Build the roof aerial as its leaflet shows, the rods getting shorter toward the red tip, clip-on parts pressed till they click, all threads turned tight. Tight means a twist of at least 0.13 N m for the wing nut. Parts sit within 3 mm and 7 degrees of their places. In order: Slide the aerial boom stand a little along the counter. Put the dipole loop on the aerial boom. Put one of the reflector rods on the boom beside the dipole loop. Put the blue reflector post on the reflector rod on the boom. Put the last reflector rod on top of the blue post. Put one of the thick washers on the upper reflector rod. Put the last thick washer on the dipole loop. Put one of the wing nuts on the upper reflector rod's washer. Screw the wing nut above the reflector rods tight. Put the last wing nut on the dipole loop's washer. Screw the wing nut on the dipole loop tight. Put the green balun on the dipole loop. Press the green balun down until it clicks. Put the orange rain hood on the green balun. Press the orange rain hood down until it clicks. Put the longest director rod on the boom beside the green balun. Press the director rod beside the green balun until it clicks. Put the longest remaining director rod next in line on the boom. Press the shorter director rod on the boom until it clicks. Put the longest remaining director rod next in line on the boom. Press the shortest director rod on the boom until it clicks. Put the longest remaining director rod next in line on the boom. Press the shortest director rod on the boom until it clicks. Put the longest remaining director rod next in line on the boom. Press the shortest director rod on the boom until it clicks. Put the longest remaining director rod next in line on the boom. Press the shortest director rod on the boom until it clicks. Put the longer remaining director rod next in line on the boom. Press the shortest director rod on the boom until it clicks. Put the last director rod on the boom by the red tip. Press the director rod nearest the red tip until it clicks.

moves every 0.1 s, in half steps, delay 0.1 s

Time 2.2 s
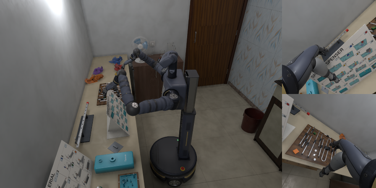C534 R456706676500600500400500503096t515488623i521606624m504606625r487607622l472604602e530711710 L432699553500600500600500497096t515512623i521394624m504394625r487393622l472396602e481680480

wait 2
Ri501500500r500489501l500498501
Ri502500500m501500500r500458494l502476507
Rm502500500r502437467l506446496
Rm502500500r503452448l507440467
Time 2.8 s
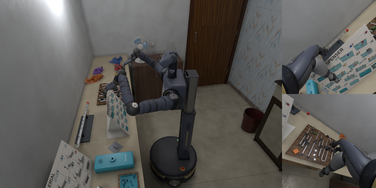C534 R456706676500600500400500503096t515488623i523605624m505606625r488560612l475574609e530711710 L432699553500600500600500497096t515512623i521394624m504394625r487393622l472396602e481680480

Ri501500500l504464455
Rl501491467
Rl500501486
Rr500500495l501501494
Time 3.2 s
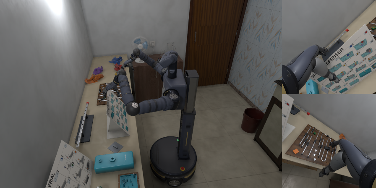C534 R456706676500600500400500503096t515488623i524605624m506606625r490540570l478538563e530711710 L432699553500600500600500497096t515512623i521394624m504394625r487393622l472396602e481680480

R500494500 L500494500
R500482500e500482500 L500482500e500482500
R500466500e501464501 L500466500e500466500
R501452499e497456500 L501452499e500456500
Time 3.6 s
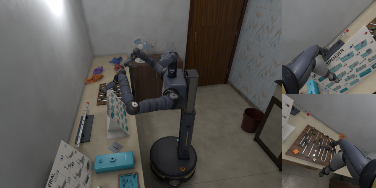C534 R455704676500600500400500503096t515488623i524605624m506606625r490540566l479539560e529709710 L432696553500600500600500497096t515512623i521394624m504394625r487393622l472396602e481679480

R503448500e492458497 L501448499e500454503
R500454500e496460499 L500454500e499456501
R499458499e500458500 L500458500e500458500
R499460499e501458501 L500460500e500460500
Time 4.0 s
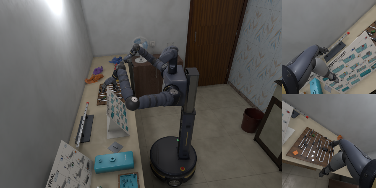C534 R456692676500600500400500503096t515488623i524605624m506606625r490540566l479539559e528698710 L432685553500600500600500497096t515512623i521394624m504394625r487393622l472396602e481667481

R500462500e500462500 L501460499e500462500
R503466500e504464501 L501466499e500464497
R501478499e511468503 L500480500e500470497
L500494500
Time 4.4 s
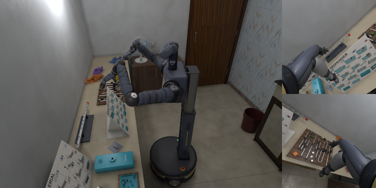C534 R456685676500600500400500503096t515488623i524605624m506606625r490540566l479539559e529690710 L432678553500600500600500497096t515512623i521394624m504394625r487393622l472396602e481659480

hold
hold
hold
hold
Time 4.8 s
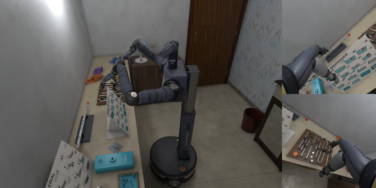C534 R456686676500600500400500503096t515488623i524605624m506606625r490540566l479539559e530690710 L432678553500600500600500497096t515512623i521394624m504394625r487393622l472396602e481659480

Re507490504
Re523472511
Re531460514
Re528460511
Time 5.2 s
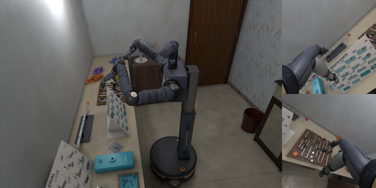C534 R456686676500600500400500503096t515488623i524605624m506606625r490540566l479539559e533685712 L432678553500600500600500497096t515512623i521394624m504394625r487393622l472396602e481659480

Re523468509
R500500500e521470507
Re518474507
Re516476504 Le501500499
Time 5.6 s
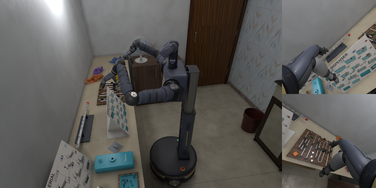C534 R456686676500600500400500503096t515488623i524605624m506606625r490540566l479539559e538678713 L432678553500600500600500497096t515512623i521394624m504394625r487393622l472396602e481659480

Re514480503 Le501500499
hold
Re510484501 Le501498499
Re514482500
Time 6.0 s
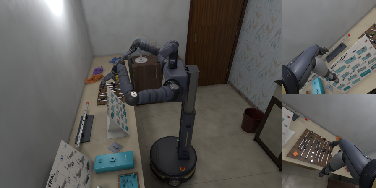C534 R456686676500600500400500503096t515488623i524605624m506606625r490540566l479539559e540675714 L432678553500600500600500497096t515512623i521394624m504394625r487393622l472396602e481659480

hold
Re508486500 Le500500500
hold
Re508490500
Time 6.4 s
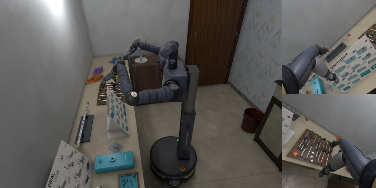C534 R456686676500600500400500503096t515488623i524605624m506606625r490540566l479539559e542673714 L432678553500600500600500497096t515512623i521394624m504394625r487393622l472396602e481659480

hold
hold
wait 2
B500500501
B500500508
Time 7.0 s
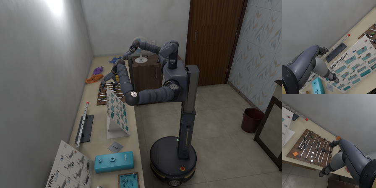C534 R456686676500600500400500503096t515488623i524605624m506606625r490540566l479539559e542671714 L432678553500600500600500497096t515512623i521394624m504394625r487393622l472396602e481659480

B500500521
B500500537
R497498494 L500500494 B500500550
B500500560
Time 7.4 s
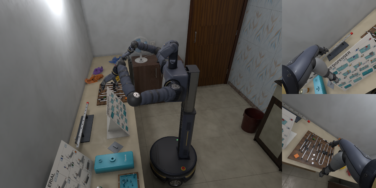C534 R449686668500600500400500496096t515488623i524605624m506606625r490540566l479539559e529671711 L434678543500600500600500504096t515512623i521394624m504394625r487393622l472396602e490659472

L500500494 B500500568
R500500497 B500500573
B500500576
L503500500 B500500575
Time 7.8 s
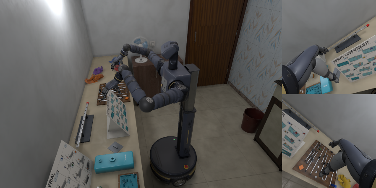C534 R432686640500600500403500476096t515488623i524605624m506606625r490540566l479539559e501671699 L444678515500600500597500524096t515512623i521394624m504394625r487393622l472396602e514659457

B500500571
B500500565
B500500556
R501500504 B500500545
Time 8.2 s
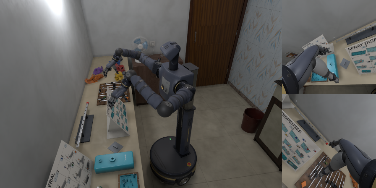C534 R422686611500600500410500456096t515488623i524605624m506606625r490540566l479539559e479671683 L459678491500600500590500543096t515512623i521394624m504394625r487393622l472396602e538659448

B500500531
L499498504 B500500517
R500500506 B502500509
L496500504 B508500515
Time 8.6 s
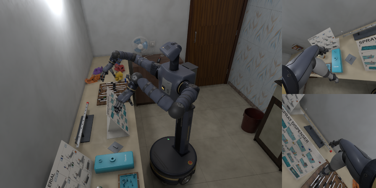C534 R420686599500600500414500449096t515488623i524605624m506606625r490540566l479539559e472671677 L466678482500600500586500551096t515512623i521394624m504394625r487393622l472396602e546659447

L497500500 B516500532
R497502492 B524501550
R496502484 L497506486 B529502562
B533502567
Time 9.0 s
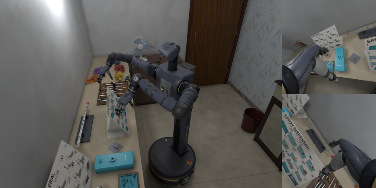C534 R412686580500600499420499440096t515488623i524605624m506606625r490540566l479539559e452671658 L470677469500600500580500560096t515512623i521394624m504394625r487393622l472396602e556659440

B533502567
L504496504 B531502563
B526502555
B520501541
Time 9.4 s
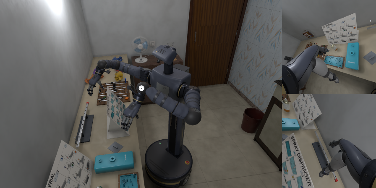C534 R403686539500600500433500426096t515488623i524605624m506606625r490540566l479539559e428671627 L482678442500600500567500574096t515512623i521394624m504394625r487393622l472396602e571659432

B512501524
R501498507 L500498506
R500498511
L499496510
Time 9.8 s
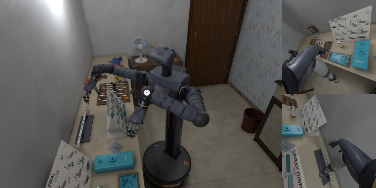C534 R402686526500600501438500422096t515488623i524605624m506606625r490540566l479539559e423671619 L487678434500600500563500578096t515512623i521394624m504394625r487393622l472396602e574659430

hold
hold
hold
hold
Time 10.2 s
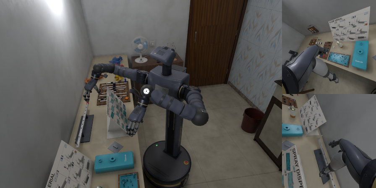C534 R402686528500600500437500422096t515488623i524605624m506606625r490540566l479539559e424671620 L486678435500600500563500578096t515512623i521394624m504394625r487393622l472396602e574659430

hold
hold
hold
R493508493500504500500t500502501i500496501m500498500 L521496499500502500500
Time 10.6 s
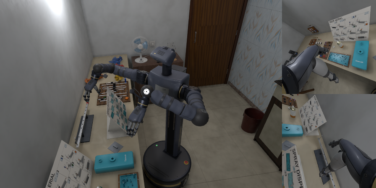C534 R402686528500600500437500422096t515488623i524605624m506606625r490540566l479539559e424671620 L487678435500600500563500578096t515512623i521394624m504394625r487393622l472396602e574659430

R484518487500510500500t500510501i500486501m500489500 L545492500500506500500
R476528482500516500500t500511501i500486501m500488500 L574486503500508500500
R472532480500520500500t500513501i500489500m500488500 L593484506500510500500
R469536477500522500500t500512500i500489500m500488500 L603486507500512500500
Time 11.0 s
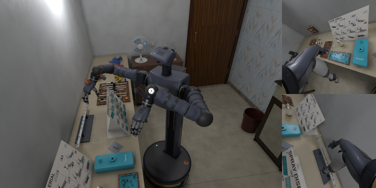C534 R398690525500600500431500428080t515498624i524591626m506595625r490540566l479539559e422671617 L498676435500600500566500575096t515512623i521394624m504394625r487393622l472396602e587660429

R465540476500522500500t500512500i500489500m500488500 L605492506501514499500
R465540476501522501500t500511500i500489500m500488500 L605496506501514499500
R465540476500522503500t500511500i500489500m500488500 L605500506501512499500
R465542476499522501500t500510500i500495500m500488500 L607504506501512499500
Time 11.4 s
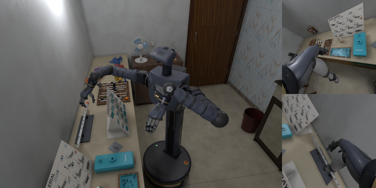C534 R391697521501600500421501438054t515511625i524579626m506582625r490540566l479539559e420672613 L517674436500600500572500569096t515512623i521394624m504394625r487393622l472396602e603663431

R465540476500522500500t500509500i500494500m500495500 L606508507500512500500e614522547
R465542476500522500500t500503500m500496500 L602512506500512500500
R465542476499522501500t500503500 L592514504501512499500
R465544476499522501500t500508498i500495498m500494498r500501499l500500499 L569512504501508499500
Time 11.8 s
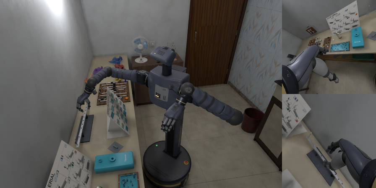C534 R383706515501600500412501452034t515522625i524570626m506572625r490540566l479539559e418673606 L539676438499600500578501563096t515512623i521394624m504394625r487393622l472396602e627668440

R465546476501522501500t500502500i500500499m500499500r500501500l500501500 L542508503501506499500
R463548477501524501500m500501500l500500501 L520504500
R463548477500524500500i500503501l500500501e493504462 L504502499500500500500
R466548477500522500500i500501501
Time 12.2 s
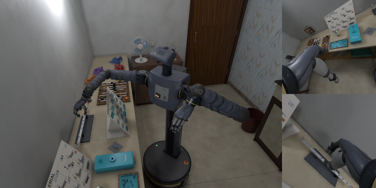C534 R376716511500600500406500467029t515525624i524569625m506569625r490541566l479539559e416675598 L550678438500600500581500559096t515512623i521394624m504394625r487393622l472396602e638671448

R472548480499522501500
R477550483499520501500
R479554487500518500500
R482558490
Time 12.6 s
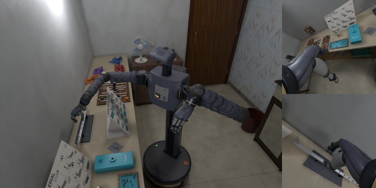C534 R369728506500600500401500484031t515524625i524570626m506570625r490541566l479539560e414678588 L550678438500600500581500559096t515512623i521394624m504394625r487393622l472396602e638672448

R486562491
R492562494
R494560497
R499552499e500512489
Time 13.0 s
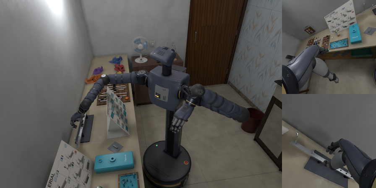C534 R366741504501600500401501487031t515524625i524570626m506570625r490541566l479539560e414683585 L550678438500600500581500559096t515512623i521394624m504394625r487393622l472396602e638672448

R501542499
R500528500
R501518501
hold
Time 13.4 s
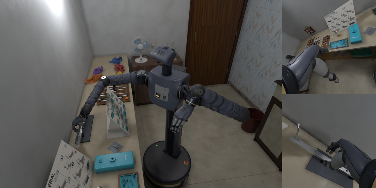C534 R366749504501600500401501487031t515524625i524570626m506570625r490541566l479539560e414685584 L550678438500600500581500559096t515512623i521394624m504394625r487393622l472396602e639671448

R500502500
hold
hold
R501506501500502500500
R501514501
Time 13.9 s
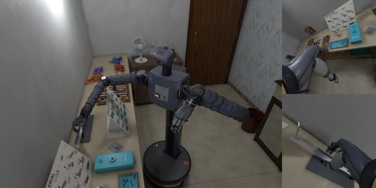C534 R366750504500600500401500487031t515524625i524570626m506570625r490541566l479539560e414685584 L550678438500600500581500559096t515512623i521394624m504394625r487393622l472396602e639671448

R501522501
R500524500
R500524500
R500520500
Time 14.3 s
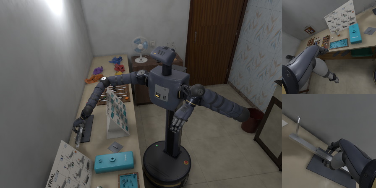C534 R366754504501600500401501488031t515524625i524570626m506570625r490541566l479539560e414687583 L550678438500600500581500559096t515512623i521394624m504394625r487393622l472396602e639671448

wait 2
R500500500
hold
Rt500505500i500495500m500497501
Rt500506500i500494500m500496501
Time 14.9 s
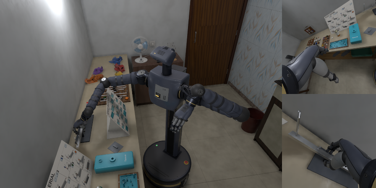C534 R366756504500600500401500488031t515524625i524570626m506570625r490541566l479539560e414688583 L550678438500600500581500559096t515512623i521394624m504394625r487393622l472396602e639671448

Rt500506500i500494500m500495500
Rt500505500i500494500m500494500
Rt500505500i500494500m500494500
Rt500505500i500499500m500497500
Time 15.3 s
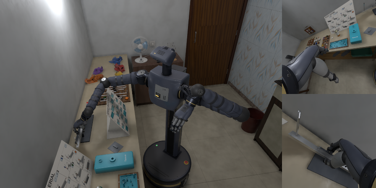C534 R366756504500600500401500488017t515532625i524563626m506563626r490541566l479539560e414688583 L550678438500600500581500559096t515512623i521394624m504394625r487393622l472396602e639671448

Rt500505498i499495498m500497498
Rt501515494i498490496m500492496r500500498l500500498
Rt503525490i498485495m499487494r500500497
Rt503527488i498484494m499486493l501500497
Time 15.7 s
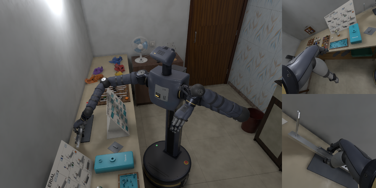C534 R366756504500600500401500488013t515534624i524561626m506561625r490541564l479539558e414688583 L550678438500600500581500559096t515512623i521394624m504394625r487393622l472396602e639671448

Rt503527489m499487494r500500497
Rr500500497l501501497
Rr500500497
Rr500500497l500500498
R503498500r500500497l500500498
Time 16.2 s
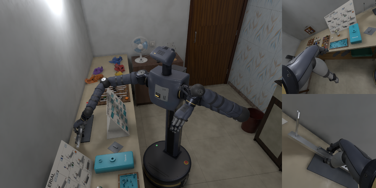C534 R366756504500600500401500488012t515534624i525561625m506561625r490541561l479540555e414688583 L550678438500600500581500559096t515512623i521394624m504394625r487393622l472396602e639671448

R510498501499498501500
R520498503499494501500r499501498l500501498
R530498504500492500500
R538498504501490499500t503524489i496482493m500485493r500501498
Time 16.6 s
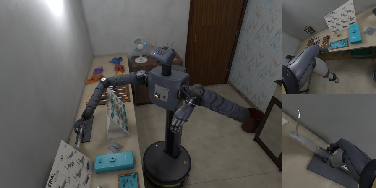C534 R367756504499600499401499485012t516536624i525563626m506563626r490541558l479540552e414687585 L549678438500600500581500559096t515512623i521394624m504394625r487393622l472396602e639671448

R545500506501490499500t502522490i495479492m500482492r500501499l500501499
R551500506501490499500t502521490i496479493m499482492
R557500506500490497500
R558502507501490496500r500501499 L511498503
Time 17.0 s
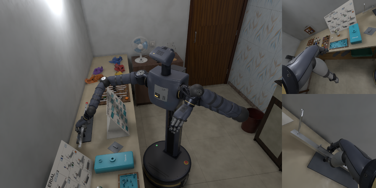C534 R372756505498600499402498480012t516542622i525569627m506569627r490542557l478542551e415687589 L549678438500600500581500559096t515512623i521394624m504394625r487393622l472396602e639671448

R557502506501488496500
R555502507501488496500
R551502506501490496500
R544502504t502517492
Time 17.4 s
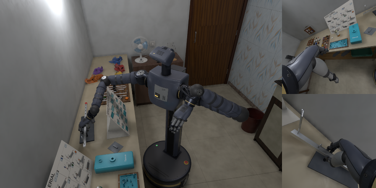C534 R378756506498600499404498473012t516543621i526570627m506570627r490543556l478542551e415687592 L549678438500600500581500559096t515512623i521394624m504394625r487393622l472396602e639671448

R535502504501496496500
R528502503
hold
hold
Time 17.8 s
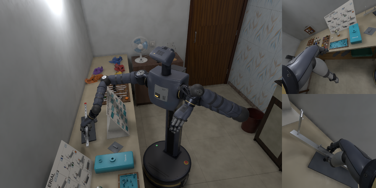C534 R381756506498600499404498472012t516542621i526569627m506570627r490543556l478542551e415687592 L549678438500600500581500559096t515512623i521394624m504394625r487393622l472396602e639671448

R511502500t502513494i497482495m500483494
R500502497t501505498i499494499m500494499
R492502494501498499500t500501500i500502500m500502500e499496493
R486502494501498499500t500500499i500504500m499504500e497494489
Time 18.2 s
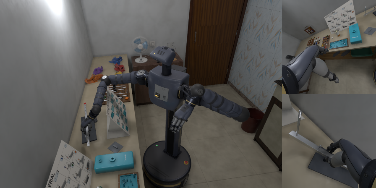C534 R381756506499600500404499471014t515539622i525567627m506568627r490543556l478542551e415687591 L550678438500600500581500559096t515512623i521394624m504394625r487393622l472396602e639671449

R484502496t501500499i500505500m500505500
R487500499t501500499i500506500m500505500
R490482504t501489500i499506499m500507499r500500503l500498504
R484462513t501486501i499503499m500502499r500499504l500499503
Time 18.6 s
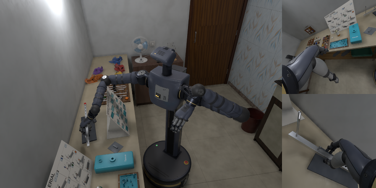C534 R379756505500600500405500470027t515533623i525574627m506574627r490543556l478542551e415686591 L550678438500600500580500559096t515512623i521394624m504394625r487393622l472396602e638672448

R470450532500496500500t500486501i499500499m500499499r500498507l500499506 L500500500
R457450551500490500500t500494501i499498499m500497499r500499504l501499504
R446452562500490500500t500499500r500501503l501499504
R440458568500490500500r500500502
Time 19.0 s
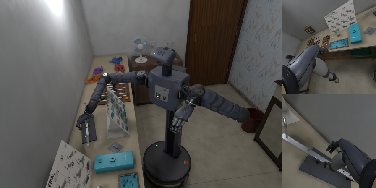C534 R372746513500600500406500466041t515519624i524574625m506574625r490541563l479539557e416682600 L550678438500600500581500559096t515512623i521394624m504394625r487393622l472396602e638672448

R438462568500490500500t500501500i500499500
R440468565500490500500r500499501l500500501
R452474556500492500500r500499501
R462480544500494500500r500499501
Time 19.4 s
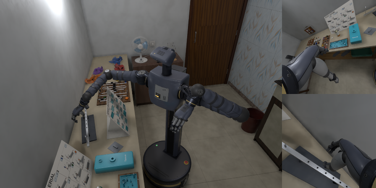C534 R360738527500600501408500460039t515520624i524573625m506574625r490541565l479539559e419680610 L550678438500600500581500559096t515512623i521394624m504394625r487393622l472396602e638672448

R479490524r500500501
R493496507
hold
hold
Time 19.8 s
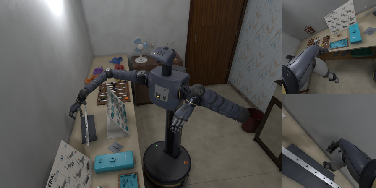C534 R356736532500600500409501458039t515520624i524573625m506574625r490540566l479539560e420680611 L550678438500600500581500559096t515512623i521394624m504394625r487393622l472396602e638672448

B500500499
B495500492
B485500480
R500500508 L500498506 B474501468
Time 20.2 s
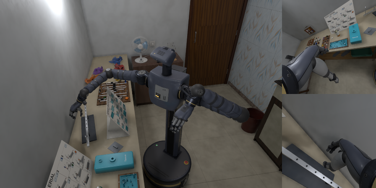C534 R356737537500600501408501460039t515520624i524573625m506574625r490540566l479539560e424680619 L548678438500600500582500557096t515512623i521394624m504394625r487393622l472396602e635672447

B465501461
B457501453
R504496504499500501500 L506498503 B451501444
B448502437
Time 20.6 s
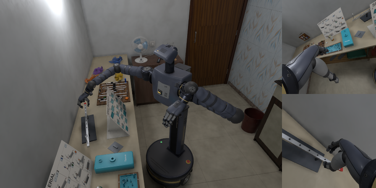C534 R366737580500600500403501475039t515520624i524573625m506574625r490540566l479539560e447680651 L540678453500600500590500544096t515512623i521394624m504394625r487393622l472396602e628672447

L500500500 B447502432
B448502433
B452501437
R501498499 B457501444
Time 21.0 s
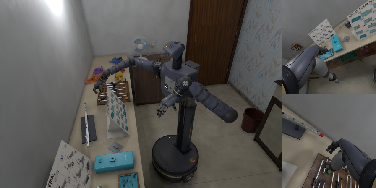C534 R391737634500600500400500496039t515520624i524573625m506574625r490540566l479539560e484680686 L534677474500600500597500524096t515512623i521394624m504394625r487393622l472396602e619672449

R500498494 B465500453
L499502493 B474500465
R496502493 L497502494 B485499479
B495499491
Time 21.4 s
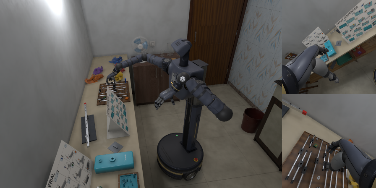C534 R412736664500600500400500508039t515520624i524573625m506574625r490540566l479539560e507680702 L534677486500600500599500512096t515512623i521394624m504394625r487393622l472396602e615672451

R494502491 L496504493
R494502494e496492499
hold
L504498504
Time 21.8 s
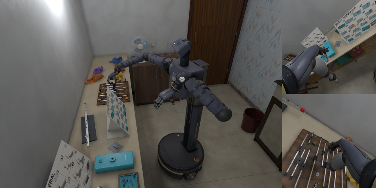C534 R411737664500600500400500509039t515520624i524573625m506574625r490540566l479539560e506679701 L533678485500600500599500511096t515512623i521394624m504394625r487393622l472396602e615672451

hold
hold
hold
hold
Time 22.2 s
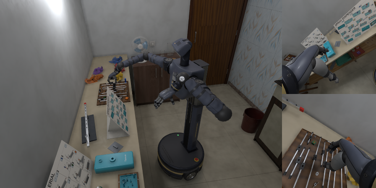C534 R412736665500600500400500509039t515520624i524573625m506574625r490540566l479539560e507679702 L533678486500600500599500511096t515512623i521394624m504394625r487393622l472396602e615672451

hold
R497512523500498500500 B500500500
R491528548500494500500
R488542571500492500500
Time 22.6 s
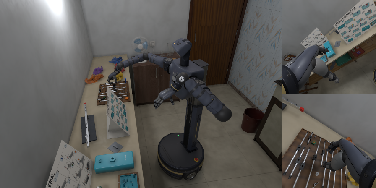C534 R411738668500600500400500508039t515520624i524573625m506574625r490540566l479539560e508679702 L533678486500600500599500511096t515512623i521394624m504394625r487393622l472396602e615672451

R486548579500492500500
R484552583499492501500
R486554582499490501500
R486556579500490500500
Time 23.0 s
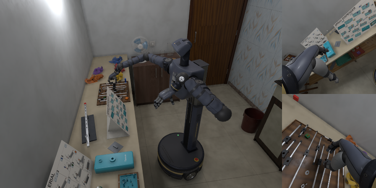C534 R409749684500600500400500502039t515520624i524573625m506574625r490540566l479539560e508682703 L533678486500600500599500511096t515512623i521394624m504394625r487393622l472396602e615672451

R486556574500490500500
R489550557
R494538537501496501500
R499520516
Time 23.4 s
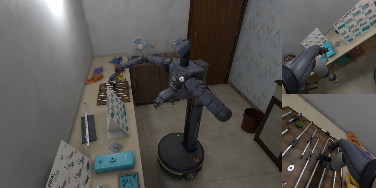C534 R406760698501600499400501496039t515520624i524573625m506574625r490540566l479539560e505687700 L533678486500600500599500511096t515512623i521394624m504394625r487393622l472396602e615672451

hold
R500500500
R500500500
R500502500
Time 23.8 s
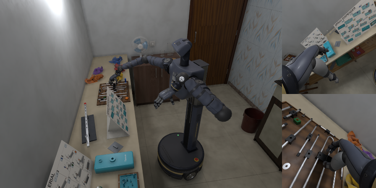C534 R406761699500600500400500495039t515520624i524573625m506574625r490540566l479539560e505687699 L533678486500600500599500511096t515512623i521394624m504394625r487393622l472396602e615672451

R500508500500502500500
R500518500
R500526497
R500528500
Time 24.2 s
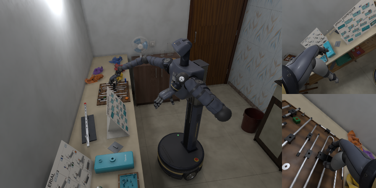C534 R406764699500600500400500496039t515520624i524573625m506574625r490540566l479539560e504689698 L533678486500600500599500511096t515512623i521394624m504394625r487393622l472396602e615672451

R500526500
R500524500
R500514500
hold
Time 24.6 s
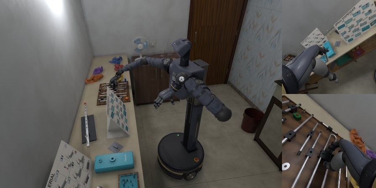C534 R406770699500600500400500496039t515520624i524573625m506574625r490540566l479539560e503691697 L533678486500600500599500511096t515512623i521394624m504394625r487393622l472396602e615672451

hold
hold
Rt500504500i500495500m500495500
hold
Rt500504500i500495500m500495500
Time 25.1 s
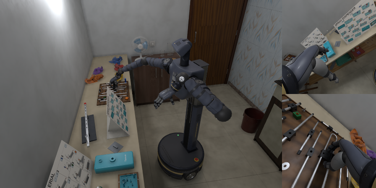C534 R406770699500600500400500496034t515522624i524570625m506571625r490540566l479539560e503691697 L533678486500600500599500511096t515512623i521394624m504394625r487393622l472396602e615672451

Rt500503500i500495500m500495500
Rt500503500i500495500m500495500
Rt500499500i499500500m500498500
Rt500507499i499498499m500498499l500500499
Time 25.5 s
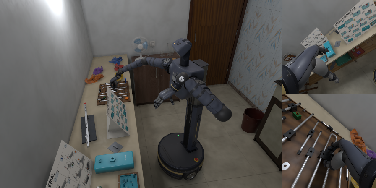C534 R406770699500600500400500496028t515524624i524566626m506566626r490540566l479539560e503691697 L533678486500600500599500511096t515512623i521394624m504394625r487393622l472396602e615672451

Rt501514497i499495499m500495498r500500497l500500497
Rt501519495i499491498m500493497l501500497
Rm500492497r500500497
Rt501518495i499489497m500490497r500500497l501501498
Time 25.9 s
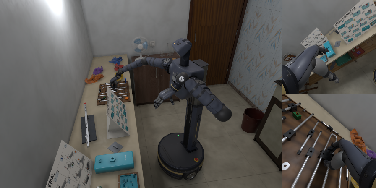C534 R406770699500600500400500496025t515526624i523566626m506566625r490540563l479539557e503691697 L533678486500600500599500511096t515512623i521394624m504394625r487393622l472396602e615672451

Rl501500498
Rr500500497l500500498
Ri499490497r500500497l500500498
hold
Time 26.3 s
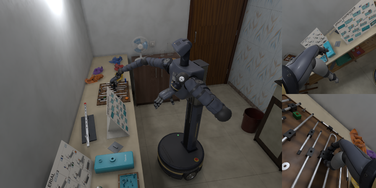C534 R406770699500600500400500496025t515526624i524565625m507566626r491540559l479540554e503691697 L533678486500600500599500511096t515512623i521394624m504394625r487393622l472396602e615672451

Rr499501498l500501498
R501488496
R501464490e506474511
R504440476500502500500t502519495m499491496r500501499l500501499
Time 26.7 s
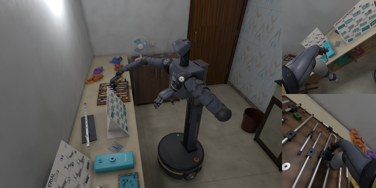C534 R406768699500600500400500496025t515526624i524565625m507566626r490541558l479541552e503690697 L533678486500600500599500511096t515512623i521394624m504394625r487393622l472396602e615672451

R509424452500506500500
R513418434500508500500
R513420425500508500500r500501499
R512422424500508500500
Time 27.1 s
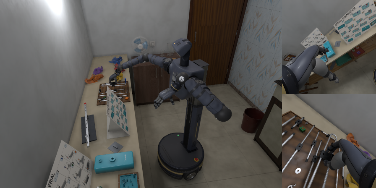C534 R408750686500600500400500501025t515526624i524565625m506566625r490542557l478541551e508681703 L533678486500600500599500511096t515512623i521394624m504394625r487393622l472396602e615672451

R512424421499508499500
R512426421499508499500
R513428419500508500500
R514428418500508500500
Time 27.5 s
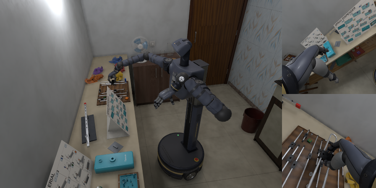C534 R410734669500600500400500507025t515526624i524565625m506566625r490542556l478541551e508679702 L533678486500600500599500511096t515512623i521394624m504394625r487393622l472396602e615672451

R513428417499506499500
R512428418499506499500e472480474
R514430418501508499500e468478470
R516432417501508499500e468474467
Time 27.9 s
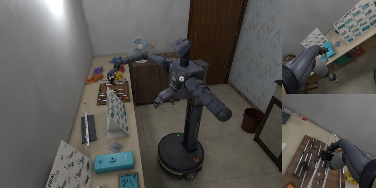C534 R413719652500600500401500513025t515526624i524565625m506566625r490542556l478541551e502675698 L533678486500600500599500511096t515512623i521394624m504394625r487393622l472396602e615671451

R514434415500508500500e462480462
R513432414500508500500e462476456 Le500498500
R514434415499508499500
R513440422500508500500
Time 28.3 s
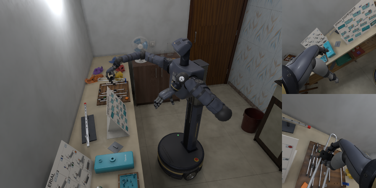C534 R416705634500600500402500519025t515526624i524565625m506565625r490542556l478541551e494670689 L533678486500600500599500511096t515512623i521394624m504394625r487393622l472396602e615672451

R510448434500506500500
R507466456500504500500
R504484482
hold
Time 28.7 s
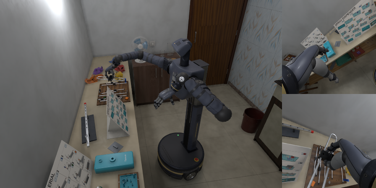C534 R418697624499600500402499522025t515526624i524565625m506565625r490542556l478541551e490666682 L533678486500600500599500511096t515512623i521394624m504394625r487393622l472396602e615672451

hold
hold
B503500503
B511500514
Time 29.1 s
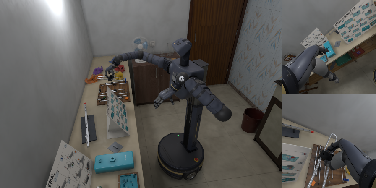C534 R417697624499600500402500522025t515526624i524565625m506565625r490542556l478541551e489667682 L533678486500600500599500511096t515512623i521394624m504394625r487393622l472396602e615672451

B522501529
R493504493 B533501544
R492504489 L493504490 B543502555
R493502490501500499500t503519495r500501499 B551503565
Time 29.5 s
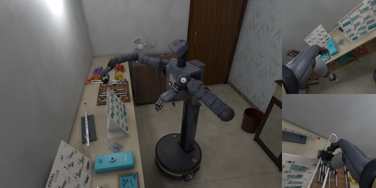C534 R403697598499600499401499510025t515526624i524565625m506565625r490542556l478541551e468667664 L534677475500600500597500522096t515512623i521394624m504394625r487393622l472396602e619672449

R499500493 L500502494 B555504572
B557504573
R503498497 B557504571
B554503568
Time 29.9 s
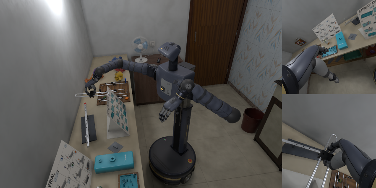C534 R384698545500600500401500489025t516525624i524565625m506565625r490543556l478541551e434666623 L539678453500600500590500543096t515512623i521394624m504394625r487393622l472396602e628672447

B548503562
R503498503 B541502552
B531502539
R506494509 L504498507 B520501524
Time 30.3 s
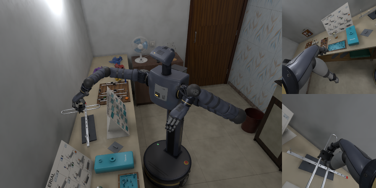C534 R378698506500600500403500474025t517525624i524565625m506565625r490543556l478541551e417666595 L545678439500600500583500556096t515512623i521394624m504394625r487393622l472396602e633672446

B508501511
R501496513 L500496508
hold
hold
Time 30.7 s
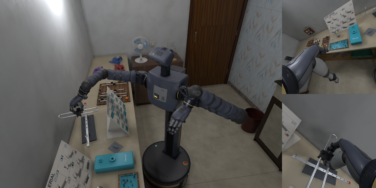C534 R378697501500600500404500471025t517525624i524565625m506565625r490543556l478541551e412667586 L546678437500600500581500558096t515512623i521394624m504394625r487393622l472396602e635672446

hold
hold
hold
R500498503
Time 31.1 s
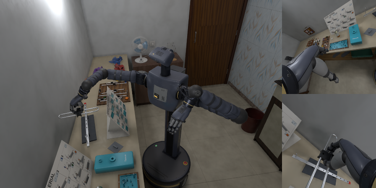C534 R378698499500600500404500471025t517525624i524565625m506565625r490543556l478541551e412667586 L546678436500600500581500558096t515512623i521394624m504394625r487393622l472396602e635672446

hold
hold
Rt501519494m499492497
R504514496
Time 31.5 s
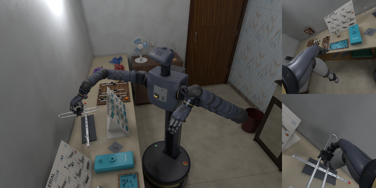C534 R378698500500600500404500471025t516525624i524565625m506565625r490543556l478541551e412667586 L546678437500600500581500558096t515512623i521394624m504394625r487393622l472396602e635672446

R513538493500498500500
R516566493
R510590496
R504606499
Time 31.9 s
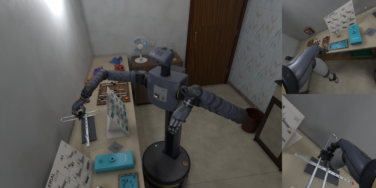C534 R381710498500600500404500470025t516526624i524565625m506565625r490543556l478541551e412671586 L546678437500600500581500558096t515512623i521394624m504394625r487393622l472396602e635672446

R500612500e499534504
R500608500e500530500
R500604500500500500500e500530497
R501588501
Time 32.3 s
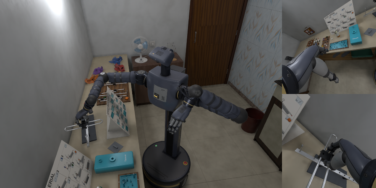C534 R381734498500600500405500470025t516526624i524565625m506565625r490543556l478541551e412679587 L546678437500600500581500558096t515512623i521394624m504394625r487393622l472396602e635672446

R500562500
R500534500
R501514501
R501502501
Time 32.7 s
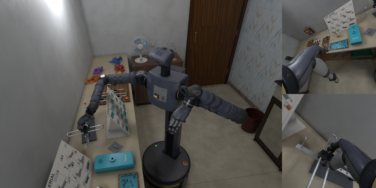C534 R381743498500600500405500470025t516526624i524565625m506565625r490543556l478541551e412682586 L546678437500600500581500558096t515512623i521394624m504394625r487393622l472396602e635672446

hold
hold
R500504500504498501500
R500512500506496503500t500519495m500492497
R500518500504496501500
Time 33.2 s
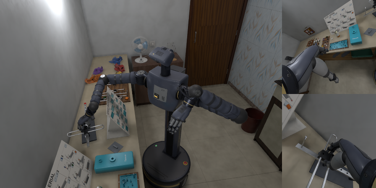C534 R381744498499600502405500469025t516526624i524565625m506565625r490543556l478541551e412682585 L546678437500600500581500558096t515512623i521394624m504394625r487393622l472396602e635672446

R501520501
R501512501
hold
R500500500
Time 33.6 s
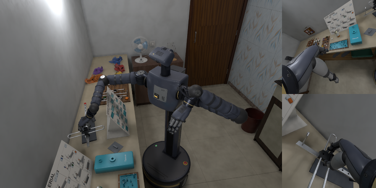C534 R381747499499600503405500468025t515525624i524565625m506565625r490543556l478541551e412683585 L546678437500600500581500558096t515512623i521394624m504394625r487393622l472396602e635672446

hold
R500502500
R500514500
R500526500
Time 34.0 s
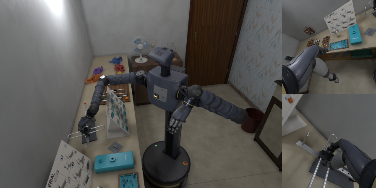C534 R381747498499600503405500468025t515525624i524565625m506566625r490543556l478541551e412684585 L546678437500600500581500558096t515512623i521394624m504394625r487393622l472396602e635672446

R500528500
R500520500
hold
hold
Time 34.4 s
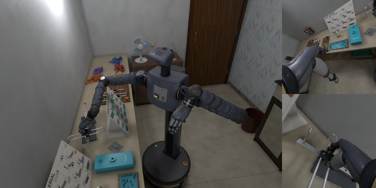C534 R381752498499600503405500468025t515525624i524565625m506565625r490543556l478541551e412686584 L546678437500600500581500558096t515512623i521394624m504394625r487393622l472396602e635672446

R500500500t502520494
hold
Rt502515496i499493498m500494498
Rt500505499i500498499m500498499
Rt500499500i500501500m500501500
Rt500498500i500502500m500502500
Rt500497500i500503500m500503500
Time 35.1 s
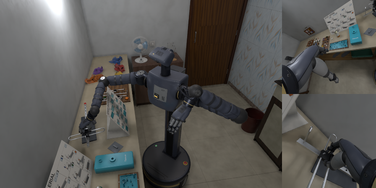C534 R381752498499600503405500468029t515523624i524567625m506567625r490543556l478541551e412686584 L546678437500600500581500558096t515512623i521394624m504394625r487393622l472396602e635672446

Rt500497500i500503500m500503500
Ri500503500m500503500r500500501
Rt499500500i500503500m500503500r500499502l500499504
Rt500501500r500498506l500499503
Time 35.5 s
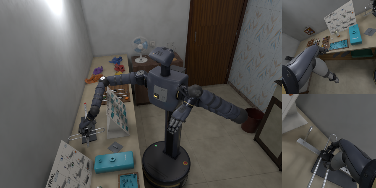C534 R381752498499600503405500468035t515521624i524571625m506571625r490543557l478541552e412686584 L546678437500600500581500558096t515512623i521394624m504394625r487393622l472396602e635672446

Rm500501500r500499504l500498506
R501498501r500497504
R501486501r500498504l501499504
R499470501
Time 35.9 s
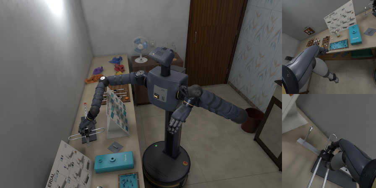C534 R381751499499600503405500468035t515522624i524572625m506572625r490539563l478539558e412685584 L546678437500600500581500558096t515512623i521394624m504394625r487393622l472396602e635672446

R500466500
R500470500r500501501e499482501
R500482500r500501501
R500494500r500501501
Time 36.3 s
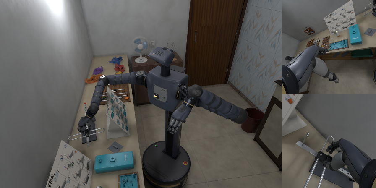C534 R381745499499600503405500468035t515522624i524572625m506572625r490540565l479539559e412682585 L546678437500600500581500558096t515512623i521394624m504394625r487393622l472396602e635672446

hold
hold
R496494510500494500500t500504500i500495500m500495500
R494486520500486500500
R493484527497476500500t500504500i500495500m500495500
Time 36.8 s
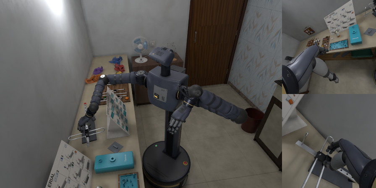C534 R380744500499600503407500464029t515525624i524568625m506568625r490540566l479539559e412682588 L546678436500600500581500558096t515512623i521394624m504394625r487393622l472396602e635672446

R491486528497468500500i499499500m500499500
R489488534499464499500t500507498i499497499m500496498r500500499l500500499
R489488534500464500500t500501500i500499500m500498500r499500500l500500501
R489488534500464500500t500507499i500496499m500496499r500500499l500500499
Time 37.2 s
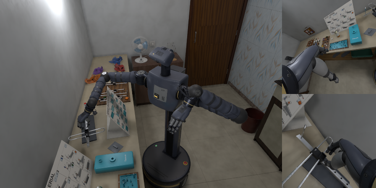C534 R378742507499600502419500442020t515530623i523565625m506564624r490540565l479539559e414680600 L546678437500600500581500558096t515512623i521394624m504394625r487393622l472396602e635672446

R489486534499464499500t501512497i499493498m500494498r500500497l501500497
R489486537499464499500t500497501i500502501m500502501r500500501l500500501
R487488538499464499500l500500502
R489490537499464499500l500500502
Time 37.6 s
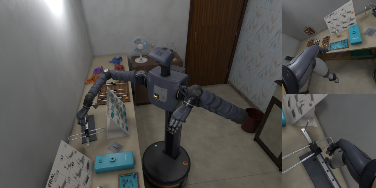C534 R376739514499600501434500425016t516533623i523563625m506563625r490540565l479539559e416680607 L546678437500600500581500558096t515512623i521394624m504394625r487393622l472396602e635672446

R487492535500464500500m500502500
R487492535501464499500
R487492535501464499500
R491492531499468499500
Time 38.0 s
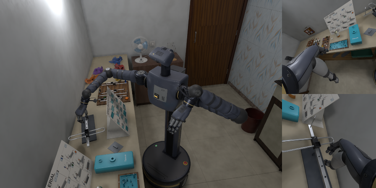C534 R373737522500600500459500409024t515527624i524566626m506566625r490540566l479539560e419679614 L546678437500600500581500558096t515512623i521394624m504394625r487393622l472396602e635672446

R493494527499474499500
R496496516500484500500
hold
hold
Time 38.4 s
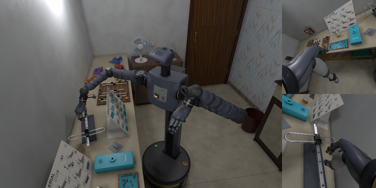C534 R372736526500600500470500404024t515527624i524566626m506566625r490540566l479539560e420679616 L546678437500600500581500558096t515512623i521394624m504394625r487393622l472396602e635672446

hold
B500500499
B497500492
B493500479
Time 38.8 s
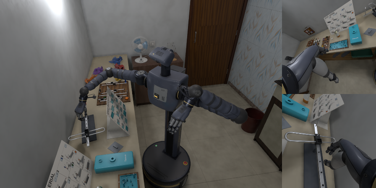C534 R372736527500600500470500405024t515527624i524566626m506566625r490540566l479539560e421679617 L545678437500600500582500558096t515512623i521394624m504394625r487393622l472396602e634672445

R499500504 B487500466
R500498508 L499498507 B482501455
B478501447
R503498506 L501498504 B476501441
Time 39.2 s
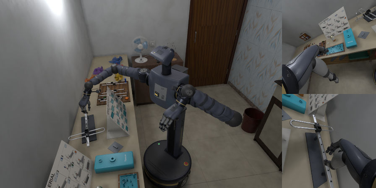C534 R374736560500600500455500410024t515527624i524566626m506566625r490540566l479539560e436679641 L532678444500600500590500545096t515512623i521394624m504394625r487393622l472396602e621672439

B474501437
B473501434
B474501435
B477501440
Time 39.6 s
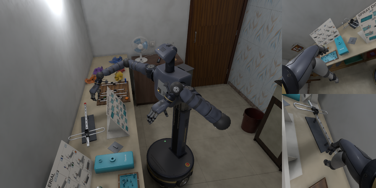C534 R387736605500600500438500422024t515527624i524566626m506566625r490540566l479539560e465679671 L517678458500600500597500525096t515512623i521394624m504394625r487393622l472396602e602672434

R500500500 B480500448
B484500458
B488500469
R497500494 B494500481
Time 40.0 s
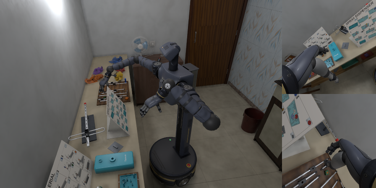C534 R401736631500600500428500431024t515527624i524566626m506566625r490540566l479539560e486679687 L509678469500600500599500512096t515512623i521394624m504394625r487393622l472396602e591672434

L500500497
R497500494
hold
hold
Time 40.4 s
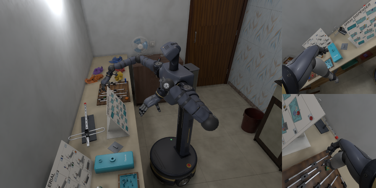C534 R401736632500600500427500431024t515527624i524566626m506566625r490540566l479539560e487679687 L509678469500600500599500511096t515512623i521394624m504394625r487393622l472396602e590672434

hold
hold
hold
hold
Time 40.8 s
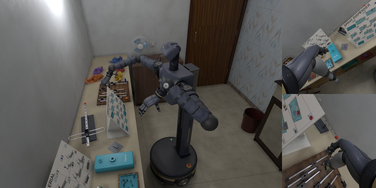C534 R401736633500600500427500432024t515527624i524566626m506566625r490540566l479539560e487679688 L509678470500600500599500510096t515512623i521394624m504394625r487393622l472396602e590672433

hold
hold
R504508513500488500500
R506520525500476500500
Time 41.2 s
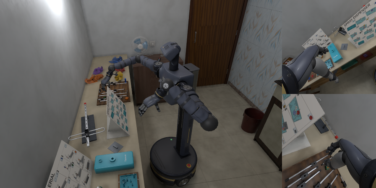C534 R402737634500600500429500429024t515527624i524566626m506566625r490540566l479539560e487679688 L508678469500600500599500510096t515512623i521394624m504394625r487393622l472396602e590672433

R507528535500470500500
R507532538500466500500
R508532540500464500500
R508532540500462500500
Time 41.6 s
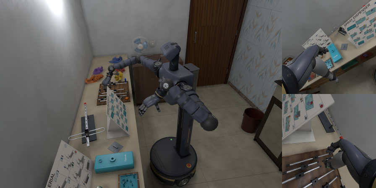C534 R403743642500600500448500415024t515527624i524566626m506566625r490540566l479539560e487681687 L508678470500600500599500510096t515512623i521394624m504394625r487393622l472396602e590672433

R508534540500462500500
R508536540500462500500
R508536540500462500500
R508536540500462500500
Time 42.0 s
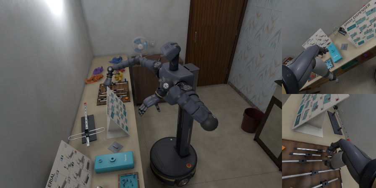C534 R405751650500600500474500404024t515527624i524566626m506566625r490540566l479539560e484684685 L508678469500600500599500510096t515512623i521394624m504394625r487393622l472396602e590672433

R508538540500464500500
R508538537500464500500
R507534533501462501500
R507530530501464501500
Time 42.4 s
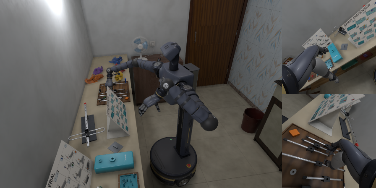C534 R407758658500600500501500400024t515527624i524566626m506566625r490540566l479539560e478689679 L508678469500600500599500510096t515512623i521394624m504394625r487393622l472396602e590672433

R507532524501476499500
R506532520501488499500
R503520511
hold
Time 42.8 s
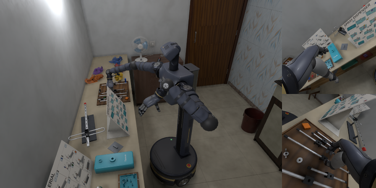C534 R408764662500600500512500401024t515527624i524566626m506566625r490540566l479539560e474693674 L508678469500600500599500510096t515512623i521394624m504394625r487393622l472396602e590672433

hold
hold
R499508501
R499518501500498500500
R499524499
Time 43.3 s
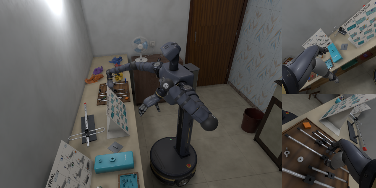C534 R408765662500600500512500401024t515527624i524566626m506566625r490540566l479539560e473694673 L508678469500600500599500510096t515512623i521394624m504394625r487393622l472396602e590672433

R500522500
R500514500
hold
hold
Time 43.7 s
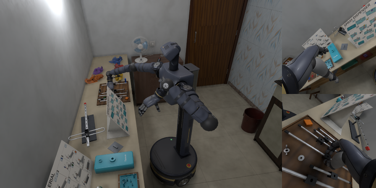C534 R408769662500600500513500401024t515527624i524566626m506566625r490540566l479539560e472696671 L508678469500600500599500510096t515512623i521394624m504394625r487393622l472396602e590672433

R500500500
Rt500505500i500494500m500496500
Rt500506500m500495500
Rt500506500i500493500m500495500
Rt500501500i500497499m500495500
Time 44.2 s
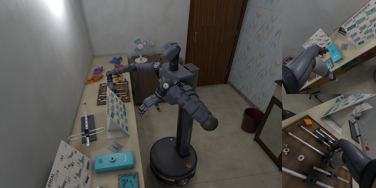C534 R408769662500600500513500401016t515531625i524562626m506562625r490540566l479539560e472696671 L508678469500600500599500510096t515512623i521394624m504394625r487393622l472396602e590672433

Rt500504499i500496499m500499500
Rt501511497i499494498m500497498r500500498l500500498
Rt502518494i499492497m499494496r500500497l501500497
Rt502519494i498491497m499492497r500500497
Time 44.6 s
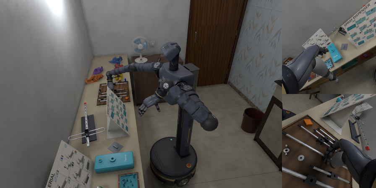C534 R408769662500600500513500401014t515532625i524560626m507561625r490540565l479539559e472696671 L508678469500600500599500510096t515512623i521394624m504394625r487393622l472396602e590672433

Ri498490497m499492497r500500497l501501497
Rm500492497r500500497
Rr500500497l500500498
Rr500500497l500500498
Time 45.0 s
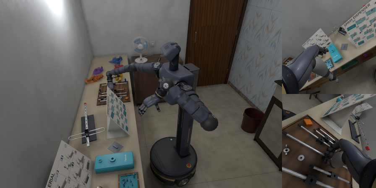C534 R408769662500600500513500401013t515532624i524560626m506561625r490540561l479540555e472696671 L508678469500600500599500510096t515512623i521394624m504394625r487393622l472396602e590672433

hold
Rr500501497l500501498
R500496500e501490501
R500478500
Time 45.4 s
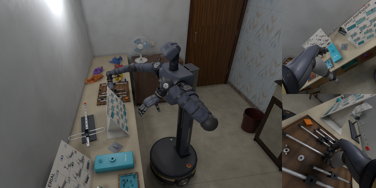C534 R408769662500600500513500401013t515532624i524560626m507561625r490541557l479540552e472695671 L508678469500600500599500510096t515512623i521394624m504394625r487393622l472396602e590672433

R500454500r499501499l500501499
R500426500
R500406500
R500394500t503518494r500502499l500501499
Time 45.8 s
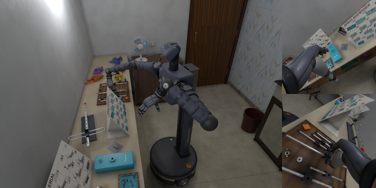C534 R408755662500600500513500401013t515532624i524560626m507561625r490542556l478541552e475688677 L508678469500600500599500510096t515512623i521394624m504394625r487393622l472396602e590672433

R501392499
R501392496e514456517
R504394490500502500500
R506398477500512500500
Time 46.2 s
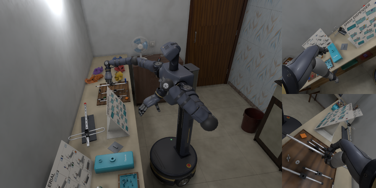C534 R408732661499600500513500401013t515532624i524560626m507561625r490543556l478542551e479679681 L508678469500600500599500510096t515512623i521394624m504394625r487393622l472396602e589672433

R509404463499522499500
R513412448499530499500
R517420435500534500500
R519424428500536500500
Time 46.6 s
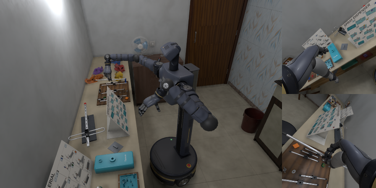C534 R410713651500600500493500400013t515532624i524560626m507561625r490543556l478542551e485676686 L508678470500600500599500510096t515512623i521394624m504394625r487393622l472396602e589672433

R517430429499536499500
R516442439499532499500
R511456452500524500500
R506476475500514500500
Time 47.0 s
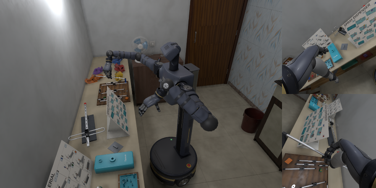C534 R414700638500600501470501404013t515532624i524560626m507561625r490543556l478542551e488674688 L508678469500600500599500510096t515512623i521394624m504394625r487393622l472396602e589672433

R503492492
R500498500
R499500501497500500500
hold
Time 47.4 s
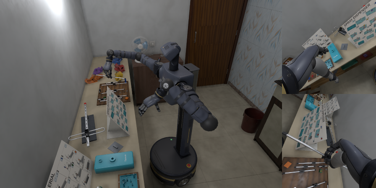C534 R414699637500600500468500405013t515532624i524560626m507561625r490543556l478542551e488674688 L508678470500600500599500510096t515512623i521394624m504394625r487393622l472396602e589672433

R500500500500500500500
hold
B501500506
B504500516
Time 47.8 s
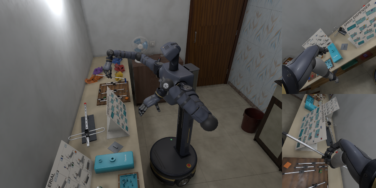C534 R413699636500600500469500405013t515532624i524560626m507561625r490543556l478542551e488674688 L509678469500600500599500511096t515512623i521394624m504394625r487393622l472396602e590672433

B507500529
R499500496 B510500539
R499500493 L500502494 B512501549
B514501559
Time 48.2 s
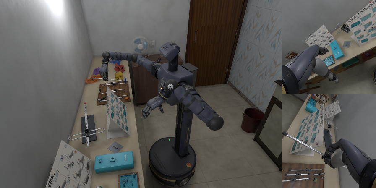C534 R404699617500600500479500402013t515532624i524560626m507561625r490543556l478542551e472674677 L517678462500600500598500521096t515512623i521394624m504394625r487393622l472396602e601672435

R500500497 B516501566
R500500497 B518501571
L501500499 B519501576
B519501579
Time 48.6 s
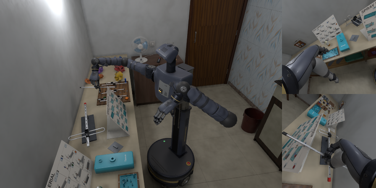C534 R392700578500600500500500400013t515532624i524560626m507561625r490543556l478542551e446674650 L535678450500600500591500541096t515512623i521394624m504394625r487393622l472396602e623672441

B519502580
B520502580
B519501577
B518501571
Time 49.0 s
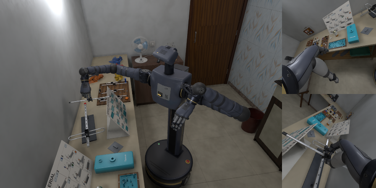C534 R388699532500600500523500403013t515532624i524560626m507561625r490543556l478542551e424674615 L558678440500600500579500561096t515512623i521394624m504394625r487393622l472396602e645672453

B516501566
B515501560
B512501551
R500498503 B510501540
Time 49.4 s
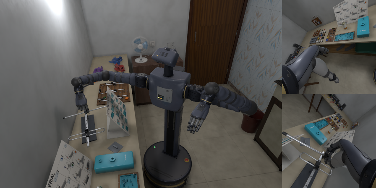C534 R393700497500600500540500409013t515532624i524560626m507561625r490543556l478542551e413674585 L576678437500600500567500575096t515512623i521394624m504394625r487393622l472396602e660672466

L499500501 B507501529
R500498506 B504500518
L497498503
R499500507 L497498503
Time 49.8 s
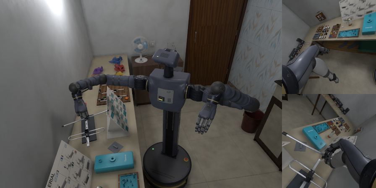C534 R396699486500600500546500411013t515532624i524560626m507561625r490543556l478542551e411674576 L582678437500600500562500578096t515512623i521394624m504394625r487393622l472396602e664672470

R499500504
hold
hold
R493520482500506500500
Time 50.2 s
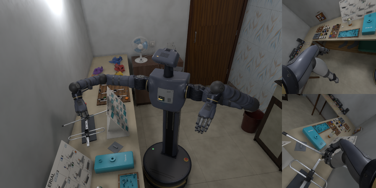C534 R396699487500600500546500411013t515532624i524560626m507561625r490543556l478542551e411674576 L581678437500600500562500578096t515512623i521394624m504394625r487393622l472396602e664672470

R482540465500514500500
R475560452500520500500
R473574448500520500500
R480584458500516500500
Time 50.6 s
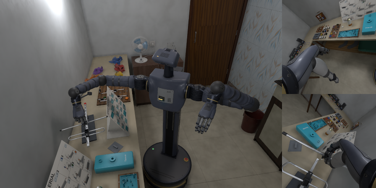C534 R391711478500600500534500406013t515532624i524560626m507561625r490543556l478542551e410676571 L581678437500600500562500578096t515512623i521394624m504394625r487393622l472396602e664672470

R489584472
R494566489499504501500
R499544499
R500522503
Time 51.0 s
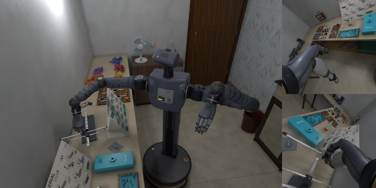C534 R389725474500600500530500405013t515532624i524560626m507561625r490543556l478542551e410679568 L581678437500600500562500578096t515512623i521394624m504394625r487393622l472396602e664672470

hold
R501500499
hold
hold
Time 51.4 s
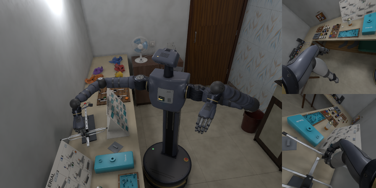C534 R389726474500600500530500405013t515532624i524560626m507561625r490543556l478542551e410679569 L582678437500600500562500578096t515512623i521394624m504394625r487393622l472396602e664672470

hold
R499504501503502497500
R496512501503506494500
R497520500
R497522500501502499500
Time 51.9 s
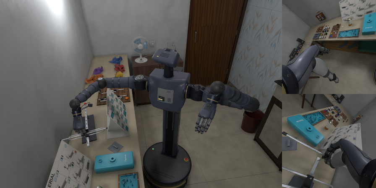C534 R389728474503600501528500404013t515532624i524560626m507561625r490543556l478542551e410680568 L582678437500600500562500578096t515512623i521394624m504394625r487393622l472396602e664672470

hold
R501504501
hold
hold
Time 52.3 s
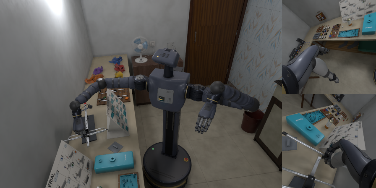C534 R389731474503600502528501404013t515532624i524560626m507561625r490543556l478542551e410680568 L581678437500600500562500578096t515512623i521394624m504394625r487393622l472396602e664672470

R500520500
R499542499
R499558499e499504493
R500564500e501510496
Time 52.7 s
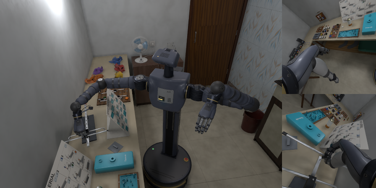C534 R389736474503600502528501404013t515532624i524560626m507561625r490543556l478542551e410681567 L582678437500600500562500578096t515512623i521394624m504394625r487393622l472396602e664672470

R500564500e501512496
R501560501e500514492
R500542500
R500526500
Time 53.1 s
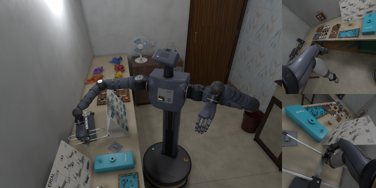C534 R389749474503600502528501404013t515532624i524560626m507561625r490543556l478542551e410684565 L582678437500600500562500578096t515512623i521394624m504394625r487393622l472396602e664672470

hold
hold
hold
hold
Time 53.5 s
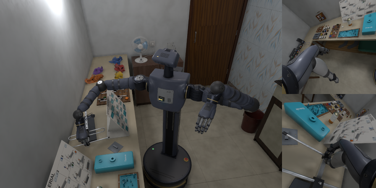C534 R389751474503600502528501404013t515532624i524560626m507561625r490543556l478542551e410685565 L582678437500600500562500578096t515512623i521394624m504394625r487393622l472396602e664672470

R500500500t502514496i499492497m499494498
Rt501505499i500497499m500498499
Rt500499500i500501500m500501500
Rt500498500i499502500m500502500
Rt500497500i499503500m500503500
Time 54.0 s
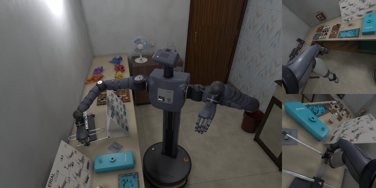C534 R389752474503600502528501404016t515530625i524561626m506562625r490543556l478542551e410685565 L581678437500600500562500578096t515512623i521394624m504394625r487393622l472396602e664672470

Rt500496500i500504500m500504500
Rt500492500i500511500m500509500r500498504l501498503
Ri500509500r500499503l501497505
Rr500498506l500499503
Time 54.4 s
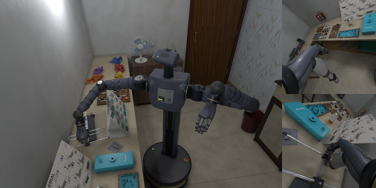C534 R389752474503600502528501404030t515524625i524569626m506569625r490542558l478541553e410685565 L582678437500600500562500578096t515512623i521394624m504394625r487393622l472396602e664672470

Rr500499504l501498503
Ri500500499r500500504l501498503
Rr500500502l501499503
Rr500500502
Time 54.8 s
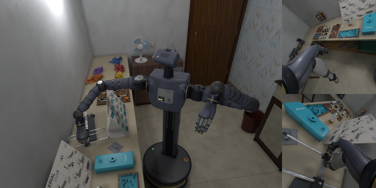C534 R389752474503600502528501404036t515522625i524572625m506572625r490541563l479538557e410685565 L582678437500600500562500578096t515512623i521394624m504394625r487393622l472396602e664672470

Rr500500502
R500496500r500500502l500500501
R500480500
R499458501r500499501l500501501
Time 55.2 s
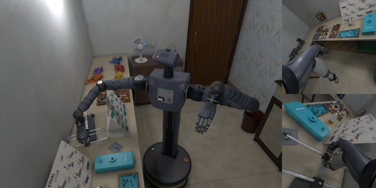C534 R389751474503600502528501404036t515521625i524572625m506572625r490541566l479538559e410684565 L581678437500600500562500578096t515512623i521394624m504394625r487393622l472396602e664672470

R499432504
R494412508500502500500
R482406518500510500500
R470412530500520500500
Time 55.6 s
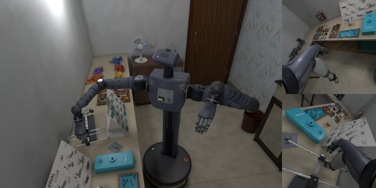C534 R388738475502600501527501404036t515521625i524572625m506572625r490540566l479539559e410681568 L581678437500600500562500578096t515512623i521394624m504394625r487393622l472396602e664672470

R457432542499528501500
R448456552499534501500
R443488556500536503500
R442516555500534503500
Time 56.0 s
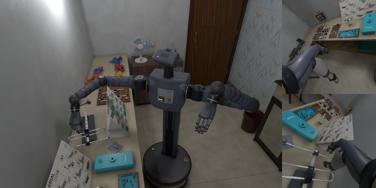C534 R378723485502600500505500400036t515521625i524572625m506572625r490540566l479539559e412678579 L582678437500600500562500578096t515512623i521394624m504394625r487393622l472396602e664672470

R448538549501534501500
R455550545501532501500
R467548532500522503500
R479538521499510501500
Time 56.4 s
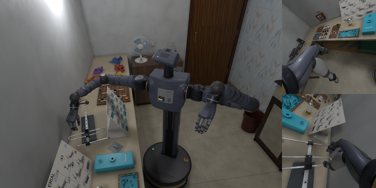C534 R368731495500600500481501402036t515521625i524572625m506572625r490540566l479539559e413679585 L581678437500600500562500578096t515512623i521394624m504394625r487393622l472396602e664672470

R490522510
hold
hold
hold
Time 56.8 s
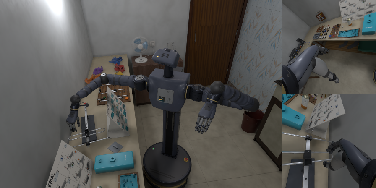C534 R366735497500600500479500402036t515521625i524572625m506572625r490540566l479539559e413679586 L581678437500600500562500578096t515512623i521394624m504394625r487393622l472396602e664672470

B498500497
B492500489
B483500477
R499498507 L500498506 B474501465
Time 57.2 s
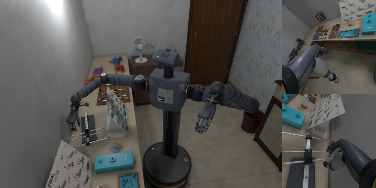C534 R366736501500600500478500403036t515521625i524572625m506572625r490540566l479539559e416679593 L580678438500600500564500577096t515512623i521394624m504394625r487393622l472396602e663672470

R500496511 B466501453
L500496508 B459502444
R503498506 B453503436
R501498504500502500500 B448503429
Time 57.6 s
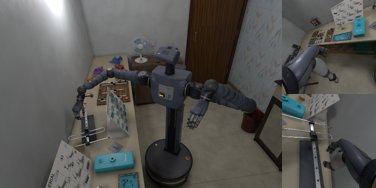C534 R367735543500600500464500407036t515521625i524572625m506572625r490540566l479539559e431679629 L570678449500600500574500567096t515512623i521394624m504394625r487393622l472396602e655672468

L501500501 B444504426
B441504423
B441505420
B441505422
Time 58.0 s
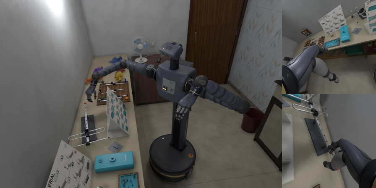C534 R381735606500600500443500418036t515521625i524572625m506572625r490540566l479539559e464679675 L557678469500600500587500549096t515512623i521394624m504394625r487393622l472396602e645672467

B443504425
B446504431
B451503435
B457503443
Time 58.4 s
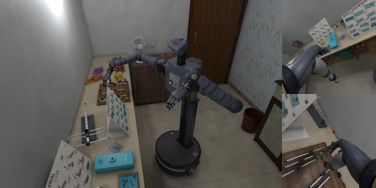C534 R405735657500600500428500430036t515521625i524572625m506572625r490540566l479539559e494679704 L551678488500600500595500531096t515512623i521394624m504394625r487393622l472396602e637672469

B464502453
R497502494 L499502496 B471502462
B480501474
B489501486
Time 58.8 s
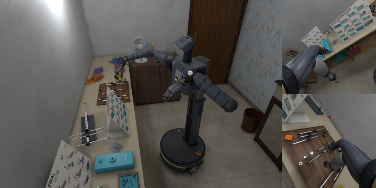C534 R432735694500600500418500443036t515521625i524572625m506572625r490540566l479539559e528679727 L549678504500600500599500515096t515512623i521394624m504394625r487393622l472396602e630672471

R496500493 L497502494
hold
hold
R499500501
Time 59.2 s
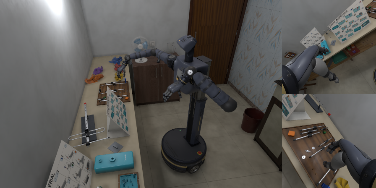C534 R433735696500600500417500444036t515521625i524572625m506572625r490540566l479539559e529679728 L549678504500600500599500514096t515512623i521394624m504394625r487393622l472396602e631672472

hold
hold
hold
hold
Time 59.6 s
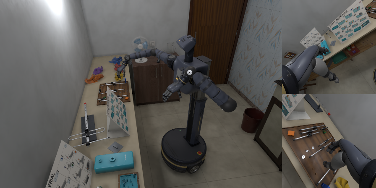C534 R434735697500600500417500444036t515521625i524572625m506572625r490540566l479539559e529679728 L549678505500600500599500514096t515512623i521394624m504394625r487393622l472396602e630672471

hold
hold
R503510525500510500500 B500500500
R504522552500520500500
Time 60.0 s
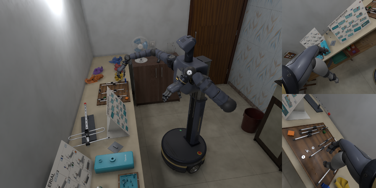C534 R434735696500600500417500444036t515521625i524572625m506572625r490540566l479539559e529679728 L548678505500600500599500514096t515512623i521394624m504394625r487393622l472396602e630672471

R507534575500530500500
R508540585500534500500
R508544591500536500500
R510546589500536500500
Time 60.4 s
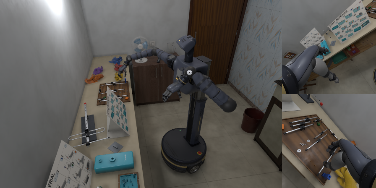C534 R435743713500600500407500464036t515521625i524572625m506572625r490540566l479539559e534678731 L548678505500600500599500514096t515512623i521394624m504394625r487393622l472396602e630672471

R508548582501536501500
R507546572501534501500
R504540555500524500500
R503532537500512500500
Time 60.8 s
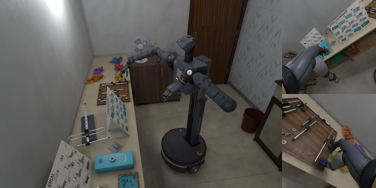C534 R437753730500600500401500489036t515521625i524572625m506572625r490540566l479539559e536679731 L548678505500600500599500514096t515512623i521394624m504394625r487393622l472396602e630672471

R501520516
R501508504
hold
hold
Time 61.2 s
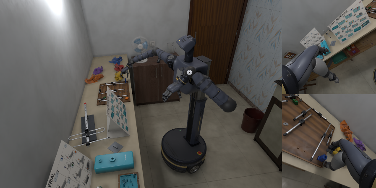C534 R437756733500600499400500492036t515521625i524572625m506572625r490540566l479539559e535679731 L548678505500600500599500514096t515512623i521394624m504394625r487393622l472396602e630672471

R499508499503498500500
R500518497
R500526497
R500524500
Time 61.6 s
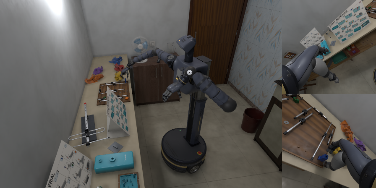C534 R437759733500600501400500491036t515521625i524572625m506572625r490540566l479539559e534680730 L548678505500600500599500514096t515512623i521394624m504394625r487393622l472396602e630672471

R500514500
hold
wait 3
Rt500505500i500497501m500496500
R500500500t500506500i500496501m500495500
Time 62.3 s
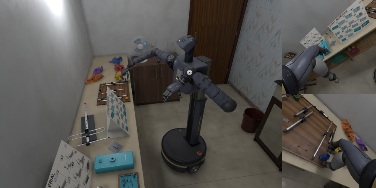C534 R437761733500600501400500491036t515522625i524572625m506572625r490540566l479539559e533680730 L548678505500600500599500514096t515512623i521394624m504394625r487393622l472396602e630672471

Rt500506500i500495500m500495500
Rt500506500i500493500m500495500
Rt500505500i500493500m500495500
Rt500505500i500494500m500495500
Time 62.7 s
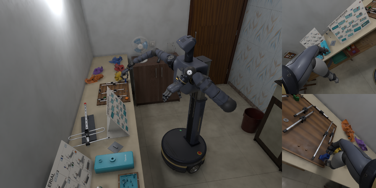C534 R437761733500600501400500491023t515529625i524566626m506566625r490540566l479539559e533680730 L548678505500600500599500514096t515512623i521394624m504394625r487393622l472396602e630672471

Rt500505500i500493500m500495500
Rt500501500i500498500m500494500
Rt500506498i499496499m500498499r500500499
Rt501513496i499495498m500497498r500500497l500500498
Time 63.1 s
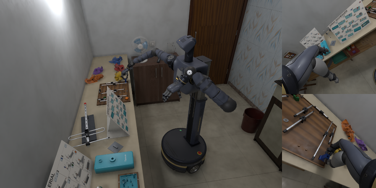C534 R437761733500600501400500491015t515531625i524561626m506561626r490540566l479539559e533680730 L548678505500600500599500514096t515512623i521394624m504394625r487393622l472396602e630672471

Rt502518494i499493497m499495497l501500497
Rt502516495m499493497r500500497
Rt502516495i499491497m499492496r500500497l501501498
Rr500500497l500500498
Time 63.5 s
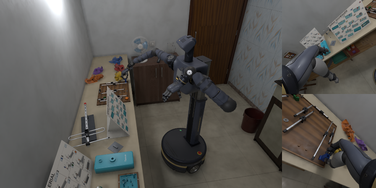C534 R437761733500600501400500491013t515533624i524561626m506561626r490540563l479539557e533680730 L548678505500600500599500514096t515512623i521394624m504394625r487393622l472396602e630672471

Rt502513496i498492497m500493497r500500497l500500498
Rt502510498i498492498m501498500r500500497l500500498
R500496500t503509497l500501498
R500478494r500501498l500501498
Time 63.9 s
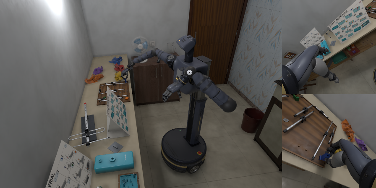C534 R437761733500600501400500491010t514535624i525561626m506558624r490540560l479540554e533680730 L548678505500600500599500514096t515512623i521394624m504394625r487393622l472396602e630672471

R500458486500502500500i498491497r500501498l500501498
R500440463500508500500
R502432442499516499500
R500432426500520500500t503510497r499501499l500501499
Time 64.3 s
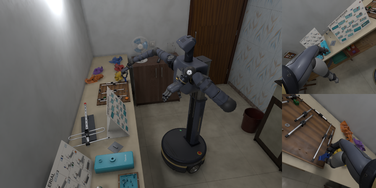C534 R437752727500600500400500495010t514534624i525561626m506558625r490541557l478541552e537678732 L548678505500600500599500514096t515512623i521394624m504394625r487393622l472396602e630672471

R502436422500520500500t503512497i497490497m500498499
R500440418500520500500t504513496i497489496m500497498r500502499
R500444421500522500500t504514496
R500454429500518500500m500497499
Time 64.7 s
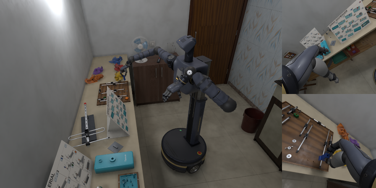C534 R437738711500600501400500510010t515535624i524561626m506558624r490542556l478542551e537677732 L548678505500600500599500514096t515512623i521394624m504394625r487393622l472396602e630672471

R499466445497514500500
R500480469
Rt503512497m500499500
R500500500500500500500t503509497i498490497
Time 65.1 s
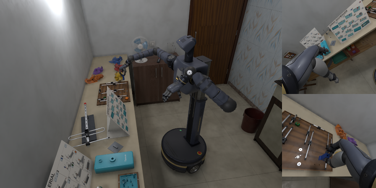C534 R437732701500600500402500518010t515535624i524561626m506558624r490543556l478542551e535677731 L548678505500600500599500514096t515512623i521394624m504394625r487393622l472396602e630672471

hold
hold
Rt503510497m500499500
B504500506
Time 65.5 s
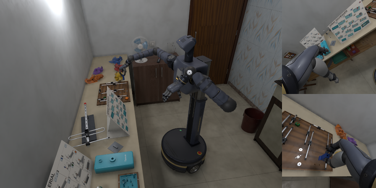C534 R437732701500600500402500518010t515534624i524561626m506558625r490543556l478542551e535677731 L548678505500600500599500514096t515512623i521394624m504394625r487393622l472396602e630672471

B511500516
B520500528
R494502491 B528501538
R494502491501500499500 L496504493 B535501548
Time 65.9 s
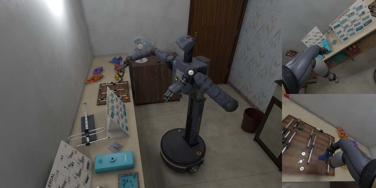C534 R428732689499600499401500513010t515534624i524561626m506558625r490543556l478542551e519677722 L550677500500600500598500520096t515512623i521394624m504394625r487393622l472396602e634672470

R496502493 B542502556
B547503564
R499500496 B551503571
B554504575
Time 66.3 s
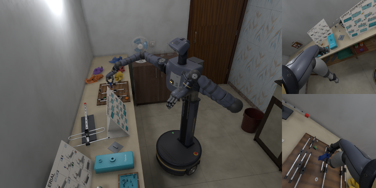C534 R400732647500600500400500495010t515534624i524561626m506558625r490543556l478542551e482678694 L554678483500600500593500537096t515512623i521394624m504394625r487393622l472396602e643672469

B557504578
R501498496 B558504580
L503500497 B558504579
B556504578
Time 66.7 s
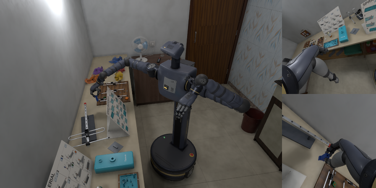C534 R376733585500600500404500472010t515534624i524561626m506558625r490543556l478542551e445678650 L564678461500600500582500557096t515512623i521394624m504394625r487393622l472396602e654672469

B553504574
B549504568
B545503561
R501498504 B539502552
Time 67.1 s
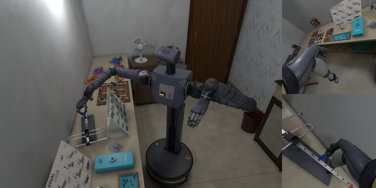C534 R367733525500600500413500452010t515534624i524561626m506558625r490543556l478542551e421678605 L578678445500600500568500574096t515512623i521394624m504394625r487393622l472396602e664672472

R500498506 B532502542
Rt504510497m500501500 B524501534
L500498506 B516501522
R501498507 B507501511
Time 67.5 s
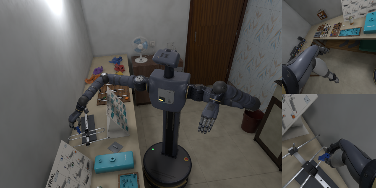C534 R368733491500600500419500442011t515534624i524561626m506558625r490543556l478542551e413678581 L587678436500600500559500581096t515512623i521394624m504394625r487393622l472396602e668672473

R499498510 L499498504
hold
hold
hold
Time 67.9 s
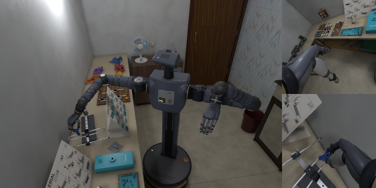C534 R368732490500600500419500441011t515534624i524561626m506559625r490543556l478542551e413677581 L587678437500600500558500582096t515512623i521394624m504394625r487393622l472396602e668672473

hold
hold
hold
hold
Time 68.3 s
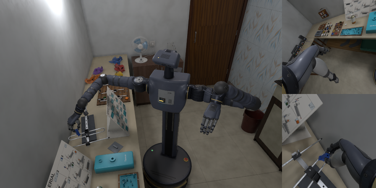C534 R368732489500600500419500441011t515534624i524561626m506559625r490543556l478542551e413677581 L587678436500600500558500582096t515512623i521394624m504394625r487393622l472396602e668672473

hold
hold
R514482489500506500500 B500500500
R533462479500514500500
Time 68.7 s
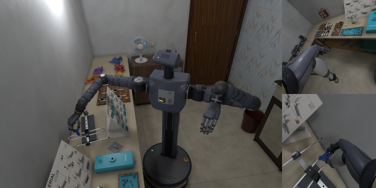C534 R368732489500600500419500441011t515534624i524561626m506559625r490543556l478542551e413678580 L587678436500600500558500582096t515512623i521394624m504394625r487393622l472396602e668672473

R552444465500520500500
R564438456500526500500
R571442449500530500500t503511497i498489496
R568454449500532500500t503512497i498488496m500499500
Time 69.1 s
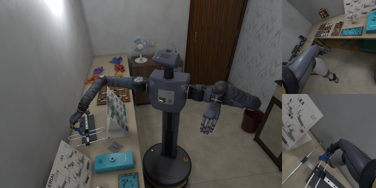C534 R380720481500600499411500455011t515534624i524561626m506559625r490543556l478542551e411679572 L588678436500600500558500582096t515512623i521394624m504394625r487393622l472396602e668672473

R551484463501522499500t503513496i498487495
R530508479501510499500m500498500
R511514494t504513496
R503506500
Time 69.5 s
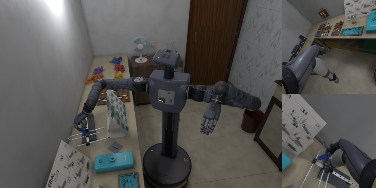C534 R389718474500600500405500468010t515534624i525560626m506558625r490543556l478542551e409680564 L588678436500600500558500582096t515512623i521394624m504394625r487393622l472396602e668672473

R500502500500500500500
R500500500
hold
R500494500500506500500
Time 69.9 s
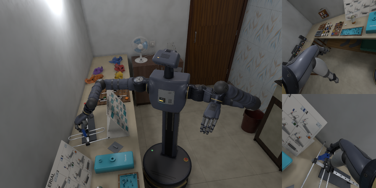C534 R389718475500600500405500468010t515534624i525560626m506558625r490543556l478542551e409680564 L587678436500600500558500582096t515512623i521394624m504394625r487393622l472396602e668672473

R501488501500512503500
R501490501500520506500
R503494500500528506500
R503498500500530506500
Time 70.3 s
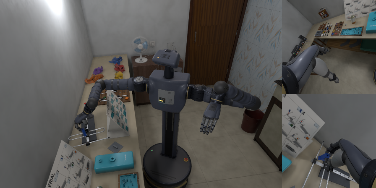C534 R389717475498600500402498478010t515534624i525560626m506558625r490543556l478542551e409681560 L587678436500600500558500582096t515512623i521394624m504394625r487393622l472396602e668672473

R501500499500530506500
R501508501500522503500
R500512503501514501500
R501510501t505514495m500499499
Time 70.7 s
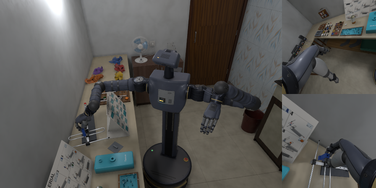C534 R389718475495600500400495497010t515534624i525560626m506558625r490543556l478542551e409682555 L588678436500600500558500582096t515512623i521394624m504394625r487393622l472396602e668672473

hold
R500500500
hold
hold
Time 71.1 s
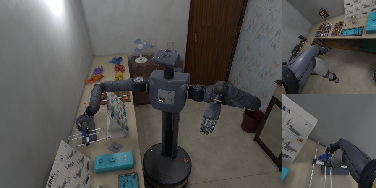C534 R389718475495600501400495498010t515535624i525561626m506558625r490543556l478542551e409682555 L588678436500600500558500582096t515512623i521394624m504394625r487393622l472396602e668672473

R500506503499498501500
R500512503497496503500
R500518503
R500518500
R500512500
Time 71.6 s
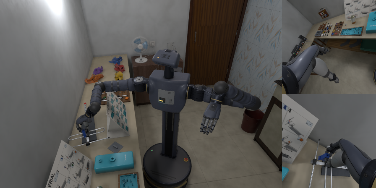C534 R389721475493600500400493497010t515535624i525561626m506558625r490543556l478542551e409682557 L587678436500600500558500582096t515512623i521394624m504394625r487393622l472396602e668672473

hold
hold
hold
hold
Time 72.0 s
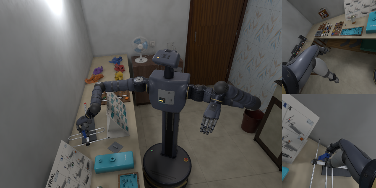C534 R389722475493600500400493497010t515535624i525561626m506558625r490543556l478542551e409683557 L587678436500600500558500582096t515512623i521394624m504394625r487393622l472396602e668672473

R500518500e500496500
R500538500
R500554500
R500560500
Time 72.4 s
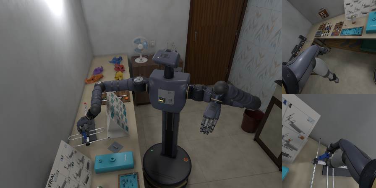C534 R389727475493600500400493497010t515535624i525561626m506558625r490543556l478542551e409683557 L588678436500600500558500582096t515512623i521394624m504394625r487393622l472396602e668672474

R500556500
R500546500
R500532500t505513496i496487495
R500520500
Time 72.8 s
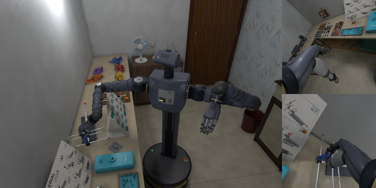C534 R389738475493600500400493497010t515535624i525560626m506558625r490543556l478542551e409686557 L587678436500600500558500582096t515512623i521394624m504394625r487393622l472396602e668672474

hold
hold
Rt503509498i499490497m501501501
hold
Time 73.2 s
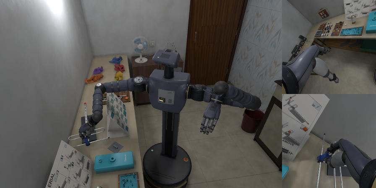C534 R389740475494600500400494497010t516534624i524561626m506558624r490543556l478542551e409686557 L587678436500600500558500582096t515512623i521394624m504394625r487393622l472396602e668672474

Rt502507498i499492498m500501500
Rt501503499i499497499m500500499
Rt500499500i499501500
Rt500498500i499502500m500502500
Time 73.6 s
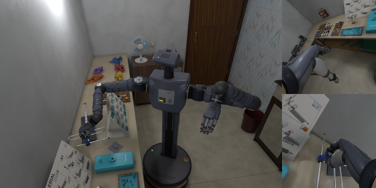C534 R389740475494600500400493497012t516533624i525562626m506558624r490543556l478542551e409686557 L588678436500600500558500582096t515512623i521394624m504394625r487393622l472396602e668672474

Rt500497500i499503500m500504501
Rt500496499i499504499m500505500
Rt500496500i500503499m500505500r500500503l500498503
Rm500504500r500499504l500499503
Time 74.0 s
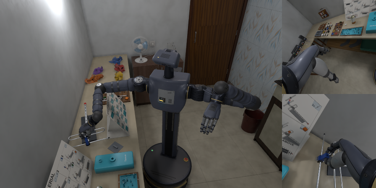C534 R389740475493600500400493497020t516530624i523565626m506563625r490543556l478542551e409686557 L587678436500600500558500582096t515512623i521394624m504394625r487393622l472396602e668672474

Rr500498507l501498506
Rr500499504l500499504
R501496501r499500503l500500503
R500478500r500500502l500500502
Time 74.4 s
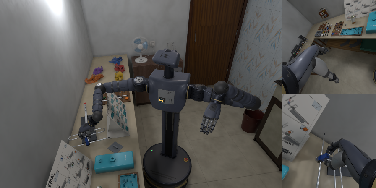C534 R389740475493600500400493497024t515528624i524567625m506566625r490541563l478540557e409686557 L587678436500600500558500582096t515512623i521394624m504394625r487393622l472396602e668672474

R496454501r500500502
R479438513499506499500r500500502
R459440527500516497500l501500501
R435476542500524494500r500499501
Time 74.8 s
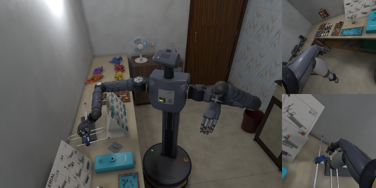C534 R386730477494600499400494500024t515527624i524567625m506566625r490541565l478540559e409683559 L588678436500600500558500582096t515512623i521394624m504394625r487393622l472396602e668672474

R418520551500528494500
R409548554500530494500
R414552552499530496500
R426546545500526497500l500499500
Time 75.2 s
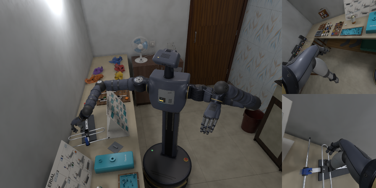C534 R370735487499600500402499520024t515528624i524567625m506566625r490540566l479540559e409684562 L587678436500600500558500582096t515512623i521394624m504394625r487393622l472396602e668672474

R443538537500520497500
R469522520
hold
hold
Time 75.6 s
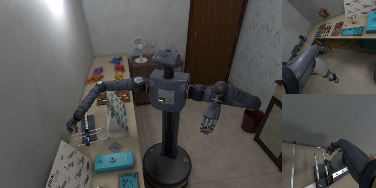C534 R360741494501600500405501531024t515528624i524567625m506566625r490540566l479539559e410684563 L587678436500600500558500582096t515512623i521394624m504394625r487393622l472396602e668672474

hold
hold
hold
B497500494
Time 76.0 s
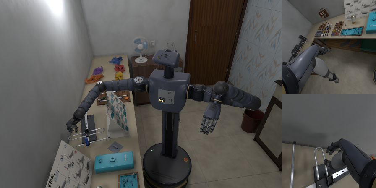C534 R360741494500600500405500531024t515528624i524567625m506566625r490540566l479539559e410684563 L587678436500600500558500582096t515512623i521394624m504394625r487393622l472396602e668672474

B492500484
B486500471
R499498507 B480501460
R499498510499502501500 L499498507 B475501449
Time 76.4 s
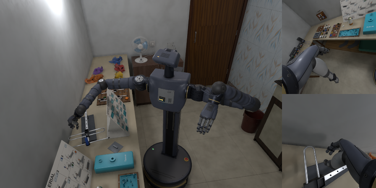C534 R358741513500600500408500538024t515528624i524567625m506566625r490540566l479539559e413684578 L580678438500600500564500577096t515512623i521394624m504394625r487393622l472396602e664672470

L499498504 B470502441
B467502435
L500500500 B464502429
R501498501 B462502425
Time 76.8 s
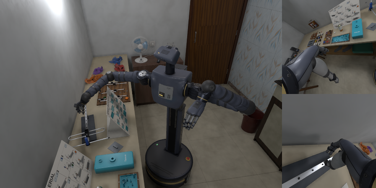C534 R360741564500600500417500556024t515528624i524567625m506566625r490540566l479539559e427684617 L564678447500600500577500564096t515512623i521394624m504394625r487393622l472396602e652672462

B460503421
B460503420
R503500503 B461503422
B463503427
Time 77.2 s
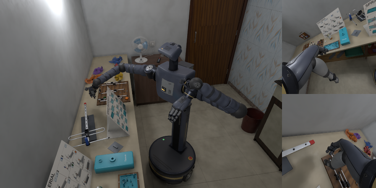C534 R376741624500600500433500574024t515528624i524567625m506566625r490540566l479539559e453684659 L547678463500600500590500544096t515512623i521394624m504394625r487393622l472396602e635672456

B466502431
B469502439
R499498496 B473502447
L500500497 B478501456
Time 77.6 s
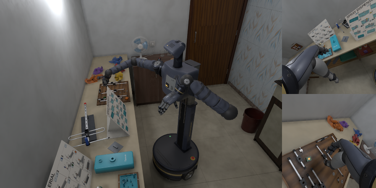C534 R399741667500600500448500585024t515528624i524567625m506566625r490540566l479539559e481684688 L536678477500600500597500526096t515512623i521394624m504394625r487393622l472396602e622672453

R499500496 B484501467
B489501478
R497500494 L500502494 B495501488
R496500493
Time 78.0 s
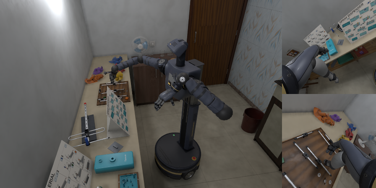C534 R409741682499600500454500589024t515528624i524567625m506566625r490540566l479539559e492684696 L533678483500600500598500519096t515512623i521394624m504394625r487393622l472396602e617672453

hold
hold
hold
hold
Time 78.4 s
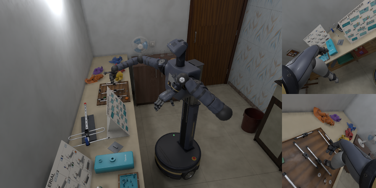C534 R408741681500600500454500589024t515528624i524567625m506566625r490540566l479539559e492685696 L533678482500600500598500519096t515512623i521394624m504394625r487393622l472396602e617672453

R501500501
hold
hold
hold
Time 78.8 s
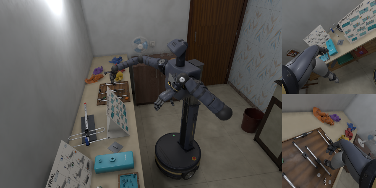C534 R408741681500600500454500589024t515528624i524567625m506566625r490540566l479539559e492685697 L533678482500600500598500519096t515512623i521394624m504394625r487393622l472396602e617672453

hold
R497512525500508500500 B500500500
R493524552500514500500
R488538574500520500500
R486544585500524500500
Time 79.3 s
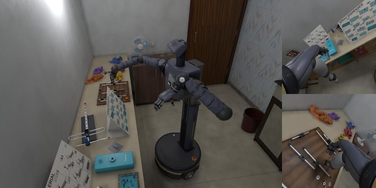C534 R408745689500600500460500592024t515528624i524567625m506566625r490540566l479539559e492686696 L533678482500600500598500519096t515512623i521394624m504394625r487393622l472396602e617672453

R487548589500526500500
R488550588500526500500
R490552586500526500500
R488552579501526501500
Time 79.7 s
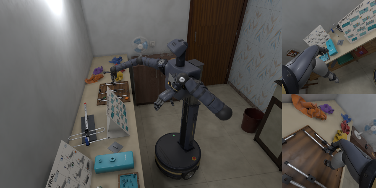C534 R405755707500600499478501598024t515528624i524567625m506566625r490540566l479539559e489690693 L533678482500600500598500519096t515512623i521394624m504394625r487393622l472396602e617672453

R491546559501518501500
R494536537501508501500
R499520518
R500506506500502500500
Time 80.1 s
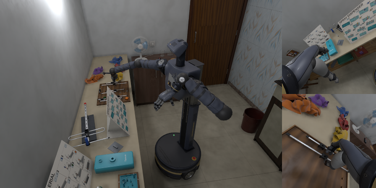C534 R403764719500600500489500599024t515528624i524567625m506566625r490540566l479539559e485694687 L533678482500600500598500519096t515512623i521394624m504394625r487393622l472396602e617672453

hold
hold
hold
hold
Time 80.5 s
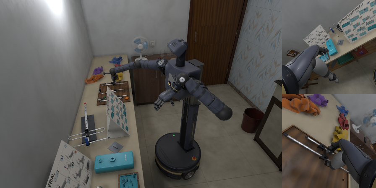C534 R403764719500600499490501599024t515528624i524567625m506566625r490540566l479539559e484695687 L533678482500600500598500519096t515512623i521394624m504394625r487393622l472396602e617672453

R499508499
R497516497503498500500
R497524497
R499524499500500500500
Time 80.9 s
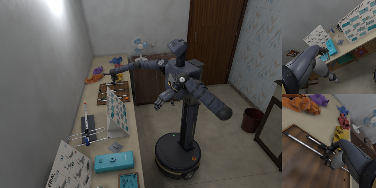C534 R403767719500600501489499599024t515528624i524567625m506566625r490540566l479539559e484696685 L533678482500600500598500519096t515512623i521394624m504394625r487393622l472396602e617672453

R500516500
hold
hold
hold
Rt500505500i500496500m500496500
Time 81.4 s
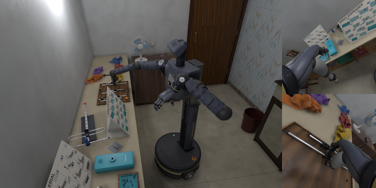C534 R403769719500600500489500599024t515528624i524567625m506566625r490540566l479539559e483697684 L533678482500600500598500519096t515512623i521394624m504394625r487393622l472396602e617672453

hold
Rt499505500i500495500m500496500
Rt499505500i500495500m500496500
Rt500501500i500499500m500501500
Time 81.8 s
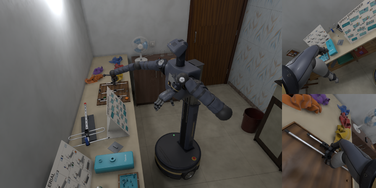C534 R403769719500600500489500599016t515531625i524562626m506562625r490540566l479539559e483697684 L533678482500600500598500519096t515512623i521394624m504394625r487393622l472396602e617672453

Rt501507498i499498499m500498499
Rt502514495i499495498m500495497r500500497l500501498
Rt502518493i499492497m499492496l501500497
Rt502516494r500500497l501501497
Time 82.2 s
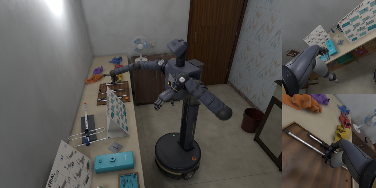C534 R403769719500600500489500599013t515534624i524562625m506562625r490540563l479539557e483697684 L533678482500600500598500519096t515512623i521394624m504394625r487393622l472396602e617672453

Ri499491497m499491497r500500497l501501498
Rr500500497l500500498
Rm500492497r500500497l500500498
hold
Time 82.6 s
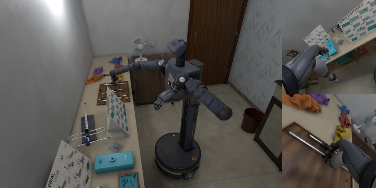C534 R403769719500600500489500599013t516534624i524562625m506561625r490540560l479540554e483697684 L533678482500600500598500519096t515512623i521394624m504394625r487393622l472396602e617672453

Rt501516495r500501497l500501498
R501488499
R501468499
R500448494500498500500r499501499l500501498
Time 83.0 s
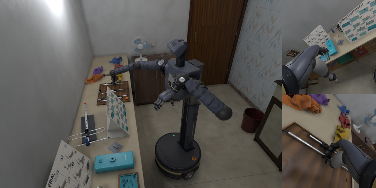C534 R403767718500600500489500599013t515533624i524561625m506561625r490541557l479541552e484696686 L533678482500600500598500519096t515512623i521394624m504394625r487393622l472396602e617672453

R497434486500492500500e513462527
R496436479500484500500
R497450477500474500500r500502499
R497464475500468500500
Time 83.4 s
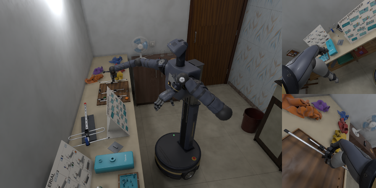C534 R402754715500600500478500598013t515533624i524561625m506561625r490542556l478542551e488689692 L533678482500600500598500519096t515512623i521394624m504394625r487393622l472396602e617672453

R496468473500466500500
R494468472499464499500
R494466472499464499500
R494466469500466500500
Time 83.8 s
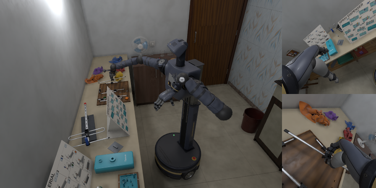C534 R401748709500600500456500590013t515533624i524561625m506561625r490543556l478542551e491686696 L533678482500600500598500519096t515512623i521394624m504394625r487393622l472396602e617672453

R494466466499466501500
R496468470499468501500
R497474475500472500500
R499482482500480500500
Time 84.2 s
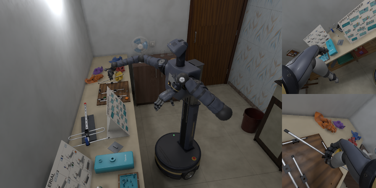C534 R400741702500600500435500576013t515533624i524561625m506561625r490543556l478542551e496683700 L533678482500600500598500519096t515512623i521394624m504394625r487393622l472396602e617672453

R499492490
hold
hold
B501500503
B502500510
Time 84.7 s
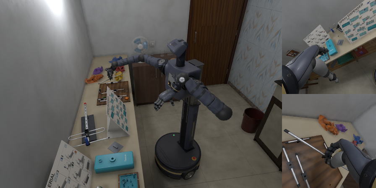C534 R400740701500600500432500573013t515533624i524561625m506561625r490543556l478542551e496683700 L533678482500600500598500519096t515512623i521394624m504394625r487393622l472396602e617672453

B505500522
R499500496 B508500534
L501502496 B511500544
R497498494 B513501553
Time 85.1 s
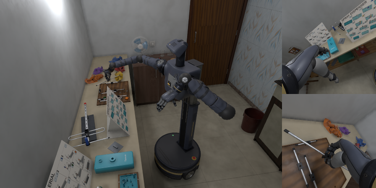C534 R390740686500600500426500568013t515533624i524561625m506561625r490543556l478542551e484683690 L539678478500600500596500526096t515512623i521394624m504394625r487393622l472396602e627672455

R497498497 B514501562
R500498497500498500500 B516501569
R501498499 B517501573
L501500499 B518501577
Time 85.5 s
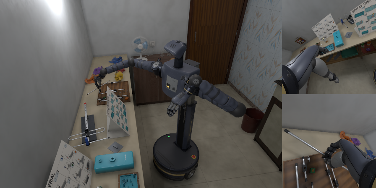C534 R370740643500600500415500552013t515533624i524561625m506561625r490543556l478542551e460683664 L556678468500600500590500544096t515512623i521394624m504394625r487393622l472396602e647672463

R500500497 B519501580
B519502580
B519501579
L503500500 B518501575
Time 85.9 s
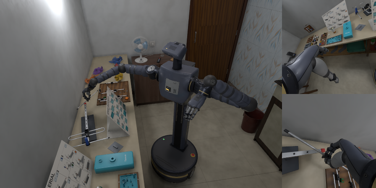C534 R357740586500600500405500530013t515533624i524561625m506561625r490543556l478542551e440683628 L579678459500600500577500564096t515512623i521394624m504394625r487393622l472396602e669672477

B517501570
B515501565
B513501557
B511501548
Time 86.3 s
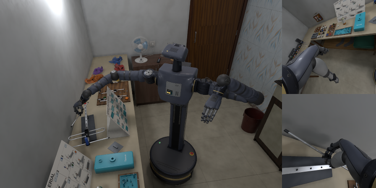C534 R357740537500600500401500510013t515533624i524561625m506561625r490543556l478542551e430683596 L600678457500600500562500578096t515512623i521394624m504394625r487393622l472396602e684672491

R499500504 B508501537
R499500504 L499498501 B506501526
R499500507 L497498503 B503501515
R499498507 L496498501
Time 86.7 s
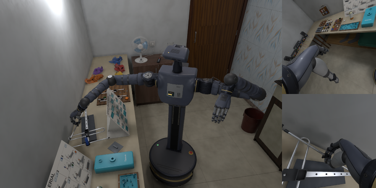C534 R360740513500600500400500500013t515533624i524561625m506561625r490543556l478542551e428683581 L611678457500600500554500584096t515512623i521394624m504394625r487393622l472396602e689672498

hold
hold
R501500499
hold
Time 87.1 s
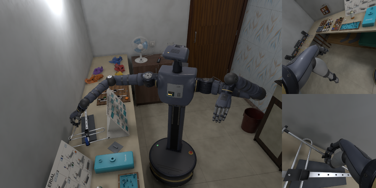C534 R360740513500600500400500500013t515533624i524561625m506561625r490543556l478542551e428683582 L610678458500600500554500584096t515512623i521394624m504394625r487393622l472396602e689672498

hold
R500500500500502500500
hold
hold
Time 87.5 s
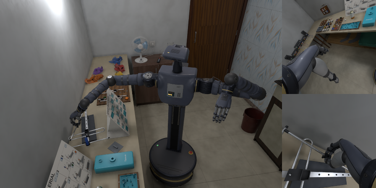C534 R360740512500600500400500501013t515533624i524561625m506561625r490543556l478542551e428683581 L610678458500600500554500584096t515512623i521394624m504394625r487393622l472396602e689672498

hold
R511478494 B500500500
R521460490500498500500t503516495i498491497
R524460487500486500500
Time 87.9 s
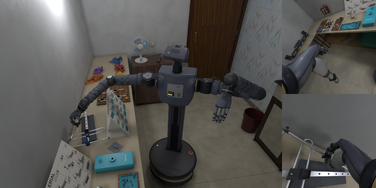C534 R362736511500600500400500500013t515533624i524561625m506561625r490543556l478542551e428682582 L610678457500600500554500584096t515512623i521394624m504394625r487393622l472396602e689672498

R524472487500472500500
R524478487500464500500
R524480487500462500500
R528482486500462500500
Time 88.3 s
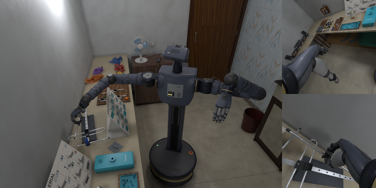C534 R368731508500600500403500477013t516533624i523562625m506561625r490543556l478542551e428680587 L610678458500600500554500584096t515512623i521394624m504394625r487393622l472396602e689672498

R531480483500464500500
R533478482500464500500
R533478482499462499500
R534480480499462499500t501516495
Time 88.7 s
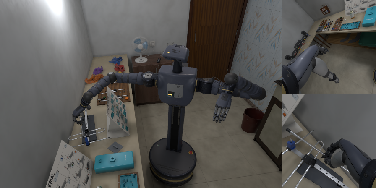C534 R374726505500600500413499451013t516533624i523562625m506561625r490543556l478542551e429678591 L611678458500600500554500584096t515512623i521394624m504394625r487393622l472396602e689672498

R531482480500464500500
R530484479500464500500
R528484477500462500500
R524486476500462500500
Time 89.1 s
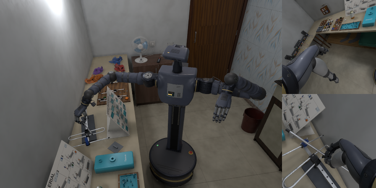C534 R381723500499600500429499430013t516533624i523561625m506561625r490543556l478542551e429677592 L610678458500600500554500584096t515512623i521394624m504394625r487393622l472396602e689672498

R521488476500462500500
R520492475499464499500
R518494473499464499500
R516494473500462500500
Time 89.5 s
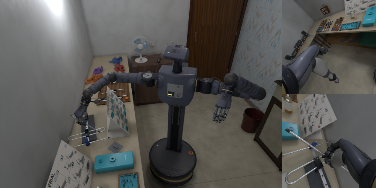C534 R385721495500600499451499413013t516533624i523561625m506561625r490543556l478542551e429678589 L610678458500600500554500584096t515512623i521394624m504394625r487393622l472396602e689672498

R513496473500462500500
R511498472500464500500
R510502470500464500500
R507502470500462500500
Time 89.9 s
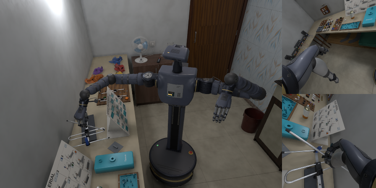C534 R387720488500600500476500403013t516533624i523561625m506561625r490543556l478542551e428680582 L611678458500600500554500584096t515512623i521394624m504394625r487393622l472396602e689672498

R506504469500462500500
R504504470500462500500
R503504472500464500500e497502446
R503506475500464500500e502504448
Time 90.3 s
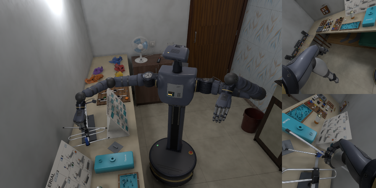C534 R388722482501600500504500400013t516533624i523561625m506561625r490543556l478542551e427683572 L610678458500600500554500584096t515512623i521394624m504394625r487393622l472396602e689672498

R503506477501464501500t500516495e503506443
R503508480501462501500
R503506480500464500500
R504516479500478500500
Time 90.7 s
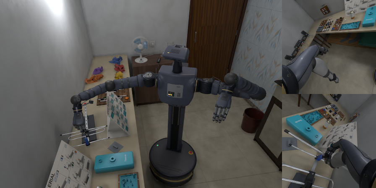C534 R389723478500600500530500405013t515533624i523561625m506561625r490543556l478542551e428684559 L610678458500600500554500584096t515512623i521394624m504394625r487393622l472396602e689672498

R504524476
R501520484
hold
hold
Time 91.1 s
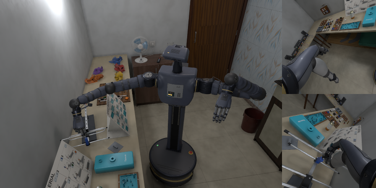C534 R389727474500600500533500406013t515533624i523561625m506561625r490543556l478542551e429685555 L610678457500600500554500584096t515512623i521394624m504394625r487393622l472396602e689672498

hold
R500500500500498500500
hold
R500506500
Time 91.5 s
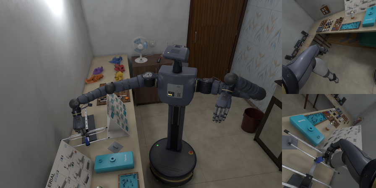C534 R389727474500600500534500406013t515533624i523561625m506561625r490543556l478542551e429685554 L610678458500600500554500584096t515512623i521394624m504394625r487393622l472396602e689672498

R499514501
R499520501
R499520501
R500512500
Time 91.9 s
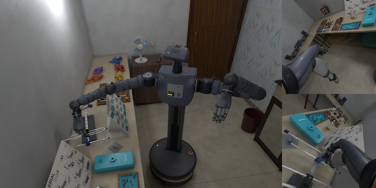C534 R389730474500600500534500406013t515533624i523561625m506561625r490543556l478542551e429687554 L610678458500600500554500584096t515512623i521394624m504394625r487393622l472396602e689672498

hold
hold
hold
R500514500
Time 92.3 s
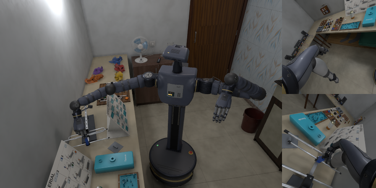C534 R389731474500600500534500406013t515533624i523561625m506561625r490543556l478542551e429687555 L611678458500600500554500584096t515512623i521394624m504394625r487393622l472396602e689672498

R500528500
R500530500
R500520500
R500510503
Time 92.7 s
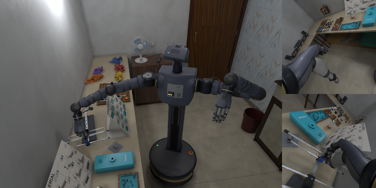C534 R389736474500600500534500406013t515533624i523561625m506561625r490543556l478542551e430689554 L610678457500600500554500584096t515512623i521394624m504394625r487393622l472396602e689672498

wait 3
Rt502512496i499494498m500494497
Rt501504499i500498499m500498499
Rt500499500i500501500m500501500
Rt500498500i500502500m500502500
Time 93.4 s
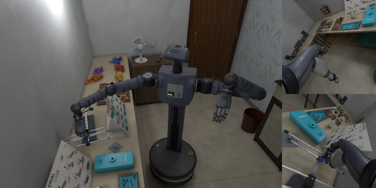C534 R389736475500600500534500406015t515532624i524562625m507562625r490543556l478542551e429689555 L611678458500600500554500584096t515512623i521394624m504394625r487393622l472396602e689672498

Rt500497500i500503500m500503500
Rt500497500
Rt500497500
Rr500500503l500499501
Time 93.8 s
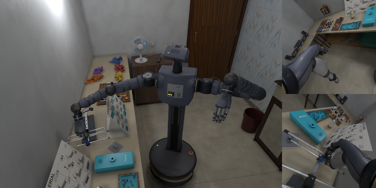C534 R389737475500600500534500406022t515529624i524565625m507565625r490543556l478542551e429689555 L610678458500600500554500584096t515512623i521394624m504394625r487393622l472396602e689672498

Rr500499504l500498505
Ri500501500r500498507l500499504
R501496499m500501500r500499504l501499506
R501480499r500500503
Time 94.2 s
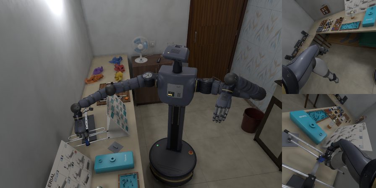C534 R389736475500600500534500406023t515528624i524566625m507565625r490541562l478540556e429689555 L610678458500600500554500584096t515512623i521394624m504394625r487393622l472396602e689672498

R500464500r500500502l501499504
R500458500l500500502
R500466500r500499501
R500480500r500499501
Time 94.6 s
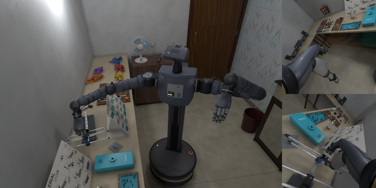C534 R389729474500600500534500406023t515528624i524566625m507566625r490541565l478539560e429686555 L611678458500600500554500584096t515512623i521394624m504394625r487393622l472396602e689672498

R500494500
Rr500500501
Rr500500501
Rm500500501
Rt500496501i500506502m499496498
Rt500484502i498519503m499484486
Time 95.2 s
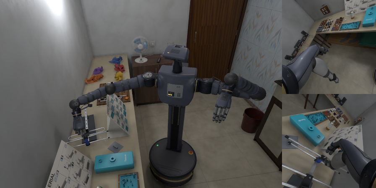C534 R389728474500600500534500406024t515528624i524566625m507566625r490540566l478539560e429686555 L611678458500600500554500584096t515512623i521394624m504394625r487393622l472396602e689672498

Rt500470501i496531501m499480469
Rt501467498i495530497m500483461
Rt500477496i493519495m501495468
Rt500489497i495508497m501499483
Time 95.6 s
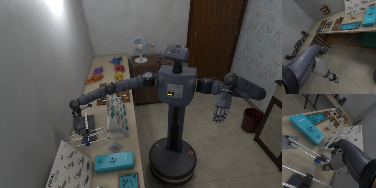C534 R389728474500600500534500406062t515495625i519601626m505543586r490540566l478539560e429686555 L610678458500600500554500584096t515512623i521394624m504394625r487393622l472396602e689672498

Rm500500493
Rm500500497
hold
hold
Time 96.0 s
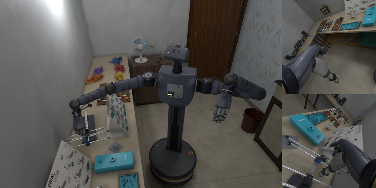C534 R389728474500600500534500406071t515488623i515605624m506544574r490540566l478539560e429686555 L610678458500600500554500584096t515512623i521394624m504394625r487393622l472396602e689672498

B500500499
B499500494
B497500485
B495500475
R497498506499500499500 L497498503 B494500465
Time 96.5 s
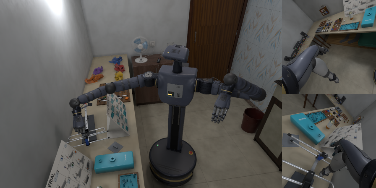C534 R386728482500600500530500405071t515488623i515605624m506544574r490540566l478539560e429686561 L607678457500600500557500582096t515512623i521394624m504394625r487393622l472396602e687672495

B492500457
B491500449
R500500503 B489501442
R500500503 L500500500 B488501435
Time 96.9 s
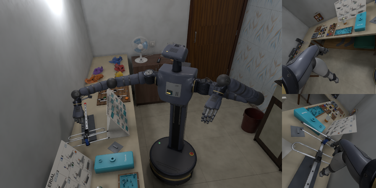C534 R376728514500600500516500401071t515488623i515605624m506544574r490540566l478539560e430686585 L591678456500600500569500573096t515512623i521394624m504394625r487393622l472396602e675672481

L499500501 B487501430
B487501426
R501500501500502500500 B486501422
B485501419
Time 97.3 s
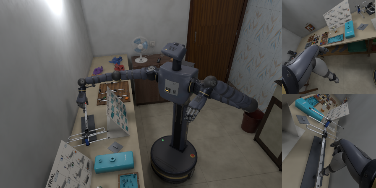C534 R370728563501600500494500400071t515488623i515605624m506544574r490540566l478539560e439686620 L567678459500600500583500556096t515512623i521394624m504394625r487393622l472396602e655672465

R501498501 B484501417
R500498503 B485501417
B485501418
B485501420
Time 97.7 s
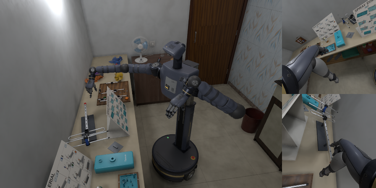C534 R377728618500600499469500405071t515488623i515605624m506544574r490540566l478539560e458686656 L543678469500600500594500534096t515512623i521394624m504394625r487393622l472396602e630672453

B486501422
B487501426
B487501431
R500500497 B488501438
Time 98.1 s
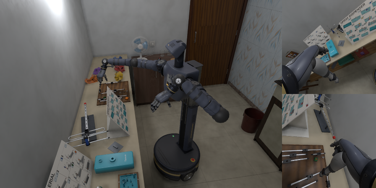C534 R392728659500600499451499413071t515488623i515605624m506544574r490540566l478539560e476686678 L525678481500600500599500515096t515512623i521394624m504394625r487393622l472396602e610672449

B490501445
B492501453
R499500496 L500500497 B493501461
B494501470
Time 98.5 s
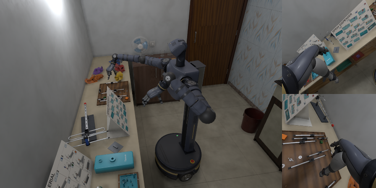C534 R411728691500600499437499422071t515488623i515605624m506544574r490540566l478539560e500686699 L512678494500600500600500498096t515512623i521394624m504394625r487393622l472396602e588672448

B496501479
R500498497500498500500 L503500497 B498500488
R499500496
hold
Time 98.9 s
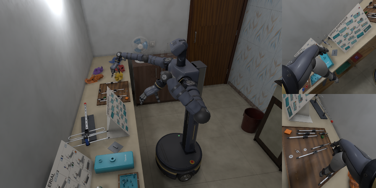C534 R416728699500600499435499424071t515488623i515605624m506544574r490540566l478539560e506686702 L510677497500600500600500494096t515512623i521394624m504394625r487393622l472396602e584672448

R499500499
hold
hold
hold
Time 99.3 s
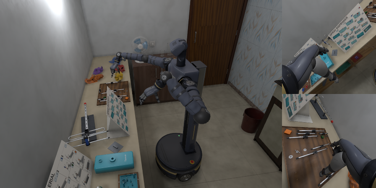C534 R416728698500600499435499424071t515488623i515605624m506544574r490540566l478539560e505686702 L510678497500600500600500494096t515512623i521394624m504394625r487393622l472396602e584672448

R506504497500496500500t500504501i500498501
R510510493500492500500t500515501i500490501
R517518492500490500500t500516499i500488501
R521522490500488500500t500513495i500487496
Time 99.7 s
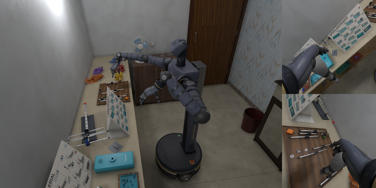C534 R418730697500600499438500421053t515501624i515595625m506544574r490540566l478539560e507687703 L510678497500600500600500494096t515512623i521394624m504394625r487393622l472396602e584672448

R523522489500486500500t500510489i500488489
R524524487500484500500t501510485i501487483
R525526486500482500500t501511488i501490487
R525526486500482500500t501512493i501490494
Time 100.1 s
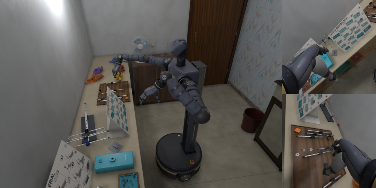C534 R423735694500600500448500415030t516516609i516577609m506544574r490540566l478539560e510689706 L510678497500600500600500494096t515512623i521394624m504394625r487393622l472396602e584672448

R527526487500484500500t501509498i501490499
R527528487500484500500t501504499i501495500
R525528486500482500500i501495500
R524528487500482500500
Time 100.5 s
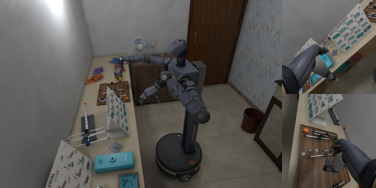C534 R429741691500600500459500409017t517524606i517568608m506544574r490540566l478539560e513691707 L510678497500600500600500494096t515512623i521394624m504394625r487393622l472396602e584672448

R525528489499484499500t500502500i500498500
R527528487499484499500t500503500
R525528486500484500500t499500500i500499500
R525530486500482500500t500503499i501496498m500500499r500500499l501500499
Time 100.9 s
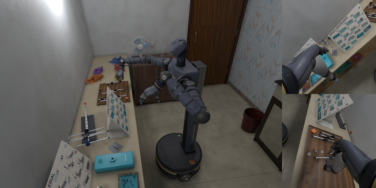C534 R434747689500600500471500404014t517526606i517566608m506544574r490540566l478539560e515693709 L510678497500600500600500494096t515512623i521394624m504394625r487393622l472396602e584672448

R525530486500482500500t500501499i500499499m500500501r500499500l501500500
R525530486500484500500t500505499i500496499m500500499r500500498l500500499
R524530487500484500500t500500501i499502501m500500501r500500501l500500501
R523530489500482500500r500500501
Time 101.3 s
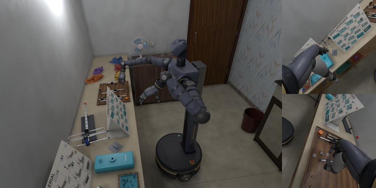C534 R439754686500600500483500401010t517529606i518563607m506544573r490540565l479539559e517695709 L510678497500600500600500494096t515512623i521394624m504394625r487393622l472396602e584672448

R521530490500482500500m500500501
R517530492500484500500
R517534492500488500500l500500499
R516536493500490500500
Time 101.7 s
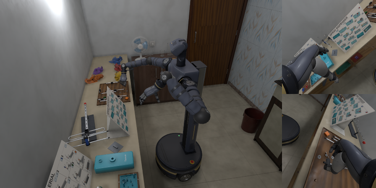C534 R443761684500600500494500400012t517528607i517566608m506544574r490540566l479539560e517697709 L510678497500600500600500494096t515512623i521394624m504394625r487393622l472396602e584672448

R513538493e499506499
R509538494
R506532497
R504528499
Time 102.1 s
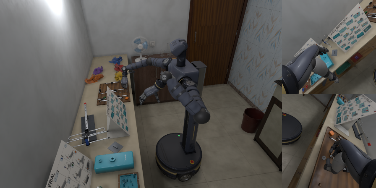C534 R445768683500600500497500400012t517528607i517566608m506544574r490540566l479539559e517699708 L510678497500600500600500494096t515512623i521394624m504394625r487393622l472396602e583672448

R500520500
R500512500
R500506500
hold
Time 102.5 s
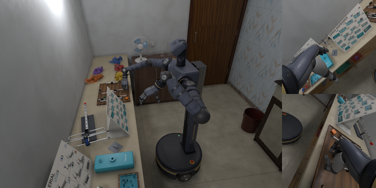C534 R445772683500600500497500400012t517528607i517566608m506544574r490540566l479539559e517700708 L510678497500600500600500494096t515512623i521394624m504394625r487393622l472396602e583672448

hold
hold
R497504500
R497508500501500499500
R497514500
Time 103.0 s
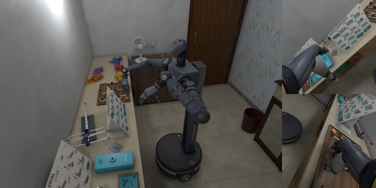C534 R445772683500600500497500400012t517528607i517566608m506544574r490540566l479539559e516701707 L510678497500600500600500494096t515512623i521394624m504394625r487393622l472396602e583672448

R499518501
R501520501
R501518501
hold
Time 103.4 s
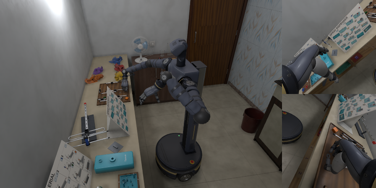C534 R445776683500600500497500400012t517528607i517566608m506544574r490540566l479539559e515703706 L510678497500600500600500494096t515512623i521394624m504394625r487393622l472396602e583672448

hold
R500500500
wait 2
R500502500
hold
R500502500
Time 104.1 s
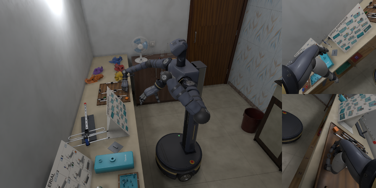C534 R445777683500600500497500400012t517528607i517566608m506544574r490540566l479539559e515703706 L510678497500600500600500494096t515512623i521394624m504394625r487393622l472396602e583672448

R500502500
hold
hold
Rt500503500i500497501
Rt501505500i501496501
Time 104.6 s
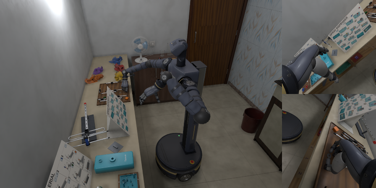C534 R445777683500600500497500400012t517528607i517566607m506544574r490540566l479539559e515703705 L510678497500600500600500494096t515512623i521394624m504394625r487393622l472396602e583672448

Ri501495501
Rt500503500i500495500
Rt500502500i500495500
Rt500498499i500499499
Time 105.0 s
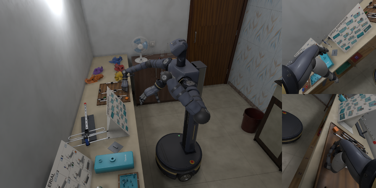C534 R445777683500600500497500400005t517532607i518561608m506543574r490540566l479539559e515703705 L510678497500600500600500494096t515512623i521394624m504394625r487393622l472396602e583672448

Rt500500498i500497498m500500499r500500499l500500499
R501500501t501503498i501496498m500500497r500500497l501500497
R500500500m500500497
Rt500504498m500500497r500500497l501501497
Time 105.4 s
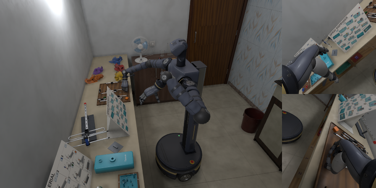C534 R445777683500600500497500400005t518531606i518560608m506544572r490540564l479539557e515703706 L510678497500600500600500494096t515512623i521394624m504394625r487393622l472396602e583672448

Rt500504498i501495498m500500497r500500497
Rt499504498m500500497r500500497l500500498
Rm500500497r500500497l500500498
R500500500
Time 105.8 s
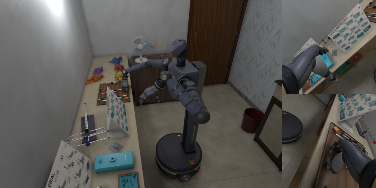C534 R445777683500600500497500400005t518532606i519560608m506544568r490540561l479540555e515703706 L510678497500600500600500494096t515512623i521394624m504394625r487393622l472396602e583672448

R500494500m500500497r500501497l500501498
R500486500
R500478500m500500497l500501498
R500474500m500501498r500501499
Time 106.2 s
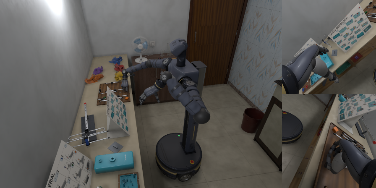C534 R445775683500600501497501400005t518532607i519560608m506544565r490541558l479541552e516702706 L510678497500600500600500494096t515512623i521394624m504394625r487393622l472396602e583672448

R497454500
R493434501
R482426507500510500500m500501499r499501499l500501500
R470430513500520500500
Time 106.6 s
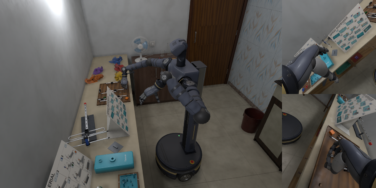C534 R444764683500600501496501400006t518532607i519560608m506545563r490541557l478541551e517698708 L510678497500600500600500494096t515512623i521394624m504394625r487393622l472396602e583672448

R460434517499528499500
R452438520499534499500
R446440520500536500500
R445438521501536501500
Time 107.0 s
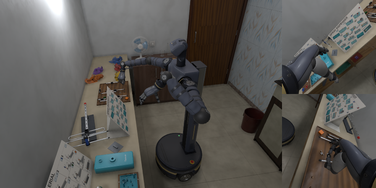C534 R435751687501600500474500403006t518532607i519560608m506545563r490542556l478542551e514694708 L510678497500600500600500494096t515512623i521394624m504394625r487393622l472396602e583672448

R445440521500536503500
R446442522499536501500
R446444522500536500500e473476484
R446446522501534501500
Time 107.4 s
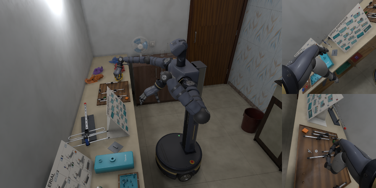C534 R423738692500600499450499413006t518532607i519560608m506545563r490542556l478542551e509690705 L510678497500600500600500494096t515512623i521394624m504394625r487393622l472396602e583672448

R453452518501530501500
R463462514500524500500
R477478508500514500500
hold
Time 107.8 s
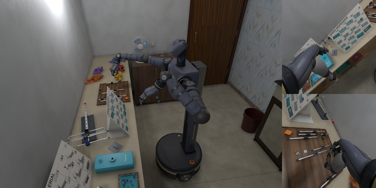C534 R414729695500600499433500425006t518532607i519560608m506545563r490542556l478542551e504687701 L510678497500600500600500494096t515512623i521394624m504394625r487393622l472396602e583672448

hold
R500500500501500501500
hold
hold
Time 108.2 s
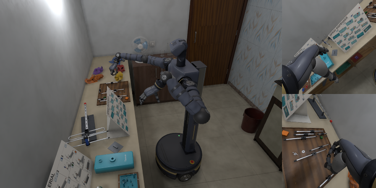C534 R414728696500600500433500426006t518532607i519560608m506545563r490542556l478542551e504687701 L510678497500600500600500494096t515512623i521394624m504394625r487393622l472396602e583672448

hold
B501500504
B502500512
B504500523
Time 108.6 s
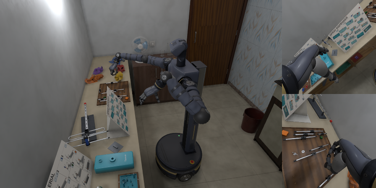C534 R413728695500600500433500426006t518532607i519560608m506545563r490542556l478542551e502687700 L510678497500600500600500495096t515512623i521394624m504394625r487393622l472396602e585672448

B506500532
R499498496 B507500541
R497500494 L501500496 B509500549
B510501557
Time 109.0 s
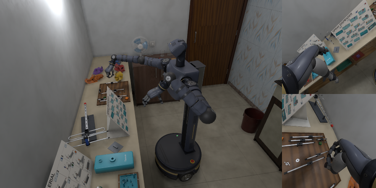C534 R400728675500600500441500419006t518532607i519560608m506545563r490542556l478542551e487687688 L517678488500600500600500505096t515512623i521394624m504394625r487393622l472396602e598672448

B511501564
R500498497 B512501569
B514501573
L501502499 B515501578
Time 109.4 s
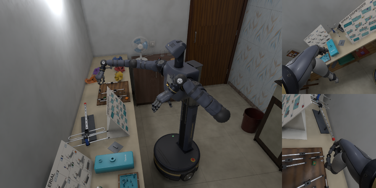C534 R383728636500600500458500409006t518532607i519560608m506545563r490542556l478542551e464687665 L534677475500600500597500524096t515512623i521394624m504394625r487393622l472396602e622672451

R500500497 B515501581
L501500499 B515501583
B515501583
B515501583
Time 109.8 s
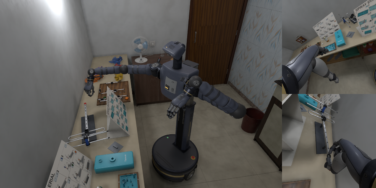C534 R371728583500600500481500402006t518532607i519560608m506545563r490542556l478542551e444687630 L556678463500600500589500547096t515512623i521394624m504394625r487393622l472396602e648672461

B514501581
B514501579
B513501575
B513501569
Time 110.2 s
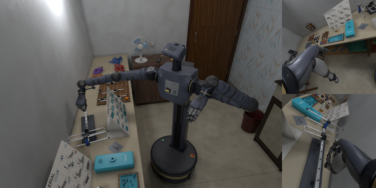C534 R373728530500600500505500400006t518532606i519560608m506545563r490542556l478542551e432687594 L581678457500600500575500566096t515512623i521394624m504394625r487393622l472396602e670672477

B512501563
R500500503 B510501556
R499500504 L499500501 B508501549
B507501540
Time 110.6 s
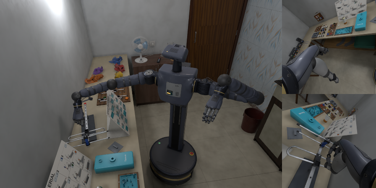C534 R383729490500600500523500403006t518532606i519560608m506545563r490542556l478542551e430687566 L601678457500600500562500579096t515512623i521394624m504394625r487393622l472396602e684672492

B506501532
R499500501 B504501522
L497500500 B503501513
R497500506
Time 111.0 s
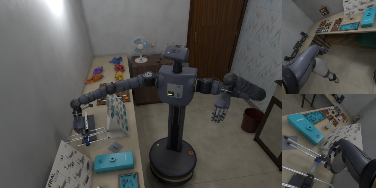C534 R390728473500600500531500405006t518532606i519560608m506545563r490542556l478542551e430687554 L610678458500600500555500584096t515512623i521394624m504394625r487393622l472396602e689672498

hold
L499498501
hold
hold
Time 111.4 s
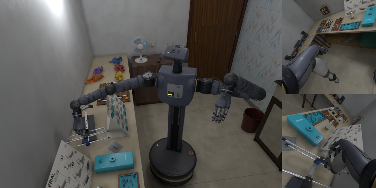C534 R390728473500600500531500405006t518532606i519560608m506545563r490542556l478542551e430687554 L610678458500600500554500584096t515512623i521394624m504394625r487393622l472396602e689672498

hold
hold
R500500500
hold
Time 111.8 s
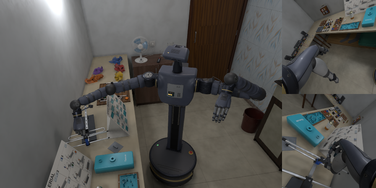C534 R390728473500600500531500405006t518532606i519560608m506545563r490542556l478542551e430687554 L610678458500600500554500584096t515512623i521394624m504394625r487393622l472396602e689672498

hold
R496514504 B500500500
R493526510
R494530508
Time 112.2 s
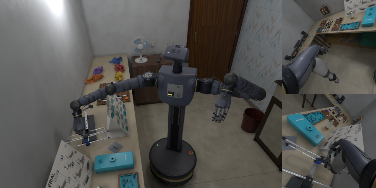C534 R389731474500600500531500405006t518532606i519560608m506545563r490542556l478542551e430688554 L610678458500600500554500584096t515512623i521394624m504394625r487393622l472396602e689672498

R497524503
R500518500
R501512499
hold
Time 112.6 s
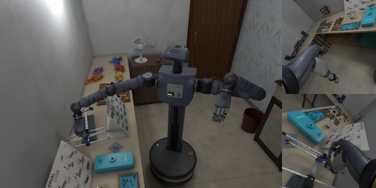C534 R389735474500600500531500405006t518532606i519560608m506545563r490542556l478542551e430689555 L610678458500600500554500584096t515512623i521394624m504394625r487393622l472396602e689672498

hold
Rt501503499i501494497r500501499
hold
hold
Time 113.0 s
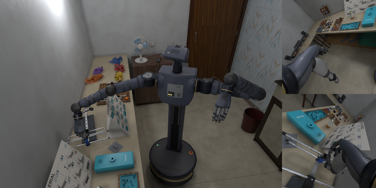C534 R389735474500600500531500405006t518532607i519560608m506545563r490543556l478542551e430690555 L610678458500600500554500584096t515512623i521394624m504394625r487393622l472396602e689672498

R501504501
R501508501
R500512500
R500512500
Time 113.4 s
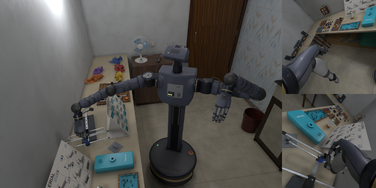C534 R389737474500600500531500405006t519531607i519559608m506545563r490543556l478542551e430690555 L610678458500600500554500584096t515512623i521394624m504394625r487393622l472396602e689672498

hold
hold
hold
hold
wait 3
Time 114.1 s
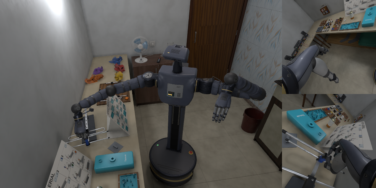C534 R389737474500600500531500405006t519532607i519560608m506545563r490543556l478542551e430691554 L610678458500600500554500584096t515512623i521394624m504394625r487393622l472396602e689672498

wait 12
Rt499504498
hold
hold
Rt500502499i500497499
Rt501500500i500499500
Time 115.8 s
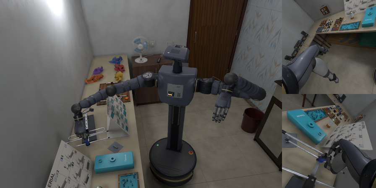C534 R389737474500600500531500405006t518532607i519560608m506545563r490543556l478542551e430691554 L610678458500600500554500584096t515512623i521394624m504394625r487393622l472396602e689672498

Rt500498500i500501500
Rt500496500i500503499
Rt500495500i500505499
Rt499498500i499505500m500499503r500499502l500499502
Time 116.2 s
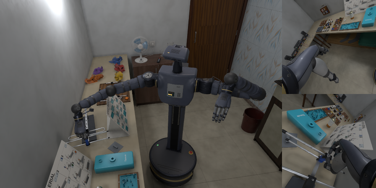C534 R389738474500600500531500405010t518529607i519562608m506545563r490543556l478542551e430691555 L610678458500600500554500584096t515512623i521394624m504394625r487393622l472396602e689672498

Rm500498507r500499504l500499503
Rm500498507r500497505l501498505
Rm500500506r500499506l500499503
Rm500500505
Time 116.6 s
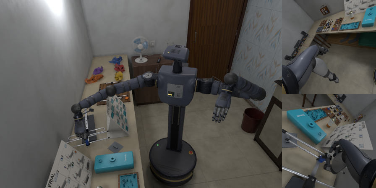C534 R389738474500600500531500405012t518528607i518566608m506543570r490540561l478540555e430691555 L610678458500600500554500584096t515512623i521394624m504394625r487393622l472396602e689672498

R500492500r500501503l500500502
R500478500m500500502r500500502
R500466500r500500502
R500464500l501500501
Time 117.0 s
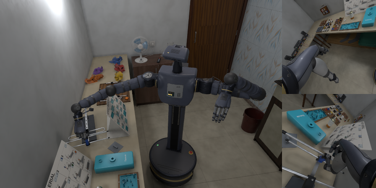C534 R389735474500600500531500405012t518528607i518566608m506543574r490541565l478540558e430689555 L610678458500600500554500584096t515512623i521394624m504394625r487393622l472396602e689672498

R500472500
hold
Rl500499501
R500500500
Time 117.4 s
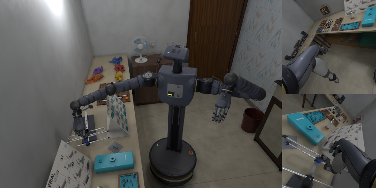C534 R389730474500600500531500405012t518528607i518566608m506543574r490541566l479540559e430688554 L610678458500600500554500584096t515512623i521394624m504394625r487393622l472396602e689672498

hold
B499500497
B495500490
B490500479
R499498507 L499498504 B485500467
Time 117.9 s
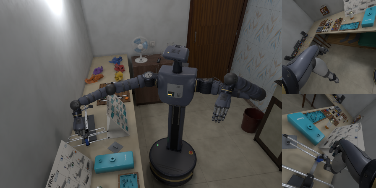C534 R387731478500600500529500404012t518528607i518566608m506543574r490541566l478539559e430688560 L608678458500600500556500583096t515512623i521394624m504394625r487393622l472396602e687672496

B480501456
R499498507 B476501447
R499500504 B472501440
R500500503 L499500501 B469502434
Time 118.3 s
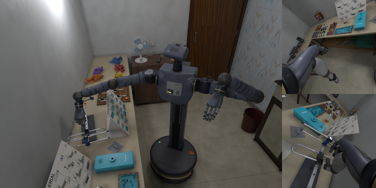C534 R379730513500600500516500401012t518528607i518566608m506543574r490541566l478539559e434688591 L595678462500600500567500574096t515512623i521394624m504394625r487393622l472396602e678672488

B466502426
B464503422
R501498504 B463503421
B463503420
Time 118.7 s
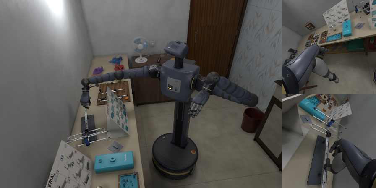C534 R377731570500600500494500400012t518528607i518566608m506543574r490541566l478539559e448688635 L576678472500600500582500558096t515512623i521394624m504394625r487393622l472396602e662672479

B464503423
B465503425
B467502429
R500500497 B470502435
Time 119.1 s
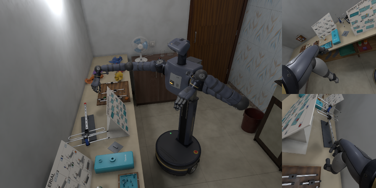C534 R388730629500600500471500404012t518528607i518566608m506543574r490541566l478539559e471688675 L560678487500600500593500537096t515512623i521394624m504394625r487393622l472396602e645672474

B474502442
L500500497 B478502450
R499500496 B482501461
R499500493501500499500 B486501472
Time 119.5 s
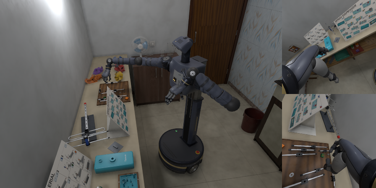C534 R404730668500600500455499411012t518528607i518566608m506543574r490541566l478539559e492688697 L550677500500600500598500521096t515512623i521394624m504394625r487393622l472396602e633672473

L501502496 B492501483
B497501492
R497500494 L499502496
hold
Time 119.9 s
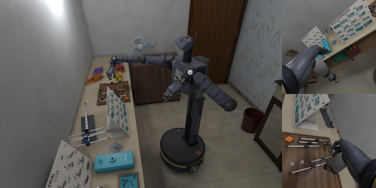C534 R410730676500600500452500412012t518528607i518566608m506543574r490541566l478539559e496688701 L549677503500600500598500518096t515512623i521394624m504394625r487393622l472396602e632672473

hold
hold
hold
hold
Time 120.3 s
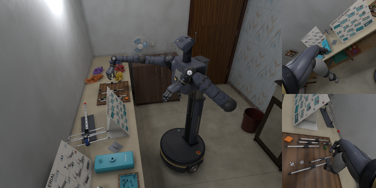C534 R409730676500600500452500412012t518528607i518566608m506543574r490541566l478539559e496688701 L548678503500600500598500517096t515512623i521394624m504394625r487393622l472396602e631672473

hold
hold
hold
R504504501500502500500 B500500500
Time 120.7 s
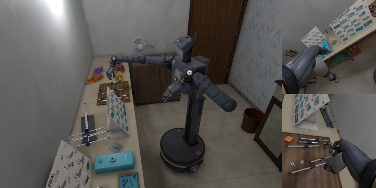C534 R409730676500600500452500412012t518528607i518566608m506543574r490541566l478539559e496688701 L548678503500600500598500517096t515512623i521394624m504394625r487393622l472396602e631672473

R523522500500508500500
R544544499500518500500
R559566500500524500500
R565580497499528501500
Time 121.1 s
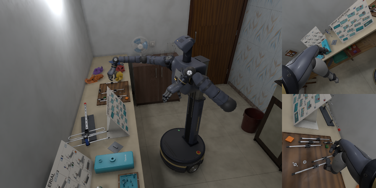C534 R415737676500600501444501417012t518528607i518566608m506543574r490541566l478539559e506690712 L548678503500600500598500517096t515512623i521394624m504394625r487393622l472396602e631672473

R555592496499522501500
R538602496500512500500
R520606497500506500500
R507602499
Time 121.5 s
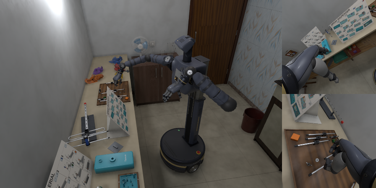C534 R426757675500600501433500425012t518528607i518566608m506543574r490541566l478539559e513693718 L548678503500600500598500517096t515512623i521394624m504394625r487393622l472396602e631672473

R501578501
R501552501e492516489
R500522500
R500506500
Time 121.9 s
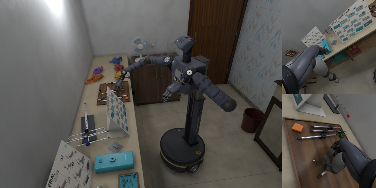C534 R426771675500600500433500426012t518528607i518566608m506543574r490541566l478539559e512697716 L548678503500600500598500517096t515512623i521394624m504394625r487393622l472396602e631672473

hold
hold
R499504501499498499500
R499510501
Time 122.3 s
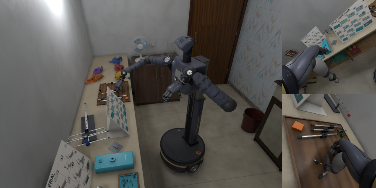C534 R426772675500600500433500426012t518528607i518566608m506543574r490541566l478539559e511697716 L548678503500600500598500517096t515512623i521394624m504394625r487393622l472396602e631672473

R500516500
R500518500
R500518500
R500516500
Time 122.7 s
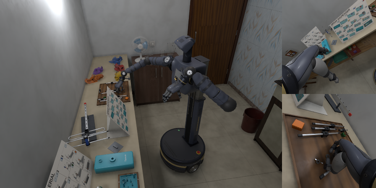C534 R426775675500600500434500425012t518528607i518566608m506543574r490541566l478539559e511699714 L548678503500600500598500517096t515512623i521394624m504394625r487393622l472396602e631672473

R500510500
hold
hold
Rt500505499i500495500
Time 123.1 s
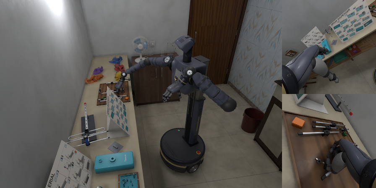C534 R426777675500600500434500425012t518528607i518566608m506543574r490541566l478539559e511700714 L548678503500600500598500517096t515512623i521394624m504394625r487393622l472396602e631672473

hold
Rt500504500i500495500
Ri501495500
Rt500501500
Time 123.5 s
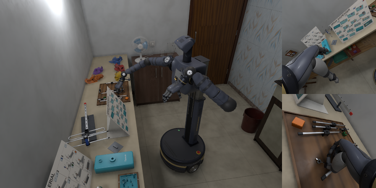C534 R426777675500600500434500425005t517532607i518560608m506543574r490541566l478539559e511700714 L548678503500600500598500517096t515512623i521394624m504394625r487393622l472396602e631672473

Rt500498500i500499500
Rt500501498i500498498m500500499r500500499l501500499
Rt500503498m500500497r500500497l501500497
R500502500t500503499i500498499
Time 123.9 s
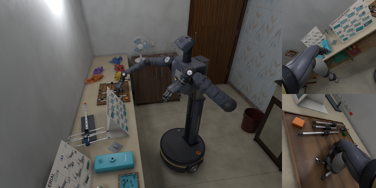C534 R426777675500600500434500425005t517532606i518560607m506543573r490541565l479539558e511700714 L548678503500600500598500517096t515512623i521394624m504394625r487393622l472396602e631672473

Rt501504499i501495499m500500497r500500497l501500497
Rm500500497r500500497
Ri501494498m500500497l500501498
Rt500504498m500500497r500500497l500500498
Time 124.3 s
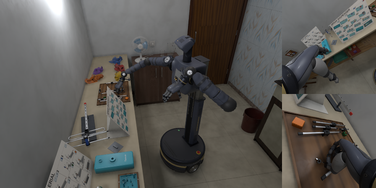C534 R426777675500600500434500425005t518532607i518559608m506543569r490540561l479539555e511700714 L548678503500600500598500517096t515512623i521394624m504394625r487393622l472396602e631672473

R500496500
R500490500m500500497r500501497l500501498
R500482500
R500476500m500500497r500501498
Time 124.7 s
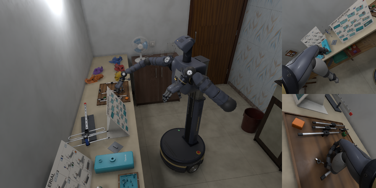C534 R426775675500600500434500425005t518532607i518559608m506544565r490541558l479540552e511699715 L548678503500600500598500517096t515512623i521394624m504394625r487393622l472396602e631672473

R501460501
R500436500m500501498r500501499l500501499
R499412501
R497400503
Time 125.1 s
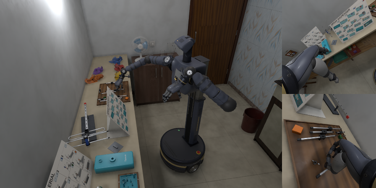C534 R426763675500600500434500425005t518532607i518559608m506544563r490542557l478541551e513693718 L548678503500600500598500517096t515512623i521394624m504394625r487393622l472396602e631672473

R494404506500506500500m500501500r499501499
R493422510500516500500
R489440514500526500500
R486456517500534500500
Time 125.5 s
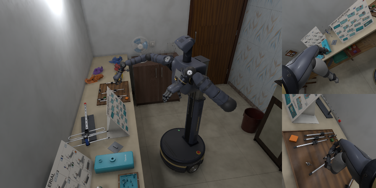C534 R424745678500600500426500433005t518532607i518559608m506545563r490543556l478542551e515688721 L548678503500600500598500517096t515512623i521394624m504394625r487393622l472396602e631672473

R484466518499536499500
R484470521500536500500
R486474520500534500500
R487478516500530500500
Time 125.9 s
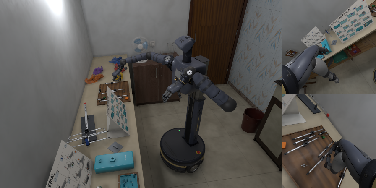C534 R421739682500600500411500454005t518532607i518559608m506545563r490543556l478542551e516685722 L548678503500600500598500517096t515512623i521394624m504394625r487393622l472396602e631672473

R489484511500522500500
hold
hold
hold
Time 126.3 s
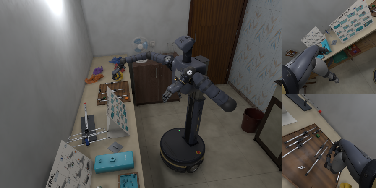C534 R419737683500600500407500463005t518532607i518559608m506545563r490543556l478542551e516685722 L548678503500600500598500517096t515512623i521394624m504394625r487393622l472396602e631672473

B501500503
B505500510
B511500522
B517500534
R496502493501500499500 L497502494 B522501545
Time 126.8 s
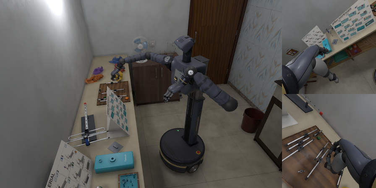C534 R414737674500600499409499459005t518532607i518559608m506545563r490543556l478542551e506685714 L551677500500600500598500522096t515512623i521394624m504394625r487393622l472396602e636672473

B526501554
B530502562
R500498497 B533502568
L503500497 B536502574
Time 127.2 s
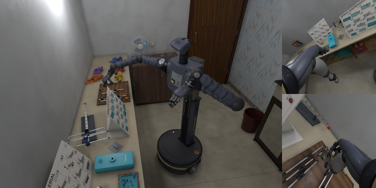C534 R396737635500600500417500444005t518532607i518559608m506545563r490543556l478542551e478685688 L560677487500600500593500538096t515512623i521394624m504394625r487393622l472396602e650672475

L501502496 B537503577
B538503580
B538503579
B537503575
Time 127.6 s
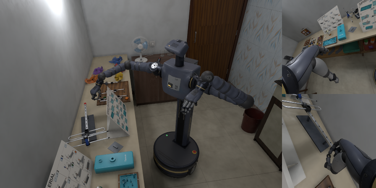C534 R383737584501600500430500428005t518532607i518559608m506545563r490543556l478542551e455685659 L574678473500600500583500556096t515512623i521394624m504394625r487393622l472396602e663672479

B535502572
B532502566
B528502559
B524502551
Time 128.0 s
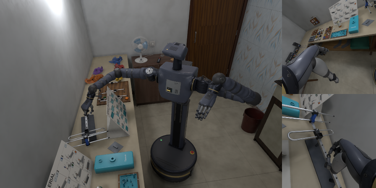C534 R381737530500600500447501415005t518532607i518559608m506545563r490543556l478542551e436685619 L591678462500600500569500572096t515512623i521394624m504394625r487393622l472396602e676672487

R501498504 B519501539
R500498506 L500498503 B514501528
B508501518
L497498506
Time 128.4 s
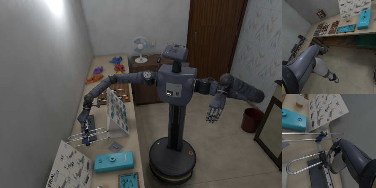C534 R385737499500600501458501409005t518532607i518559608m506545563r490543556l478542551e429685594 L603678457500600500560500580096t515512623i521394624m504394625r487393622l472396602e684672493

R499498507
R500498506 L499498504
hold
hold
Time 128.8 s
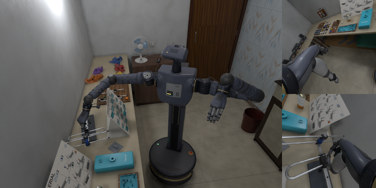C534 R386737498500600500459500409005t518532607i518559608m506545563r490543556l478542551e428685592 L603677458500600500559500581096t515512623i521394624m504394625r487393622l472396602e684672493

hold
hold
hold
R494508494500508500500 B500500500
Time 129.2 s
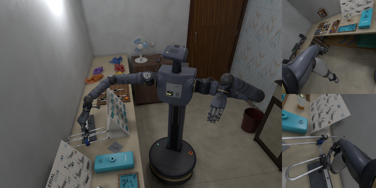C534 R386737497500600500459500409005t518532607i518559608m506545563r490543556l478542551e428685591 L604678458500600500559500581096t515512623i521394624m504394625r487393622l472396602e684672493

R489520486500514500500
R486534480500518500500
R486542483499518501500
R492542489499512501500
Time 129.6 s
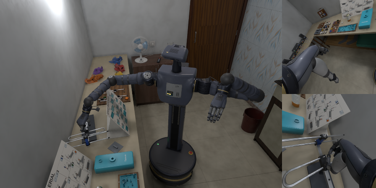C534 R384742494501600500450500413005t518532607i518559608m506545563r490543556l478542551e428688587 L604678458500600500559500581096t515512623i521394624m504394625r487393622l472396602e684672493

R497534497
R500518500
R499506501
hold
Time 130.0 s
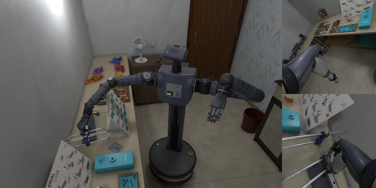C534 R383748493500600499447500415005t518532607i518559608m506545563r490543556l478542551e428690586 L603678458500600500559500581096t515512623i521394624m504394625r487393622l472396602e684672493

hold
R500504500
R499510501503500500500
R499514501
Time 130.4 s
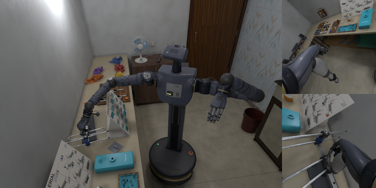C534 R383749493500600500447500415005t518532607i518559608m506545563r490543556l478542551e428690586 L604678458500600500559500581096t515512623i521394624m504394625r487393622l472396602e684672493

R500514500
R500512500
R500508500
hold
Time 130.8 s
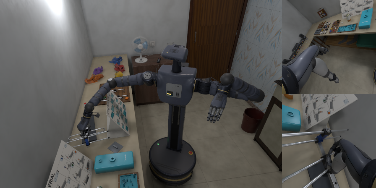C534 R382751493500600501447501415005t518532607i518559608m506545563r490543556l478542551e428691585 L603678458500600500559500581096t515512623i521394624m504394625r487393622l472396602e684672493

hold
hold
R500504500
R500508500t499504497
R501510501
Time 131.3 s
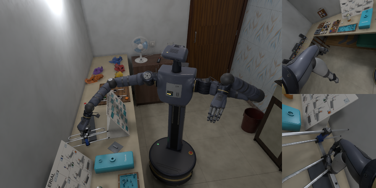C534 R382752493500600501447501415005t518532607i518559608m506545563r490543556l478542551e428691585 L604678458500600500559500581096t515512623i521394624m504394625r487393622l472396602e684672493

R500510500
R500506500
hold
hold
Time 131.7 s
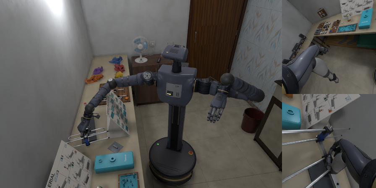C534 R382754493500600501447501415005t517532607i518560608m506545563r490543556l478542551e428692585 L604678458500600500559500581096t515512623i521394624m504394625r487393622l472396602e684672493

hold
Rt500502499i501497499
Rt500501500i500499500
Rt500498500i500502500
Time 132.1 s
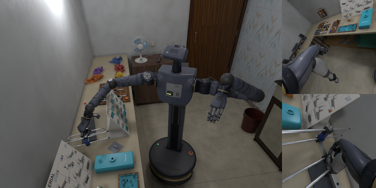C534 R382754493500600501447501415005t517532607i519560608m506545563r490543556l478542551e428692585 L604678458500600500559500581096t515512623i521394624m504394625r487393622l472396602e684672493

Rt500497500i499503500
Rt500496500i499504500
Rt500498500
Ri500503500
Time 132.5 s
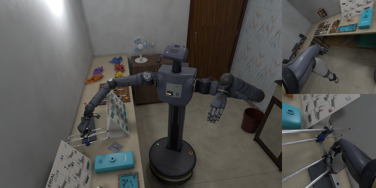C534 R382754493500600501447501415011t517529607i518563608m506545563r490543556l478542551e428692585 L604678458500600500559500581096t515512623i521394624m504394625r487393622l472396602e684672493

hold
Ri500501500
Rm500499503r500499502l500499501
R500488500
R500468500l500500501
R500454500m500499504r500499504l501498502
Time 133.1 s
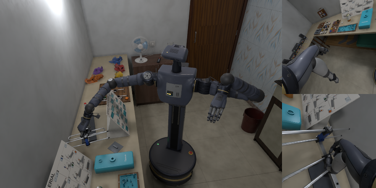C534 R382751493500600501447501415011t517529607i518565608m506544565r490542558l478541552e428691586 L603678458500600500559500581096t515512623i521394624m504394625r487393622l472396602e684672493

R501454501m500500506r500499504l501499505
R500464500t500501500m500500506r500500504l501499505
R500482500m500500504r500501503
Rm500500503r500500502l500500502
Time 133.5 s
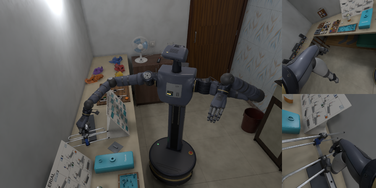C534 R383744493500600501447501415010t517529607i518565608m506544572r490541563l479539557e428689586 L604678458500600500559500581096t515512623i521394624m504394625r487393622l472396602e684672493

Rr500500502l500500502
hold
Rt500499501i499501502r500500501
Rt501493509i498509511
Rt501478517i497524517
Rt501467515i498532512r500499501
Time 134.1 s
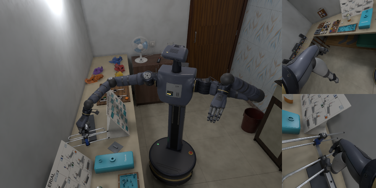C534 R383744493500600501447501415018t518525613i516572617m506544574r490541565l478539559e428689586 L604678458500600500559500581096t515512623i521394624m504394625r487393622l472396602e684672493

Rt499469506i500525503
Rt497482499i501515498
Rt497491498
hold
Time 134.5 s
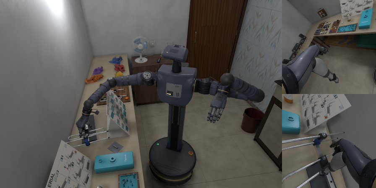C534 R383744493500600501447501415069t516491624i515604624m506544574r490540566l478539559e428689586 L603678458500600500559500581096t515512623i521394624m504394625r487393622l472396602e684672493

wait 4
R500498500t500508502i500492502
R500496500t500516502i500482502
R500494500t500515501
R500492500t500510500i500489500
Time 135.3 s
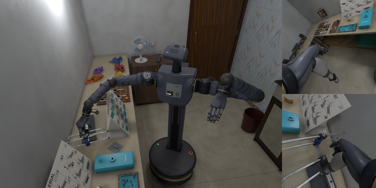C534 R383743493500600501447501415054t515499625i515592626m506544574r490540566l478539559e428689586 L603678458500600500559500581096t515512623i521394624m504394625r487393622l472396602e684672493

R500490500t500509500i500490500
R500490500t500511500i500489500
R500490500t500510500i500489500
R501490501t500509500i500488500
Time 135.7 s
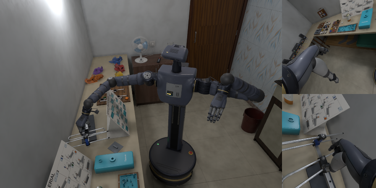C534 R382741493500600501447501415034t515512625i515578626m506544574r490540566l478539559e428689586 L604678458500600500559500581096t515512623i521394624m504394625r487393622l472396602e684672493

R501488501t500509500i500487500
R501486501t500510500i500491500
R503484500t500511500i500493500
R503484500t500501499i500496499
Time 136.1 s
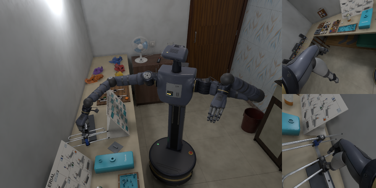C534 R383739493500600501447501415016t515524625i515564626m506544574r490540566l478539559e428688587 L603678458500600500559500581096t515512623i521394624m504394625r487393622l472396602e684672493

R503484500500498500500t500505498i501492498m500500499r500500499l501500499
R504486501500496500500t500501500i500499500m500500501r500499500l501500500
R504488501500494500500t500506499i500497499m500500499r500500499
R504490501500494500500t501508498i501494498m500500497r500500497l500500498
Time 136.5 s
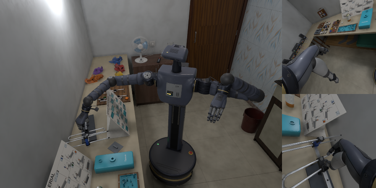C534 R384736494500600501448501414008t515528624i516559625m506544574r490540566l479539559e428687587 L604678458500600500559500581096t515512623i521394624m504394625r487393622l472396602e684672493

R506490503500494500500t500502500i500503500m500500501r500500501l500500501
R506492503500494500500i500502501m500500501r500500501l500500501
R506492503500494500500t500502500i500498500m500500499r500501499l500500499
R506492503499494499500t501506498i501494498m500500497r500500497
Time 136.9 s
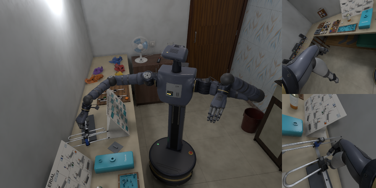C534 R385734494500600501452500412005t515532624i516559625m507544574r490540566l479539559e428686588 L604678458500600500559500581096t515512623i521394624m504394625r487393622l472396602e684672493

R506492503499494499500t500500501i499504501m500500501r500500501l500500501
R506494503500494500500
R506496503500494500500
R504496501500496500500
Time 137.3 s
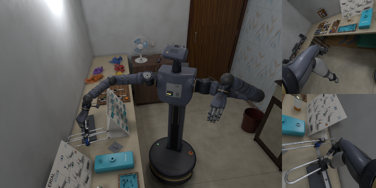C534 R386732494500600500456500410005t515533624i515560625m507544574r490540566l478539559e428686589 L603678458500600500559500581096t515512623i521394624m504394625r487393622l472396602e684672493

R504496501500496500500
R504494501500496500500
R504496501500496500500
R504496501
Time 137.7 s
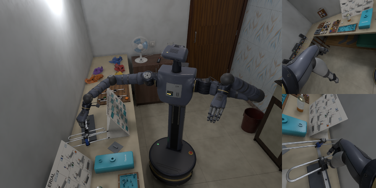C534 R387731495500600500459500409006t515532625i515561626m507544574r490540566l478539560e428685590 L603678458500600500559500581096t515512623i521394624m504394625r487393622l472396602e684672493

R501498501500498500500
R501498501
hold
hold
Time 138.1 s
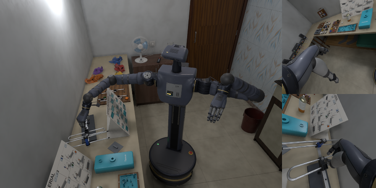C534 R387731495500600500460500408006t515532625i515561626m507544574r490540566l478539560e428685590 L604678458500600500559500581096t515512623i521394624m504394625r487393622l472396602e684672493

hold
B499500497
B495500490
B489500478
R500498506 L499498504 B484500466
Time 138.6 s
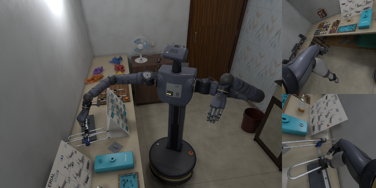C534 R386731499500600500459500409006t515532625i515561626m507544574r490540566l478539560e429685596 L602678458500600500560500580096t515512623i521394624m504394625r487393622l472396602e683672492

R499496510 B479501454
B474501445
R499500504 B470502437
B467502432
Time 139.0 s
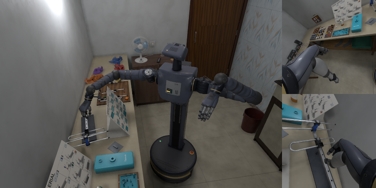C534 R382731530500600500448500415006t515532625i515561626m507544574r490540566l478539560e436685618 L591678462500600500569500572096t515512623i521394624m504394625r487393622l472396602e676672486

R501498504 L501500501 B465502426
B463503423
B462503419
B462503421
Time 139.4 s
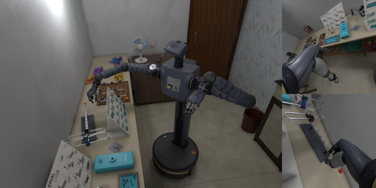C534 R384731592500600500429500430006t515532625i515561626m507544574r490540566l478539560e462685670 L570678475500600500585500553096t515512623i521394624m504394625r487393622l472396602e656672476

B463503424
B465503427
B468502432
R500500497 B471502441
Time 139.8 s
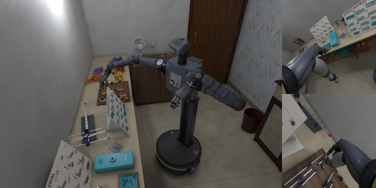C534 R401731647500600500415500448006t515532625i515561626m507544574r490540566l478539560e493685704 L555677491500600500595500532096t515512623i521394624m504394625r487393622l472396602e640672473

B475502448
R499500496 B479501457
B485501469
B490501480
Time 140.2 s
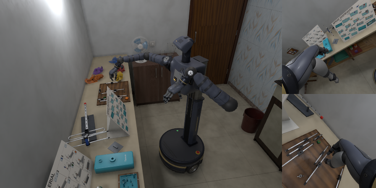C534 R417731679500600500408500461006t515532625i515561626m507544574r490540566l478539560e514685721 L548677503500600500598500518096t515512623i521394624m504394625r487393622l472396602e630672472

R497500494 L500502494 B496501490
hold
hold
R499500499 L499500499
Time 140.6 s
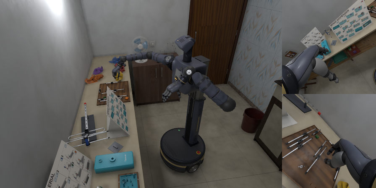C534 R421731684500600500407500463006t515532625i515561626m507544574r490540566l478539560e517685722 L548678504500600500599500516096t515512623i521394624m504394625r487393622l472396602e630672473

hold
hold
hold
hold
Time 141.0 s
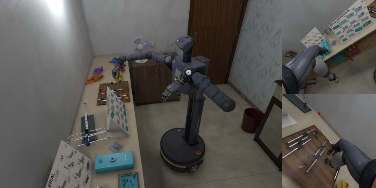C534 R420731684500600500407500463006t515532625i515561626m507544574r490540566l478539560e517685722 L547677504500600500599500516096t515512623i521394624m504394625r487393622l472396602e629672473

hold
hold
hold
R513512496500488500500 B500500500
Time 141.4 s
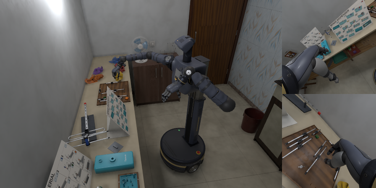C534 R420731684500600500407500463006t515532625i515561626m507544574r490540566l478539560e517685722 L547678504500600500599500516096t515512623i521394624m504394625r487393622l472396602e629672473

R525526492500476500500
R535536490500468500500
R538540487500464500500
R538544487500462500500
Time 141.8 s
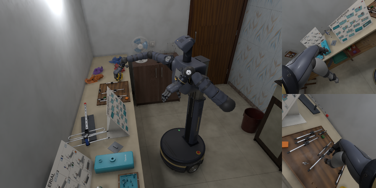C534 R427738682500600500417500444006t515532625i515561626m507544574r490540566l478539560e520684725 L547678504500600500599500516096t515512623i521394624m504394625r487393622l472396602e629672473

R535550487500462500500
R530560490499468499500
R525570492499474499500
R520586494500484500500
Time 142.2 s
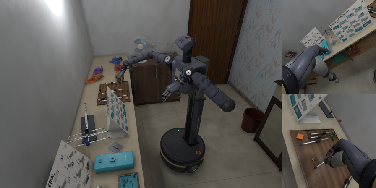C534 R434750679500600500433500426006t515532625i515561626m507544574r490540566l478539560e521686725 L547678504500600500599500516096t515512623i521394624m504394625r487393622l472396602e629672473

R511594497
R506576497
R501550499
R500524500
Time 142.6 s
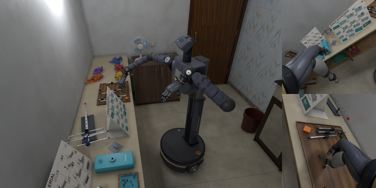C534 R435766679500600500435500424006t515532625i515561626m507544574r490540566l478539560e519691723 L547678504500600500599500516096t515512623i521394624m504394625r487393622l472396602e629672473

hold
hold
hold
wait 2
R500506500
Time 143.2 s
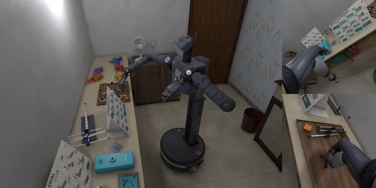C534 R435767679500600500434500424006t515532625i515561626m507544574r490540566l478539560e519692723 L547678504500600500599500516096t515512623i521394624m504394625r487393622l472396602e629672473

R500516500
R500522500
R500522500
R500514500
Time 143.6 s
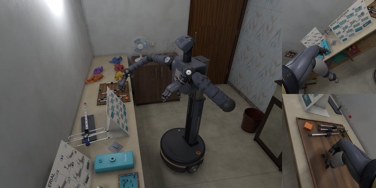C534 R435771679500600500434500424006t515532625i515561626m507544574r490540566l478539560e518693722 L547678504500600500599500516096t515512623i521394624m504394625r487393622l472396602e629672473

hold
hold
Rt500505500i501495500
Rt500506500
Rt500506500i501494500
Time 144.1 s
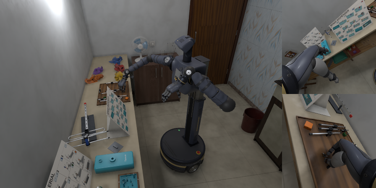C534 R435772679500600500434500424000t515536625i516558626m507544574r490540566l478539560e518694722 L547678504500600500599500516096t515512623i521394624m504394625r487393622l472396602e629672473

Rt500506500i501494500
Rt500505500i501494500
Rt500504498i500496498
Rt501507496i501492496m500500497r500500497l501500498
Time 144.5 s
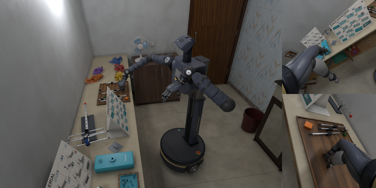C534 R435771679500600500434500425000t515539625i517553626m507544574r490540566l478539560e518694722 L547678504500600500599500516096t515512623i521394624m504394625r487393622l472396602e629672473

Rt501509496
Rt501512497i501492497m500500497r500500497l501500497
R500498500t501510498m500500497r500500497
R500492500i502490497m500500497r500500497l500500498
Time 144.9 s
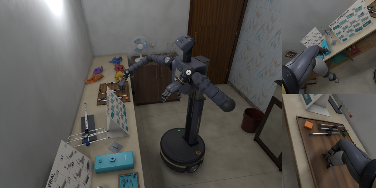C534 R435772679500600500434500424000t515541624i516554626m507544570r490540562l479539556e518694722 L547678504500600500599500516096t515512623i521394624m504394625r487393622l472396602e629672473

R500482500m500500497r500500497l500500498
R500474500
R500464500m500500497r500501497l500501498
R500440500499500499500
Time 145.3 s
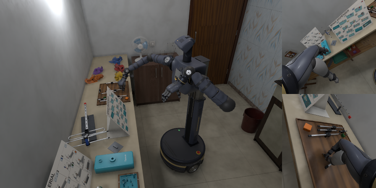C534 R435766679500600500434500425000t515541625i517554626m507544567r490540559l479540554e519691723 L547678504500600500599500516096t515512623i521394624m504394625r487393622l472396602e629672473

R497414500m500500497l500501498
R493404499500502500500
R487408496500508500500m500501499r500501499l500501499
R483430494500520500500
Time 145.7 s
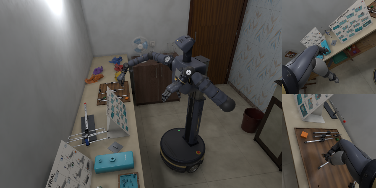C534 R434748678500600500433500426000t515541625i517554626m507544564r490541557l478541552e521686725 L547678504500600500599500516096t515512623i521394624m504394625r487393622l472396602e629672473

R483456494500532500500
R482468493500538500500
R482470493500540500500
R480472491500540500500
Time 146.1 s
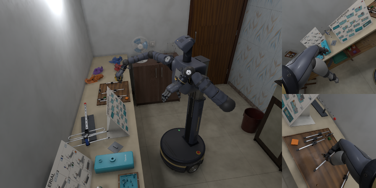C534 R430739677500600500416500446000t515541625i517554626m507545564r490542557l478541552e521685725 L547678504500600500599500516096t515512623i521394624m504394625r487393622l472396602e629672473

R477472491500538500500
R477474491500538500500
R477476491500540500500
R476474493500540500500e479502484
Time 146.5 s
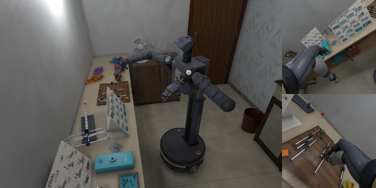C534 R425734676500600500404500472000t515541625i517554626m507545564r490542557l478541552e518686723 L547678504500600500599500516096t515512623i521394624m504394625r487393622l472396602e629672473

R477474491500538500500
R477474491500538500500
R477478491500538500500
R475476491500538500500
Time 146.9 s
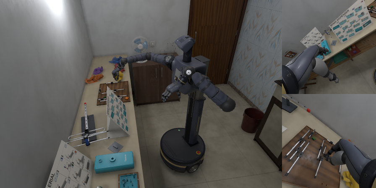C534 R420728674500600500400500500000t515541625i517554626m507545564r490542557l478541552e512687718 L547678504500600500599500516096t515512623i521394624m504394625r487393622l472396602e629672473

R477476491500538500500t503509497r499501499
R477476491501540501500
R477478491501540501500
R477478491500538500500
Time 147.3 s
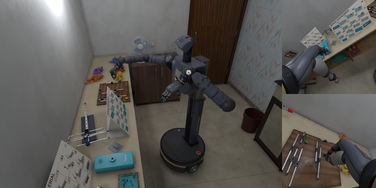C534 R415723672499600500404500528000t516541625i517554626m507545564r490543556l478542552e505690711 L547678504500600500599500516096t515512623i521394624m504394625r487393622l472396602e629672473

R477478491501538499500
R479480493501534499500
R482484493500530500500
R490490496500518500500
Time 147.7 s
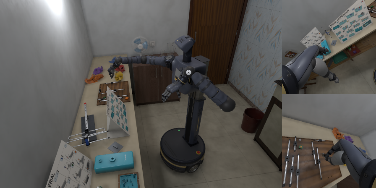C534 R410719671500600499414500552000t516541625i517554626m507545564r490543556l478542552e498690702 L547678504500600500599500516096t515512623i521394624m504394625r487393622l472396602e629672473

hold
hold
hold
B501500503
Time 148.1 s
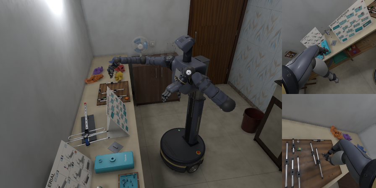C534 R410719671500600500416500554000t516541625i517554626m507545564r490543556l478542552e497690701 L547677504500600500599500516096t515512623i521394624m504394625r487393622l472396602e629672473

B505500510
B511500522
R497500494 B516500534
L497502494 B521501545
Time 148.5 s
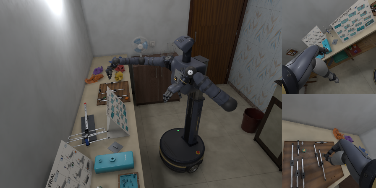C534 R403719658500600499413500549000t516541625i517554626m507545564r490543556l478542552e488690693 L550677500500600500598500522096t515512623i521394624m504394625r487393622l472396602e634672473

L500502494 B526501554
R499500496 B530502561
B533502568
B536502574
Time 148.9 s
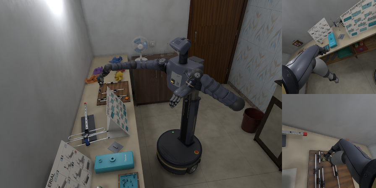C534 R387719614500600499405500532000t516541625i517554626m507545564r490543556l478542552e465690664 L561677486500600500592500539096t515512623i521394624m504394625r487393622l472396602e648672474

R500498497501500501500 B537503577
B538503580
R504498496 L504500499 B538503579
B537503576
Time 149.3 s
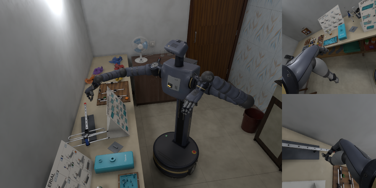C534 R379719555500600500400500509000t516541625i517554626m507545564r490543556l478542552e442690622 L577678471500600500581500559096t515512623i521394624m504394625r487393622l472396602e665672480

B535503574
B533502568
R500498503 B530502560
B526502553
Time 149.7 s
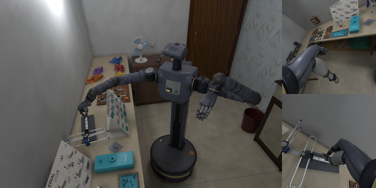C534 R383719503500600500401500489000t516541625i517554626m507545564r490543556l478542552e431690582 L594678461500600500567500574096t515512623i521394624m504394625r487393622l472396602e678672488

L500500503 B521501544
R500498506 L500500503 B515501532
L499498504 B510501522
B505501512
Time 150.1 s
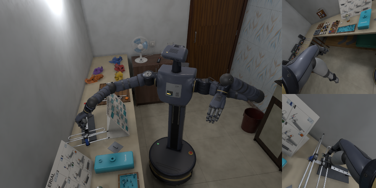C534 R389719478500600500402500478000t516541625i517554626m507545564r490543556l478542552e429690561 L603678457500600500559500581096t515512623i521394624m504394625r487393622l472396602e684672493

R499498507 L497498503
hold
R500500503
hold
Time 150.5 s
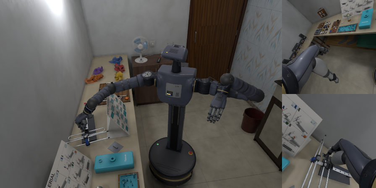C534 R389719477500600500402500478000t516541625i517554626m507545564r490543556l478542552e429690560 L603677457500600500558500581096t515512623i521394624m504394625r487393622l472396602e684672493

hold
hold
hold
hold
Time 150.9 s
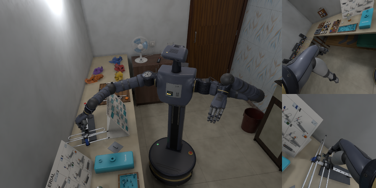C534 R389719477500600500402500478000t516541625i517554626m507545564r490543556l478542552e429690560 L603678457500600500558500581096t515512623i521394624m504394625r487393622l472396602e684672493

R499518501500500506500 B500500500
R500536500501500510500
R500544500503500511500
R499538501501500507500
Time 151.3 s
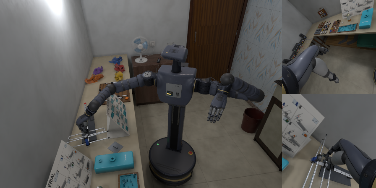C534 R389725477494600501403494478000t516541625i517554626m507545564r490543556l478542552e429692561 L604678457500600500558500581096t515512623i521394624m504394625r487393622l472396602e684672493

R499530501
R499522501
R500516500
R500512500
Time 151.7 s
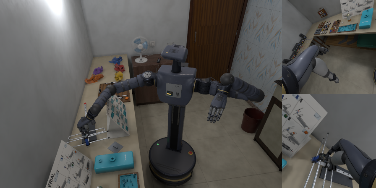C534 R388730477493600501403493478000t516541625i517554626m507545564r490543556l478542552e429694562 L603678457500600500558500581096t515512623i521394624m504394625r487393622l472396602e684672493

R500506500501500501500
R500502500
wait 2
Rt500504499i500495499
Rt499500500i500500501
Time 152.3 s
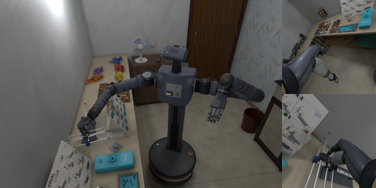C534 R388731477492600502403493478000t516540625i517554626m507545564r490543556l478542552e429694562 L604678457500600500558500581096t515512623i521394624m504394625r487393622l472396602e684672493

Rt500498500i500501500
Rt500497500i500503500
Rt501497500i500504500
Rt500493500i499509499m500499503r500499502l500500502
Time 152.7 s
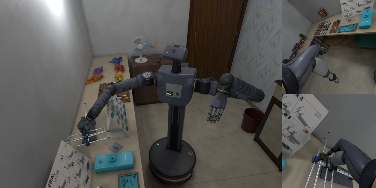C534 R388731477492600502403493478000t515537625i517554626m507545564r490543556l478542552e429694562 L603678457500600500558500581096t515512623i521394624m504394625r487393622l472396602e684672493

Rt500487500i498520498m500499505r500499504l501498503
Ri498515497m500499507l500499502
Ri499508499r500499506l501498503
Ri500500501m500500505l501498503
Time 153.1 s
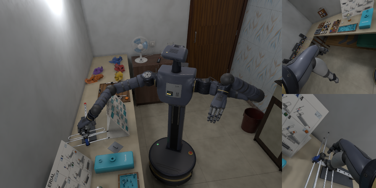C534 R388731477492600502403493478017t515525625i515571624m507544570r490541560l478540554e429694562 L604678457500600500558500581096t515512623i521394624m504394625r487393622l472396602e684672493

Rm500500502r500499504l501499503
Rm500500502r500500502
R503500500499500499500l500500502
R506498497499500493500r500500501
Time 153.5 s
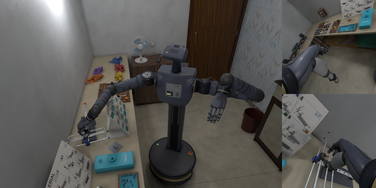C534 R389731477493600501403493478018t515524625i515570626m507543574r490540565l479539558e429694562 L603678457500600500558500581096t515512623i521394624m504394625r487393622l472396602e684672493

R511498503499500490500
R523498514499500490500
R531500517499500493500
R538500507499500496500
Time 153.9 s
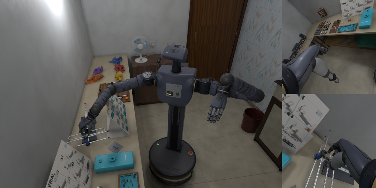C534 R393731479499600500403499478018t515524625i515571626m507543574r490540566l478538559e429694564 L603678457500600500558500581096t515512623i521394624m504394625r487393622l472396602e684672493

R535500490i500498500
R526500475
R509500466i500497499
R490500465i500498499
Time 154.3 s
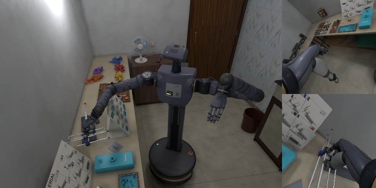C534 R398731475500600500402500478017t515524625i515569625m507544574r490540566l478538559e429695561 L604678457500600500558500581096t515512623i521394624m504394625r487393622l472396602e684672493

R476500476
R466502494
R466502511
R474500525i500502501
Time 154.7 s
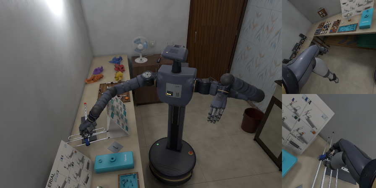C534 R392731473500600500403500477017t515524625i515567625m507544574r490540566l478538559e430695558 L604678457500600500558500581096t515512623i521394624m504394625r487393622l472396602e684672493

R490500533e490488533
R508500534i500502501
R523498526
R533500510
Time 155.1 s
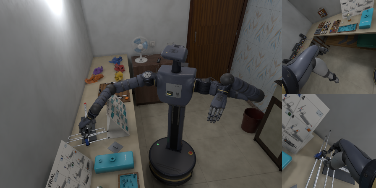C534 R393731479500600500403500478018t515524625i515571626m507544574r490540566l478538559e428694565 L603678457500600500558500581096t515512623i521394624m504394625r487393622l472396602e684672493

R533500493
R526500477i500498499
R513500468i500497499
R497500463
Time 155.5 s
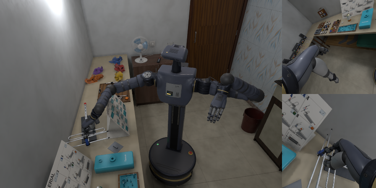C534 R398731476500600500402500478018t515524625i515570625m507544574r490540566l478538559e429695561 L603678457500600500558500581096t515512623i521394624m504394625r487393622l472396602e684672493

R482500473
R469502486
R466502503
R470500521
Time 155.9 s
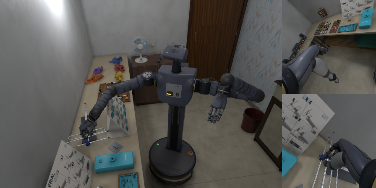C534 R393731472500600500403500478017t515524625i515567625m507544574r490540566l478538559e430695557 L604678457500600500558500581096t515512623i521394624m504394625r487393622l472396602e684672493

R484500532i499502500
R501500535
R518500530i499502500
R531500517
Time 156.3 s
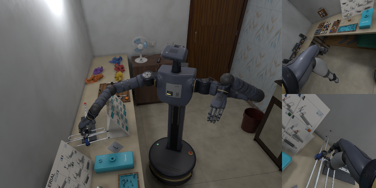C534 R392731479500600500403500478018t515524625i515571625m507544574r490540566l478538559e429694564 L603678457500600500558500581096t515512623i521394624m504394625r487393622l472396602e684672493

R534498497
R530500482i500498500
R518500470
R502500465i501497500
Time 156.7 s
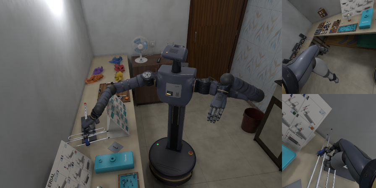C534 R398731476500600500402500478018t515524625i514571625m507544574r490540566l478538559e429695562 L603678457500600500558500581096t515512623i521394624m504394625r487393622l472396602e684672493

R485500470
R472502480i501498500
R467502498i500500501
R467500515i500501501
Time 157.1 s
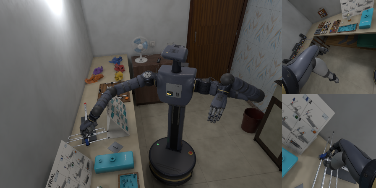C534 R394731472500600500403500478016t515524625i515567625m507544574r490540566l478538559e430695557 L604678457500600500558500581096t515512623i521394624m504394625r487393622l472396602e684672493

R479500530i500502501
R496500535i500503500
R514500531i499502500e491490534
R528500520i499501499
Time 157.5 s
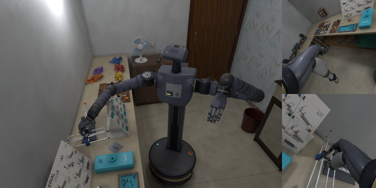C534 R392731478500600500403500478018t515524625i515571626m507544574r490540566l478538559e429694564 L603678457500600500558500581096t515512623i521394624m504394625r487393622l472396602e684672493

R533500504
R533500487i500498499
R521500473
R507500465i501497500
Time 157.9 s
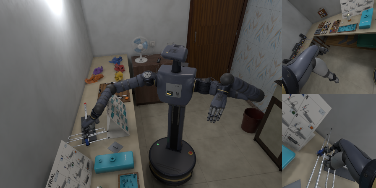C534 R398731477500600500402500478018t515524625i514571625m507544574r490540566l478538559e429695563 L603678457500600500558500581096t515512623i521394624m504394625r487393622l472396602e684672493

R490500467i501497500
R476500476
R467502493
R467500510
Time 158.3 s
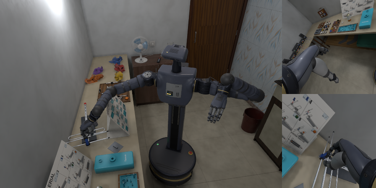C534 R394731472500600500403500478016t515524625i516567625m507544574r490540566l478538559e430695557 L604678457500600500558500581096t515512623i521394624m504394625r487393622l472396602e684672494

R476500527i499502500
R490500535
R507500533i499503500
R523500526
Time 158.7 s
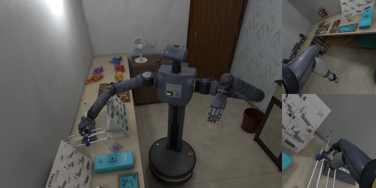C534 R392731478500600500403500478018t515524625i515571625m507544574r490540566l478538559e429694563 L603678457500600500558500581096t515512623i521394624m504394625r487393622l472396602e684672494

R525498514
R516500507i500497500
Ri500494500
Ri501493500
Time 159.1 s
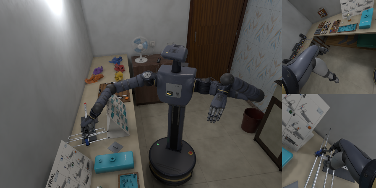C534 R395731480500600500402500478020t515524625i514574626m507544574r490540566l478538559e428694566 L603678457500600500558500581096t515512623i521394624m504394625r487393622l472396602e684672493

Ri501492500
R503492497t500507499i501497499
R504480496i501498499
R504474496500492500500
R501480496500482500500t500499500i501496500
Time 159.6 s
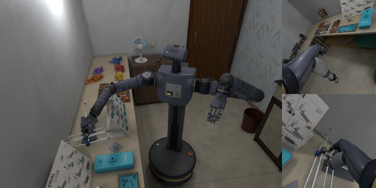C534 R395729480500600500403500478014t515530624i515573626m507544574r490540566l478538559e428694565 L603678457500600500558500581096t515512623i521394624m504394625r487393622l472396602e684672493

R497490497500472500500t500503499i501493499m500500499r500500499l501501499
R494496497499466499500t500505498i500491498m500500497r500500497l501501497
R494498497499464499500t500501500i500498500m499500501r500500501l500500501
R494500497500464500500t499499501i499499501r500500501
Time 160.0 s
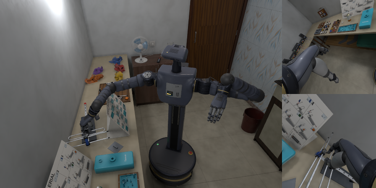C534 R394727479500600500410500457006t515533623i516564624m507544572r490540564l479539557e428692569 L604678457500600500558500581096t515512623i521394624m504394625r487393622l472396602e684672493

R496500496499462501500i500499501m500500502l500500502
R496498496499462501500t500500501i500496500
R496500496500462500500t500503499i500496499e497490514
R496500496500464500500t500501500i500498500
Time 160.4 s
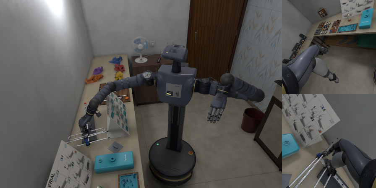C534 R393727478500600500425500434007t515532624i516563625m506543574r490540566l478539560e427691573 L604678457500600500558500581096t515512623i521394624m504394625r487393622l472396602e684672493

R494500497499464499500t500503499i500497499m500500499l500500499
R496500496499462499500t501506498i501494498m500500497r500500497l501500497
R496500496500462500500t500499501i500501501m499500500r500500501l501500500
R496500496500462500500m500500501r500500501
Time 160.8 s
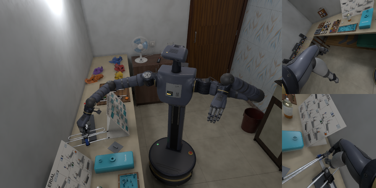C534 R392727477500600500445500416000t515536623i516558624m507543572r490540564l479539558e427691574 L603678457500600500558500581096t515512623i521394624m504394625r487393622l472396602e684672493

R496500496500464500500i499503501m500500502
R496500496500464500500
R496500496500462500500
R496500496500462500500
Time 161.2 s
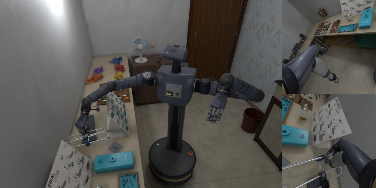C534 R391727476500600500470500405005t515532625i515561625m506543574r490540566l479539559e427691571 L603678457500600500558500581096t515512623i521394624m504394625r487393622l472396602e684672493

R496500496500462500500
R497502497500462500500
R497502497500462500500
R496500496500462500500
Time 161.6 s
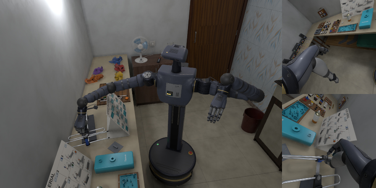C534 R391728475500600500497500400005t515532625i515561625m506543574r490540566l479539559e428692566 L603678457500600500558500581096t515512623i521394624m504394625r487393622l472396602e684672493

R496500496500464500500
R496500496500464500500
R497500497500470500500
R499498499499482501500
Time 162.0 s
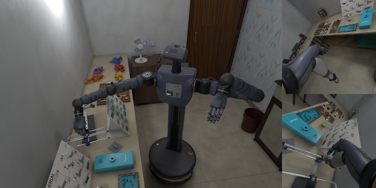C534 R390728474501600500524500403005t515532625i515562625m506543574r490540566l479539559e430691556 L603678457500600500558500581096t515512623i521394624m504394625r487393622l472396602e684672493

R497500500500490503500
R499500501501494501500
R500500500500494500500
R500500500500494500500
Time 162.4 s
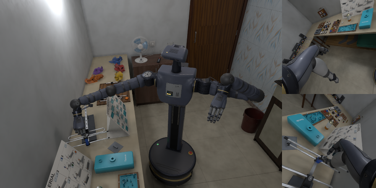C534 R389728474500600500531500405005t515532625i515562625m506543574r490540566l479539559e430691554 L603678457500600500558500581096t515512623i521394624m504394625r487393622l472396602e684672493

R499500499500494500500
R499500499500494500500
hold
hold
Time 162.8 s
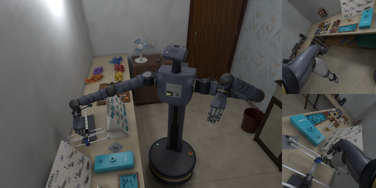C534 R389728474500600500535500406005t515532625i515562625m506543574r490540566l479539559e431690552 L603678457500600500558500581096t515512623i521394624m504394625r487393622l472396602e684672493

hold
R499506501
R497512503501498499500
R499518501
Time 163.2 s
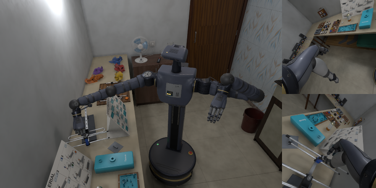C534 R389729474500600500536500407005t515532625i515562625m506543574r490540566l479539559e431690551 L603678457500600500558500581096t515512623i521394624m504394625r487393622l472396602e684672493

R500518500500504500500
R499514501501532501500e487512549
R499506501501558501500
R500502503500570500500t501500499
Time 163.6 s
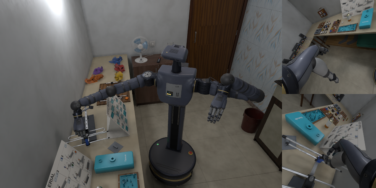C534 R389731474500600501516501401006t514532625i515562625m506543574r490540566l479539559e429692559 L604678457500600500558500581096t515512623i521394624m504394625r487393622l472396602e684672493

R500500503497574500500t502500499
R499500501499574501500
R500500500500574500500
R499500501500574500500t503501500
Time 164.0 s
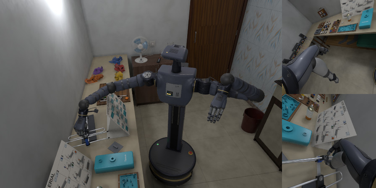C534 R389731474500600501464501407007t513531624i515563626m506543574r490540566l479539559e428692570 L604678457500600500558500581096t515512623i521394624m504394625r487393622l472396602e684672493

R499500501500574500500
R499500501500576500500t502503499i500496499
R499500501500576500500t502507499i501492498m500500497r500500497l500500498
R499500501500576500500t503508498i501491497
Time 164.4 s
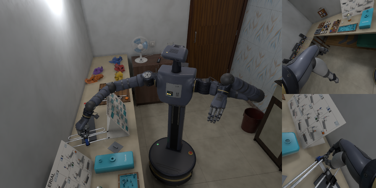C534 R389731474500600500421500439007t512531624i516562625m506543574r490540565l479539559e428693568 L604678457500600500558500581096t515512623i521394624m504394625r487393622l472396602e684672493

R499500501500574500500i501492498m500500497r500500497l501500497
R499500501500574500500m500500497r500500497
R500500503500570500500m500500497l501501498e513500445
R501500504500546500500m500500497r500500497l500500498
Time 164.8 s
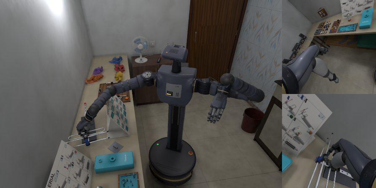C534 R389731474500600499401500487005t510532623i517560625m506544569r490540561l479539556e430694557 L603678457500600500558500581096t515512623i521394624m504394625r487393622l472396602e684672493

hold
Rm500500497r500501497l500500498
Ri499494498m500500497l500501498
R500498503500500500500t506505499i499495498m500501498
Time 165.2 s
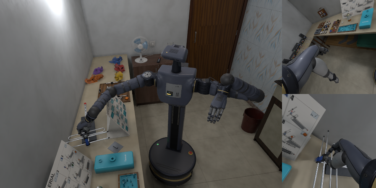C534 R389731474500600499400500494005t509532623i517560625m506544566r490541558l479540553e430694555 L603678457500600500558500581096t515512623i521394624m504394625r487393622l472396602e684672493

Rr500502499l500501499
Rl500501500
hold
R501498504500498500500r500500501
R501500504501470499500t507505500i499497499m500500502r500499502l501500501
R500500506501432499500t507501501i499500500r500498504l500500503
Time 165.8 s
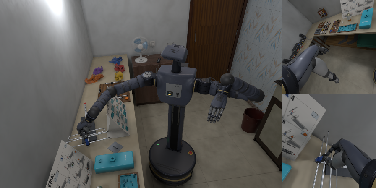C534 R389732474500600500401500486006t509532623i516560625m506545566r490542558l478541553e430694557 L603678457500600500558500581096t515512623i521394624m504394625r487393622l472396602e684672493

R500500506500410497500t506498501i499503500m500498505r499500504l500499504
R500498503499406499500m500500504r500500504
R500486500497434500500i499503500m500500502r500501503l500500502
R501472499497470500500t500499500m500500502r500500502l500500502
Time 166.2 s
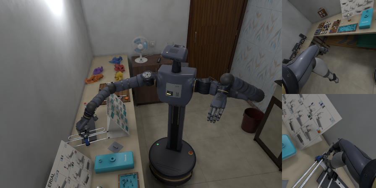C534 R389731475500600500425500434009t515530624i516564625m507544570r490542563l478540557e428692568 L603677458500600500558500581096t515512623i521394624m504394625r487393622l472396602e684672493

R503466497m500500502r500500502
R501468499i500499500m500500502r500499501
R500478500500500500500i500499500m500500502r500499501
Rm500500502r500499501l501499501
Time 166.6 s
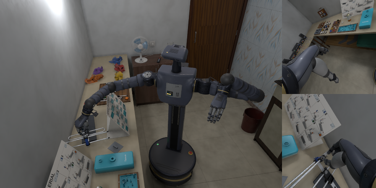C534 R389725475500600500427500432009t515530624i515564625m507543572r490541565l478540558e427691568 L604678457500600500558500581096t515512623i521394624m504394625r487393622l472396602e684672493

hold
hold
R500498520500504500500t500502500i500499500
R497498545500510500500t500503499i500498499
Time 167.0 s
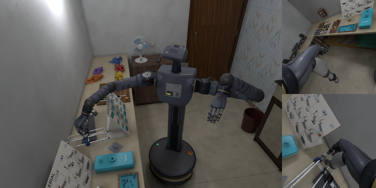C534 R389724476500600500426500432009t515530624i515564625m507543574r490540566l479539559e427691569 L603678457500600500558500581096t515512623i521394624m504394625r487393622l472396602e684672493

R493500569500522500500t501508498i501493498m500500497r500500497l500500498
R491504582500534500500t500501500i499500500m500500501r499500500l500500501
R490506595500538500500t500503500i500498500m499500500r500500499l500500499
R491508602500538500500t500504499i501497499m500500497r500500497l501500497
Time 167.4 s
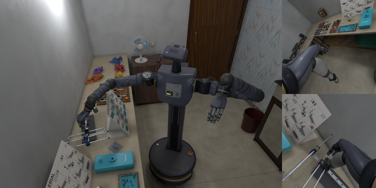C534 R387725493500600500414500450003t516534624i516561625m506543573r490540565l479539559e427687584 L603678457500600500558500581096t515512623i521394624m504394625r487393622l472396602e684672493

R490510606500538500500t500498501i500501501m500500501r500500501l500500501
R490510606501538499500t500499500i500501500m500500502r500500502l500500502
R490512606501538499500t499496501i499503501
R490514606501538499500
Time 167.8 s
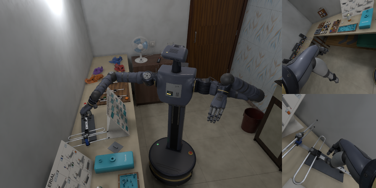C534 R385727515500600500403500476003t515534624i516561625m506543574r490540566l478539559e430678600 L603678457500600500558500581096t515512623i521394624m504394625r487393622l472396602e684672493

R488516607500538500500
R490516606500540500500e524460555
R490516606501540499500t500499500
R490516606501538499500
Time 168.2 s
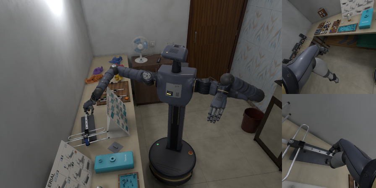C534 R383731538500600499400500504005t515533624i515562625m506543574r490540566l478539559e435669613 L604678457500600500558500581096t515512623i521394624m504394625r487393622l472396602e684672493

R488520607501538499500
R488522607500538500500
R490522606500538500500
R490522606501538501500
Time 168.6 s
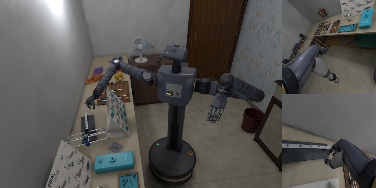C534 R381736561500600499405500532006t515532624i515562625m506543574r490540566l478539559e441661621 L603678457500600500558500581096t515512623i521394624m504394625r487393622l472396602e684672493

R490526606503538500500
R490528606501538499500
R488528605500538500500e517494520
R488528605500538500500e516496518
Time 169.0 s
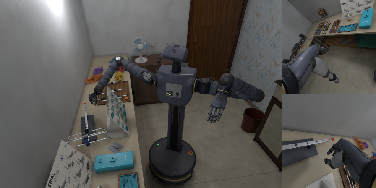C534 R379741583500600500418500557006t515532624i515562625m506543574r490540566l478539559e446657626 L603678457500600500558500581096t515512623i521394624m504394625r487393622l472396602e684672493

R490532606500538500500
R488532607500538500500
R490534606500538500500
R490534606503538500500
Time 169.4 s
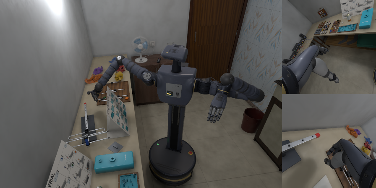C534 R377748606500600499437501578006t515532624i515562625m506543574r490540566l478539559e448656628 L604678457500600500558500581096t515512623i521394624m504394625r487393622l472396602e684672493

R490534606503538500500
R490536603500538500500
R490536603500538500500
R490536600500538500500
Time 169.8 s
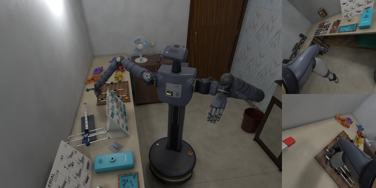C534 R375755626500600499458501591006t515532624i515562625m506543574r490540566l478539559e447658627 L603678457500600500558500581096t515512623i521394624m504394625r487393622l472396602e684672493

R491536590500538500500
R491536576501534499500
R494536557503522500500
R497534537
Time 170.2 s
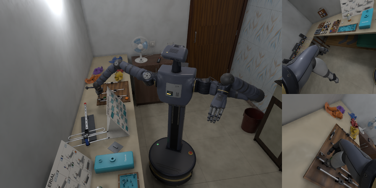C534 R374764645500600500484500599006t515532624i515562625m506543574r490540566l478539559e441666623 L603678457500600500558500581096t515512623i521394624m504394625r487393622l472396602e684672493

R499522518
hold
hold
hold
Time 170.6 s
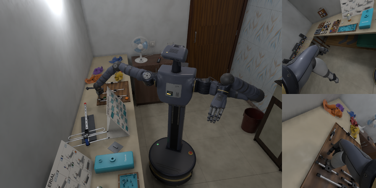C534 R373767648500600500484500599006t515532624i515562625m506543574r490540566l478539559e440668622 L604678457500600500558500581096t515512623i521394624m504394625r487393622l472396602e684672493

R500508497500502500500
R501518496
R501524496500502500500
R500524500
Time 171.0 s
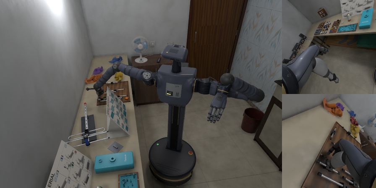C534 R374770647500600500485500599006t515532624i515562625m506543574r490540566l478539559e439669620 L603678457500600500558500581096t515512623i521394624m504394625r487393622l472396602e684672493

R499516499
hold
hold
hold
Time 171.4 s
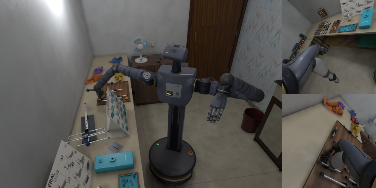C534 R373772647500600500486500599006t515532624i515562625m506543574r490540566l478539559e438671619 L603678457500600500558500581096t515512623i521394624m504394625r487393622l472396602e684672493

Rt500504500i500496500
hold
Rt500504500i500496500
Rt500504500i500496500
Rt500504500i500496500
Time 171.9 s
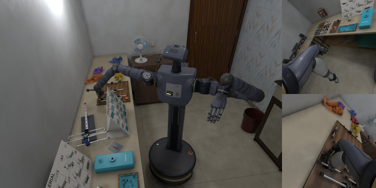C534 R373772647500600500486500599000t515536624i516558625m506543574r490540566l478539559e438671619 L603678457500600500558500581096t515512623i521394624m504394625r487393622l472396602e684672493

Rt500504500i501495500
Rt500504500i501495500
Rt500501499i500498499
Rt501505498i501494497m500500499r500500499l501500499
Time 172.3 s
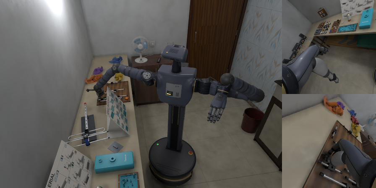C534 R373772647500600500486500599000t515539625i516554626m506543574r490540566l478539559e438671619 L603678457500600500558500581096t515512623i521394624m504394625r487393622l472396602e684672493

Rt501508497i501493497m500500497r500500497l501500497
hold
Rm500500497r500500497l501500497
Rm500500497r500500497
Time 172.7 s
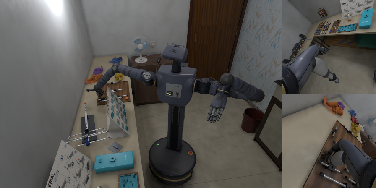C534 R373772647500600500486500599000t515540624i516554625m506544571r490540563l479539557e438671619 L603678457500600500558500581096t515512623i521394624m504394625r487393622l472396602e684672493

Rm500500497l500500498
Rm500500497r500500497l500500498
R500496500
R500486500m500500497r500501498l500501498
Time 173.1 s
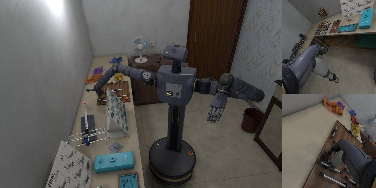C534 R373772647500600500486500599000t515540624i516554625m506544567r490540560l479539554e438671619 L603678457500600500558500581096t515512623i521394624m504394625r487393622l472396602e684672493

R501478501
R501472501e516488521
R501454499m500501498r500501499l500501499
R504428490
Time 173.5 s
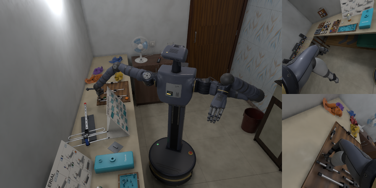C534 R374767647500600500486500599000t515540624i516554625m506544565r490541558l479540552e441667623 L603678457500600500558500581096t515512623i521394624m504394625r487393622l472396602e684672493

R511414477499492499500
R520412458500478500500r499501499
R524420445500470500500
R523436446500472500500
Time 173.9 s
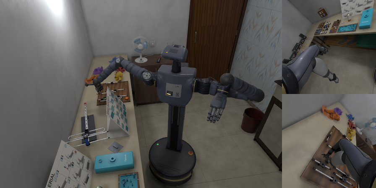C534 R376749640500600500476500597000t515540624i516554625m506545564r490542557l478541552e450655630 L603678457500600500558500581096t515512623i521394624m504394625r487393622l472396602e684672493

R516460462500482500500
R507484482
R501498496499498499500
hold
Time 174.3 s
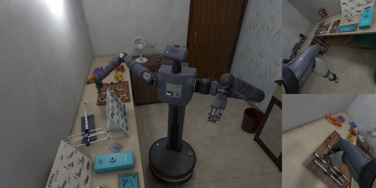C534 R379742634500600501465499594000t515540624i516554625m506545564r490542557l478541552e453651632 L604678457500600500558500581096t515512623i521394624m504394625r487393622l472396602e684672493

hold
B503500502
B513500508
R499500499 B526500517
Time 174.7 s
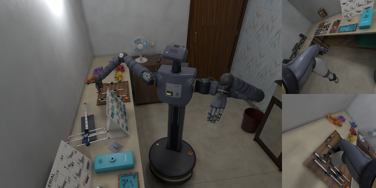C534 R379742633500600500465500594000t515540624i516554625m506545564r490542557l478541552e452651629 L604677457500600500558500582096t515512623i521394624m504394625r487393622l472396602e684672492

B540501527
R496500487 B550502534
R499500487 L500504489 B558502538
B562502539
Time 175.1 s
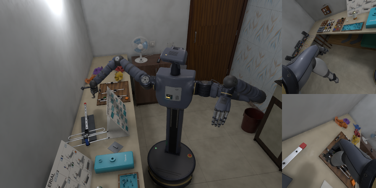C534 R368742599500600500457500590000t515540624i516554625m506545564r490542557l478541552e441651599 L607677443500600500551500586096t515512623i521394624m504394625r487393622l472396602e685672485

B563502540
R500498500 B560502540
R500498500 B554502536
B545502530
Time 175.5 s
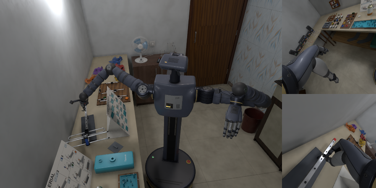C534 R360742556500600500448500585000t515540624i516554625m506545564r490542557l478541552e433651569 L614678426500600500542500591096t515512623i521394624m504394625r487393622l472396602e686672477

B533501521
R501498510499500501500 B520501510
R501500513 L499496510
hold
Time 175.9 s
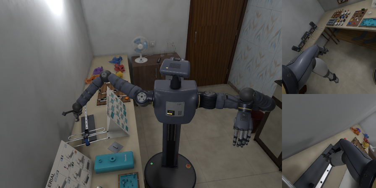C534 R357742527500600501442499582000t515540624i516554625m506545564r490542557l478541552e429651545 L619678414500600500535500594096t515512623i521394624m504394625r487393622l472396602e687672470

hold
hold
L501502496
hold
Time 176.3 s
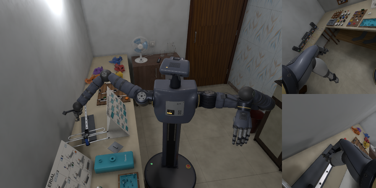C534 R357742529500600500442500582000t515540624i516554625m506545564r490542557l478541552e429651546 L618677415500600500536500593096t515512623i521394624m504394625r487393622l472396602e687672470

hold
hold
hold
hold
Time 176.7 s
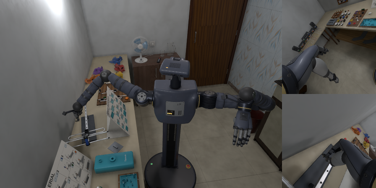C534 R357742529500600500442500582000t515540624i516554625m506545564r490542557l478541552e429651546 L619677415500600500536500593096t515512623i521394624m504394625r487393622l472396602e687672470

R516496482501490501500 B500500500
R533494462501478501500
R544492448504470501500
R550490442504466501500
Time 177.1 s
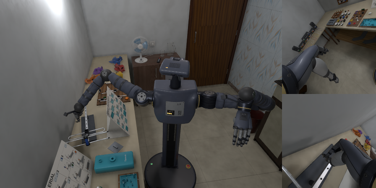C534 R361741523499600501434499575000t515540624i516554625m506545564r490542557l478541552e431648547 L619678415500600500535500593096t515512623i521394624m504394625r487393622l472396602e687672470

R552494436504464501500
R552496436501464501500
R552498436501464501500
R552500439503464503500
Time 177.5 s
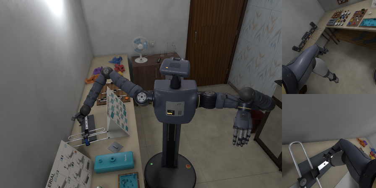C534 R372740510497600503417496555000t515540624i516554625m506545564r490542557l478541552e433645547 L619678415500600500535500593096t515512623i521394624m504394625r487393622l472396602e687672470

R548504444503466503500
R541506451503468503500t502507498
R533510462503476500500
R523514472500486500500
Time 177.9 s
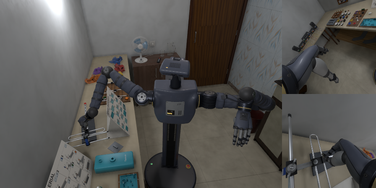C534 R381741499494600505406492534000t515540624i516554625m506545564r490542557l478541552e432644546 L619678415500600500536500593096t515512623i521394624m504394625r487393622l472396602e687672470

R513512484
hold
hold
hold
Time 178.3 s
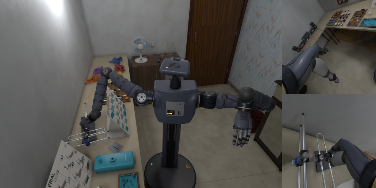C534 R384743496494600504405493530000t516540624i516554625m506545564r490542557l478541552e432645545 L619678415500600500536500593096t515512623i521394624m504394625r487393622l472396602e687672470

R501508501501500499500
R501516501
R501518501501500499500
R500514500
R500510500
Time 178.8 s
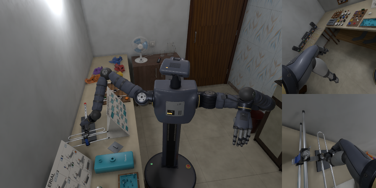C534 R384746496495600505405493530000t516540624i516554625m506545564r490542557l478541552e430647544 L619678415500600500536500593096t515512623i521394624m504394625r487393622l472396602e687672471

R500508500
hold
R500502500
hold
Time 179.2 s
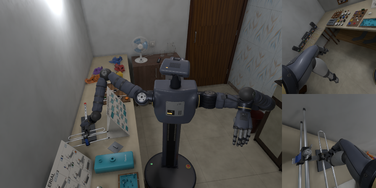C534 R384747496495600505405493530000t515540624i516554625m506545564r490542557l478541552e430647543 L619678415500600500536500593096t515512623i521394624m504394625r487393622l472396602e687672470

hold
Rt501505498i501495498
Rt500502499i500498499
Rt500499500i500501500
Rt500498500i500502500
Rt500497500i499503500
Rt500496500i499504500
Rt500488500i499512500m500500502r500499504l500499502
Rt500488500i499512500m500499507l501498505
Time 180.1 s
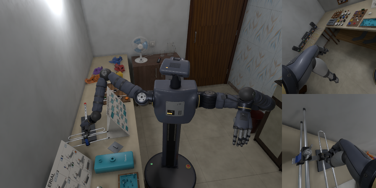C534 R384747496495600505405493530000t515536624i516557625m506545564r490542557l478541552e430647543 L619678415500600500536500593096t515512623i521394624m504394625r487393622l472396602e687672470

Rm500500505
Rm500500502r500500502l500500503
Rm500500502r500500502l500500503
Rr500500502l500500502
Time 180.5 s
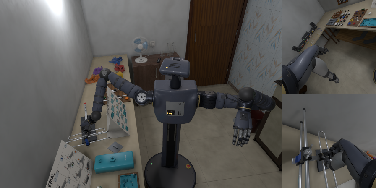C534 R384747496495600505405493530017t515524624i515569625m507544570r490541563l478539558e430647543 L619678415500600500536500593096t515512623i521394624m504394625r487393622l472396602e687672470

Rm500500502r500500502l500500502
Rm500500502r500500502l501500501
R500500500500500497500m500500502
R499496499494500486500m500500502r500500501
R501492496487500473500m500500502r500499501
R514492497485500467500
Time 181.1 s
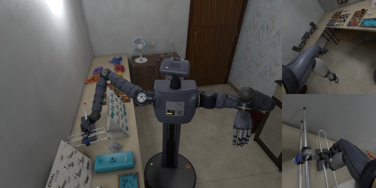C534 R384747496501600503405501530018t515524624i515569625m507544573r490541565l479539559e431646545 L619678415500600500536500593096t515512623i521394624m504394625r487393622l472396602e687672470

R527494501486500469500e518492524
R533496493490500479500
R531498480
R520500469
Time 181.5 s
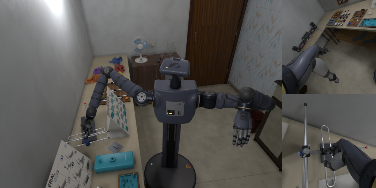C534 R390745494520598494407521529018t515524624i515571626m507544574r490540566l479539559e433645548 L619677415500600500536500593096t515512623i521394624m504394625r487393622l472396602e687672471

R502502465
R482502470i501497500
R469502483
R466500503
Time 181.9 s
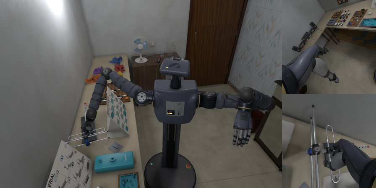C534 R389746488520598494407521529017t515524624i515567625m507544574r490540566l479539559e430647544 L619678415500600500536500593096t515512623i521394624m504394625r487393622l472396602e687672471

R470500518
R483500531i499502500
R500500534i499503500
R517500528i499503500
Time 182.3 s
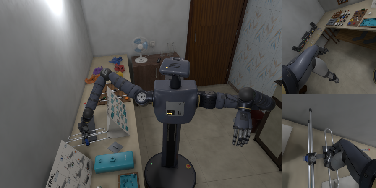C534 R384746492520598494407521529016t515524624i516567625m507544574r490540566l479539559e432646546 L619678415500600500535500593096t515512623i521394624m504394625r487393622l472396602e687672471

R528500520
R534500503
R531500486
R518500470
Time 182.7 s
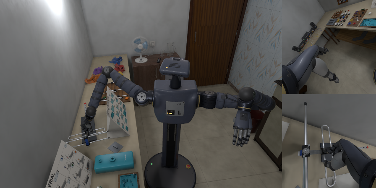C534 R390746495520598494407521529019t515524624i515571626m507544574r490540566l479539559e433644548 L619678415500600500536500593096t515512623i521394624m504394625r487393622l472396602e687672471

R504500465i500498500
R486500469i500497500
R473502479i501497500
R466502494
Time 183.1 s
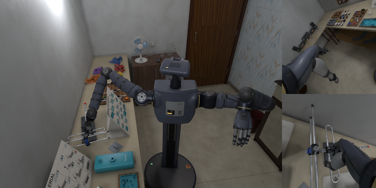C534 R390746489520598494407521530017t515524624i515568625m507544574r490540566l479539559e430647544 L619678415500600500536500593096t515512623i521394624m504394625r487393622l472396602e687672471

R469502511
R479500527i500502500
R493498535
R511498531i499503500e517492523
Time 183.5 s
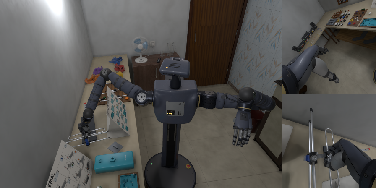C534 R384746491520598494407521529017t515524624i516567625m507544574r490540566l479539559e431646545 L619678415500600500535500593096t515512623i521394624m504394625r487393622l472396602e687672471

R527500524
R533500507
R533500490
R523500475i500498500
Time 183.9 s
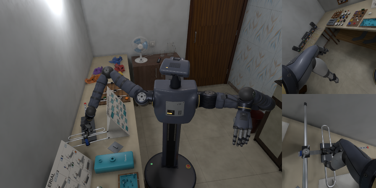C534 R389746495520598494407521529019t515524624i515572625m507544574r490540566l479539559e433645548 L619678415500600500535500593096t515512623i521394624m504394625r487393622l472396602e687672471

R509502466
R490502467i501497500
R477500474i501497500
R469500489
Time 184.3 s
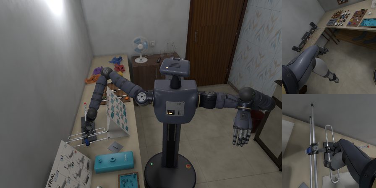C534 R390746489520598494407521530017t515524624i515569625m507544574r490540566l479539559e430647545 L619678415500600500536500593096t515512623i521394624m504394625r487393622l472396602e687672471

R466502506
R474502523
R489500534
R507498535i500502500
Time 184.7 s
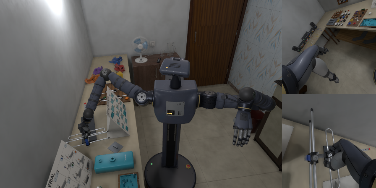C534 R385746491520598494407521529017t515524624i516567625m507544574r490540566l479539559e431647545 L619678415500600500535500593096t515512623i521394624m504394625r487393622l472396602e687672471

R521500527i499502500
R531500511i499502500
R533500496
R526500480
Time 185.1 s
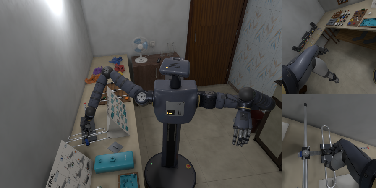C534 R389746495520598494407521529019t515524624i515571626m507544574r490540566l479539559e433645548 L619678415500600500535500593096t515512623i521394624m504394625r487393622l472396602e687672471

R514500469i500497499
R497500466
R482500470
R470502484i501498500
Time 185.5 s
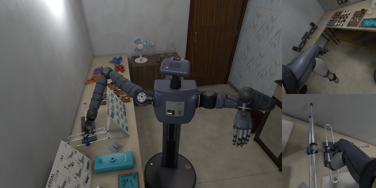C534 R391746489520598494407521529017t515524624i515569625m507544574r490540566l479539559e431646545 L619678415500600500536500593096t515512623i521394624m504394625r487393622l472396602e687672471

R466502500
R473502518i500501501
R483500531i500502501
R500500534i500503501e516494521
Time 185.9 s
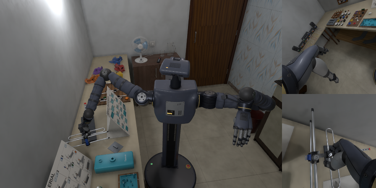C534 R385746490520598494407521529016t515524624i515567625m507544574r490540566l479539559e431647545 L619678415500600500535500593096t515512623i521394624m504394625r487393622l472396602e687672471

R517500531
R530500518i499502500
R533500504
R523500497
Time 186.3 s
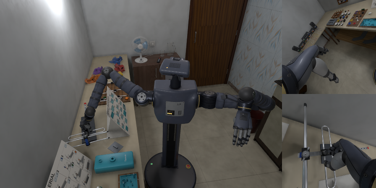C534 R388746495520598494407521529019t515524624i515572626m507544574r490540566l479539559e434645548 L619678415500600500535500593096t515512623i521394624m504394625r487393622l472396602e687672470

Ri500496499
Ri500494499
Ri500493499
Ri501493499
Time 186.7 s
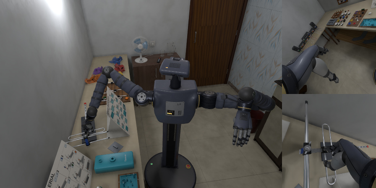C534 R390746495520598494407520529020t515524624i514574626m507544574r490540566l479539559e434645548 L618678415500600500536500593096t515512623i521394624m504394625r487393622l472396602e687672470

R503494497t500503501i501498500
R501484496500496500500
R500478497499488501500t500504500
R499486499497474503500t500506500
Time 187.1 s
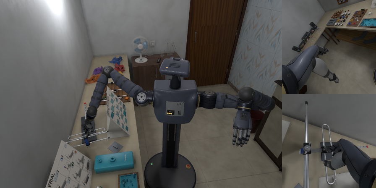C534 R390745495520598494406521529018t515526625i514574626m507544574r490540566l479539559e434644549 L618678415500600500536500593096t515512623i521394624m504394625r487393622l472396602e687672470

R497494497499466504500t500504499i501494499
R496500499497462506500t500507498i501490498m500500497r500500497l500500498
R493500499496460504500t500501500i500498500m499500500r500500501l500500501
R493500499496460504500i500498501r500500501l500500501
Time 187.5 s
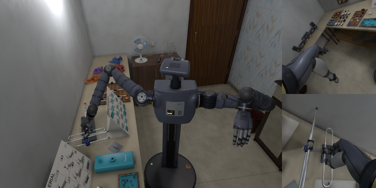C534 R390743494518598497402518507008t515532624i516567625m507544573r490540565l479539559e437643551 L619678415500600500535500593096t515512623i521394624m504394625r487393622l472396602e687672470

R494500497497462506500i500498501m500500502
R496500499497462506500i500495500
R496500499497462506500t500503499i500497499
R493500499497462503500t500501500i500498500e504492501
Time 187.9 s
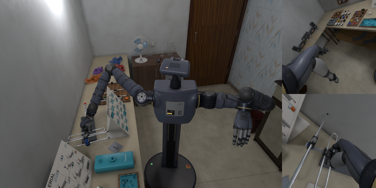C534 R388743494514599500404514474007t515532624i516563626m506544574r490540566l479539560e439641553 L619678415500600500535500593096t515512623i521394624m504394625r487393622l472396602e687672470

R493500499497462503500t500499500
R496500499496462504500
R496500499497460506500t500499500
R494500500497460506500e501508507
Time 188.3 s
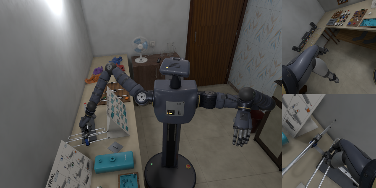C534 R387743494512599501415511448006t515532624i516562626m506544574r490540566l479539560e439638550 L619678415500600500536500593096t515512623i521394624m504394625r487393622l472396602e687672471

R493500499497462506500
R494500500497462506500
R496500501499460504500
R497500500497458503500
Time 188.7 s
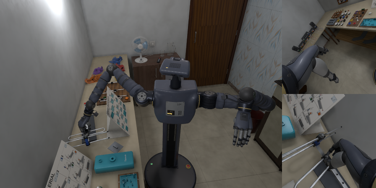C534 R385743494507600502432506427006t515532624i516562626m506544574r490540566l479539560e442651562 L619678415500600500536500593096t515512623i521394624m504394625r487393622l472396602e687672470

R497500497497460503500
R496500496497460506500
R494502497497460506500
R494502500497460506500
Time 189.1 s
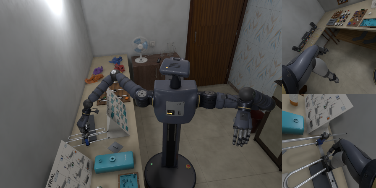C534 R384743493504600501457503410006t515532624i516562626m506544574r490540566l479539560e443667568 L619678415500600500536500593096t515512623i521394624m504394625r487393622l472396602e687672470

R496500501499466504500
R497500500500478503500
R499500499499486501500
R499500499499492501500
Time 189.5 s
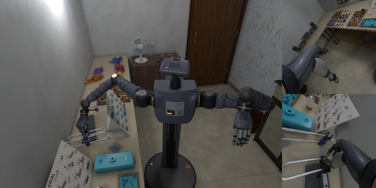C534 R383744493501600501476501403006t515532624i516562626m506544574r490540566l479539560e442673568 L619678415500600500536500593096t515512623i521394624m504394625r487393622l472396602e687672470

R500498500500494500500
R499498501501494501500
R499500501499494501500
R499500499499494501500
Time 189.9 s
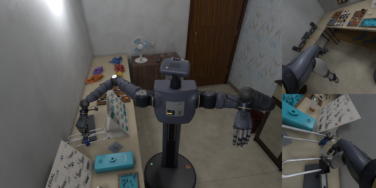C534 R383743493500600500481500402006t515532624i516562626m506544574r490540566l479539560e442675568 L619678415500600500536500593096t515512623i521394624m504394625r487393622l472396602e687672470

R500500500500494500500
hold
R500500500
hold
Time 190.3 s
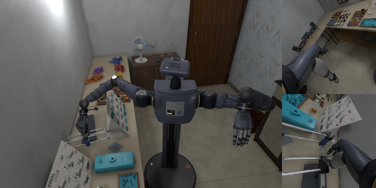C534 R383744493500600500485500401006t515532624i516562626m506544574r490540566l479539560e441675568 L619678415500600500536500593096t515512623i521394624m504394625r487393622l472396602e687672470

hold
R499500501500494500500
R499500501500486500500
R499500501500482500500
R500502500500482500500
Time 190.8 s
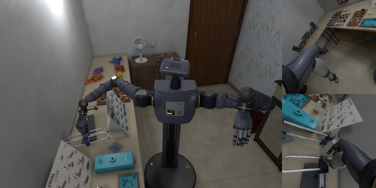C534 R383744493500600500493500400006t515532624i516562626m506544574r490540566l479539560e440677567 L619678415500600500536500593096t515512623i521394624m504394625r487393622l472396602e687672470

R499508501500486500500
R499514501
R499518501500498500500
R500518500500504500500
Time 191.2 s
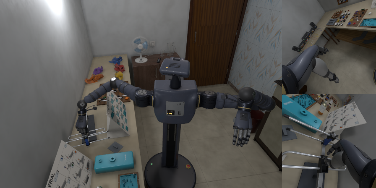C534 R383746493500600500499500400006t515532624i516562626m506544574r490540566l479539560e439680566 L619678415500600500536500593096t515512623i521394624m504394625r487393622l472396602e687672470

R500510500500530500500
R500502500501556501500
R501500501501570501500
R501498501500570500500
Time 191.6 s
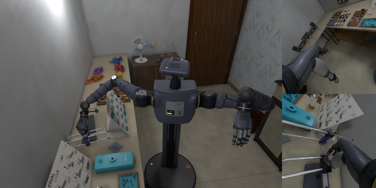C534 R383748493500600501466501406007t515532624i516562626m506544574r490540566l479539560e442671568 L619678415500600500535500593096t515512623i521394624m504394625r487393622l472396602e687672470

R501498501500554500500
R499500499499534501500i499498499e492426472
R497500500499524501500
R499500501500522500500t502501500i499498499
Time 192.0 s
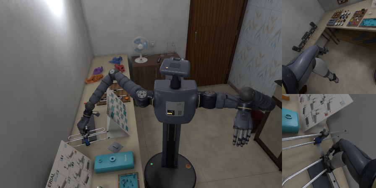C534 R383748493500600500440500420008t514531624i515562625m506544574r490540566l479539560e440655562 L619678415500600500536500593096t515512623i521394624m504394625r487393622l472396602e687672471

R499498501500520500500e486446458
R497500503500522500500t502502500e489452460
R499500501500522500500
R501500501499528499500i500498500
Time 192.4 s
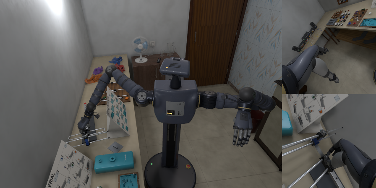C534 R383748493500600501429501430007t514531625i515562625m506544574r490540566l479539560e438645554 L619678415500600500535500593096t515512623i521394624m504394625r487393622l472396602e687672471

R501500501499534499500e515552547
R500498503499538501500t503502500
R499500501501540501500t504502500
R499500501500552500500t504502500i500497499
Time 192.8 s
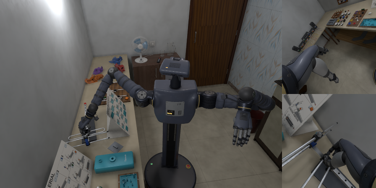C534 R383748493500600500413500451007t514531625i515563626m506544574r490540566l479539560e441657563 L619678415500600500535500593096t515512623i521394624m504394625r487393622l472396602e687672470

R499500501500566500500
R499500501500574500500i500497499
R499500501500574500500i499497499
R500500500500574500500t504503499i499497499
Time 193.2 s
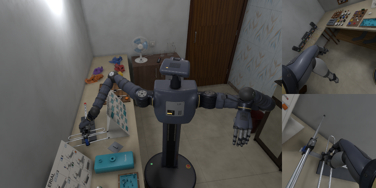C534 R383748493500600499400500492008t514531625i516562625m506544574r490540566l479539560e439664563 L619678415500600500535500593096t515512623i521394624m504394625r487393622l472396602e687672470

R500500500503570500500t505504499
R501500501503546500500
Rt507505499
Rt508505499
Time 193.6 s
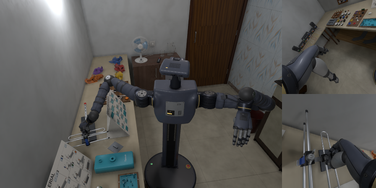C534 R383748493500600500405500531008t512530624i515562625m506544574r490540566l479539560e432668556 L618678415500600500536500593096t515512623i521394624m504394625r487393622l472396602e687672470

Rt509505499
R500498503500494500500t510503499i499499499
R500500503500462500500e521494524
R501500501500428500500t510504499i499500500
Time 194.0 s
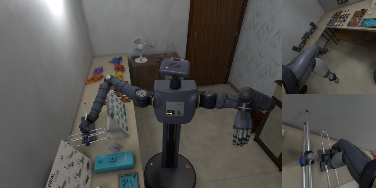C534 R383748493500600500402500520008t514530624i515562625m506544574r490540566l479539560e434667558 L619678415500600500536500593096t515512623i521394624m504394625r487393622l472396602e687672470

R501498501500410500500
R500496500500412500500e535462527
R499484499500444500500t502501500i499501500
R500470497t497499500
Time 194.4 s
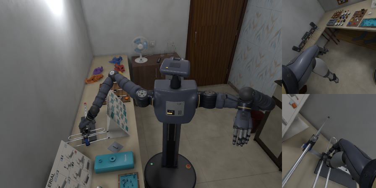C534 R383747494500600501406500467005t522533624i515562625m506544574r490540566l479539560e440662564 L619678415500600500536500593096t515512623i521394624m504394625r487393622l472396602e687672470

R500466497t494497501i500502500
R501470501497500500500i500501500
R501482501t497498500
R500494500500500500500
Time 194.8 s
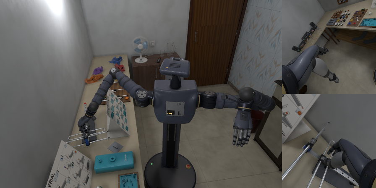C534 R383740493500600500407500463008t516530624i515563625m506544574r490540566l479539560e443656565 L619678415500600500535500593096t515512623i521394624m504394625r487393622l472396602e687672470

Rt499499500
hold
Ri500501500
Rt499496501i500507502m500500504
Rt499484503i500520503m499504522
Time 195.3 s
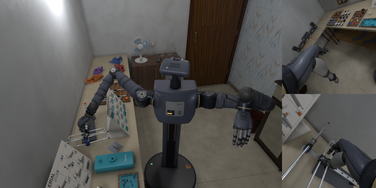C534 R383740493500600500407500463010t515529624i515564625m506544574r490540566l479539560e443656565 L619678415500600500536500593096t515512623i521394624m504394625r487393622l472396602e687672470

Rt500469501i505532501m497526543
Rt501466498i506532497m498554543
Rt501475496i507521496m500551524
Rm503536506
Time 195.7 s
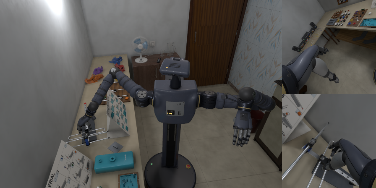C534 R383740493500600500407500463081t515496625i520600626m503583624r490540566l479539560e443656565 L619678415500600500536500593096t515512623i521394624m504394625r487393622l472396602e687672470

hold
hold
R500496500t500503501i501496501m500496499
R500492500t500512501i500488501m500489499
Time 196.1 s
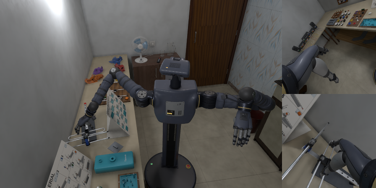C534 R383740493500600500407500463096t515488623i523606624m506606626r490540566l479539560e443656565 L619678415500600500536500593096t515512623i521394624m504394625r487393622l472396602e687672470

R500488500i500487501m500488500
R501486501t500512500i500489500m500487500
R500482503t500512500i500489500m500488500
R499478501t500513500i500489500m500488500
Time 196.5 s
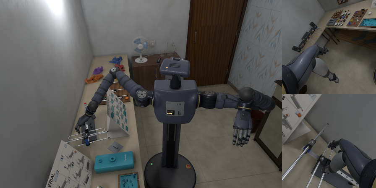C534 R383738494500600500407500463072t515503624i523590626m506589625r490540566l479539560e444654565 L619678415500600500536500593096t515512623i521394624m504394625r487393622l472396602e687672470

R496474501t500513500i500489500m500488500
R494474503t500511500i500489500m500488500
R493472504t500510500i500489500m500490500
R491470506t500508500i500494500m500495500
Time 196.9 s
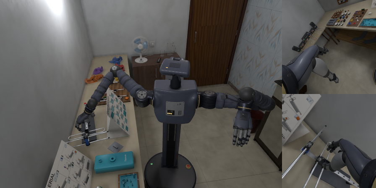C534 R382732494500600500407500463041t515518624i523575626m506574625r490540566l479539560e445651565 L619678415500600500536500593096t515512623i521394624m504394625r487393622l472396602e687672470

R489470508t500502500i500496500m500497500
R486472511t500499500m500499500
R484474513t500503499i500497499m500497499r500500499l500500499e508496506
R484476513500502500500t500502500i500500499m500499500r500500501l501500500
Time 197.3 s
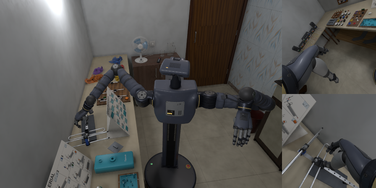C534 R379726496500600500407500463033t515522624i523569626m506570625r490540566l479539560e447648566 L619678415500600500536500593096t515512623i521394624m504394625r487393622l472396602e687672470

R483476511t500504500i500499500m500499500r500500499
R482476513t500500501i500501500m500501500r500500501
R483476514m500501500
R483478514t500499500i500501500
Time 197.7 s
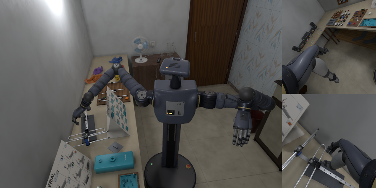C534 R376721499500600500407500464029t515525625i523568625m506569625r490540566l479539560e449647566 L619678415500600500536500593096t515512623i521394624m504394625r487393622l472396602e687672471

R483478514
R480476514
R480476514
R482478513
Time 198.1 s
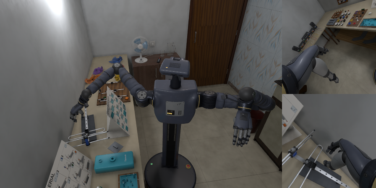C534 R372717501500600500407500464030t515524625i523569625m506569625r490540566l479539560e449647566 L619678415500600500536500593096t515512623i521394624m504394625r487393622l472396602e687672471

R482478513500502500500
R483480514
R483482514
R484482513
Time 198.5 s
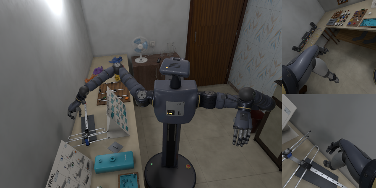C534 R368712505500600500407500464030t515524625i523569625m506569625r490540566l479539560e449647566 L619678415500600500536500593096t515512623i521394624m504394625r487393622l472396602e687672471

R487484510
R489486508
R491490506
R493492504
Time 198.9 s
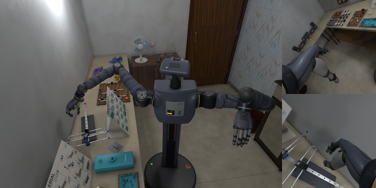C534 R365709507500600500406500465030t515524625i523569625m506569625r490540566l479539560e449647566 L619678415500600500536500593096t515512623i521394624m504394625r487393622l472396602e687672471

hold
R499498501
hold
hold
B499500497
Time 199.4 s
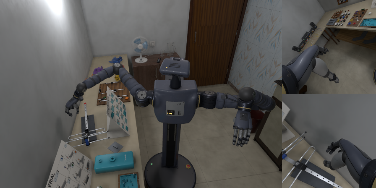C534 R365708507500600500407500465030t515524625i523569625m506569625r490540566l479539560e449647566 L619678415500600500536500593096t515512623i521394624m504394625r487393622l472396602e687672471

B495500487
B490500471
R499500507 L499498504 B485501456
R499500510 L497498506 B480501444
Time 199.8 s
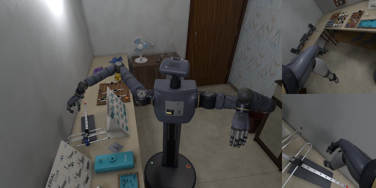C534 R365708524500600501404500471030t515524625i523569625m506569625r490540566l479539560e453647578 L611678414500600500542500591096t515512623i521394624m504394625r487393622l472396602e684672464

B477501436
R501500504 B475502430
R503498503500502500500 L500500500 B474502425
B473502425
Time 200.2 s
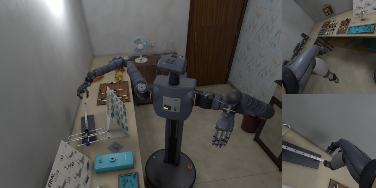C534 R371708568500600500401500489030t515524625i523569625m506569625r490540566l479539560e465648599 L593678415500600500558500582096t515512623i521394624m504394625r487393622l472396602e676672453

B474502430
R500500500 B476501436
B480501445
R500500494 B484501455
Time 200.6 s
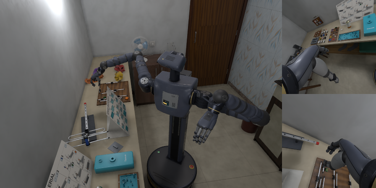C534 R389708618500600500401500512030t515524625i523569625m506569625r490540566l479539560e491647632 L573677420500600500574500567096t515512623i521394624m504394625r487393622l472396602e659672438

L501502496 B489501468
R497500494 L501502496 B494500484
R496500493500498500500 L503500497
hold
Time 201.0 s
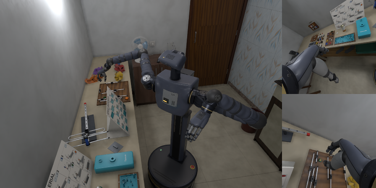C534 R396708631500600500402500517030t515524625i523569625m506569625r490540566l479539560e498648639 L567677422500600500578500562096t515512623i521394624m504394625r487393622l472396602e655672435

hold
hold
hold
R491518520
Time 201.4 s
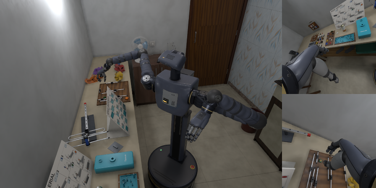C534 R395708630500600500401500517030t515524625i523569625m506569625r490540566l479539560e498648639 L567677422500600500578500563096t515512623i521394624m504394625r487393622l472396602e655672435

R482540538
R473560555
R467570564500502500500
R469576562
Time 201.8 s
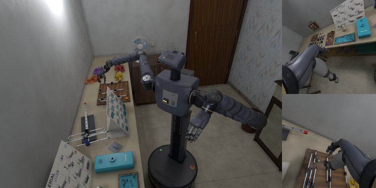C534 R390719641500600500402500517030t515524625i523569625m506569625r490540566l479539560e493655640 L567678422500600500578500562096t515512623i521394624m504394625r487393622l472396602e655672435

R474582557
R482590541
R490596524
R494600511
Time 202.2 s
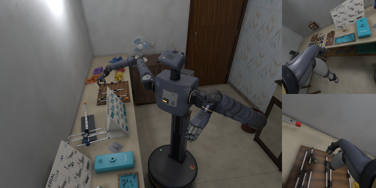C534 R386738650501600499402501518030t515524625i523569625m506569625r490540566l479539560e486666641 L567677422500600500578500562096t515512623i521394624m504394625r487393622l472396602e655672435

R499602504
R500600500
R500592500
R500570500
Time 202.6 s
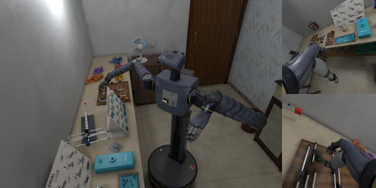C534 R386759650500600500402500518030t515524625i523569625m506569625r490540566l479539560e481675640 L567677422500600500578500562096t515512623i521394624m504394625r487393622l472396602e655672435

R500544500
R501520501
hold
hold
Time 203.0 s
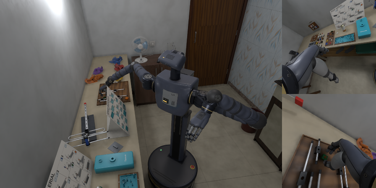C534 R386765650500600500402500518030t515524625i523569625m506569625r490540566l479539560e479678639 L567678422500600500578500562096t515512623i521394624m504394625r487393622l472396602e655672435

hold
R500504497500502500500
R500510497500504500500
R500516497
R500520500
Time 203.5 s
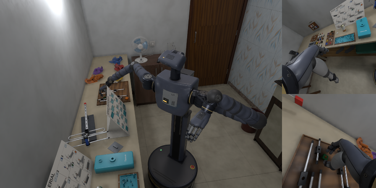C534 R386767650500600500402500519030t515524625i523569625m506569625r490540566l479539560e478678639 L567678422500600500578500562096t515512623i521394624m504394625r487393622l472396602e655672435

R500520500
R500516500
R499510499
hold
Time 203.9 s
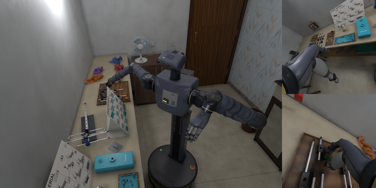C534 R386771650500600500402500520030t515524625i523569625m506569625r490540566l479539560e476680638 L567677422500600500578500562096t515512623i521394624m504394625r487393622l472396602e655672435

hold
hold
Rt500506500i500496500m500496500
hold
Rt500505500i500496500m500496500
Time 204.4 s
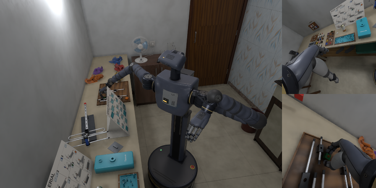C534 R386771650500600500402500520025t515527625i523567625m506567625r490540566l479539560e476680638 L567678422500600500578500562096t515512623i521394624m504394625r487393622l472396602e655672435

Rt500505500i500496500m500496500
Ri500496500m500496500
Rt500501500i501500500m501500500
Rt500507498i500498499m500498499r500500499l500500499
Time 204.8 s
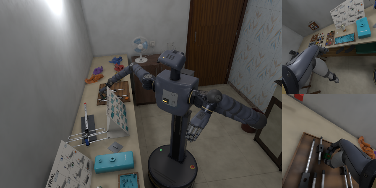C534 R386771650500600500402500520019t515530625i524564626m506564625r490540566l479539560e476680638 L567678422500600500578500562096t515512623i521394624m504394625r487393622l472396602e655672435

Rt501513496i499495498m500496498r500500497l500500497
Rt501516495i498492498m499493497
Rr500500497l501500497
Ri499491498m500492497r500500497
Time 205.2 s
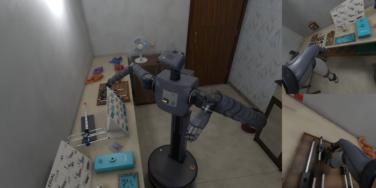C534 R386771650500600500402500520017t515533624i523564625m506564625r490540563l479539557e476680638 L567678422500600500578500562096t515512623i521394624m504394625r487393622l472396602e655672435

Rr500500497l500500498
Rr500500497l500500498
hold
Rt502515495i499493498r500501497l500501498
hold
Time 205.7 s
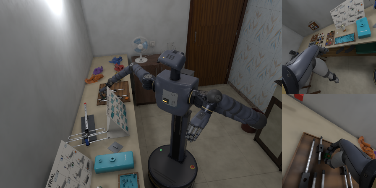C534 R386771650500600500402500520016t515532624i524563625m507564625r490540559l479539554e476680638 L567678422500600500578500562096t515512623i521394624m504394625r487393622l472396602e655672435

R500486500
R500464500r500501498l500501499
R501436499
R501408493
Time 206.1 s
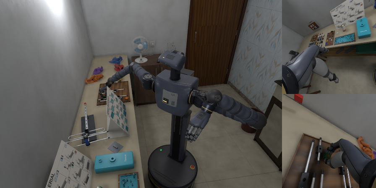C534 R386767650500600500402500520016t515532624i524563625m507564625r490541557l478541552e477678639 L567677422500600500578500562096t515512623i521394624m504394625r487393622l472396602e655672435

R500400480500496500500i499492497r499502499l500501499
R499408462500488500500
R499428442501476499500
R499448428503468497500
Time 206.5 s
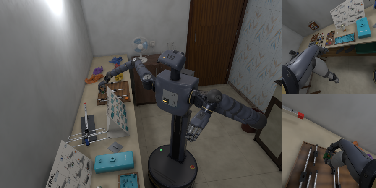C534 R386746644500600501401500514016t515532624i524563625m507564625r490543556l478542551e484667640 L568678422500600500578500562096t515512623i521394624m504394625r487393622l472396602e655672435

R496464417503462497500
R496472411503460497500
R496474405501460496500
R497476404501462496500
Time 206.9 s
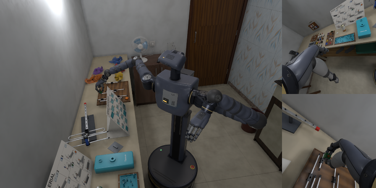C534 R385738626502600504401502486016t515532624i524563625m507564625r490543556l478542551e483666640 L567677422500600500578500562096t515512623i521394624m504394625r487393622l472396602e655672435

R497478404503462497500
R497480404504462499500
R497482404504462499500
R499484405504462499500
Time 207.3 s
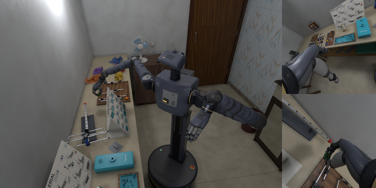C534 R384734606502600507409505459016t515532624i524563625m507564625r490543556l478542551e477666638 L567677422500600500578500562096t515512623i521394624m504394625r487393622l472396602e655672435

R499486405504460499500
R496488405504460499500
R497490404504462499500
R499494405503462500500
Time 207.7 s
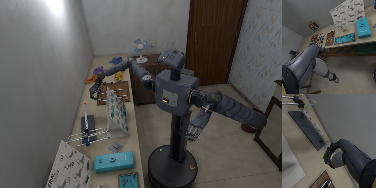C534 R383731586500599511424508435016t515532624i524563625m507564625r490543556l478542551e468668634 L567677422500600500578500562096t515512623i521394624m504394625r487393622l472396602e655672435

R499496405503462500500
R499496405503462500500
R499500405504462501500
R499504405504460501500
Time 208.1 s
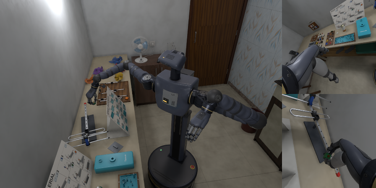C534 R383730566497599513446510417016t515532624i524563625m507564625r490543556l478542551e457671627 L567677422500600500578500562096t515512623i521394624m504394625r487393622l472396602e655672435

R499506405504460501500
R499508405504462501500
R499510405503462503500t503515495
R497512407503462503500
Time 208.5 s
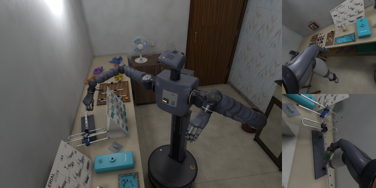C534 R382731546492598515472512405016t516532624i524563625m507564625r490543556l478542551e445675615 L567678422500600500578500562096t515512623i521394624m504394625r487393622l472396602e655672435

R497514407503462503500
R499516405503462503500
R500516407503462503500
R500518407501462504500
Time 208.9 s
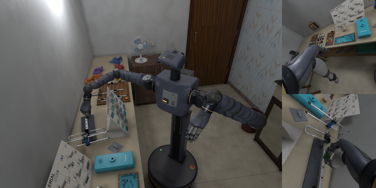C534 R381734525486598514499514401016t517532624i524563625m507563625r490543556l478542551e435680600 L567677422500600500578500562096t515512623i521394624m504394625r487393622l472396602e655672435

R500518415501462504500e466514424
R500520426504462504500
R499520442501470504500
R502530456501484501500
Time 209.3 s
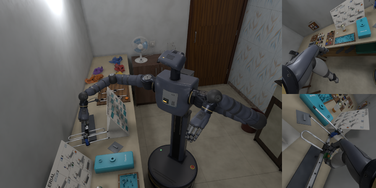C534 R381738508479597511526517405016t517532624i524563625m507563625r490543556l478542551e429683585 L567678422500600500578500563096t515512623i521394624m504394625r487393622l472396602e655672435

R500526472
R499514487
hold
hold
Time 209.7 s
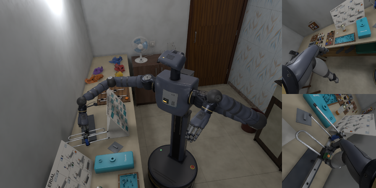C534 R380743503479597511530517406016t517532624i524563625m507563625r490543556l478542551e428685581 L567678422500600500578500562096t515512623i521394624m504394625r487393622l472396602e655672435

hold
hold
R499502501
R500506503
R501510501
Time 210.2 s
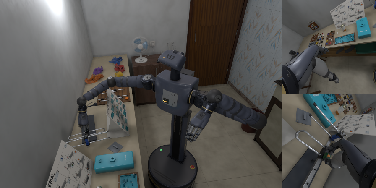C534 R380743503479597511530517406016t517532624i524563625m507563625r490543556l478542551e428685581 L567678422500600500578500562096t515512623i521394624m504394625r487393622l472396602e655672435

R503508500
R503504497
R506502497
R506502497499500499500t501516495m499494498
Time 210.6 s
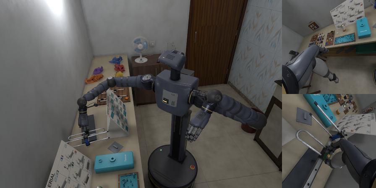C534 R381744503478597511530517406016t517532624i524563625m507563625r490543556l478542551e428685582 L567678422500600500578500562096t515512623i521394624m504394625r487393622l472396602e655672435

R501504501493500487500
R496506504487500476500
R490508504486500472500
R489508506487500470500
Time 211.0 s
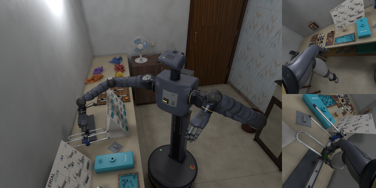C534 R380745503489599505531508405016t516532624i524563625m506563625r490543556l478542551e428687579 L567677422500600500578500562096t515512623i521394624m504394625r487393622l472396602e655672435

R493504504492498480500
hold
hold
hold
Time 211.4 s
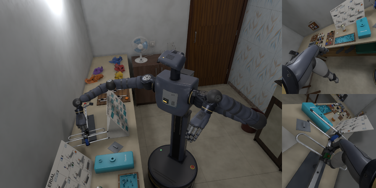C534 R380746504500600500532500405016t516532624i524563625m506563625r490543556l478542551e428689576 L567678422500600500578500563096t515512623i521394624m504394625r487393622l472396602e655672435

hold
Rt501508498i499496499m500497499
Rt500501500i500500501m500499500
Rt500499500i500502500m500501500
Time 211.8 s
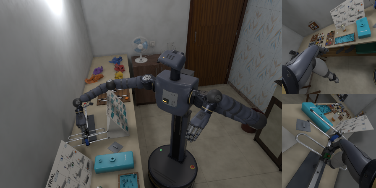C534 R380746504500600500532500405017t516532624i524564625m506564625r490543556l478542551e428689576 L567678422500600500578500562096t515512623i521394624m504394625r487393622l472396602e655672435

Rt500497500i500502500m500503500
Rt500497500i500503500m500504500
Ri500503500m500503500
Rt500497500i500501500m500501500r500498504l501498502
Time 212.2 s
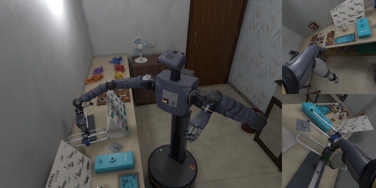C534 R380746504500600500532500405024t516528625i524567626m506567625r490543556l478542551e428689576 L567678422500600500578500562096t515512623i521394624m504394625r487393622l472396602e655672435

Rr500499504l500499503
Rr500499504l500499502
Rr500500503l500500502
R500492500r500501503
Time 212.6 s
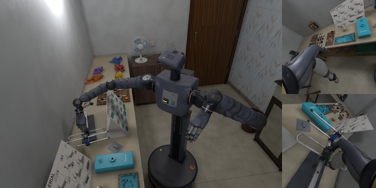C534 R380746504500600500532500405027t516526625i524567625m506568625r490541560l478541554e428689576 L567678422500600500578500562096t515512623i521394624m504394625r487393622l472396602e655672435

R499478504504500501500t499500500r500500503l501498503
R497476511510500504500l501498503
R494490523518502507500r500500502l501499504
R493506521518500507500i500501500r500500502l501500502
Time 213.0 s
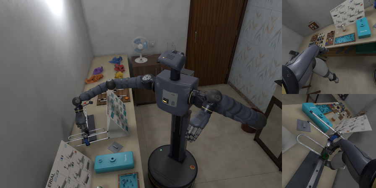C534 R379743505498600505532505405027t515526625i524567625m506568625r490541564l479539557e428687577 L567678422500600500578500562096t515512623i521394624m504394625r487393622l472396602e655672435

R496518513511500503500
R499526504r500499501l500500501
R497534506
R497536508m501503503
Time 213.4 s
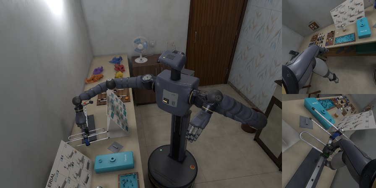C534 R379743507496599510531511406025t515526625i524566625m506565623r490541566l479539559e427687576 L568678422500600500578500563096t515512623i521394624m504394625r487393622l472396602e655672435

hold
R493534510m501506504
Ri500504501m501506504
Rm501507505
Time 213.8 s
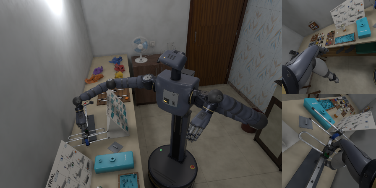C534 R379744507496600509531510405024t515526625i524565625m506564623r490541566l479539560e427687576 L568678422499600500578500563096t515512623i521394624m504394625r487393622l472396602e655672435

R494532511t500497500i500508501m501511505
R496518510t500493500i500513501m501516505
R496502510i500513501m501518505e500488503
R497482506i500510501m501517505
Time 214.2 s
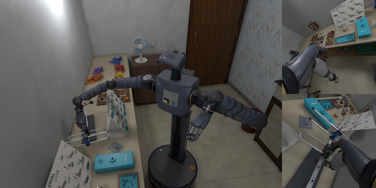C534 R378743508496599510531511405035t515521625i524574625m506569624r490541566l479539560e427686576 L568678422500600500578500562096t515512623i521394624m504394625r487393622l472396602e655672435

R500460500i500501500m500515504
R503430497i500496500m500504500
R503404497i500495500m499493498 L504500499
R501392499m499491498
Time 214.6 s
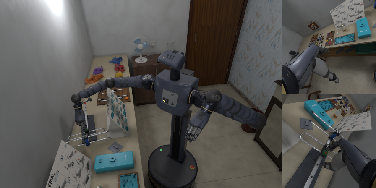C534 R378733508496599512531512406046t515519625i524577626m507583628r490541566l479539560e427682577 L567678422500600500578500562096t515512623i521394624m504394625r487393622l472396602e655672435

R501390501499500499500m500493498
R504394507496502499500m500497499
R510398510492504497500e503466511
R517422517486506494500
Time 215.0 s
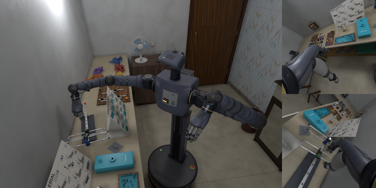C534 R379710509497600509530510405041t515519625i524575626m506575626r490541566l479539560e427675577 L567678422500600500578500562096t515512623i521394624m504394625r487393622l472396602e655672435

R520452520483506494500
R513480516487504496500
hold
hold
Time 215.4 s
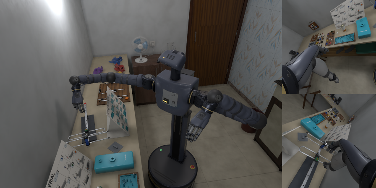C534 R382700512500600500527500404041t515519625i524575626m506575626r490541566l479539560e429675583 L568677422500600500578500562096t515512623i521394624m504394625r487393622l472396602e655672435

hold
R501500499
hold
B498500497
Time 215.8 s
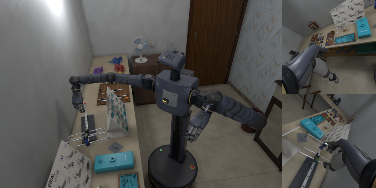C534 R382701511500600500527500404041t515519625i524575626m506575626r490541566l479539560e429675583 L568678422500600500578500562096t515512623i521394624m504394625r487393622l472396602e655672435

B491500488
B480500473
R503498508 L501498507 B469501457
B460502443
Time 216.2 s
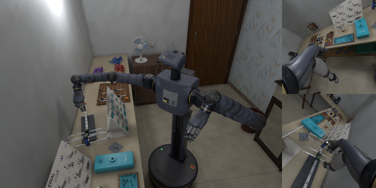C534 R384701522500600501523500403041t515519625i524575626m506575626r490541566l479539560e436675598 L565678425500600501581500559096t515512623i521394624m504394625r487393622l472396602e652672435

R503496514499502501500 L503494511 B452503433
R501498507 L500498506 B447504428
B445504425
B446504426
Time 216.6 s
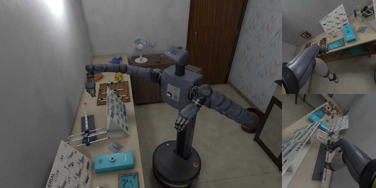C534 R397701577500600500502500400041t515519625i524575626m506575626r490541566l479539560e465675640 L555677444500600500591500542096t515512623i521394624m504394625r487393622l472396602e642672435

L503500497 B448504430
B453503437
L500500497 B460503448
B469502460
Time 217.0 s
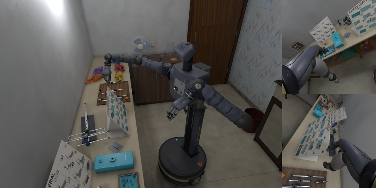C534 R422701625500600500482500402041t515519625i524575626m506575626r490541566l479539560e498675672 L550677464500600500597500523096t515512623i521394624m504394625r487393622l472396602e633672437

R497500492 B480501474
R496502490 L496504493 B491501491
R493502490 L497504492
hold
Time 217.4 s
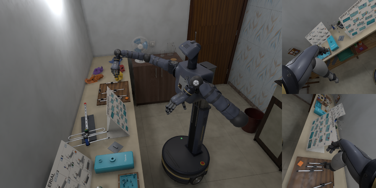C534 R433700639499600500476499403041t515519625i524575626m506575626r490541566l479539560e508675679 L550677471500600500599500516096t515512623i521394624m504394625r487393622l472396602e632672438

hold
hold
hold
hold
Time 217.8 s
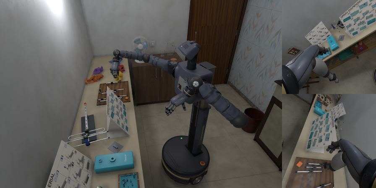C534 R432701638500600500476500403041t515519625i524575626m506575626r490541566l479539560e507675678 L550677470500600500599500516096t515512623i521394624m504394625r487393622l472396602e632672438

hold
hold
hold
hold
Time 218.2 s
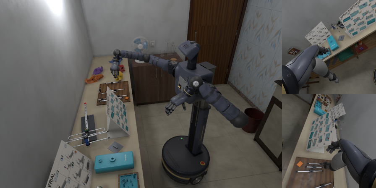C534 R432701638500600500476500403041t515519625i524575626m506575626r490541566l479539560e508675679 L550678470500600500599500516096t515512623i521394624m504394625r487393622l472396602e632672438

R521522507500506500500 B500500500
R545546511500512500500
R562568517500518500500
R565582520499518499500
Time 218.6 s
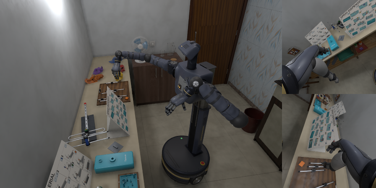C534 R438707640500600500470500404041t515519625i524575626m506575626r490541566l479539560e517677687 L550678470500600500599500516096t515512623i521394624m504394625r487393622l472396602e632672438

R552596516499514499500
R535604510500508500500
R518610504500504500500
R507612501
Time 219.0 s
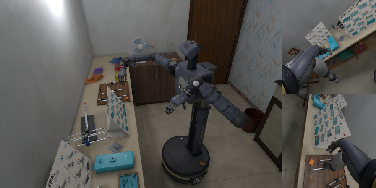C534 R448728643500600500462500408041t515519625i524575626m506575626r490541566l479539560e528678694 L550677470500600500599500516096t515512623i521394624m504394625r487393622l472396602e632672438

R501614501
R500612500
R500610500
R500602500
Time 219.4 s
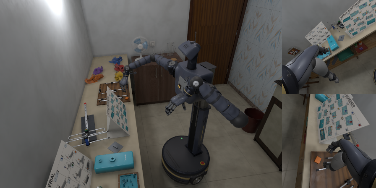C534 R448752643500600500462500408041t515519625i524575626m506575626r490541566l479539560e524682692 L550677470500600500599500516096t515512623i521394624m504394625r487393622l472396602e632672438

R500578500
R500552500
R500524500
hold
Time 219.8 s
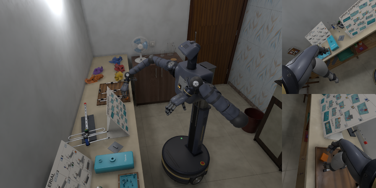C534 R448767643500600500462500408041t515519625i524575626m506575626r490541566l479539560e521685690 L550678470500600500599500516096t515512623i521394624m504394625r487393622l472396602e632672438

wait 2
R500500500
hold
R500504500
R499512499
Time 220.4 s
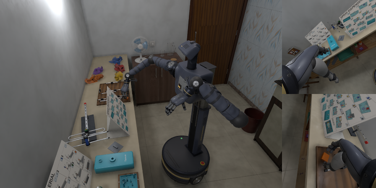C534 R448767643500600500462500408041t515519625i524575626m506575626r490541566l479539560e521685690 L550678470500600500599500516096t515512623i521394624m504394625r487393622l472396602e632672438

R500520497
R499524499
R500518500e492500494
R500508500
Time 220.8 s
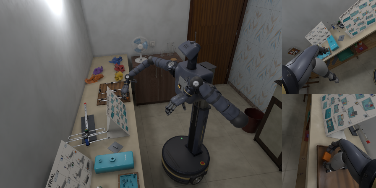C534 R448772643500600500462500408041t515519625i524575626m506575626r490541566l479539560e520686688 L550678470500600500599500516096t515512623i521394624m504394625r487393622l472396602e632672438

R500500500
hold
hold
Rt500505500i500493500m500495500
hold
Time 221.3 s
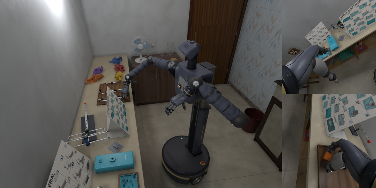C534 R448772643500600500462500408041t515519625i524575626m506575626r490541566l479539560e520686688 L550678470500600500599500516096t515512623i521394624m504394625r487393622l472396602e632672438

Rt500505500i500493500m500495500
Rt500505500i500493500m500495500
Rt500505500i500493500m500495500
Rt500500499i500498499m500494500
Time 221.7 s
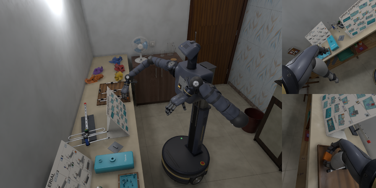C534 R448772643500600500462500408029t515524625i524566626m506568626r490541566l479539560e520686688 L550678470500600500599500516096t515512623i521394624m504394625r487393622l472396602e632672438

Rt501508498i499495498m500498499
Rt502516496i499493497m500496497r500500497l501501498
Rt502522495i499490498m500494497
Rt502520495i499490497r500500497l501500497
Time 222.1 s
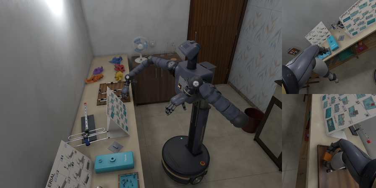C534 R448772643500600500462500408027t515524624i524565626m506566625r490541564l479539558e520686688 L550678470500600500599500516096t515512623i521394624m504394625r487393622l472396602e632672438

Ri498489497m499493497r500500497l500500497
Rt502518495m499492497
Rr500500497l500500498
Rl501501498
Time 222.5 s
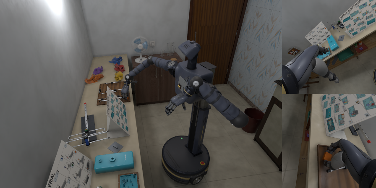C534 R448772643500600500462500408026t514525624i524565626m506567625r490541560l479539555e520686688 L550678470500600500599500516096t515512623i521394624m504394625r487393622l472396602e632672438

Rr500501497l501501498
hold
R500488500r500501498l500501498
R500466500
R500438500
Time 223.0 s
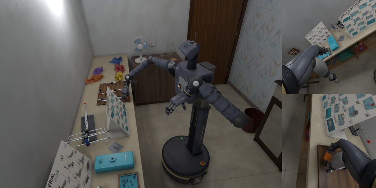C534 R448770643500600500462500408026t514525624i524565626m506567625r490542557l479541552e520685689 L550678470500600500599500516096t515512623i521394624m504394625r487393622l472396602e632672438

R500412500r500501499l500501499
R500394500
R500388500
R500390500
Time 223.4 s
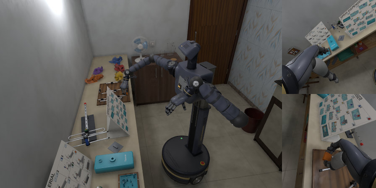C534 R448751643500600500461500408026t514525624i524565626m506567625r490543556l478542551e526680693 L550678470500600500599500516096t515512623i521394624m504394625r487393622l472396602e632672438

R500392500
R499392499
R496390499
R490400496499506499500
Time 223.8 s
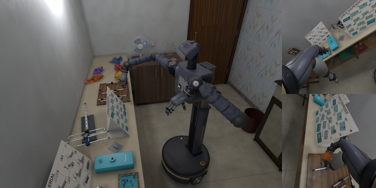C534 R448728642500600500461500408026t514525624i524565626m506567625r490543556l478542551e528678694 L550678470500600500599500516096t515512623i521394624m504394625r487393622l472396602e632672438

R486422494500514500500
R483444494500524500500
R486462494500532500500
R486470494500536500500
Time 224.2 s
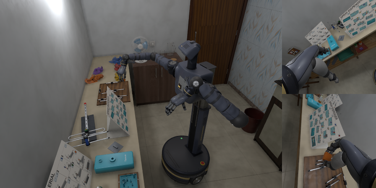C534 R445712642500600500450500414026t514525624i524565626m506567625r490543556l478542551e526677693 L550678470500600500599500516096t515512623i521394624m504394625r487393622l472396602e632672438

R486474494500538500500
R484476493500538500500
R482478493500538500500
R482478493500536500500
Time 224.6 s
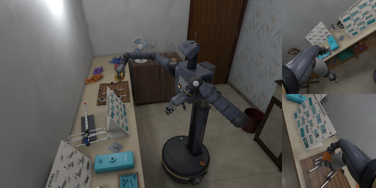C534 R442707640500600500428500431026t514525624i524565626m506567625r490543556l478542551e526677693 L550678470500600500599500516096t515512623i521394624m504394625r487393622l472396602e632672438

R482478493500536500500
R480478494500538500500
R480478491500538500500
R480478491500538500500
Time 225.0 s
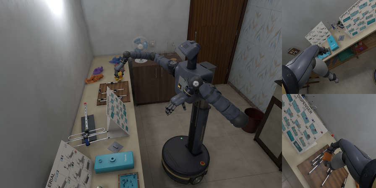C534 R438703639500600500414500450026t514525624i524565626m506567625r490543556l478542551e524677692 L550678470500600500599500516096t515512623i521394624m504394625r487393622l472396602e632672438

R480478494500538500500e480492486 Le501500501
R482480493500536500500
R483482494501534501500
R487490496501524501500
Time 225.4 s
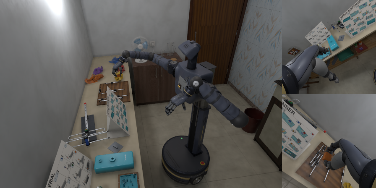C534 R433698637500600499402500478026t514525624i524565626m506567625r490543556l478542551e518676688 L550678470500600500599500516096t515512623i521394624m504394625r487393622l472396602e632672438

R494494497500512500500
hold
hold
hold
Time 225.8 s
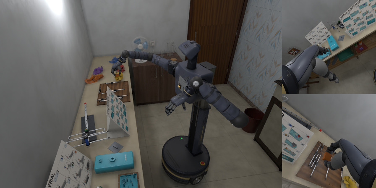C534 R432696637500600500401500486026t514525624i524565626m506567625r490543556l478542551e517675687 L550678470500600500599500516096t515512623i521394624m504394625r487393622l472396602e632672438

hold
B501500501
B506500508
B515500521
R496502496 B526501536
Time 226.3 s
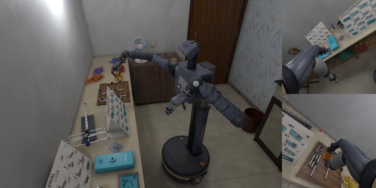C534 R430696634499600499401499485026t514525624i524565626m506567625r490543556l478542551e511675683 L551677469500600500598500518096t515512623i521394624m504394625r487393622l472396602e634672438

R493504490501498499500 L494504491 B536502549
R492504489 B544502559
B550503566
R499498496 B554503572
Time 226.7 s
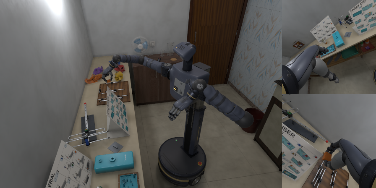C534 R409697598500600500405500469026t514525624i524565626m506567625r490543556l478542551e479675657 L553678454500600500595500533096t515512623i521394624m504394625r487393622l472396602e641672436

L504500499 B554504575
R503498497 B553504572
B549503567
B543502557
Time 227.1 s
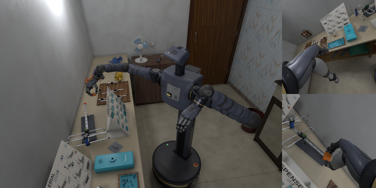C534 R389697543500600500414500449026t514525624i524565626m506567625r490543556l478542551e445675616 L562678433500600500585500553096t515512623i521394624m504394625r487393622l472396602e652672436

L501498504 B534502547
R503496508 B525501535
B514501519
R501496510 L501498507
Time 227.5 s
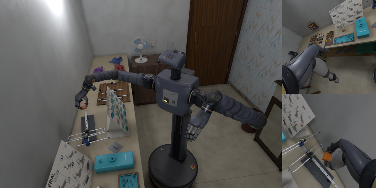C534 R383697509500600501421500439026t514525624i524565626m506567625r490543556l478542551e432675594 L568678422500600500578500563096t515512623i521394624m504394625r487393622l472396602e656672436

R501498510
hold
hold
L499500496
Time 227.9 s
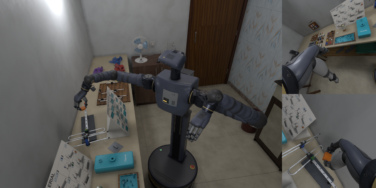C534 R383696510500600500421500439026t514525624i524565626m506567625r490543556l478542551e432675594 L569677423500600500578500563096t515512623i521394624m504394625r487393622l472396602e656672436

hold
hold
hold
R497506497500510500500
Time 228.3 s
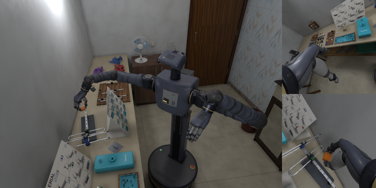C534 R383697509500600500421500438026t514525624i524565626m506567625r490543556l478542551e432675594 L569678422500600500578500563096t515512623i521394624m504394625r487393622l472396602e656672436

R492514489500522500500
R490520482500528500500
R489526480500532500500
R489536483500534500500
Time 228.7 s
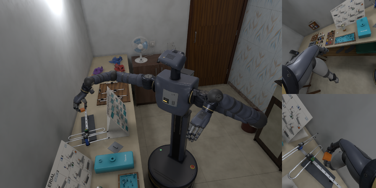C534 R382700506500600500413500451026t514525624i524565626m506567625r490543556l478542551e431676590 L569677422500600500578500563096t515512623i521394624m504394625r487393622l472396602e656672436

R490550487500532500500t503518495m500493498
R492572491501520501500
R496592493
R497600497
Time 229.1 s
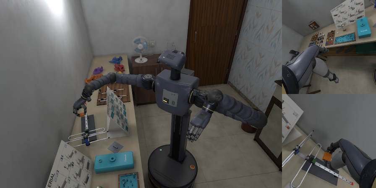C534 R380710504500600500405500468026t515525624i524565626m506567625r490543556l478542551e430678587 L569677422500600500578500563096t515512623i521394624m504394625r487393622l472396602e656672436

R499600501
R501596501
R503588500
R501568499
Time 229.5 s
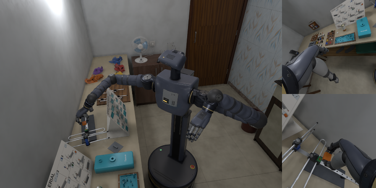C534 R380733504500600500405500468026t515525624i524565626m506567625r490543556l478542551e430683588 L569677423500600500578500563096t515512623i521394624m504394625r487393622l472396602e656672436

R500544500e500502500
R500520500
hold
hold
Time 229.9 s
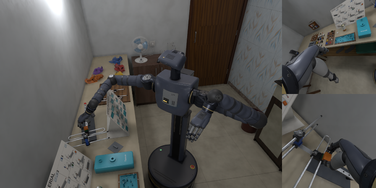C534 R380742503500600500405500468026t515525624i524565626m506567625r490543556l478542551e430684588 L569678422500600500578500563096t515512623i521394624m504394625r487393622l472396602e656672436

hold
R497504500499500499500
R496512499
R499518499
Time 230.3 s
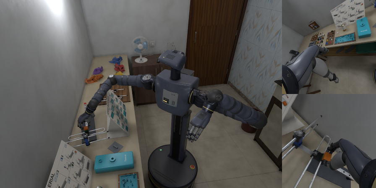C534 R379743503500600500405500468026t515525624i524565626m506567625r490543556l478542551e430684587 L569677422500600500578500563096t515512623i521394624m504394625r487393622l472396602e656672436

R500520500
R500512500
R500506500
hold
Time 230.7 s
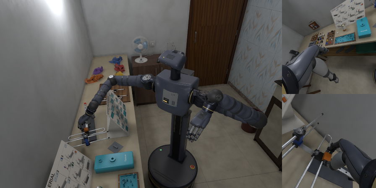C534 R379745503500600500405500468026t515525624i524565626m506566625r490543556l478542551e430685587 L569677422500600500578500563096t515512623i521394624m504394625r487393622l472396602e656672436

hold
Rt501509498i499494499m500496499
Rt500499500i500499500m500499500
Rt500499500i500501500m500501500
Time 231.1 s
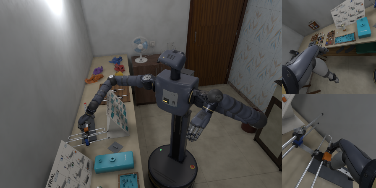C534 R379745503500600500405500468028t515524624i524566626m507567626r490543556l478542551e430685587 L569677422500600500578500563096t515512623i521394624m504394625r487393622l472396602e656672436

Rt500498500i500503500m500503500
Rt500497500i500504500m500504500
Rt500496500i500507500m500505500r500499502l500499501
Rt500498500i500505499r500499504l501497503
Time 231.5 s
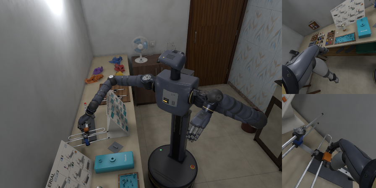C534 R379745503500600500405500468036t515520624i524571626m507571626r490542557l478542551e430685587 L569677422500600500578500563096t515512623i521394624m504394625r487393622l472396602e656672436

Rt500501500l500499504
Rt500501500r500499506l500499503
Ri500499500l500501504
Ri500499500r500499505
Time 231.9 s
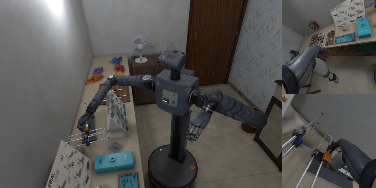C534 R379745503500600500405500468038t515521624i524573625m507573626r490541563l478540556e430685587 L569677422500600500578500563096t515512623i521394624m504394625r487393622l472396602e656672436

Rr500500502l500500502
R500490500r500500501
R500474500l500499501
R508470503501502496500
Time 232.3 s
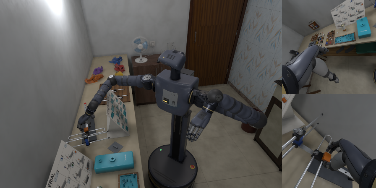C534 R379743503500600500405500468038t515521624i524573625m507573626r490540565l478540558e430684587 L569677422500600500578500563096t515512623i521394624m504394625r487393622l472396602e656672436

R523480509504500487500r500500501
R530494510506500483500l501500501
R525506509506500486500
R517514506504500490500
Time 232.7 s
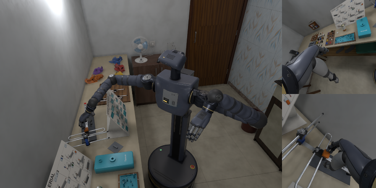C534 R385741505510599503405510469038t515521624i524573625m507573626r490540566l479540559e430683588 L569677422500600500578500563096t515512623i521394624m504394625r487393622l472396602e656672436

R507522501
R504532501
R504540504
R504544504i500500501
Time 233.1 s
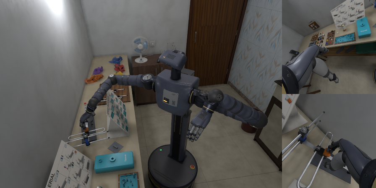C534 R385741505509600502405509469037t515521624i524572625m506572624r490540566l479540559e430684588 L569677423499600500578500563096t515512623i521394624m504394625r487393622l472396602e656672436

hold
hold
Ri500501501
hold
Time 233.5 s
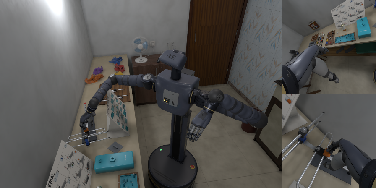C534 R385742505508600501405508469036t515521624i524572625m506572624r490540566l479540559e430684588 L570678423500600500578500563096t515512623i521394624m504394625r487393622l472396602e656672436

R507530504t500505500i500497501m500497501
R506510503
R504488504t500505500m500496500
R503466503t500503500i500494500m500496500
R501440501500500500500i500498500m500498500
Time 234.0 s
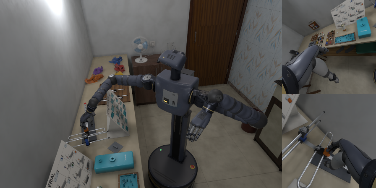C534 R385740506511599504406512469028t515526624i524569626m506569625r490540566l479540559e430683588 L568678422500600500578500563096t515512623i521394624m504394625r487393622l472396602e656672436

R504422499499500504500t500508498i500496499m500496499r500500498l500500499
R504434499497500511500t500503499m500499499r500500499l500499500
R503466500494500517500t500499500i500499500m500500501
R501494501494500514500m500501501r500500501l500500501
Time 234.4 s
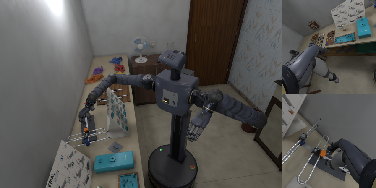C534 R386726505505600502405506469020t515531623i524565625m506565624r490540565l479539559e431681590 L569677422500600500578500563096t515512623i521394624m504394625r487393622l472396602e656672436

R500502503497500508500
hold
hold
hold
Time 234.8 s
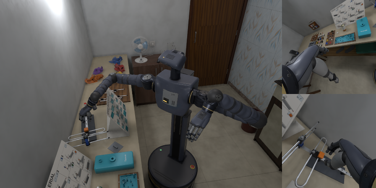C534 R386726506500600500405500469023t515528624i524566625m506566625r491540566l479539560e431681592 L569677423500600500578500563096t515512623i521394624m504394625r487393622l472396602e656672436

B496500504
B487500518
R501500501 B473499539
R506496503 L508498509 B462498562
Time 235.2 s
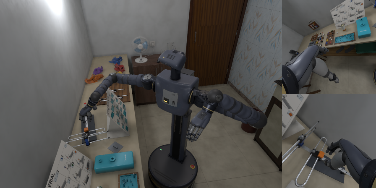C534 R387727506500600500405500468023t515528624i524566625m506566625r490540566l479539560e433681593 L571678424500600500577499564096t515512623i521394624m504394625r487393622l472396602e661672442

R511492503499498501500 L516496510 B455496575
R510492501 B455496575
L503500500 B460496565
B470497548
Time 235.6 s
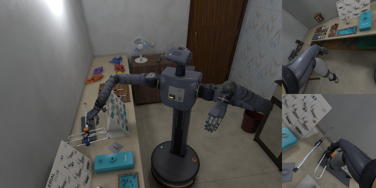C534 R408726491499600500413499451023t515528624i524566625m506566625r490540566l479539560e436681583 L604677444499600500564501577096t515512623i521394624m504394625r487393622l472396602e688672478

R489508497 B484497528
R492506497 L490502493
R494504497 L493504490
hold
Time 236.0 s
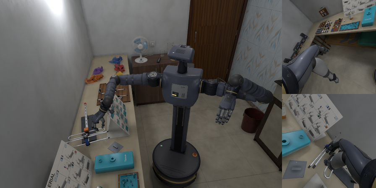C534 R415726484500600500417500445023t515528624i524566625m506566625r490540566l479539560e437681580 L613677452500600500559501581096t515512623i521394624m504394625r487393622l472396602e694672487

hold
hold
hold
hold
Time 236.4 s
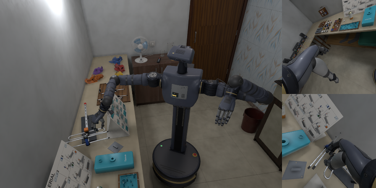C534 R415726485500600500416500445023t515528624i524566625m506566625r490540566l479539560e437681580 L613677452500600500559500581096t515512623i521394624m504394625r487393622l472396602e694672486

L499500496
hold
hold
R489490523500498500500 B500500500
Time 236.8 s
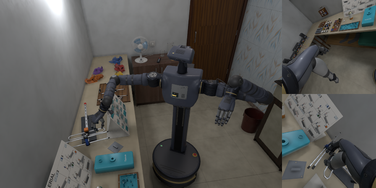C534 R414727485500600500416500445023t515528624i524566625m506566625r490540566l479539560e437681580 L612678451500600500559500581096t515512623i521394624m504394625r487393622l472396602e694672486

R474484542500494500500
R459484566500486500500
R450490583500478500500
R445494595500478500500
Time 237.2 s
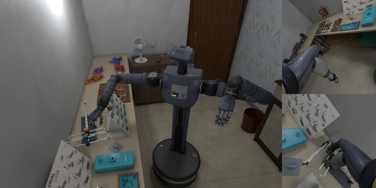C534 R408724495500600500421500439023t515528624i524566625m506566625r490540566l479539560e440678594 L613677451500600500559500581096t515512623i521394624m504394625r487393622l472396602e694672486

R446496596500480500500
R447496595500480500500
R450498595500478500500
R453502597500478500500
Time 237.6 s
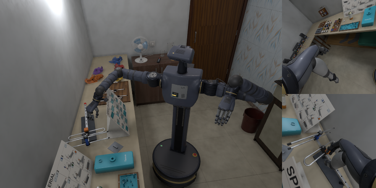C534 R398723513500600500429500429023t515528624i524566625m506566625r490540566l479539560e444674606 L612677451500600500559500581096t515512623i521394624m504394625r487393622l472396602e694672486

R459504600500478500500e531492554
R463506602500478500500e530498547
R466508602500478500500e528502543
R470512603500476500500
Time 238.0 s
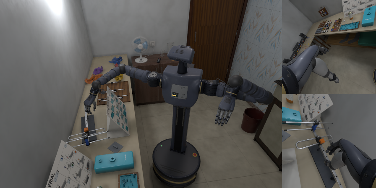C534 R389724537500600500443500418023t515528624i524566625m506566625r490540566l479539560e453672620 L613677451500600500559500581096t515512623i521394624m504394625r487393622l472396602e694672486

R476514603500476500500
R484520606500476500500
R491522605500476500500
R497526605501478501500
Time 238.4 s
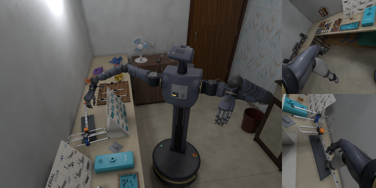C534 R384728559500600499458499409023t515528624i524566625m506566625r490540566l479539560e458674627 L612677451500600500559500581096t515512623i521394624m504394625r487393622l472396602e694672486

R504528603501478501500
R510530603501478499500
R514534602501478499500
R520536599501478501500
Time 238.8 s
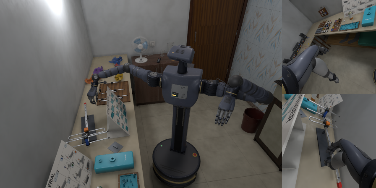C534 R386734582500600499473500404023t515528624i524566625m506566625r490540566l479539560e463678632 L613677451500600500559500581096t515512623i521394624m504394625r487393622l472396602e694672486

R524538598501478501500
R527538598500478500500
R531540596501480499500
R534540593501480499500
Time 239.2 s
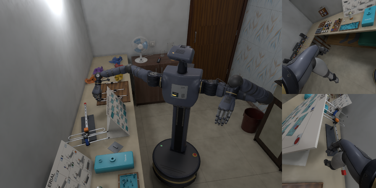C534 R391742602500600499489499401023t515528624i524566625m506566625r490540566l479539560e468683636 L613677451500600500559500581096t515512623i521394624m504394625r487393622l472396602e694672486

R535542592500480500500
R537544591500480500500
R539546591501482499500
R537550585503482500500
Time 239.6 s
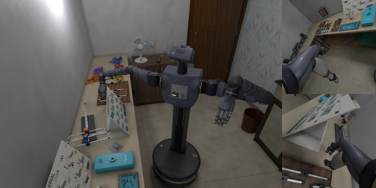C534 R399751622500600499503499400023t515528624i524566625m506566625r491540566l479539560e470688637 L612677451500600500559500581096t515512623i521394624m504394625r487393622l472396602e694672486

R531556574501482501500
R520554548
R508544520
R503526506
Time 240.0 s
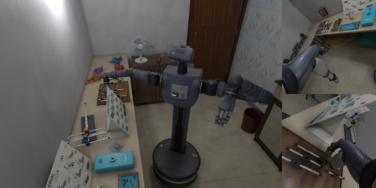C534 R405763635499600499512499401023t515528624i524566625m506566625r490540566l479539560e468695634 L612677451500600500559500581096t515512623i521394624m504394625r487393622l472396602e694672486

R501508501501500499500
R500500500
hold
hold
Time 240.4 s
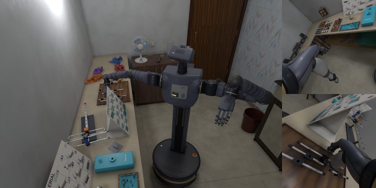C534 R405765635500600500512500401023t515528624i524566625m506566625r490540566l479539560e467695633 L613677451500600500559500581096t515512623i521394624m504394625r487393622l472396602e694672486

R497508500
R497516500
R499522499
R500522500
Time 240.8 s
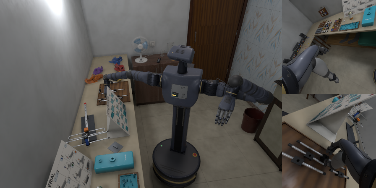C534 R405767635500600500512500401023t515528624i524566625m506566625r490540566l479539560e466697631 L613677451500600500559500581096t515512623i521394624m504394625r487393622l472396602e694672486

R500516500
hold
hold
hold
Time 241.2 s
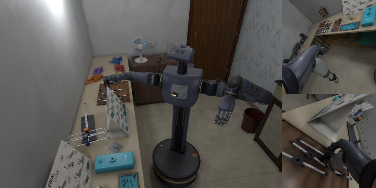C534 R405770635500600500512500401023t515528624i524566625m506566625r490540566l479539560e465698630 L613677451500600500559500581096t515512623i521394624m504394625r487393622l472396602e694672486

Rt500504500i500495500m500495500
hold
Ri500494500m500495500
Ri500494500m500494500
Rt500501500i500499500m500499500
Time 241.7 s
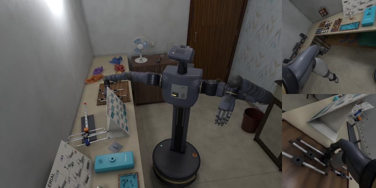C534 R405770635500600500512500401016t515530624i524560626m506561626r490540566l479539560e465698630 L612677451500600500559500581096t515512623i521394624m504394625r487393622l472396602e694672486

Rt501508498i499498498m500497498r500500499l500500499
Rt501515496i499495498m500495497r500500497l500500497
Rt502517494i499492497m500493496
Rt501516495r500500497l501500497
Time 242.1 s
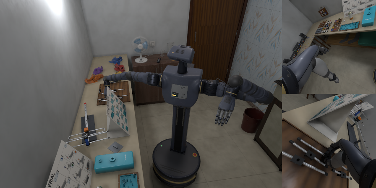C534 R405770635500600500512500401013t515532624i524560625m507560625r491540564l479539557e465698630 L612677451500600500559500581096t515512623i521394624m504394625r487393622l472396602e694672486

Rt501516495i498491497m499491496r500500497
Rl501501498
Rr499500497l500500498
hold
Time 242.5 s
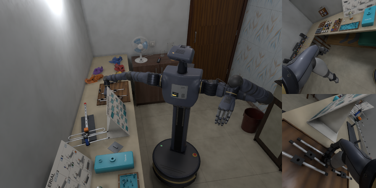C534 R405770635500600500512500401013t515532624i523560625m506560625r490540560l479540554e465698630 L612677451500600500559500581096t515512623i521394624m504394625r487393622l472396602e694672486

Rm500492497r500501497l500500498
R500486500
R500464500
R501434501r499501498l500501499
R501408501e523440531
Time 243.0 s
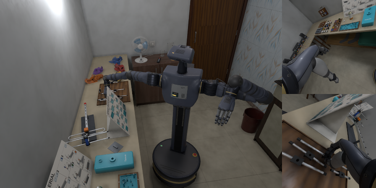C534 R404765635500600500512500401013t515532624i523560625m507560625r490541558l479540553e468694634 L612677451500600500559500581096t515512623i521394624m504394625r487393622l472396602e694672486

R500390500
R500386500r500501499l500501499
R497390500
R490398501500506500500
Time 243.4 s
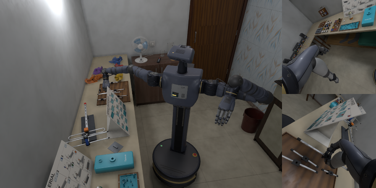C534 R405742636500600500512500401013t515532624i523560625m507560625r490542556l478541551e471681638 L613677451500600500559500581096t515512623i521394624m504394625r487393622l472396602e694672486

R489418503500516500500
R490442504499528499500e516470510
R491460506499536499500e525474517 Le499502501
R491464506499540501500
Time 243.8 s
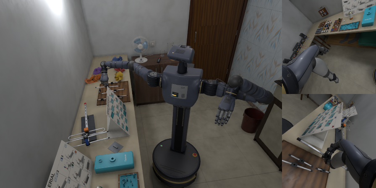C534 R402726636500600500498500400013t515532624i523560625m507560625r490542556l478542551e474674640 L612677451500600500559500581096t515512623i521394624m504394625r487393622l472396602e694671487

R490464504499540501500
R489464503500540500500
R489466503500538500500
R487466504500538500500
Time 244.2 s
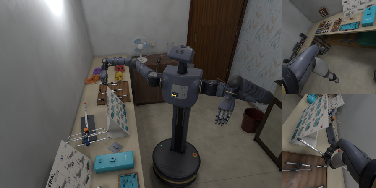C534 R400719637500600500469500405013t515532624i523560625m507560625r490542556l478542551e480670644 L613677451500600500559500581096t515512623i521394624m504394625r487393622l472396602e694672486

R487466507500540500500
R487466507500540500500e527468507
R489468506499538501500
R487470504499538501500
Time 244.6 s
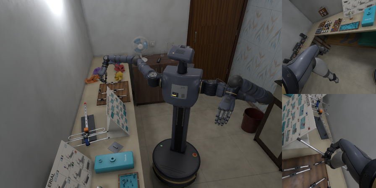C534 R397711638501600500443500418013t515532624i523560625m507560625r490542556l478542551e485664645 L612677451500600500559500581096t515512623i521394624m504394625r487393622l472396602e694672486

R486472506501540501500
R486474506501540501500
R487478504500538500500
R487480504500538500500
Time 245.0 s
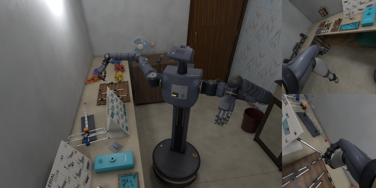C534 R394706639500600500422500438013t515532624i523560625m507560625r490542556l478542551e490658646 L612677451500600500559500581096t515512623i521394624m504394625r487393622l472396602e694672486

R487482504500540500500
R486484506500540500500e510458490
R487488507500538500500e506454486
R487492504500538500500
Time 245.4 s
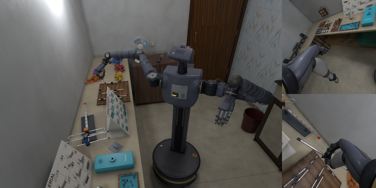C534 R392702641500600500407500463013t515532624i523560625m507560625r490542556l478542551e491649644 L612677451500600500559500581096t515512623i521394624m504394625r487393622l472396602e694672486

R487492504500540500500
R486494506500540500500
R486496506500538500500
R487500504501538501500
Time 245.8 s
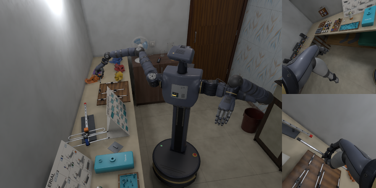C534 R389701642500600500400500491013t515532624i523560625m507560625r490542556l478542551e490640639 L613677451500600500559500581096t515512623i521394624m504394625r487393622l472396602e694672486

R487502504501540501500
R487504504500540500500e476450453
R487506504500540500500e468452448
R487506504500540500500e465458445
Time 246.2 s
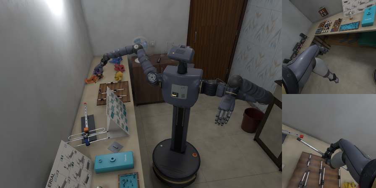C534 R386701643500600500401500516013t515532624i523560625m507560625r490542556l478542551e487632633 L613677451500600500559500581096t515512623i521394624m504394625r487393622l472396602e694672486

R487508504500538500500e462464442
R487508504500538500500
R490508504501540501500
R490508504501540501500
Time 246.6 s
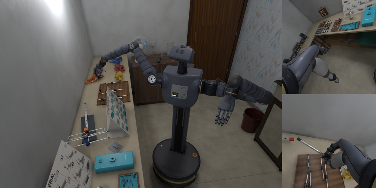C534 R383703644500600500411500546013t515532624i523560625m507560625r490542556l478542551e477623617 L612677451500600500559500581096t515512623i521394624m504394625r487393622l472396602e694672486

R490510504500538500500
R487516504500536500500
R487526504500526500500
R492540503500512500500i499492498r500501500
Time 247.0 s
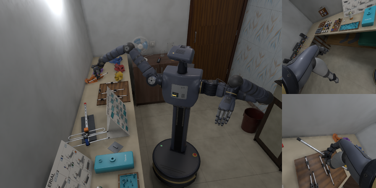C534 R381706645500600500427500568013t515532624i523560625m507560625r490542556l478542551e468623607 L613677451500600500559500581096t515512623i521394624m504394625r487393622l472396602e694672486

R494536503
R499520501
hold
R503498500
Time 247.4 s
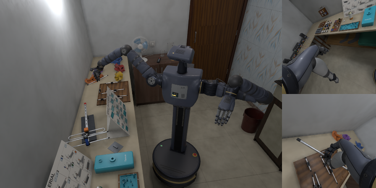C534 R380712645500600500429500570013t515532624i524560626m507560625r490543556l478542551e465626607 L612677451500600500559500581096t515512623i521394624m504394625r487393622l472396602e694672486

hold
hold
B500500501
B500500506
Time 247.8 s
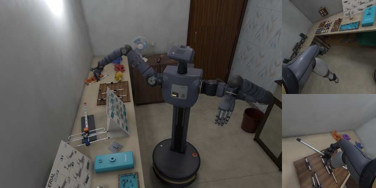C534 R380712645500600500429500570013t515532624i524560626m507560625r490543556l478542551e466625607 L612677451500600500559500581096t515512623i521394624m504394625r487393622l472396602e694672486

B500500517
B500500531
R500498497 B500500543
R500498494 L504500499 B500500553
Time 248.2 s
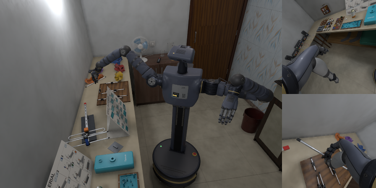C534 R374712629500600500424500564013t515532624i524560626m507560625r490543556l478542551e463625598 L621677454500600500552500585096t515512623i521394624m504394625r487393622l472396602e700672496

B500500562
R500500497 L501500501 B500500570
L501500501 B500500575
B500500577
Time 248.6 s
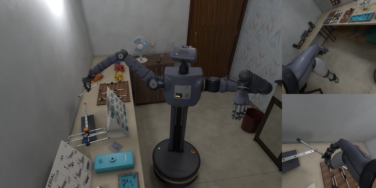C534 R366712587500600500412500548013t515532624i524560626m507560625r490543556l478542551e459625574 L643677465500600500534500594096t515512623i521394624m504394625r487393622l472396602e711672522

B500500578
L501500501 B500500578
B500500575
B500500569
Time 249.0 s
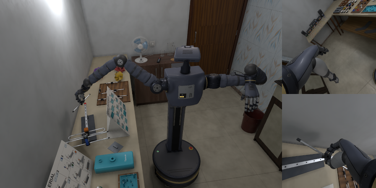C534 R367712538500600500404500527013t515532624i524560626m507560625r490543556l478542551e460625547 L665677483500600500512500599096t515512623i521394624m504394625r487393622l472396602e718672554

B500500562
B500500553
L499500499 B500500543
R500500503 B500500531
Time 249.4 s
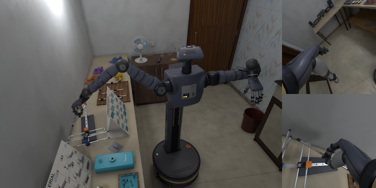C534 R375712505500600500401500511013t515532624i524560626m507560625r490543556l478542551e465625528 L677677498500600500496500600096t515512623i521394624m504394625r487393622l472396602e719672576

B500500518
R497500503 L499500499 B502500506
R496500504 B509500500
R499500501 B521500499
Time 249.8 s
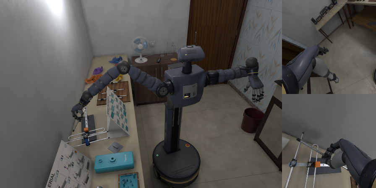C534 R377712498500600500400500508013t515532624i524560626m507560625r490543556l478542551e467626523 L680677501500600500493500600096t515512623i521394624m504394625r487393622l472396602e719672579

B535500500
L504504487 B547500501
B556500501
B561500501
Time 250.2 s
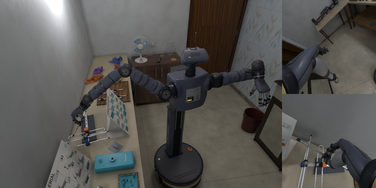C534 R383712480500600500400500508013t515532624i524560626m507560625r490543556l478542551e473626506 L686677483500600500493500600096t515512623i521394624m504394625r487393622l472396602e725672562

B563500501
B563500501
B559500501
B552500501
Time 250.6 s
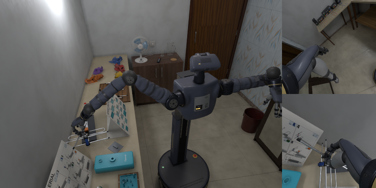C534 R392712454500600500400500507013t515532624i524560626m507560625r490543556l478542551e482625481 L694677458500600500493500600096t515512623i521394624m504394625r487393622l472396602e733672537

B542500501
B531500501
B518500500
B506500496
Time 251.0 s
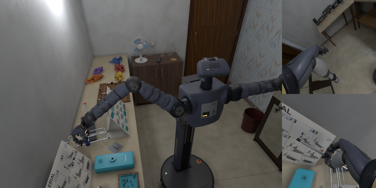C534 R397712440500600501400500507013t515532624i524560626m507560625r490543556l478542551e486625467 L700678444500600500492500600096t515512623i521394624m504394625r487393622l472396602e738672524

B500500485
B499500467
R499500504 B500500450
R499502501t503516495i499492497m499492497 L497502494 B500500439
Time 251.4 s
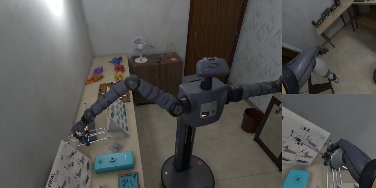C534 R391711458500600500401500515013t515532624i524560626m507560625r490543556l478542551e483625477 L693677437500600500501500600096t515512623i521394624m504394625r487393622l472396602e739672513

B500500433
L499500499 B500500433
R499498504 L500498503 B500500438
R500498503 B500500448
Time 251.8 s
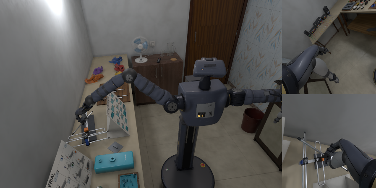C534 R385712499500600500406500534013t516532624i524560625m506560625r490543556l478542551e479626500 L677677419500600500520500598096t515512623i521394624m504394625r487393622l472396602e736672485

R501498499 B500500462
B500500480
R503498494 L503500500
R503498494 L504500501
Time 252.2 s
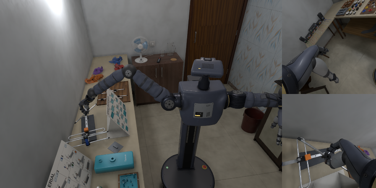C534 R385712515500600500409500541013t516532624i524560625m506560625r490543556l478542551e478626509 L670677414500600500527500596096t515512623i521394624m504394625r487393622l472396602e734672475

hold
Rt501517495
hold
hold
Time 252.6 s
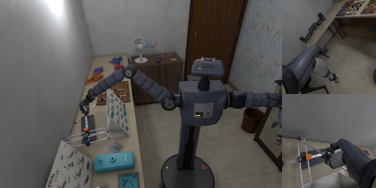C534 R385712514500600500409500541013t516532624i524560625m506560625r490543556l478542551e478625508 L671677414500600500527500596096t515512623i521394624m504394625r487393622l472396602e734672475

hold
R500500500
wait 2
R494506503500512500500
R490510504500526500500
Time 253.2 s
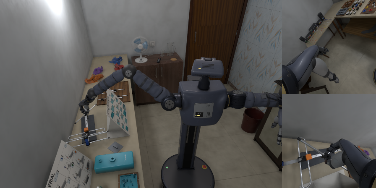C534 R385712514500600500410500544013t516532624i524560625m506560626r490543556l478542551e478626507 L671677414500600500527500596096t515512623i521394624m504394625r487393622l472396602e734672475

R486514503500534500500
R486516503500536500500
R484518504500538500500
R486516506500538500500
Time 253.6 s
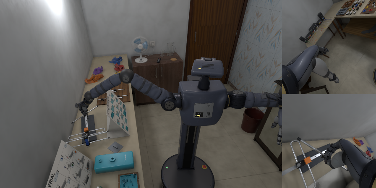C534 R382715515500600500425500566013t516532624i524560625m506560626r490543556l478542551e473631499 L671677414500600500527500596096t515512623i521394624m504394625r487393622l472396602e734672475

R486516506500536500500
R486516506500536500500
R487518504500538500500
R487520504500538500500
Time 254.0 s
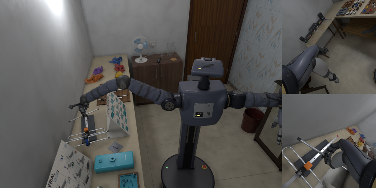C534 R379718516500600500442500582013t516532624i524560625m506560626r490543556l478542551e469637495 L671677414500600500527500596096t515512623i521394624m504394625r487393622l472396602e734672475

R489524503500536500500
R490530504500534500500
R490552504500526500500
R490576504500514500500
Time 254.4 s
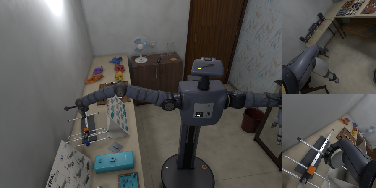C534 R376726517500600500467500594013t516532624i524560625m506560626r490543556l478542551e462653493 L671677414500600500527500596096t515512623i521394624m504394625r487393622l472396602e734672475

R493592504500506500500
R496594501
R500574500
R500546500
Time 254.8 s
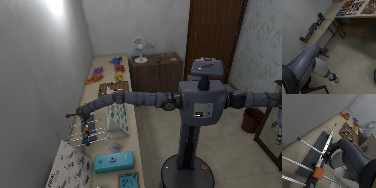C534 R375745517501600500470500595013t516532624i524560625m506560626r490543556l478542551e459667493 L670677414500600500527500596096t515512623i521394624m504394625r487393622l472396602e734672475

R500520500
hold
hold
hold
R500508500
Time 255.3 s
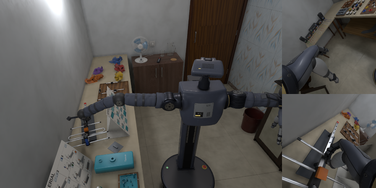C534 R375747517500600500469500595013t516532624i524560625m506560626r490543556l478542551e459669493 L671677414500600500527500596096t515512623i521394624m504394625r487393622l472396602e734672475

R501516501499498501500
R501522501
R500520500
R500514500
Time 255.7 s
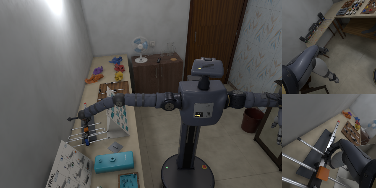C534 R375751517500600499468501595013t516532624i524560625m506560626r490543556l478542551e459671494 L671677414500600500527500596096t515512623i521394624m504394625r487393622l472396602e734672475

hold
hold
hold
Rt500508498i499496499m500496499
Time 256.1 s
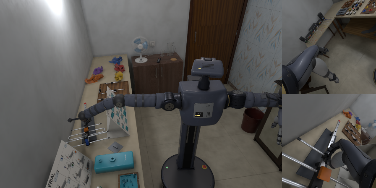C534 R375752517500600499469500595013t516532624i524560625m506560626r490543556l478542551e459672494 L671677414500600500527500596096t515512623i521394624m504394625r487393622l472396602e734672475

Rt499500500i500499500m500499500
Rt500499500i500502500m500501500
Rt500498500i500503500m500503500
Rt500497500i500504500m500504500
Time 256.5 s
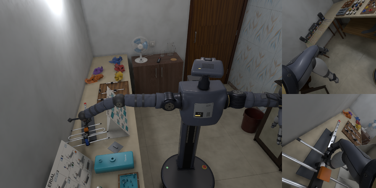C534 R375752517500600499469500595018t515530625i524562626m506562626r490543556l478542551e459672494 L671677414500600500527500596096t515512623i521394624m504394625r487393622l472396602e734672475

hold
Ri500503500m500503500r500499502l500499501
Rm500502499r500500504l501498505
Ri500501500r500499504l500499504
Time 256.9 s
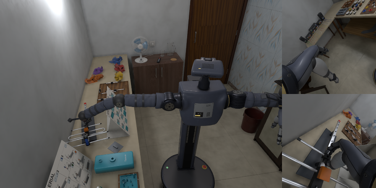C534 R375752517500600499469500595024t515528625i524566626m506566626r490542558l478540553e459672494 L671677414500600500527500596096t515512623i521394624m504394625r487393622l472396602e734672475

Rr500497504l500499502
Rr500497504l501498503
hold
R500492500r500500502
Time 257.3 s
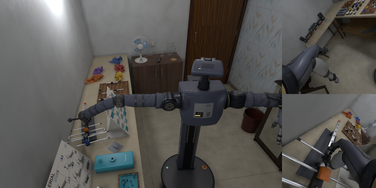C534 R375752517500600499469500595024t515527625i524566626m506566625r490539563l479538557e459672494 L671677414500600500527500596096t515512623i521394624m504394625r487393622l472396602e734672475

R500476500r500500502l500500501
R500470508504500501500
R497480523513500504500r500501502l500501501
R496498527514500503500
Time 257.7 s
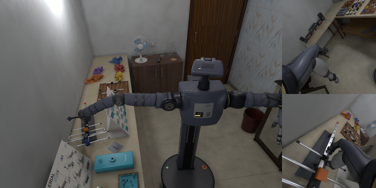C534 R375748520498600503469496595024t515527625i524566626m506566625r490540565l479538558e459669493 L671677414500600500527500596096t515512623i521394624m504394625r487393622l472396602e734672475

R496512518510500501500l500501501
R499520510
R499522504501500501500
R501528501t501501500
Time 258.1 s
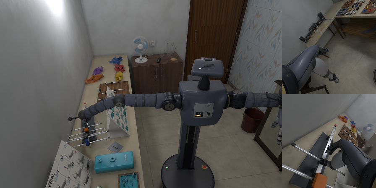C534 R375749522497600508469492595025t514527624i524566626m506566625r490540566l478539559e459672493 L671678414500600500527500596096t515512623i521394624m504394625r487393622l472396602e734672475

R501528501501500499500
hold
hold
Rt502501500
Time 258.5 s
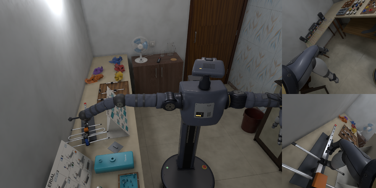C534 R375749522496600508469491595024t514527624i524566626m506566625r490540566l478539559e459672493 L672678414499600500527500596096t515512623i521394624m504394625r487393622l472396602e734672476

R500528503
R500532503
Rt503501501
hold
R499532504
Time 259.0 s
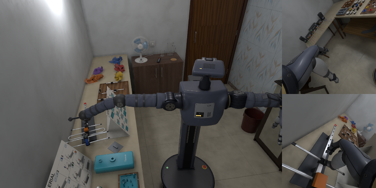C534 R375749522496600508469492595024t514528624i524566626m506566625r490540566l478539559e459672493 L672678414499600500527500596096t515512623i521394624m504394625r487393622l472396602e734672475

hold
Rt503501500
R500524503
R500508503
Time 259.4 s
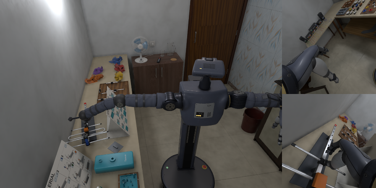C534 R375749522496600507468492595025t514527624i524566626m506566625r490540566l478539559e458673493 L672678414499600500527500596096t515512623i521394624m504394625r487393622l472396602e734672475

R499492504t503501500
R497478503
R499464501500500500500t500501500
R503460500494500497500t498500500
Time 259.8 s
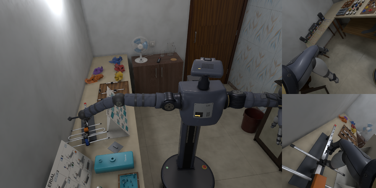C534 R374746523498600508469492595024t518528624i524566626m506566625r490540566l478539559e459668493 L670677414500600500527500596096t515512623i521394624m504394625r487393622l472396602e734672475

R503468500492500497500
R500486503489500497500t498499500
R497500503490500496500
hold
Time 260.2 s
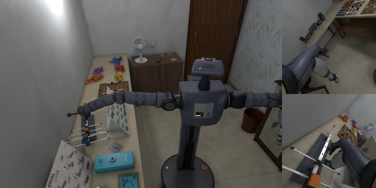C534 R375741523499600502469497595024t516528624i524566626m506566625r490540566l478539559e459665494 L671677414500600500527500596096t515512623i521394624m504394625r487393622l472396602e734672475

hold
hold
hold
hold
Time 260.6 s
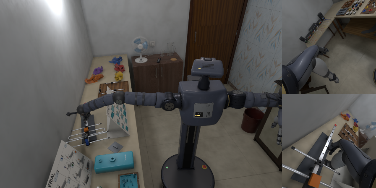C534 R375741523500600500468500595024t515527624i524566626m506566625r490540566l478539559e459666495 L671677414500600500527500596096t515512623i521394624m504394625r487393622l472396602e734672475

B498500499
B492500497
B483500494
B473500491
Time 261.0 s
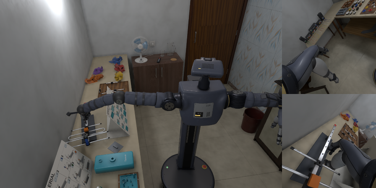C534 R374741524501600500469500595024t515527624i524566626m506566625r490540566l478539559e459666496 L670678414500600500527500596096t515512623i521394624m504394625r487393622l472396602e734672476

B464500488
B456501485
B450501482
B444501481
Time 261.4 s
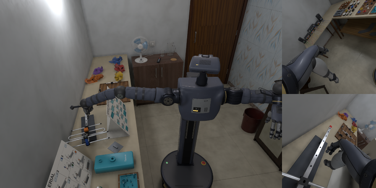C534 R376741550500600500473500596024t515527624i524566626m506566625r490540566l478539559e459666523 L667677429500600500531500595096t515512623i521394624m504394625r487393622l472396602e733672489

B438501481
R501498504 B433501478
B431502477
B429502476
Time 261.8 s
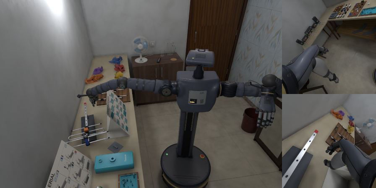C534 R380741590501600500478500598024t515527624i524566626m506566625r490540566l478539559e462666559 L663678452500600500537500593096t515512623i521394624m504394625r487393622l472396602e733672509

B429502477
B429501479
B431501478
B434501478
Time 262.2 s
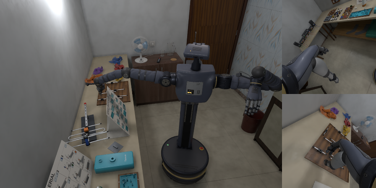C534 R387741635501600500485500599024t515527624i524566626m506566625r490540566l478539559e467666598 L660677478500600500543500590096t515512623i521394624m504394625r487393622l472396602e734672530

B439501478
B444501481
R500500494 B451501484
B458501486
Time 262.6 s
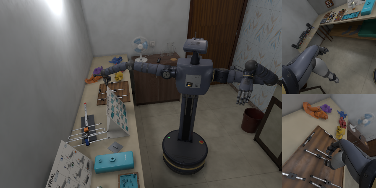C534 R396741674501600500491500600024t515527624i524566626m506566625r490540566l478539559e473666630 L659677500500600500548500587096t515512623i521394624m504394625r487393622l472396602e735672546

B466501490
B475500492
B484500496
hold
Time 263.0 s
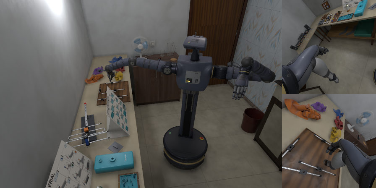C534 R402741693500600500494500600024t515527624i524566626m506566625r490540566l478539559e476666644 L660677512500600500551500586096t515512623i521394624m504394625r487393622l472396602e737672554

hold
hold
hold
hold
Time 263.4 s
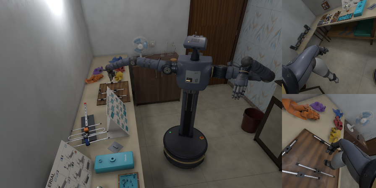C534 R402741693501600500494500600024t515527624i524566626m506566625r490540566l478539559e476666645 L659678511500600500551500586096t515512623i521394624m504394625r487393622l472396602e737672554

hold
hold
hold
hold
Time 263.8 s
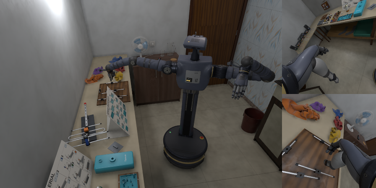C534 R402741694501600500494500600024t515527624i524566626m506566625r490540566l478539559e476666645 L659677512500600500551500586096t515512623i521394624m504394625r487393622l472396602e737672554

hold
hold
R511516489500498500500
R523536475500494500500
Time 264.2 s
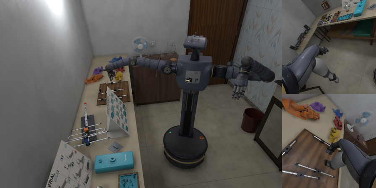C534 R402742694500600500494500600024t515527624i524566626m506566625r490540566l478539559e476665644 L659677511500600500551500586096t515512623i521394624m504394625r487393622l472396602e737672554

R533552462500490500500
R537562458500488500500
R531572466499490501500
R521574479
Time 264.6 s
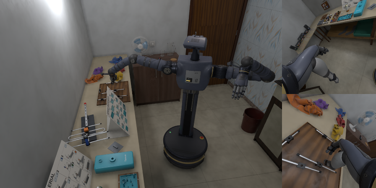C534 R409753686500600500487500599024t515527624i524566626m506566625r490540566l478539559e477661642 L659677511500600500551500586096t515512623i521394624m504394625r487393622l472396602e737672554

R510562490500498500500
R503542497
R500518500
R501504499
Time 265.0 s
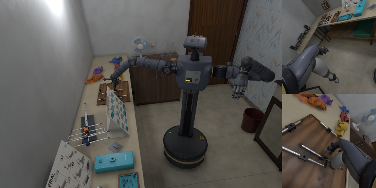C534 R411765684500600500486500599024t515527624i524566626m506566625r490540566l478539559e476666642 L659677511500600500551500586096t515512623i521394624m504394625r487393622l472396602e737672554

hold
hold
R500508500
R500518500500502500500
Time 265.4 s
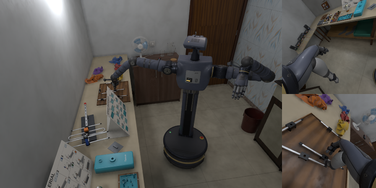C534 R411765684500600500485500599024t515527624i524566626m506566625r490540566l478539559e476667642 L659677511500600500551500586096t515512623i521394624m504394625r487393622l472396602e737672554

R500524500
R500522500
R500512500
hold
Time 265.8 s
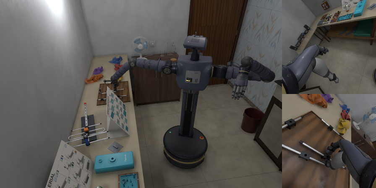C534 R411769684500600500486500599024t515527624i524566626m506566625r490540566l478539559e475670643 L659677511500600500551500586096t515512623i521394624m504394625r487393622l472396602e737672554

R500500500
hold
Rt500504500i500495500m500496500
Rt500505500i500494500m500495500
Rt500505500i500493500m500495500
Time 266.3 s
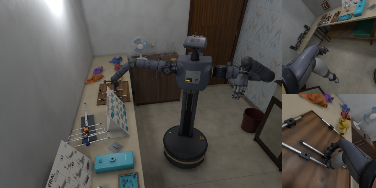C534 R411770684500600500486500599018t515530624i524562626m506563625r490540566l478539559e475671643 L659677511500600500551500586096t515512623i521394624m504394625r487393622l472396602e737672554

Rt500505500i500493500m500495500
Rt500501500i499498500m500499500
Rt501508497i499496498m500498498r500500499
Rt502515495i498493497m499495497r500500497l501500497
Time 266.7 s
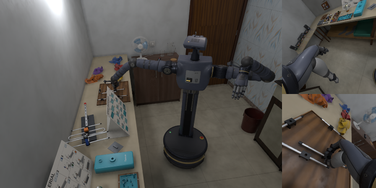C534 R411770684500600500486500599015t515531625i524560626m506561625r490541566l478539559e475671643 L659677511500600500551500586096t515512623i521394624m504394625r487393622l472396602e737672554

Rt502519494i498491497m499493497
Rt502517494r500500497
Ri498490496m500492497r500500497l501500498
Rt502516495r500500497l500500498
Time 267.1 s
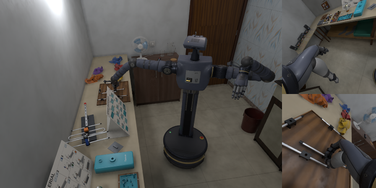C534 R411770684500600500486500599013t515533624i524560626m506561625r490540562l479539556e475671643 L659677511500600500551500586096t515512623i521394624m504394625r487393622l472396602e737672554

Rr500500497l500500498
Rr500500497l500500498
hold
R500496500i499491497r500501497l500501498
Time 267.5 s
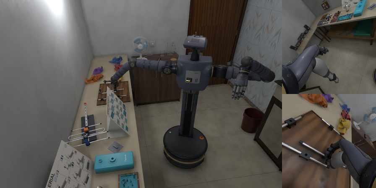C534 R411770684500600500486500599013t515532624i523560625m506561625r490540559l479539553e475671643 L659677511500600500551500586096t515512623i521394624m504394625r487393622l472396602e737672554

R500480500
R500458500
R500432500r499501499l500501499
R501412499
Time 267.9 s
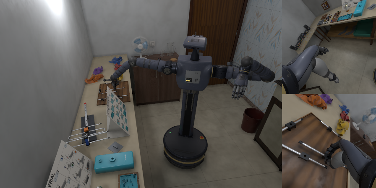C534 R411762684500600500486500599013t515532624i524560625m506561625r490541557l479541552e476664642 L659677511500600500551500586096t515512623i521394624m504394625r487393622l472396602e737672554

R501400499
R501398501r500502499l500501500
R500398500499500499500e523432492
R500398500
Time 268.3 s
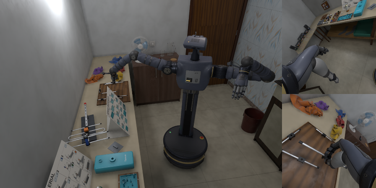C534 R411740684500600500486500599013t515532624i524560625m506561625r490543556l478542551e480648640 L659677511500600500551500586096t515512623i521394624m504394625r487393622l472396602e737672554

R500400494
R500402486
R500404472500496500500
R500408458500494500500
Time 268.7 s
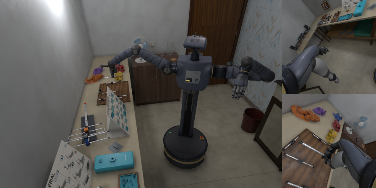C534 R411719681500600500485500599013t515532624i524560625m506561625r490543556l478542551e486635639 L659677511500600500551500586096t515512623i521394624m504394625r487393622l472396602e737672554

R500416443500494500500e526452472
R499428436500492500500
R497440441501492499500
R500454455
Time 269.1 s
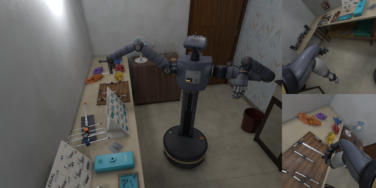C534 R411703668500600500480500598013t515532624i524560625m506561625r490543556l478542551e491626634 L659678511500600500551500586096t515512623i521394624m504394625r487393622l472396602e737672554

R500476477499498499500
R499492493
hold
R500502500
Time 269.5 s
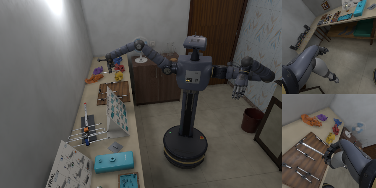C534 R410700665500600500479500598013t515532624i524560625m506561625r490543556l478542551e492625633 L659677511500600500551500586096t515512623i521394624m504394625r487393622l472396602e737672554

hold
B505500499
B513500498
B522500496
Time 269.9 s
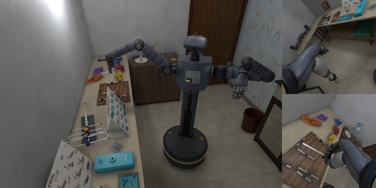C534 R410700664500600499479501598013t515532624i524560625m506561625r490543556l478542551e491625631 L659677510500600500551501586096t515512623i521394624m504394625r487393622l472396602e736672551

B531500495
B540500494
B547500493
B554500491
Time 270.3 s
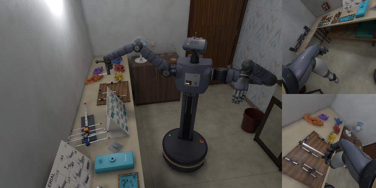C534 R406700652500600499481501598013t515532624i524560625m506561625r490543556l478542551e487625618 L652677493500600500553500585096t515512623i521394624m504394625r487393622l472396602e730672534

B560499490
B564499489
B567499489
B570499490
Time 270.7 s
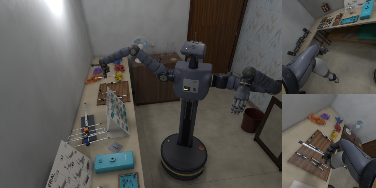C534 R400700633500600500484501599013t515532624i524560625m506561625r490543556l478542551e479625596 L640677466500600500556500583096t515512623i521394624m504394625r487393622l472396602e720672505

B572499489
B571499490
B569499490
B567499490
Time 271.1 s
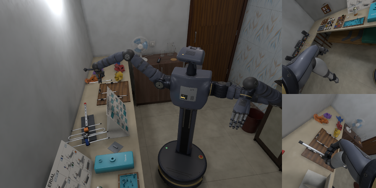C534 R391700610500600500488500599013t515532624i524560625m506561625r490543556l478542551e470625572 L626678436500600500558500581096t515512623i521394624m504394625r487393622l472396602e707672472

B563499490
B558500491
B551500493
B544500493
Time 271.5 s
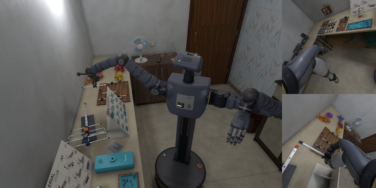C534 R383700592500600500490500599013t515532624i524560625m506561625r490543556l478542551e461625551 L614678412500600500560500580096t515512623i521394624m504394625r487393622l472396602e696672446

B537500492
B528500495
B519500497
B510500498
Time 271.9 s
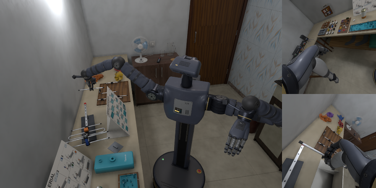C534 R380700584501600500492500600013t515532624i524560625m506561625r490543556l478542551e457625543 L607678400500600500562500579096t515512623i521394624m504394625r487393622l472396602e690672434

hold
hold
hold
hold
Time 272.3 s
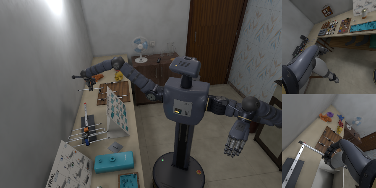C534 R380700584500600500492500600013t515532624i524560625m506561625r490543556l478542551e456625541 L607677400500600500562500579096t515512623i521394624m504394625r487393622l472396602e689672432

hold
hold
hold
hold
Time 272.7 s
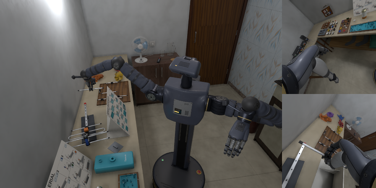C534 R379700583500600500492500600013t515532624i524560625m506561625r490543556l478542551e456625541 L607677399500600500562500579096t515512623i521394624m504394625r487393622l472396602e689672432

R497506477500498500500
R493516448500494500500
R490534422500490500500
R489552409500490500500
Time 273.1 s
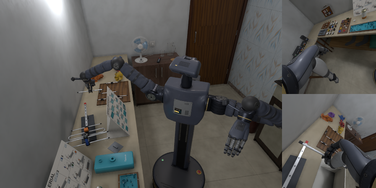C534 R378704574500600500488500599013t515532624i524560625m506561625r490543556l478542551e455625537 L607677400500600500562500579096t515512623i521394624m504394625r487393622l472396602e689672432

R488564405500490500500e479516450
R488568408500488500500e478520449
R488572411500488500500e476526453
R490574414499490501500e475532458
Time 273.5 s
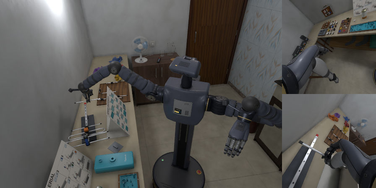C534 R375718554500600500480500598013t515532624i524560625m506561625r490543556l478542551e450629527 L607677399500600500562500579096t515512623i521394624m504394625r487393622l472396602e689672432

R492578418499490501500e475538458
R490580419499490501500e472544457
R489582421500490500500e472552457
R489582426500492500500e475556460
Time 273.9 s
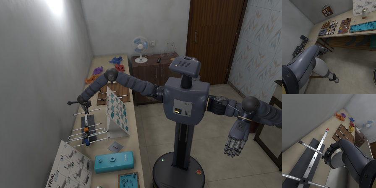C534 R373735537500600500473500596013t515532624i524560625m506561625r490543556l478542551e444639517 L607677399500600500562500579096t515512623i521394624m504394625r487393622l472396602e689672432

R493570445497494500500e479550467
R497554466497496500500e486536480
R500530486
hold
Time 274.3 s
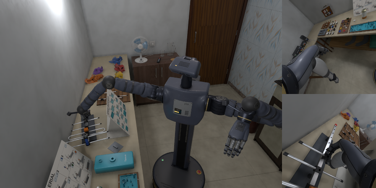C534 R372747529501600500470500595013t515532624i524560625m506561625r490543556l478542551e441647513 L606677399500600500562500579096t515512623i521394624m504394625r487393622l472396602e689672432

hold
hold
hold
Rt503517494
R499500499500502500500
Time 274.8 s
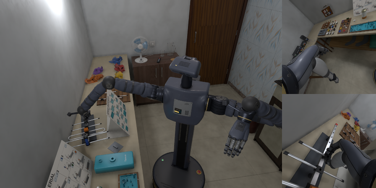C534 R372747529500600500470500595013t515532624i524560625m506561625r490543556l478542551e441647513 L607677399500600500562500579096t515512623i521394624m504394625r487393622l472396602e689672432

R497502497500504503500
R497508497500506503500
R499514499499504501500
R499518501
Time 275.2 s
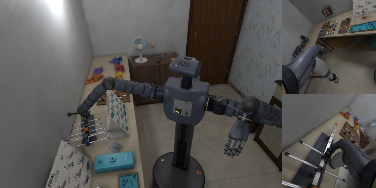C534 R372748528499600500473500596013t515532624i524560626m506561625r490543556l478542551e440649512 L607677400500600500562500579096t515512623i521394624m504394625r487393622l472396602e689672432

R499518501
R501514501
hold
hold
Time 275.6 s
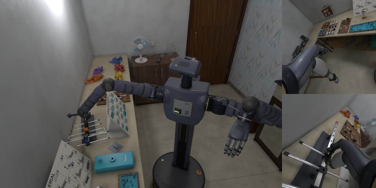C534 R372752529499600499473501596013t515532624i524560626m506561625r490543556l478542551e440651512 L607677400500600500562500579096t515512623i521394624m504394625r487393622l472396602e689672432

hold
Rt501509498i499495499m500496499
Rt500499500i500499500m500499500
Rt500498500i500501500m500501500
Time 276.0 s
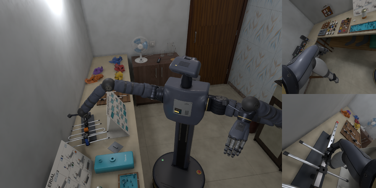C534 R372752529499600499473501596014t515532624i524560626m506561625r490543556l478542551e440651512 L607677400500600500562500579096t515512623i521394624m504394625r487393622l472396602e689672432

Rt500498500i500503500m500503500
Rt500497500i500504500m500504500
hold
Rt500499500i500503500r500498504l501498502
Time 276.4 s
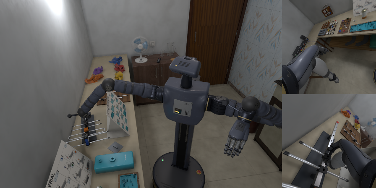C534 R372752528499600499473501596022t515528624i524564626m506565625r490543556l478542551e440651512 L607677399500600500562500579096t515512623i521394624m504394625r487393622l472396602e689672432

Rr500499503l500499503
Rr500498506l501498505
Rr500499504l500499504
R500492500r500500504
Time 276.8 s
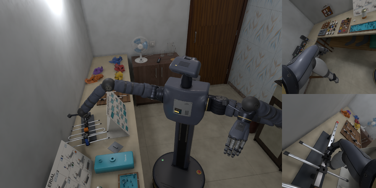C534 R372752528499600499473501596023t515528624i524566626m506566625r490541562l478540556e440651512 L607677400500600500562500579096t515512623i521394624m504394625r487393622l472396602e689672432

R499476501r500500502l500500502
R499472510504500501500r500500502
R501482524513500501500r500500502l501500502
R503498528516500501500r500500502
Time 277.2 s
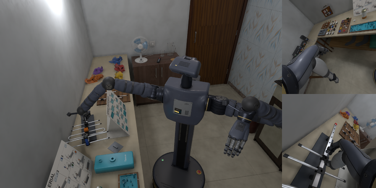C534 R371747531498600503473497596023t515528624i524566626m506566625r490541565l478539558e441648512 L607677400500600500562500579096t515512623i521394624m504394625r487393622l472396602e689672432

R500512520510500501500r500499501e494514503
R499520510506500500500r500499501e493518507
R499522504503500500500e493518504
R501526504t501499500
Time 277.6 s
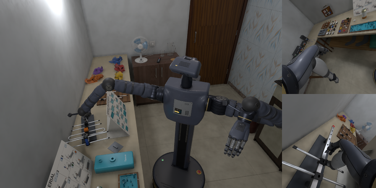C534 R371749533497600508473491596023t514528624i524566626m506566625r490540566l479539559e440650512 L607677399500600500562500579096t515512623i521394624m504394625r487393622l472396602e689672432

hold
Rt501498501
Rt502497502
Rt502496502
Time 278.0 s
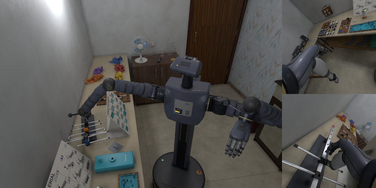C534 R372749533497600508473492596021t514530623i524566626m506566625r490540566l479539559e440651513 L608678399499600500562500579096t515512623i521394624m504394625r487393622l472396602e689672432

R499524507t503496502
R497528506t503495502
R497530506
R497532506t503495502
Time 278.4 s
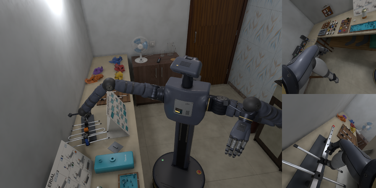C534 R372749533497600507473492596021t514530624i524566626m506566625r490540566l479539559e440651513 L608678399499600500562500579096t515512623i521394624m504394625r487393622l472396602e689672432

Rt503494502
hold
Rt504493502
R499530507
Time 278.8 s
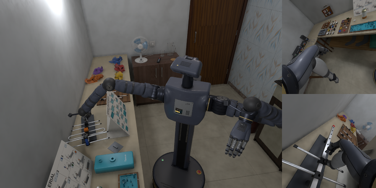C534 R372749533497600507472492596021t514530624i524566626m506566625r490540566l479539559e440651513 L608678399499600500562500579096t515512623i521394624m504394625r487393622l472396602e689672432

R499516507t504492502
R497500506
R494482503t502493502
R497464500
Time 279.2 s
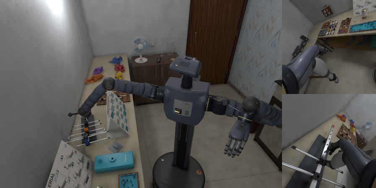C534 R371748534498600508473492596028t518523626i524566626m506566625r490540566l479539559e440649514 L606677400500600500562500579096t515512623i521394624m504394625r487393622l472396602e689672432

R501434499t499502499e517458500
R504412499t498505498e523448503
R503402500t497505498e528442509
R501404501e530444513
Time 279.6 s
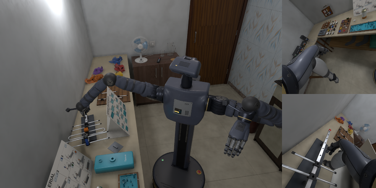C534 R372731534498600508473491596025t516527624i524566626m506566625r490540566l479539559e445639515 L607678399500600500562500579096t515512623i521394624m504394625r487393622l472396602e689672432

R499412501499500499500t499501500e527452516
R499422501496500499500e523460520
R499450501492500497500e514476525
R500480503487500496500e504492530
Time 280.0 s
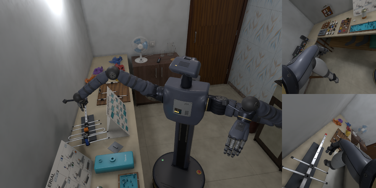C534 R371715534499600505473495596024t515527624i524566626m506566625r490540566l479539559e450630519 L607677399500600500562500579096t515512623i521394624m504394625r487393622l472396602e689672432

R500500503489500497500e499500521
hold
hold
hold
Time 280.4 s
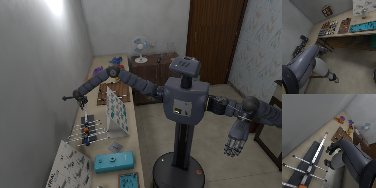C534 R371715534500600500473500596024t515527624i524566626m506566625r490540566l479539559e450630522 L606677400500600500562500579096t515512623i521394624m504394625r487393622l472396602e689672432

hold
hold
hold
R499500501
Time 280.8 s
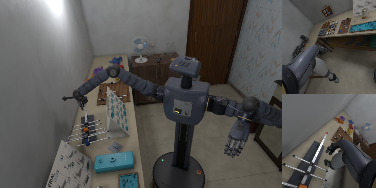C534 R371715534500600500473500596024t515527624i524566626m506566625r490540566l479539559e450630522 L607677400500600500562500579096t515512623i521394624m504394625r487393622l472396602e689672432

hold
R501498501
hold
hold
B500500497
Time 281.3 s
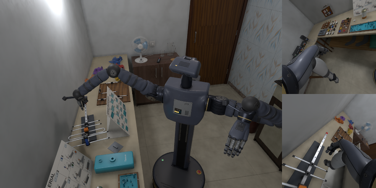C534 R372715534500600500473500596024t515527624i524566626m506566625r490540566l479539559e450630522 L607677399500600500562500579096t515512623i521394624m504394625r487393622l472396602e689672432

B500500488
B500500473
L497500500 B500500457
R499502504 B500500445
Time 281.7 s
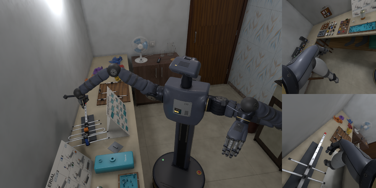C534 R373714544500600500478500597024t515527624i524566626m506566625r490540566l479539559e451630530 L601678398500600500566500575096t515512623i521394624m504394625r487393622l472396602e683672424

R499502507 B500500436
B500500429
L499500501 B500500425
R501500501500502500500 B500500426
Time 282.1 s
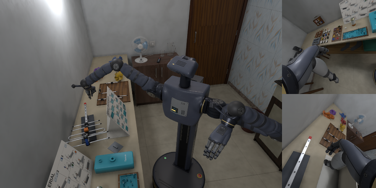C534 R382715584500600500497500600024t515527624i524566626m506566625r490540566l479539559e456630556 L577677395500600500579500561096t515512623i521394624m504394625r487393622l472396602e661672404

B500500430
B500500436
B500500445
R500498497 B500500457
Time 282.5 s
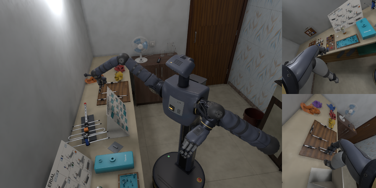C534 R400715622500600500518500598024t515528624i524566626m506566625r490540566l479539559e466630578 L552677398500600500590500544096t515512623i521394624m504394625r487393622l472396602e638672390

L504500499 B500500472
R499498496 B500500487
R499498493500498500500 L504500496
hold
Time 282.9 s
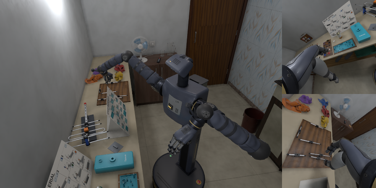C534 R407715634500600500525500597024t515528624i524566626m506566625r490540566l479539559e469630584 L544677400500600500593500538096t515512623i521394624m504394625r487393622l472396602e632672387

L501500499
hold
hold
R516522518500490500500
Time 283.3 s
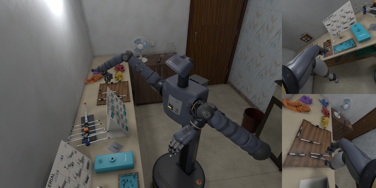C534 R407715633500600500524500597024t515528624i524566626m506566625r490540566l479539559e469630584 L545677400500600500593500538096t515512623i521394624m504394625r487393622l472396602e632672387

R532544535500480500500
R548564551500472500500
R552574558500470500500
R552582558500468500500e506516528
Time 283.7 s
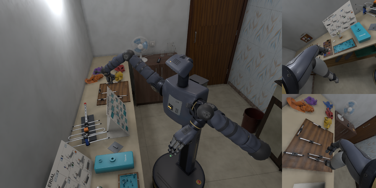C534 R414725641500600500509500600024t515528624i524566626m506566625r490540566l479539559e473630590 L545677399500600500593500538096t515512623i521394624m504394625r487393622l472396602e632672387

R547586552500470500500e493526521
R535594541501476501500
R524604527501486501500
R513608513500494500500
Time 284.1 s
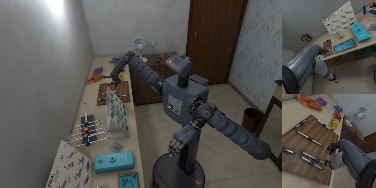C534 R423741650500600500490500600024t515528624i524566626m506566625r490540566l479539559e471635594 L545677400500600500593500538096t515512623i521394624m504394625r487393622l472396602e632672387

R503602506
R500578503
R501550501
R501522499e489520494
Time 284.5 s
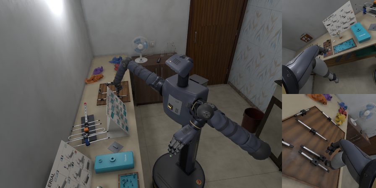C534 R424763652500600499488501599024t515528624i524566626m506566625r490540566l479539559e465652597 L544677400500600500593500538096t515512623i521394624m504394625r487393622l472396602e632672387

Re492506491
hold
hold
hold
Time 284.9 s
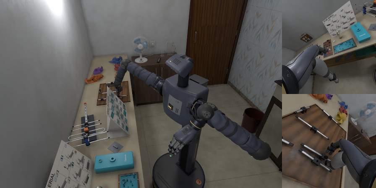C534 R424765652500600500488500599024t515528624i524566626m506566625r490540566l479539559e464652596 L545677399500600500593500538096t515512623i521394624m504394625r487393622l472396602e632672387

hold
R501508501
R500516500501502499500
R500522500
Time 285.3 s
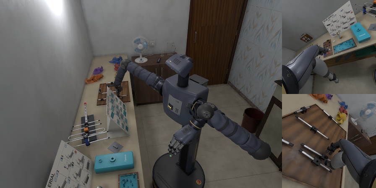C534 R424766652500600500488500599024t515528624i524566626m506566625r490540566l479539559e463654596 L545677400500600500593500538096t515512623i521394624m504394625r487393622l472396602e632672387

R500522500
R501514501
hold
hold
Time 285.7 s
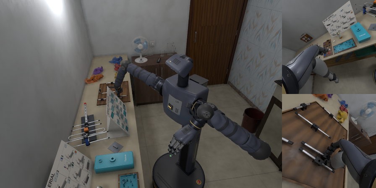C534 R424770652501600500489500599024t515528624i524566626m506566625r490540566l479539559e463656597 L545677400500600500593500538096t515512623i521394624m504394625r487393622l472396602e632672387

R500500500
hold
Rt500504500i500493499m500496500
Rt500505500m500495500
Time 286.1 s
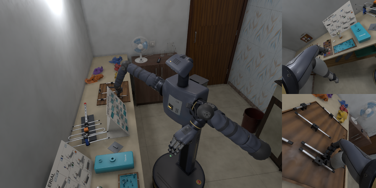C534 R424770652500600500489500599021t515528624i524564626m506565625r490540566l479539559e463657597 L545677400500600500593500538096t515512623i521394624m504394625r487393622l472396602e632672387

Rt500505500i499494500m500495500
Rt500500499i499500500m500495500
Rt501504499i499498499m500498499
Rt501512497i499495498m500496498r500500498l500500498
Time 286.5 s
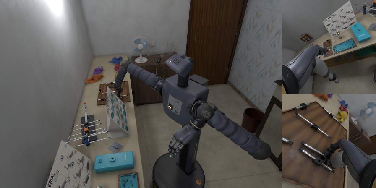C534 R424770652500600500489500599016t515530624i523561625m507560626r490540566l479539559e463657597 L545677400500600500593500538096t515512623i521394624m504394625r487393622l472396602e632672387

Rt501518495i499492498m499494497r500500497
Rt501518494i499492497m499493496r500500497l501500497
Ri499491497m499492496r500500497
Rr500500497l501501498
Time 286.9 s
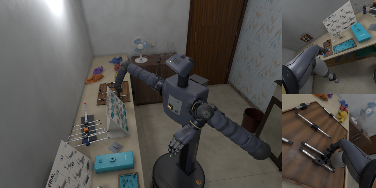C534 R424770652500600500489500599013t515532624i524560625m506561625r490540563l479540556e463657597 L545677400500600500593500538096t515512623i521394624m504394625r487393622l472396602e632672387

Rr500500497l500500498
Rr500500497l500500498
hold
Rr500501497l500501498
R501496499
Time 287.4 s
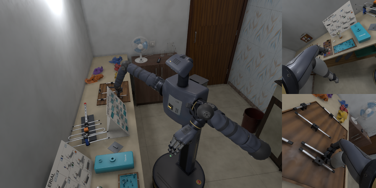C534 R424770652501600500489500599013t515532624i524560625m506561625r490540559l479540553e463657597 L545677400500600500593500538096t515512623i521394624m504394625r487393622l472396602e632672387

R504476501
R510452507r499501499l500501499
R524430518500508500500
R542418528500516500500
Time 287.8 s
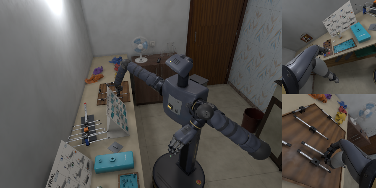C534 R427761654500600500491500600013t515532624i524560625m506561625r490541557l478542552e465649596 L545677400500600500593500538096t515512623i521394624m504394625r487393622l472396602e632672387

R552414535500520500500i498491497r500502499l500500499
R556416540500522500500
R556418543500520500500
R556418543500520500500
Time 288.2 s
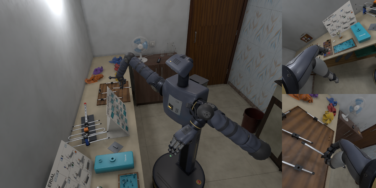C534 R438743662500600500506500600013t515532624i523560625m506561625r490543556l478542551e474635597 L545677400500600500593500538096t515512623i521394624m504394625r487393622l472396602e632672387

R556418543500520500500
R558418541500522500500
R558420541500522497500
R556422543500520497500e547466504
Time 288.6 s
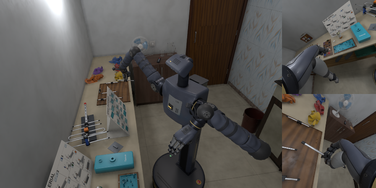C534 R449728669499600500519500598013t515532624i523560625m506561625r490543556l478542551e483628599 L545677400500600500593500538096t515512623i521394624m504394625r487393622l472396602e632672387

R558422544500520500500e545470503
R561422544500522500500
R561422544500522500500
R559426543500522500500
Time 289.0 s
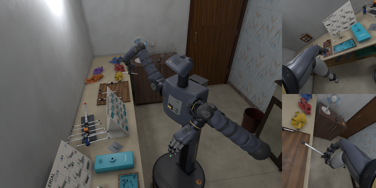C534 R463709680500600500536500593013t515532624i523560625m506561625r490543556l478542551e496620600 L545677400500600500593500538096t515512623i521394624m504394625r487393622l472396602e632672387

R552436538501518499500
R540452531501514499500
R520472517500508500500
R506490506
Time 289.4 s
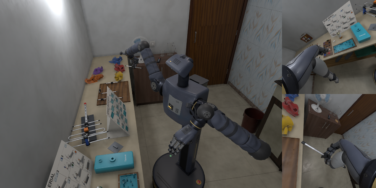C534 R472699686500600500546500589013t515532624i523560625m506561625r490543556l478542551e502618602 L545677400500600500593500538096t515512623i521394624m504394625r487393622l472396602e632672387

hold
hold
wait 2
R500502500
R499502499
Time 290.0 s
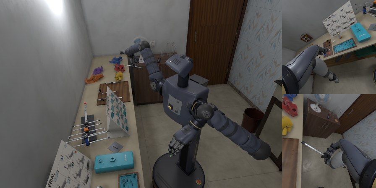C534 R472699686500600500546500589013t515532624i523560625m506561625r490543556l478542551e502618602 L545677400500600500593500538096t515512623i521394624m504394625r487393622l472396602e632672387

hold
hold
hold
B501500502
B502500510
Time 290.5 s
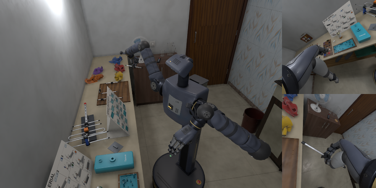C534 R472699686500600500546500589013t515532624i523560625m506561625r490543556l478542551e502618602 L545677400500600500593500538096t515512623i521394624m504394625r487393622l472396602e632672387

R500500500 B505500522
R497500497 L500500497 B508500535
B510500545
R497498494501500499500 B512501555
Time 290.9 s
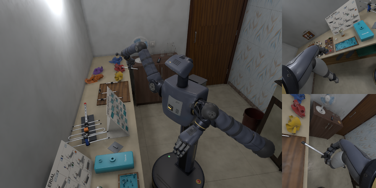C534 R454699674500600500537500593013t515532624i523560625m506561625r490543556l478542551e492618593 L553677395500600500589500546096t515512623i521394624m504394625r487393622l472396602e641672391

L501502499 B515501563
R499498499 L503500500 B516501570
B517501574
R499500499 L501500499 B518501578
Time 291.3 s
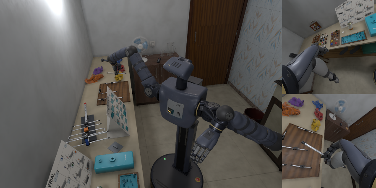C534 R420699642500600500518500598013t515532624i523560625m506561625r490543556l478542551e473618570 L573677389500600500578500563096t515512623i521394624m504394625r487393622l472396602e661672402

B519501580
R500500497 B518501581
B518501579
R503498500t500516495i499490497m500492497 B517501575
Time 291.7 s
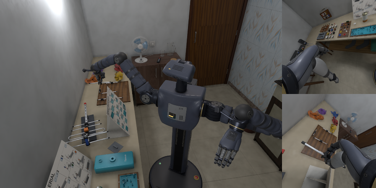C534 R389699596500600500494500600013t515532624i523560625m506561625r490543556l478542551e458618538 L598677386500600500561500579096t515512623i521394624m504394625r487393622l472396602e680672420

B516501570
B515501563
R500500503 B513501554
R500500503 B510501545
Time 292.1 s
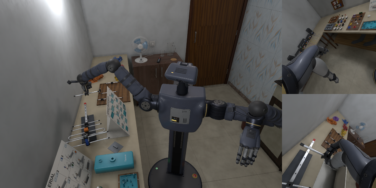C534 R373699555500600500476500597013t513532624i524559625m506561625r490543556l478542551e451618511 L617677388500600500545500589096t515512623i521394624m504394625r487393622l472396602e691672437

B508501534
R503500506t503517495 B506500523
L499498501 B503500510
R500500506 L497500500
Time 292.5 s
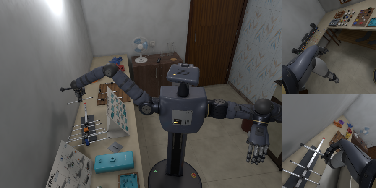C534 R369699538500600500468500595013t514532624i524559625m506561625r490543556l478542551e450618501 L625677390500600500538500593096t515512623i521394624m504394625r487393622l472396602e695672444

hold
hold
hold
hold
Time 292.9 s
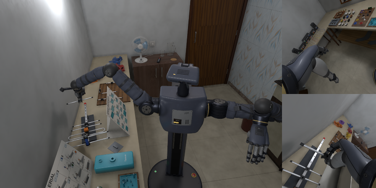C534 R369699539500600500469500595013t514532624i524559625m506561625r490543556l478542551e450618501 L624677390500600500538500593096t515512623i521394624m504394625r487393622l472396602e695672444

R500520500
R500546503500502500500
R500574503
R497588503
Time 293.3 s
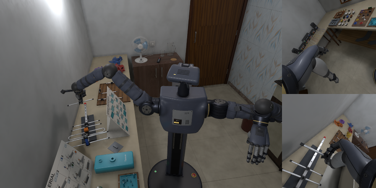C534 R369707540500600500469500595013t514532624i524559625m506561625r490543556l478542551e447621501 L625678390500600500538500592096t515512623i521394624m504394625r487393622l472396602e695672444

R499596501
R500594500
R501594499
R503594500t504517495e459552482
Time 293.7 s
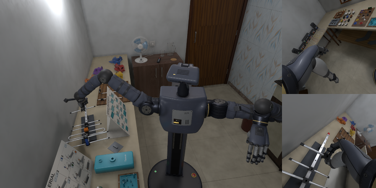C534 R369725540500600500469500595013t514532624i524559625m506561625r490543556l478542551e441628500 L624677390500600500538500592096t515512623i521394624m504394625r487393622l472396602e695672444

R501590501e462554482
R499582501
R500562500
R500538500
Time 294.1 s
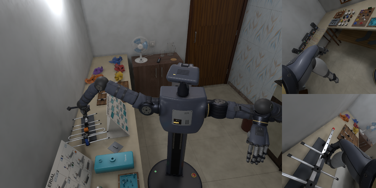C534 R369745540500600500469500595013t515532624i524559625m506560625r490543556l478542551e432641497 L624677390500600500538500592096t515512623i521394624m504394625r487393622l472396602e695672444

R501516499
R501504499
hold
hold
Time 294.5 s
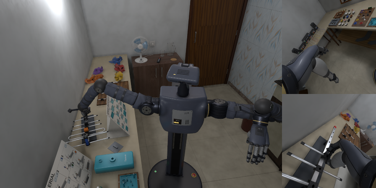C534 R369747540500600500469500595013t515532624i524559625m506560625r490543556l478542551e431643496 L624678390500600500538500592096t515512623i521394624m504394625r487393622l472396602e695672444

R499502501497504500500
R497506503497508500500
R497512503
R500516503
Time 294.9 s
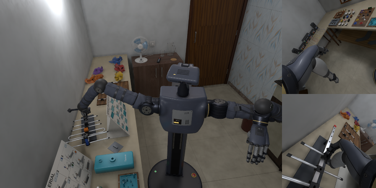C534 R369749540500600499473501596013t515532624i524559625m506560625r490543556l478542551e430644497 L624677390500600500538500592096t515512623i521394624m504394625r487393622l472396602e695672444

R500518500
R500516500
R500508500
hold
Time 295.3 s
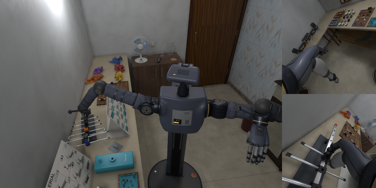C534 R369752540500600499473501596013t515532624i524559625m506560625r490543556l478542551e429647497 L624677390500600500538500592096t515512623i521394624m504394625r487393622l472396602e695672444

hold
R500500500
hold
Rt501509497i499495498m500496498
Rt501500500i500499500m500499500
Rt500499500i500502500m500502500
Rt500498500i500503500m500503500
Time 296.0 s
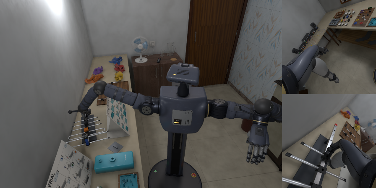C534 R369752540500600499473501596016t515530625i524561626m506561626r490543556l478542551e429647497 L624677390500600500538500592096t515512623i521394624m504394625r487393622l472396602e695672444

Rt500497500i500504500m500504500
Rt500497500i500504500m500504500
Rt500498500i500503500r500498503l500499503
Rr500497504
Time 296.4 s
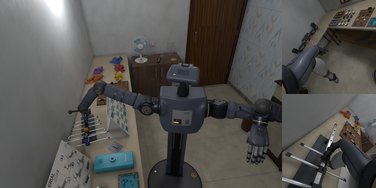C534 R369752540500600499473501596024t515527625i524565625m506566625r490542557l478541551e429647497 L624678390500600500538500592096t515512623i521394624m504394625r487393622l472396602e695672444

Rr500498506l501498506
Rt500501500
R500490500l500500503
R500476500r500500502l500500502
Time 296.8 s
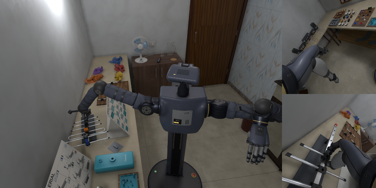C534 R369751540500600499473501596024t515527625i524566625m506566625r490540563l478539557e430646497 L624677390500600500538500592096t515512623i521394624m504394625r487393622l472396602e695672444

R499472510504500501500r500500502
R496482521514500503500r500500502
R496498524517500503500r500500502l501500501
R496514516511500503500
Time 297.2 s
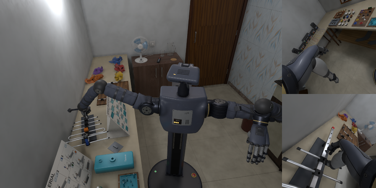C534 R368748544498600507473493596023t515528625i524566625m506566625r490540565l478539559e429645495 L625678390500600500538500592096t515512623i521394624m504394625r487393622l472396602e695672444

R497522506
R499524501
R501528501
hold
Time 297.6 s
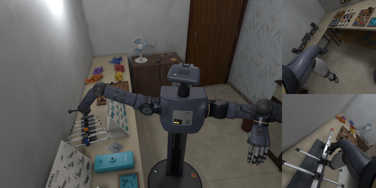C534 R368749544497600508473491596023t514528624i524566625m506566625r490540566l479539559e428648494 L626678390499600500538500593096t515512623i521394624m504394625r487393622l472396602e695672444

Rt501499500
hold
R499526501
Rt503500501
R499530501
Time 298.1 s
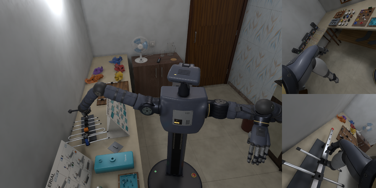C534 R368749544497600508473492596024t514528624i524566625m506566625r490540566l479539559e428648494 L625678390499600500538500593096t515512623i521394624m504394625r487393622l472396602e695672444

R499532501
hold
Rt503499501
hold
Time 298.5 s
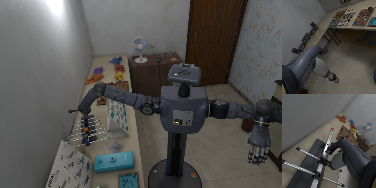C534 R368749544497600508473492596023t514528624i524566625m506566625r490540566l479539559e428648494 L626678390499600500538500592096t515512623i521394624m504394625r487393622l472396602e695672444

hold
R497516503t503497501i500502500m500502500
R499498504
R504486516499502499500t502496501m500501500
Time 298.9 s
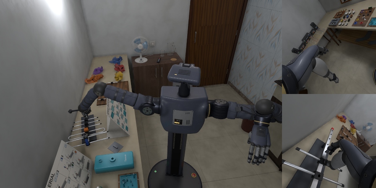C534 R368749545497600508473492596025t516527624i524567625m507567625r490540566l479539559e429647494 L625678390500600500538500592096t515512623i521394624m504394625r487393622l472396602e695672444

R515476527494504497500
R528478537490506499500t498500500
R534488543489506497500
R521498530492504497500
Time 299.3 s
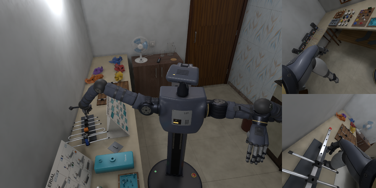C534 R372745550499600502476497597028t516525625i524568626m507568625r490540566l479539559e432643501 L624677390500600500538500592096t515512623i521394624m504394625r487393622l472396602e695672443

hold
R497504500
hold
hold
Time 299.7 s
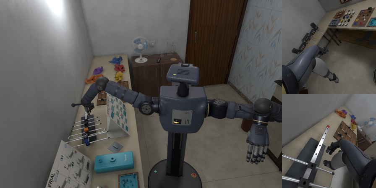C534 R373746553500600500477500597028t515525625i524568626m507568625r490540566l479539559e432642502 L624677390500600500538500592096t515512623i521394624m504394625r487393622l472396602e695672444

hold
R503500503
R501500501
hold
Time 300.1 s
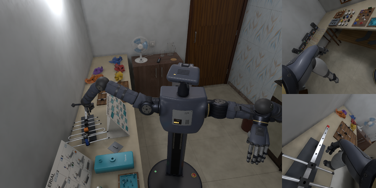C534 R374745553500600500477500597028t515525625i524568626m507568625r490540566l479539559e432642502 L625677390500600500538500592096t515512623i521394624m504394625r487393622l472396602e695672444

hold
hold
hold
B498500500
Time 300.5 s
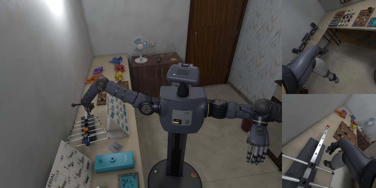C534 R374745553500600500477500597028t515525625i524568626m507568625r490540566l479539559e432642502 L624677390500600500538500592096t515512623i521394624m504394625r487393622l472396602e695672444

B492500500
B483500500
B473500500
B464500500
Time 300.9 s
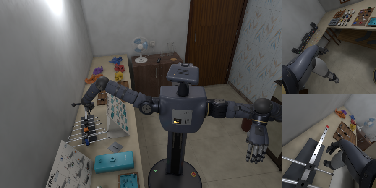C534 R374745555500600500477500597028t515525625i524568626m507568625r490540566l479539559e433642505 L625678392500600500538500593096t515512623i521394624m504394625r487393622l472396602e695672447

B456500500
B450500500
B444500500
B438500500
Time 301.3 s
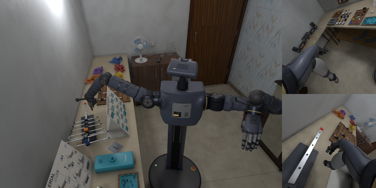C534 R377745576500600500477500597028t515525625i524568626m507568625r490540566l479539559e436642529 L628678414500600500538500593096t515512623i521394624m504394625r487393622l472396602e698672471

B434500499
B431500499
B429500500
B428500500
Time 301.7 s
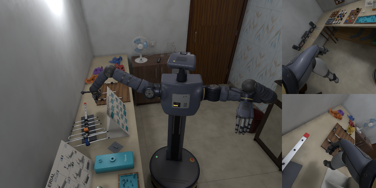C534 R380745601500600500477500597028t515525625i524568626m507568625r490540566l479539559e439642550 L631678438500600500538500592096t515512623i521394624m504394625r487393622l472396602e701672492

B430500500
B432500500
B435500500
B439500500
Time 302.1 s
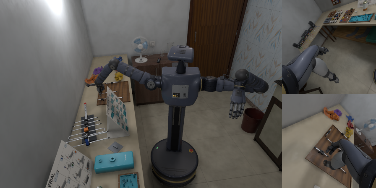C534 R384745631500600500477500597028t515525625i524568626m507568625r490540566l479539559e443642580 L635677468500600500538500592096t515512623i521394624m504394625r487393622l472396602e705672521

B445500500
B451500500
B459500500
B467500500
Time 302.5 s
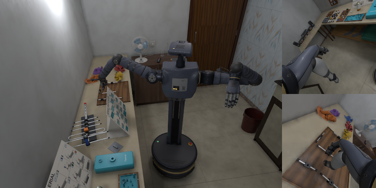C534 R387745657500600500477500597028t515525625i524568626m507568625r490540566l479539559e446642608 L638677495500600500538500592096t515512623i521394624m504394625r487393622l472396602e709672549

B476500500
B484500500
hold
hold
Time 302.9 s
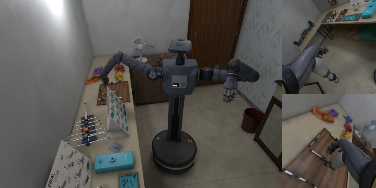C534 R389745667500600500477500597028t515525625i524568626m507568625r490540566l479539559e447642616 L639677504500600500538500592096t515512623i521394624m504394625r487393622l472396602e709672557

hold
hold
hold
hold
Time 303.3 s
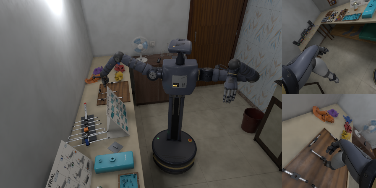C534 R389745666500600500477500597028t515525625i524568626m507568625r490540566l479539559e447642615 L639678503500600500538500592096t515512623i521394624m504394625r487393622l472396602e709672557

hold
hold
hold
R513520516500504500500
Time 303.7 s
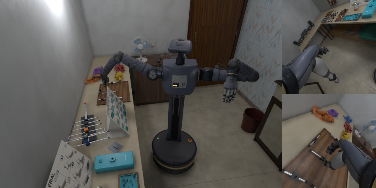C534 R389745666500600500477500597028t515525625i524568626m507568625r490540566l479539559e447642615 L639678503500600500538500592096t515512623i521394624m504394625r487393622l472396602e709672557

R525544531500506500500
R527570533500506500500
R520582526500506500500
R511572514
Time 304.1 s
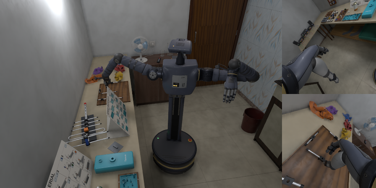C534 R393756671500600500481500598028t515525625i524568626m507568625r490540566l479539559e444652616 L639677503500600500538500592096t515512623i521394624m504394625r487393622l472396602e709672557

R503548506
R501524501
hold
hold
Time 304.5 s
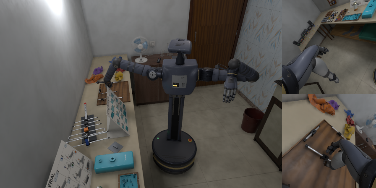C534 R394765672500600500482500598028t515525625i524568626m507568625r490540566l479539559e442657616 L639677503500600500538500592096t515512623i521394624m504394625r487393622l472396602e709672557

hold
hold
hold
R497500500
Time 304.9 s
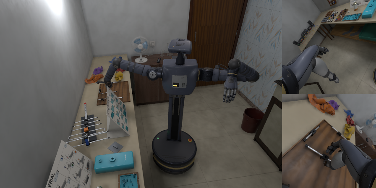C534 R394765673500600500482500598028t515525625i524568626m507568625r490540566l479539559e442657616 L639677503500600500538500592096t515512623i521394624m504394625r487393622l472396602e709672557

hold
hold
hold
R501510501
R503520500
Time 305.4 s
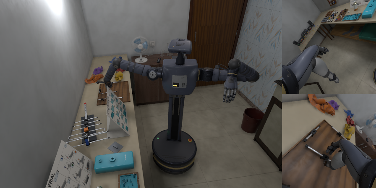C534 R394765673500600500482500598028t515525625i524568626m507568625r490540566l479539559e441658616 L639677503500600500538500592096t515512623i521394624m504394625r487393622l472396602e709672557

R503524500
R500522500
R499516499
hold
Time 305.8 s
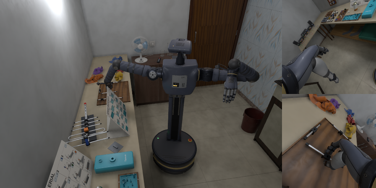C534 R394770672500600500482500598028t515525625i524568626m507568625r490540566l479539559e440662615 L639677503500600500538500592096t515512623i521394624m504394625r487393622l472396602e709672557

hold
R501498501
Rt500506500i500495500m500496500
Rt500507500m500495500
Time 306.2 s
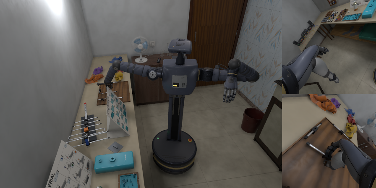C534 R394770673500600500482500598025t515526625i524567626m507567625r490540566l479539559e440662615 L639678503500600500538500592096t515512623i521394624m504394625r487393622l472396602e709672557

Rt500506500i500494500m500495500
Rt500506500i500494500m500495500
Rt500501500i500494500m500495500
Rt500503499i499498499m500499499
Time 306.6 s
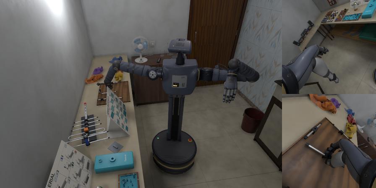C534 R394770673500600500482500598015t515531625i525561626m507561626r490540566l479539559e440662615 L639678503500600500538500592096t515512623i521394624m504394625r487393622l472396602e709672557

Rt501510497i499496498m500497498r500500499l500500499
Rt502518494i498494497m499495497r500500497l500500497
Rt502520493i498491497m499492497
Rr500500497l501500497
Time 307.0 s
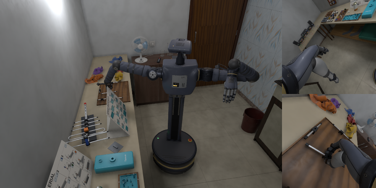C534 R394770673500600500482500598013t515533624i523561625m506561625r490540563l479539557e440662615 L639677503500600500538500592096t515512623i521394624m504394625r487393622l472396602e709672557

Rt502517494r500500497
Ri499490497l501501498
Rr500500497l500500498
hold
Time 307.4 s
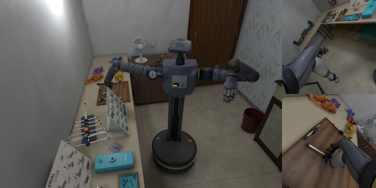C534 R394770673500600500482500598013t515533624i524561626m506561625r490540560l479540554e440662615 L639677503500600500538500592096t515512623i521394624m504394625r487393622l472396602e709672557

R500496500r500501497l500500498
R497478494
R490456484
R476442459r500501499l500501499
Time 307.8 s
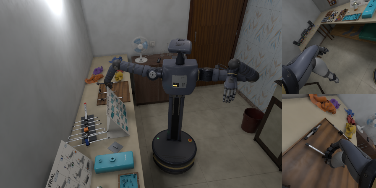C534 R393766671500600500482500598013t515533624i524561626m506561625r490541557l479540552e441658615 L639677503500600500538500592096t515512623i521394624m504394625r487393622l472396602e709672557

R465438436
R456442422
R454446419t501517494r499501499l500501499
R452452418
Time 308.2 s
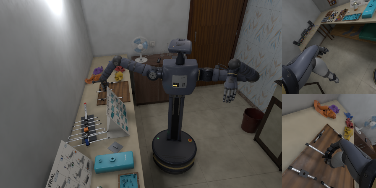C534 R386755658500600500482500598013t515533624i524561626m506561625r490542557l478541551e443651613 L639678503500600500538500592096t515512623i521394624m504394625r487393622l472396602e709672557

R451454416
R449456415
R452460418
R459468428
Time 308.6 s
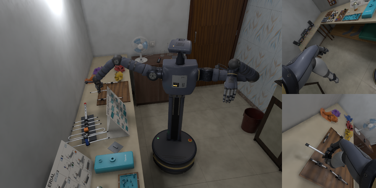C534 R374744639500600500482500598013t515533624i524561626m506561625r490542556l478542551e443648609 L639677503500600500538500592096t515512623i521394624m504394625r487393622l472396602e709672557

R468476445
R482486470
R494496489
hold
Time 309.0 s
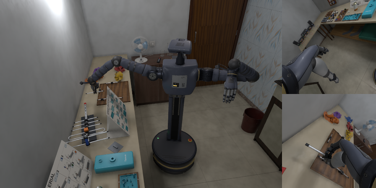C534 R369741631500600500482500598013t515533624i524561626m506561625r490542556l478542551e443650608 L639677503500600500538500592096t515512623i521394624m504394625r487393622l472396602e709672557

hold
B501500500
B507500502
B520500506
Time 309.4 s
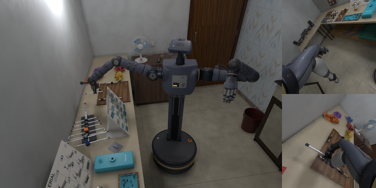C534 R369741630500600500482500598013t515533624i524561626m506561625r490542556l478542551e443649607 L639677503500600500538500593096t515512623i521394624m504394625r487393622l472396602e709672556

B534500512
B546501516
B555501519
B561501520
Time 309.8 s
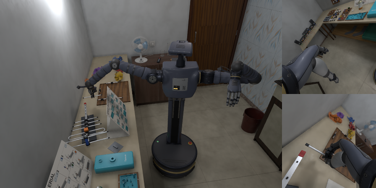C534 R366741603500600500477500597013t515533624i524561626m506561625r490542556l478542551e441649583 L641677487500600500534500594096t515512623i521394624m504394625r487393622l472396602e710672544

B562501519
B560501520
B554501518
B546501515
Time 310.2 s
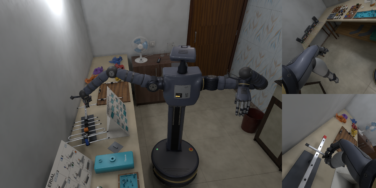C534 R364741565500600500472500596013t515533624i524561626m506561625r490542556l478542551e440649550 L646678465500600500528500596096t515512623i521394624m504394625r487393622l472396602e710672526

B534501510
B520500506
hold
hold
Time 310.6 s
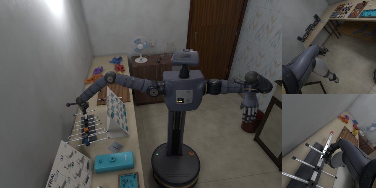C534 R364741550500600501470499595013t515533624i524561626m506561625r490542556l478542551e440649537 L648678456500600500526500596096t515512623i521394624m504394625r487393622l472396602e711672519

hold
Rt503517495m500491496r500501500
hold
hold
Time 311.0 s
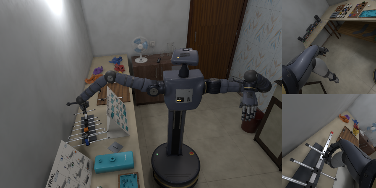C534 R364741552500600500470500595013t515533624i524561626m507561625r490543556l478542551e440649538 L648677458500600500526500596096t515512623i521394624m504394625r487393622l472396602e711672519

hold
hold
hold
hold
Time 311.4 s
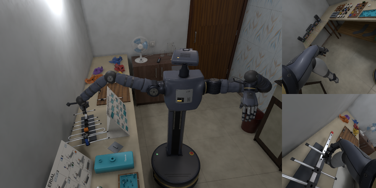C534 R364741552500600500470500595013t515533625i524561626m507561625r490543556l478542551e440649538 L648677458500600500526500596096t515512623i521394624m504394625r487393622l472396602e711672519

R500514497
R500528497500502500500
R501536499499502501500
R501534499
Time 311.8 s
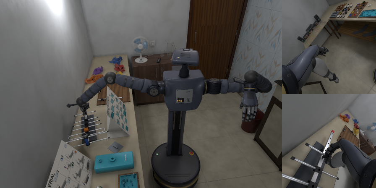C534 R364745551500600500471500596013t515533625i524561626m507561625r490543556l478542551e439653537 L648678458500600500526500596096t515512623i521394624m504394625r487393622l472396602e711672519

R501530499
R500524500
R500522500
R500518500
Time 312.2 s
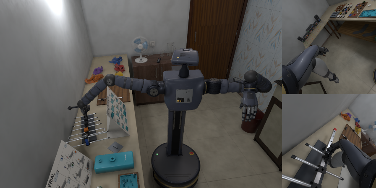C534 R364751551500600499471500596013t515533625i524561626m507561625r490543556l478542551e438657537 L648678458500600500526500596096t515512623i521394624m504394625r487393622l472396602e711672519

R500510500
R500504500
hold
hold
Rt501513496i498493497m499494497
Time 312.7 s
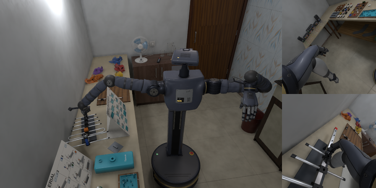C534 R364753551499600499471500596013t516533625i524561626m507561625r490543556l478542551e437658537 L648678458500600500526500596096t515512623i521394624m504394625r487393622l472396602e711672519

Rt500504499i499497499m500498499
Rt500499500i500501500m500501500
Rt500498500i501502500m500502500
Rt500497500i500503500m500503500
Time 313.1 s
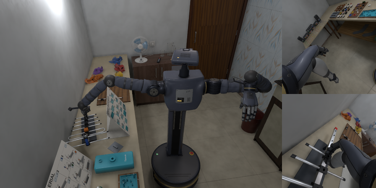C534 R364753551499600499471500596017t515531625i524562626m507563625r490543556l478542551e437657537 L648678458500600500526500596096t515512623i521394624m504394625r487393622l472396602e711672519

Rt500496500i500504500m500504500
Rt500495500r500498503l500499504
Rr500499503l500499503
Rt500497500r500498506l501498506
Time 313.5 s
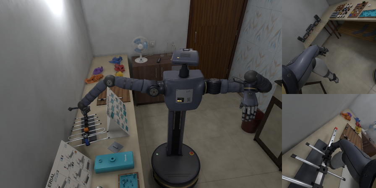C534 R364753551500600499471501596025t515527625i524566626m507567625r490542559l478541553e437657537 L648678458500600500526500596096t515512623i521394624m504394625r487393622l472396602e711672519

Rr500499504l501499503
R500498500l500500503
R500484500t500501500r500500502l500500502
R500468503r500500502l501499502
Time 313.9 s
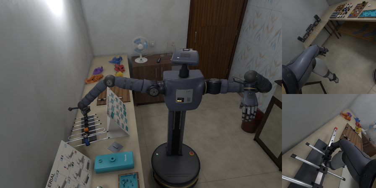C534 R364752551500600499471500596026t515526624i524566626m507567625r490541563l478540558e438657537 L648677458500600500526500596096t515512623i521394624m504394625r487393622l472396602e711672519

R499470516508502503500r500500502l501500501
R499484527514500503500r500500502l501500501
R499504524513500501500l500500501
R499516516508500503500
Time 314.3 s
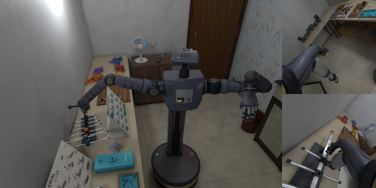C534 R364748555498600507471493595025t515527624i524566626m507567625r490541565l479539559e438655536 L648678458500600500526500596096t515512623i521394624m504394625r487393622l472396602e711672519

R499524507504500501500
R501528504
R501530501t501502500
Rt500502500
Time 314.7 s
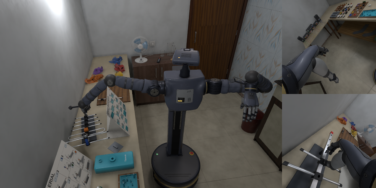C534 R364749556496600508471492595025t516526624i524566626m507567625r490541566l478539560e438657536 L649678457499600500526500596096t515512623i521394624m504394625r487393622l472396602e711672520

hold
hold
hold
R500532503
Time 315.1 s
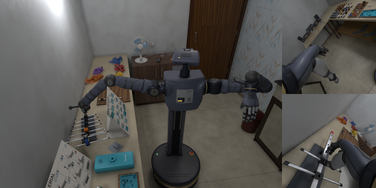C534 R364749555496600507471492595025t515527624i524566626m507567625r490541566l478539560e438656536 L649678458499600500526500596096t515512623i521394624m504394625r487393622l472396602e711672520

R499534504t500502501
hold
hold
Rt501503500
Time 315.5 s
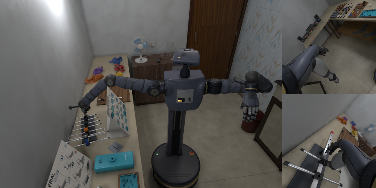C534 R364749555496600507471492595025t514526625i524566626m507567625r490541566l478539560e438657536 L649678457499600500526500596096t515512623i521394624m504394625r487393622l472396602e711672520

hold
R500536503
R499538504
R500542506t501503500
hold
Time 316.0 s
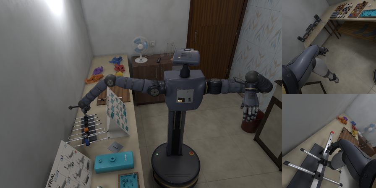C534 R364749555496600507471492595025t514526625i524566626m507567625r490541566l478539560e438657536 L649678457499600500526500596096t515512623i521394624m504394625r487393622l472396602e711672519

hold
Rt501504500
Rt501504499
R499538504t501503499i500502500m500501500
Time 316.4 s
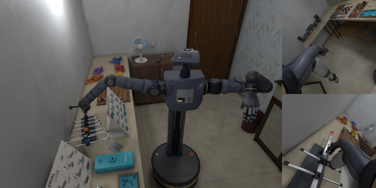C534 R364749555496600506471493595025t515527624i524566626m507567625r490541566l478539560e438657536 L649678457499600500526500596096t515512623i521394624m504394625r487393622l472396602e711672519

R499520504
R499500504t501502500
R497480497
R497466483t500501500
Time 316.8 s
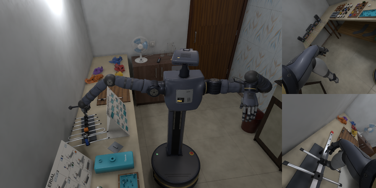C534 R364748556498600507471492595025t516528624i524568626m507568625r490541566l478539560e438655536 L647677458500600500527500596096t515512623i521394624m504394625r487393622l472396602e711672519

R499462453500492500500t499498501
R497470426496482499500
R493482408494478497500 L503502500
R490496405494478497500t500499500e500502483
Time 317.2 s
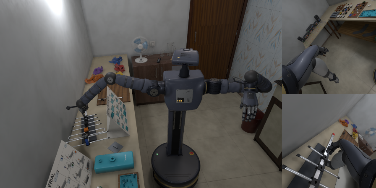C534 R363741542498600505461494592027t515526625i524568626m507568625r490541566l478539560e439651535 L648678458500600500526500596096t515512623i521394624m504394625r487393622l472396602e711672519

R490504408494480497500e499510482
R492504412494482497500 L499500499
R495502424494484497500
R496502442494488497500
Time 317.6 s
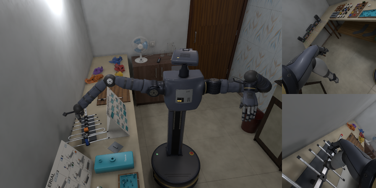C534 R361742523500600502449498586028t515526625i524568626m507568625r490541566l478539560e438655532 L648677458500600500526500596096t515512623i521394624m504394625r487393622l472396602e711672519

R499504467496492499500
L499500501
hold
hold
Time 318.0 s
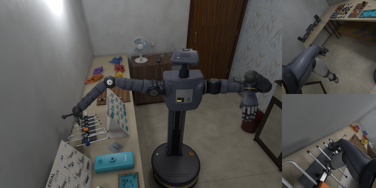C534 R361742519500600500446500584028t515526625i524568626m507568625r490541566l478539560e438656531 L648677458500600500526500596096t515512623i521394624m504394625r487393622l472396602e711672519

hold
B495500497
B487500492
B478500484
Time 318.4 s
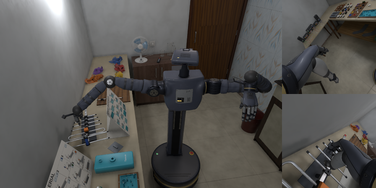C534 R361742520500600500446500584028t515526625i524568626m507568625r490541566l478539560e438656532 L647678458500600500527500596096t515512623i521394624m504394625r487393622l472396602e711672520

B469501477
R499500510 B460501471
B452502468
B446502465
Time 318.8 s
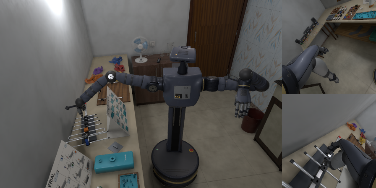C534 R359742555500600500453500589028t515526625i524568626m507568625r490541566l478539560e437656561 L640678470500600500534500594096t515512623i521394624m504394625r487393622l472396602e708672526

R501498504 L500500503 B440502461
B436503459
B432503455
B430503454
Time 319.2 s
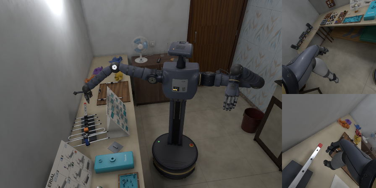C534 R363742609500600500465500594028t515526625i524568626m507568625r490541566l478539560e441656605 L631678489500600500546500589096t515512623i521394624m504394625r487393622l472396602e706672536

B428503455
B429503454
B430503455
L501500499 B433503457
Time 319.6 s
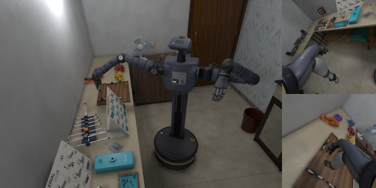C534 R373742661500600500476500597028t515526625i524568626m507568625r490541566l478539560e449656641 L624677510500600500556500583096t515512623i521394624m504394625r487393622l472396602e705672546

B437503459
B443502463
B449502468
B455502472
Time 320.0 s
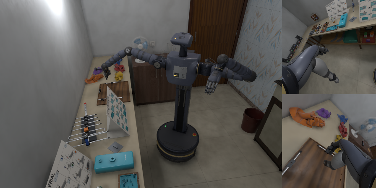C534 R391742715500600499489501599028t515526625i524568626m507568625r490541566l478539560e465656691 L620677532500600500566500575096t515512623i521394624m504394625r487393622l472396602e705672559

B463501476
R499500496 B472501483
R499500493 L501502496 B481501489
B490501494
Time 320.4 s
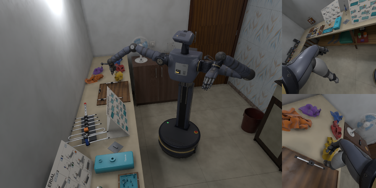C534 R401742738500600499495501600028t515526625i524568626m507568625r490541566l478539560e474656710 L620677543500600500571500571096t515512623i521394624m504394625r487393622l472396602e705672564

hold
hold
hold
hold
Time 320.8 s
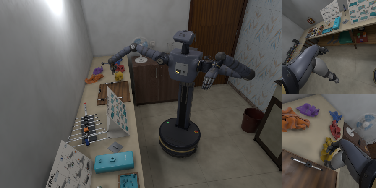C534 R401742737500600500495500600028t515526625i524568626m507568625r490541566l478539560e474656710 L620678542500600500571500571096t515512623i521394624m504394625r487393622l472396602e706672565

R500500503
hold
hold
hold
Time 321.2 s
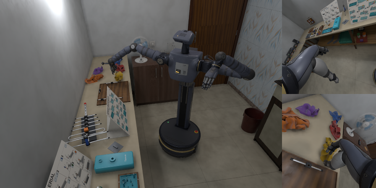C534 R401742738500600500495500600028t515526625i524568626m507568625r490541566l478539560e474656711 L620677542500600500571500571096t515512623i521394624m504394625r487393622l472396602e706672565

hold
hold
R492516486500496500500
R483534472500492500500
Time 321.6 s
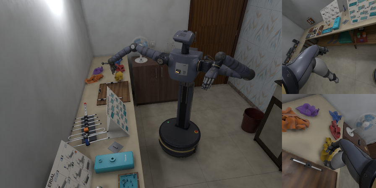C534 R401743737500600500494500600028t515526625i524568626m507568625r490541566l478539560e474658710 L620677542500600500571500571096t515512623i521394624m504394625r487393622l472396602e706672564

R476554462500490500500
R470566459500488500500
R477574466500492500500
R487572482
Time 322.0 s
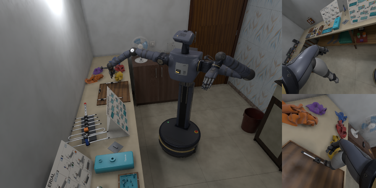C534 R395756729501600500487500599028t515526625i524568626m507568625r490541566l478539560e472675712 L620678542500600500571500571096t515512623i521394624m504394625r487393622l472396602e706672565

R496556493
R497538497
R499516499
R500506497
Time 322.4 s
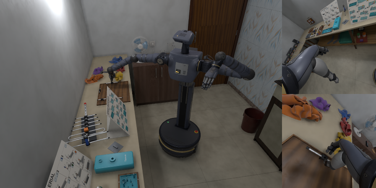C534 R395765728501600500487500599028t515526625i524568626m507568625r490541566l478539560e474689713 L620677542500600500571500571096t515512623i521394624m504394625r487393622l472396602e706672565

hold
hold
R499508501
R496516501501498501500
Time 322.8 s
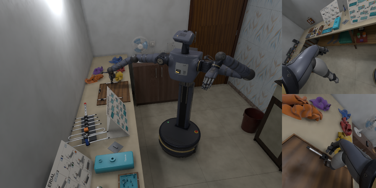C534 R395766728500600500487500599028t515526625i524568626m507568625r490541566l478539560e474690713 L620678542500600500571500571096t515512623i521394624m504394625r487393622l472396602e706672565

R497524500
R499522499
R501516499
hold
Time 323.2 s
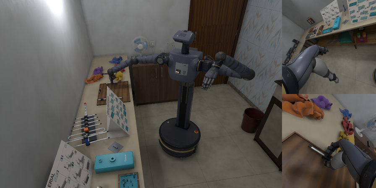C534 R394770728500600500486500599028t515526625i524568626m507568625r490541566l478539560e474694712 L620678542500600500571500571096t515512623i521394624m504394625r487393622l472396602e706672565

hold
hold
Rt500506500i500494500m500495500
hold
Rt500506500i500494500m500495500
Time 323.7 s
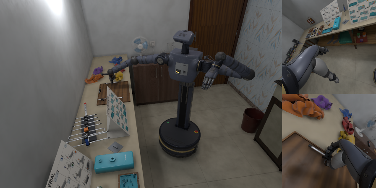C534 R394770728500600500486499599019t515530625i524564626m507564625r490541566l478539560e474694712 L620678542500600500571500571096t515512623i521394624m504394625r487393622l472396602e706672565

Rt500506500i500494500m500495500
Rt500501500i500494500m500495500
Rt500505498i499497499m499498499
R500500500t501512496i498496498m499496498r500500498l500500498
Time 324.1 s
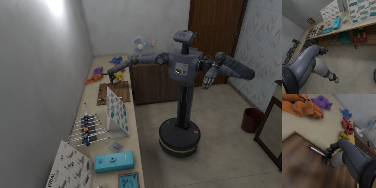C534 R394770728500600500486499599015t515530625i524560626m507561626r490541566l478539560e474694712 L620678542500600500571500571096t515512623i521394624m504394625r487393622l472396602e706672565

Rt502520494i498494497m499494497r500500497l501500497
Rt502519494i499491497m500493497r500500497
Ri499490497m500492496r500500497l501501497
Rr500500497
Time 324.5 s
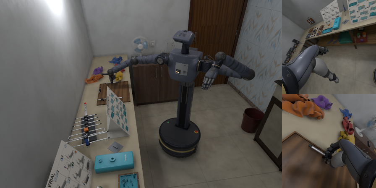C534 R394770728500600500486499599013t515533624i524561626m506561625r490541562l479539556e474694712 L620678542500600500571500571096t515512623i521394624m504394625r487393622l472396602e706672564

Rr500500497l500500498
Rr500501497l500500498
hold
R500490500r500501497l500501498
R500474500
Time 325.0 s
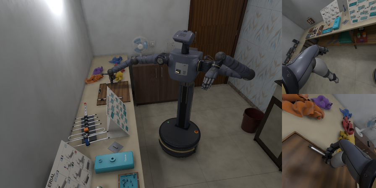C534 R394770728500600500486500599013t515533624i524561626m507561625r490541558l479540553e474694712 L620678542500600500571500571096t515512623i521394624m504394625r487393622l472396602e706672564

R500462500
R500460500r500501499l500501499
R500472500
R500486500
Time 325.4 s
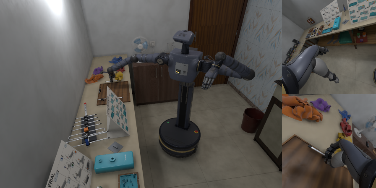C534 R394763728499600501486499599013t515533624i524561626m507561625r490542556l478541552e473686714 L620678542500600500571500571096t515512623i521394624m504394625r487393622l472396602e705672564

R500498500499500499500
hold
hold
hold
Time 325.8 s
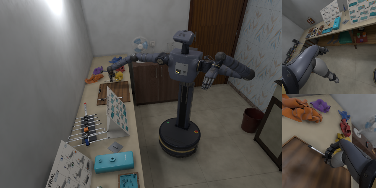C534 R394762728500600500486500599013t515533624i524561626m507561625r490543556l478542551e473686714 L620678542500600500571500571096t515512623i521394624m504394625r487393622l472396602e705672564

hold
Re497484494
hold
hold
hold
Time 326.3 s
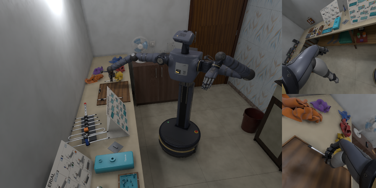C534 R394762728500600500486500599013t515533624i524561626m507561625r490543556l478542551e473684713 L620678542500600500571500571096t515512623i521394624m504394625r487393622l472396602e705672564

hold
Re497490497
Re496488496
hold
hold
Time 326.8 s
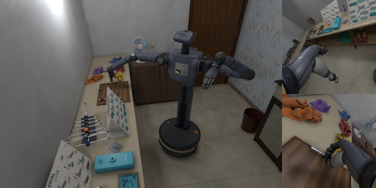C534 R394762728500600500486500599013t515533624i524561626m507561625r490543556l478542551e472683712 L620678542500600500571500571096t515512623i521394624m504394625r487393622l472396602e705672564

hold
hold
hold
hold
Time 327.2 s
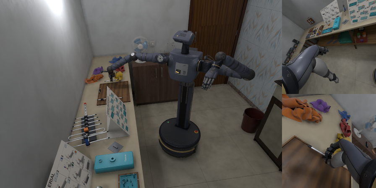C534 R394762728500600500486500599013t515533624i524561626m507561625r490543556l478542551e472683712 L620678542500600500571500571096t515512623i521394624m504394625r487393622l472396602e705672564

hold
hold
Re501494499
Re501494499
Re501494499
Re501494499
Re501494499
Re501494499
Re501494499
Re501494499
Re501494499
Re501494499
Re501494499
Re501494499
Re501494499
Re501494499
Re501494499
Re501494499
Re501494499
Re501494499
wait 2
R500486500
R500472500
R501476501
hold
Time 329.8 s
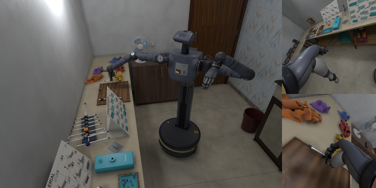C534 R394759728500600500486500599013t515533624i524561626m507561625r490543556l478542551e473680713 L620678542500600500571500571096t515512623i521394624m504394625r487393622l472396602e705672564

hold
hold
B500500500
B505500499
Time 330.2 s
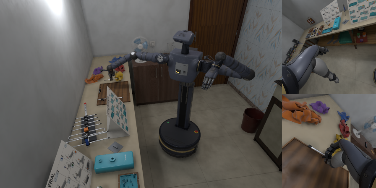C534 R394758728500600500486500599013t515533624i524561626m507561625r490543556l478542551e473680713 L620678542500600500571500571096t515512623i521394624m504394625r487393622l472396602e705672564

B515500497
B527500491
B538499482
B547498477
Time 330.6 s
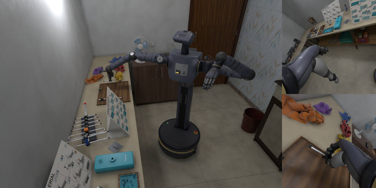C534 R390758719500600500485500599013t515533624i524561626m507561625r490543556l478542551e467680703 L618677537499600500570501571096t515512623i521394624m504394625r487393622l472396602e701672556

B555497476
R499502501t503517494i498490496 B561497477
L499500499 B565497479
B568497481
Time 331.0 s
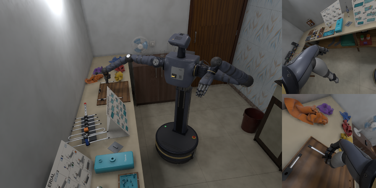C534 R382758711500600500489500599013t515533624i524560626m507561625r490543556l478542551e460680693 L602677518500600500573500568096t515512623i521394624m504394625r487393622l472396602e688672537

B569496481
R499500496 B567496483
R499500499 B563497487
B557497491
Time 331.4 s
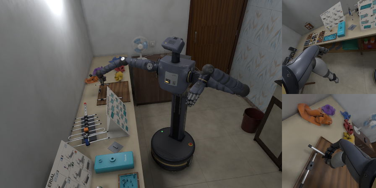C534 R371758697500600500495500600013t515533624i524560625m507561625r490543556l478542551e447680676 L579678492500600500577500564096t515512623i521394624m504394625r487393622l472396602e666672507

B550497492
B541498494
L504498504 B531498499
B520498500
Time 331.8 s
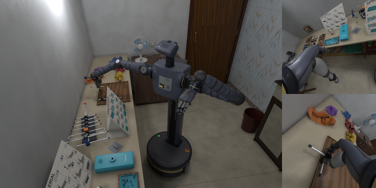C534 R359758685500600500498500600013t515533624i524560625m507561625r490543556l478542551e435680660 L561678473500600500579500562096t515512623i521394624m504394625r487393622l472396602e648672484

hold
hold
hold
hold
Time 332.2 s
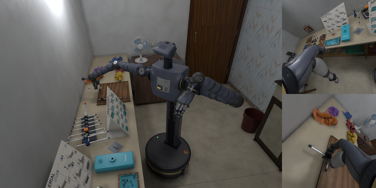C534 R357758681500600500497500600013t515533624i524560625m507561625r490543556l478542551e433680658 L560678471500600500578500562096t515512623i521394624m504394625r487393622l472396602e648672483

hold
hold
hold
hold
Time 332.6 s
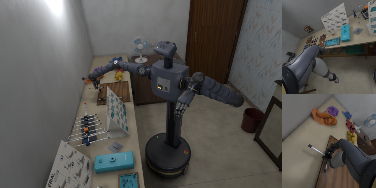C534 R357758682500600500498500600013t515533624i524560625m507561625r490543556l478542551e434680658 L559678471500600500579500562096t515512623i521394624m504394625r487393622l472396602e647672483

hold
hold
hold
R500494469500498500500 B500500500
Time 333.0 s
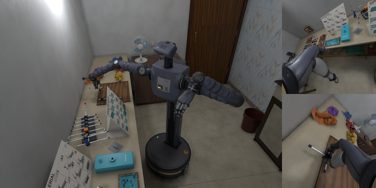C534 R358758682500600500498500600013t515533624i524560625m507561625r490543556l478542551e434680658 L560678471500600500579500562096t515512623i521394624m504394625r487393622l472396602e647672483

R503486435500496500500
R503478409500494500500
R505476397500492500500
R503478390500492500500
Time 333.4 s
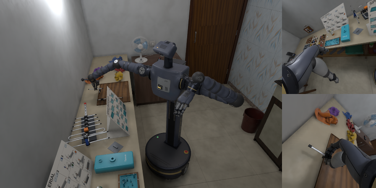C534 R358755668500600500495500600013t515533624i524560625m507561625r490543556l478542551e434679658 L560677471500600500579500562096t515512623i521394624m504394625r487393622l472396602e647672483

R503480390500492500500
R503482390500492500500
R505482388500492500500
R505484388499494499500
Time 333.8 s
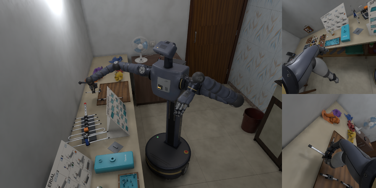C534 R359751645500600501489499599013t515533624i524560625m507561625r490543556l478542551e431685654 L559677471500600500579500562096t515512623i521394624m504394625r487393622l472396602e647672483

R505484388499492499500
R505486388500492500500
R505490388500492500500
R505492388500492500500
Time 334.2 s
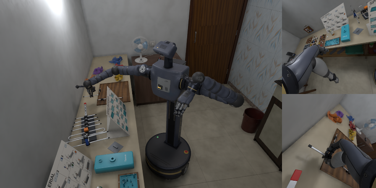C534 R359747621500600500483500599013t515533624i524560625m507561625r490543556l478542551e427694642 L559678471500600500579500562096t515512623i521394624m504394625r487393622l472396602e647672483

R505494388500492500500t501517494
R505496388500492500500e483518421
R505496388500492500500e486514415
R503496387499492501500
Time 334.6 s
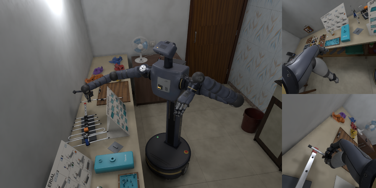C534 R360746600500600500478500598013t515533624i524560625m507561625r490543556l478542551e424698630 L559678471500600500579500562096t515512623i521394624m504394625r487393622l472396602e647672483

R505500388500492500500
R505502388500492500500
R503504393500492500500
R503508412499494501500
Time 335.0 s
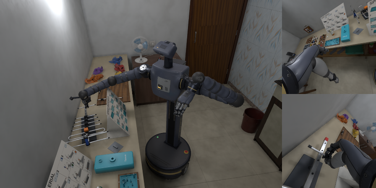C534 R360746573500600500472500596013t514533624i524560625m507561625r490543556l478542551e423701604 L559678471500600500579500562096t515512623i521394624m504394625r487393622l472396602e647672483

R503512441499496501500
R501510473
R500504492
hold
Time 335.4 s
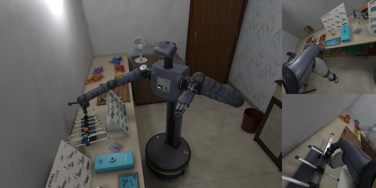C534 R361748562500600500470500595013t514533624i524560625m507561625r490543556l478542551e424701596 L560678471500600500579500562096t515512623i521394624m504394625r487393622l472396602e647672483

hold
R497502500501506499500
R499506499501510496500
R499514499t503518494
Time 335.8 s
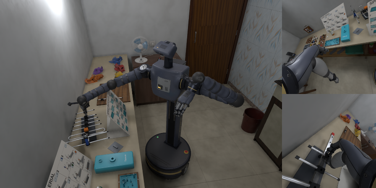C534 R360748562501600500472500596013t514533624i524560625m507561625r490543556l478542551e425700593 L560678471500600500579500562096t515512623i521394624m504394625r487393622l472396602e647672483

R500518500
R500518500
R501518501
hold
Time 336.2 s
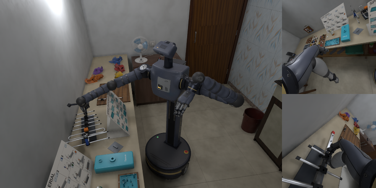C534 R360751562502600500474500597013t515533624i524560625m507561625r490543556l478542551e425701592 L560677471500600500579500562096t515512623i521394624m504394625r487393622l472396602e647672483

R501508499
hold
hold
Rt502513496i499493498m499494498
Rt501505499i500498499m500498499
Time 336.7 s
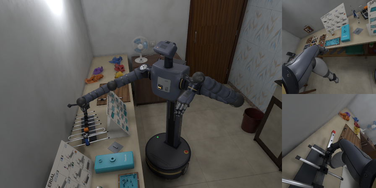C534 R361752562501600500474500597013t515533624i524560625m506561625r490543556l478542551e425701592 L560678471500600500579500562096t515512623i521394624m504394625r487393622l472396602e647672483

Rt500499500i500501500m500501500
Rt500498500i500502500m500502500
Rt500497500i500503500m500503500
Rt500497500i500503500m500504500
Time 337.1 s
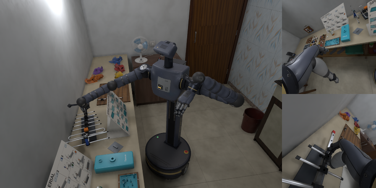C534 R361752562501600500474500597018t515530625i524562625m506563625r490543556l478542551e425701592 L560678471500600500579500562096t515512623i521394624m504394625r487393622l472396602e647672483

Rt500497500i500503500m500503500r500500501l500500501
Rr500500503
Rr500499503l501498505
Rr500498506l500499503
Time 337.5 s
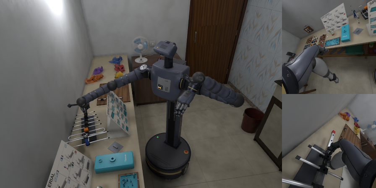C534 R361752562501600500474500597024t515527625i524566625m506566625r490542558l478541552e425701592 L560678471500600500579500562096t515512623i521394624m504394625r487393622l472396602e647672483

R500502500
R500490500r499500504l500500502
R499476501r500500502
R497476514506500503500r500500502
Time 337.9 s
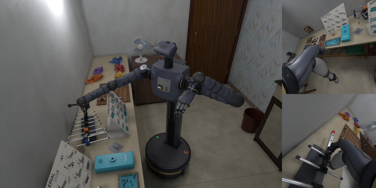C534 R361750562501600500474500596024t515527624i524566625m506566625r490541564l478540556e425700592 L560678471500600500579500562096t515512623i521394624m504394625r487393622l472396602e647672483

R497486525511500506500l500500502
R499500527511500506500r500500501
R501512518508500503500
R500520511l501499501
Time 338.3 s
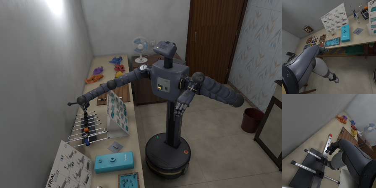C534 R360748566498600507474493596024t515527624i524566625m506566625r490541565l478540558e424701596 L560677471500600500579500562096t515512623i521394624m504394625r487393622l472396602e647672483

R499526504l501499501
R499534504t500501500
R499540504
R497542506504500499500
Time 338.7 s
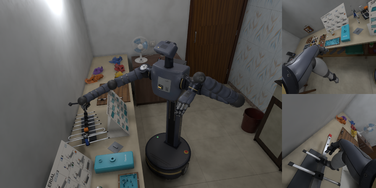C534 R361749566497600506474493596024t515528624i524566625m506566625r490540566l479539559e425702596 L561678471499600500579500562096t515512623i521394624m504394625r487393622l472396602e647672483

hold
hold
hold
R493520507t499496502i499502500m500502500
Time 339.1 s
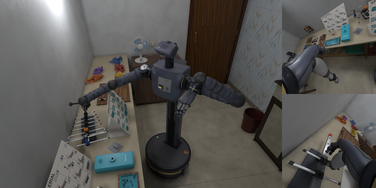C534 R361749566496600506474493596022t516529623i524566625m506566625r490540566l479539559e425702596 L561678471499600500579501562096t515512623i521394624m504394625r487393622l472396602e647672483

R494500508t499495502e496490501
R497480506506498497500t498495501m500501500e491482508
R503464500503494497500t498496500e489470517
R508466497500482500500t500500499e487474532
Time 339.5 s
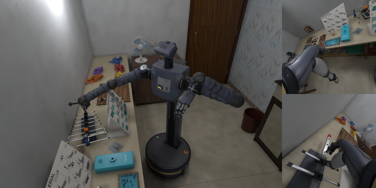C534 R361746567498600508473492596028t515525625i523568625m506568625r490540566l479539559e423699598 L559678471500600500579500562096t515512623i521394624m504394625r487393622l472396602e647672483

R511478497500470500500
R510492499500464497500
R506496497500462497500
R504496499499462499500
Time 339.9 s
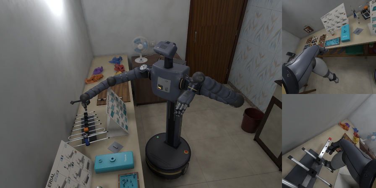C534 R363742566497600508453492588028t515525624i523568625m506568625r490540566l479539559e422697608 L560677471500600500579500562096t515512623i521394624m504394625r487393622l472396602e647672483

R507494499499462499500
R510494499499462499500
R511494497499462499500
R510494496499462499500
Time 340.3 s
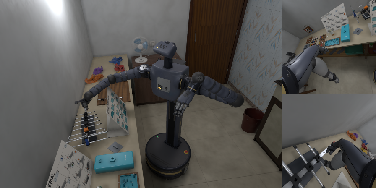C534 R364741566496600506430493571028t515525624i523568625m506568625r490540566l479539559e422696618 L559677471500600500579500562096t515512623i521394624m504394625r487393622l472396602e647672483

R508494497499462499500
R508496497499464499500
R508496497499464499500
R510494496499462499500
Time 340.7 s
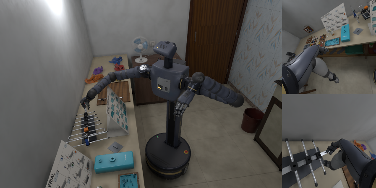C534 R366740565495600504413494549028t515525624i523568625m506568625r490540566l479539559e422695626 L559677471500600500579500562096t515512623i521394624m504394625r487393622l472396602e647672483

R511494497499462499500
R510496499499462499500
R508496497499462499500
R508496497499462499500e506478534
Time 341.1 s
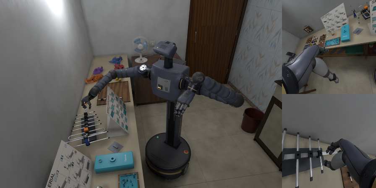C534 R368739564495600502404495526028t515525624i523568625m506568625r490540566l479539559e423693633 L560678471500600500579500562096t515512623i521394624m504394625r487393622l472396602e647672483

R508494497499464499500
R510494496499464499500
R510496496500462497500
R508496497500462497500
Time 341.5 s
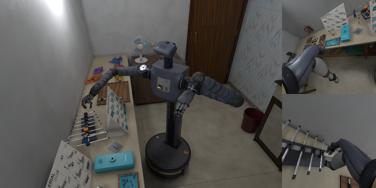C534 R370738563496600500400496496028t515525624i523568625m506568625r490540566l479539559e425688641 L560678471500600500579500562096t515512623i521394624m504394625r487393622l472396602e647672483

R508496497499462499500
R508496497500462500500
R510496496501462499500
R510494496500464497500
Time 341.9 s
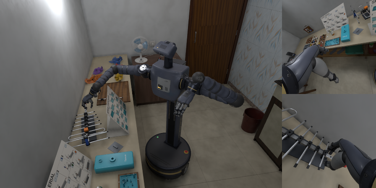C534 R372737562497600500405497468028t515525624i523568625m506568625r490540566l479539559e427686646 L559677471500600500579500562096t515512623i521394624m504394625r487393622l472396602e647672483

R508496497499464499500
R508496497500462500500
R508496497501462499500
R508496497500462497500
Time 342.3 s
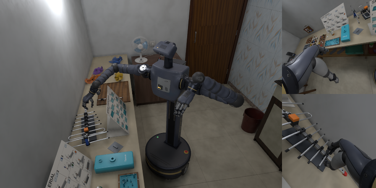C534 R374736561498600500418498443028t515525624i523568625m506568625r490540566l479539559e429684649 L559677471500600500579500562096t515512623i521394624m504394625r487393622l472396602e647672483

R510498496500462497500
R510498496501462499500
R508496497500464500500
R508496497500464500500
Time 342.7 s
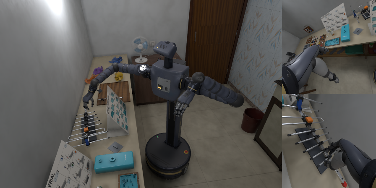C534 R376735561499600500436499423028t515525624i523568625m506568625r490540566l479539559e429683650 L559678471500600500579500562096t515512623i521394624m504394625r487393622l472396602e647672483

R508496497501468499500
R506498497501480499500
hold
hold
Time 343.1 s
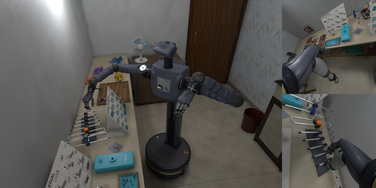C534 R377735560500600500452500412028t515525624i523568625m506568625r490540566l479539559e429683650 L559678471500600500579500562096t515512623i521394624m504394625r487393622l472396602e647672483

hold
B493500495
B480500487
B466501476
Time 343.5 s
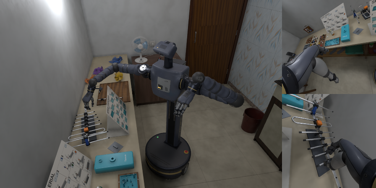C534 R378735562500600501451501413028t515525624i523568625m506568625r490540566l479539559e432684654 L559678471500600500579500561096t515512623i521394624m504394625r487393622l472396602e648672484

R506492514497500500500 L507494513 B455501467
B446502461
R503498506 B439503458
L500500500 B437503456
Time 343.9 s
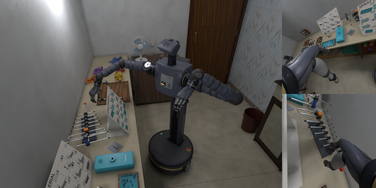C534 R389735596500600500443500418028t515525624i523568625m506568625r490540566l479539559e453683685 L561677489500600500585500553096t515512623i521394624m504394625r487393622l472396602e649672492

B439502460
B444502464
B452502468
L499502496 B463501474
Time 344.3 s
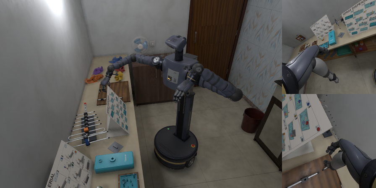C534 R405735631500600499435500424028t515525624i523568625m506568625r490540566l479539559e474683708 L565677506500600500590500544096t515512623i521394624m504394625r487393622l472396602e652672499

B476501485
R496504490 L496504493
hold
L494504491
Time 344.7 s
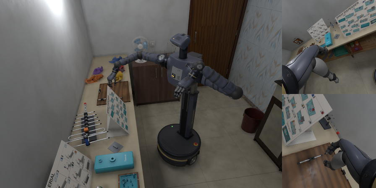C534 R415734648500600499431499428028t515525624i523568625m506568625r490540566l479539559e487683721 L568677515500600500592501539096t515512623i521394624m504394625r487393622l472396602e654672503

hold
hold
hold
R504502499500486500500
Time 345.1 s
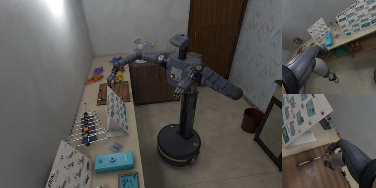C534 R414735647500600500431500428028t515525624i523568625m506568625r490540566l479539559e487683721 L567677514500600500592500539096t515512623i521394624m504394625r487393622l472396602e654672503

R506508494500472500500
R507512493500464500500
R509510494500462500500
R510510499500462500500
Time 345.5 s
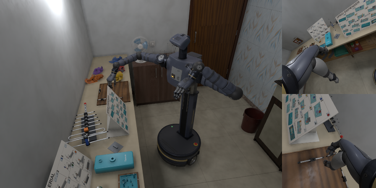C534 R415737646500600500447500415028t515525624i523568625m506568625r490540566l479539559e486685719 L567678514500600500592500539096t515512623i521394624m504394625r487393622l472396602e654672503

R510510499500460500500
R509512494500460500500
R509516494500460500500
R509518494500460500500
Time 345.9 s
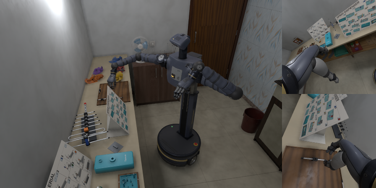C534 R417739645500600500473500404028t515525624i523568625m506568625r490540566l479539559e484688716 L567677514500600500592500539096t515512623i521394624m504394625r487393622l472396602e654672503

R507524496500462500500
R507540496500468500500
R507558499500476500500
R504580499500486500500
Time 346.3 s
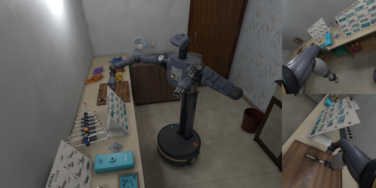C534 R419746644500600500498500400028t515525624i523568625m506568625r490540566l479539559e481692711 L567678514500600500592500539096t515512623i521394624m504394625r487393622l472396602e654672503

R503594497
R503580500
R501554501e497510492
R500524500e499502496
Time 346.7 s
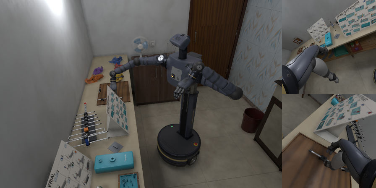C534 R419763644500600500503500400028t515525624i523568625m506568625r490540566l479539559e480698708 L567678514500600500592500539096t515512623i521394624m504394625r487393622l472396602e654672503

R500506500
hold
hold
hold
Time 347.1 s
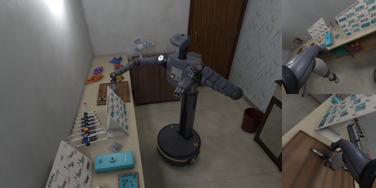C534 R420765644500600500502500400028t515525624i523568625m506568625r490540566l479539559e480698708 L567678514500600500592500539096t515512623i521394624m504394625r487393622l472396602e654672503

hold
R499498499
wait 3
R499502499
R497506497
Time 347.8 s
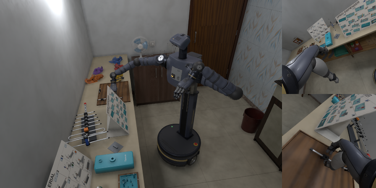C534 R419765644500600500502500400028t515525624i523568625m506568625r490540566l479539559e480698708 L567678514500600500592500539096t515512623i521394624m504394625r487393622l472396602e654672503

R497514497
R499522499
R500522500
R500518500
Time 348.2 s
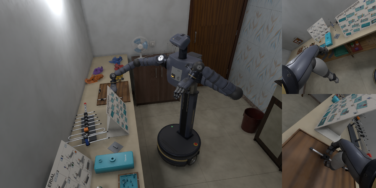C534 R419768644500600500503500400028t515525624i523568625m506568625r490540566l479539559e480700706 L567678514500600500592500539096t515512623i521394624m504394625r487393622l472396602e654672503

R500510500
hold
hold
Rt500504500i500496500m500496500
Ri500495500m500495500
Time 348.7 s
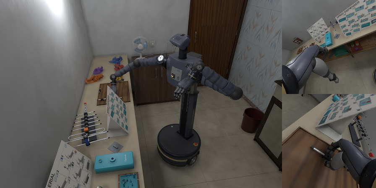C534 R419770644500600500502500400027t515525624i523568625m506568625r490540566l479539559e480701706 L567678514500600500592500539096t515512623i521394624m504394625r487393622l472396602e654672503

Rt500504500i500495500m500495500
Rt500504500i500495500m500495500
Ri500495500m500495500
Rt500499500i500495500m500495500
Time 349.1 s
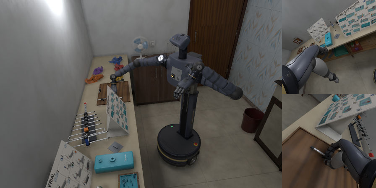C534 R419770644500600500502500400016t515530624i523561626m506561626r490540566l479539559e480701706 L567678514500600500592500539096t515512623i521394624m504394625r487393622l472396602e654672503

Rt500503499i500498499m500498499
Rt501511497i499497498m500497498r500500498l500500498
Rt502519495i499495498m499495497r500500497
Rt502518495i499493498m499493497r500500497l501500497
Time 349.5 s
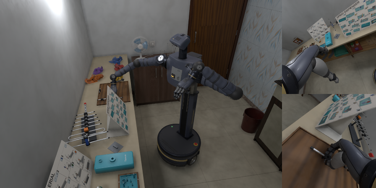C534 R419770644500600500502500400014t515531624i523560625m507560625r490540565l479539558e480701706 L567678514500600500592500539096t515512623i521394624m504394625r487393622l472396602e654672503

Ri499491497m499492496r500500497
Rm500491496r500500497l501501498
Rt501516495r500500497l500501498
Rr500500497l500500498
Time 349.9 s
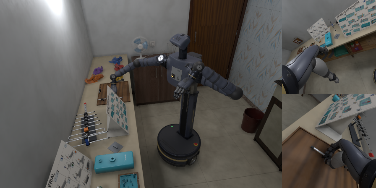C534 R419770644500600500502500400013t516532624i524560625m506560625r490540561l479540555e480701706 L567678514500600500592500539096t515512623i521394624m504394625r487393622l472396602e654672503

Rl500500498
Rr500501497l500501498
R500498500
R500484500
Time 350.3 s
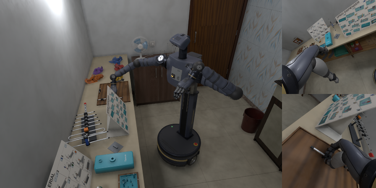C534 R419770644500600500502500400013t515532624i524560625m507560625r490541557l479541552e480701706 L567678514500600500592500539096t515512623i521394624m504394625r487393622l472396602e654672503

R500466500r499501499l500501499
R500460500
R501466501
R501480499
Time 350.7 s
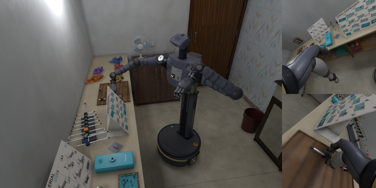C534 R419763644500600500503500400013t515532624i524560625m507560625r490542556l478542551e480698708 L567678514500600500592500539096t515512623i521394624m504394625r487393622l472396602e654672503

hold
R500500500
hold
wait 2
Re497492500
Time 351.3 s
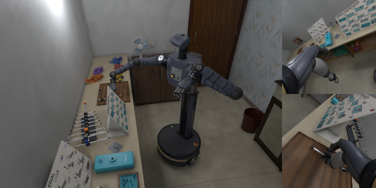C534 R419762644500600500502500400013t515532624i524560625m507560625r490542556l478542551e480698708 L567678514500600500592500539096t515512623i521394624m504394625r487393622l472396602e654672503

Re494480500
Re494476500
Re493476499
Re490474496
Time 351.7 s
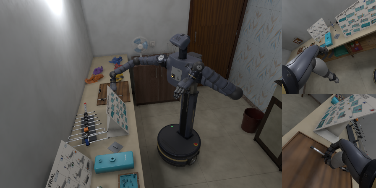C534 R419762644500600500502500400013t515532624i524560625m507560625r490542556l478542551e479693708 L567677514500600500592500539096t515512623i521394624m504394625r487393622l472396602e654672503

hold
Re494478497
Re493474496
Re490474493
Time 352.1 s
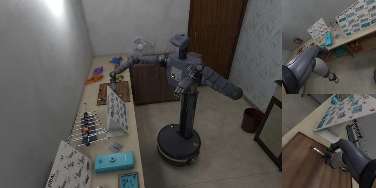C534 R419762644500600500502500400013t515532624i524560625m507560625r490542556l478542551e478688707 L567677514500600500592500539096t515512623i521394624m504394625r487393622l472396602e654672503

Re494476494
Re493478493
Re492478491
Re496476493
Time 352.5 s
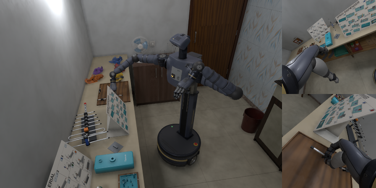C534 R419762644500600500502500400013t515532624i524560625m507560625r490542556l478542551e476683706 L567678514500600500592500539096t515512623i521394624m504394625r487393622l472396602e654672503

Re496476493
hold
Re494490494
hold
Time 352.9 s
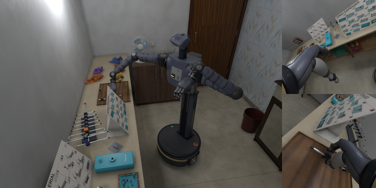C534 R419762644500600500502500400013t515532624i524560625m507560625r490542556l478542551e475680704 L567678514500600500592500539096t515512623i521394624m504394625r487393622l472396602e654672503

hold
hold
hold
R499492513501506501500
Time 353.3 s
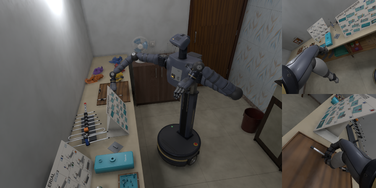C534 R419762644500600500502500400013t515532624i524560625m507560625r490542556l478542551e475679704 L567677514500600500592500539096t515512623i521394624m504394625r487393622l472396602e654672503

R497486525501514501500e517500528
R497484528500526500500e524500538
R499488524499534499500
R497490523500538500500
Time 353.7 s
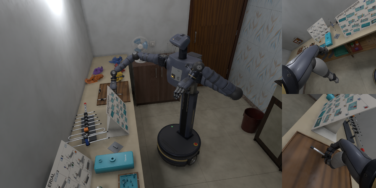C534 R418759649500600500486500401013t515532624i524560625m507560625r490542556l478542551e479679711 L567677514500600500592500539096t515512623i521394624m504394625r487393622l472396602e654672503

R497490525500540500500
R497488528500540500500
R499488530500540500500
R497488531500540500500
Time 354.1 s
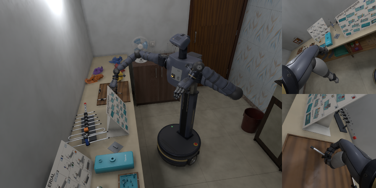C534 R418757655500600500457500410013t515532624i524560625m507560625r490542556l478542551e485678719 L567678514500600500592500539096t515512623i521394624m504394625r487393622l472396602e654672503

R497488531500540500500
R497488531500538500500
R496488530500538500500
R496488533500540500500
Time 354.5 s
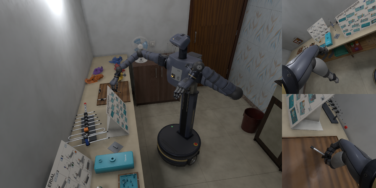C534 R417755660500600500436500423013t515532624i524560625m507560625r490542556l478542551e490679724 L567678514500600500592500539096t515512623i521394624m504394625r487393622l472396602e654672503

R496488533500540500500
R497488531500540500500
R497488531500540500500
R496490533500540500500
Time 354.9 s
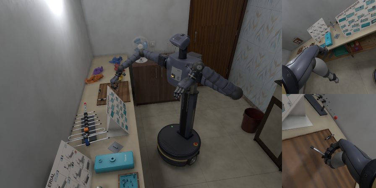C534 R416752668500600500415500448013t515532624i524560625m507560625r490542556l478542551e496680729 L567678514500600500592500539096t515512623i521394624m504394625r487393622l472396602e654672503

R496490533500540500500
R497490531500540500500
R497490531500540500500
R496490530501540499500
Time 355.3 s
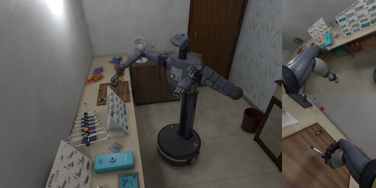C534 R416750675500600500403500474013t515532624i524560625m507560625r490542556l478542551e499681732 L567678514500600500592500539096t515512623i521394624m504394625r487393622l472396602e654672503

R496490530501540499500
R496490530500540500500
R497490531500540500500
R497490531500538500500
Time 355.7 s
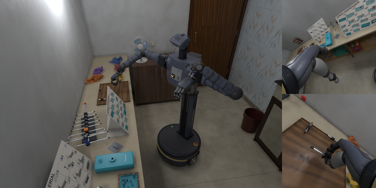C534 R415748681500600500400500504013t515532624i524560625m507560625r490542556l478542551e500681732 L567678514500600500592500539096t515512623i521394624m504394625r487393622l472396602e654672503

R497492531500538500500
R496492533500540500500
R496492533501540499500
R497492531503538500500
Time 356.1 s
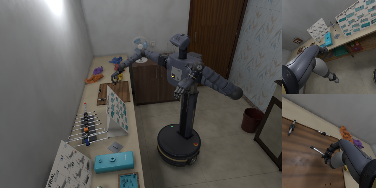C534 R414746688500600500405500532013t515532624i524560625m507560625r490542556l478542551e499680731 L567678514500600500592500539096t515512623i521394624m504394625r487393622l472396602e654672503

R497492531501538501500
R497492531500540500500
R497494531500540500500
R496494530500540500500
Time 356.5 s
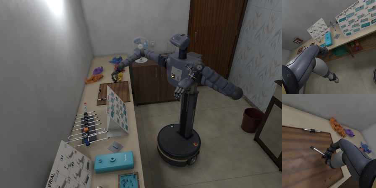C534 R414745695500600500419500558013t515532624i524560625m507560625r490542556l478542551e497680730 L567678514500600500592500539096t515512623i521394624m504394625r487393622l472396602e654672503

R496492530500538500500
R497492531501538499500
R497494531501540499500
R496494530500540500500
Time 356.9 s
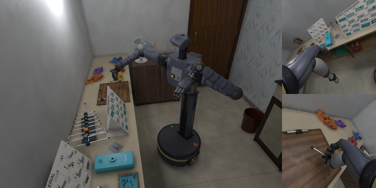C534 R413743702500600500439500579013t515532624i524560625m507560625r490542556l478542551e494679727 L567678514500600500592500539096t515512623i521394624m504394625r487393622l472396602e654672503

R496494533500538500500
R496494533500538500500m499492497r500501499l500500499
R497494531500540500500
R497494531501540499500
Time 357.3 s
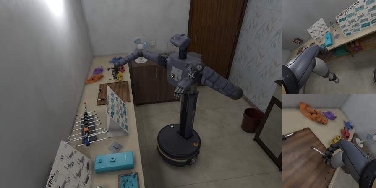C534 R412742708500600500464500593013t515532624i524560625m506560625r490543556l478542551e490678725 L567678514500600500592500539096t515512623i521394624m504394625r487393622l472396602e654672503

R496494530501538499500
R496494530500538500500
R497494531500540500500e482488479 Le499500501
R496494533501540501500
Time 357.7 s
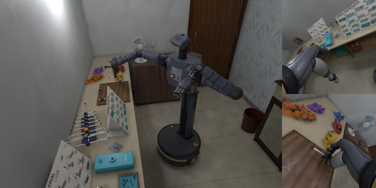C534 R411741715500600500492500600013t515532624i524560625m506560625r490543555l478542551e487677720 L567677514500600500592500539096t515512623i521394624m504394625r487393622l472396602e654672503

R494494531501538501500
R497496528501536499500
R499496524500530500500
R500498514500518500500
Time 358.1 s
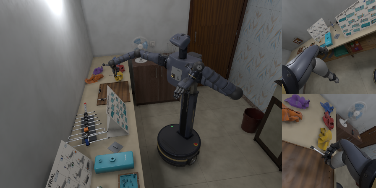C534 R411740721500600500518500598013t515532624i524560625m506560625r490543555l478542551e483676716 L567678514500600500592500539096t515512623i521394624m504394625r487393622l472396602e654672503

R500498506
hold
hold
B501500501
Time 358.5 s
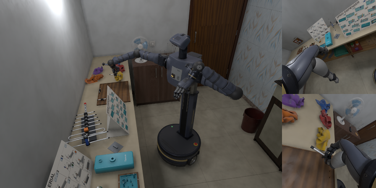C534 R411740722500600500521500598013t515532624i524560625m506560625r490543555l478542551e482676715 L567678514500600500592500539096t515512623i521394624m504394625r487393622l472396602e654672503

B506500508
B515500520
R496500493 B526501533
R494500489 B537501541
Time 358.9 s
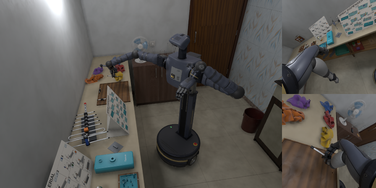C534 R400740705500600500514500599013t515532624i524560625m506560625r490543555l478542551e472676703 L572677510500600500589501546096t515512623i521394624m504394625r487393622l472396602e659672504

L496504490 B545501549
R497502494 B550502558
L501500499 B553502567
B554502569
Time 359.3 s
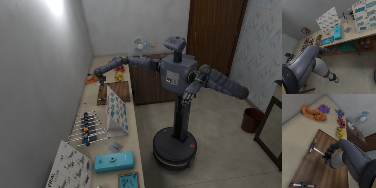C534 R374740652500600500495500600013t515532624i524560625m506560625r490543555l478542551e446676664 L579677492500600500579500561096t515512623i521394624m504394625r487393622l472396602e667672503

R504496499 B553502568
B549502565
B543501558
B535501547
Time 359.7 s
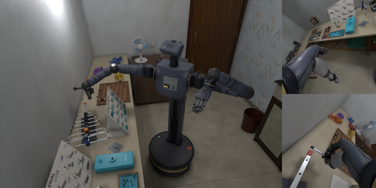C534 R360740593500600501476499597013t515532624i524560625m506560625r490543555l478542551e427676620 L591678475500600500566500575096t515512623i521394624m504394625r487393622l472396602e675672504

B525500535
R501498510 B515500521
L501498507
R500500511 L499498507
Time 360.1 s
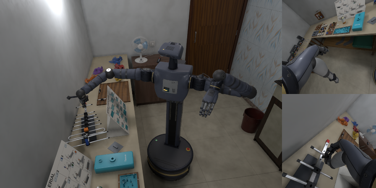C534 R357740574500600501470499595013t515532624i524560625m506560625r490543555l478542551e423676604 L596678470500600500561500579096t515512623i521394624m504394625r487393622l472396602e677672505

hold
hold
R500498494
hold
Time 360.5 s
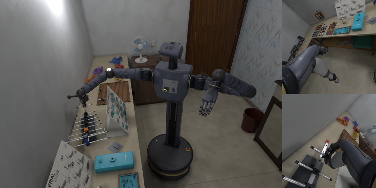C534 R357740575500600500470500595013t515532624i524560625m506560625r490543555l478542551e423676604 L596678471500600500561500580096t515512623i521394624m504394625r487393622l472396602e678672505

hold
hold
hold
hold
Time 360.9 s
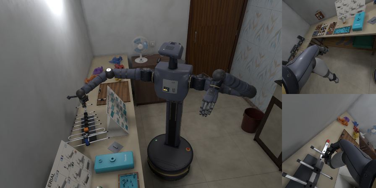C534 R357740574500600500470500595013t515532624i524560625m506560625r490543555l478542551e423676604 L596678471500600500560500580096t515512623i521394624m504394625r487393622l472396602e678672505

R500514497
R500530497
R500538497500500497500
R500536497
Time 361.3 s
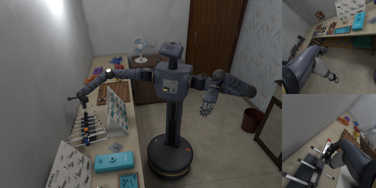C534 R357745574501600500470500595013t515532624i524560625m506560625r490543555l478542551e422677602 L596678471500600500560500580096t515512623i521394624m504394625r487393622l472396602e678672505

R500532497
R500526500
R500522500
R500518500
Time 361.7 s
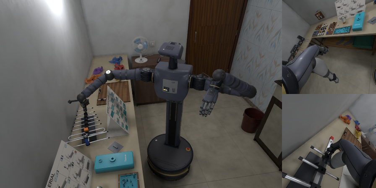C534 R357751573501600500470500595013t515532624i524560625m506560625r490543555l478542551e422679600 L596678471500600500560500580096t515512623i521394624m504394625r487393622l472396602e678672505

R500512500
hold
hold
Rt501513496i498493498m500494497
Rt500504499i499498499m500498499
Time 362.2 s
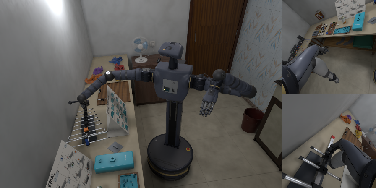C534 R357752573501600500470500595013t515532624i524560625m506560625r490543555l478542551e422679599 L596678471500600500560500580096t515512623i521394624m504394625r487393622l472396602e678672505

Rt500499500i500501500m500501500
Rt500498500i501502500m500502500
Rt500497500i501503500m500503500
Rt500497500i500504500m500504500
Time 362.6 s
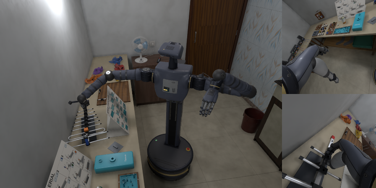C534 R357752573501600500470500595018t515530624i524562625m506562625r490543555l478542551e422679599 L596678471500600500560500580096t515512623i521394624m504394625r487393622l472396602e678672505

Rm500504500r500499502l500499501
Rt500499500i500502500
Ri500501500r500500505l500499504
Rr500499504l501498505
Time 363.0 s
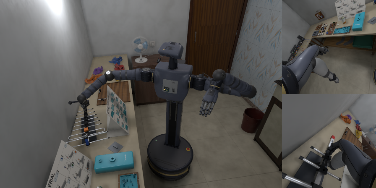C534 R357752573501600500470500595024t515527624i524566625m506566625r490542557l478541552e422679599 L596678471500600500560500580096t515512623i521394624m504394625r487393622l472396602e678672505

R500496500r500499507l501499506
R500484500
R501472501r500499503l501499502
R500474514506500503500r500500502l501500501
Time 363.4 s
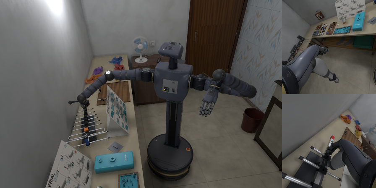C534 R357750573501600500470500595024t515527624i524566625m506566625r490541565l478539558e422678600 L596678471500600500560500580096t515512623i521394624m504394625r487393622l472396602e678672505

R499486527511500506500r500500501l500500501
R499500524511500506500l500500501
R499512516510500504500
R500520508
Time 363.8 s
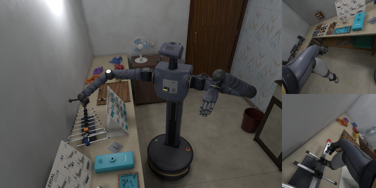C534 R357748578498600507470493595024t515527624i524566625m506566625r490540566l478539559e422678602 L596678471500600500560500580096t515512623i521394624m504394625r487393622l472396602e678672505

R500524503
R499532504
R496538504
hold
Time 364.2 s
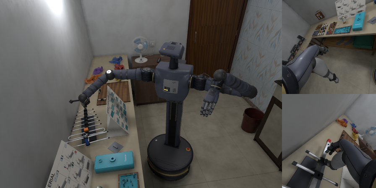C534 R357749577496600507470492595021t516530623i524566625m506566625r490540566l479539560e422679601 L598678471499600500560500580096t515512623i521394624m504394625r487393622l472396602e678672505

R493536510t499495503
Rt499493503
Rt499492503
R491534511t499489503i500502500m500502500
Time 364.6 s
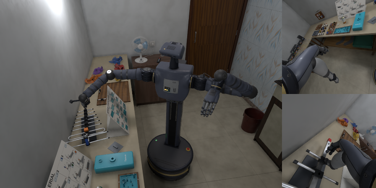C534 R358749577496600506470493595019t516532623i524566625m506566625r490540566l479539560e422679601 L598678471499600500560500580096t515512623i521394624m504394625r487393622l472396602e678672505

R491518511t499488503
R491498511t499488503m500501500
R493478513t498489502
R496460516501498499500
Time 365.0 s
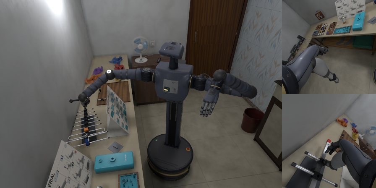C534 R356748579497600507470492595031t515522626i524568625m506568626r490540566l479539560e423679604 L596678471500600500561500580096t515512623i521394624m504394625r487393622l472396602e678672505

R499452524499486499500t500502499
R499458530496472499500t500506499
R493466541492466497500t500506499 L504500501
R487470547493466496500t500504499
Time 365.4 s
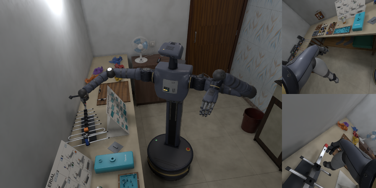C534 R356739584498600505457494590030t515523625i524568625m506568625r490540566l479539560e425678616 L597678471500600500560500580096t515512623i521394624m504394625r487393622l472396602e678672505

R486476548493470496500 L496500501
R491480537494476497500
R497486520497486500500
R500494506500494500500
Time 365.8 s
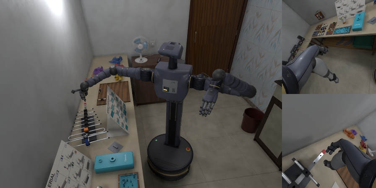C534 R353734593500600500440500580027t515526624i524568625m506568625r490540566l479539560e429679627 L596677472500600500560500580096t515512623i521394624m504394625r487393622l472396602e678672505

hold
hold
hold
hold
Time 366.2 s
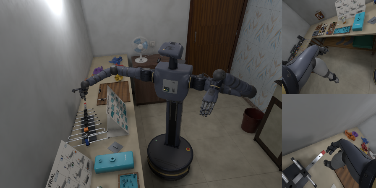C534 R353734593500600500439500579027t515526624i524568625m506568625r490540566l479539560e429679627 L596678471500600500560500580096t515512623i521394624m504394625r487393622l472396602e678672505

R501500501
R503502500
hold
hold
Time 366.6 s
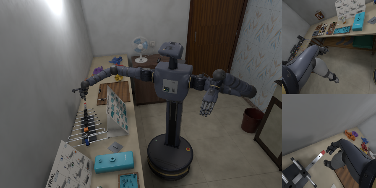C534 R354734593500600500439500579027t515526624i524568625m506568625r490540566l479539560e429679627 L596678471500600500560500580096t515512623i521394624m504394625r487393622l472396602e678672505

hold
hold
B497500500
L500500500 B487500500
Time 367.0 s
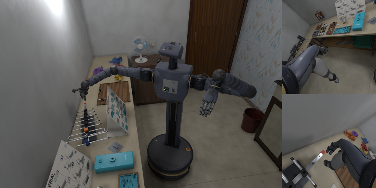C534 R354734593500600500439500579027t515526624i524568625m506568625r490540566l479539560e429679627 L596678471500600500560500580096t515512623i521394624m504394625r487393622l472396602e678672506

B473500500
B460500499
B449500497
B442500497
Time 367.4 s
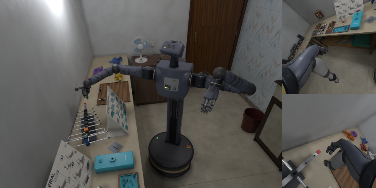C534 R358734603500600501438500579027t515526624i524568625m506568625r490540566l479539560e433679635 L601678482500600500560500580096t515512623i521394624m504394625r487393622l472396602e682672515

B438501498
B438501499
B442500500
B449500502
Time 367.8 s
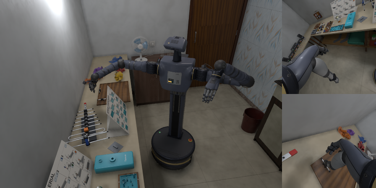C534 R369734632500600500439500579027t515526624i524568625m506568625r490540566l479539560e445679665 L612677510500600500560500580096t515512623i521394624m504394625r487393622l472396602e693672544

B459500501
B472500500
B486500500
hold
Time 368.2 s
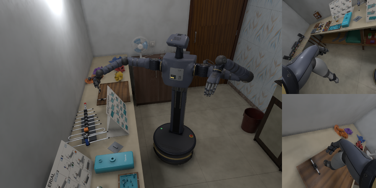C534 R374734644500600500439500579027t515526624i524568625m506568625r490540566l479539560e449679676 L617677523500600499560501580096t515512623i521394624m504394625r487393622l472396602e698672555

hold
hold
hold
hold
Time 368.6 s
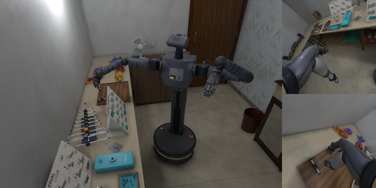C534 R374734643500600500439500579027t515526624i524568625m506568625r490540566l479539560e450679677 L617678521500600500560500580096t515512623i521394624m504394625r487393622l472396602e698672556

hold
hold
R499500499
hold
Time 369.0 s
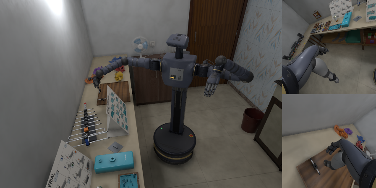C534 R374734643500600500439500579027t515526624i524568625m506568625r490540566l479539560e450679677 L617678522500600500560500580096t515512623i521394624m504394625r487393622l472396602e698672556

hold
R497508517500490500500
R493518533500478500500
R490526547500470500500
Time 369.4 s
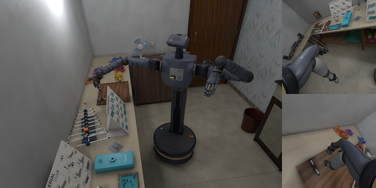C534 R373736646500600501433500574027t515526624i524568625m506568625r490540566l479539560e451680680 L617678522500600500560500580096t515512623i521394624m504394625r487393622l472396602e698672556

R489528551500466500500
R490530555500464500500
R490530555499464501500
R490532552499464501500
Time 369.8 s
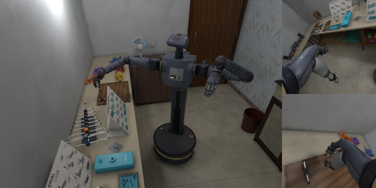C534 R371742657500600501416500555027t515526624i524568625m506568625r490540566l479539560e457682690 L617678522500600500560500580096t515512623i521394624m504394625r487393622l472396602e698672556

R490532552500464500500
R489534554500464500500e525512531
R487536555500464500500e524514527
R489536554499464501500
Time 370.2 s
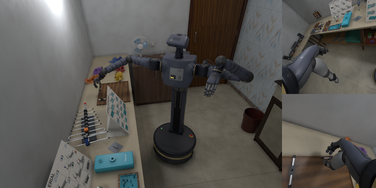C534 R369750668500600501405500530027t515526624i524568625m506568625r490540566l479539560e463684697 L617678522500600500560500580096t515512623i521394624m504394625r487393622l472396602e698672556

R489536554499464501500
R489536551500464500500
R490534547500464500500
R491532542500464500500
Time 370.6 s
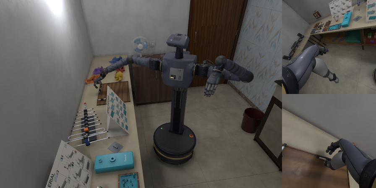C534 R366757679500600500400500504027t515526624i524568625m506568625r490540566l479539560e465686699 L617678522500600500560500580096t515512623i521394624m504394625r487393622l472396602e698672556

R493530538500466500500
R493530533500478500500
R494530525501490501500
R497520514
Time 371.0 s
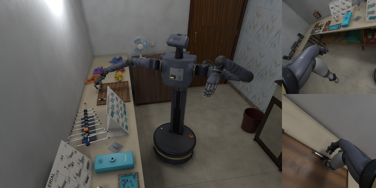C534 R365764686500600500401500488027t515526624i524568625m506568625r490540566l479539560e464692697 L617678522500600500560500580096t515512623i521394624m504394625r487393622l472396602e698672556

hold
hold
hold
hold
R500510500499500499500
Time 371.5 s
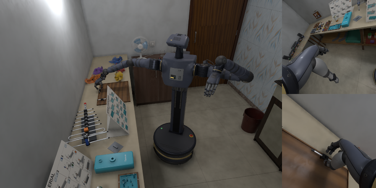C534 R365765687500600500401500488027t515526624i524568625m506568625r490540566l479539560e464693697 L617678522500600500560500580096t515512623i521394624m504394625r487393622l472396602e698672556

R499518499
R499524499
R500522500
R501514501
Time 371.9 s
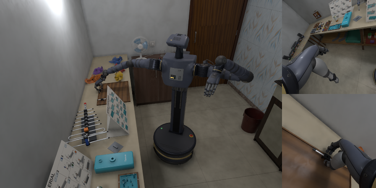C534 R365769687500600500401500487027t515526624i524568625m506568625r490540566l479539560e463695695 L617678522500600500560500580096t515512623i521394624m504394625r487393622l472396602e698672556

hold
R500500500
hold
Rt500504500i500496500m500495500
Ri500495500
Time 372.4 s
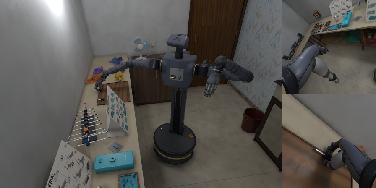C534 R365770687500600500401500488025t515527624i524567625m506567626r490540566l479539560e463696695 L617678522500600500560500580096t515512623i521394624m504394625r487393622l472396602e698672556

R500500500t500504500i500495500m500494500
Rt500504500i500495500m500494500
Rt500504500i500495500m500494500
Rt500499500i500494500m500499500
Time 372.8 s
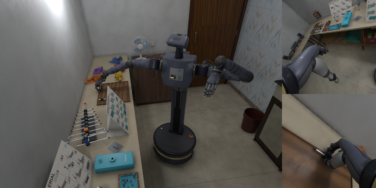C534 R365770687500600500401500488016t515530625i524561626m506561626r490540566l479539560e463696695 L617678522500600500560500580096t515512623i521394624m504394625r487393622l472396602e698672556

Rt500505498i499498499m500497498
Rt501512496i499496498m500495497r500500498l500501498
Rt502519494i498494497m499492496r500500497l501500497
Ri499493497r500500497l501501497
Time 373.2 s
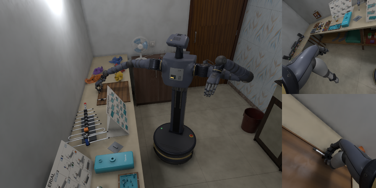C534 R365770687500600500401500488014t515531624i524560625m507560625r490540565l478539558e463696695 L617678522500600500560500580096t515512623i521394624m504394625r487393622l472396602e698672556

Rr500500497l501501497
Rr500500497
Rr500500497l500500498
Rr500500497l500500498
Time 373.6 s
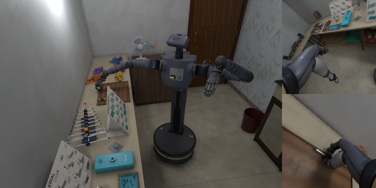C534 R365770687500600500401500488013t515532624i524560625m506559625r490540560l479540554e463696695 L617678522500600500560500580096t515512623i521394624m504394625r487393622l472396602e698672556

hold
Rr500501497l500501498
R500496500
R500476500
R501452499500502500500
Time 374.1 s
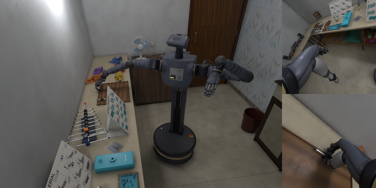C534 R365769687501600500401500488013t515532624i524560625m506559625r490541557l478541552e463696695 L617678522500600500560500580096t515512623i521394624m504394625r487393622l472396602e698672556

R507430493500506500500r500501499l500501499
R513420487500514500500
R514430483500524500500e513456524
R514448480500534500500e510466516
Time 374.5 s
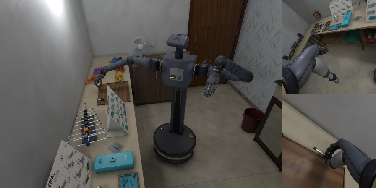C534 R367753685500600500400500498013t515532624i524560625m506559625r490542556l478542551e467685701 L617678522500600500560500580096t515512623i521394624m504394625r487393622l472396602e698672556

R516460479500540500500
R517466475500540500500
R520468475500540500500
R520466475500540500500
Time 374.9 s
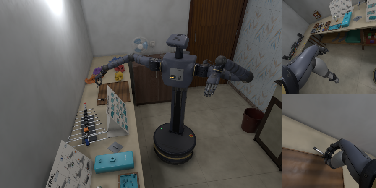C534 R370746680500600500403500526013t515532624i524560625m506559625r490542556l478542551e468679703 L617678522500600500560500580096t515512623i521394624m504394625r487393622l472396602e698672556

R520466475500540500500
R521468473499540499500
R521470473499540499500
R518470473500540500500
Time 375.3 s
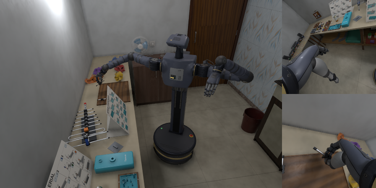C534 R374739675500600500413500550013t515532624i524560625m506559625r490542556l478542551e467678702 L617678522500600500560500580096t515512623i521394624m504394625r487393622l472396602e698672556

R518470476500538500500
R520472475500538500500
R520474477501536499500
R516478479501530499500e480506480
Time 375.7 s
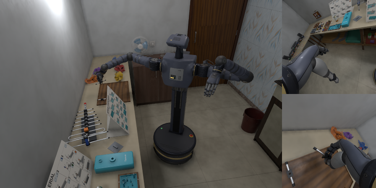C534 R379732669499600500433500574013t515532624i524560625m506559625r490542556l478542551e462676697 L617678522500600500560500580096t515512623i521394624m504394625r487393622l472396602e698672556

R509488489
R501496496499506499500
hold
hold
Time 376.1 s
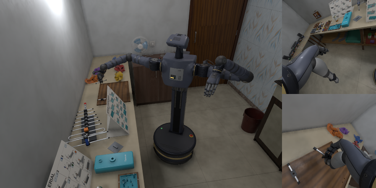C534 R380731668500600500439500580013t515532624i524560625m506559625r490542556l478542551e461677695 L617678522500600500560500580096t515512623i521394624m504394625r487393622l472396602e698672556

hold
B506500500
B516500500
B527500499
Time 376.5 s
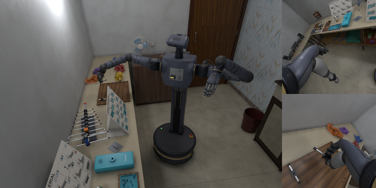C534 R379730666500600499439501580013t515532624i524560625m506559625r490542556l478542551e460677693 L616677521500600500560501580096t515512623i521394624m504394625r487393622l472396602e697672553

B538500499
B548500499
B555500499
Rt500516495i498492498r499501500 B561500499
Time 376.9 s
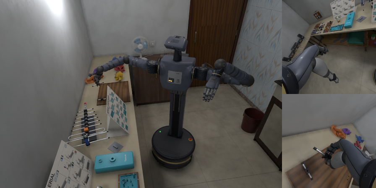C534 R372731648500600500440500580013t515532624i524560625m506559625r490542556l478542551e453677676 L608678502500600500560500580096t515512623i521394624m504394625r487393622l472396602e690672535

B565500499
B568500499
B568500499
B567500498
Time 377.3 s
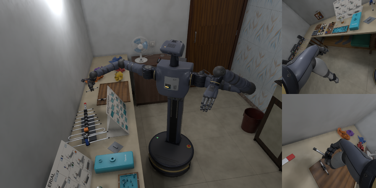C534 R361731622500600500440500580013t514532624i523560625m506560625r490543556l478542551e442677650 L597678475500600500561500580096t515512623i521394624m504394625r487393622l472396602e679672509

B563500498
B557500499
B549500499
B540500499
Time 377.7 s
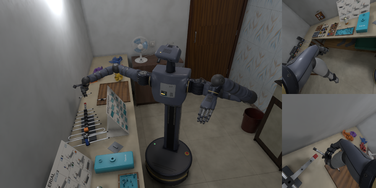C534 R351731600500600500440500580013t514532624i523560625m506560625r490543556l478542551e433677627 L587678452500600500561500579096t515512623i521394624m504394625r487393622l472396602e669672486

B530500499
B519500500
hold
hold
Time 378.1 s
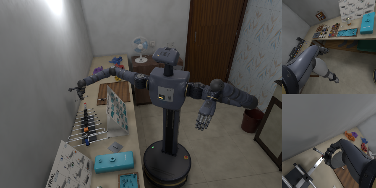C534 R348731592500600500440500580013t514532624i523560625m506560625r490543556l478542551e429677619 L583678443500600500561500579096t515512623i521394624m504394625r487393622l472396602e665672477

hold
R509510494500510500500 B501500500
R513522482500522500500
R517530472500530500500
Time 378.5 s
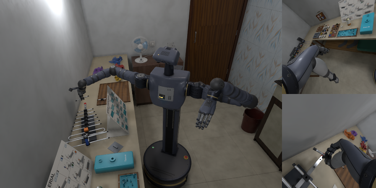C534 R350733591500600500446500584013t514532624i523560625m506560625r490543556l478542551e428677618 L584677444500600500561500579096t515512623i521394624m504394625r487393622l472396602e665672477

R518534473500534500500
R520542480500532500500
R517548486500528500500
R511548489500516500500
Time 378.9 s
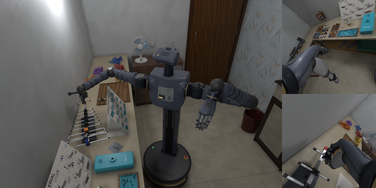C534 R353742586500600500467500594013t514532624i523560625m506560625r490543556l478542551e424678612 L584678444500600500561500579096t515512623i521394624m504394625r487393622l472396602e665672477

R504542493
R501526499
hold
hold
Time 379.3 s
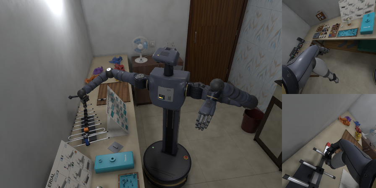C534 R354748585500600500469500595013t514532624i523560625m506560625r490543556l478542551e423678610 L583678444500600500561500579096t515512623i521394624m504394625r487393622l472396602e665672477

hold
R499500496500502497500
R496504493
R496512493500502497500
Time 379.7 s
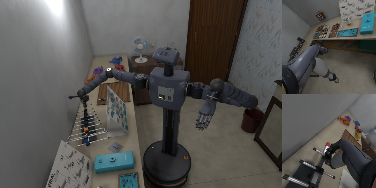C534 R354748585501600500470501595013t514532624i523560625m506560625r490543556l478542551e422678609 L584678444500600500561500579096t515512623i521394624m504394625r487393622l472396602e665672477

R499518499
R500520500
R501518501
R500510500
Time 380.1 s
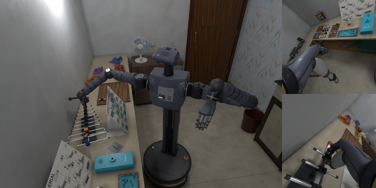C534 R353752584502600500471501596013t514532624i523560625m506560625r490543556l478542551e421678607 L584678444500600500561500579096t515512623i521394624m504394625r487393622l472396602e665672477

Rt502516495i499492497
hold
hold
hold
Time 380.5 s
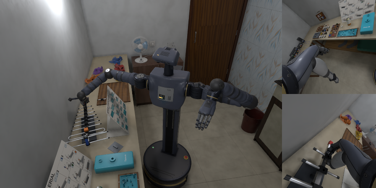C534 R353752584502600500471501596013t514532624i523560625m506560625r490543556l478542551e421678607 L584678444500600500561500579096t515512623i521394624m504394625r487393622l472396602e665672477

Rt502512497i499494498m500494498
Rt500504499i500498499m500498499
Rt500499500i500501500m500501500
Rt500498500i500502500m500502500
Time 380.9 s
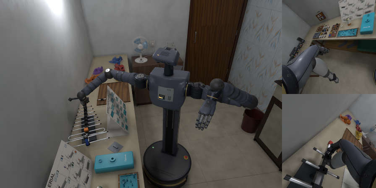C534 R353752584502600500471501596015t514531624i523561625m506560626r490543556l478542551e421678607 L584678444500600500561500579096t515512623i521394624m504394625r487393622l472396602e665672477

Rt500497500i500503500m500503500
Rt500497500i500503500m500503500
Rt500499500i500503500m500504500r500499501l500499501
R501500501r500498504l500500503
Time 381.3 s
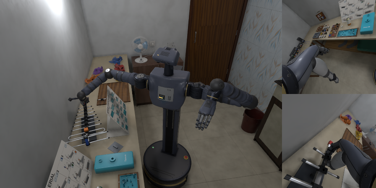C534 R353752584502600500471501596022t514528624i523564625m506564626r490543556l478542551e421678607 L584678444500600500561500579096t515512623i521394624m504394625r487393622l472396602e665672477

Rt501500500i500502500r500499503l500499503
Rr500499507l501498505
R500498500l501499503
R500484500l500500503
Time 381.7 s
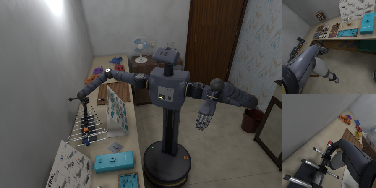C534 R354752584502600500471501596024t515528624i523566625m506566626r490540564l478540556e421678607 L584678444500600500561500579096t515512623i521394624m504394625r487393622l472396602e665672477

R499472501501500501500r500500502l500500502
R500474511506500503500
R501484524510500504500r500500501
R501498527511500506500l501500501
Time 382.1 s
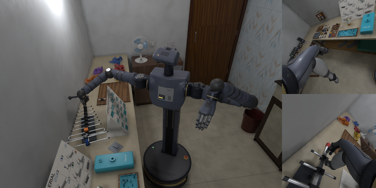C534 R353747587500600503471497596024t515528624i523566625m506566626r490540566l478540558e422677609 L584678444500600500561500579096t515512623i521394624m504394625r487393622l472396602e665672477

R501508524508500506500
R500518514506498503500l501499501
R500520506
R500526500
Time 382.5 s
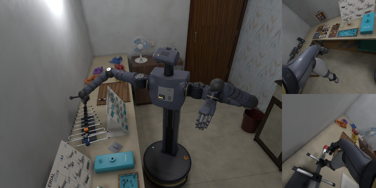C534 R354749590497600507470492595022t515529623i523566625m506566626r490540566l479539559e423677610 L584678444500600500561500579096t515512623i521394624m504394625r487393622l472396602e665672477

R499534501t500498501
R496534504t499496502
Rt499493503
Rt498490503
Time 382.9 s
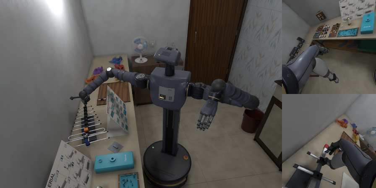C534 R354750590496600507470492595015t517537622i523566625m506566626r490540566l479539559e422677609 L585678444499600500561500579096t515512623i521394624m504394625r487393622l472396602e666672477

Rt497486504
Rt496482505
R501514493501500499500t497480505
R501514490t497480503
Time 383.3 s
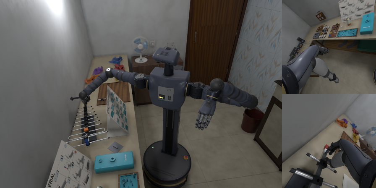C534 R353752592497600508471492595016t516535624i523566625m506566626r490540566l479539559e422677609 L584678444500600500561500579096t515512623i521394624m504394625r487393622l472396602e665672477

R501516487t497479502
R500516486t497478502
Rt497476502 L497500497
Rt497475502
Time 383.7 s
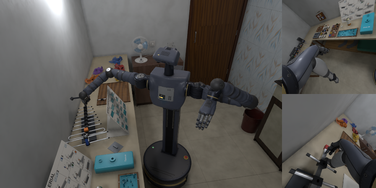C534 R353752592497600508472492595017t515535624i523566625m506566626r490540566l479539559e422677609 L584677444500600500561500579096t515512623i521394624m504394625r487393622l472396602e665672477

Rt498474501
R501514487t498473501
R501508493t498471502
R501502499t498471502e503504508 L494502497
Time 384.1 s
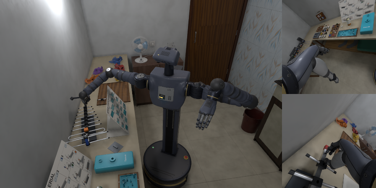C534 R353752593497600508472492596021t516531623i523566625m506566626r490540566l479539559e423677610 L584677444500600500561500579096t515512623i521394624m504394625r487393622l472396602e666672477

R503496500t497472501e504504510
R504486496e504502507 L499500496
R504476490t495479500e501498504
R504476482t496483500e500500500
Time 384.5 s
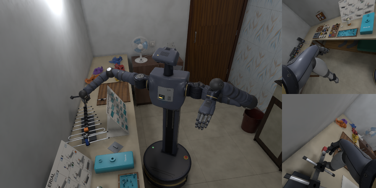C534 R353749595497600508471491595033t515519625i523566625m506566626r490540566l479539559e424677612 L583677444500600500561500579096t515512623i521394624m504394625r487393622l472396602e665672477

R503484472t496487500e494500491
R502494467t498490500e493502487
Rt499490501
Rt502511500
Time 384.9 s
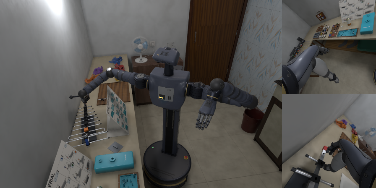C534 R353747590497600508470491595043t512509625i523566625m506566626r490540566l479539559e423678610 L584678444500600500561500579096t515512623i521394624m504394625r487393622l472396602e665672477

R500500503t503517500
Rt503515499
Rt502506499i500502500m500502500
hold
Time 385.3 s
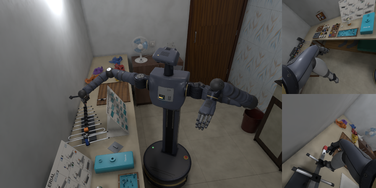C534 R354747591497600508470492595026t515526625i523567625m506567626r490540566l479539559e423678610 L584677444500600500561500579096t515512623i521394624m504394625r487393622l472396602e665672477

hold
R500500497
hold
R500500500
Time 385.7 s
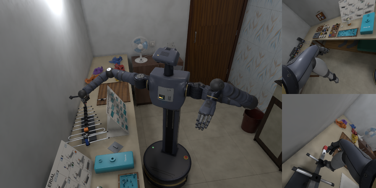C534 R354747590497600508470492595028t515525624i523568625m506568626r490540566l479539559e423678610 L583678444500600500561500579096t515512623i521394624m504394625r487393622l472396602e665672477

R499502501
R499502501
hold
hold
R501504501
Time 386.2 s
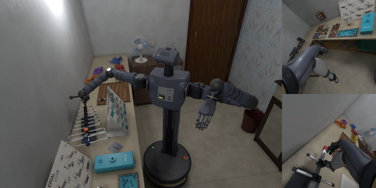C534 R353748591497600508470492595028t515525624i523568625m506568626r490540566l479539559e423678610 L583678444500600500561500579096t515512623i521394624m504394625r487393622l472396602e665672477

R500510500
R500512500
R500512500
hold
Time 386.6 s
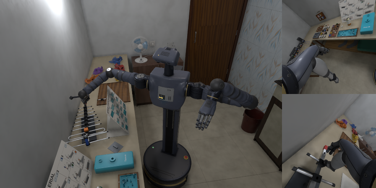C534 R354748590497600508471492595027t515527624i523568625m506568626r490540566l479539559e423678610 L584678444500600500561500579096t515512623i521394624m504394625r487393622l472396602e665672477

R499512501t500498501
hold
Rt500497501
Rt500496501
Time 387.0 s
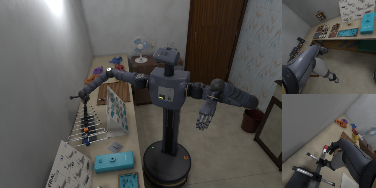C534 R354749590497600507471492595026t515528624i523568625m506568626r490540566l479539559e423678610 L584678444500600500561500579096t515512623i521394624m504394625r487393622l472396602e665672477

R499514501
R497518500t500495501
R499524499
R497526497t500493501
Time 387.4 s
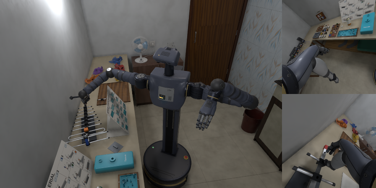C534 R354749590496600507471492595024t515529623i523568625m506568626r490540566l479539559e423678610 L584678444499600500561500579096t515512623i521394624m504394625r487393622l472396602e665672477

R496528499t500492502
Rt499490502
Rt499489503
Rt499487503
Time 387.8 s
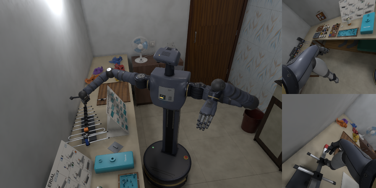C534 R354749589496600506471493595023t515530623i523568625m506568626r490540566l479539559e422678609 L585678444499600500561500579096t515512623i521394624m504394625r487393622l472396602e665672477

Rt499486503
R496520501t500491502
R496506501t500491502
R496490501t499490503
R497474500t499490502
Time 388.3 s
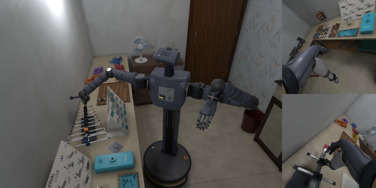C534 R353749590497600507471493595026t515527624i523568625m506568626r490540566l479539559e423678610 L584678444500600500561500579096t515512623i521394624m504394625r487393622l472396602e665672477

R507456499t500497501
R520436497499500499500t501503499
R531428497496500499500t501505499
R542432497492500497500e525502540
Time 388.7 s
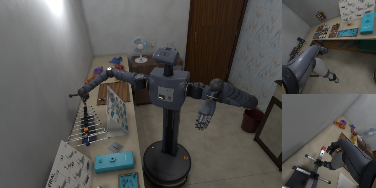C534 R356738589498600507470493595031t515523625i523568625m506568626r490540566l479539559e426677614 L584678444500600500561500579096t515512623i521394624m504394625r487393622l472396602e665672477

R547442496490500496500
R541456496492500497500t500501500
R530470496494500497500e517488517
R514486497
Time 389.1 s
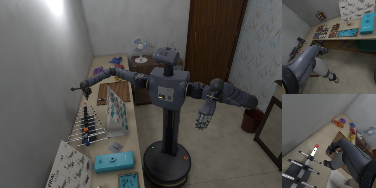C534 R365727588499600500470499595028t515525625i523568625m506568626r490540566l479539559e431676620 L583677444500600500561500579096t515512623i521394624m504394625r487393622l472396602e665672477

hold
hold
hold
hold
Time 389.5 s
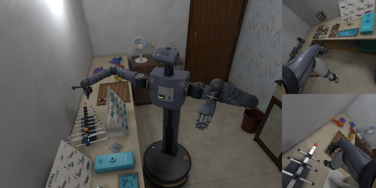C534 R366726588500600500470500595028t515525625i523568625m506568626r490540566l479539559e431676620 L583678444500600500561500579096t515512623i521394624m504394625r487393622l472396602e665672477

hold
B500500506
B500500519
R500500497 L501500501 B500500535
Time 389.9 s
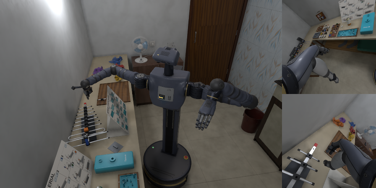C534 R365726586500600500469500595028t515525625i523568625m506568626r490540566l479539559e429676618 L585678444500600500560500580096t515512623i521394624m504394625r487393622l472396602e667672479

B500500548
R501498496 B500500558
L504502499 B500500567
R501500499 L503500500 B500500573
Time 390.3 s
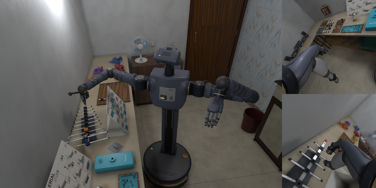C534 R364726558500600500456500590028t515525625i523568625m506568626r490540566l479539559e422676597 L602678451500600500548500588096t515512623i521394624m504394625r487393622l472396602e679672500

R501500499 B500500576
B500500575
B500500572
B500500565
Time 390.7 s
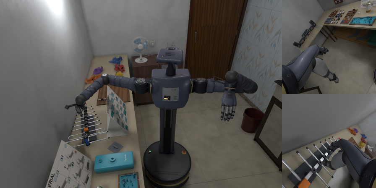C534 R369726516500600500437500578028t515525625i523568625m506568626r490540566l479539559e417676567 L625678464500600500527500596096t515512623i521394624m504394625r487393622l472396602e689672529

R499500501 B500500556
B500500545
R497500503 B500500532
L499500499 B500500517
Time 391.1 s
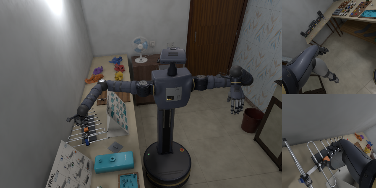C534 R378726488500600500426500567028t515525625i523568625m506568626r490540566l479539559e417676548 L639678477500600500512500599096t515512623i521394624m504394625r487393622l472396602e692672549

R497500506 L497500497 B497500505
R499502504 B489500499
B476500498
B464500499
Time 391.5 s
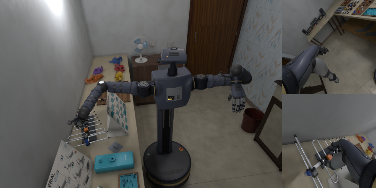C534 R379726488500600500424500565028t515525625i523568625m506568626r490540566l479539559e417676552 L640678480500600500510500599096t515512623i521394624m504394625r487393622l472396602e692672554

B453500499
B445500499
B439500499
B436500499
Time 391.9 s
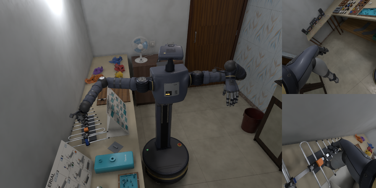C534 R375726510500600500425500566028t515525625i523568625m506568626r490540566l479539559e413676575 L636678501500600500510500599096t515512623i521394624m504394625r487393622l472396602e688672576

B434500499
B435500499
L500500503 B440500499
B447500499
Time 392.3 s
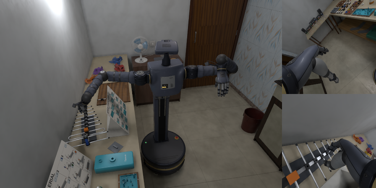C534 R371726538500600500425500566028t515525625i523568625m506568626r490540566l479539559e409676602 L632677529500600500511500599096t515512623i521394624m504394625r487393622l472396602e684672602

B455500499
B465500500
B478500500
B490500500
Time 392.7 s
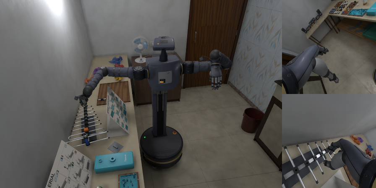C534 R368726556500600499425501566028t515525625i523568625m506568626r490540566l479539559e406676617 L629677547500600500511500599096t515512623i521394624m504394625r487393622l472396602e682672618

B498500493
B501500481
R499500499 B501500466
L496498501 B500500453
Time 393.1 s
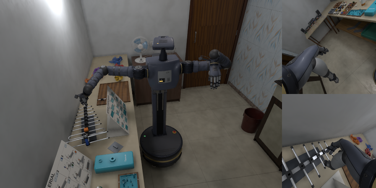C534 R366726562500600500427500569028t515525625i523568625m506568626r490540566l479539559e406676625 L626678543500600500514500599096t515512623i521394624m504394625r487393622l472396602e681672611

R496500507 B500500441
R497500506 B500500432
L500500497 B500500427
R501500499 B500500425
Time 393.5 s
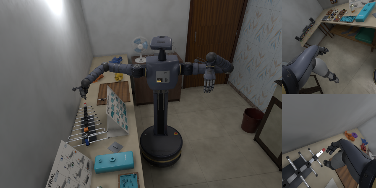C534 R356726596500600500441500581028t515525625i523568625m506568626r490540566l479539559e408676651 L609677530500600500532500595096t515512623i521394624m504394625r487393622l472396602e674672584

B500500426
B500500430
B500500437
B500500447
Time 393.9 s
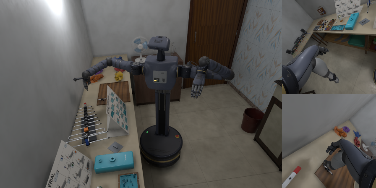C534 R353726635500600500459500591028t515525625i523568625m506568626r490540566l479539559e415676678 L586678518500600500551500586096t515512623i521394624m504394625r487393622l472396602e662672557

B500500459
B500500473
R501498496 L503500500 B500500487
R500500494 L504500501
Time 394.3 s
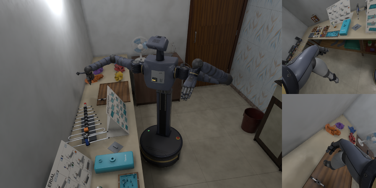C534 R355726656500600500469500595028t515525625i523568625m506568626r490540566l479539559e420676689 L573678513500600500560500580096t515512623i521394624m504394625r487393622l472396602e655672547

hold
hold
hold
hold
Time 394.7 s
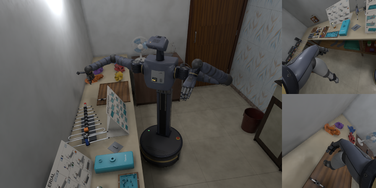C534 R355726655500600500469500595028t515525625i523568625m506568626r490540566l479539559e419676688 L574678513500600500560500580096t515512623i521394624m504394625r487393622l472396602e655672547

R517516492500502500500e501490501
R534536480500506500500e501488501
R550552473500508500500e500494500
R558560468500508500500e497502497
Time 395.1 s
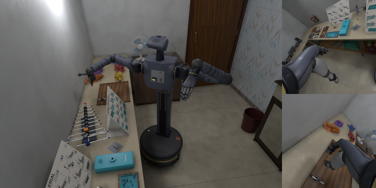C534 R361733652500600500473500596028t515525625i523568625m506568626r490540566l479539559e419674688 L574678514500600500560500580096t515512623i521394624m504394625r487393622l472396602e656672548

R559566466500508500500e492502489
R559568466500508500500
R558570468500510500500
R554570469499510499500
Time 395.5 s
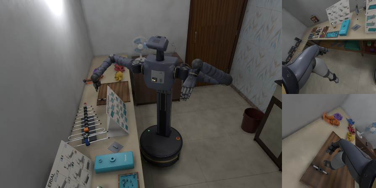C534 R373747645499600500479500598028t515525625i523568625m506568626r490540566l479539559e417675685 L574678514500600500560500580096t515512623i521394624m504394625r487393622l472396602e655672547

R545576475500506497500
R533576482500504497500
R518562490
R507542496
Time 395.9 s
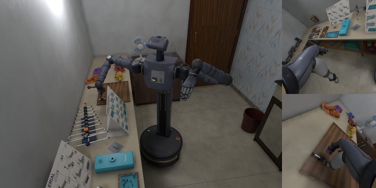C534 R381763640500600500482500598028t515525625i523568625m506568626r490540566l479539559e412676679 L574678513500600500560500580096t515512623i521394624m504394625r487393622l472396602e656672547

R500520500
hold
hold
hold
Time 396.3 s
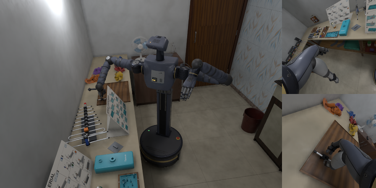C534 R381765640501600500482500598028t515525625i523568625m506568626r490540566l479539559e411676678 L574678514500600500560500580096t515512623i521394624m504394625r487393622l472396602e656672547

hold
R500500500
R500504500
R501514499500502503500
R501520499
R500524500
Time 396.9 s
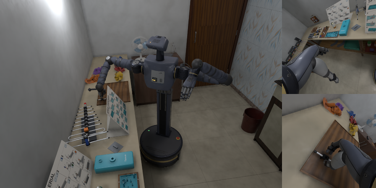C534 R381767640499600500483500599028t515525625i523568625m506568626r490540566l479539559e411676676 L574678514500600500560500580096t515512623i521394624m504394625r487393622l472396602e656672547

R499520501
R500510500
hold
hold
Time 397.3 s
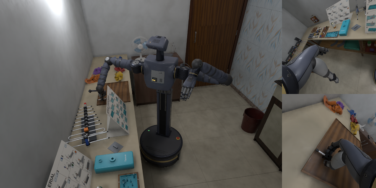C534 R381770640499600500483500599028t515525625i523568625m506568626r490540566l479539559e410676675 L574678514500600500560500580096t515512623i521394624m504394625r487393622l472396602e656672547

Rt500506500i500495500m500494500
hold
Rt500506500i500495500m500494500
Rt500505500i500495500m500494500
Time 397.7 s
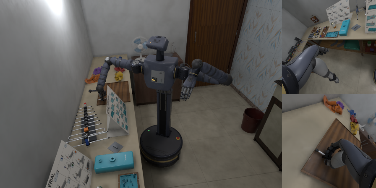C534 R381770640499600500483500599017t515531625i523563625m506563626r490540566l479539559e410676675 L574678514500600500560500580096t515512623i521394624m504394625r487393622l472396602e656672547

Rt500503500i500495500m500497500
Rt500503499i500499500m500498499
R500500500t500510497i500498499m500496498r500500499l500500499
Rt501516495i499495498m500493497r500500497l500500497
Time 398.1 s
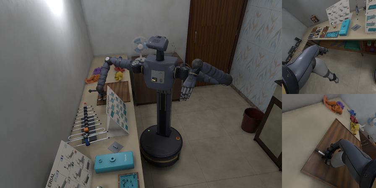C534 R381770640499600500483500599015t515532625i524562626m506561626r490540566l479539559e410676675 L574678514500600500560500580096t515512623i521394624m504394625r487393622l472396602e656672547

Rt501519494i499492497m500491496
Rr500500497l501501497
Ri499491497m499490495r500500497
Rl501501498
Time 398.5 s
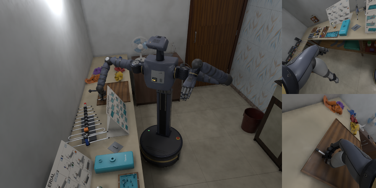C534 R381770640499600500483500599013t515533625i524561625m507561626r490540562l479540555e410676675 L574678514500600500560500580096t515512623i521394624m504394625r487393622l472396602e656672547

Rm499490496r500500497l500500498
hold
Rr500501497l500500498
hold
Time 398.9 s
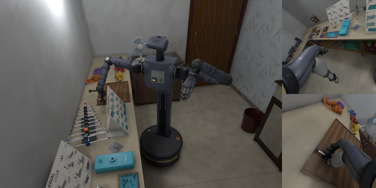C534 R381770640499600500483500599013t515533625i524561625m506561626r490540559l479540553e410676675 L574678514500600500560500580096t515512623i521394624m504394625r487393622l472396602e656672547

R499488499
R496468493t502518494r500501498l500501499
R485454476
R470450453500496500500
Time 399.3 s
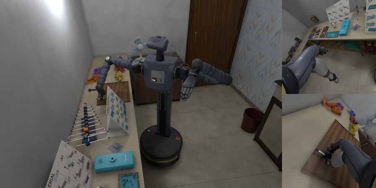C534 R379764638499600500483500599013t516533625i524561625m506560626r490542557l478541552e410676676 L574678514500600500560500580096t515512623i521394624m504394625r487393622l472396602e655672547

R456452433500494500500r500501499l500501499
R449456423501492499500
R448462422501492499500
R448464422500492500500
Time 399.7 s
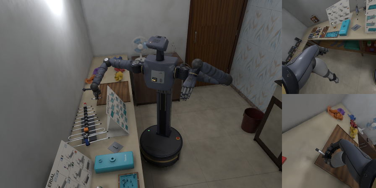C534 R369755623500600500478500598013t516533625i524561625m506560626r490542556l478542551e405678666 L574678513500600500560500580096t515512623i521394624m504394625r487393622l472396602e656672547

R448466422499494501500
R446470421499494501500
R446474421500492500500e480502418
R448476419500492500500e483496412
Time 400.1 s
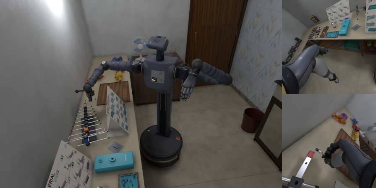C534 R359749609500600500474500597013t516533625i524561625m506560626r490542556l478542551e402680654 L574678514500600500560500580096t515512623i521394624m504394625r487393622l472396602e656672547

R455486432500492503500
R468502453
R483510474
hold
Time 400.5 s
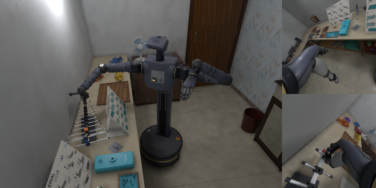C534 R350748596500600500470500595013t516533625i524561625m506560626r490542556l478542551e400680637 L574678513500600500560500580096t515512623i521394624m504394625r487393622l472396602e656672547

hold
R500500503
hold
R500500500
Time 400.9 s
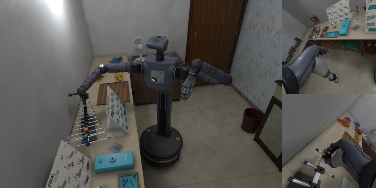C534 R350748596499600500470500595013t516533625i524561625m506560626r490542556l478542551e400680637 L574678514500600500560500580096t515512623i521394624m504394625r487393622l472396602e656672547

hold
R501504499500496497500
R503508497
R501512499
R501516499500498500500
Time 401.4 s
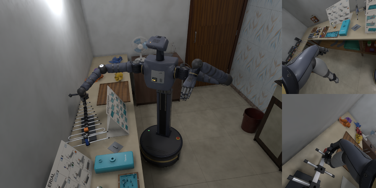C534 R350750595501600500468500595013t516533625i524561625m506560626r490542556l478542551e400681636 L574678514500600500560500580096t515512623i521394624m504394625r487393622l472396602e656672547

R500518500
R500516500
R500510500
hold
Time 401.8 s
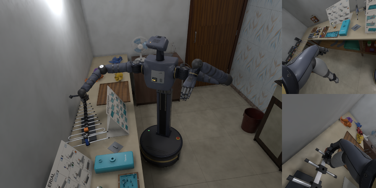C534 R350752595501600500467500595013t516533625i524561625m506561626r490542556l478542551e400681636 L574678514500600500560500580096t515512623i521394624m504394625r487393622l472396602e656672547

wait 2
Rt501509497i499495499m500495498
Rt501500500i500499500m500499500
Rt500498500i500501500m500501500
Rt500497500i500503500m500503500
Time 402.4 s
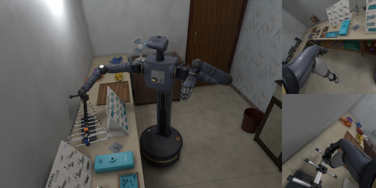C534 R350752595501600500467500595015t516532625i524562626m506561626r490542556l478542551e400681636 L574678514500600500560500580096t515512623i521394624m504394625r487393622l472396602e656672547

Rt499497500i500504500m500504500
Rt499495500i500505500m500506500r500499502l500499501
Rt499495500i500505500r500498506l501497503
Rt499495500i499504500m500504500r500499505l500499504
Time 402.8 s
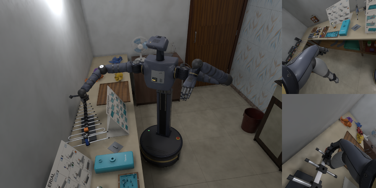C534 R350753595501600500467500595022t516529624i524566625m506566626r490542557l478541551e400681636 L574678514500600500560500580096t515512623i521394624m504394625r487393622l472396602e656672547

Rr500499503l500499503
Rt499498500m500501500r500500502l501499505
R500494503t499499500i500499500m500499500r500500505l501499505
R500478503t500506499i500498500m500497499r500500504
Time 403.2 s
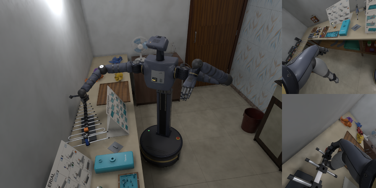C534 R350753595501600500467500595027t515526624i523568625m506568625r490540562l479539557e400681636 L574678513500600500560500580096t515512623i521394624m504394625r487393622l472396602e656672547

R499470507503502500500t501513497i500495499m500494498r500500499l500501499
R499476516508502503500t502517495i499493498m500492497l501500497
R497490523511500506500t500495501i500501500m500502501r500500502l500500501
R497502520511500506500r500500502l500500502
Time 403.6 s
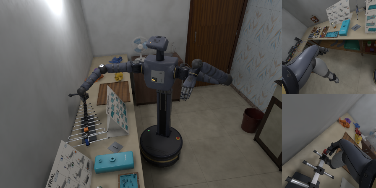C534 R350748598499600504468496595007t516540621i523562624m506561623r490540563l479539557e400680638 L574678514500600500560500580096t515512623i521394624m504394625r487393622l472396602e655672547

R497512514r500500502l500500502
R500518506504500501500
R501522499
R500532497t500498501
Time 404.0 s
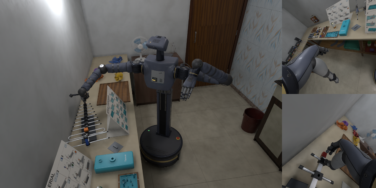C534 R350749600497600508468491594022t515529623i523566625m506567625r491540565l479539559e400681637 L574678514500600500560500580096t515512623i521394624m504394625r487393622l472396602e656672547

R499534499
Rt499493503
Rt499491503
Rt498489504
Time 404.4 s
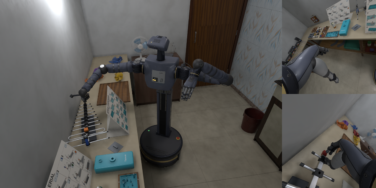C534 R351749599496600507468492595017t516534622i523566625m506567625r491540566l479539559e400681636 L575678514499600500560500580096t515512623i521394624m504394625r487393622l472396602e656672548

Rt498487504
R494522506t498475503i500509501m500509500
R496506504t498465501i500515501m500515500
R496490501500500497500t497462500m500513500
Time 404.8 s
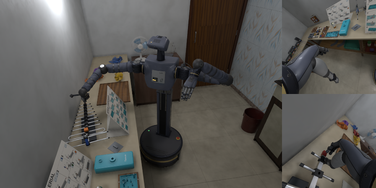C534 R350749600496600508469492595027t517530624i523572626m506572625r491540566l479539559e400681637 L575678514499600500560500580096t515512623i521394624m504394625r487393622l472396602e656672547

R499472496497498497500t497464498
R503450506494498497500t499483498
R507428524489498497500t501509500
R506424548489490497500t501516502
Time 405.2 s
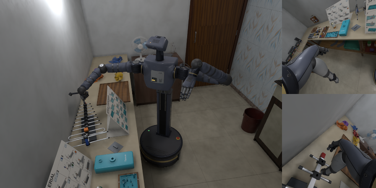C534 R350742600499600504468496595071t514496623i523581626m506582625r491540566l479539559e400679644 L574678513500600500560500580096t515512623i521394624m504394625r487393622l472396602e655672547

R505434568494478497500t501513501
R504448581499472499500
R505456585500472500500
R508460582500474500500
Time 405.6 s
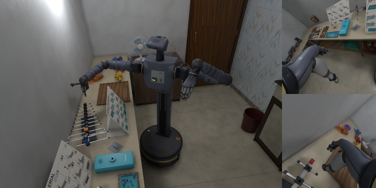C534 R351728615500600500453500588056t515511625i523581626m506582625r491540566l479539559e405677665 L574677514500600500560500580096t515512623i521394624m504394625r487393622l472396602e655672547

R510462581501476499500e541512584
R508468568501480499500e535516564
R503480548500486500500
R500490525500492500500
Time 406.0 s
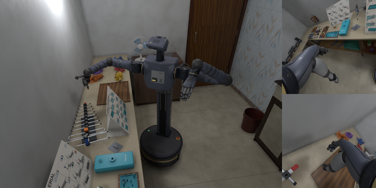C534 R353721631500600500439500580056t515511624i523581626m506582625r491540566l479539559e412680679 L574677514500600500560500580096t515512623i521394624m504394625r487393622l472396602e655672547

hold
hold
hold
hold
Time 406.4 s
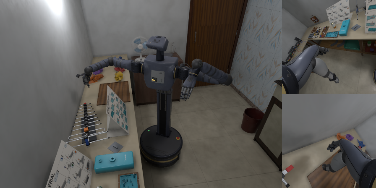C534 R353720632500600500438500578056t515511624i523581626m506582625r491540566l479539559e413680680 L574678513500600500560500580096t515512623i521394624m504394625r487393622l472396602e655672547

hold
hold
hold
hold
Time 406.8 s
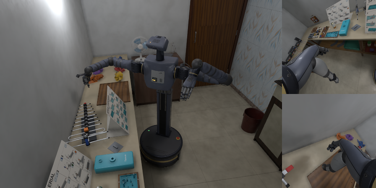C534 R353720633500600500438500578056t515511624i523581626m506582625r491540566l479539559e413680680 L574678514500600500560500580096t515512623i521394624m504394625r487393622l472396602e655672547

hold
hold
hold
hold
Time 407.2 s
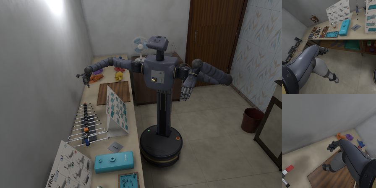C534 R353720633500600500438500578056t515511624i523581626m506582625r491540566l479539559e413680680 L574678514500600500560500580096t515512623i521394624m504394625r487393622l472396602e655672547

hold
hold
hold
hold
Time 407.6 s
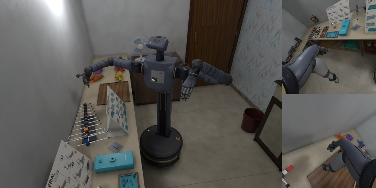C534 R353720633500600500438500578056t515511624i523581626m506582625r491540566l479539559e413680680 L574678514500600500560500580096t515512623i521394624m504394625r487393622l472396602e655672547

done
